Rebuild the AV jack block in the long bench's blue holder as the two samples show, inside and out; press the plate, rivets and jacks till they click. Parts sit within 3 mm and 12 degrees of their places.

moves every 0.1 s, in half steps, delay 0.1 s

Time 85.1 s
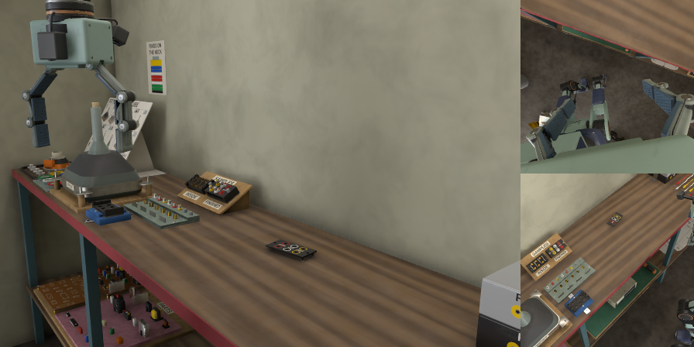C513 R432527426499600500594501466138e370401400

hold
B505500500
B517501500
B532502500
B545503500
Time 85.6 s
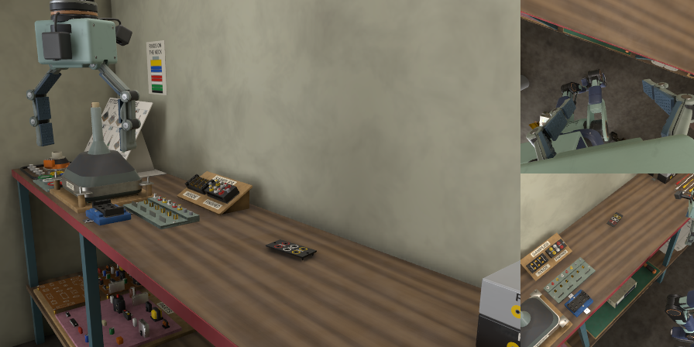C513 R434527430499600500594501466138e371401403

B553503500
B554504500
B549503500
B538502500
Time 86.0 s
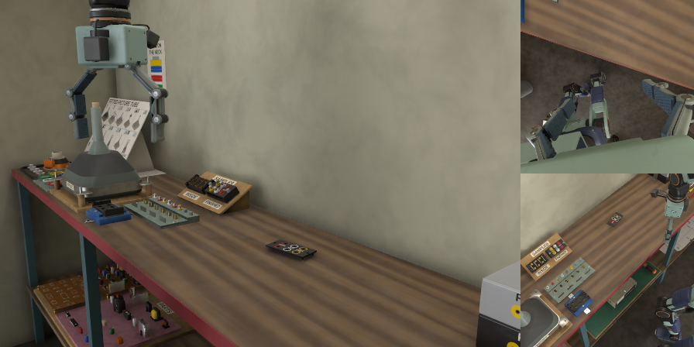C513 R441527455499600500594501466138e378401429

B523501500
hold
hold
hold
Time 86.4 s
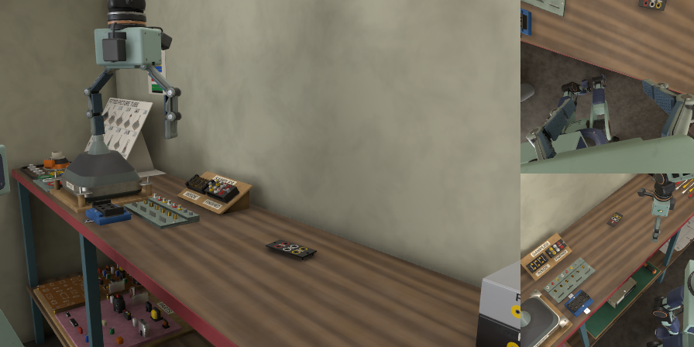C513 R442527460499600500594501466138e380401434

hold
hold
hold
R497506517500498500460
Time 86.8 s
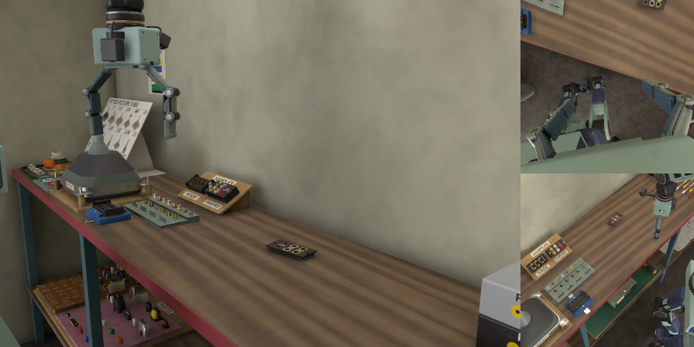C513 R442527460499600500594501466138e380401434

R492514538500496500460
R487522565500492500460
R483528588500488500460
R481532599500484500460
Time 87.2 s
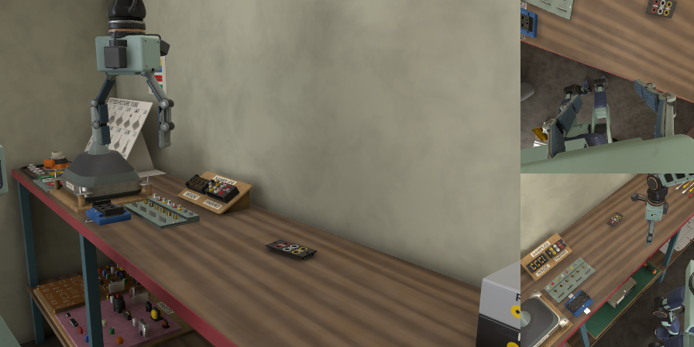C513 R440531473499600499596501472099e386402438

R479534601502480500460
R479534601502476500460
R477534601502472500460
R479534601502470500460
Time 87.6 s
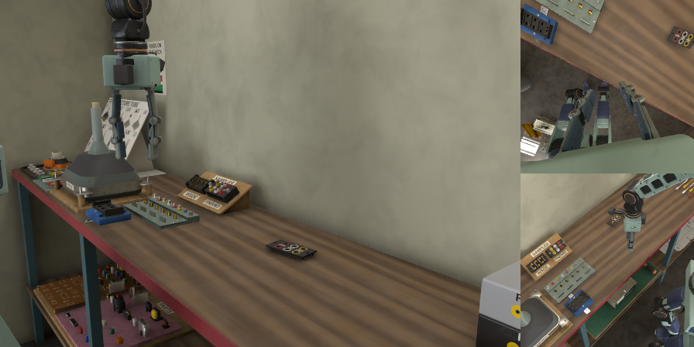C513 R435539495499600499599501489041e396406447

R479534601502468500471
R479534601502470500500
R479534601502470500500
R481532599502470500500
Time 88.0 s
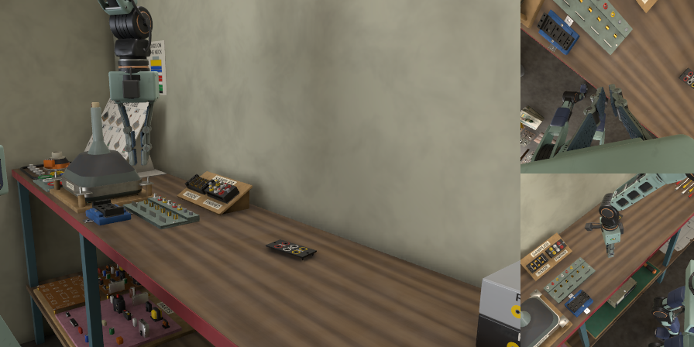C513 R430547517499600499599501513012e405414461

R481532599502468500500
R479534599502468500500
R479534601502470500500
R479534601502470500500
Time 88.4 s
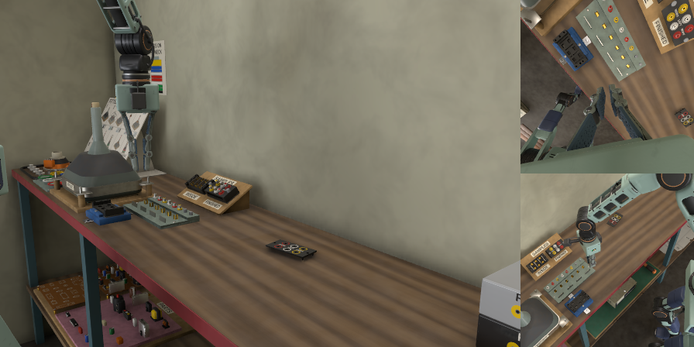C513 R426553536499600499594501533012e409422472

R481532599502472498500
R481532599502476498500e509564561
R481534599502478500500e506570560
R480542597504482499500
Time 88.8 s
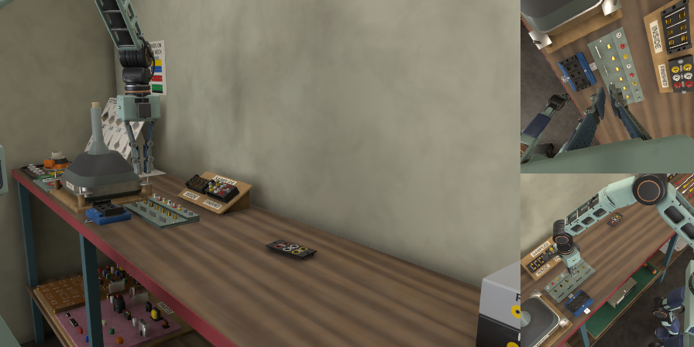C513 R422560558500600499586501551012e412436487

R481550591504486499500
R486558571502490500500
R492562548
R497550527502498500500
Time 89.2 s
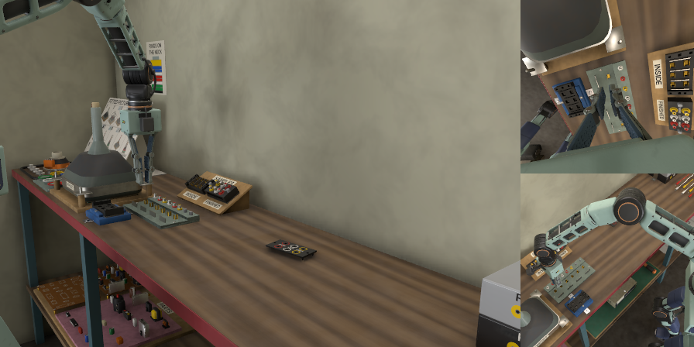C513 R418574577499600499580501559012e410457503

R498534511
R500516502
hold
hold
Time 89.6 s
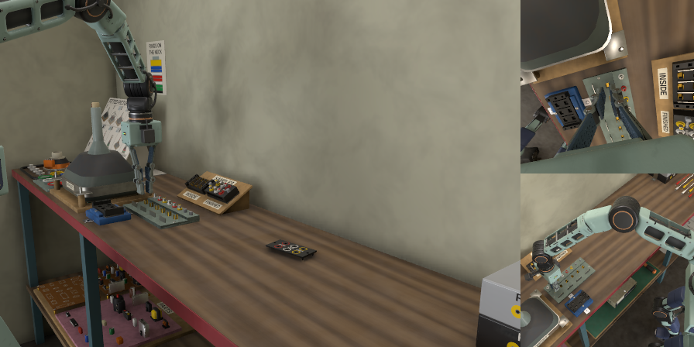C513 R417579578500600500580501560012e410461505

hold
hold
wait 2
R500508502
R501516504
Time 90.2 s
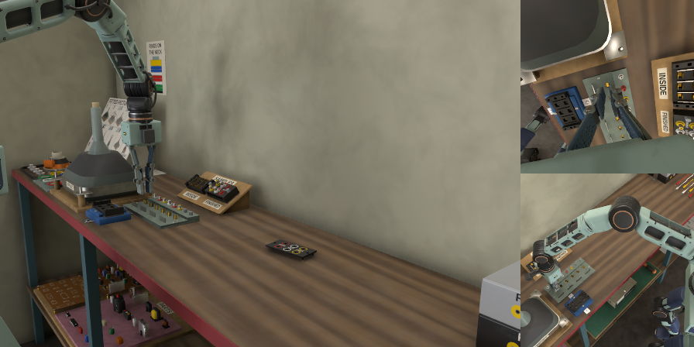C513 R418578578500600500580500560012e410461504

R501520504500498500500
R500516502
R500514500
R500514500
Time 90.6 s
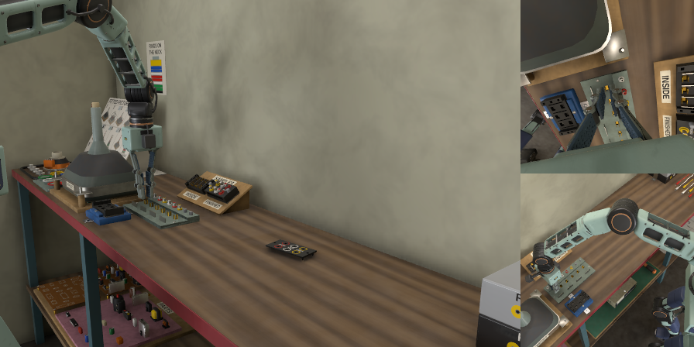C513 R418582579500600500580500560012e410463505

R500512500
R500510500
hold
hold
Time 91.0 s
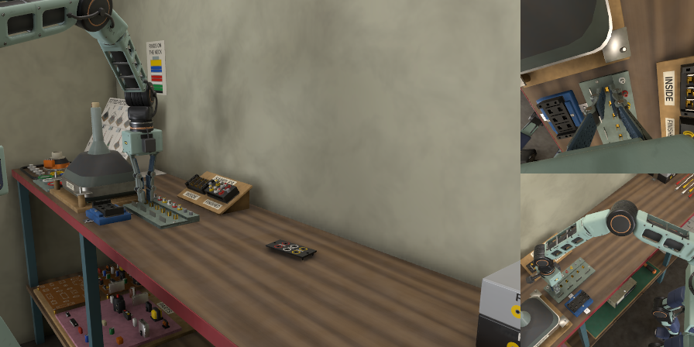C513 R418585579500600500580500560012e410465506

R500500500500500500496
hold
hold
hold
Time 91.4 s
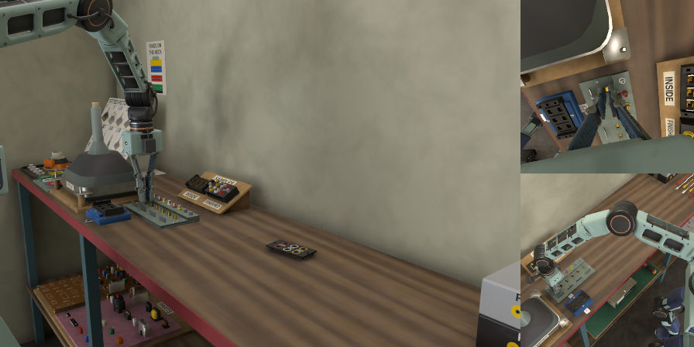C513 R418585579500600500580500560008e410465506

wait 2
R500490500
R498480498
R490466492
R481458483
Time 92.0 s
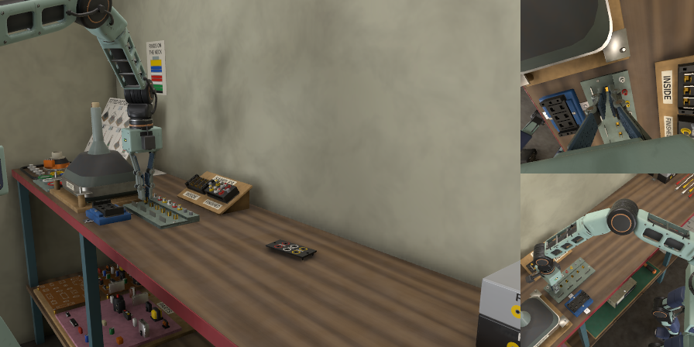C513 R417582578500600500580500560008e410464506

R459460464
R438472446
R426486436
R426498434
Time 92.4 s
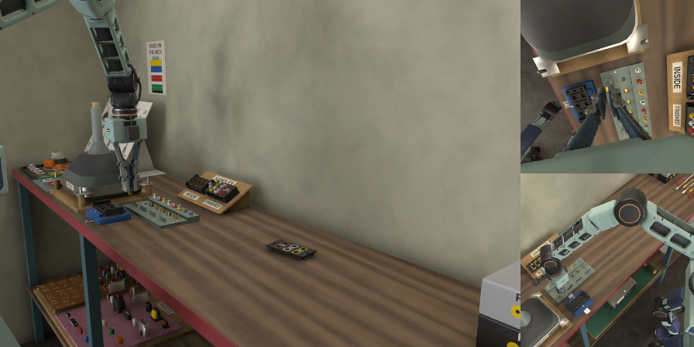C513 R405574567500600500580500560008e405447500

R435506442
R449510454
R464512468
R481512483
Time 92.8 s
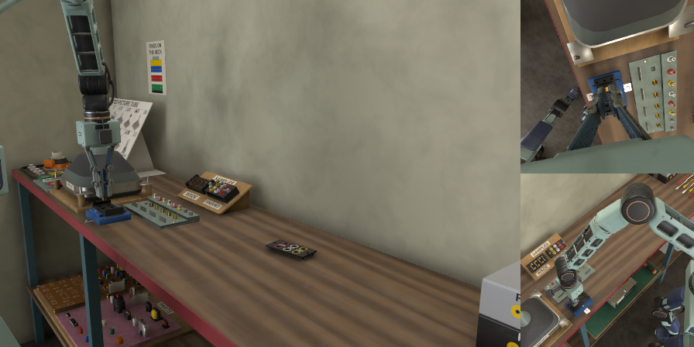C513 R393576557500600500580500560008e400440498

R493510493
hold
R500500500
hold
hold
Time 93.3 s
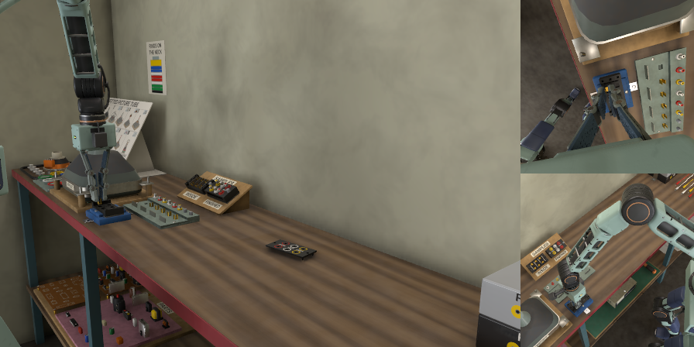C513 R392577556500600500580500560008e399441499

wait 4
R500504500
R500510500
R502510500
R502508500
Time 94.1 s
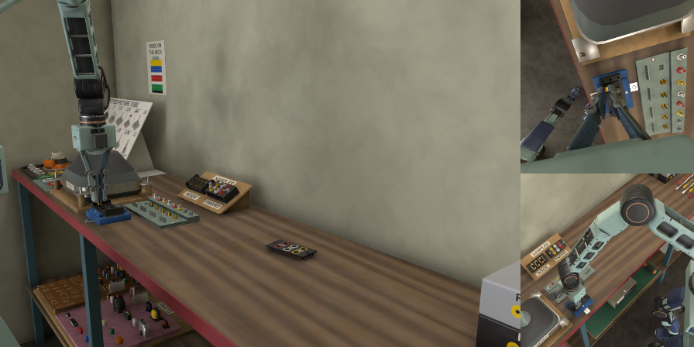C513 R393579556500600500580500560008e399442499

R500506500
R500506500
hold
hold
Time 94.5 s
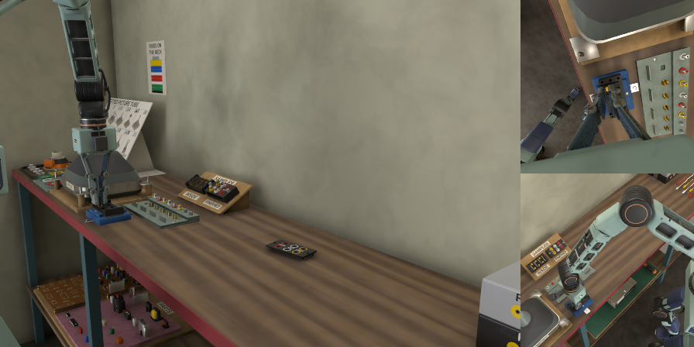C513 R393580556500600500580500560008e399442500

R500500500
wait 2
R500504500
R500506502
R500506502
R500504502502500500504
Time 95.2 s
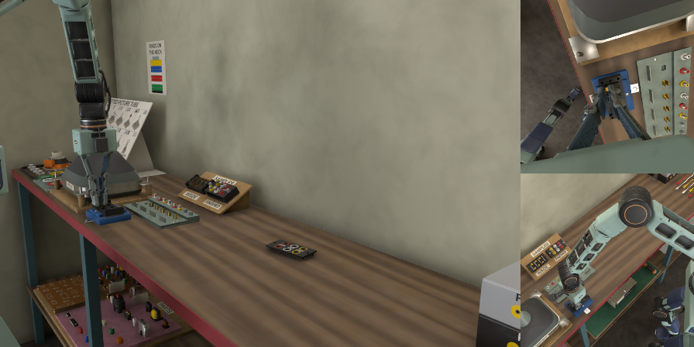C513 R393581556500600500580500560008e399443500

hold
hold
hold
R500500498
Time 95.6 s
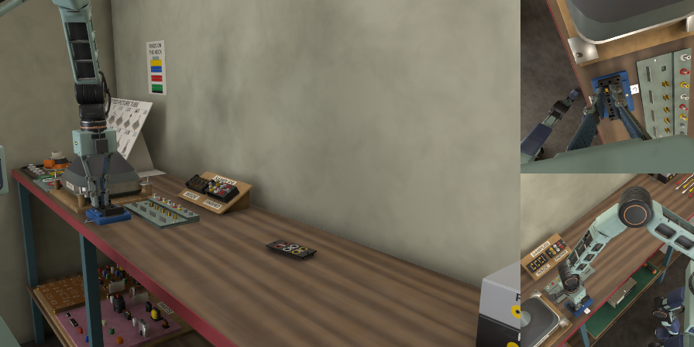C513 R393581556500600501580500560012e399443500

hold
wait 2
R500490500
R504482501
R520480509
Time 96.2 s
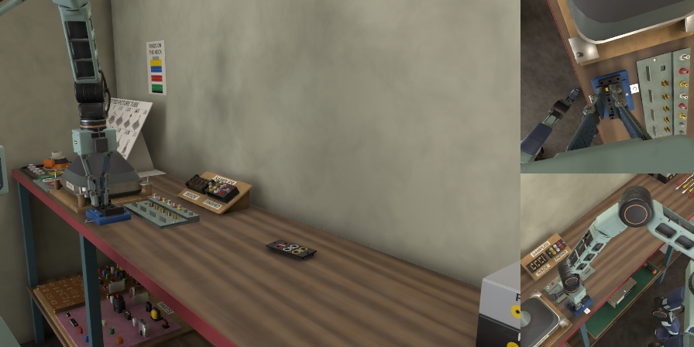C513 R393579556500600500580500560012e399442499

R540484519
R562490532e538524497
R578496539e545536500
R584502542e541544505
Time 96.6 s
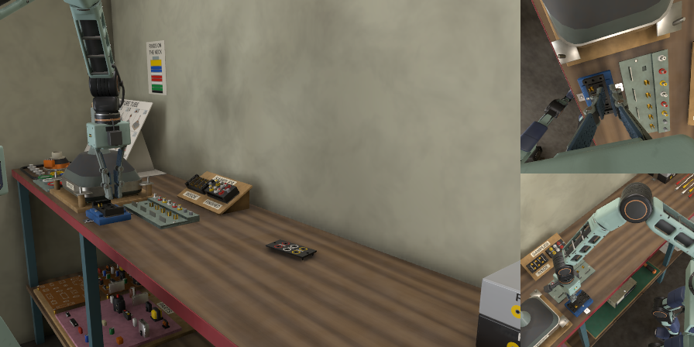C513 R403577561500600500580500560012e404444498

R582506541e536546508
R571512534e528546509
R555518527500500498500e520544511
R533520517
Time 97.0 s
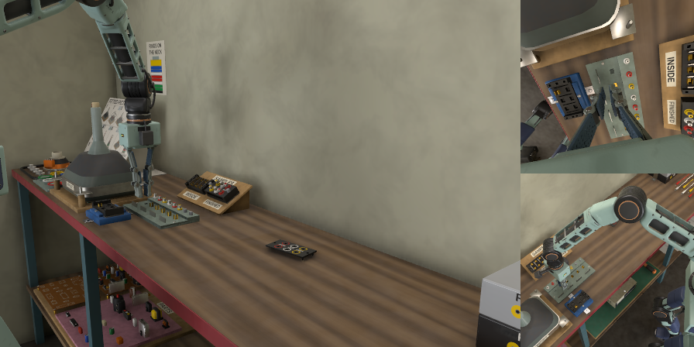C513 R421579570500600500580501560012e413456500

R516520509
R507512503
hold
hold
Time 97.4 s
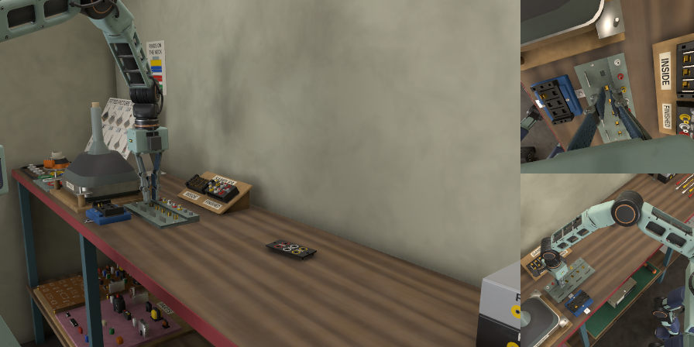C513 R423582571500600500580500560012e414460501

hold
hold
R498506500
R498514500
R500514500
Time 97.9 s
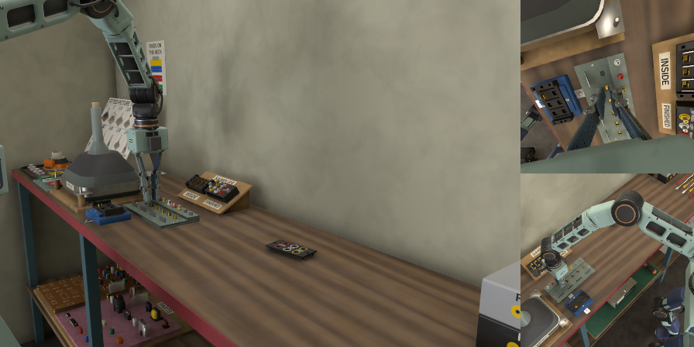C513 R423583571500600500580500560012e414460502

R500510500
R500506500
hold
hold
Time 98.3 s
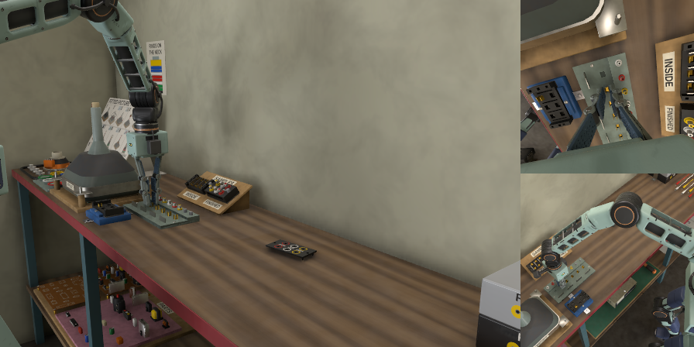C513 R423585571500600500580500560012e414461502

R500498500500500500496
hold
R500500500
hold
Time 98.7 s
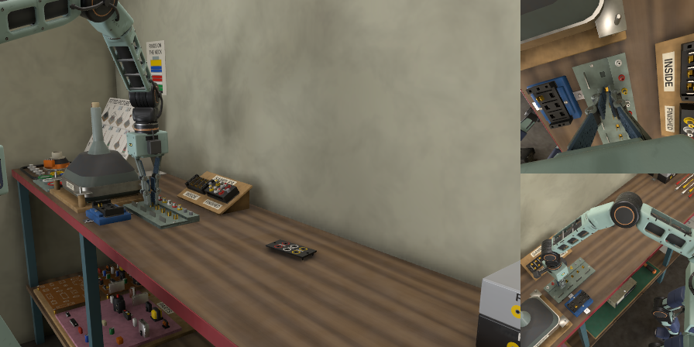C513 R423585571500600500580500560008e414461502

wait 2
R500492500
R498480500
R491464493
R479458483
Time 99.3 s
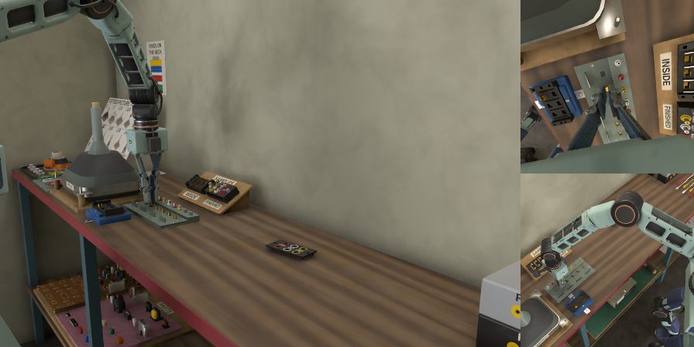C513 R423582571500600500580500560008e414460502

R456460467
R433474451
R421486443
R423496442
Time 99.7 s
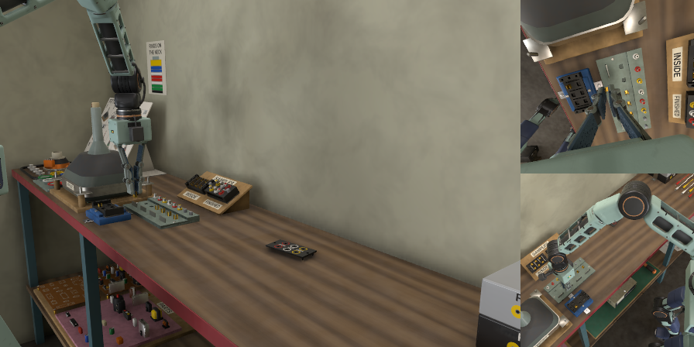C513 R412575563501600500580499560008e410447498

R432506449
R444510459
R463512472
R479514485
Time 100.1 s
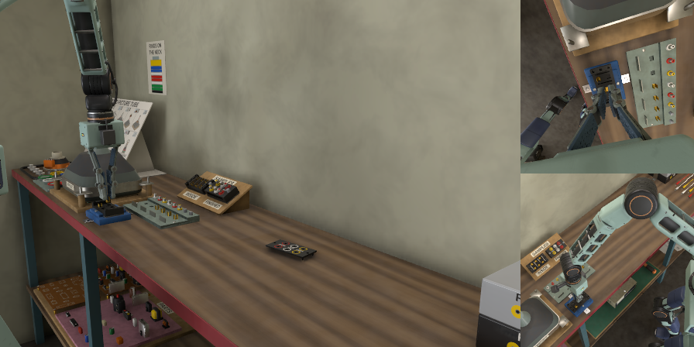C513 R397576552501600500580499561008e402438496

R493510493
hold
hold
hold
hold
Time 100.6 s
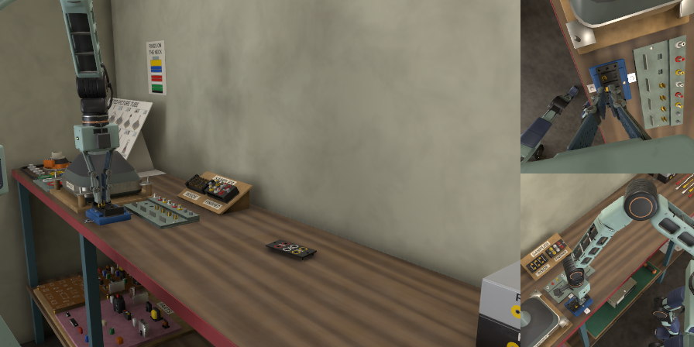C513 R396577551500600500580500560008e401439496

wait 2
R500504500
R500510500
R500510502
R500508502
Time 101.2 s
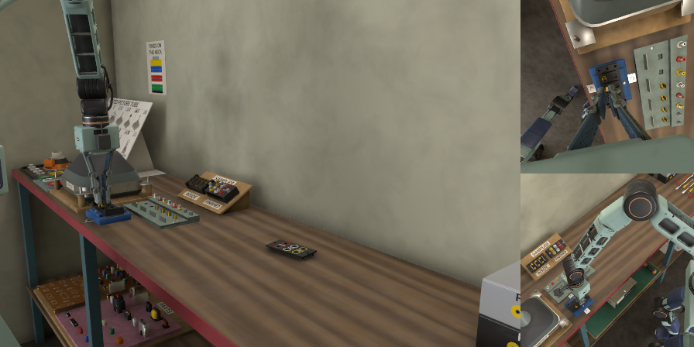C513 R396579551500600500580500560008e402440497

R500506500
R500506500
hold
R498502500
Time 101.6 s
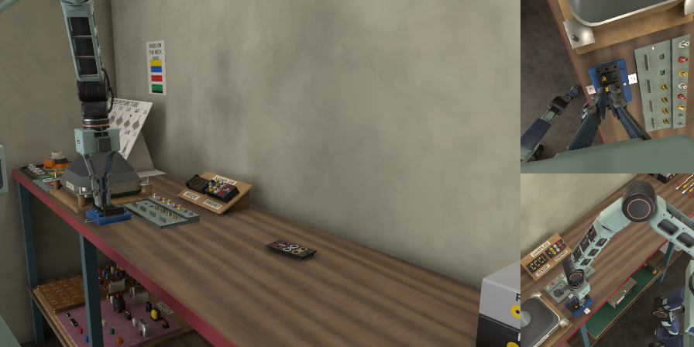C513 R396580551500600500580500560008e402440497

hold
R500500500
hold
R500502500
R500506500
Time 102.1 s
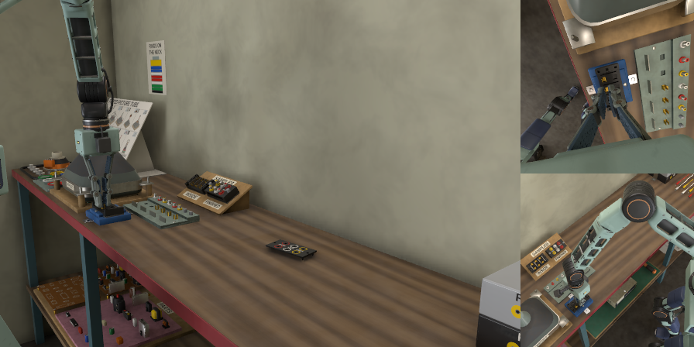C513 R396580551500600500580500560008e402440497

R500508502
R500504502500500502504
R500502500
hold
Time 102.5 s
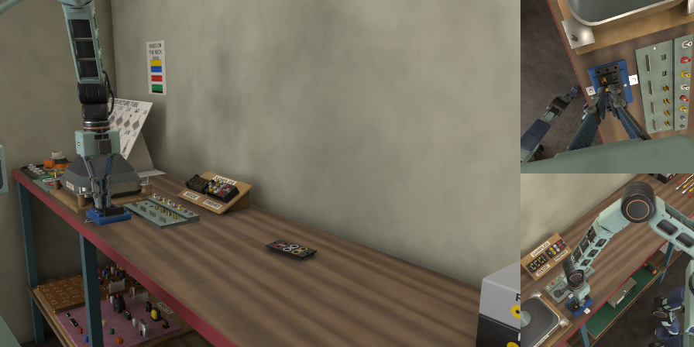C513 R396581551500600500580500560011e402441498

R500500500
hold
hold
R500490500
R504482501
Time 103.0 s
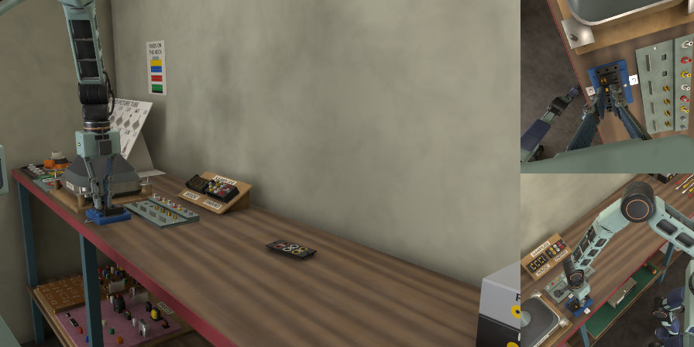C513 R396581551500600500580501560012e402441498

R522480508
R543486515
R565492525
R581496533
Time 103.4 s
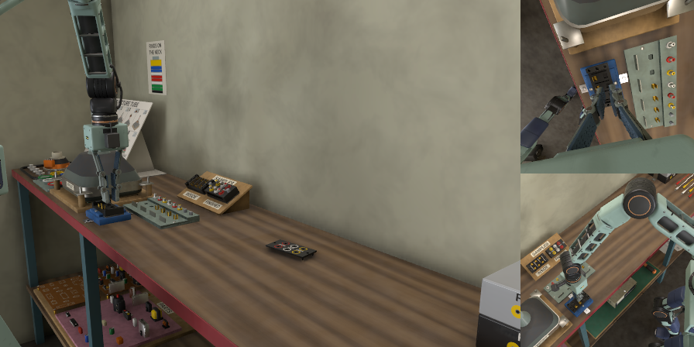C513 R405577555499600500580501560012e407442496

R591500535
R589506533
R576512529502500498500
R559518522
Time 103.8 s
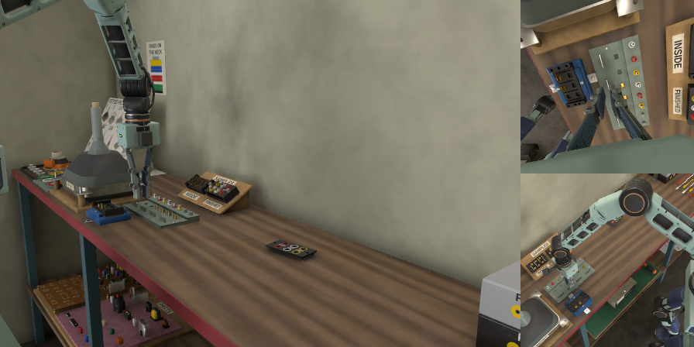C513 R423578562499600500580501560012e415451496

R537522514
R517520507
R507512503
hold
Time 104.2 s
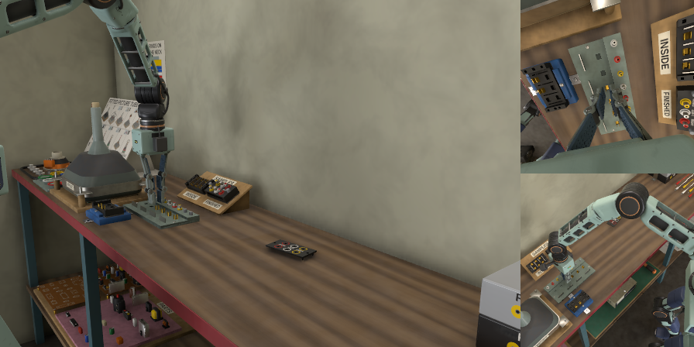C513 R428582564500600500580500561012e417456497

hold
hold
hold
R498506500
R498512500
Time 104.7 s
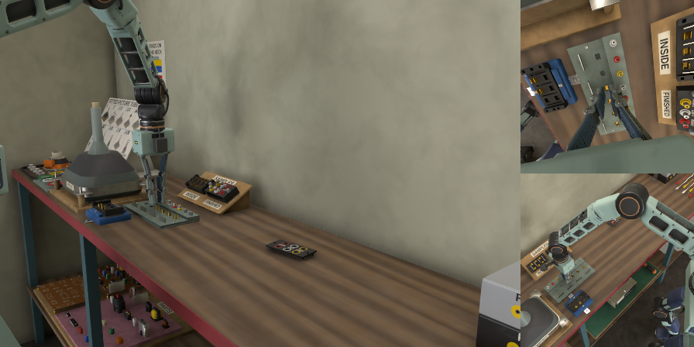C513 R428583564500600500580500561012e417456497

R500514500
R500510500
hold
hold
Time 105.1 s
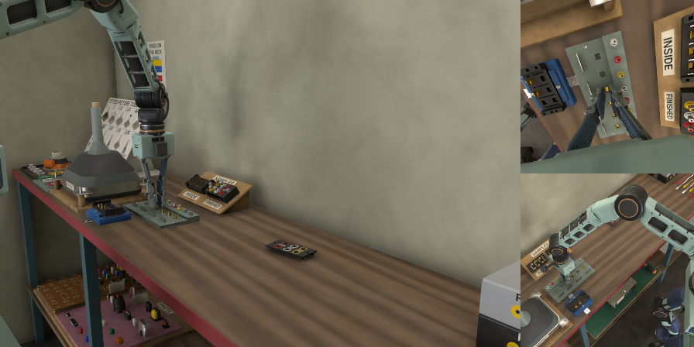C513 R428585564500600500580500560012e417457498

R500500500500500500496
hold
hold
hold
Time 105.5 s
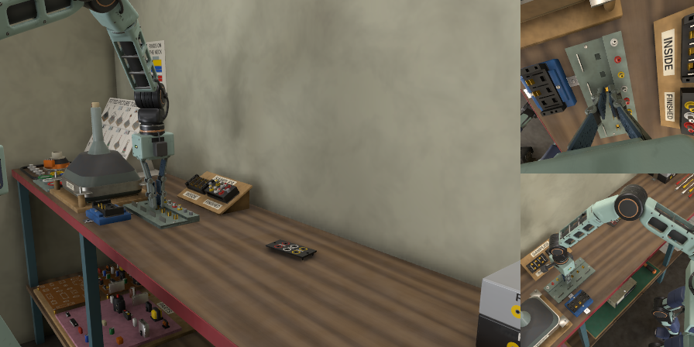C513 R428585564500600500580500560008e417457498

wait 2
R500492500
R498480500
R491464495
R477458486
R452462470
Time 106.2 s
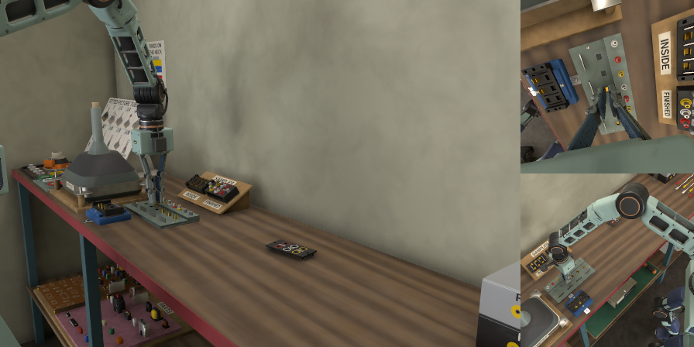C513 R427579563500600501580499561008e416451496

R430472457
R418486451e471450485
R416498450
R427506454
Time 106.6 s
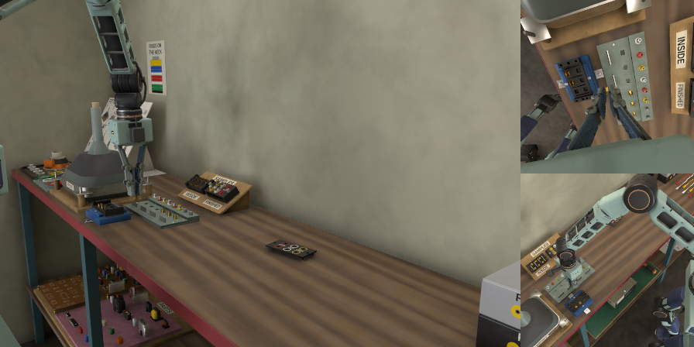C513 R414574555501600501580499561008e411442493

R439510464
R459512475
R480512487
R493508495
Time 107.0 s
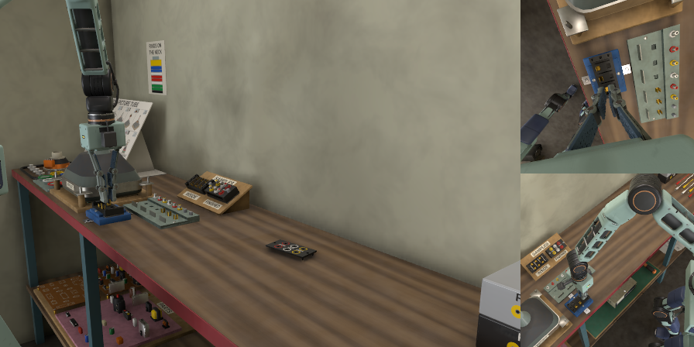C513 R400577547501600501580499560008e404437493

hold
hold
hold
hold
hold
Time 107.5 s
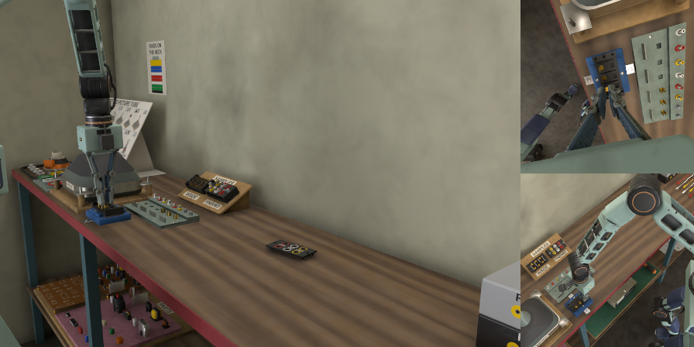C513 R400577547500600500580500560008e404437493

hold
R500506500
R500510500
R500510500
R500508500
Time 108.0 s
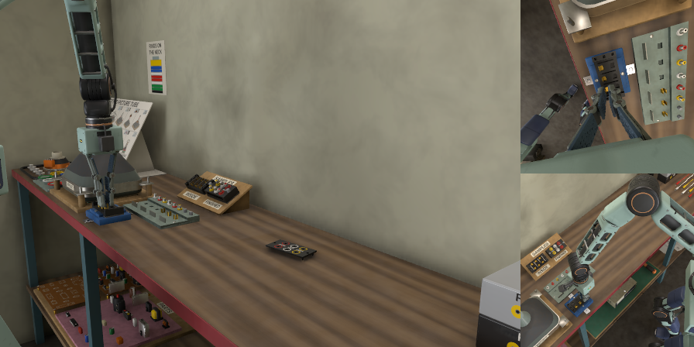C513 R400579547500600500580500561008e404438494

R500508500
R500506500
hold
hold
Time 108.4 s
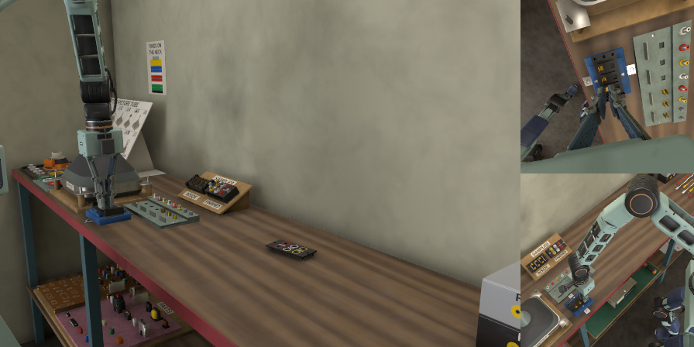C513 R400580547500600500580500560008e404439495

R500504502
R500506502
R500506502
R500504500500500500504
hold
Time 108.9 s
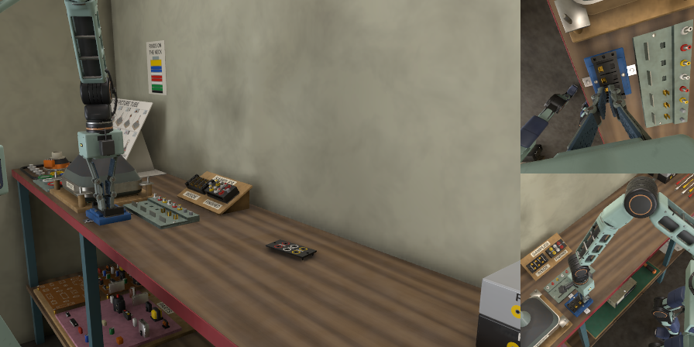C513 R400581547500600500580500560008e404439495

hold
hold
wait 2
R500490500
R504482501
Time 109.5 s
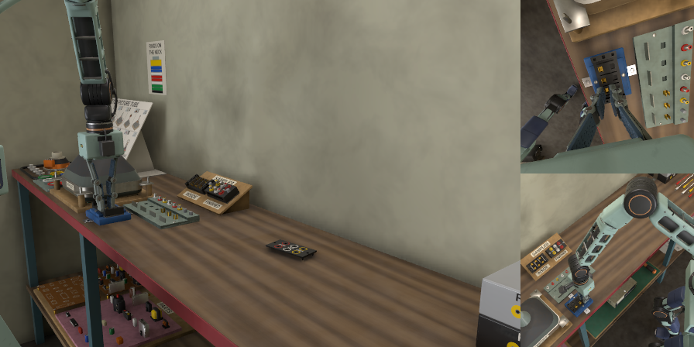C513 R400581547500600500580500561012e404440495

R523480506
R545484513
R569492521
R586498526
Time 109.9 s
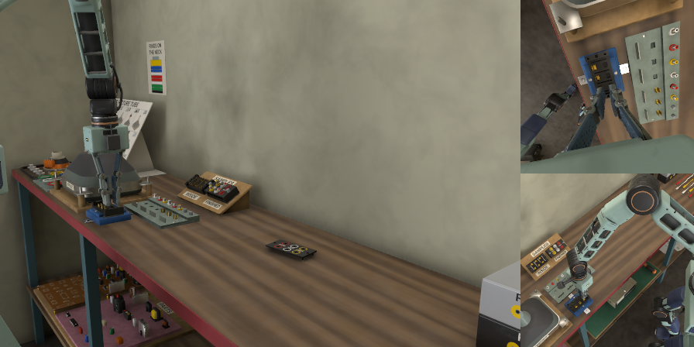C513 R406577549500600500580500561012e409440493

R596500528
R592504527
R579512525
R564520519
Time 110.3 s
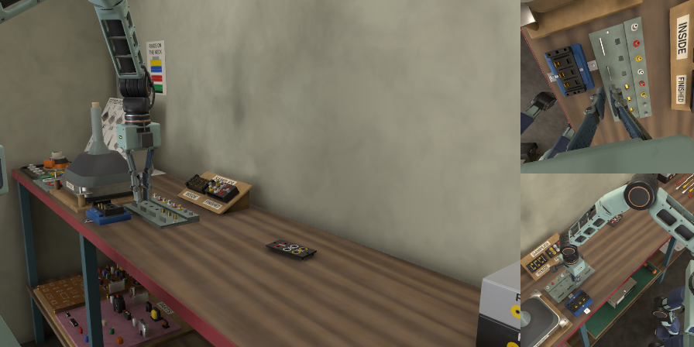C513 R426578555500600500580500560012e419448492

R541522511
R519520505
R505512503
hold
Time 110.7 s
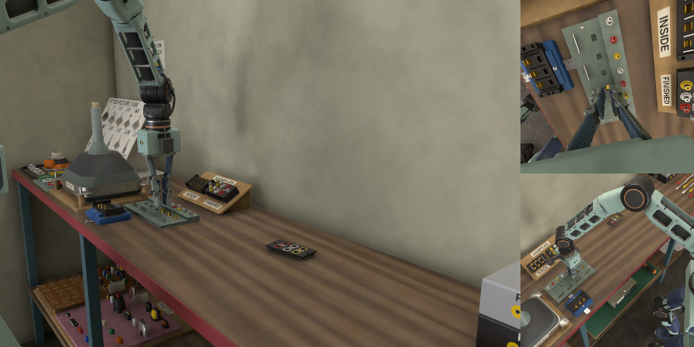C513 R434582557499600500580500561012e421453492

hold
hold
hold
R500506500
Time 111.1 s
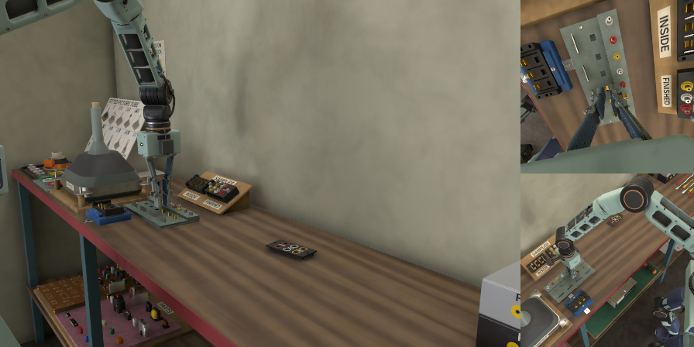C513 R434582557500600500580500561012e421453493

R500514500
R500514500
R500508502
R500504500
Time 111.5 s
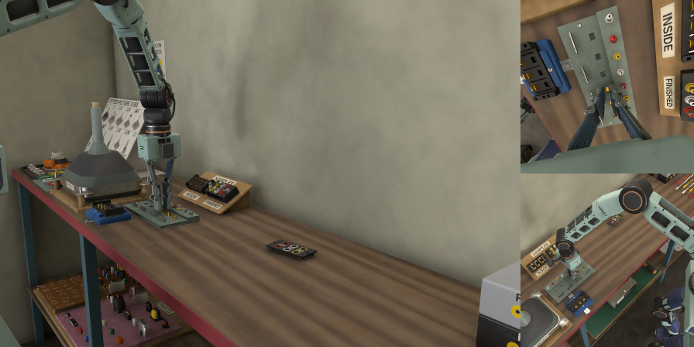C513 R434585557500600500580500560012e421455494

hold
hold
R500500500500500500496
hold
hold
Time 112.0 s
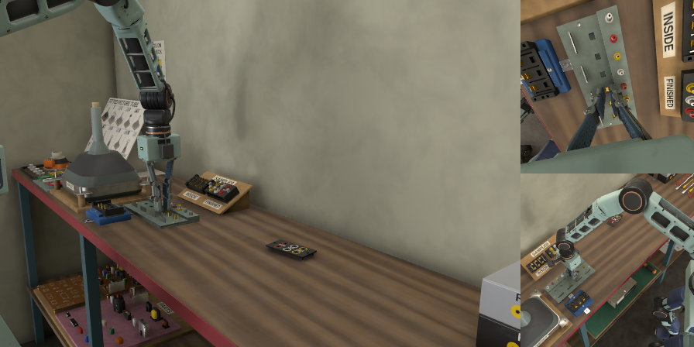C513 R434585557500600500580500561009e421455494

hold
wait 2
R500490500
R498478500
R486464502
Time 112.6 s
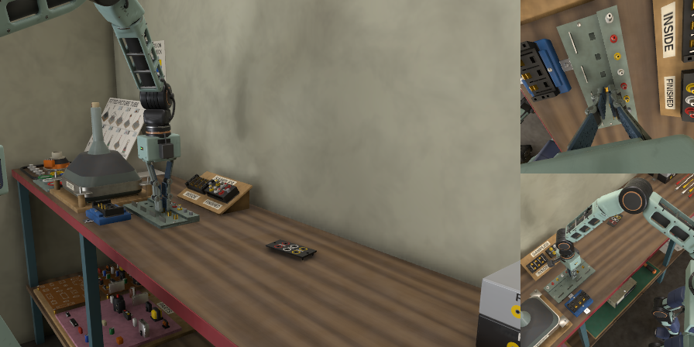C513 R434584557500600500580500561008e421453493

R470458503
R438464505
R412474507
R396488508
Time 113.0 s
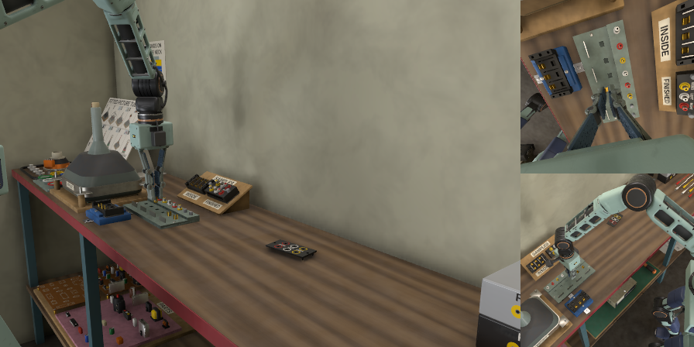C513 R424576558500600500580500561008e414445493

R396498508
R408504506
R424508507
R448514505
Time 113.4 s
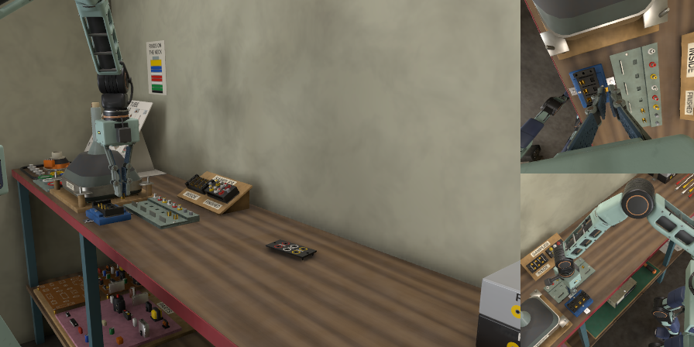C513 R403575559501600500580499561008e404442498

R470514503
R488510500
R498504500500500502500
R502500500
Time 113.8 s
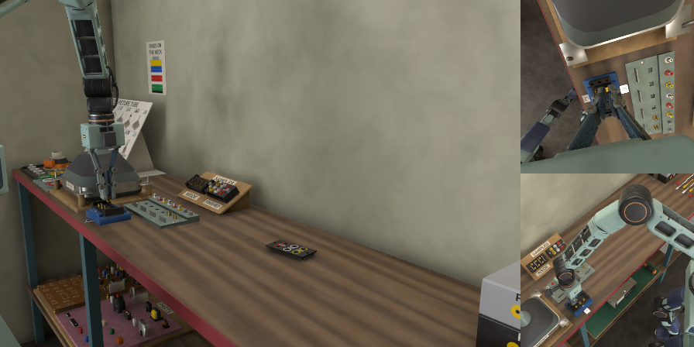C513 R397578560500600500580500560008e402443499

hold
hold
hold
hold
R500504500
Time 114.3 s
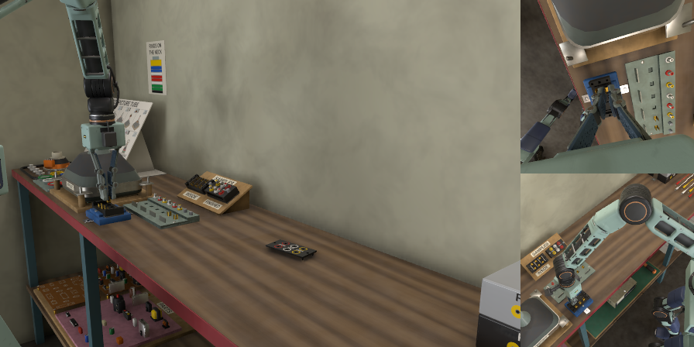C513 R397578560500600500580500560008e402443499

R498508500
R498510500
R500508500
R502508500
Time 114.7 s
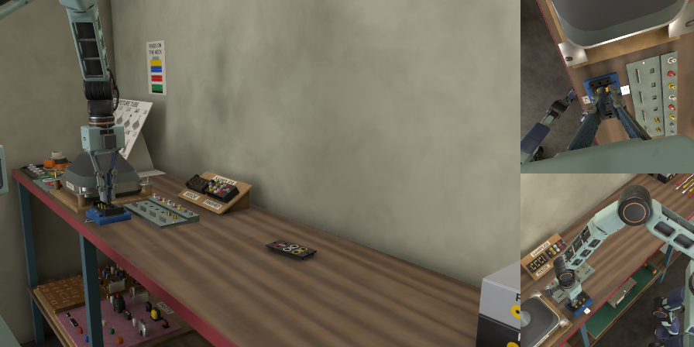C513 R397579560500600500580500560008e402445500

R502506500
R500504500
hold
hold
R500504500
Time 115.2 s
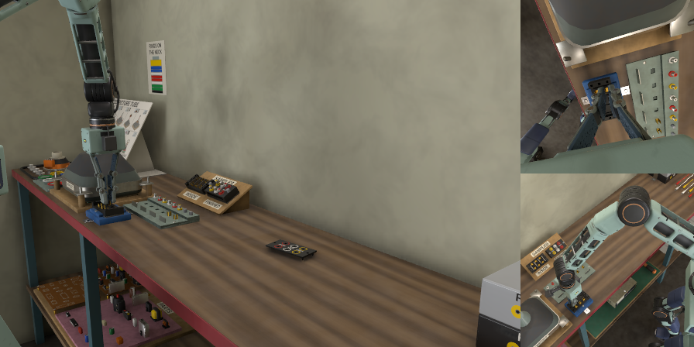C513 R397580560500600500580500560008e402445500

R498506500
R498506500
R498504500500500500504
hold
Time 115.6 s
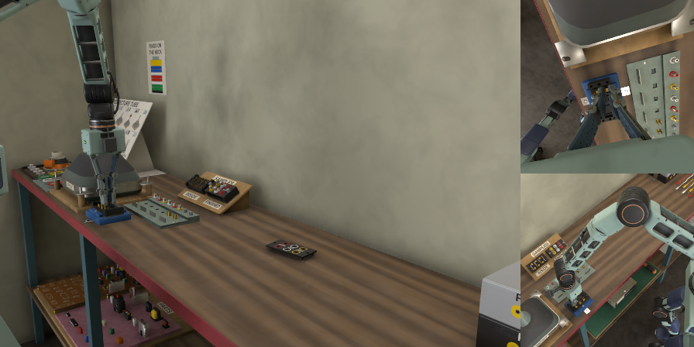C513 R397581560500600500580500560009e402446501

R500502500
hold
hold
hold
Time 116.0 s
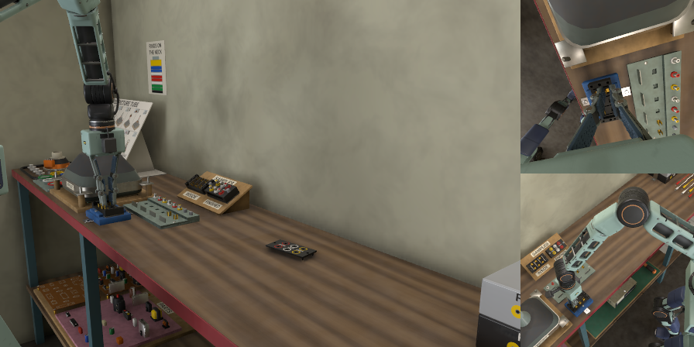C513 R397582560500600500580500560012e402446501

R500490500
R504480497e508490490
R519478495
R541486489
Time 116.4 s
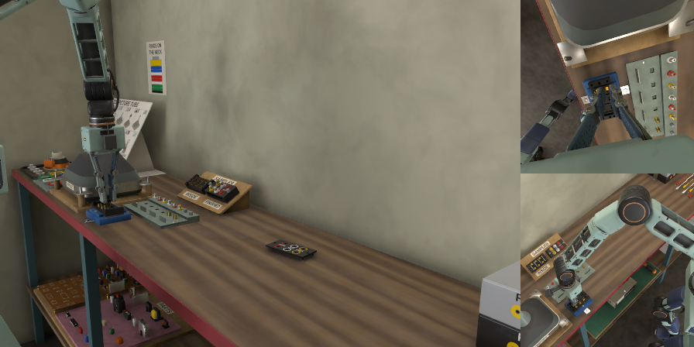C513 R399578559500600500580500560012e404444499

R564492485
R584494481
R592496478
R592500478
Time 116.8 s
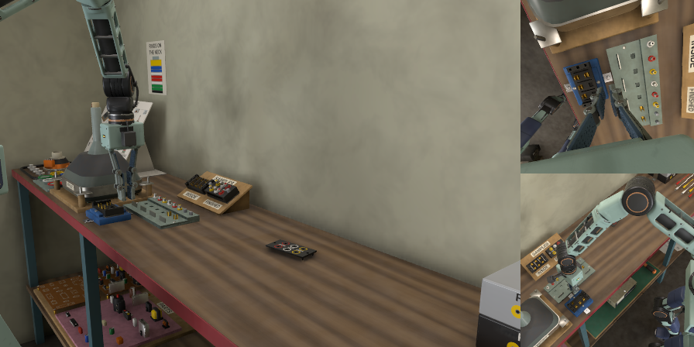C513 R415577555499600500580500560012e413444493

R592504478
R588506479
R576512481
R558518486500500498500
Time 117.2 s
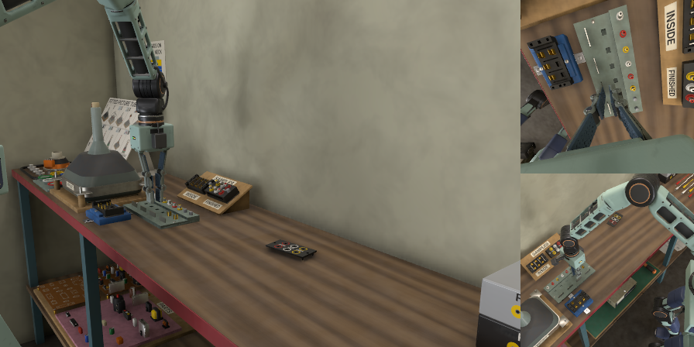C513 R434578551499600500580501560012e422447488

R535522492
R516520497
R506512497
R502504500
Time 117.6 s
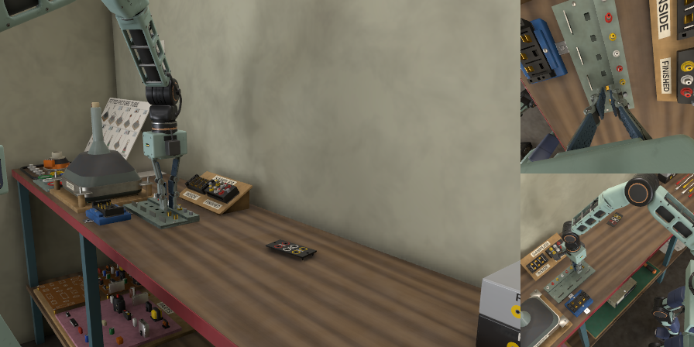C513 R439582550500600500580500560012e424451488

hold
hold
hold
R500506500
R500512502
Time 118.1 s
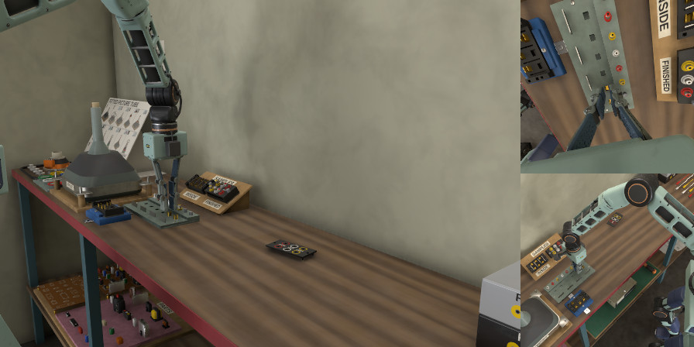C513 R439583550500600500580500560012e424451489

R500514502
R500510502
hold
hold
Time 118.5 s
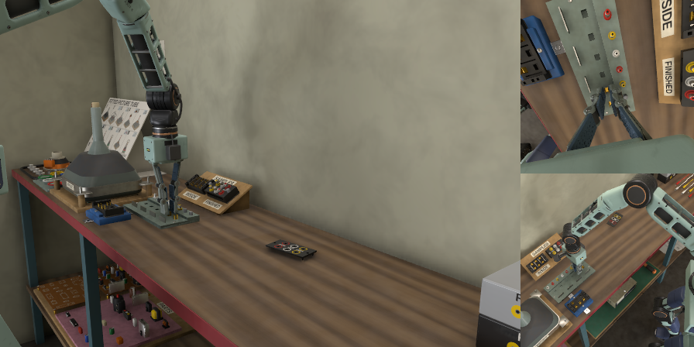C513 R439585550500600500580500560012e424452489

R500500500500500500496
hold
hold
hold
hold
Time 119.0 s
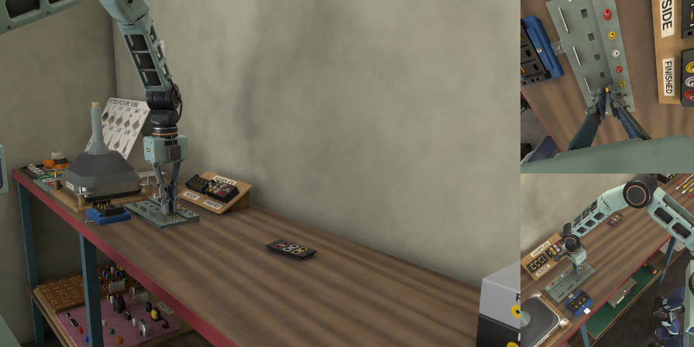C513 R439585550500600500580500560008e424452489

hold
R498492500
R496480501
R486464500
R468454503
R435460509
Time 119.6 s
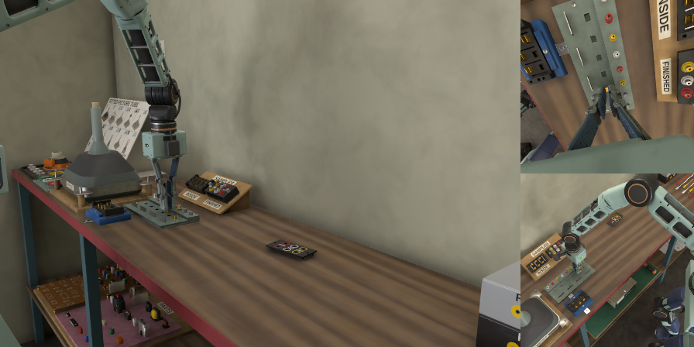C513 R437579550500600500580500560008e422447488

R407474512
R395488514
R395498514
R403506513e459494523
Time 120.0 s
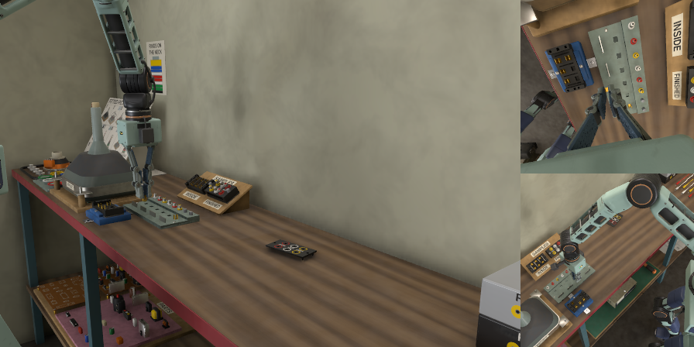C513 R420574553500600500580500560008e414441491

R417508512
R444512508
R468514503
R488510500
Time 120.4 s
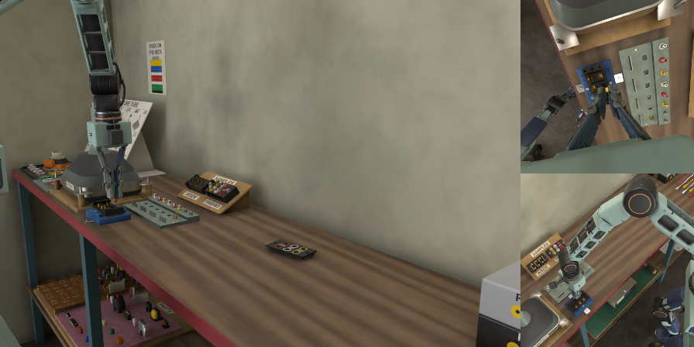C513 R402576555501600500580500560008e405441496

R498504500500500502500
hold
hold
hold
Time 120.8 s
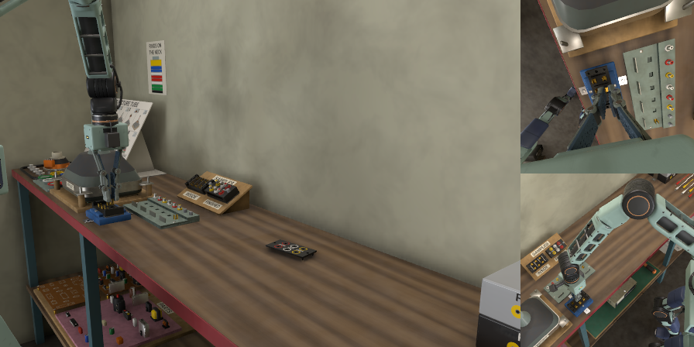C513 R401577555500600500580500560008e405442496

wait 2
R500504500
R500508502
R500510502
R500508500
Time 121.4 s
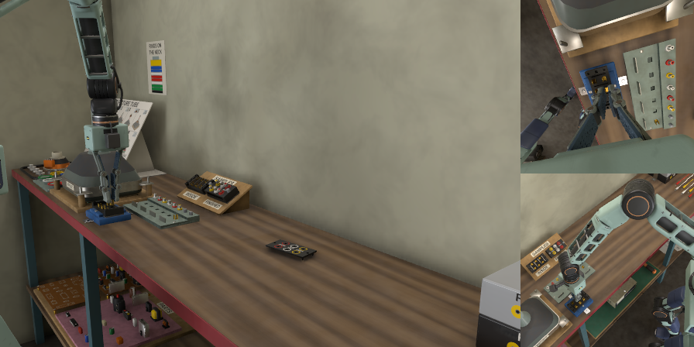C513 R401578555500600500580500560008e405442497

R500508500
R500506500
hold
R500500500
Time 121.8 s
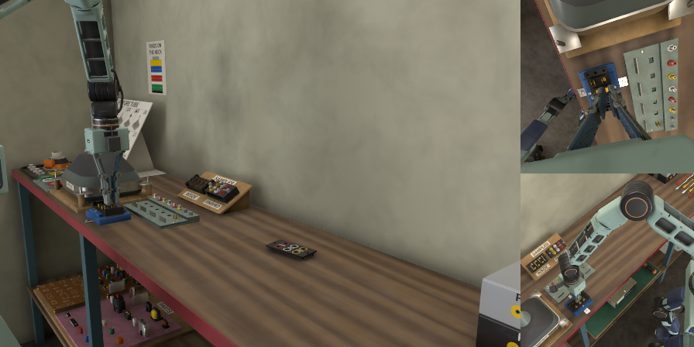C513 R401580555500600500580500560008e405443497

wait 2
R500504500
R500506500
R498506500
R498504500500500500504
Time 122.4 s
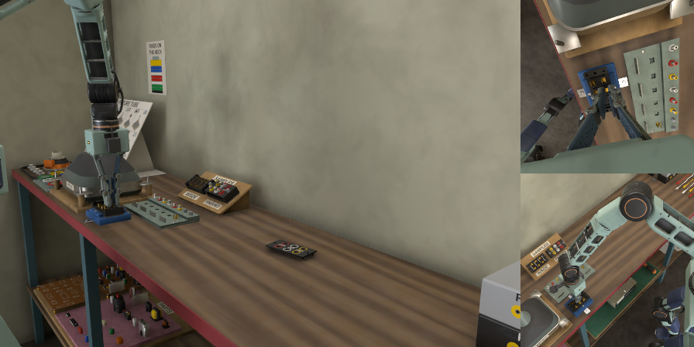C513 R401581555500600500580500560008e405444498

hold
hold
hold
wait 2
R500490500
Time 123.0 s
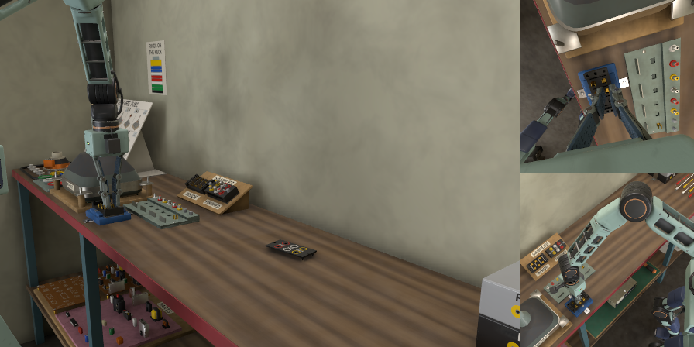C513 R401581555500600500580500560012e405444498

R504482497
R521480492
R545486488
R570492482500500500500
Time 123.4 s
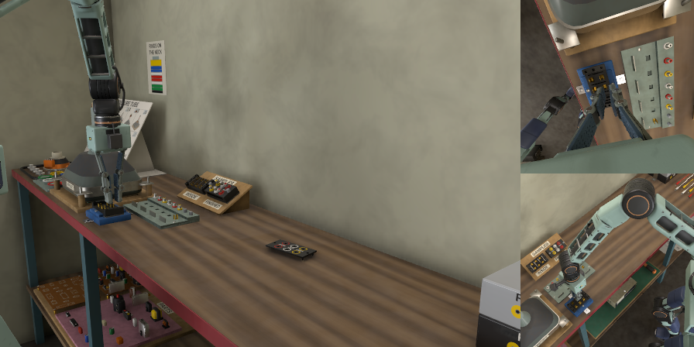C513 R404578554500600500580500560012e406442496

R587494477
R595496473
R593500472
R593504472
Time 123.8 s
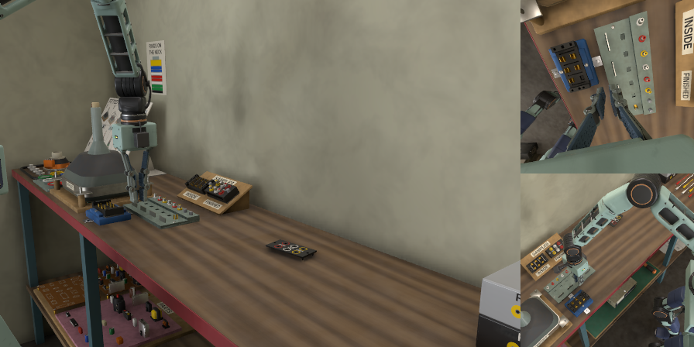C513 R423577549500600500580500560012e415442490

R591506474
R577512478
R564518483
R539522489
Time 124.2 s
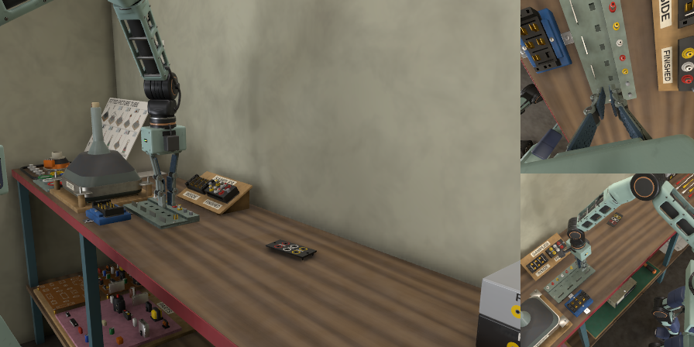C513 R441579544499600500580501560012e424445484

R517520495
R506512497500500498500
hold
hold
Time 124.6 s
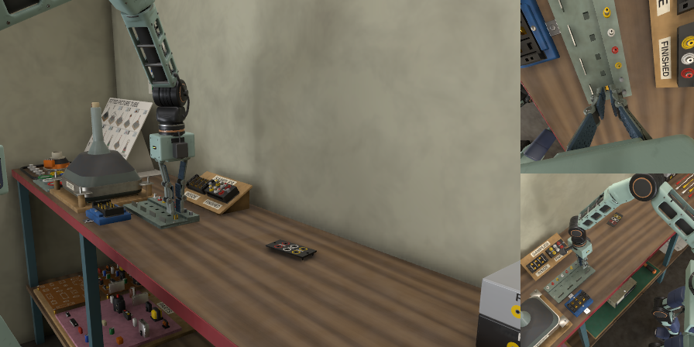C513 R445582543500600500580500560012e427449484

hold
hold
R498508500
R498514500
R500514502
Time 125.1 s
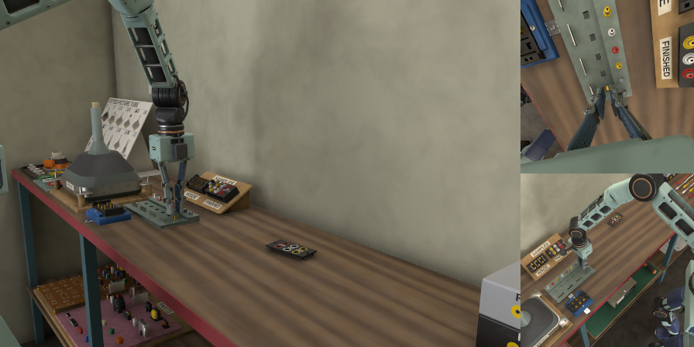C513 R444584543500600500580500560012e427450484

R500510502
hold
hold
R500500498500500500496
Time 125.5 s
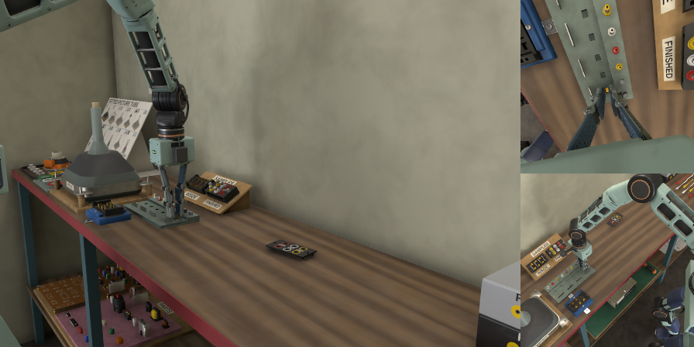C513 R444585543500600500580500560012e427451485

hold
hold
hold
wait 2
R500490500
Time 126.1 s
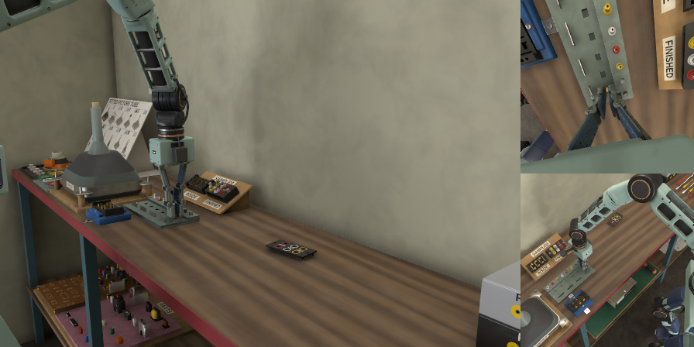C513 R444585543500600500580500560008e427450485

R498478500
R490466502
R479462506
R451464510
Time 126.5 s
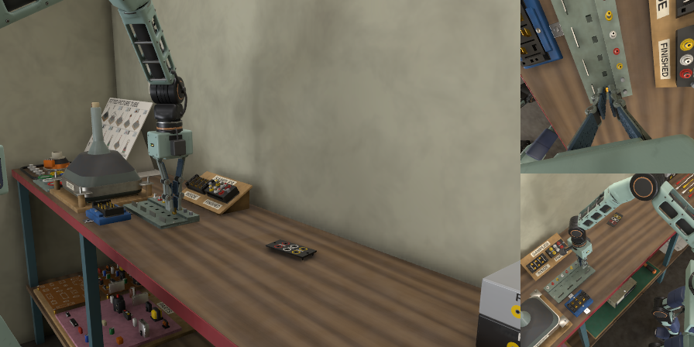C513 R442578543500600500580500560008e425446483

R423472513
R410484518
R410494518e461484521
R410500518
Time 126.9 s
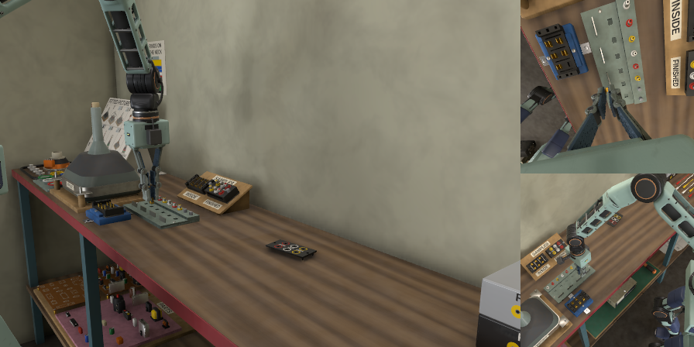C513 R427574546500600500580500560008e418440486

R410504518
R423506515
R439510511
R461512507
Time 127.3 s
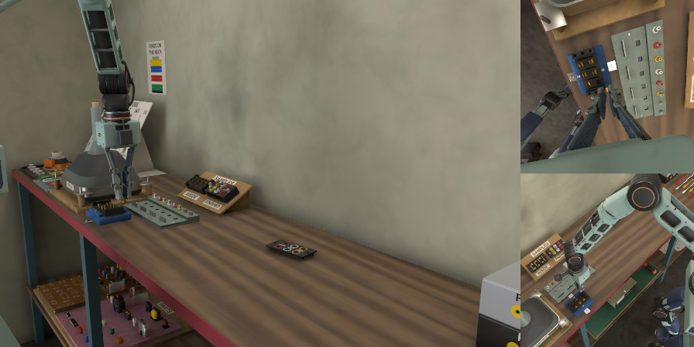C513 R407576550501600500580500560008e408439492

R476512504
R490508502
hold
hold
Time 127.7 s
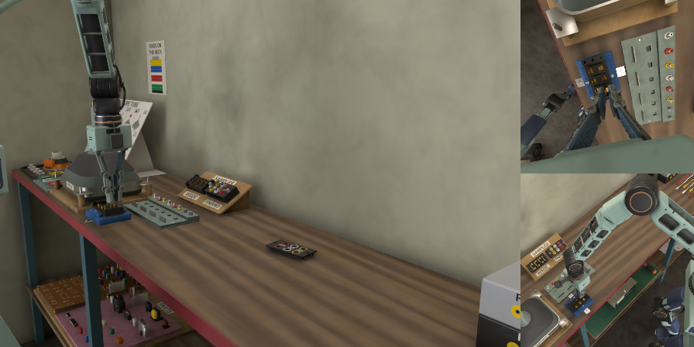C513 R404577550500600500580500560008e406440494

hold
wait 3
R500504502
R500508502
R500510500
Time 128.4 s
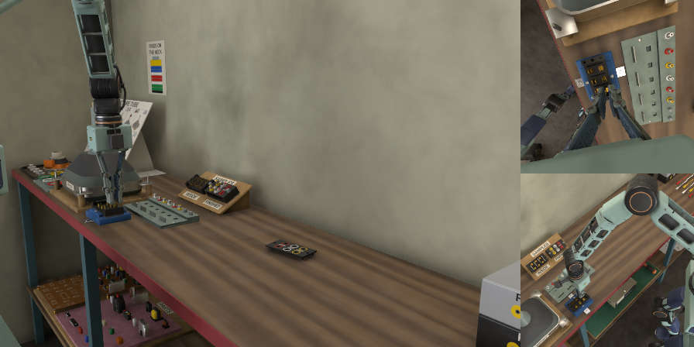C513 R404578550500600500580500560008e407440494

R500510500
R500508500
R500506500
hold
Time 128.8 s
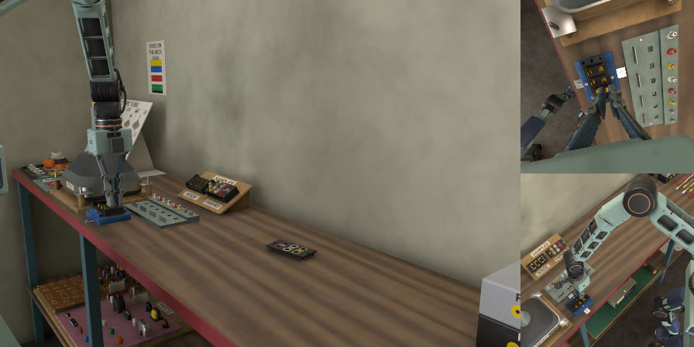C513 R404580550500600500580500560008e407441495

hold
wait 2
R500504500
R500506500
R500506500
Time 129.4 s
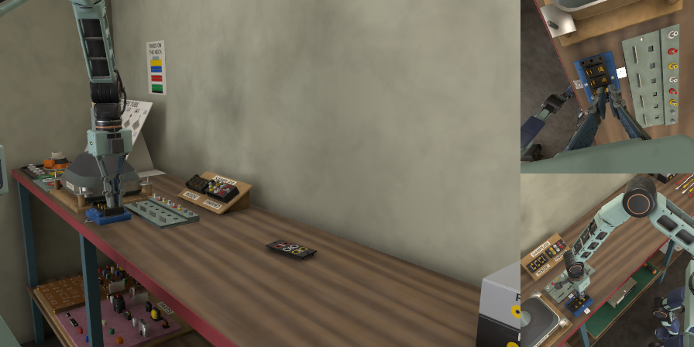C513 R404581550500600500580500560008e407442496

R500504500500500500504
hold
hold
hold
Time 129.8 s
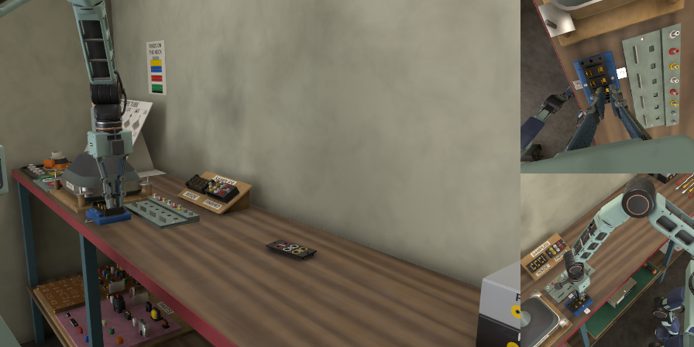C513 R404581550500600500580500560012e407442496

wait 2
R500490498
R500482500500502500528
R501482508502510500500
R503486516500524500500
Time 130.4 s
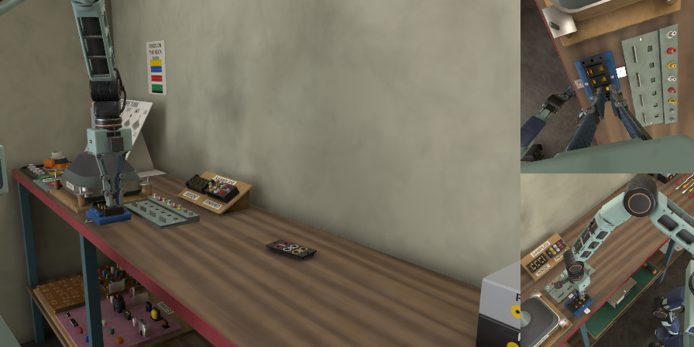C513 R404579550500600500581500559014e407441495

R505490528500550500500
R506494537500572502500
R510498545500586502500
R510500549500594500500
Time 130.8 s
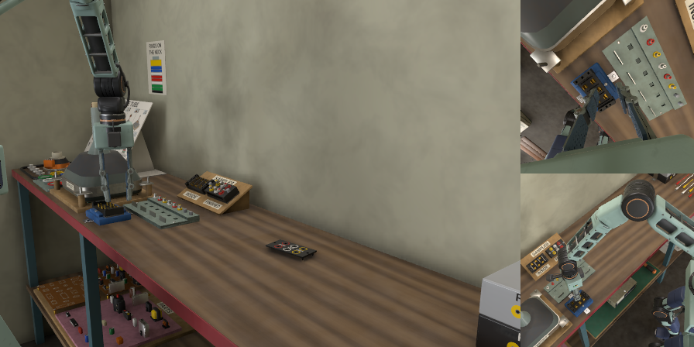C513 R406577557500600500598501521040e403441497

R510502549500598500500
R510504545502598500500
R508508537502590500500
R505512530502582500500
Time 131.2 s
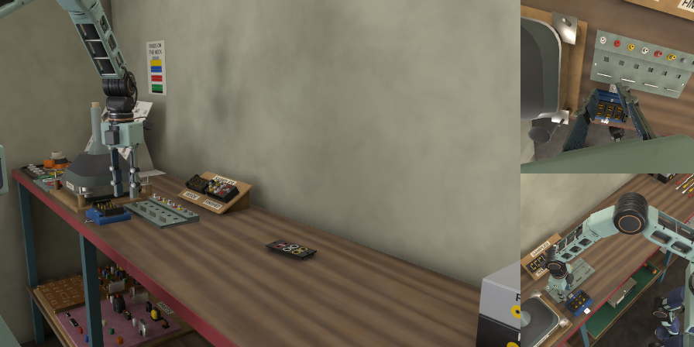C513 R408578568500600500582500443040e395448505

R504514522500558500500
R502516514500536500500
R503514506502516500500
R500508502502504500500
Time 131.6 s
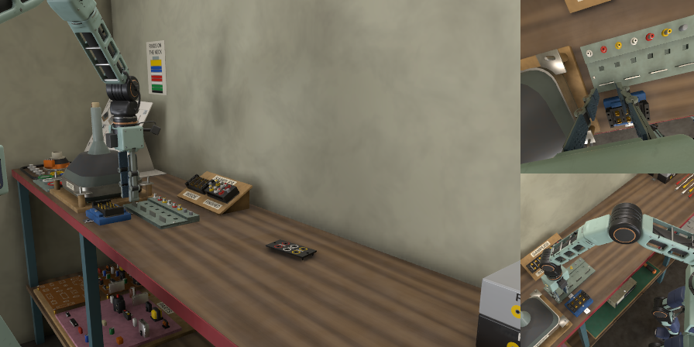C513 R409581571500600500560500420040e392452508

hold
hold
hold
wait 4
R504508501493500507500
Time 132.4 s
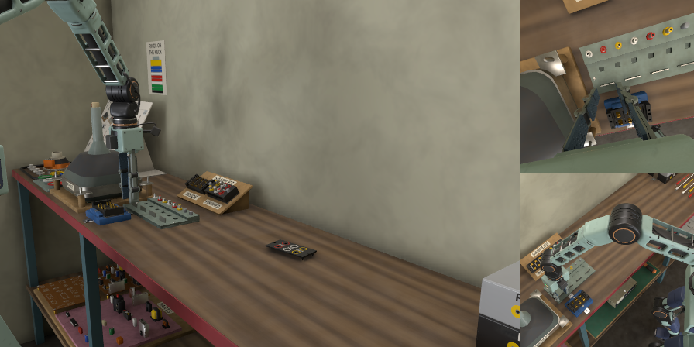C513 R409582571500600500560500420040e392452508

R509516503487500517500
R508518501
R502510500497500505500
R496504499
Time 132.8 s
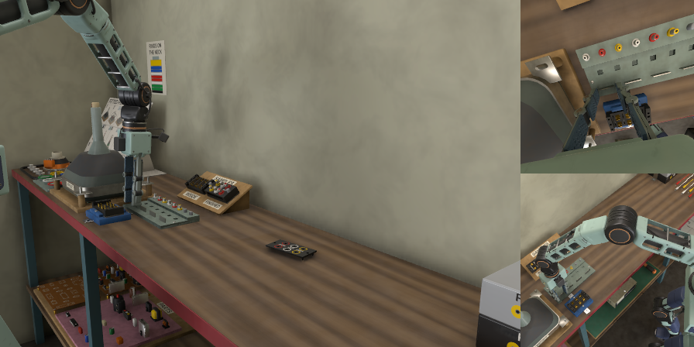C513 R410584572492599494560500420040e397459510

hold
R502500500500500500491
hold
hold
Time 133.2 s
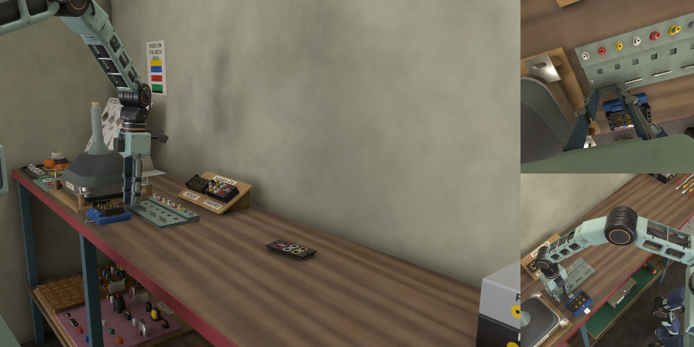C513 R410585572492599494560500420035e397460510

hold
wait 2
R500490500e507494495
R500480500500498500500
R500476498502488500500
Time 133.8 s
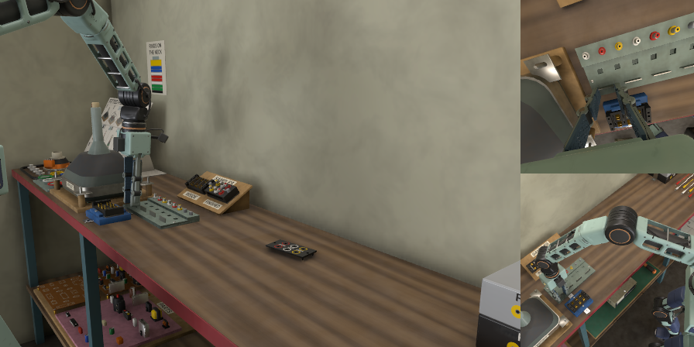C513 R410583572492599494561500420033e398458509

R495476497502474498500
R490472492502452498500
R483468487502428498500
R474474476504412497500
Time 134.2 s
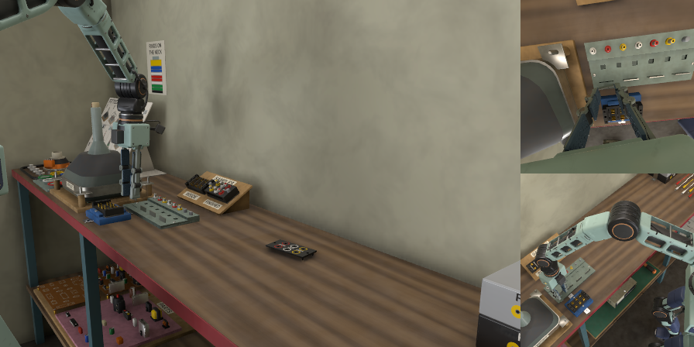C513 R409578571494600494576500435033e398454507

R464482468506406497500
R460492466506402499500
R462498468504402499500
R467504473504410499500
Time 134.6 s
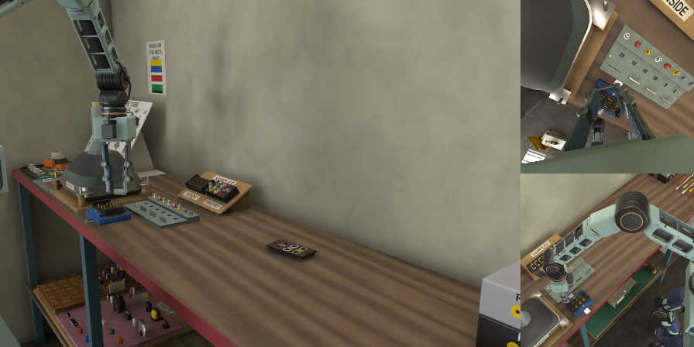C513 R402574565500600496600500499033e397444502

R472506476504418501500
R479510481502442502500
R486512488500464502500
R491510493500484502500
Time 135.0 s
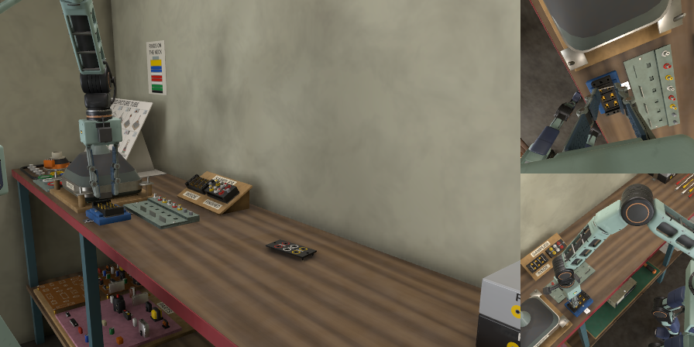C513 R395576559501600500582500557033e400441499

R497508496
hold
hold
hold
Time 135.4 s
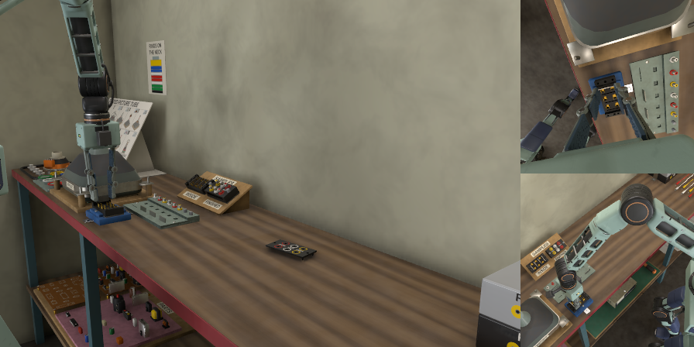C513 R395577558500600500580500561033e400442499

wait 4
R500506500
R500510500
R500512500
R500510500500498500500
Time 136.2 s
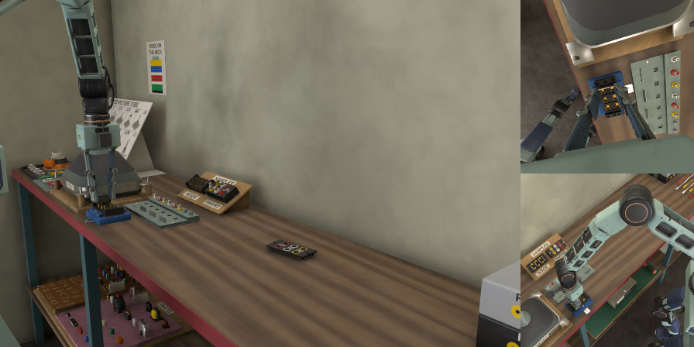C513 R395578558500600500580500560033e400443500

R500508500
R500506500
hold
hold
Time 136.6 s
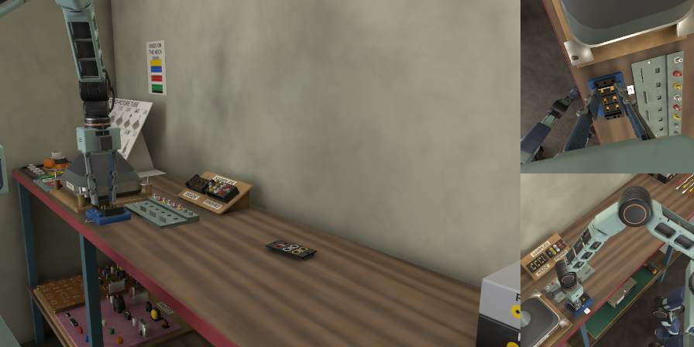C513 R395580558500600500579500561033e400444500

hold
R500502500
R500506500
R500506500
R500504500500500500507
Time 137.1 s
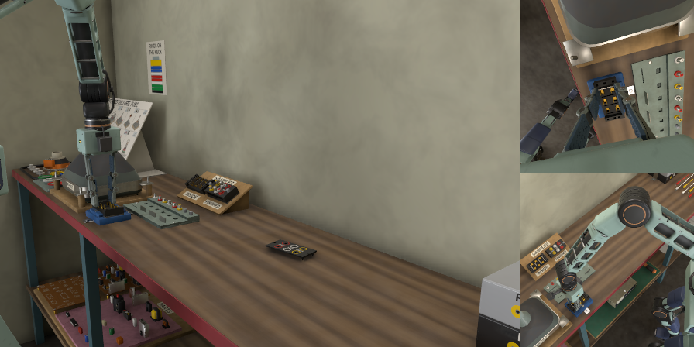C513 R395581558500600500579500561033e400444501

R500502500
R500502500
hold
hold
hold
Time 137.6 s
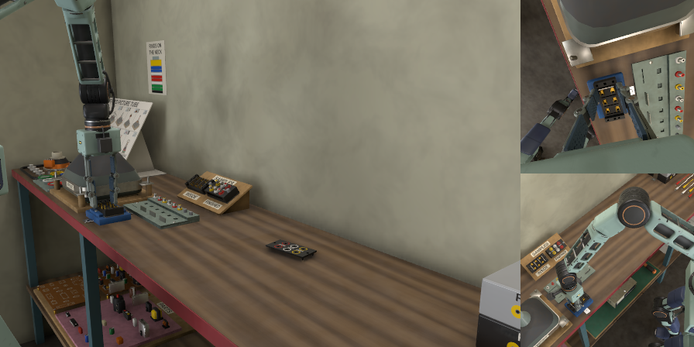C513 R395581558500600500579500561040e400444501

R500490500
R502480500500502500500
R510480500500512498500
R521488503498526498500
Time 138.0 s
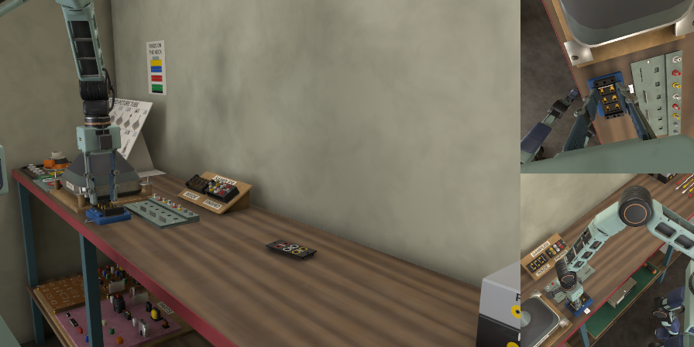C513 R395578558500600500580500560040e400443500

R533494504498550500500
R546496506496572499500
R554498507494586499500e503514508
R556500507494594501500e510518508
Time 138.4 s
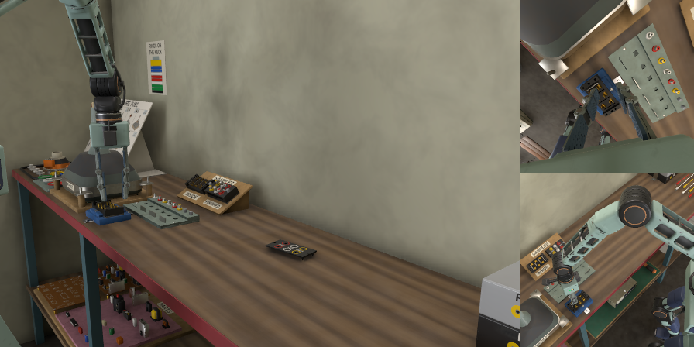C513 R403577560501600497598500521040e400443500

R560502504494600501500e510520508
R554504505494598501500
R546508506496592501500
R538512506496580503500
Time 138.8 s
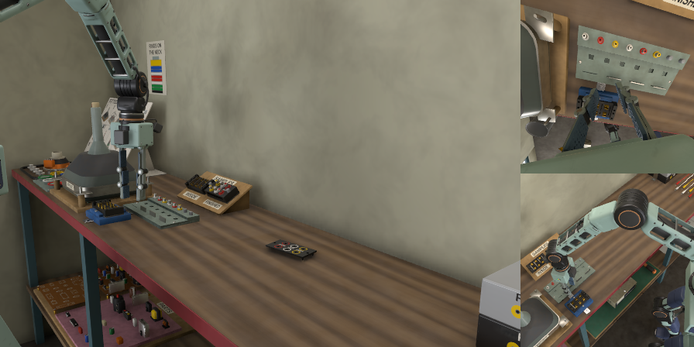C513 R415578561496600493587500450040e402448502

R527516503498558502500
R519516503500534500500
R508512501500516500500
R504510499
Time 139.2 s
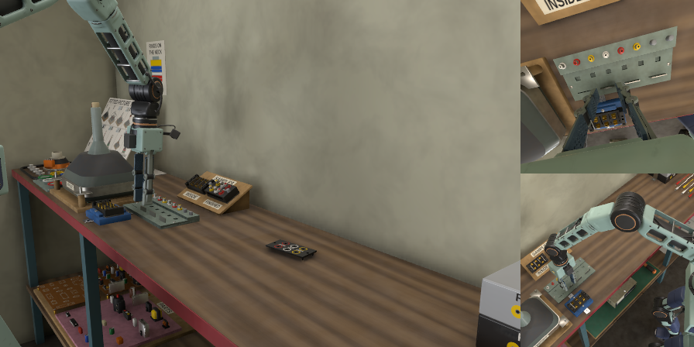C513 R420581562492599494561500421040e403453504

R502506500
hold
hold
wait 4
R500508500
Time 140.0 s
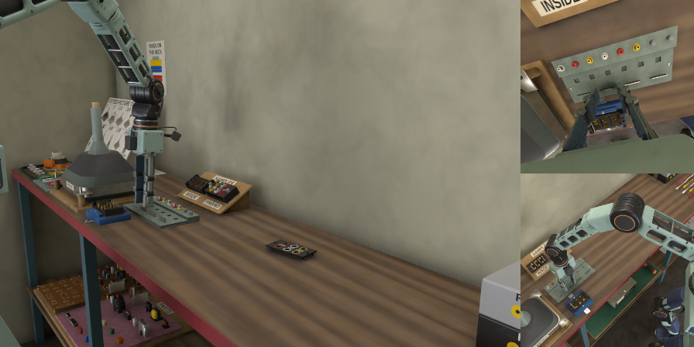C513 R420582562492600494561500421040e404453504

R498514500
R498516500
R498510500
hold
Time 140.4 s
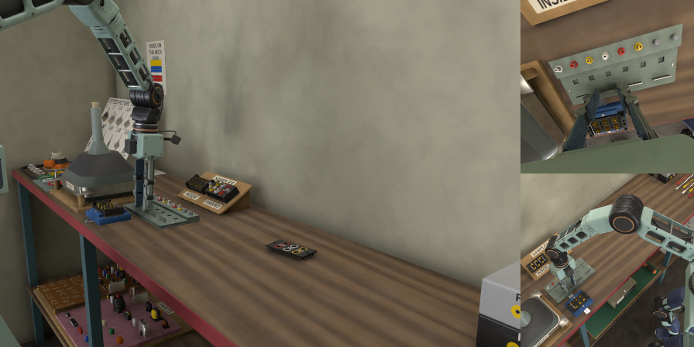C513 R420585562492600494561500421040e404455505

hold
R500500500500502500491
hold
R500500500500500500500
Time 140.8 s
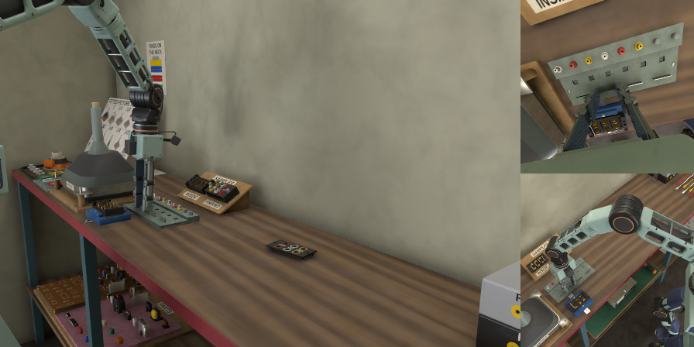C513 R420585561492600494560500420033e404455505

hold
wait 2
R500490500
R500480500500498500500
R498474498500488500500
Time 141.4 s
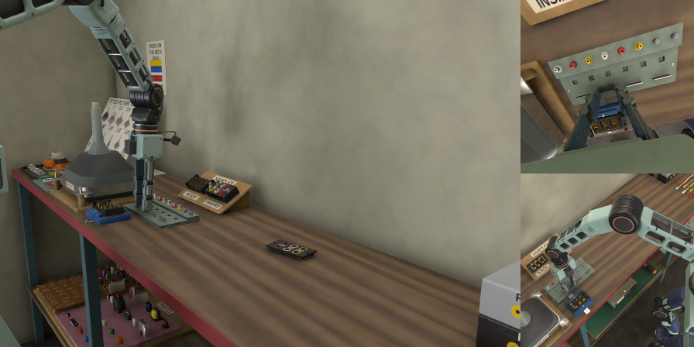C513 R420583562492600494561500420033e403453504

R495474497500474500500
R485470496502450498500
R473466495504428497500
R456474489506414497500
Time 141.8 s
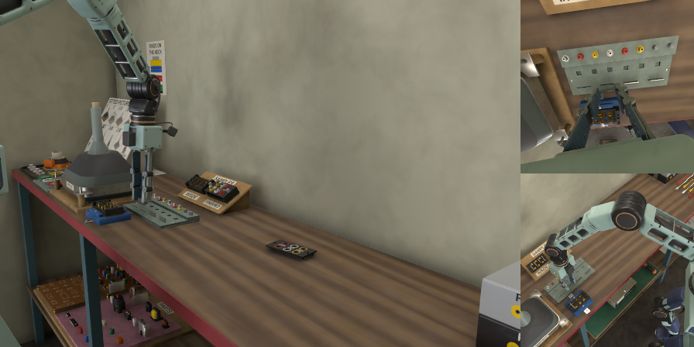C513 R418577561495600493580500440033e402447502

R447484487506406497500
R445492485504404497500
R445498487504404499500
R449504488504408501500
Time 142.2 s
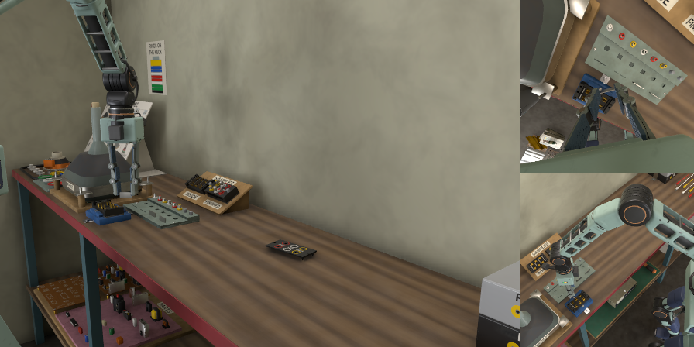C513 R407574558501600496600500507033e400441498

R459506489505418503500e516494487
R468508491503442504500e517500491
R477510496502466502500e508502499
R483510497500484500500e503504504
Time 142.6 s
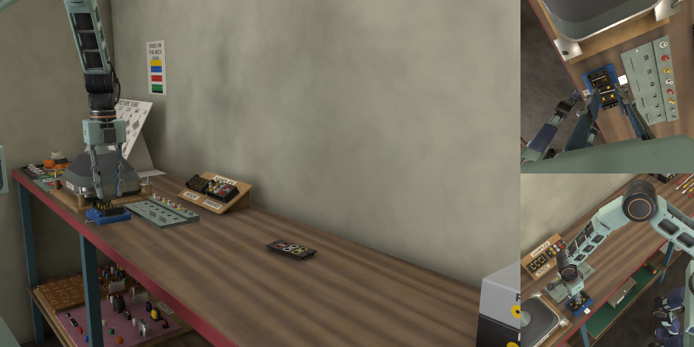C513 R398575556500600500582500557033e402440497

R491510497e501506504
R498506498500500502500e500504502
R500502500
R500500500500500500500
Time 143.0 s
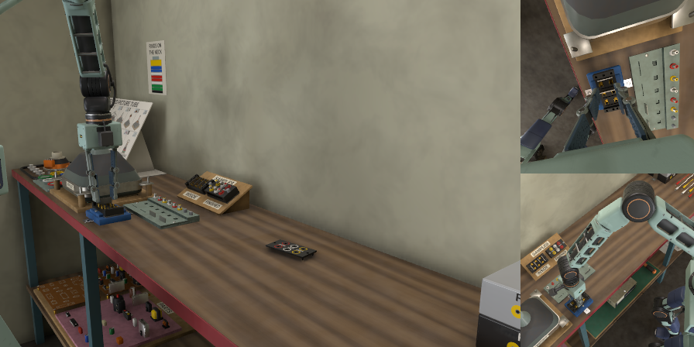C513 R397577556500600500580500561033e402440497

R500500500
hold
hold
hold
R500506500
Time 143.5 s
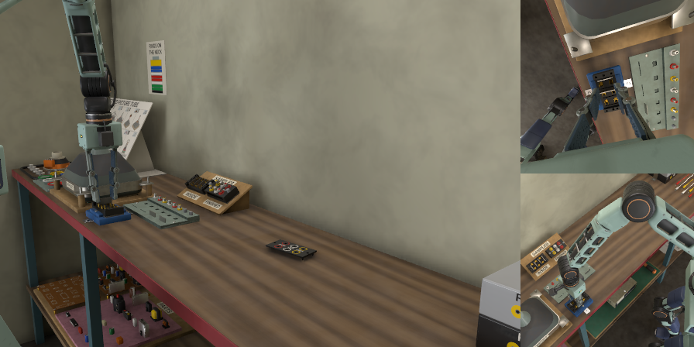C513 R397577556500600500580500561033e402441497

R500510500
R500512500
R500510500
R500508500
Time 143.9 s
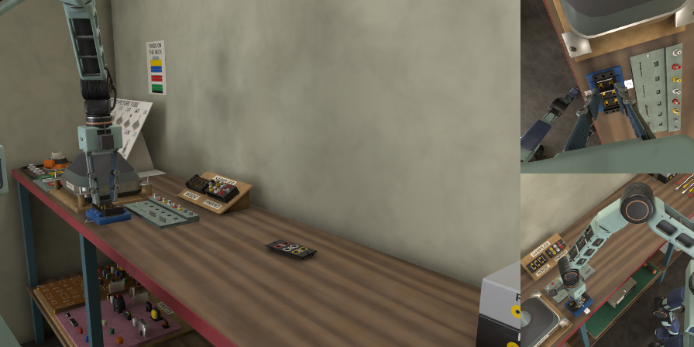C513 R397579555500600500580500561033e402442498

R500506500
hold
hold
R500500500
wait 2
R500504500
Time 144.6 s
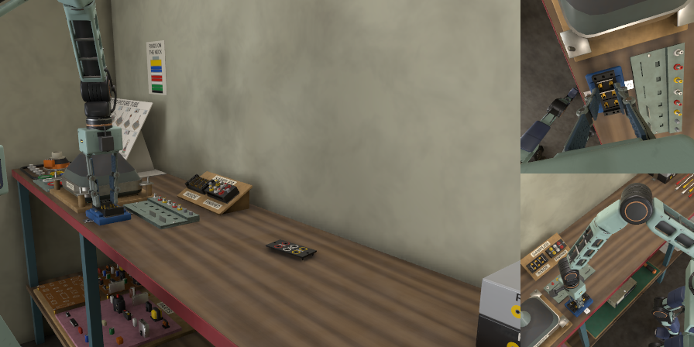C513 R397580556500600500580500561033e402442499

R500506500
R500506500
R500504500500500500507
hold
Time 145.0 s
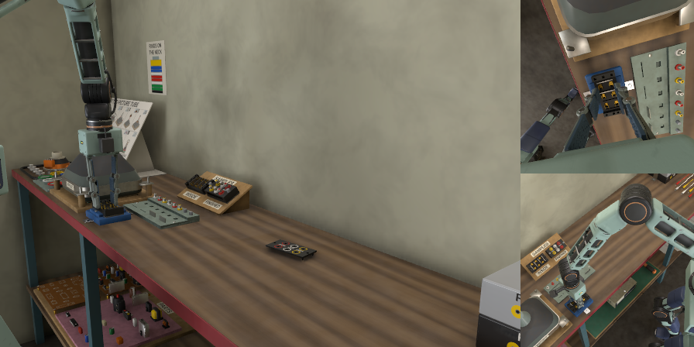C513 R397581555500600500580500560034e402443499

hold
hold
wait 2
R500490500
R502480500500502500500
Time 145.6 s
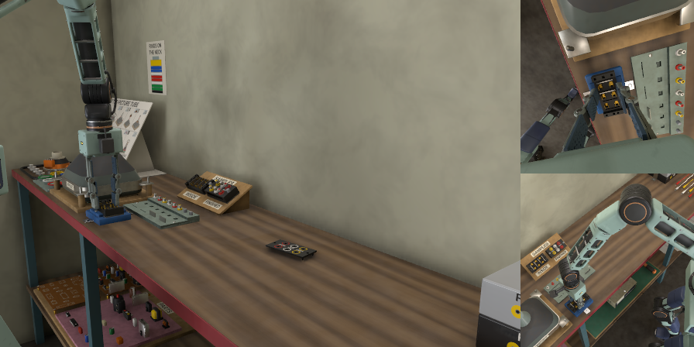C513 R397581555500600500580500560040e402443499

R514480498500512500500
R528488495500526498500
R543494493498548498500
R553496491496572499500
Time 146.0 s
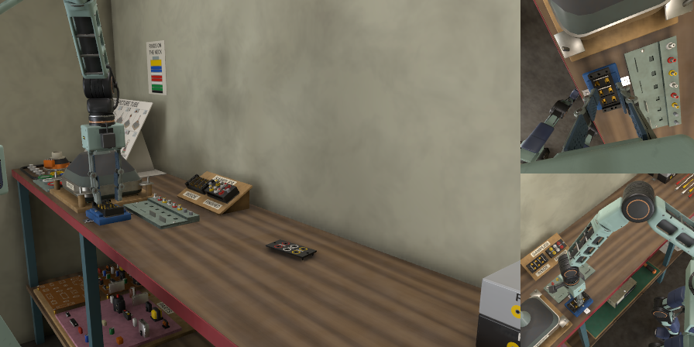C513 R400578555500600500585500553040e402441498

R563498489494588499500
R565500489494594501500
R567502488494598501500
R565502489494598501500
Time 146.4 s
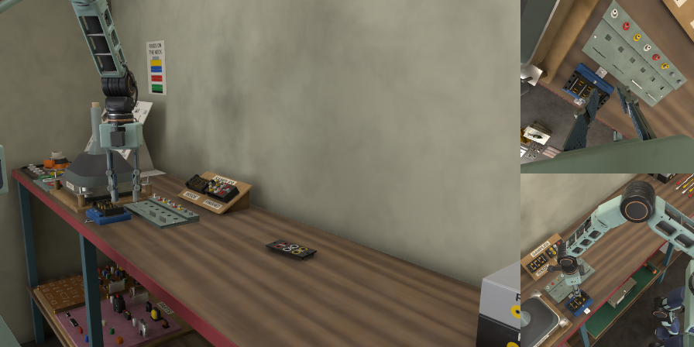C513 R414577553499600495599500484040e403442498

R557506490496590503500
R551512491496580503500
R539514493496558503500e522520500
R528516495498536500500
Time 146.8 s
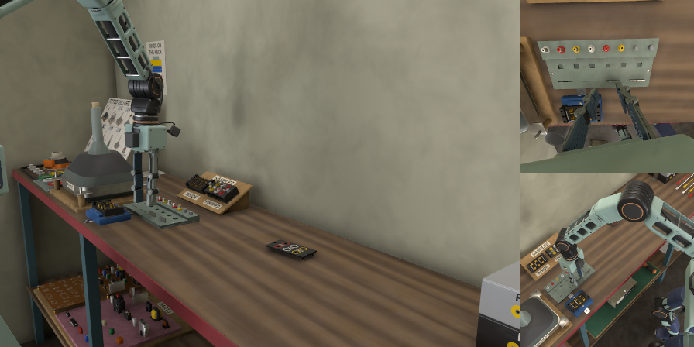C513 R425578551494600494573500432040e406445498

R516516497500516500500
R506512499
R500506500
hold
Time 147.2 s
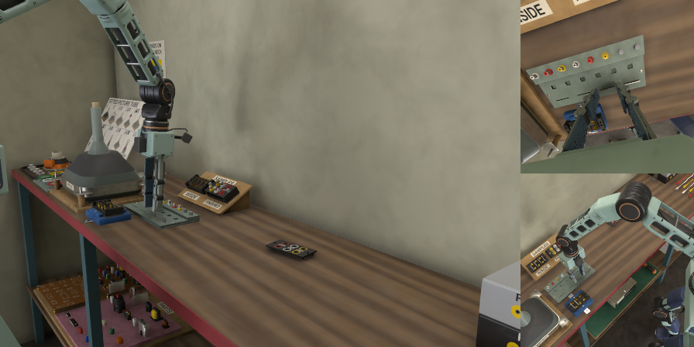C513 R429582550492599494560500420040e409449499

hold
R500500500
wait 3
R500508500
R498514498
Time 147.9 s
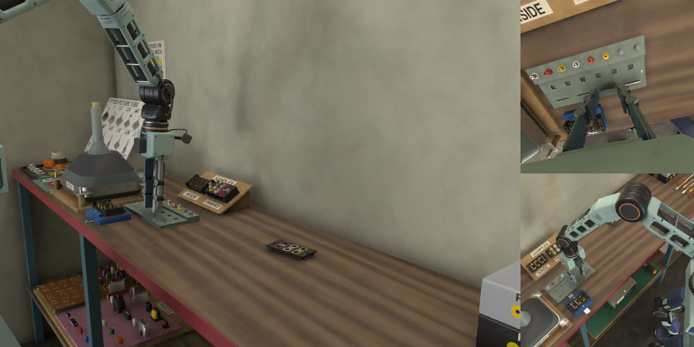C513 R429582550492600494561500420040e409449499

R498514498
R500510500
R500506500
hold
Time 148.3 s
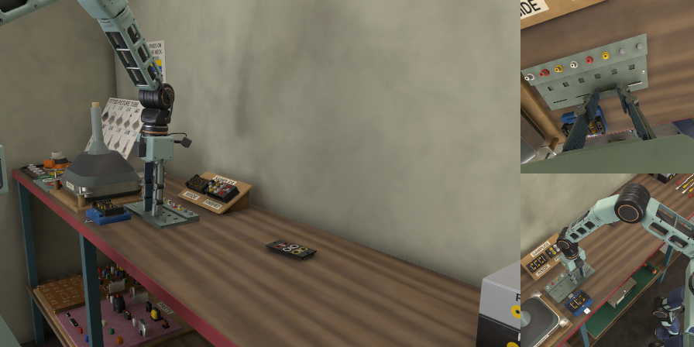C513 R429584550492599494561500420040e409450500

R500500500500500500491
hold
hold
hold
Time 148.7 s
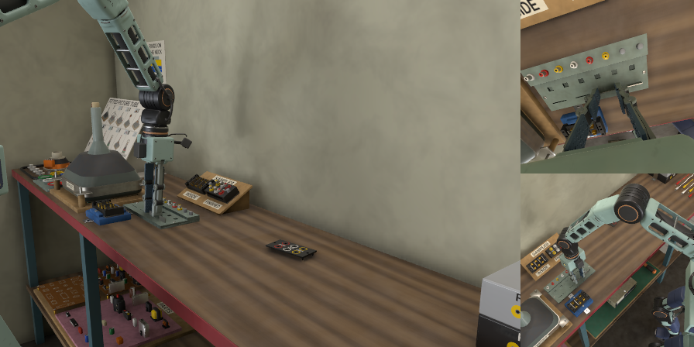C513 R429585550492599494561500420033e409450500

hold
hold
R500490500
R500480500500498500500
R496474501500488500500
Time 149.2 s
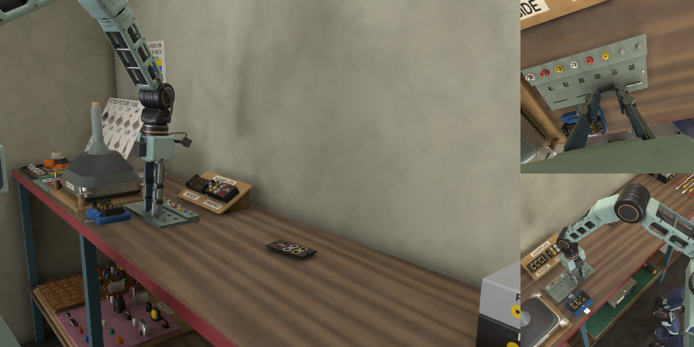C513 R429583550492600494561500421033e409449499

R492472499502474498500
R478468500502452498500
R462466501504428497500
R447474501504412497500
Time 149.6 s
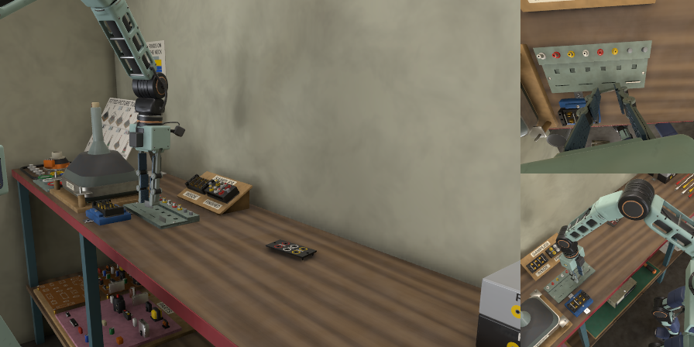C513 R424576550496600494585500447033e406443496

R440484502504406497500
R436494505506404499500
R438500503506404499500
R443504502504410501500
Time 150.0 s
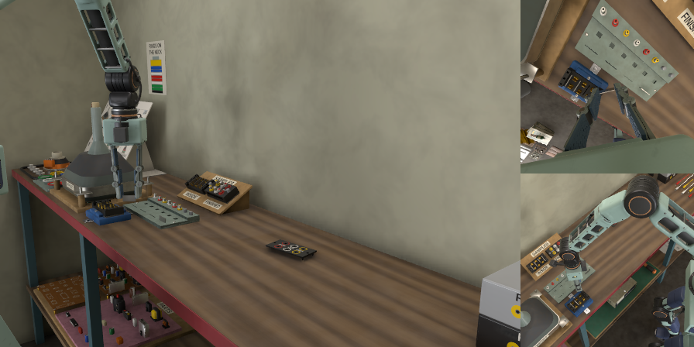C513 R411574550501600497599500516033e403438494

R447506501504420501500
R460508501502442502500
R470508501500464502500
R482510503500484502500
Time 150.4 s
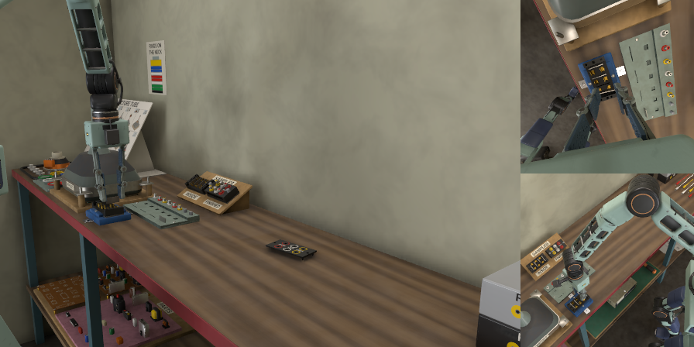C513 R402575551501600499582500557033e403437494

R490510502
R496506499
hold
hold
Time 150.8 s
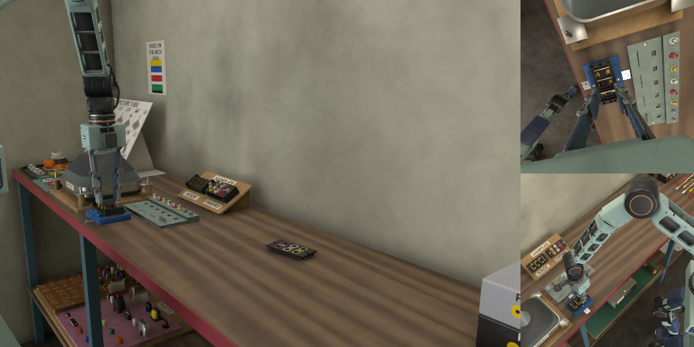C513 R400577551500600500580500560033e403438495

hold
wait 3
R500506500
R500510502
R500512502500498500500
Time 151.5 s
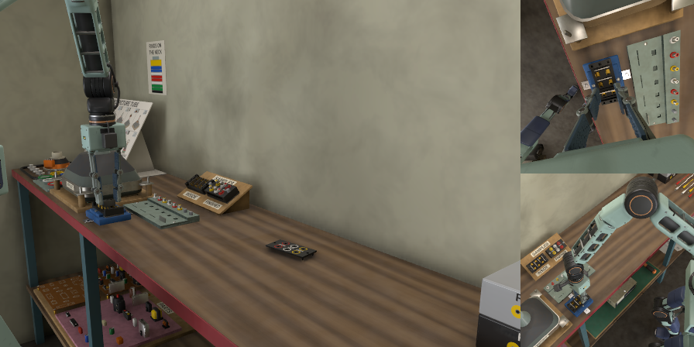C513 R400578551500600500580500560033e403439496

R500510500
R500508500
R500506500
R500504500
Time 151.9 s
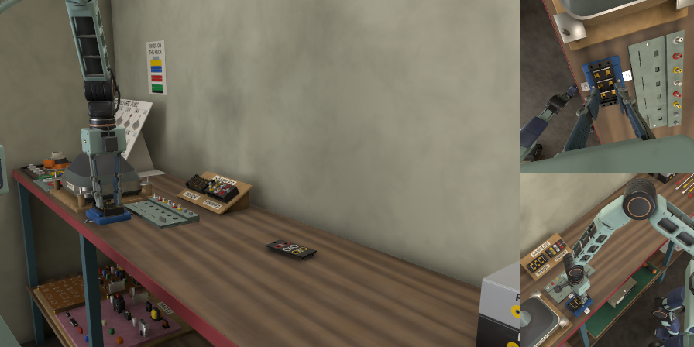C513 R400580551500600500579500561033e403440496

hold
hold
R500502500
R500506500
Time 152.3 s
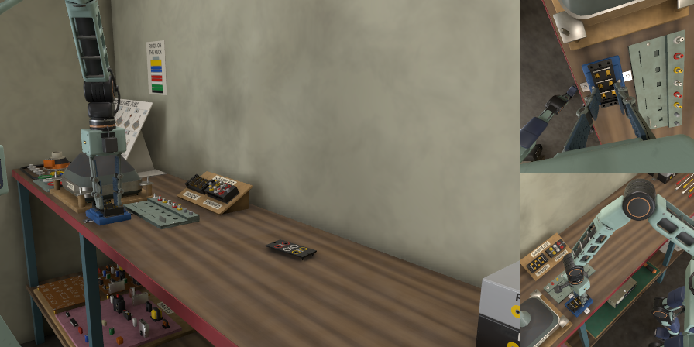C513 R400580551500600500579500561033e403441497

R500506500
R500504500502500500507
hold
hold
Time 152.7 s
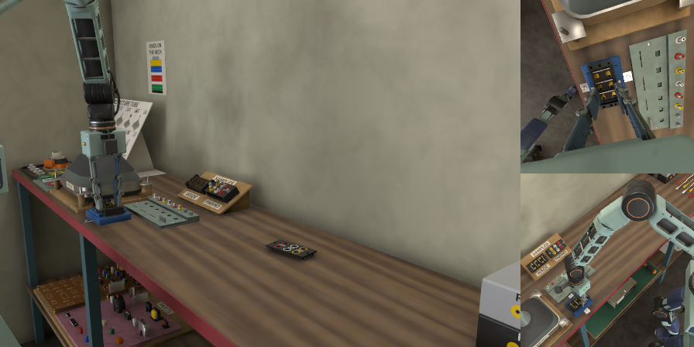C513 R400581551500600501579500561038e403441497

hold
hold
hold
R500490500
R504480499498502500500
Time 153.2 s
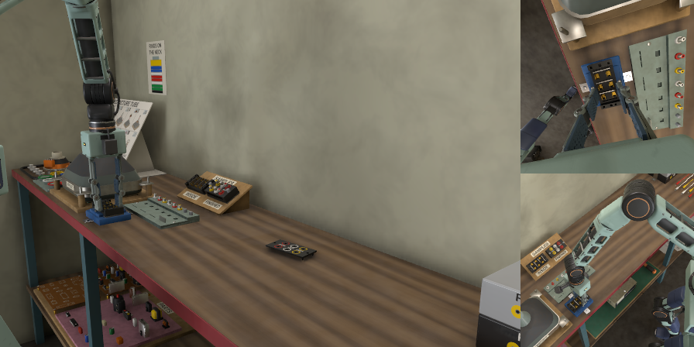C513 R400580551500600501579500561040e403440497

R517482495498512500500
R533488492500526498500
R550492485498550498500
R564496481496572499500
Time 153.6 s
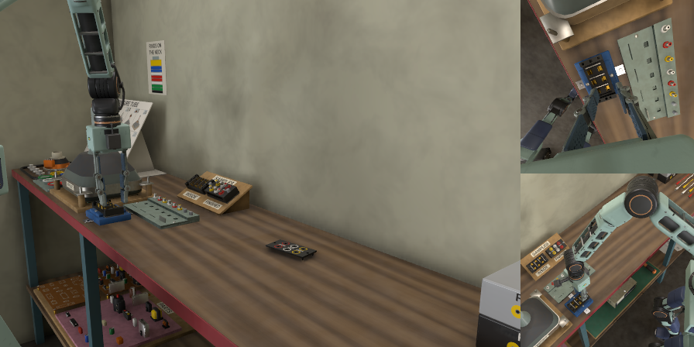C513 R407577549501600499590500543040e404438494

R574500479494588499500e517506495
R574500479494594501500
R575500479494596501500
R574502479494596501500
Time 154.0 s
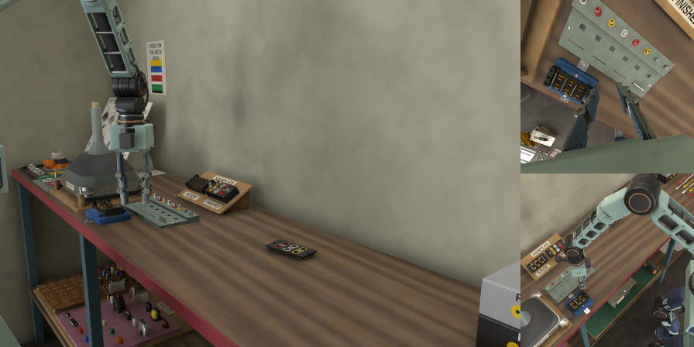C513 R423577544498600494597500474040e408440493

R570506480496590503500
R564510481496580503500
R553512487498558502500
R537518492498534500500
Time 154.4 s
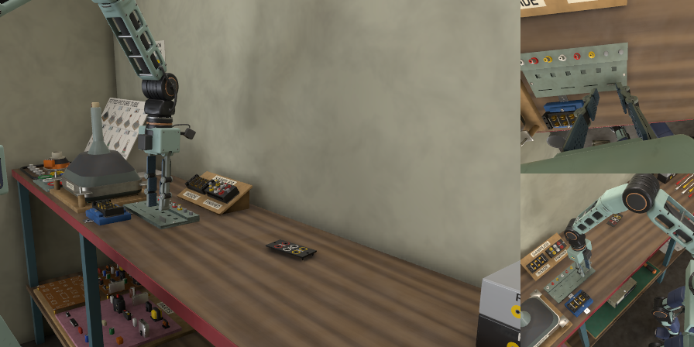C513 R436578541493600494569500427040e412443493

R521518494500516500500
R508514497
R502508500
hold
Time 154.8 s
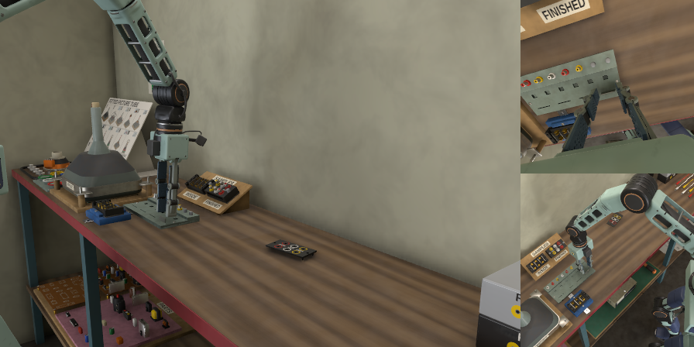C513 R440582540492600494560500420040e415446493

R500500500
hold
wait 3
R500508500
R500514498
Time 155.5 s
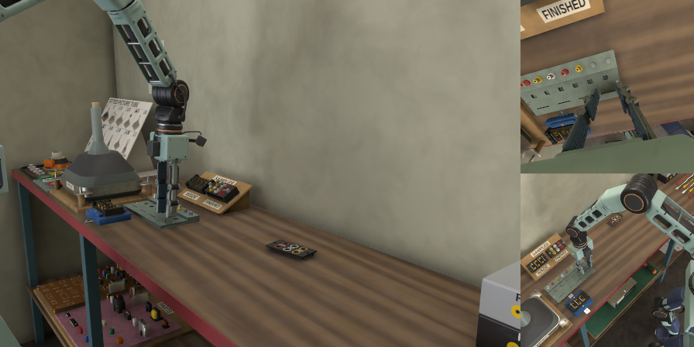C513 R440583540492600494561500420040e415447494

R498516498
R498510500
R500506500
hold
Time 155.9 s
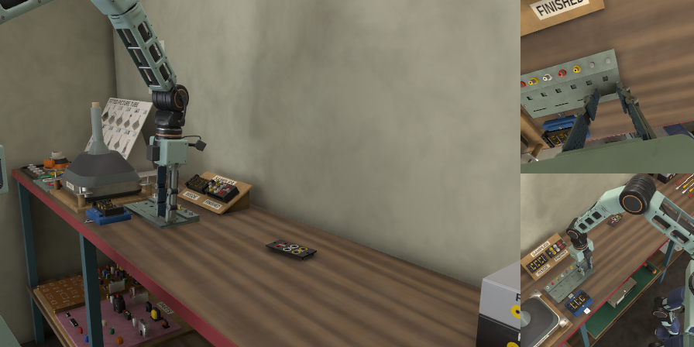C513 R439585540492600494561500420040e415448494

R500500500498500500491
hold
R500500500500500500500
hold
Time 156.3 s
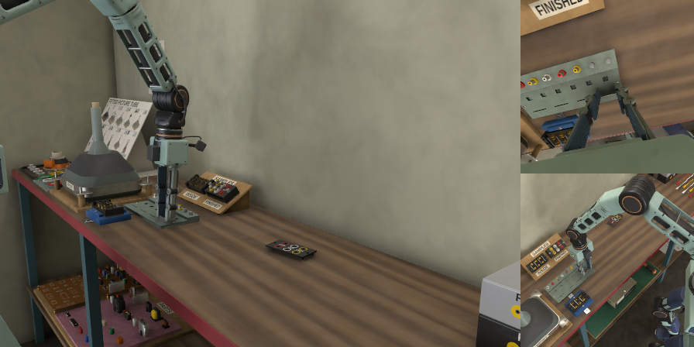C513 R439585540492599494561500420033e415449495

hold
hold
R500490500
R500480500500498500500
R496470501500488498500
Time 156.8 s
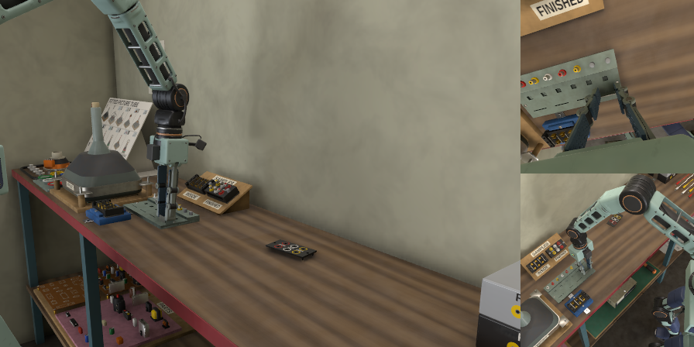C513 R439583540492599494561500421033e415447494

R486466502502474498500
R465464508502450498500
R447466513502430498500
R434478516504414497500
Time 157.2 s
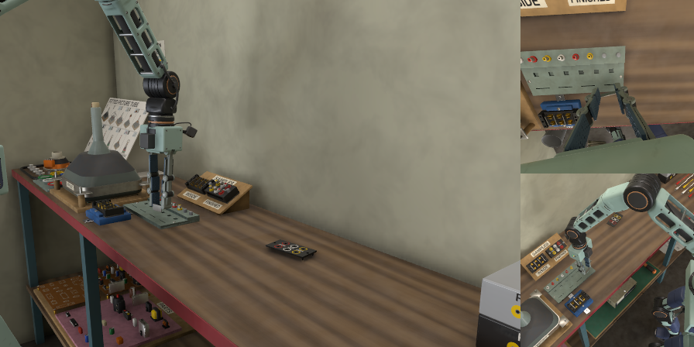C513 R433575541496600493584500447033e411440492

R426488517506404499500
R424496517506402499500
R426500519504404499500
R428502519504410501500
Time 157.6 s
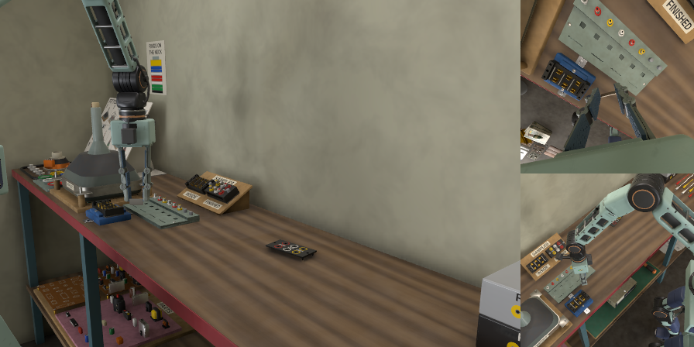C513 R417574545501600497599500517033e406436491

R434504516505420503500
R445508512503440504500
R457510509502464502500
R473512507502484502500
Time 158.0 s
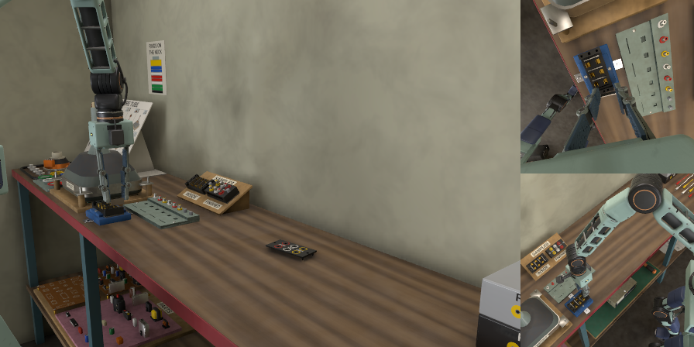C513 R405575548500600500581500559033e405437493

R484510503
R494506501
R498502500
hold
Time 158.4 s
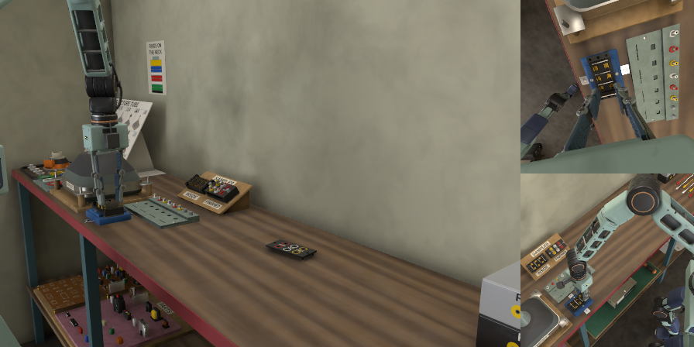C513 R402577548500600500580500561033e404437493

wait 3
R500500500500500498500
hold
R500500500
hold
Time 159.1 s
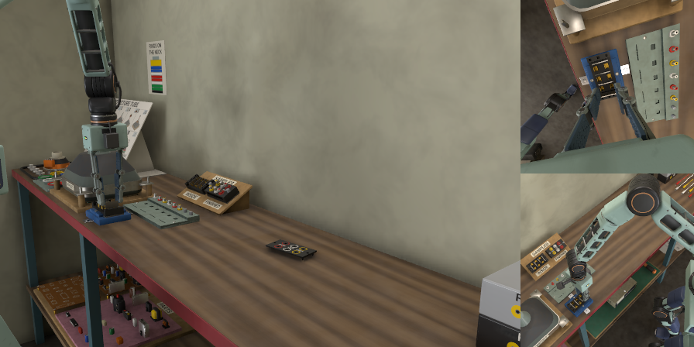C513 R402577548500600500580500561033e404437494

hold
hold
R500506500
R502510500
R502512500
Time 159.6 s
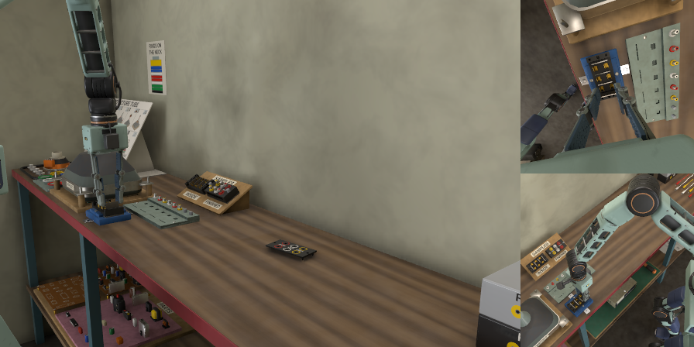C513 R403578548500600500580500561033e404438494

R500510500
R500508500
R500506500
hold
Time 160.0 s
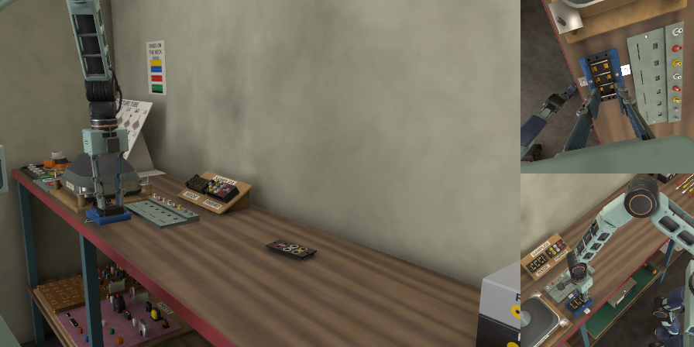C513 R402580548500600500580500560033e404439495

hold
hold
R500504500
R500506500
R500506500
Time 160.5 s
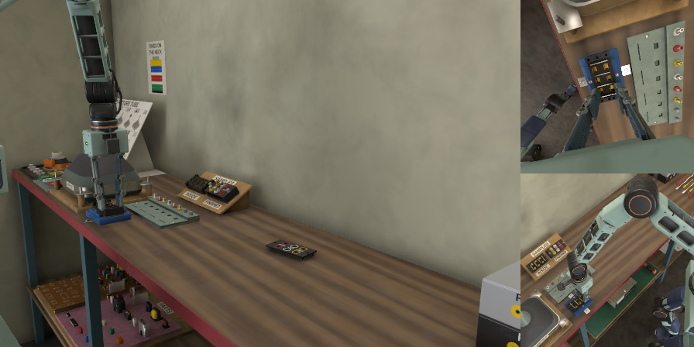C513 R402581548500600500580500560033e404440495

R500504500500500500507
hold
hold
hold
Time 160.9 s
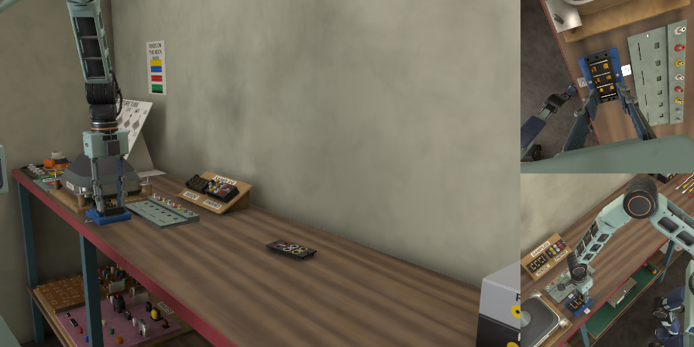C513 R403581548500600500580500560040e404440496

R500500500
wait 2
R500490500
R500476500500500500521
R506458497
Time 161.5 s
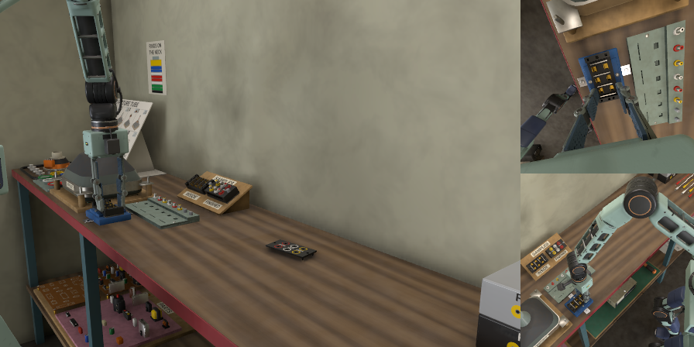C513 R403580548500600500580500561040e404439495

R515444491e512468465
R537440479
R561444467498498500500
R580464458
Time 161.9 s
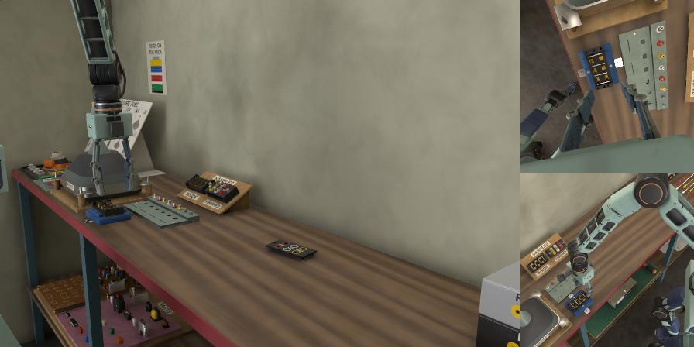C513 R408568545501600500579499561061e406432488

R589484452500496502500
R593496451500496500500
R593498451500496500500
R591500452498496500500
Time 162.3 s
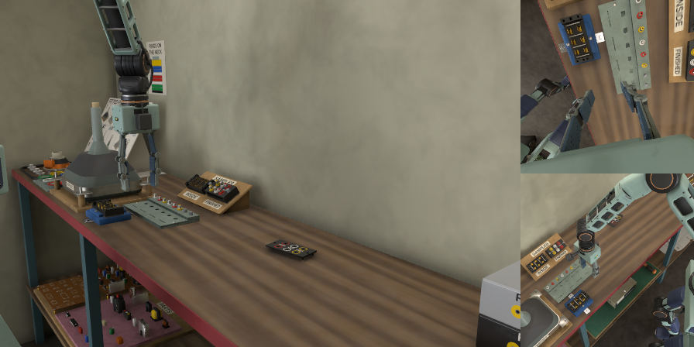C513 R428564535500600500578500563061e415429477

R593502449498496500500
R593502451500494498500
R593500449500494498500
R593500449500496498500
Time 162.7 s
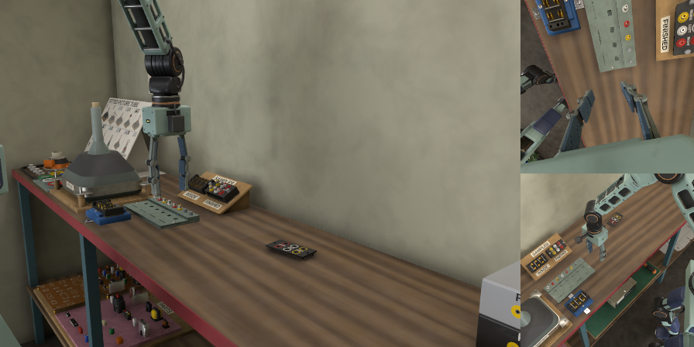C513 R450564523500600500575500566061e426431466

R593500451500496500500
R591500454500494500500
R591500452500494498500
R591500450500496498500
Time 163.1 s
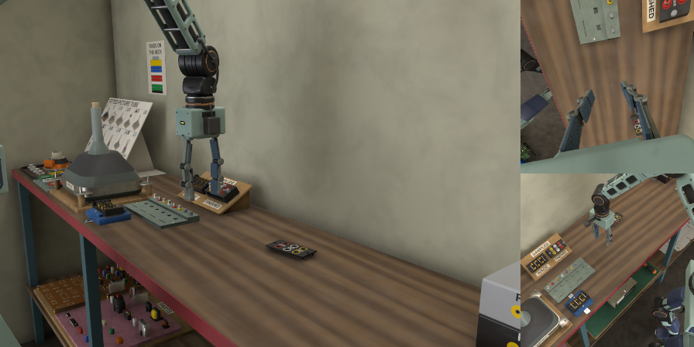C513 R468564514499600500572501569061e432434459

R593500449500496498500
R593500451500496498500
R593500451500496500500
R591500450500496500500
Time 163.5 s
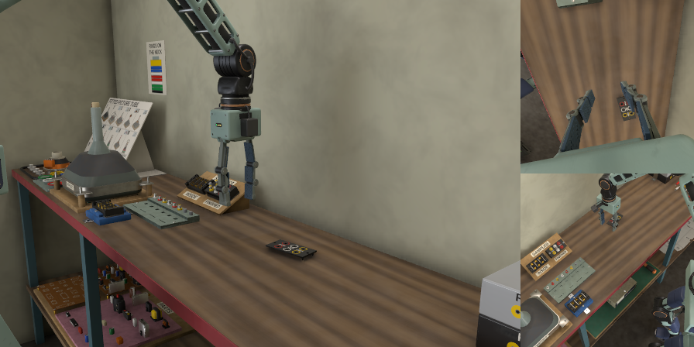C513 R491564502499600500570500572061e442442450

R591504450500496498500e533544470
R586520455
R580538458
R560554469500498498500
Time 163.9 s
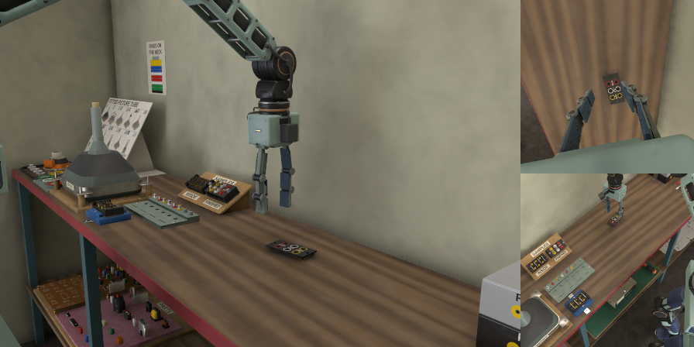C513 R510569491499600500569500573061e449454445

R535562482
R515552493
R506536499
R502516500
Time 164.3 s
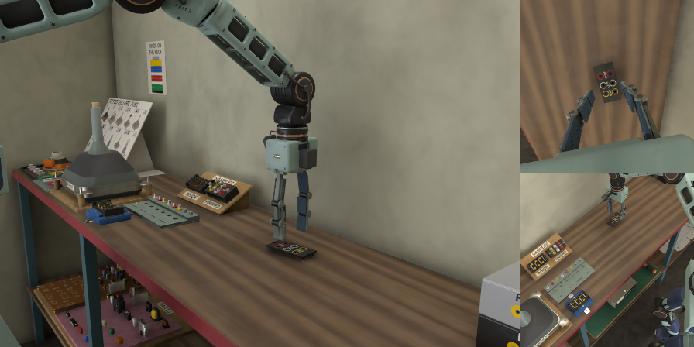C513 R515579489500600500568500574061e453464446

hold
hold
hold
hold
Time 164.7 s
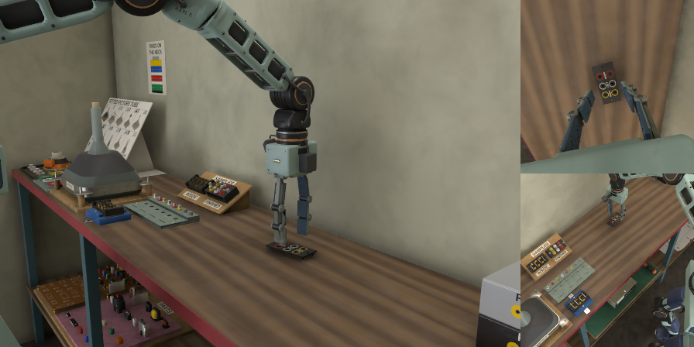C513 R515580489500600500568500573061e453464446

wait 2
R499512506
R498522511
R497526509
R498522502
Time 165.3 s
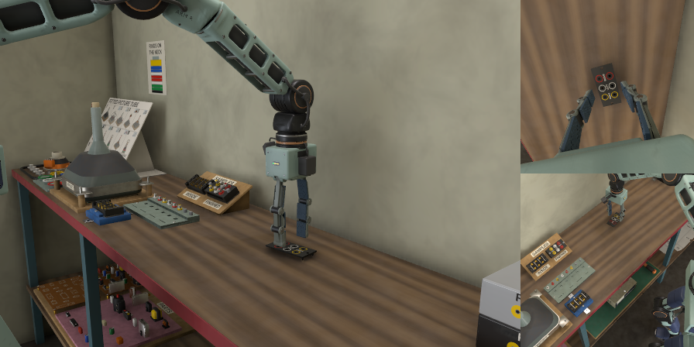C513 R514582490500600500568500573061e453466447

R500520500
R500516500
hold
hold
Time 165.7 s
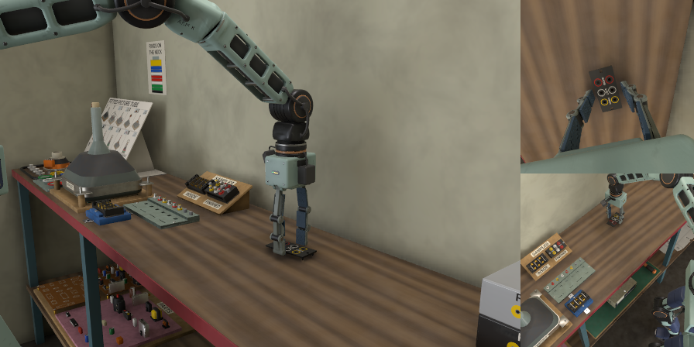C513 R514587490500600500568500573061e454469448

R500500500500500500460
R500500500500500500460
R500500500500500500460
R500500500500500500460
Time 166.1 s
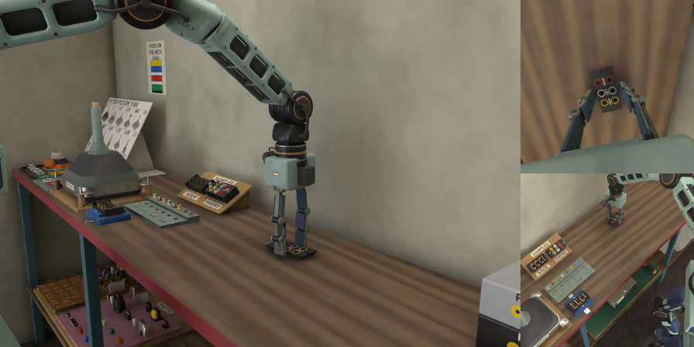C513 R514587490500600500568500573047e454469448

R500500500500500500490
R500500500500500500490
R500500500500500500490
hold
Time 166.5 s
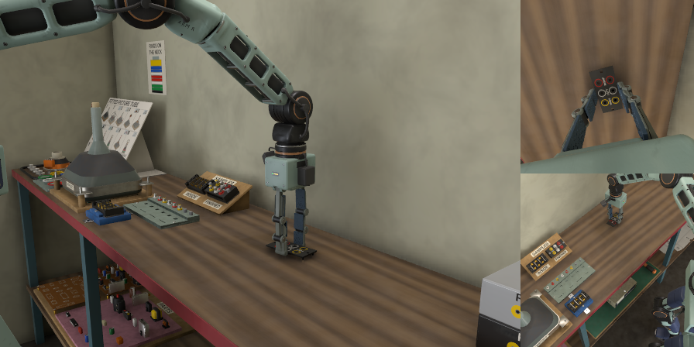C513 R514587490500600500568500573046e454469448

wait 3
R500490500
R500478500
R500460500500504500500
R496446501500510500500
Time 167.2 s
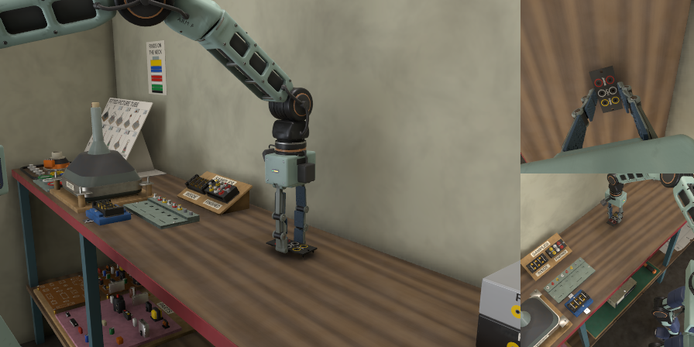C513 R514584490500600500568500573046e453465447

R483426509500520502500
R467418520500530502500
R443432532500540500500
R424458540498550500500
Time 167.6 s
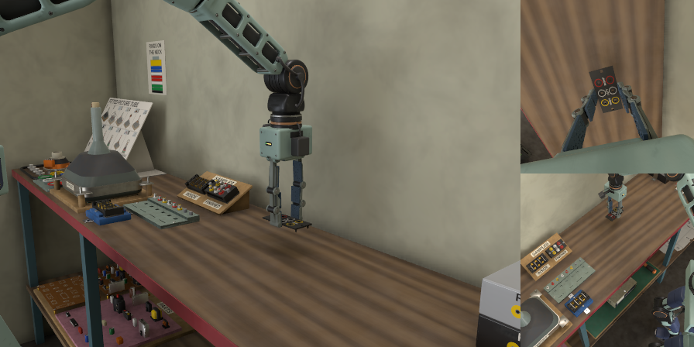C513 R509568493501600500580499560046e447451448

R413480548500562502500
R411494550500570502500
R411500550500580502500e459462544
R410500552500586502500
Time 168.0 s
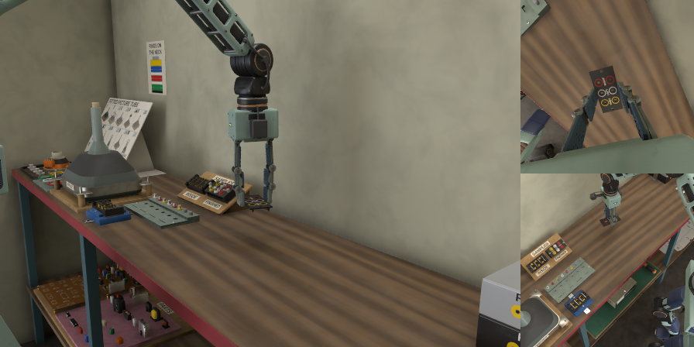C513 R493564502501600500597499523046e439441455

R409500550500588502500
R409500550500590502500
R411500550502590502500
R411500550502590500500
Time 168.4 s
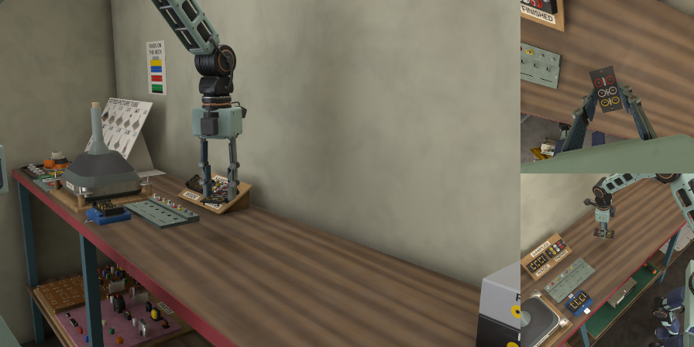C513 R473564513500600500591500458046e428434466

R409500550500590500500
R409500550500590502500
R411500548500590502500
R411500548500588502500
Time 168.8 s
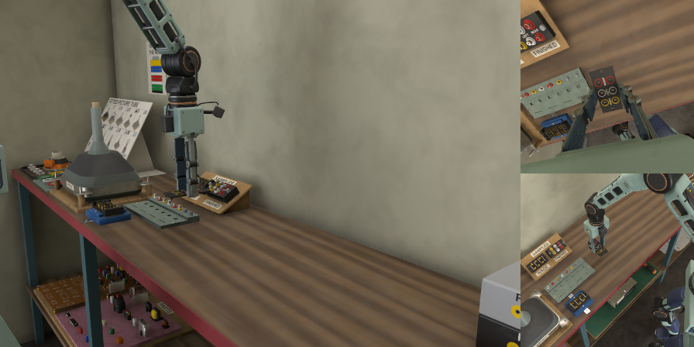C513 R451564525500600500537500407046e410429481

R411500550500588502500
R411498550500588500500
R409498550500584500500
R411500550500574500500
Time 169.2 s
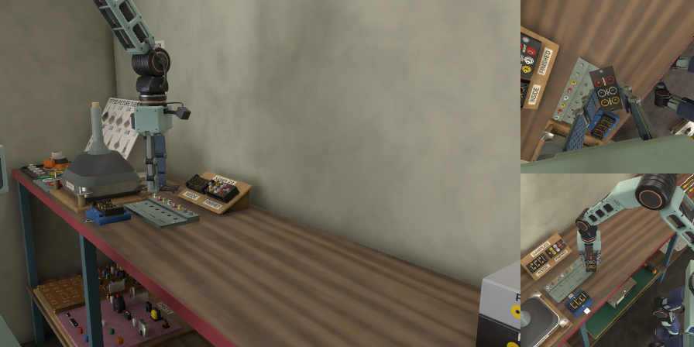C513 R434564534500600500479500402046e398428488

R411502550500566502500
R409502550502556502500
R413510548502544500500
R418524545500534500500
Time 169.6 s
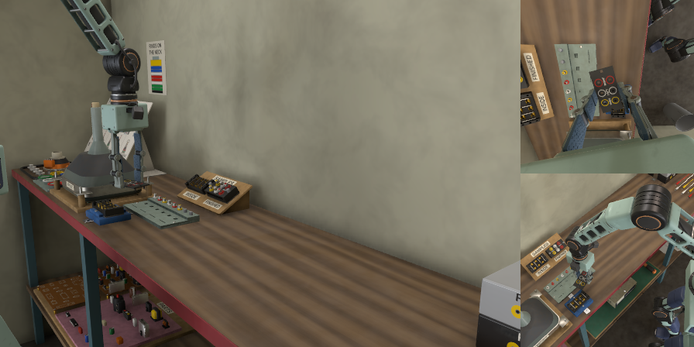C513 R412564546500600500431500427046e378430497

R435540536500524500500
R455550524500514500500
R480544512502506502500
R493532505
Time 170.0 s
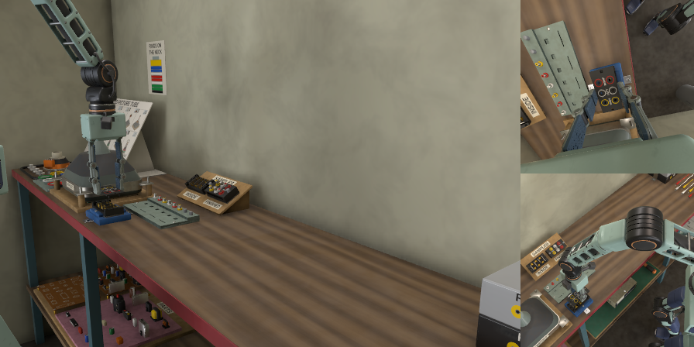C513 R400572553500600499421500439046e372436502

R500516500
hold
R500500498
hold
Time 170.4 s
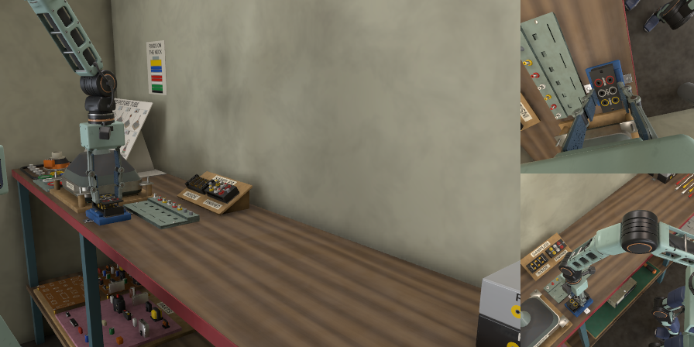C513 R399577553499600500420500439046e373438504

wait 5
R500506498
R500510498
R500510498
R500508500
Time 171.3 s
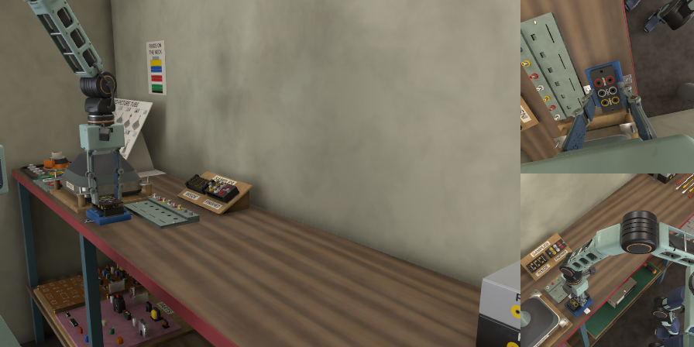C513 R399578553499600500420500439046e373439504

hold
hold
hold
R500506500
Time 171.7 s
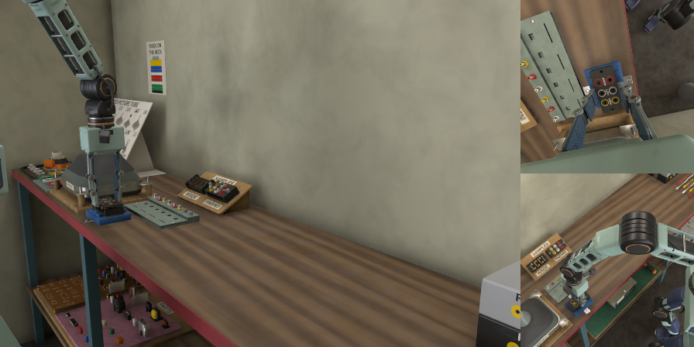C513 R399579553499600500420500439046e373439505

R500514500
R500518500
R500520500
R500524500
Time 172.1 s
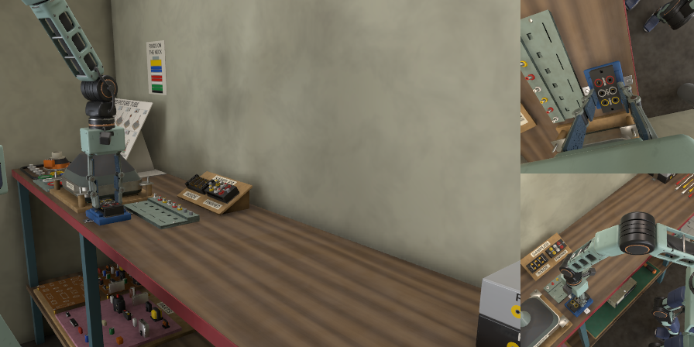C513 R399580553499600500420499439046e374441505

R500528500
hold
hold
hold
R500516500
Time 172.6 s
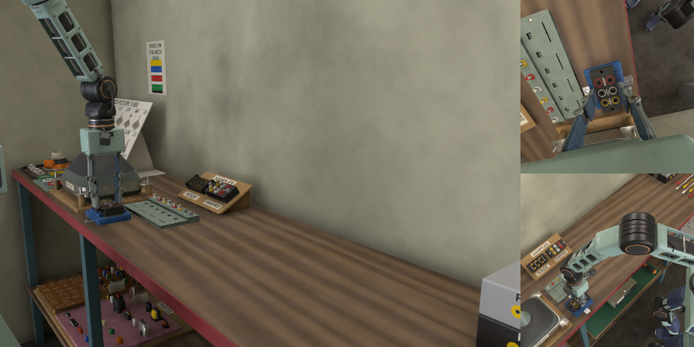C513 R399580553499600501420500439046e374441506

R500506500
R500500500
R500496500
R500494500
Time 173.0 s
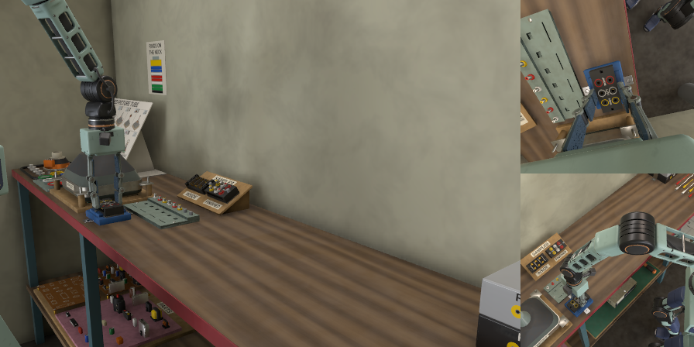C513 R399580553499600500420500439046e374440505

Re507494495
hold
hold
hold
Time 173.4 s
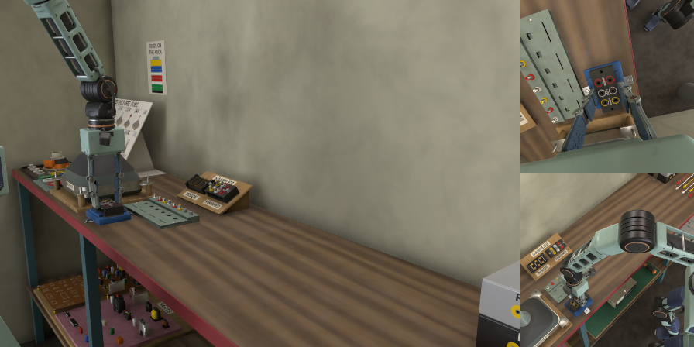C513 R399580553499600500420500439046e375440505

R500494500500500500512
hold
hold
hold
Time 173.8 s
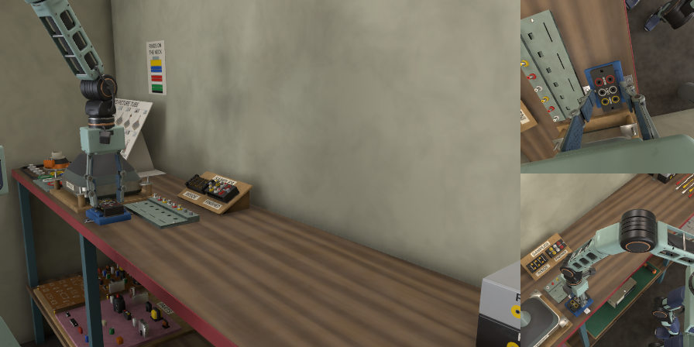C513 R399579553499600501420500439058e375439504

hold
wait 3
R500502498
hold
hold
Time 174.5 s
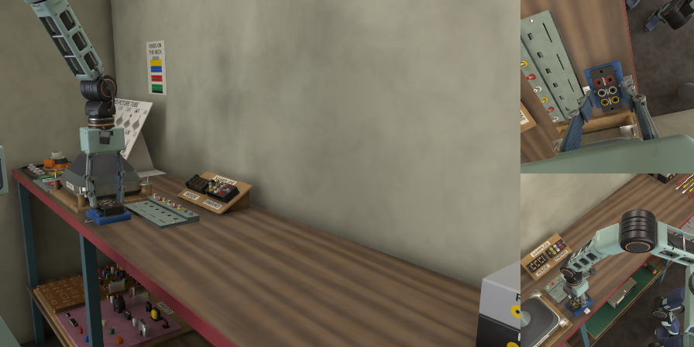C513 R399579553499600500420500439058e375440504

hold
R500490500
R504480499500500500460
R526482500500500500460
R555494499500500500460
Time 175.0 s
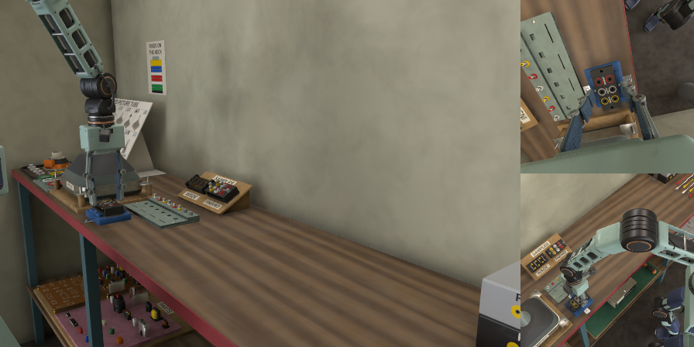C513 R399577553499600500421500439053e375438503

R583500496500500500465
R597500495
R605498496
R607500496500500498500
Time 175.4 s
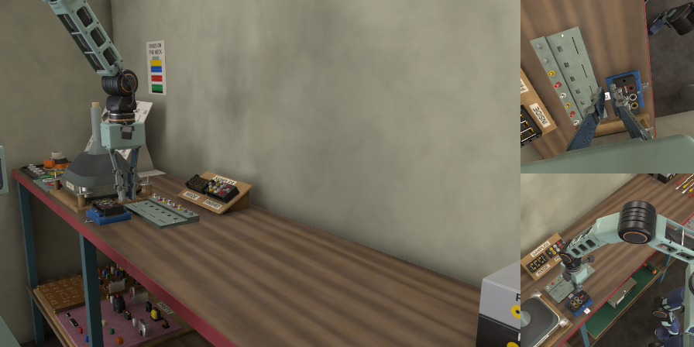C513 R418576552499600501420500439012e387441503

R605502496
R601504497
R593510496
R575516497
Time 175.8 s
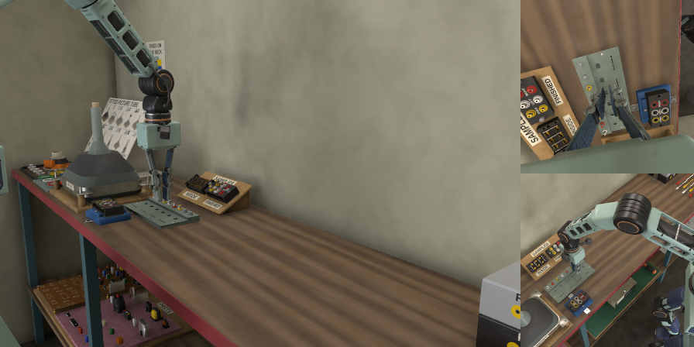C513 R438577551500600500420500439012e396446503

R546518498500500498500
R522518500
R508512501
hold
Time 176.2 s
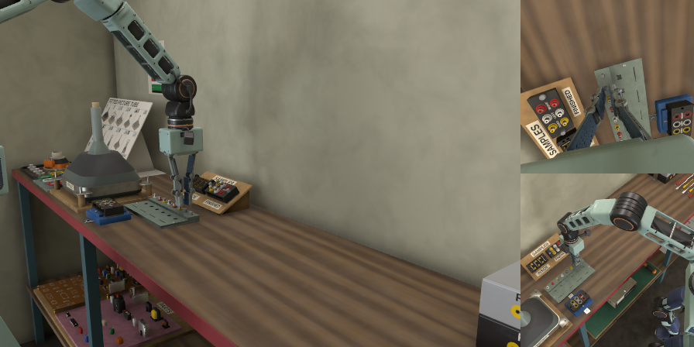C513 R449580551500600500420500439012e403452504

hold
R498500500
hold
hold
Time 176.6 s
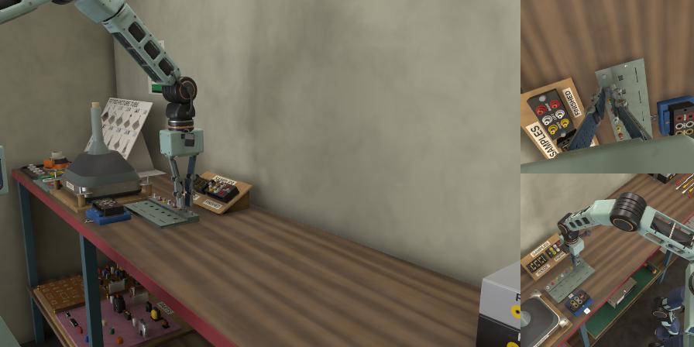C513 R449581551500600500420500439012e403452504

hold
R500508500
R500514500
R500516500
R500512500
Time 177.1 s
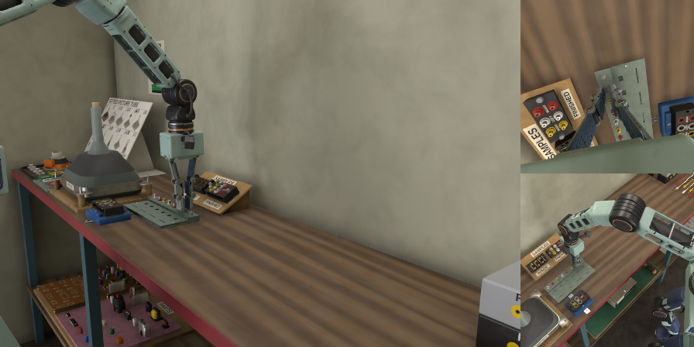C513 R449583551500600500420500439012e404454504

hold
hold
R500498500500502500488
hold
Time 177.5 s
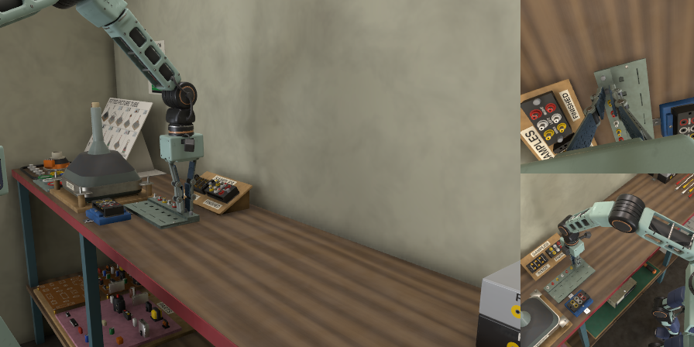C513 R449584551500600500420500440009e404454505

hold
hold
hold
hold
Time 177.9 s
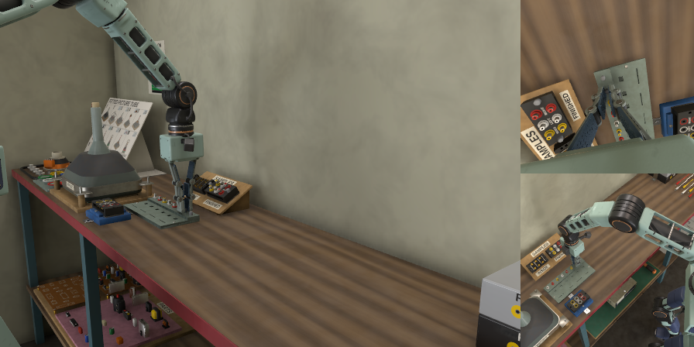C513 R449584551500600500420500440008e404454505

hold
hold
R500494500
R500486500
R500480500
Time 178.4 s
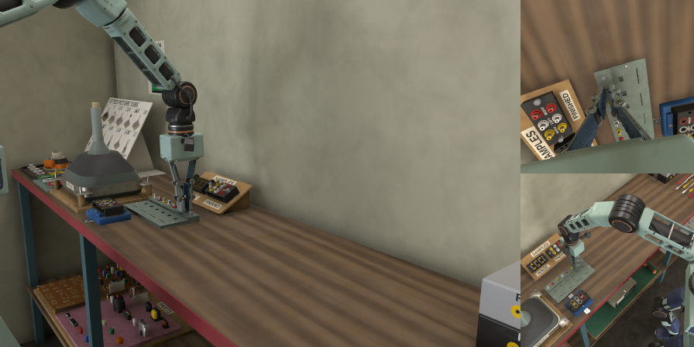C513 R449583551500600500420500440008e403453504

R496476501
R484464503
R466454506
R437462513
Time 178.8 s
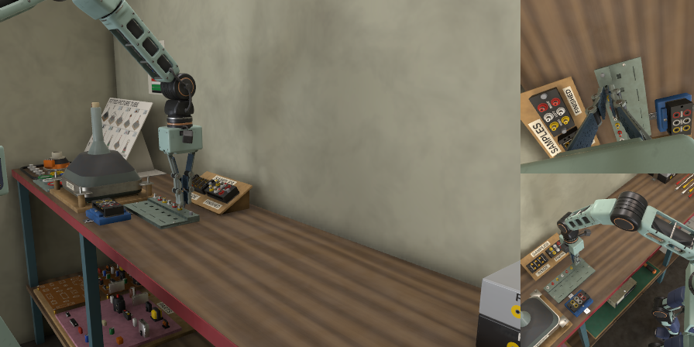C513 R447576551500600500420500440008e400447503

R414478517
R402490519
R398496520
R398500520
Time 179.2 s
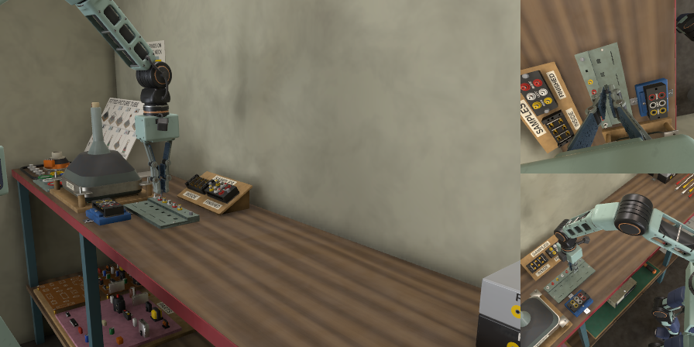C513 R428572555501600500420500440008e387442504

R398500520500498502500
R399500517
R404502519500500502500
R414506517
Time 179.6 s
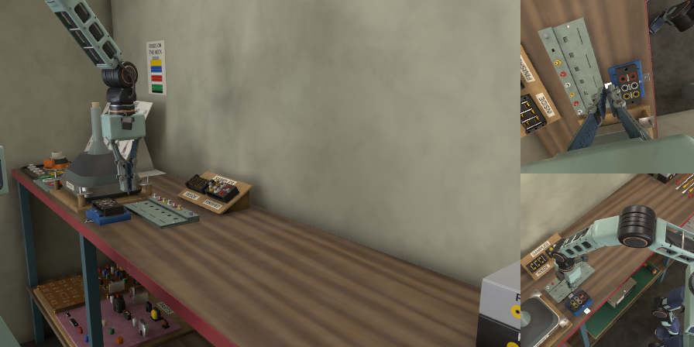C513 R409572558500600500420500439008e377440504

R427510515
R451512509
R474514504
R490510502
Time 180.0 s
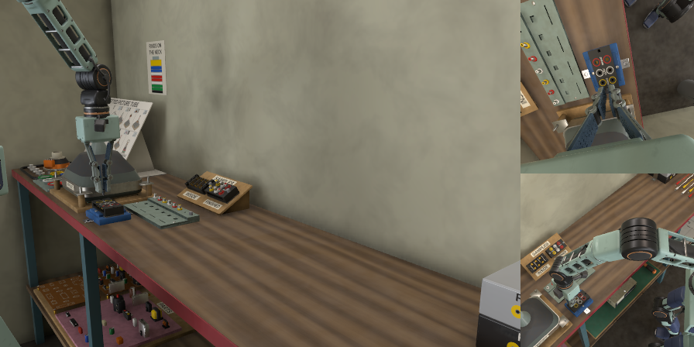C513 R393573561500600500420500440008e368440505

hold
hold
hold
hold
hold
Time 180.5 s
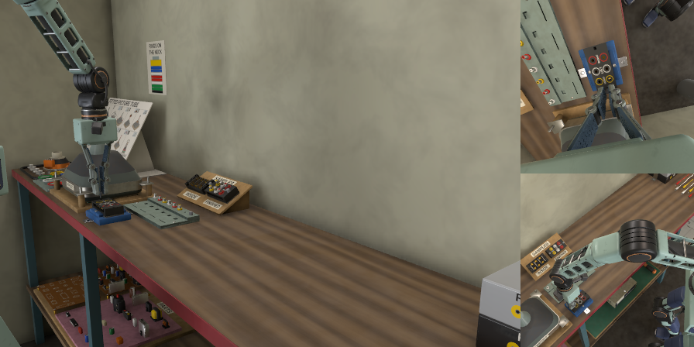C513 R392575562500600500420500440008e368441506

hold
R500506500
R500514502
R500518502
R502516500
R502512498
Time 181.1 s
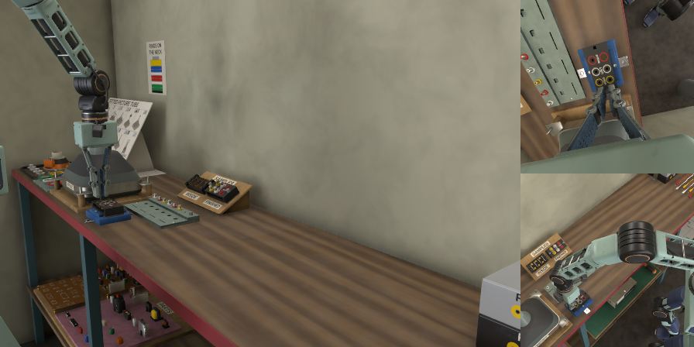C513 R392578562500600500420500440008e368443507

R500512498
R500514498
R500518498
hold
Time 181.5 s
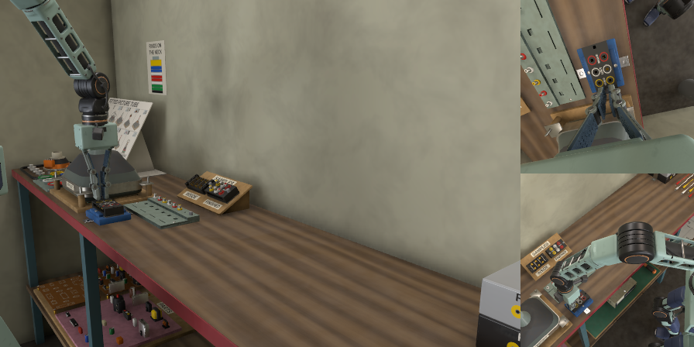C513 R392578562500600500420500440008e369443507

hold
R500512498
R500504498
R500500498
R500496498
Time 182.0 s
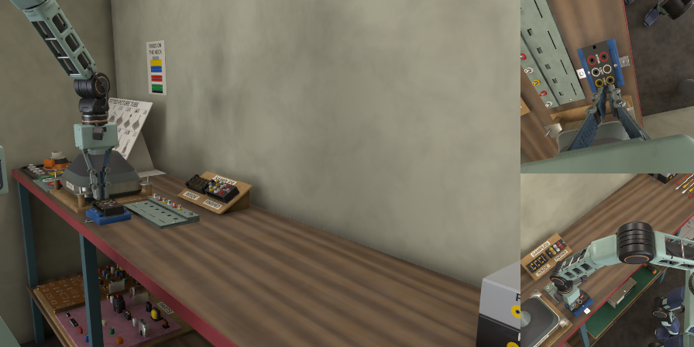C513 R392578562500600500420500440008e368443507

hold
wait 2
R500496498500500500510
R500496498500500500505
hold
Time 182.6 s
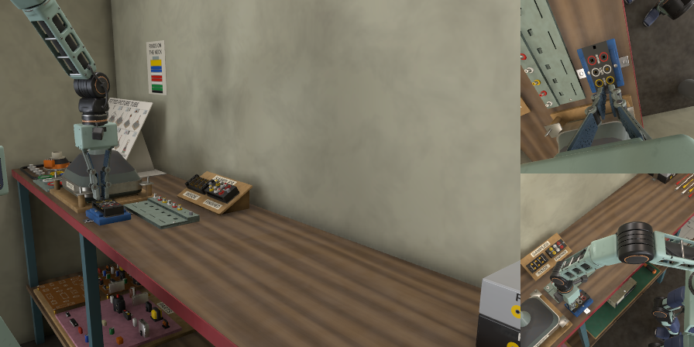C513 R392578562500600500420500440013e368443507

hold
hold
hold
R500490500
R504480499
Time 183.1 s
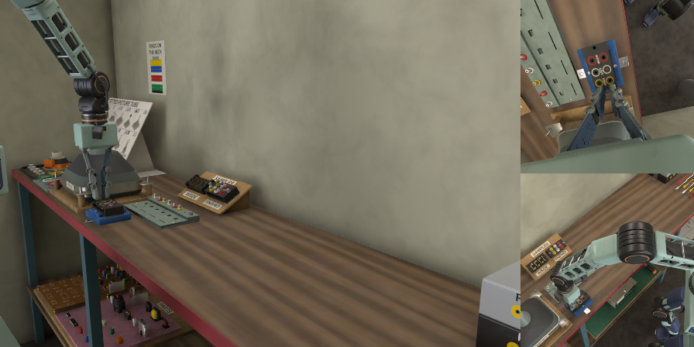C513 R392577562500600500420500440013e368443507

R523480494
R547488488
R570496482e546496496
R585500477e556498494
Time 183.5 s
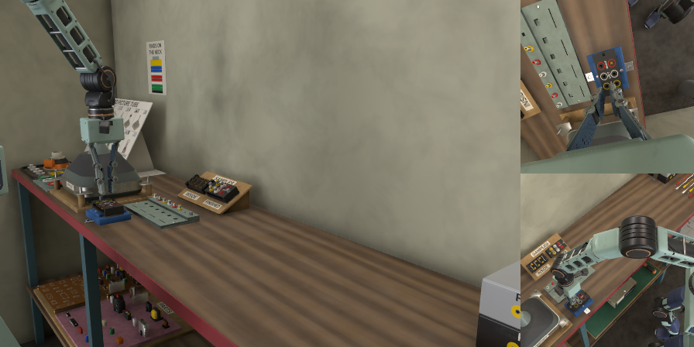C513 R401574559500600500420500440013e374440505

R591500474e556502494
R593500474e556504492
R593500476e556506492
R593500474e556508492
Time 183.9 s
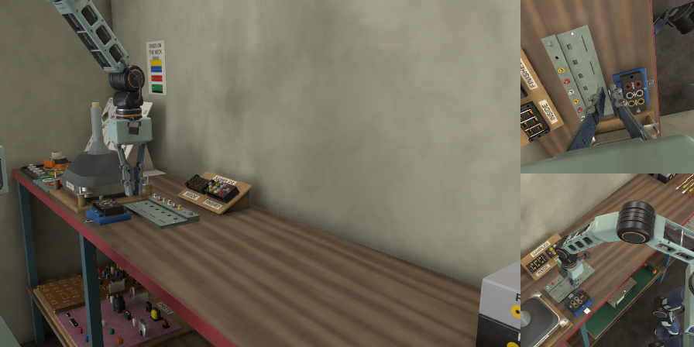C513 R418574555499600500420500440013e383440504

R593500474498500498500e553510491
R593500474e553514491
R591504476
R587510475
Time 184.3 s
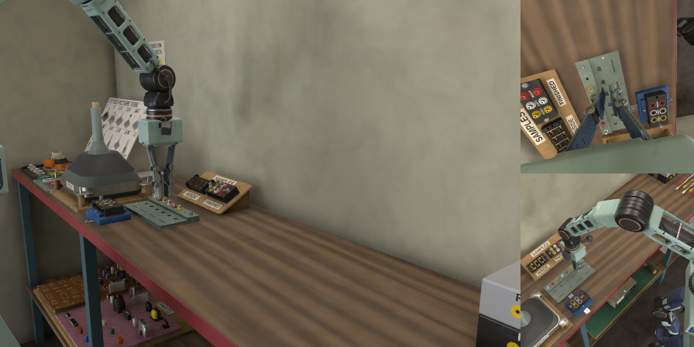C513 R441574548500600499420499440013e398444501

R572520480
R555526487
R531526493
R513522496
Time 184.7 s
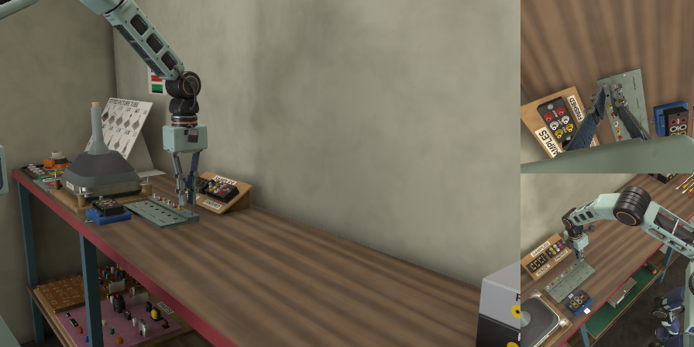C513 R453579545499600499420499440013e406450501

R504514499
hold
hold
hold
hold
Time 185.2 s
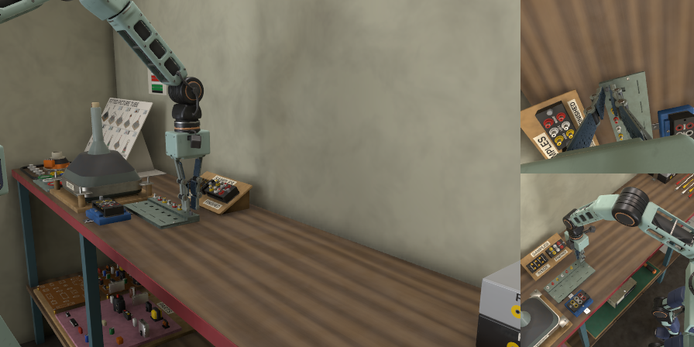C513 R454581545500600499420500440013e407451501

R500506500
R500514500
R498516500
R500510500
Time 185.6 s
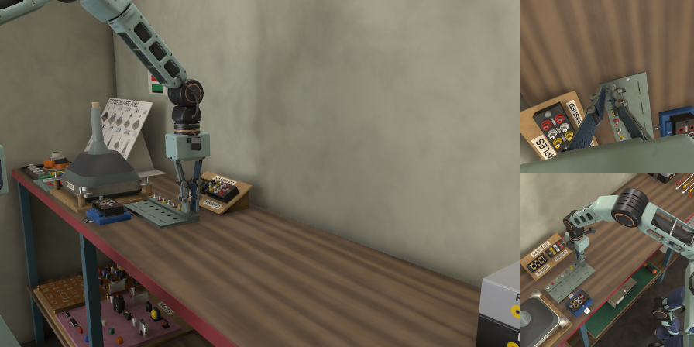C513 R454583545500600499420500440013e407452502

R500504500
R500502500
R500502500502500500487
R500500500
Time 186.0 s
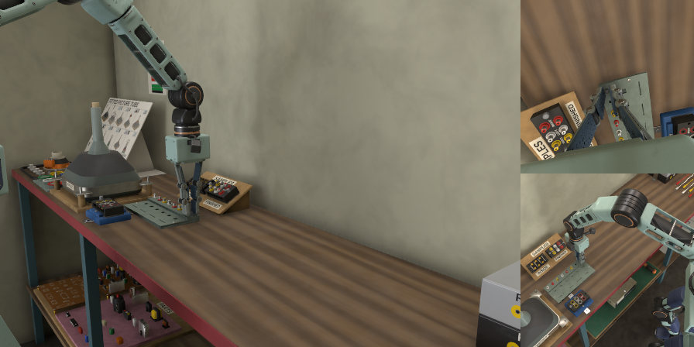C513 R454584545500600500420500440013e407453502

R500498500500500500500
hold
hold
hold
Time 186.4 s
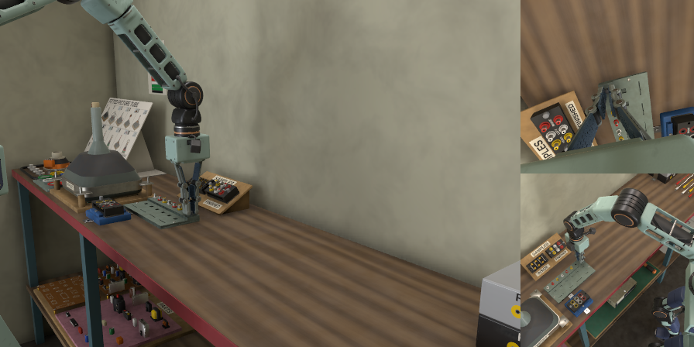C513 R454584545500600500420500440008e407452502

hold
hold
R500494500
R500486500
R500478500
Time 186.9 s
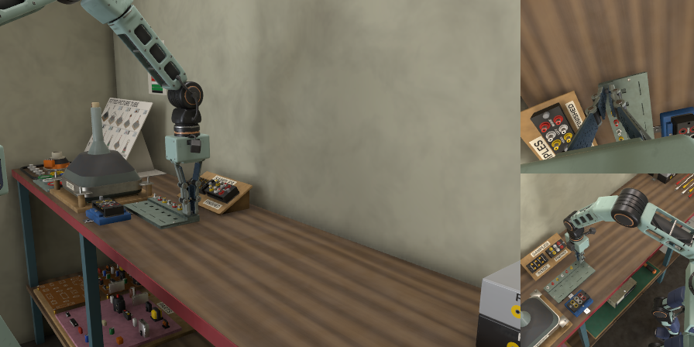C513 R454583545500600500420500440008e407452502

R498474498
R484464499
R465456500
R435462499
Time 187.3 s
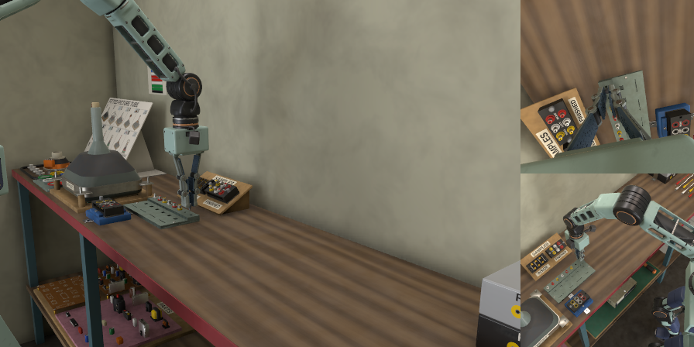C513 R451576545500600500420500440008e403445500

R409476500
R396488500
R396496498
R398502497
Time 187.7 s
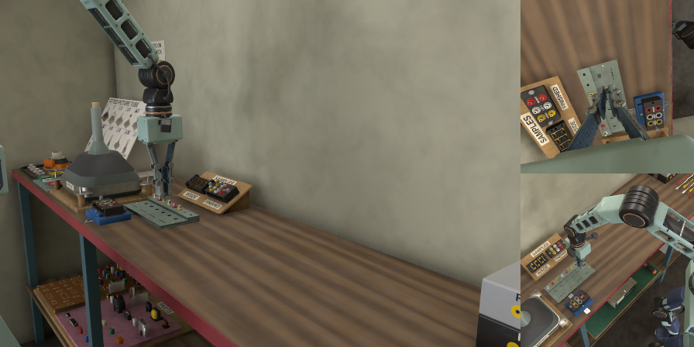C513 R432571545501600500420501440008e390436499

R400502499
R409506500
R425508499
R447514499
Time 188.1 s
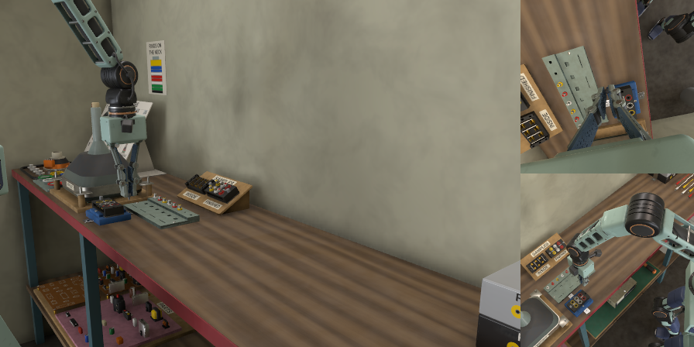C513 R411572544501600500420500440008e379433499

R471514499
R490510500
hold
R500500500
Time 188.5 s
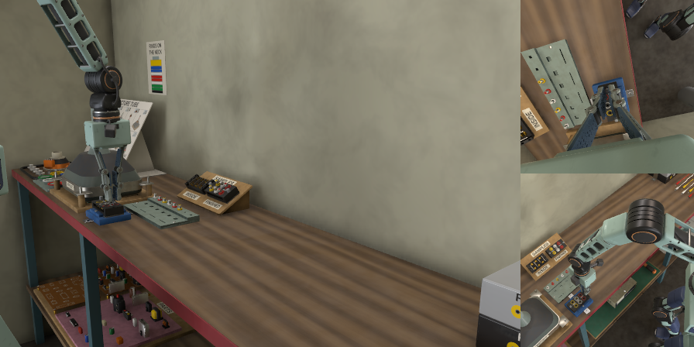C513 R406574544500600500420500440008e377434500

hold
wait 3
R498508502
R498514502
R500516500
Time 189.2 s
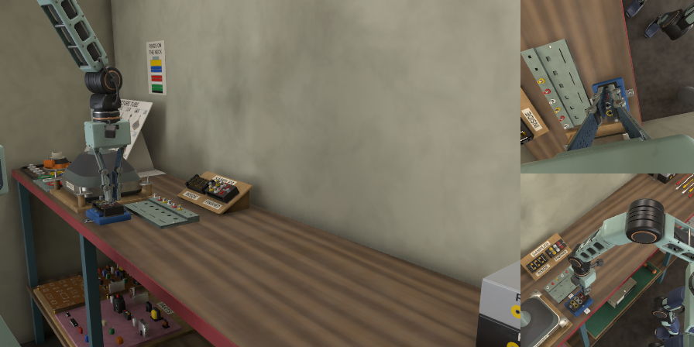C513 R405576544500600500420500440008e377435501

R500514500
R500514500
R500512500
R500512500
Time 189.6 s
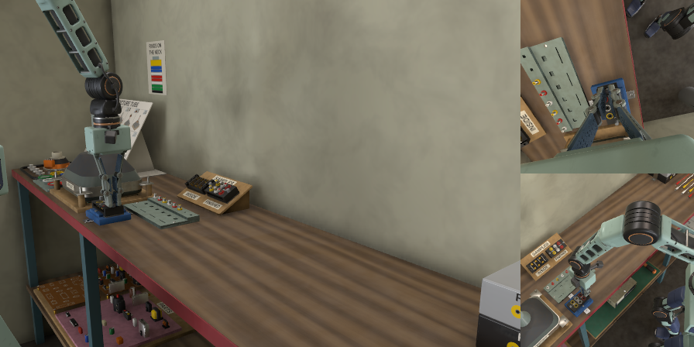C513 R405578544500600500420500440008e378436502

R500516500
hold
hold
R500510500
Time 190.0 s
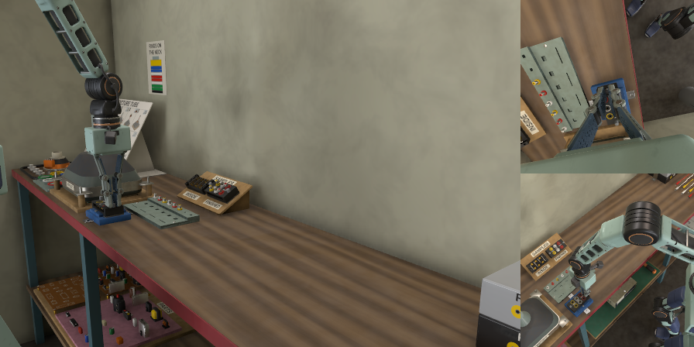C513 R405578544500600500420500440008e378436502

R500502500
R500498500
R500494500
hold
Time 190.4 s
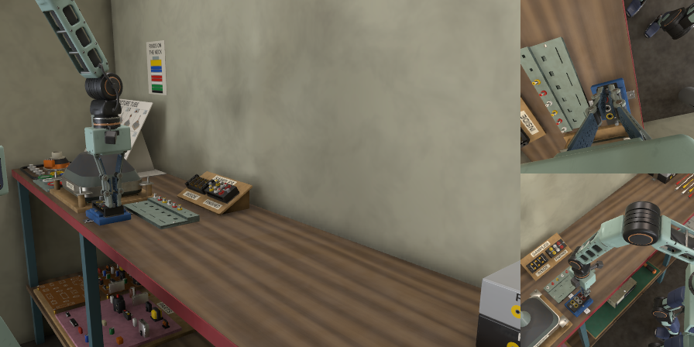C513 R405578544500600500420500440008e378436502

hold
hold
R500494500500500500510
R500494500500500500505
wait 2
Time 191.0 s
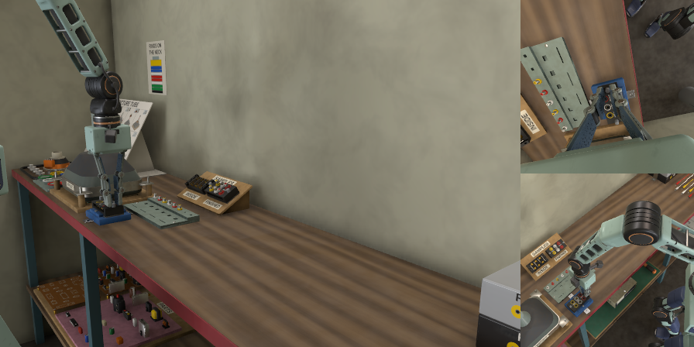C513 R405577544500600500420500440013e378435501

hold
hold
R500490498
R500480502
R508482523
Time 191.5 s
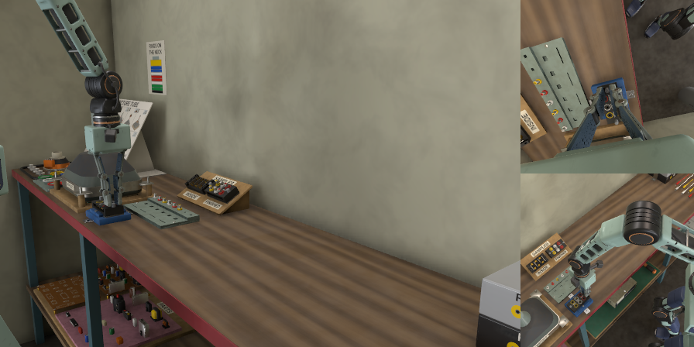C513 R405577544500600500420500440013e377435501

R518490548
R528498570
R535498585
R536500591
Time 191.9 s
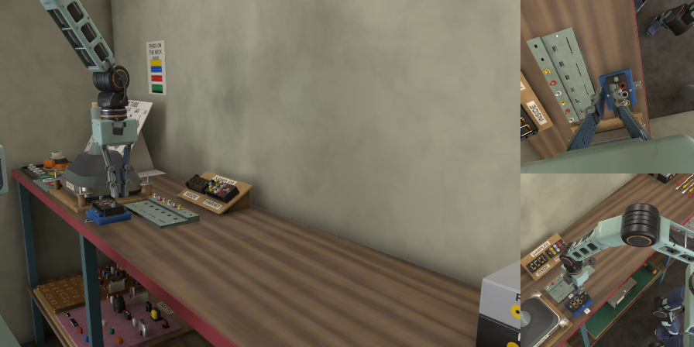C513 R410574556500600499420500440013e379441505

R538500591
R538504591
R535506587
R530514578
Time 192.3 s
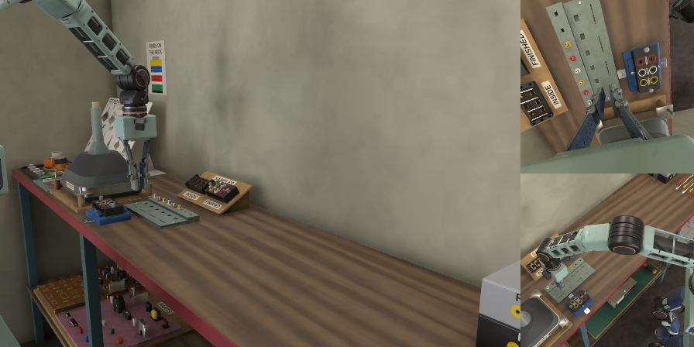C513 R418574576500600499420499440013e384458513

R525522561
R515524538
R507522519
R501512506
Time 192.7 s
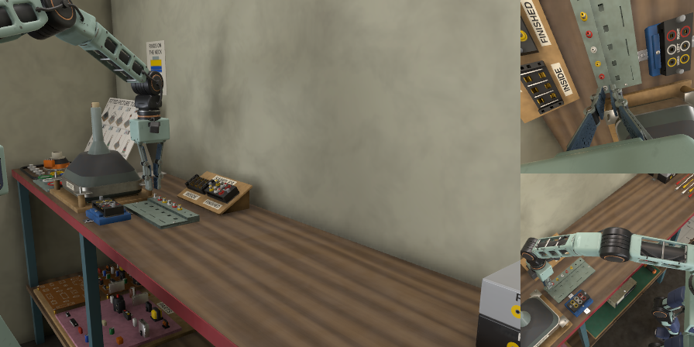C513 R422578586500600499420499440013e387470516

hold
R500500500
hold
hold
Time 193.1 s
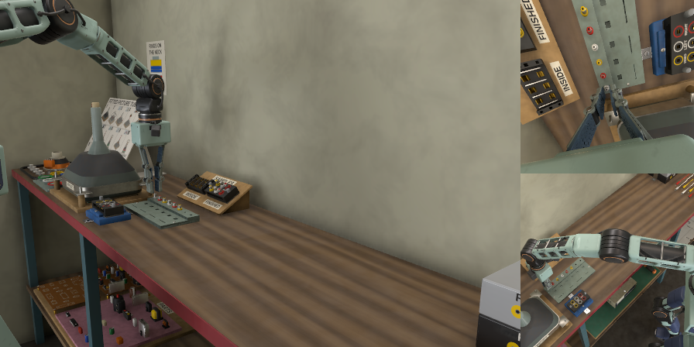C513 R422580587500600500420500440013e388471516

R502506500
R502512500
R502514500
R500512500
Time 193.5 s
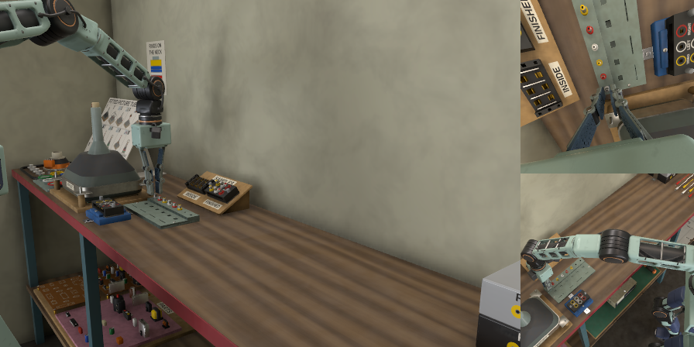C513 R422582587500600500420500440013e388472516

R500510500
R500508500
hold
R500502500
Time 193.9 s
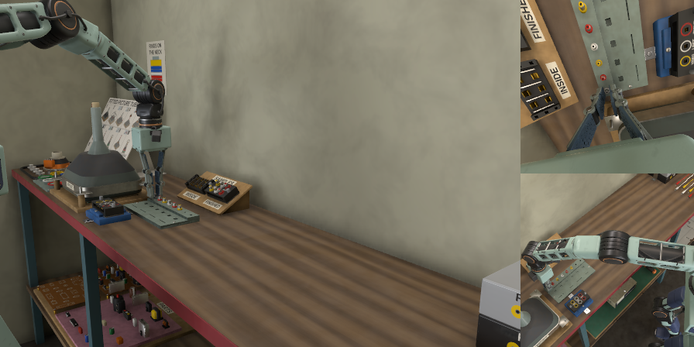C513 R422584587500600500420500440013e388473516

R500500500500500500487
hold
hold
hold
hold
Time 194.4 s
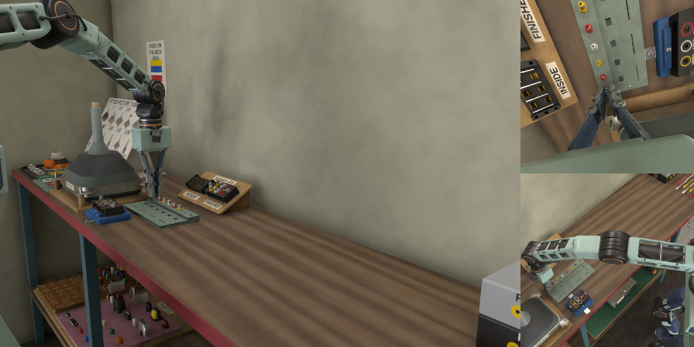C513 R422584587500600500420500440007e388473516

hold
hold
hold
R500494500
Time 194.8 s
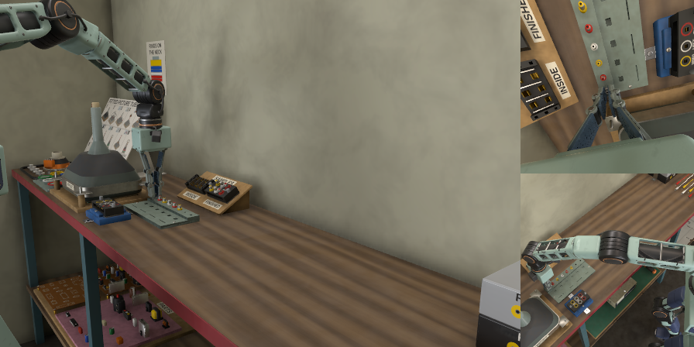C513 R422584587500600500420500440006e388473516

R500486500
R500478500
R500474498
R492466489
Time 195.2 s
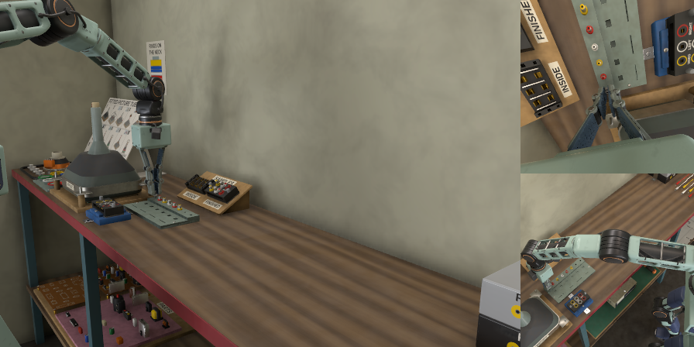C513 R422580587500600500420500440006e388470516

R482458477
R464460454
R450474432
R440488423e468412465
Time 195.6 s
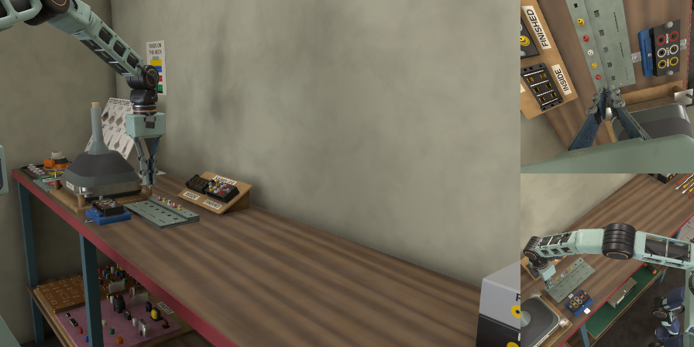C513 R419573581500600500420500440006e384459513

R442496421e472428466
R444502420498500502500e468440469
R442504423e469448471
R450506434e476462476
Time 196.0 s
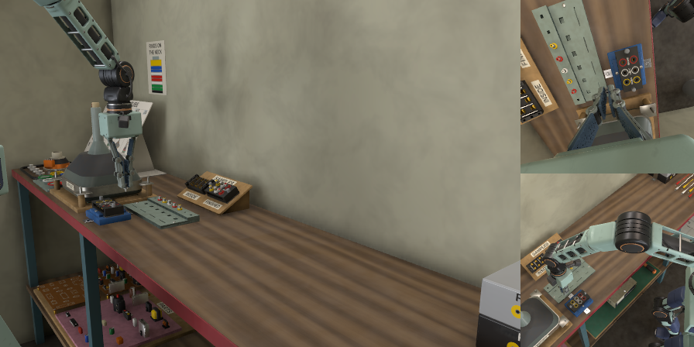C513 R404571562500600501420501440006e375439504

R460510446
R473514464
R484512480
R492508491
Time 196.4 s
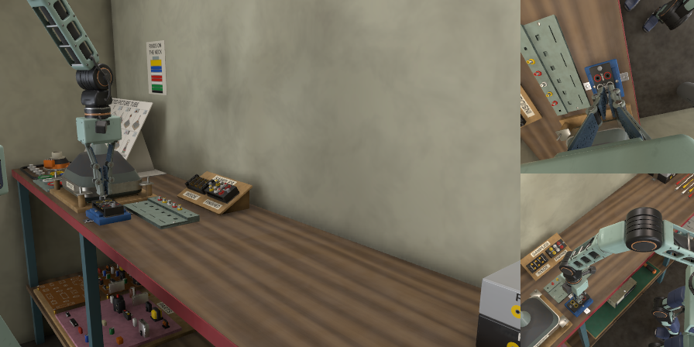C513 R396574552500600501420500440006e372435502

R498504498
hold
hold
hold
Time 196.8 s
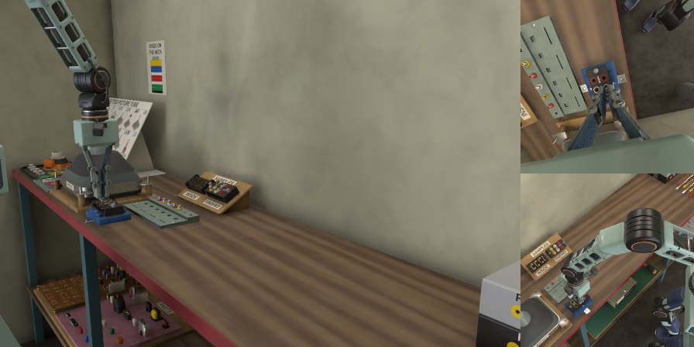C513 R396574551500600500420500440006e372436502

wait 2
R502506500
R502514498
R500516500
R500516500
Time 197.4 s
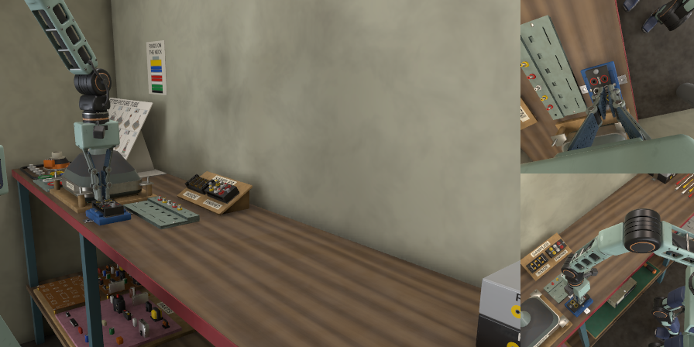C513 R396576551500600500420500440006e372437503

R500516500
R500518500
R500520500
R500520500
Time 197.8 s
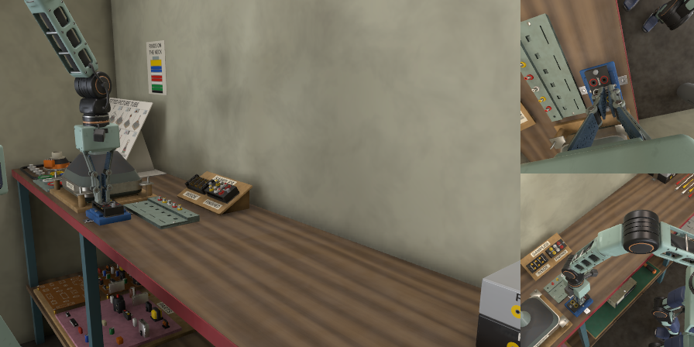C513 R396578551500600500420500440006e372438504

R500524500
R500526500
R500528500
R500526500
R500518500
R500510500
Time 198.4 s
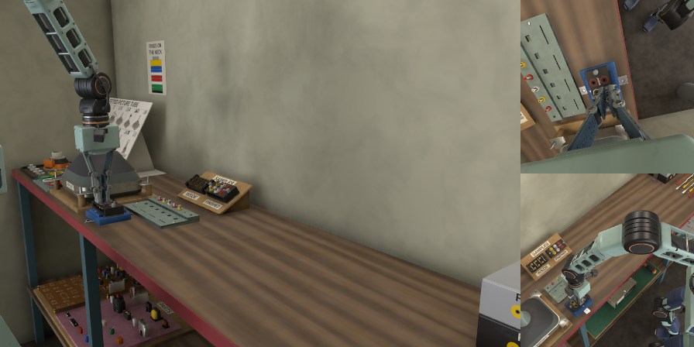C513 R396578551500600500420500440006e372438504

R500504500
R500498500
hold
hold
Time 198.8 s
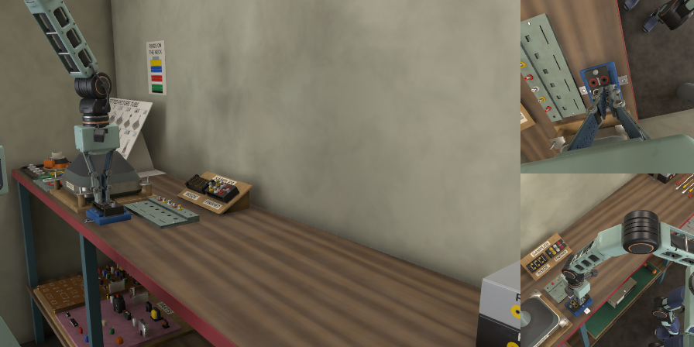C513 R396578551500600500420500440006e372438503

hold
R500498500500500500510
R500498500500500500506
hold
hold
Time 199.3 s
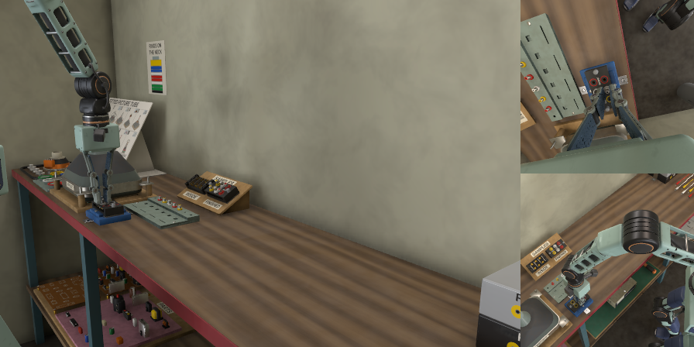C513 R396577551500600500420500440013e372437503

hold
hold
R500488500
R502476502
R517478515
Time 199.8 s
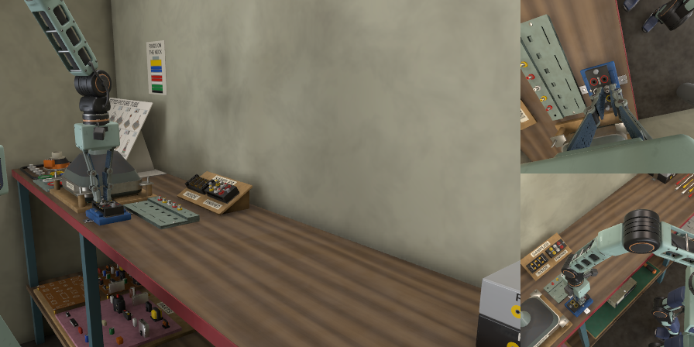C513 R396575551500600500420500440013e372436502

R536488532
R553496550
R563498560
R570500563
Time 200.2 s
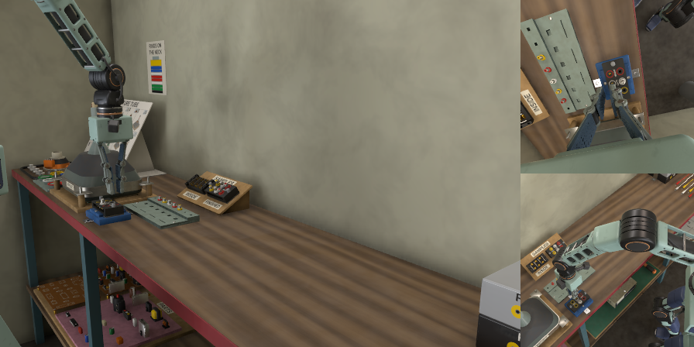C513 R405573560500600500420500440013e375439504

R568500563
R568504563
R563510560
R554520552
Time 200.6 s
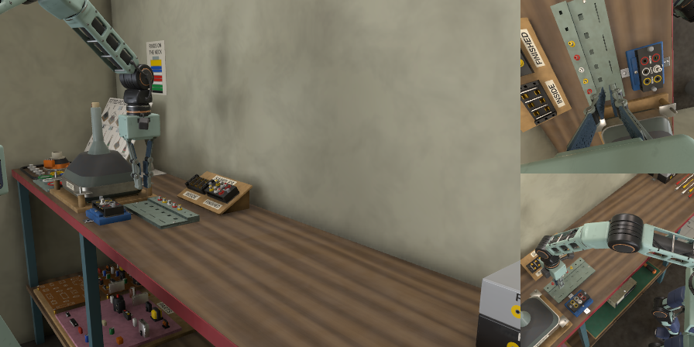C513 R420574573499600499420499440013e383451510

R539528540
R522528523
R510522510
R501512504
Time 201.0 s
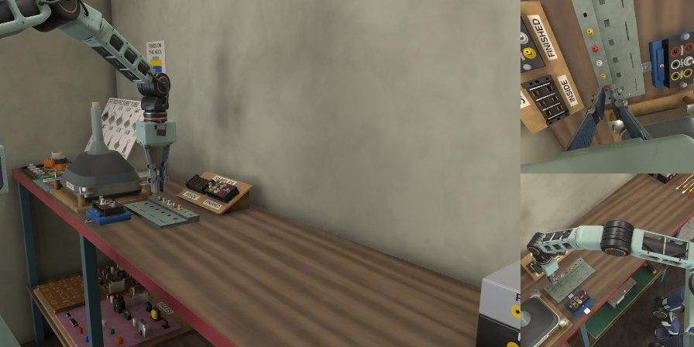C513 R427579580499600499420499440013e390465514

hold
hold
hold
hold
R500506500
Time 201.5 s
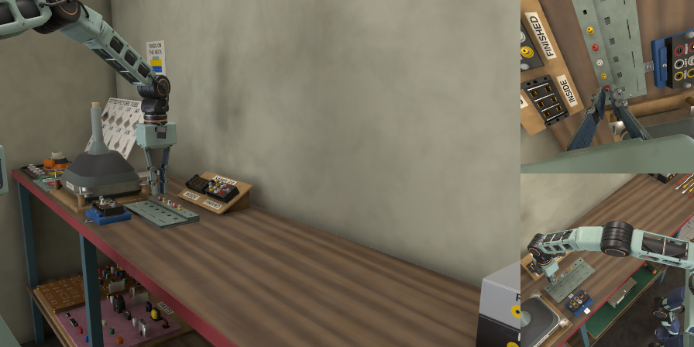C513 R427580581500600500420500440013e390466514

R500512500
R500514500
R500512500
R500510500
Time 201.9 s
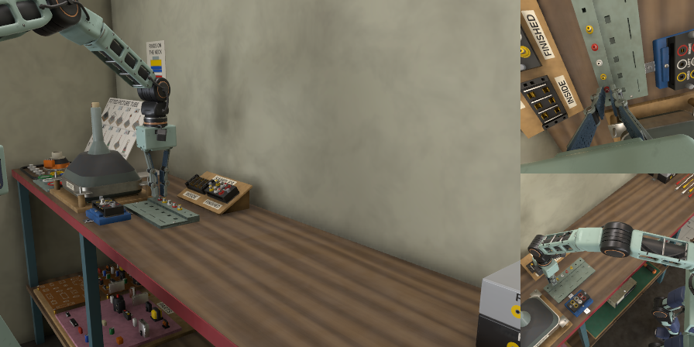C513 R427582581500600500420500440013e390467514

R500506500
R500504500
R500502500500500498487
hold
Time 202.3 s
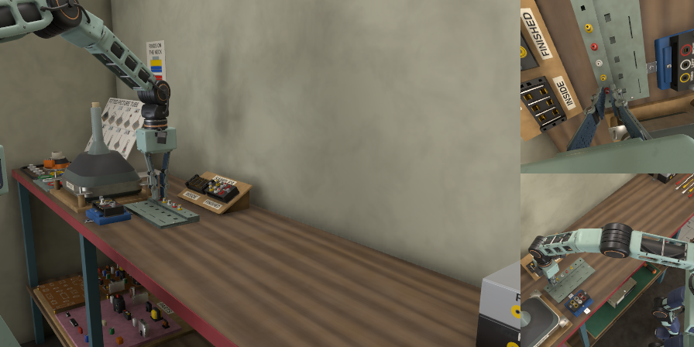C513 R427584581500600500420500440013e391468515

hold
hold
hold
hold
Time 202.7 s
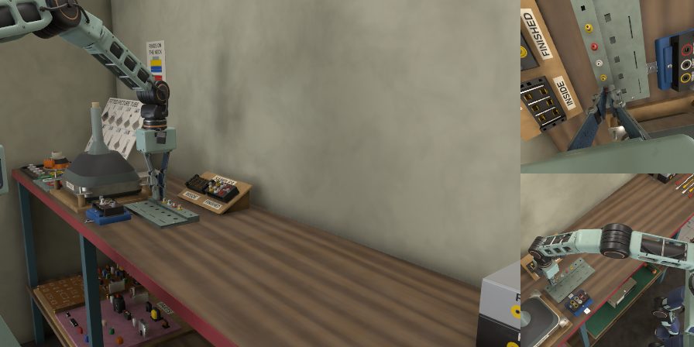C513 R427584581500600500420500440007e390468515

hold
hold
R500492500
R500484500
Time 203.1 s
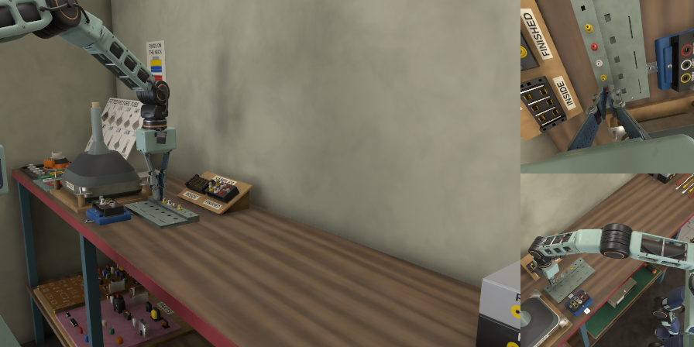C513 R427583581500600500420500440006e390468515

R500478500
R498476498
R492464491
R482454479
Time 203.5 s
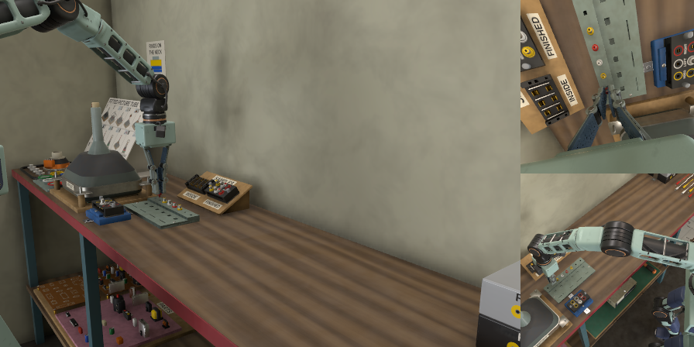C513 R427579580500600500420501440006e389465514

R466458455
R450472434
R440486425
R438494423
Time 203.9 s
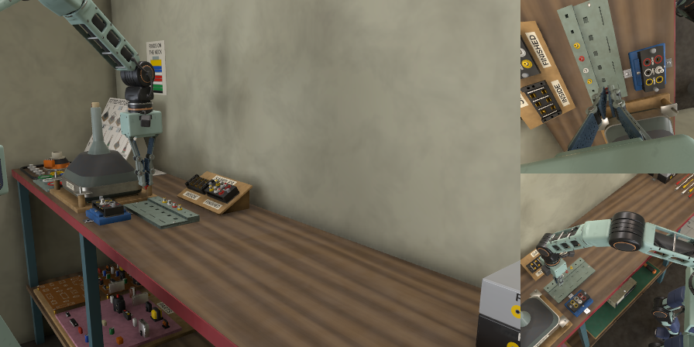C513 R418571570501600501420501440006e383450509

R438502421
R440504423
R448508434498500502500
R458512446
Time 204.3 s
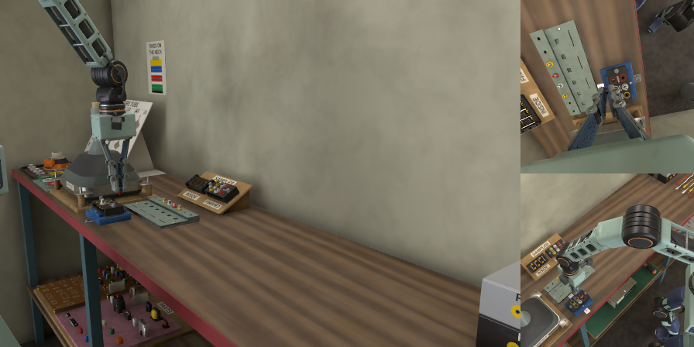C513 R404571551501600501420501440006e375435501

R472518466
R485518482
R495510493
R500504498
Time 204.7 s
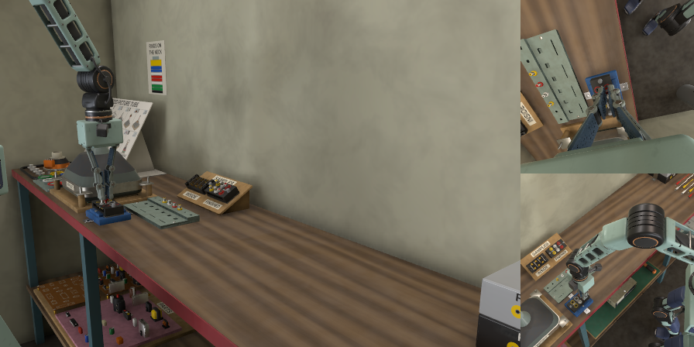C513 R400575546500600500420500440006e373434500

hold
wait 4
R500506500
R500514500
R500516502
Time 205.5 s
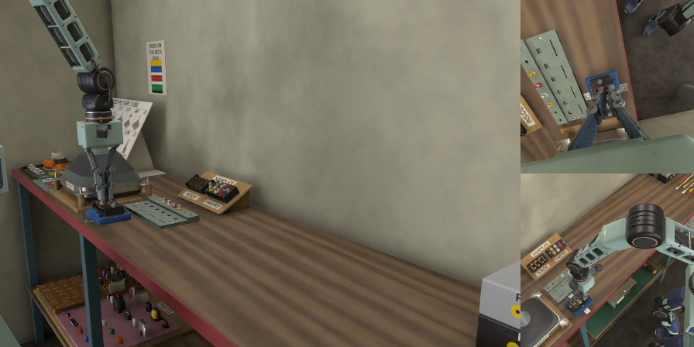C513 R400576546500600500420500440006e374435501

R500516502e509508507
R500518500e509510507
R500522500e505512507
R500526500e504516510
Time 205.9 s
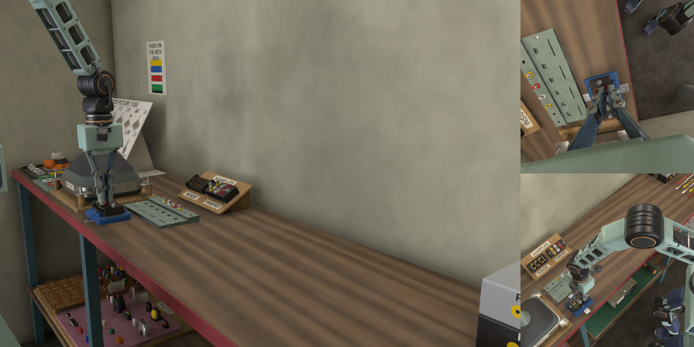C513 R400577546500600500420500440006e375435502

R500528500e504516511
R500526500e504516511
R500528500e504516511
Re504516510
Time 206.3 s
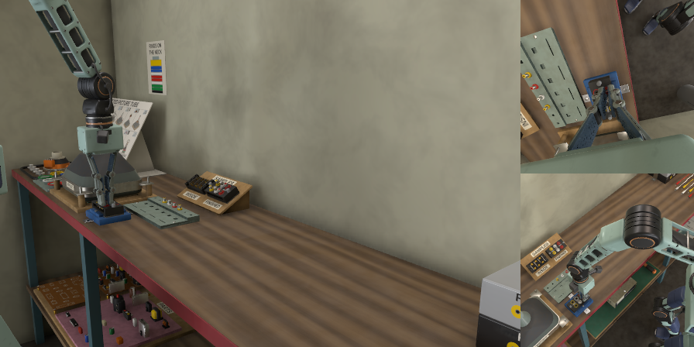C513 R400578546500600500420500440006e375436502

R500526500
R500518500
R500508500
R500502500
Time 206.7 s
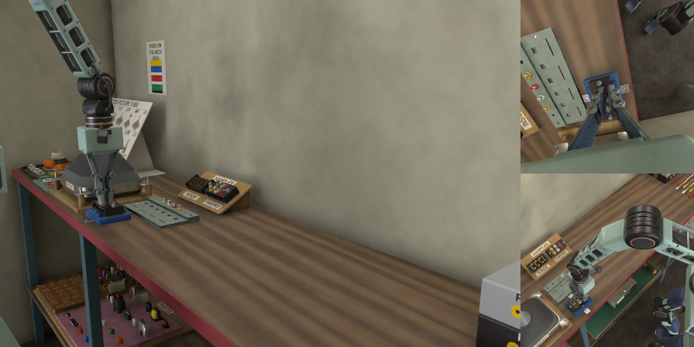C513 R400578546500600501420500440006e375436502

R500498500
R500496500
hold
hold
R500496500500500500510
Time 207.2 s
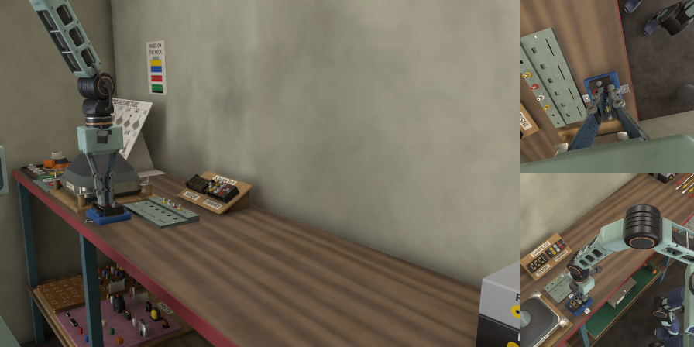C513 R400578546500600500420500440006e375436502

R500496500500500500506
hold
hold
hold
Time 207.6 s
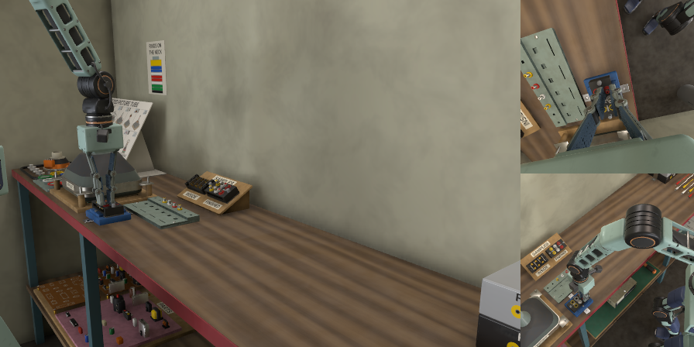C513 R400577547500600501420500440013e375435501

hold
R500488500
R503478504
R517478515
R536488532
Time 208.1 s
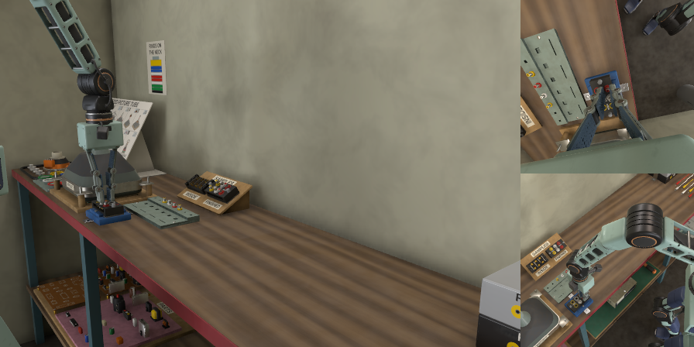C513 R400574547500600501420500440013e375434500

R555496547
R567498557
R569500561
R572502563
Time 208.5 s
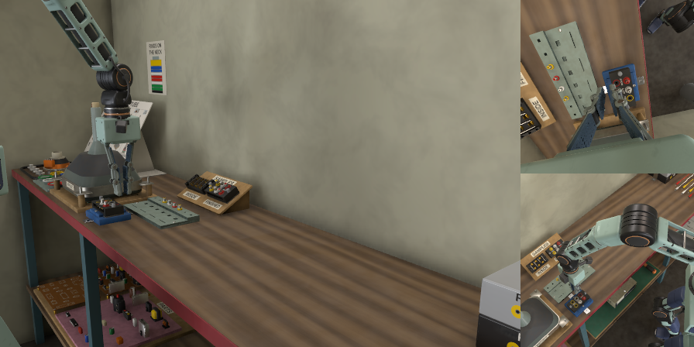C513 R411573556500600500420500440013e379439504

R567506561
R565510558
R555520547
R541526536
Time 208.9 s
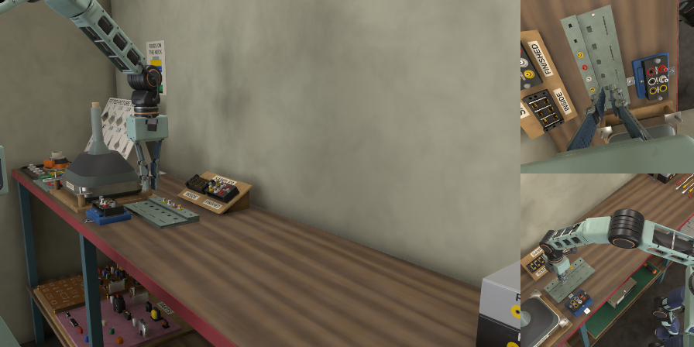C513 R427575571499600500420499440013e390456511

R522528521
R510522508
R501512504
R500504502500500498500
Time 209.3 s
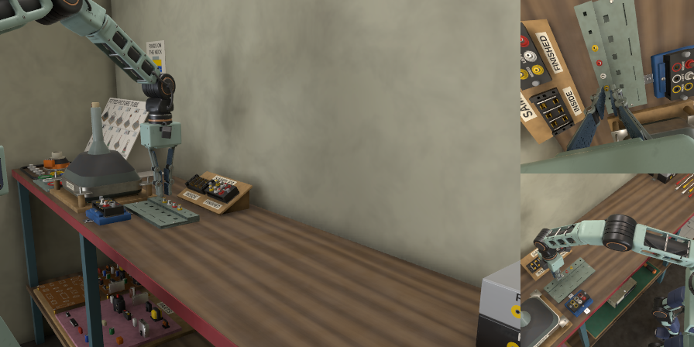C513 R432580575499600500420500440013e392462512

hold
hold
hold
R500506500
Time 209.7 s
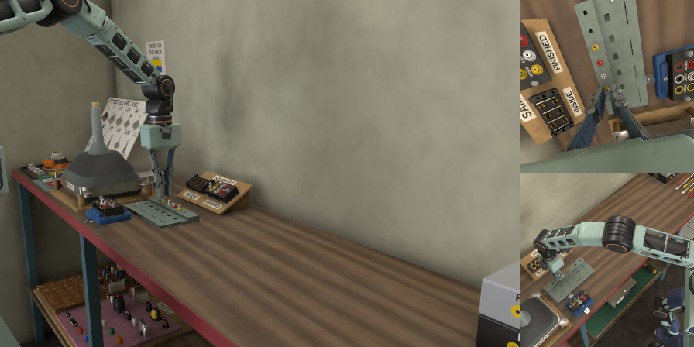C513 R432580575500600500420500440013e392462512

R500512502
R500514502
R500512500
R500510498
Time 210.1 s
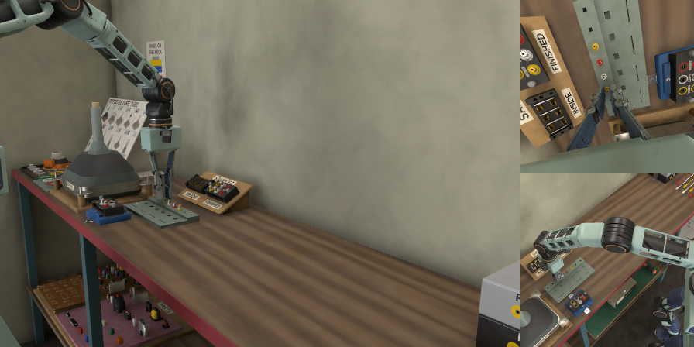C513 R432583575500600500420500440013e392464513

R500508500
hold
hold
R500500500502500500487
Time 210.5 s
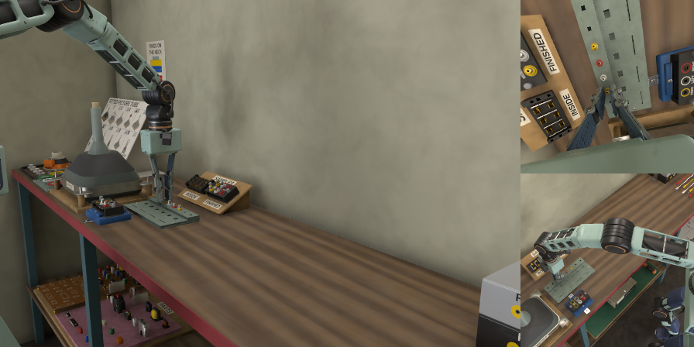C513 R432584575500600500420500440013e392465513

hold
hold
hold
hold
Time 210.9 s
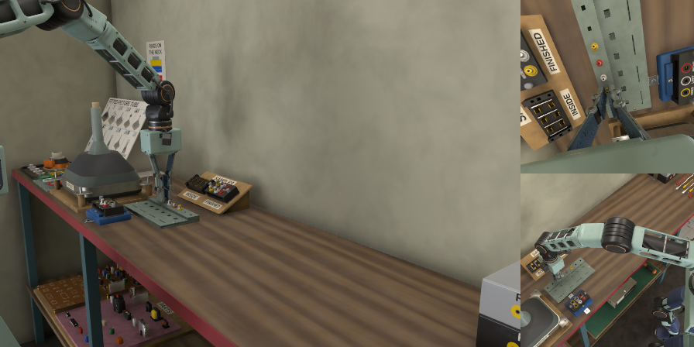C513 R432584575500600501420501440007e392464513

hold
hold
hold
R500492500
R500484500
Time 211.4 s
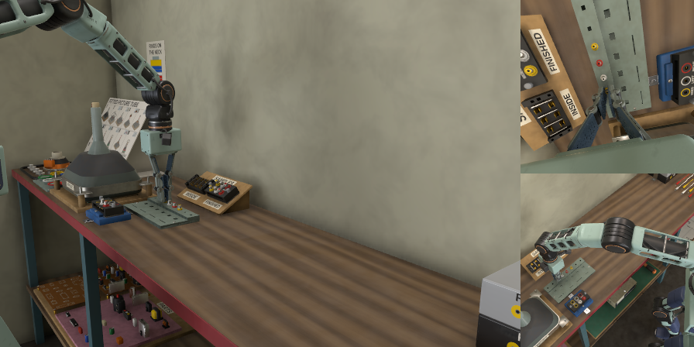C513 R432584575500600500420501440006e392464513

R500478500
R498476498
R489464496
R476454488
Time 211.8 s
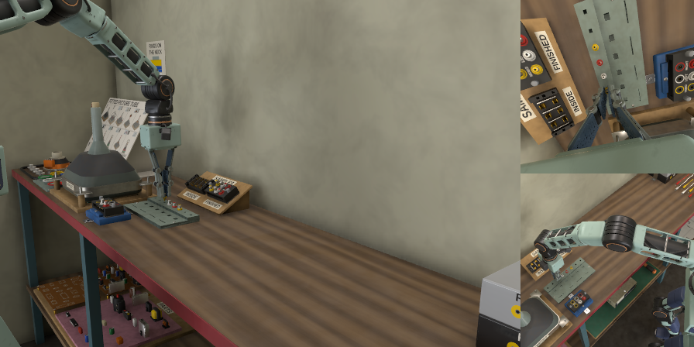C513 R431579575500600501420501440006e391459512

R449458476498500500500
R427472464
R414486458
R411494456
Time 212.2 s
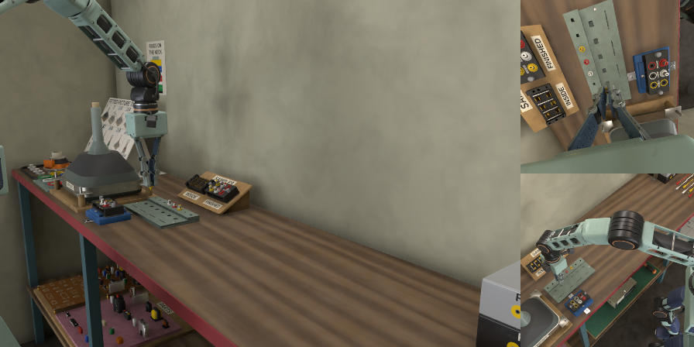C513 R421571570500600500420501440006e384449509

R414500458
R416504460
R425508464
R440514472
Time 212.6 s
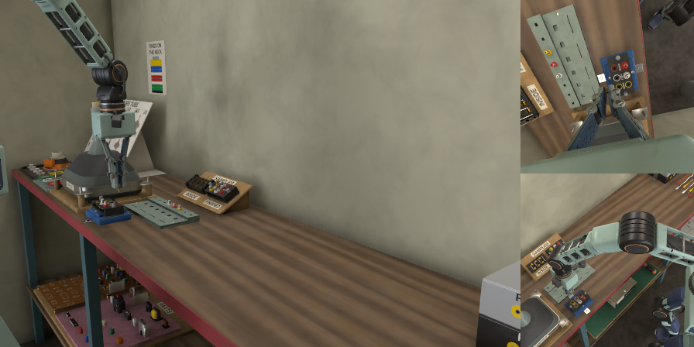C513 R402571561501600500420501440006e373439504

R462518482
R480516489500500502500
R491510495
hold
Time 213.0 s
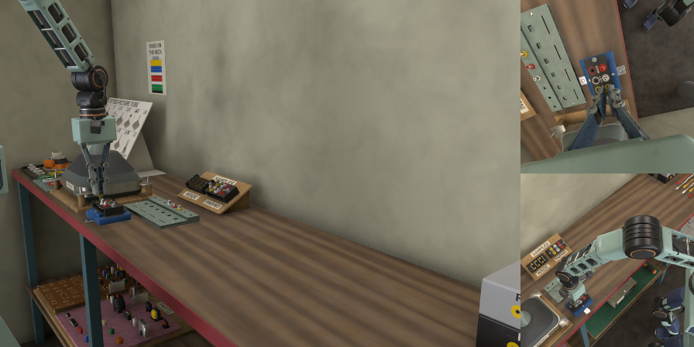C513 R393574556500600500420500440006e368438503

hold
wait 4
R500506500
R500514500e509506505
R500516500
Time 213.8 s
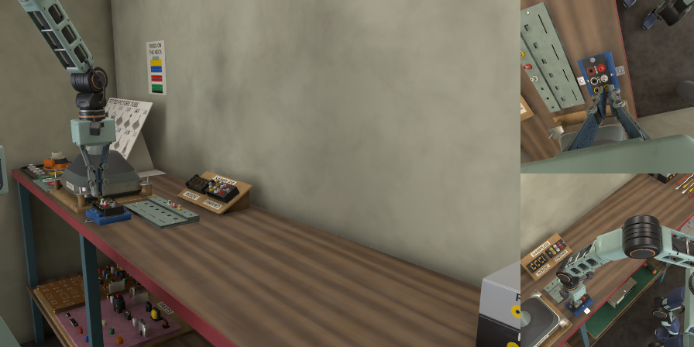C513 R393575556500600500420500440006e369438504

R502516500
R500518500
R500522498
R500526498
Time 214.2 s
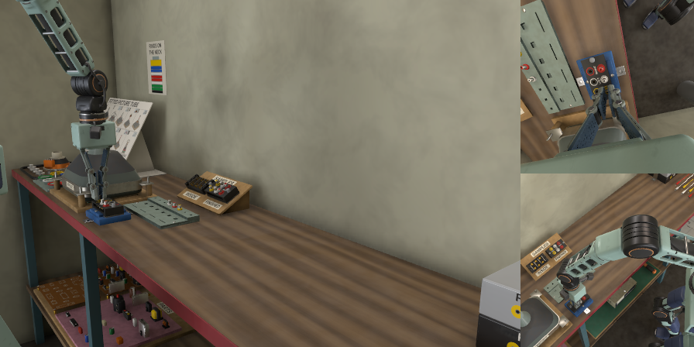C513 R393577556500600501420500440006e370439505

R500528498
R500530498
R500526498
R500528498
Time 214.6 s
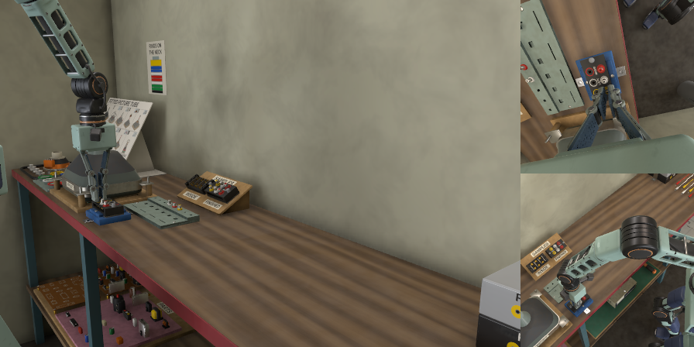C513 R393578556500600501420500440006e370440505

R500526498
R500518498
R500508498
R500502498
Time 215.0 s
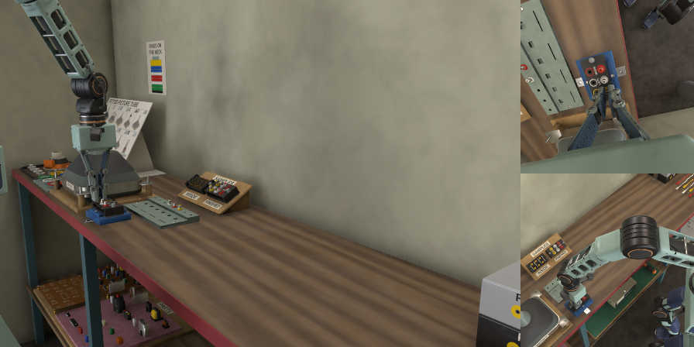C513 R393578556500600501420500440006e370440505

R500496498
hold
hold
hold
R500496498498500500510
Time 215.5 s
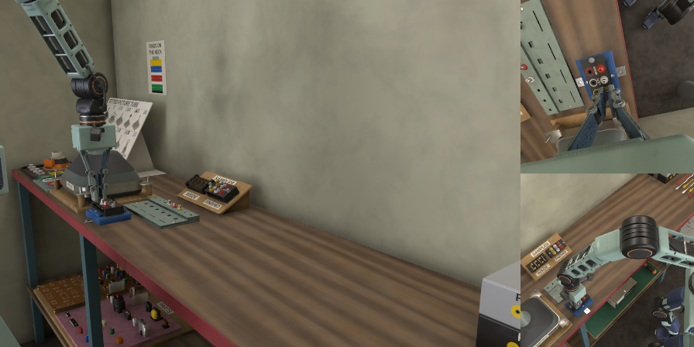C513 R393578556500600501420500440006e370439505

R500496498498500500506
hold
hold
hold
hold
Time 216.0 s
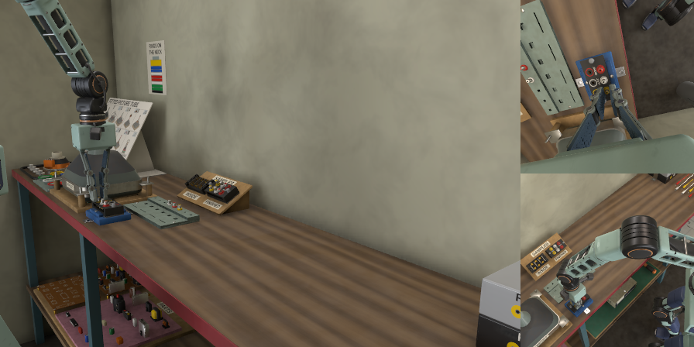C513 R393577556500600500420500440013e370439505

R500488500
R504476501
R526478508
R551488514
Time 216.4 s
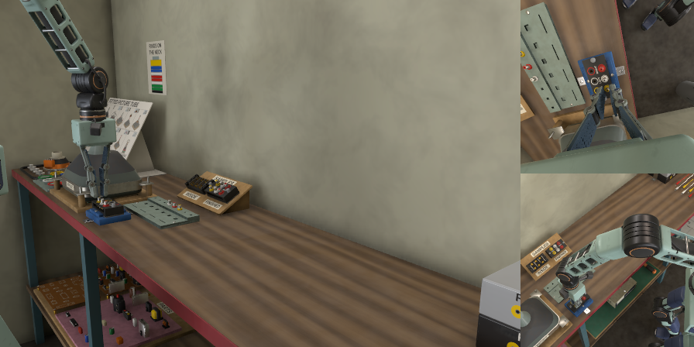C513 R394574557500600500420500440013e370438504

R575496522500500500500
R590498527
R594500528
R596502526
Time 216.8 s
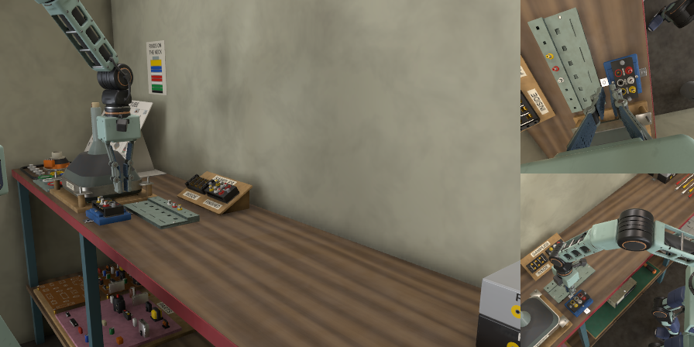C513 R413573562500600500420499440013e380443506

R592504527
R590508527
R575520524
R556528517
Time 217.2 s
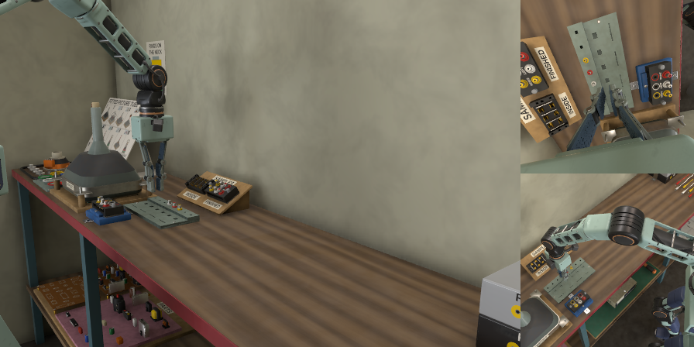C513 R431575567499600499420499439013e392453509

R532528511
R515524505
hold
R500504500
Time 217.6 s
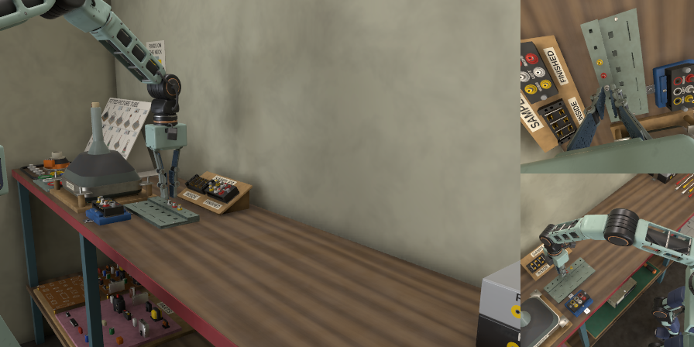C513 R436580569499600500420499440013e395459510

hold
hold
hold
R500506500
R500512500
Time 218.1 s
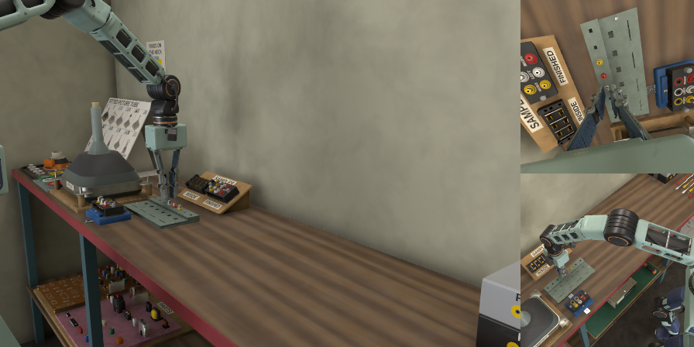C513 R436580569500600500420500440013e395459510

R500514500
R500512500
R500510500
R500508500
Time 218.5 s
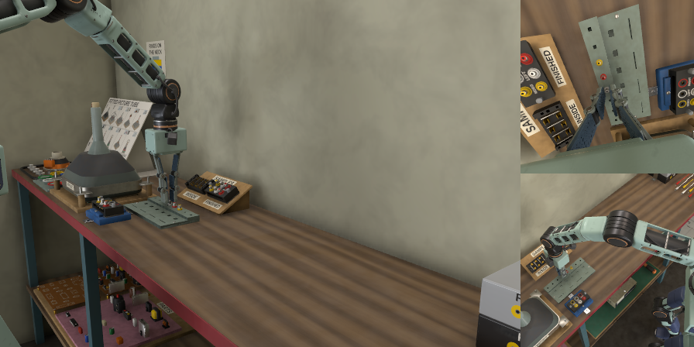C513 R436583569500600500420500440013e395461511

hold
R500502500
R500502500500500498487
hold
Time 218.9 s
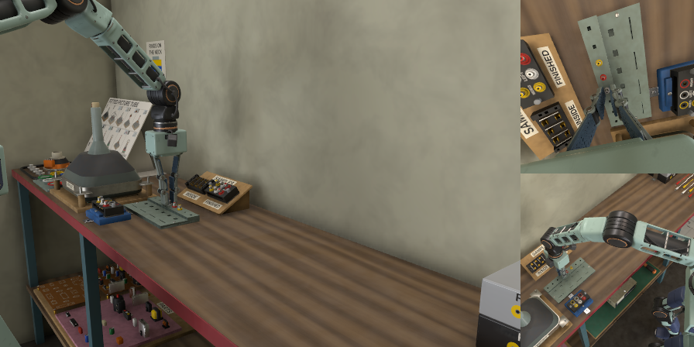C513 R436584569500600500420500440013e395461511

R500500500500500500500
hold
hold
hold
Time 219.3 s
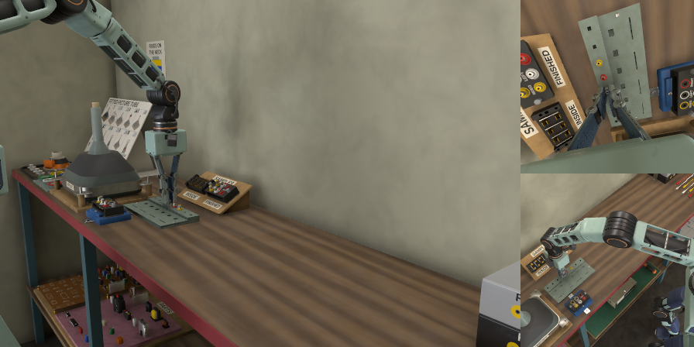C513 R436584569500600500420500440007e395461511

hold
hold
R500494500
R500486500
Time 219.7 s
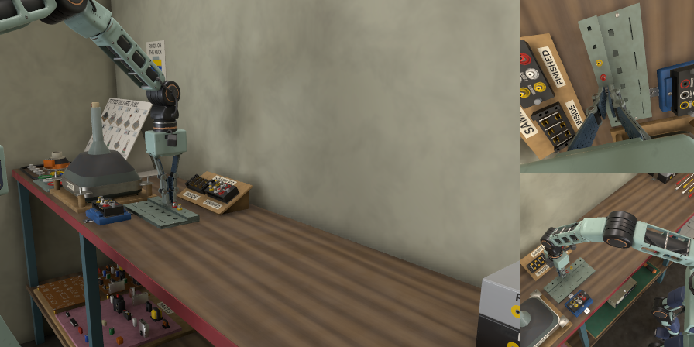C513 R436584569500600500420500440006e395461511

R500478500
R498474498
R485462495
R467452487
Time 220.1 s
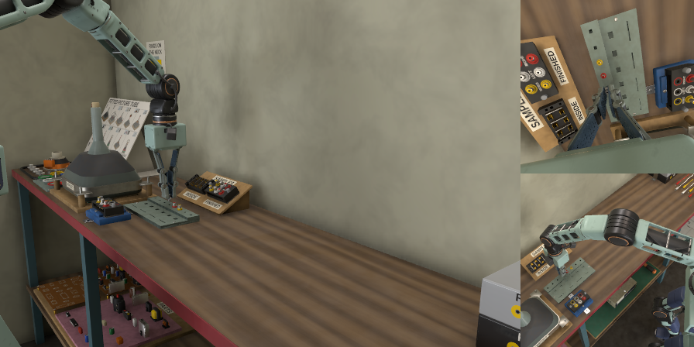C513 R435577568500600500420500440006e393456510

R439456476
R415472466
R400488462
R402498462
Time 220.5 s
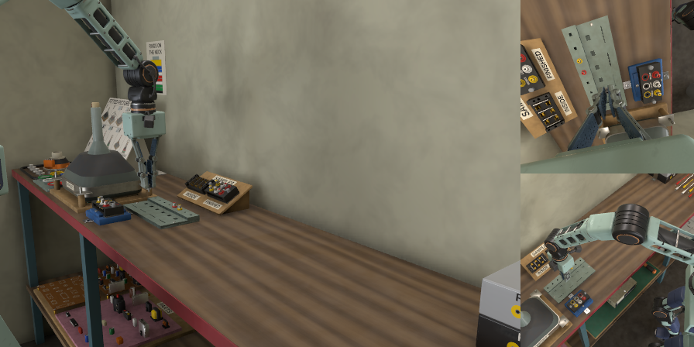C513 R418571562501600501420501439006e382443505

R410508463
R428514470
R450518480
R474518490
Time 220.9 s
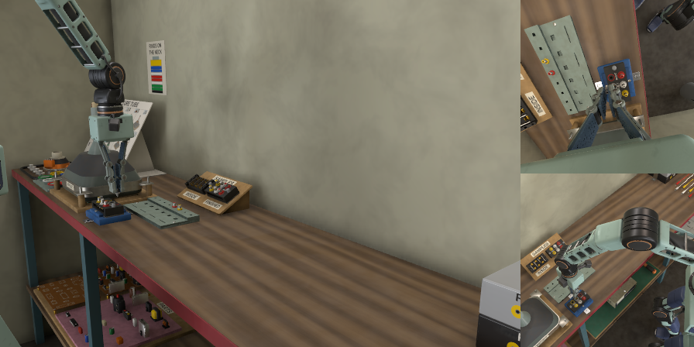C513 R402573555501600500420501439006e374438503

R491510497
R498504498
hold
hold
R500500500
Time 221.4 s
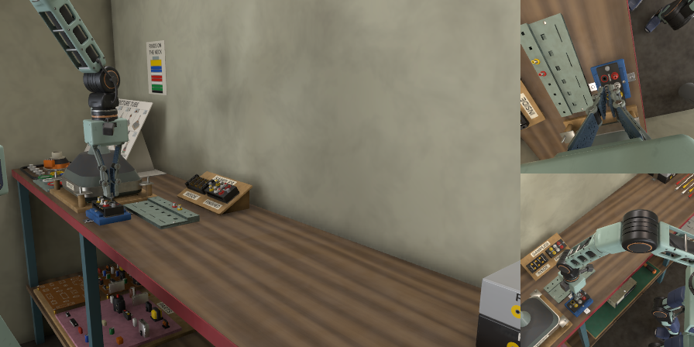C513 R401574555500600500420500440006e373438504

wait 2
R500506500
R498514500
R498516502
R500516502
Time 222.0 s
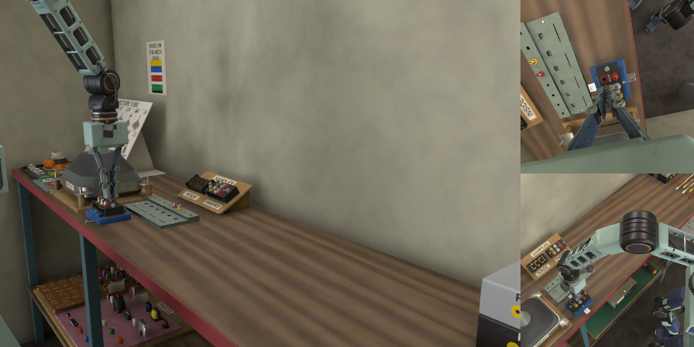C513 R401576555500600500420500440006e373439504

R500518500
R500522500
R500526500
R500528500
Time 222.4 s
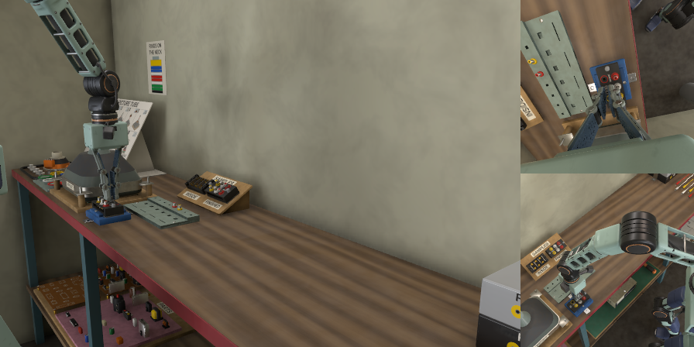C513 R401577555500600500420500440006e374440505

R500532500
R500526498
R500528500
R500526500
R500518498
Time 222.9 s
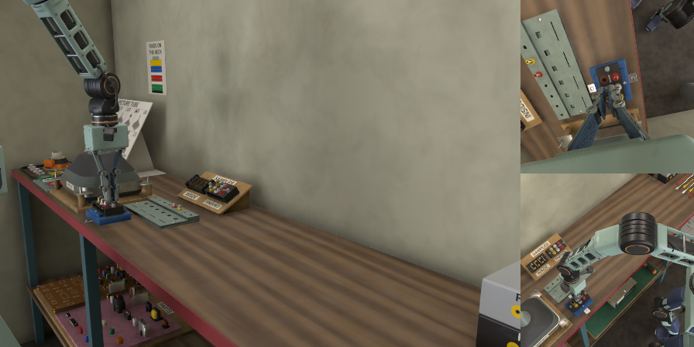C513 R401578555500600500420500440006e374441505

R500508498
R500502498
R500496498
hold
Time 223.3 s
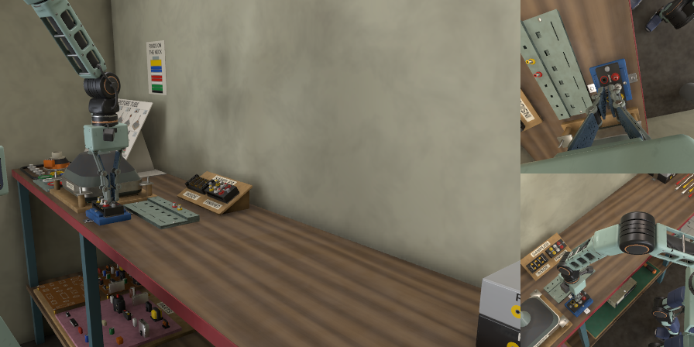C513 R401578555500600500420500440006e374440505

hold
hold
R500496500500500500510
R500496500500500500506
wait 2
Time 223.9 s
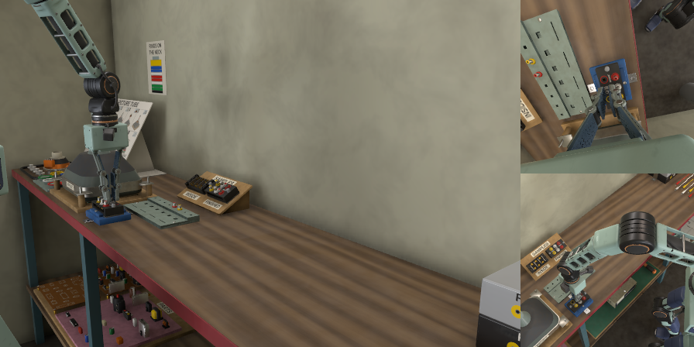C513 R401577555500600500420500440013e374440505

R500500500
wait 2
R500488500
R506476501
R529478505e523494494
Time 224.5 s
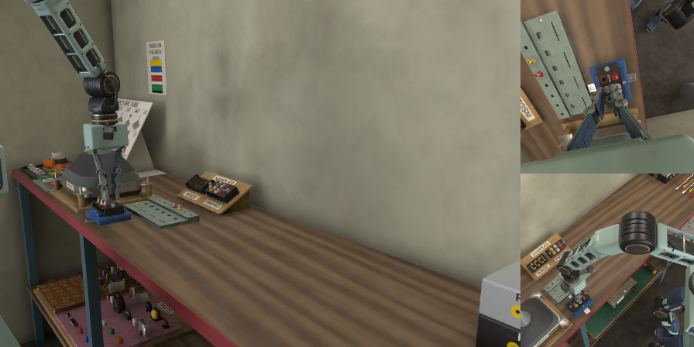C513 R401576555500600500420500440013e373438504

R559490512e541508501
R586498518
R601498519
R607500520
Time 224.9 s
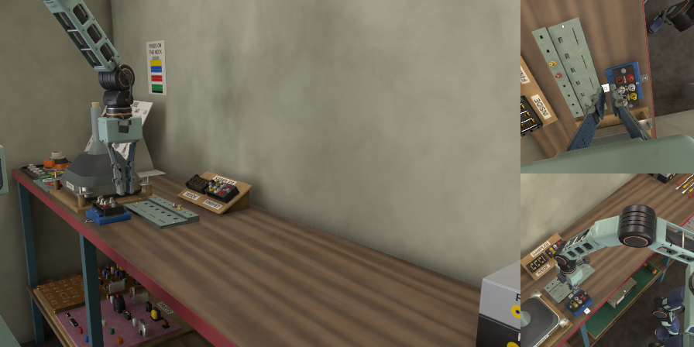C513 R415573558500600500420500440013e384442505

R605506520
R593518519
R573528514
R544530509
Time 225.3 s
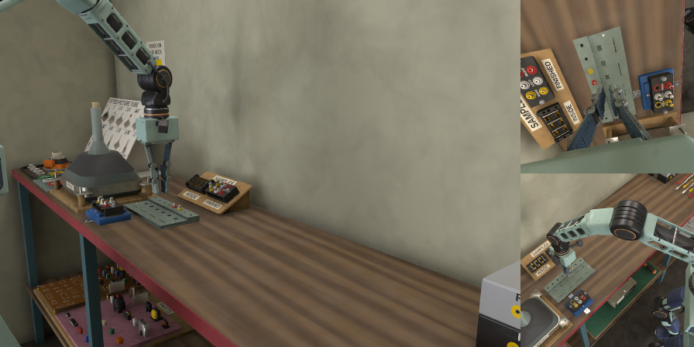C513 R436576562500600500420500440013e396452507

R519526505
R505514503
hold
R500500500
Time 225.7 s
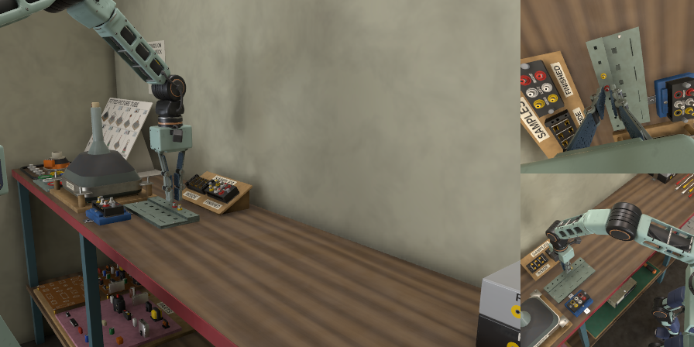C513 R441580563500600500420500440013e398456508

hold
hold
R500506500
R500512500
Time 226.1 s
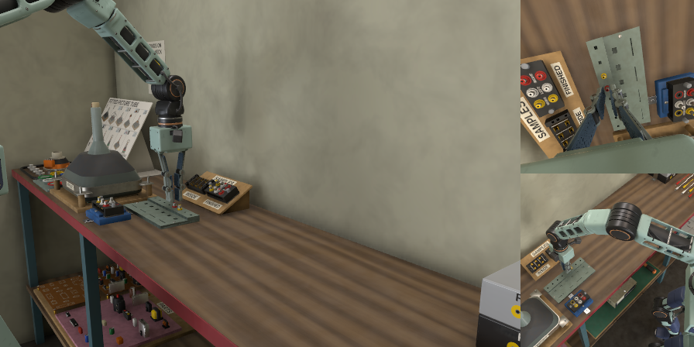C513 R441581563500600500420500440013e398456508

R500514500
R500512502
R500510500
R500508500
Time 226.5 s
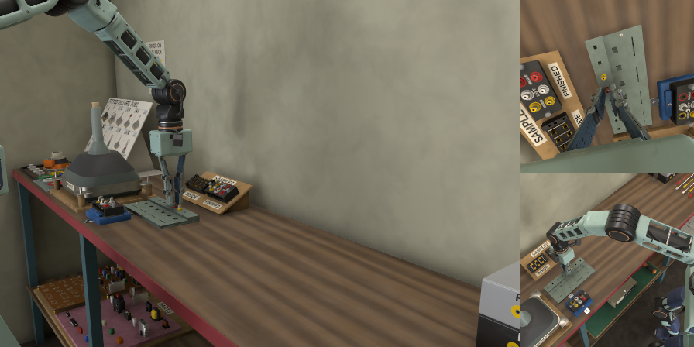C513 R441583563500600500420500440013e398458509

hold
hold
R498500500500500500487
hold
R500500500
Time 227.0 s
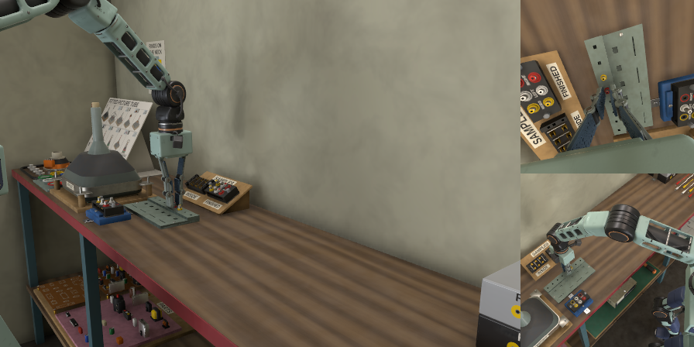C513 R440584563500600500420500440012e398458509

hold
hold
hold
hold
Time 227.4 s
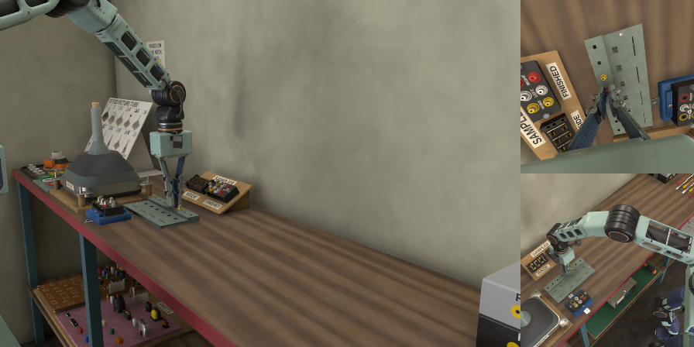C513 R440584563500600500420500440007e398458509

hold
R500494500
R500486500
R500478500
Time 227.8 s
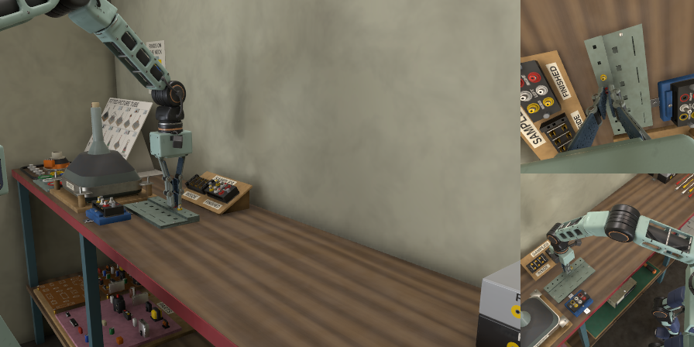C513 R440583563500600500420500440006e398457508

R498474498
R485462495
R467452487
R437456478
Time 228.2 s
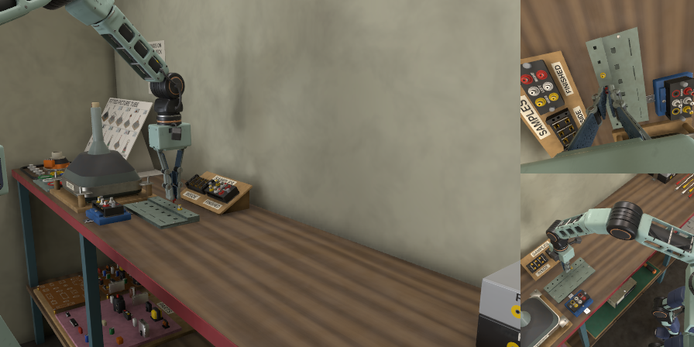C513 R438576562500600501420501440006e395450506

R411472469498500500500
R399488465
R399498465
R407508467
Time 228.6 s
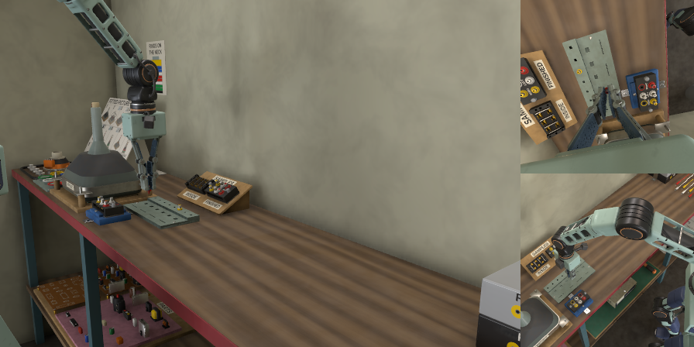C513 R419571555501600500420501440006e382438502

R425512474
R451516484
R472518491
R489514496
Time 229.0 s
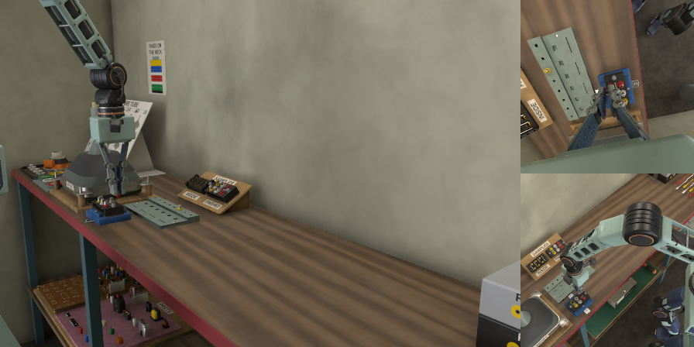C513 R405573550501600500420500440006e376436502

hold
hold
hold
hold
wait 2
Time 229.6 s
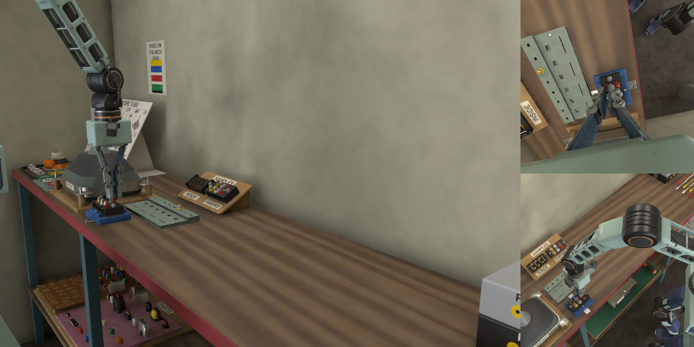C513 R404575550500600500420500440006e376436502

R500506500
R500514500
R500516500
R500514500
R500518500
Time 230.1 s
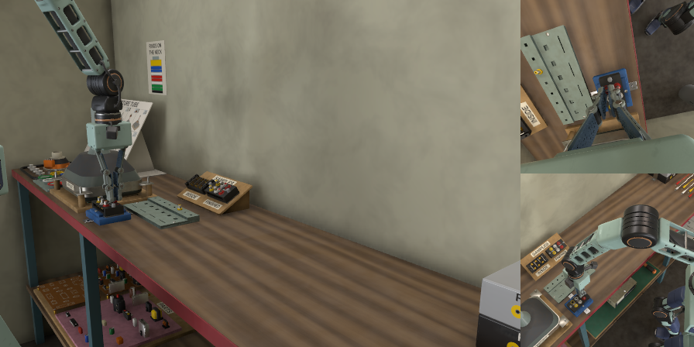C513 R404576550500600500420500440006e376438503

R500522498
R500524498
R500528498
R500530498
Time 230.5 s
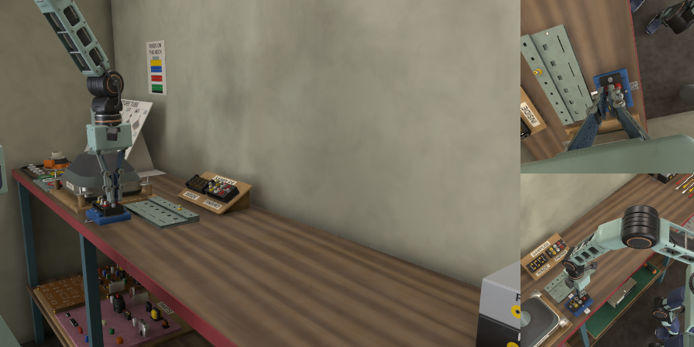C513 R404577550500600500420500440006e377438503

R500526498
hold
hold
R500518498
R500508498
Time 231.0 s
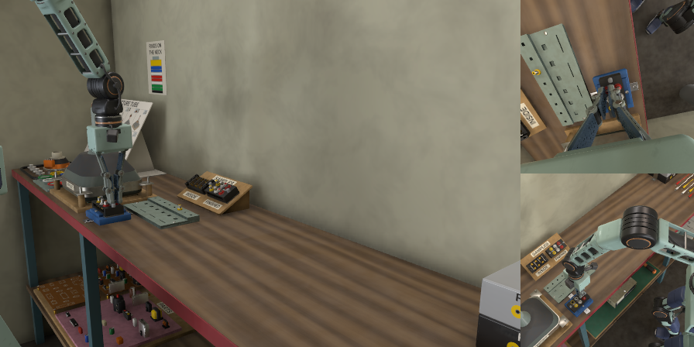C513 R404578550500600500420500440006e377439504

R500502498
R500496498
hold
hold
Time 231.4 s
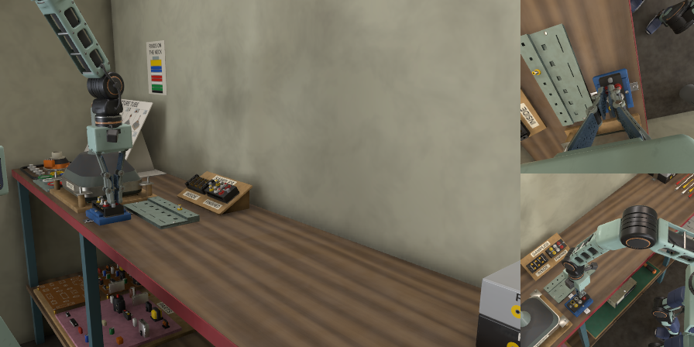C513 R404578550500600500420500440006e377438503

hold
R500496498500500500510
R500496498500500500506
hold
hold
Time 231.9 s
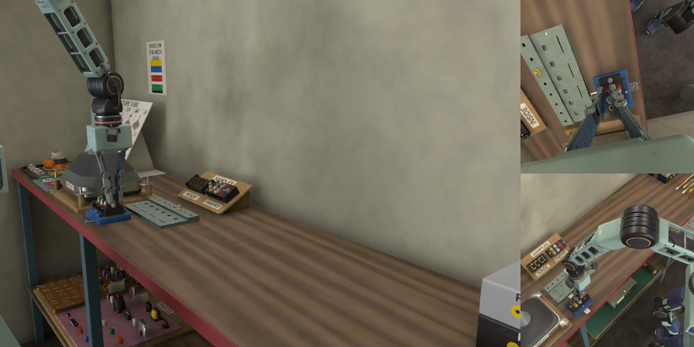C513 R405577550500600500420500440013e377438503

hold
hold
R500488500
R504476501
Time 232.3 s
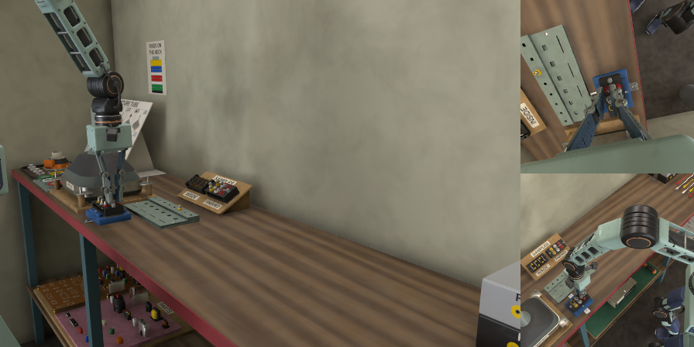C513 R404577550500600500420500440013e376437503

R523478504
R548488508
R571496512
R584498514
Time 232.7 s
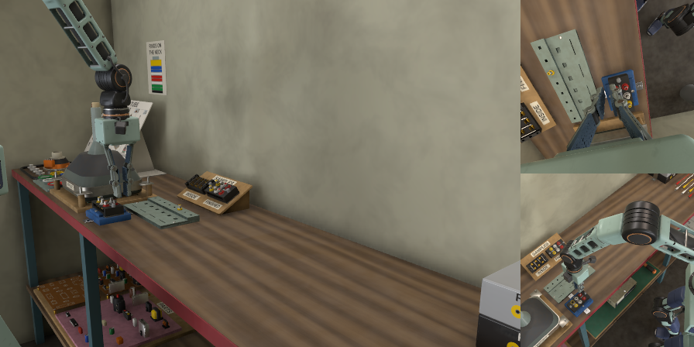C513 R414573552500600500420500440013e381438502

R590500515
R590502515
R588506513
R584510514
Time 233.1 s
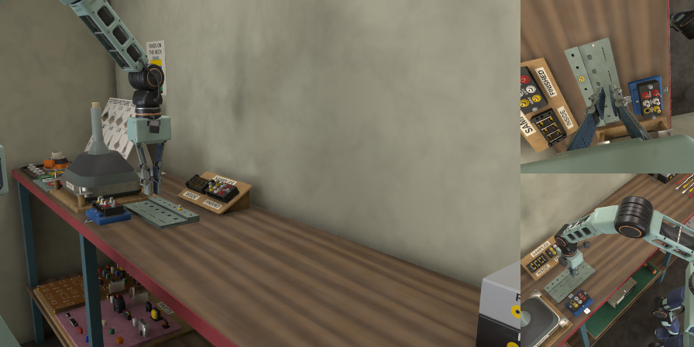C513 R431573555500600500420500440013e389443504

R569520510
R550528510
R527526505
R511520502
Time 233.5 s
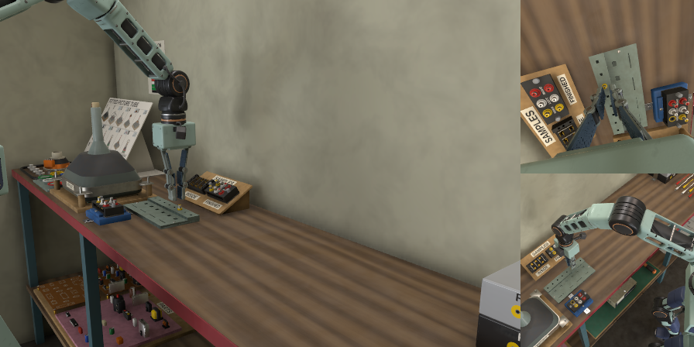C513 R444578557499600500420499440013e399451505

R504512501
hold
hold
hold
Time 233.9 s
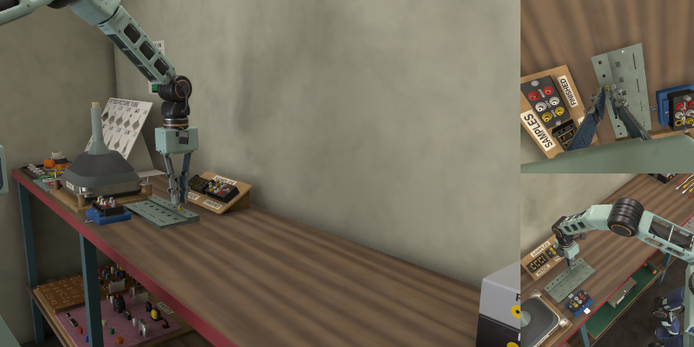C513 R445580557500600500420500440013e400454506

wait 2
R500506500
R500512500
R500514500
R500510500
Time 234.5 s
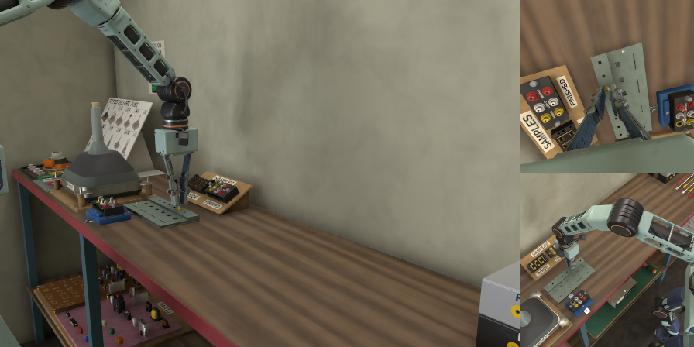C513 R445582557500600500420500440013e400455507

R500508500
R500508500
hold
hold
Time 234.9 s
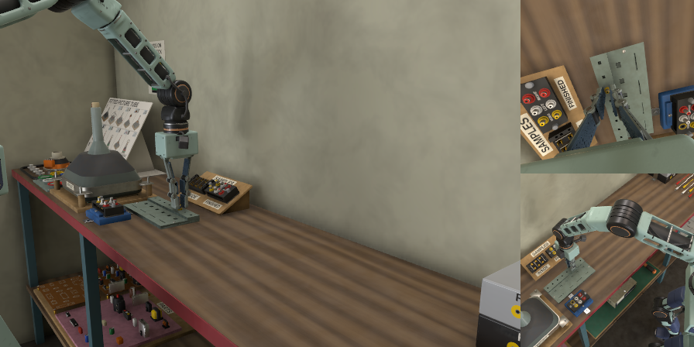C513 R445584557500600500420500440013e401456507

R500500500500500500487
hold
hold
hold
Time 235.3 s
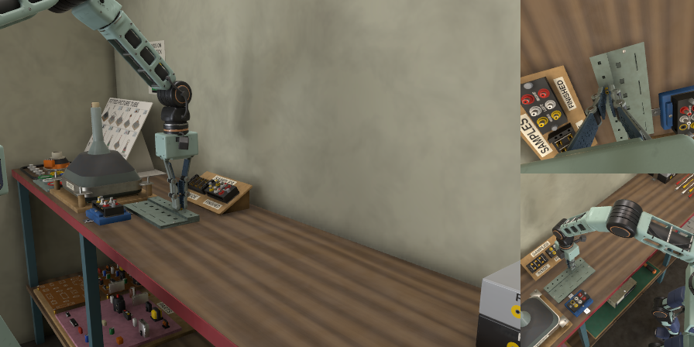C513 R445584557500600500420500440007e401456507

hold
hold
hold
hold
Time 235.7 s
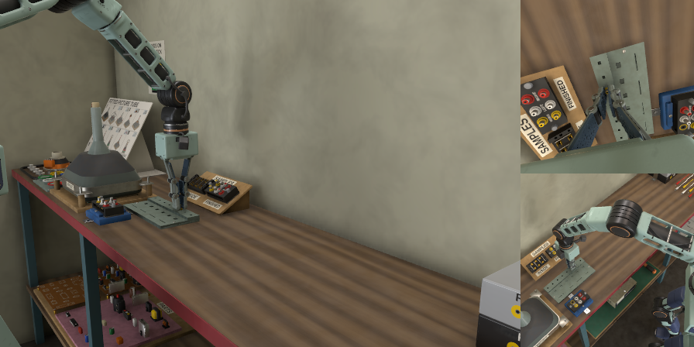C513 R445584557500600500420500440006e401456507

R500494500
R500486500
R500478500
R496474499
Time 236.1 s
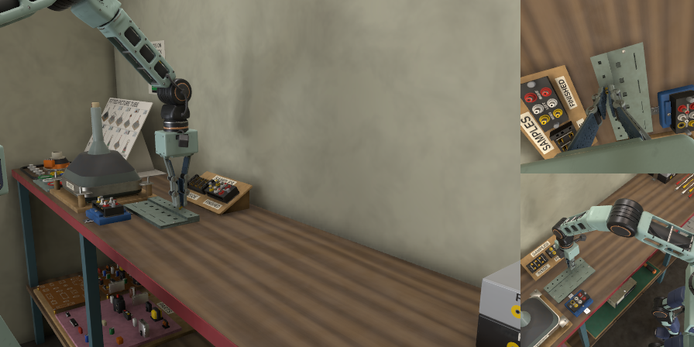C513 R445582557500600500420500440006e400455507

R484462501
R468452502498500500500e480460487
R438456503
R412472505
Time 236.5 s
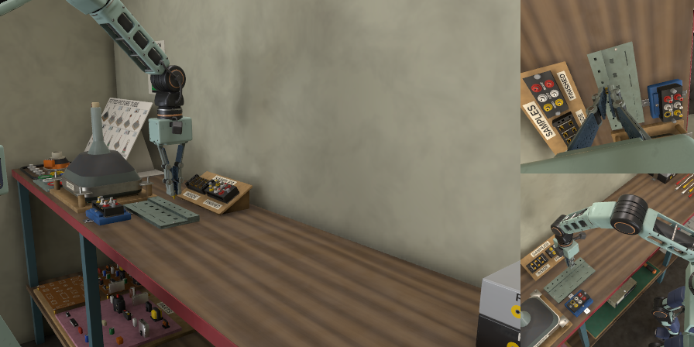C513 R438572557500600500420500440006e395446504

R398488508
R395496506
R395502506
R397502506
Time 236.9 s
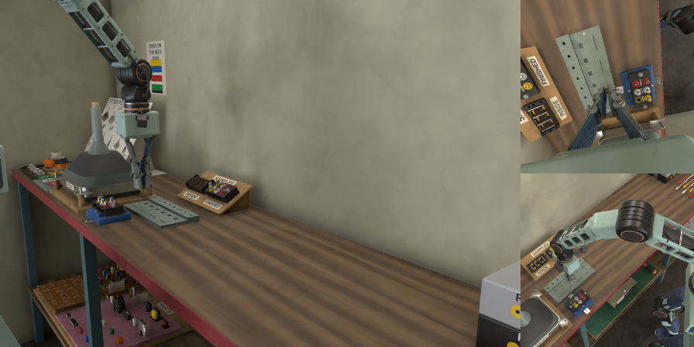C513 R415570559500600500420500440006e381440504

R408508506
R424512505
R450516503500500502500
R474516502
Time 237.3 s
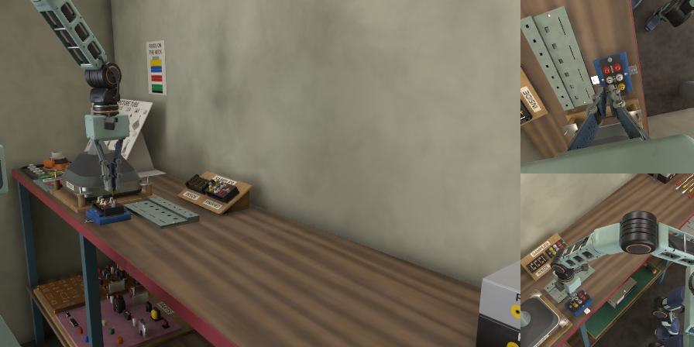C513 R398573559500600500420500440006e372439505

R490512502
hold
hold
hold
hold
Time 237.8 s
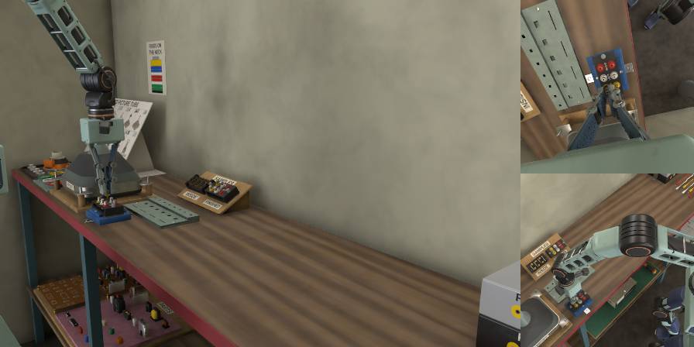C513 R397574560500600500420500440006e372440505

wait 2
R502506500
R502514500
R500516500
R500514500
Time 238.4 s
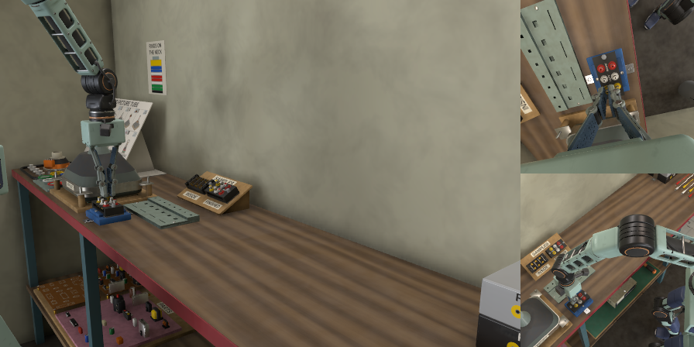C513 R397576560500600500420500440006e372441506

R500518498
R500522498
R500524498
R500528498
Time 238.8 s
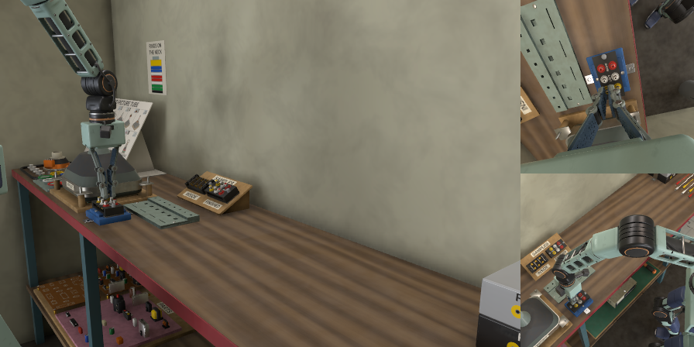C513 R397577560500600500420500440006e372442506

R500530498
R500530498
R500526498
R500524498
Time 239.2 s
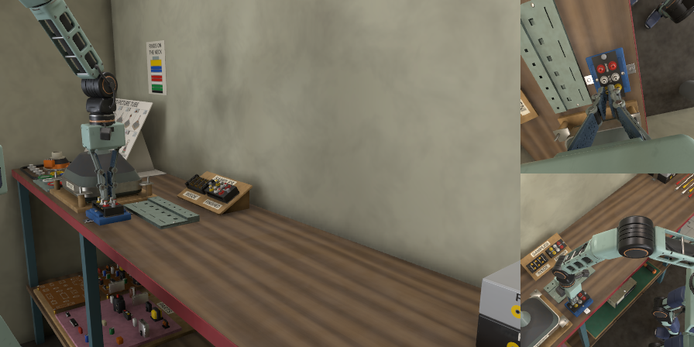C513 R397578560500600500420500440006e373443507

R500516498
R500506498
R500500498
R500496498
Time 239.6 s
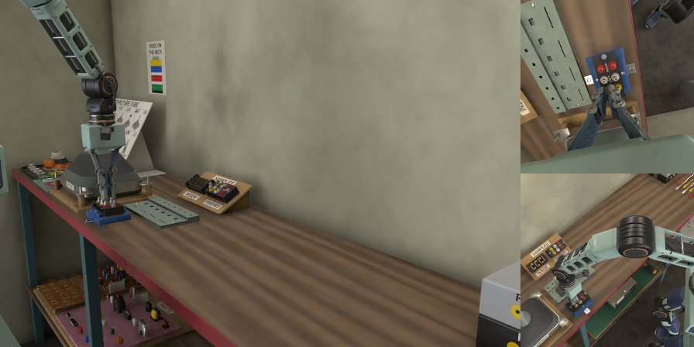C513 R397578560500600500420500440006e373442506

R500494498
hold
hold
R500494498500498500510
R500494498500498500506
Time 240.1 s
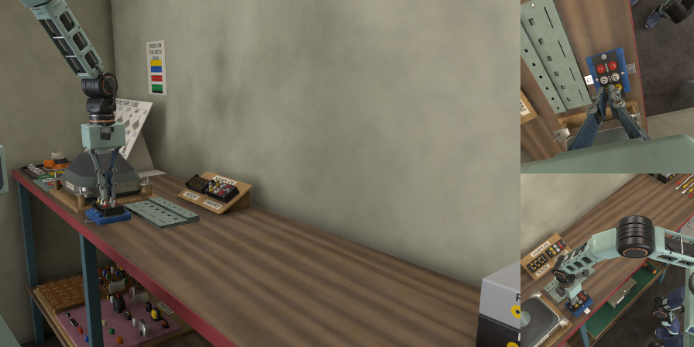C513 R397578560500600500420500440007e372442506

hold
hold
hold
hold
R500488500
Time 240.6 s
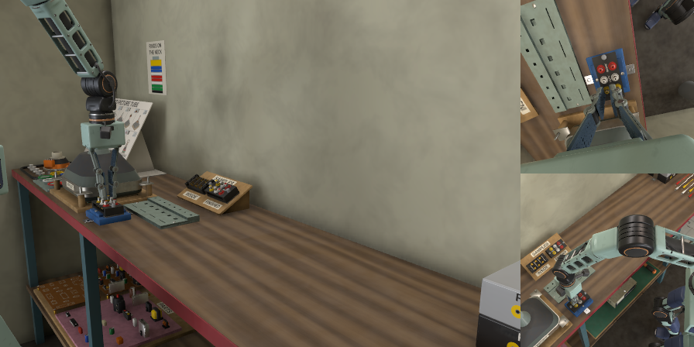C513 R397577559500600500421500439013e372441506

R500472500500500500540
R499454496500502500540
R498442488500502500540
R494428475500500500540
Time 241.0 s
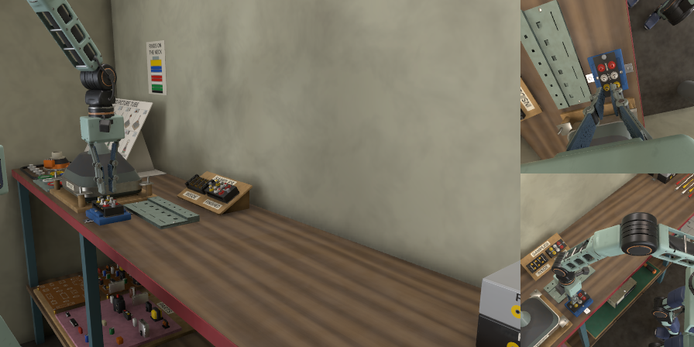C513 R397570559500600500420500440025e371435502

R489424459
R487434449
R489454447
R491474459
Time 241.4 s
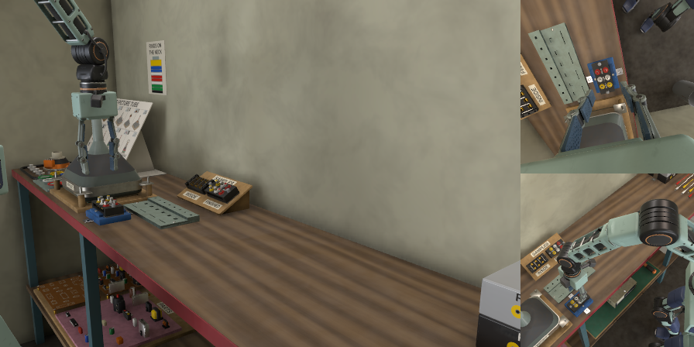C513 R395556551500600501420500439059e369425493

R494486475
R496496489
R499500496
hold
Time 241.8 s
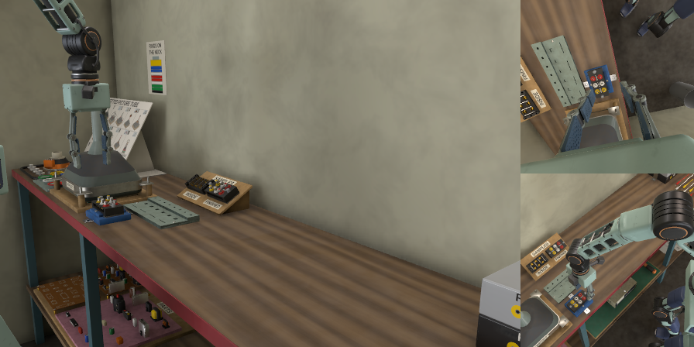C513 R394552545500600501420500439059e368420487

hold
hold
hold
hold
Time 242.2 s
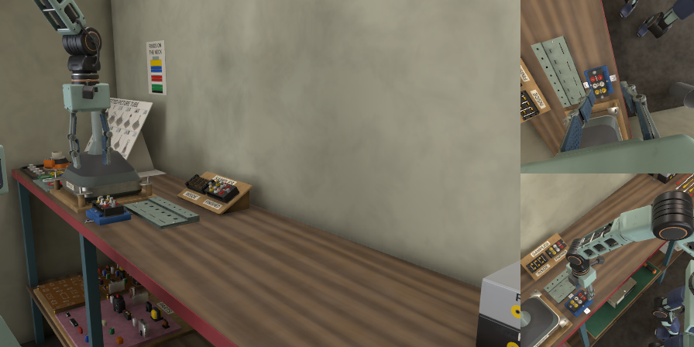C513 R394552545500600500420500439059e368420488

hold
hold
hold
hold
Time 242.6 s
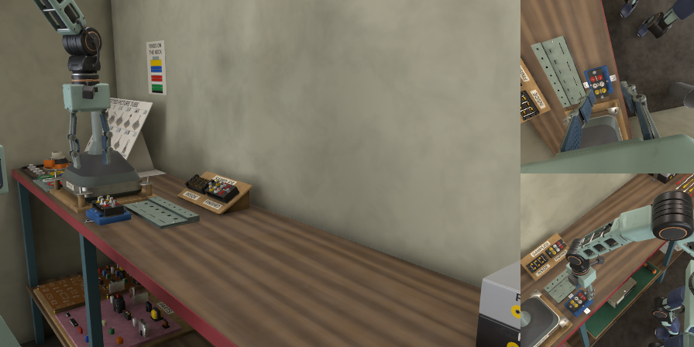C513 R394552545500600500420500439059e368420488

done
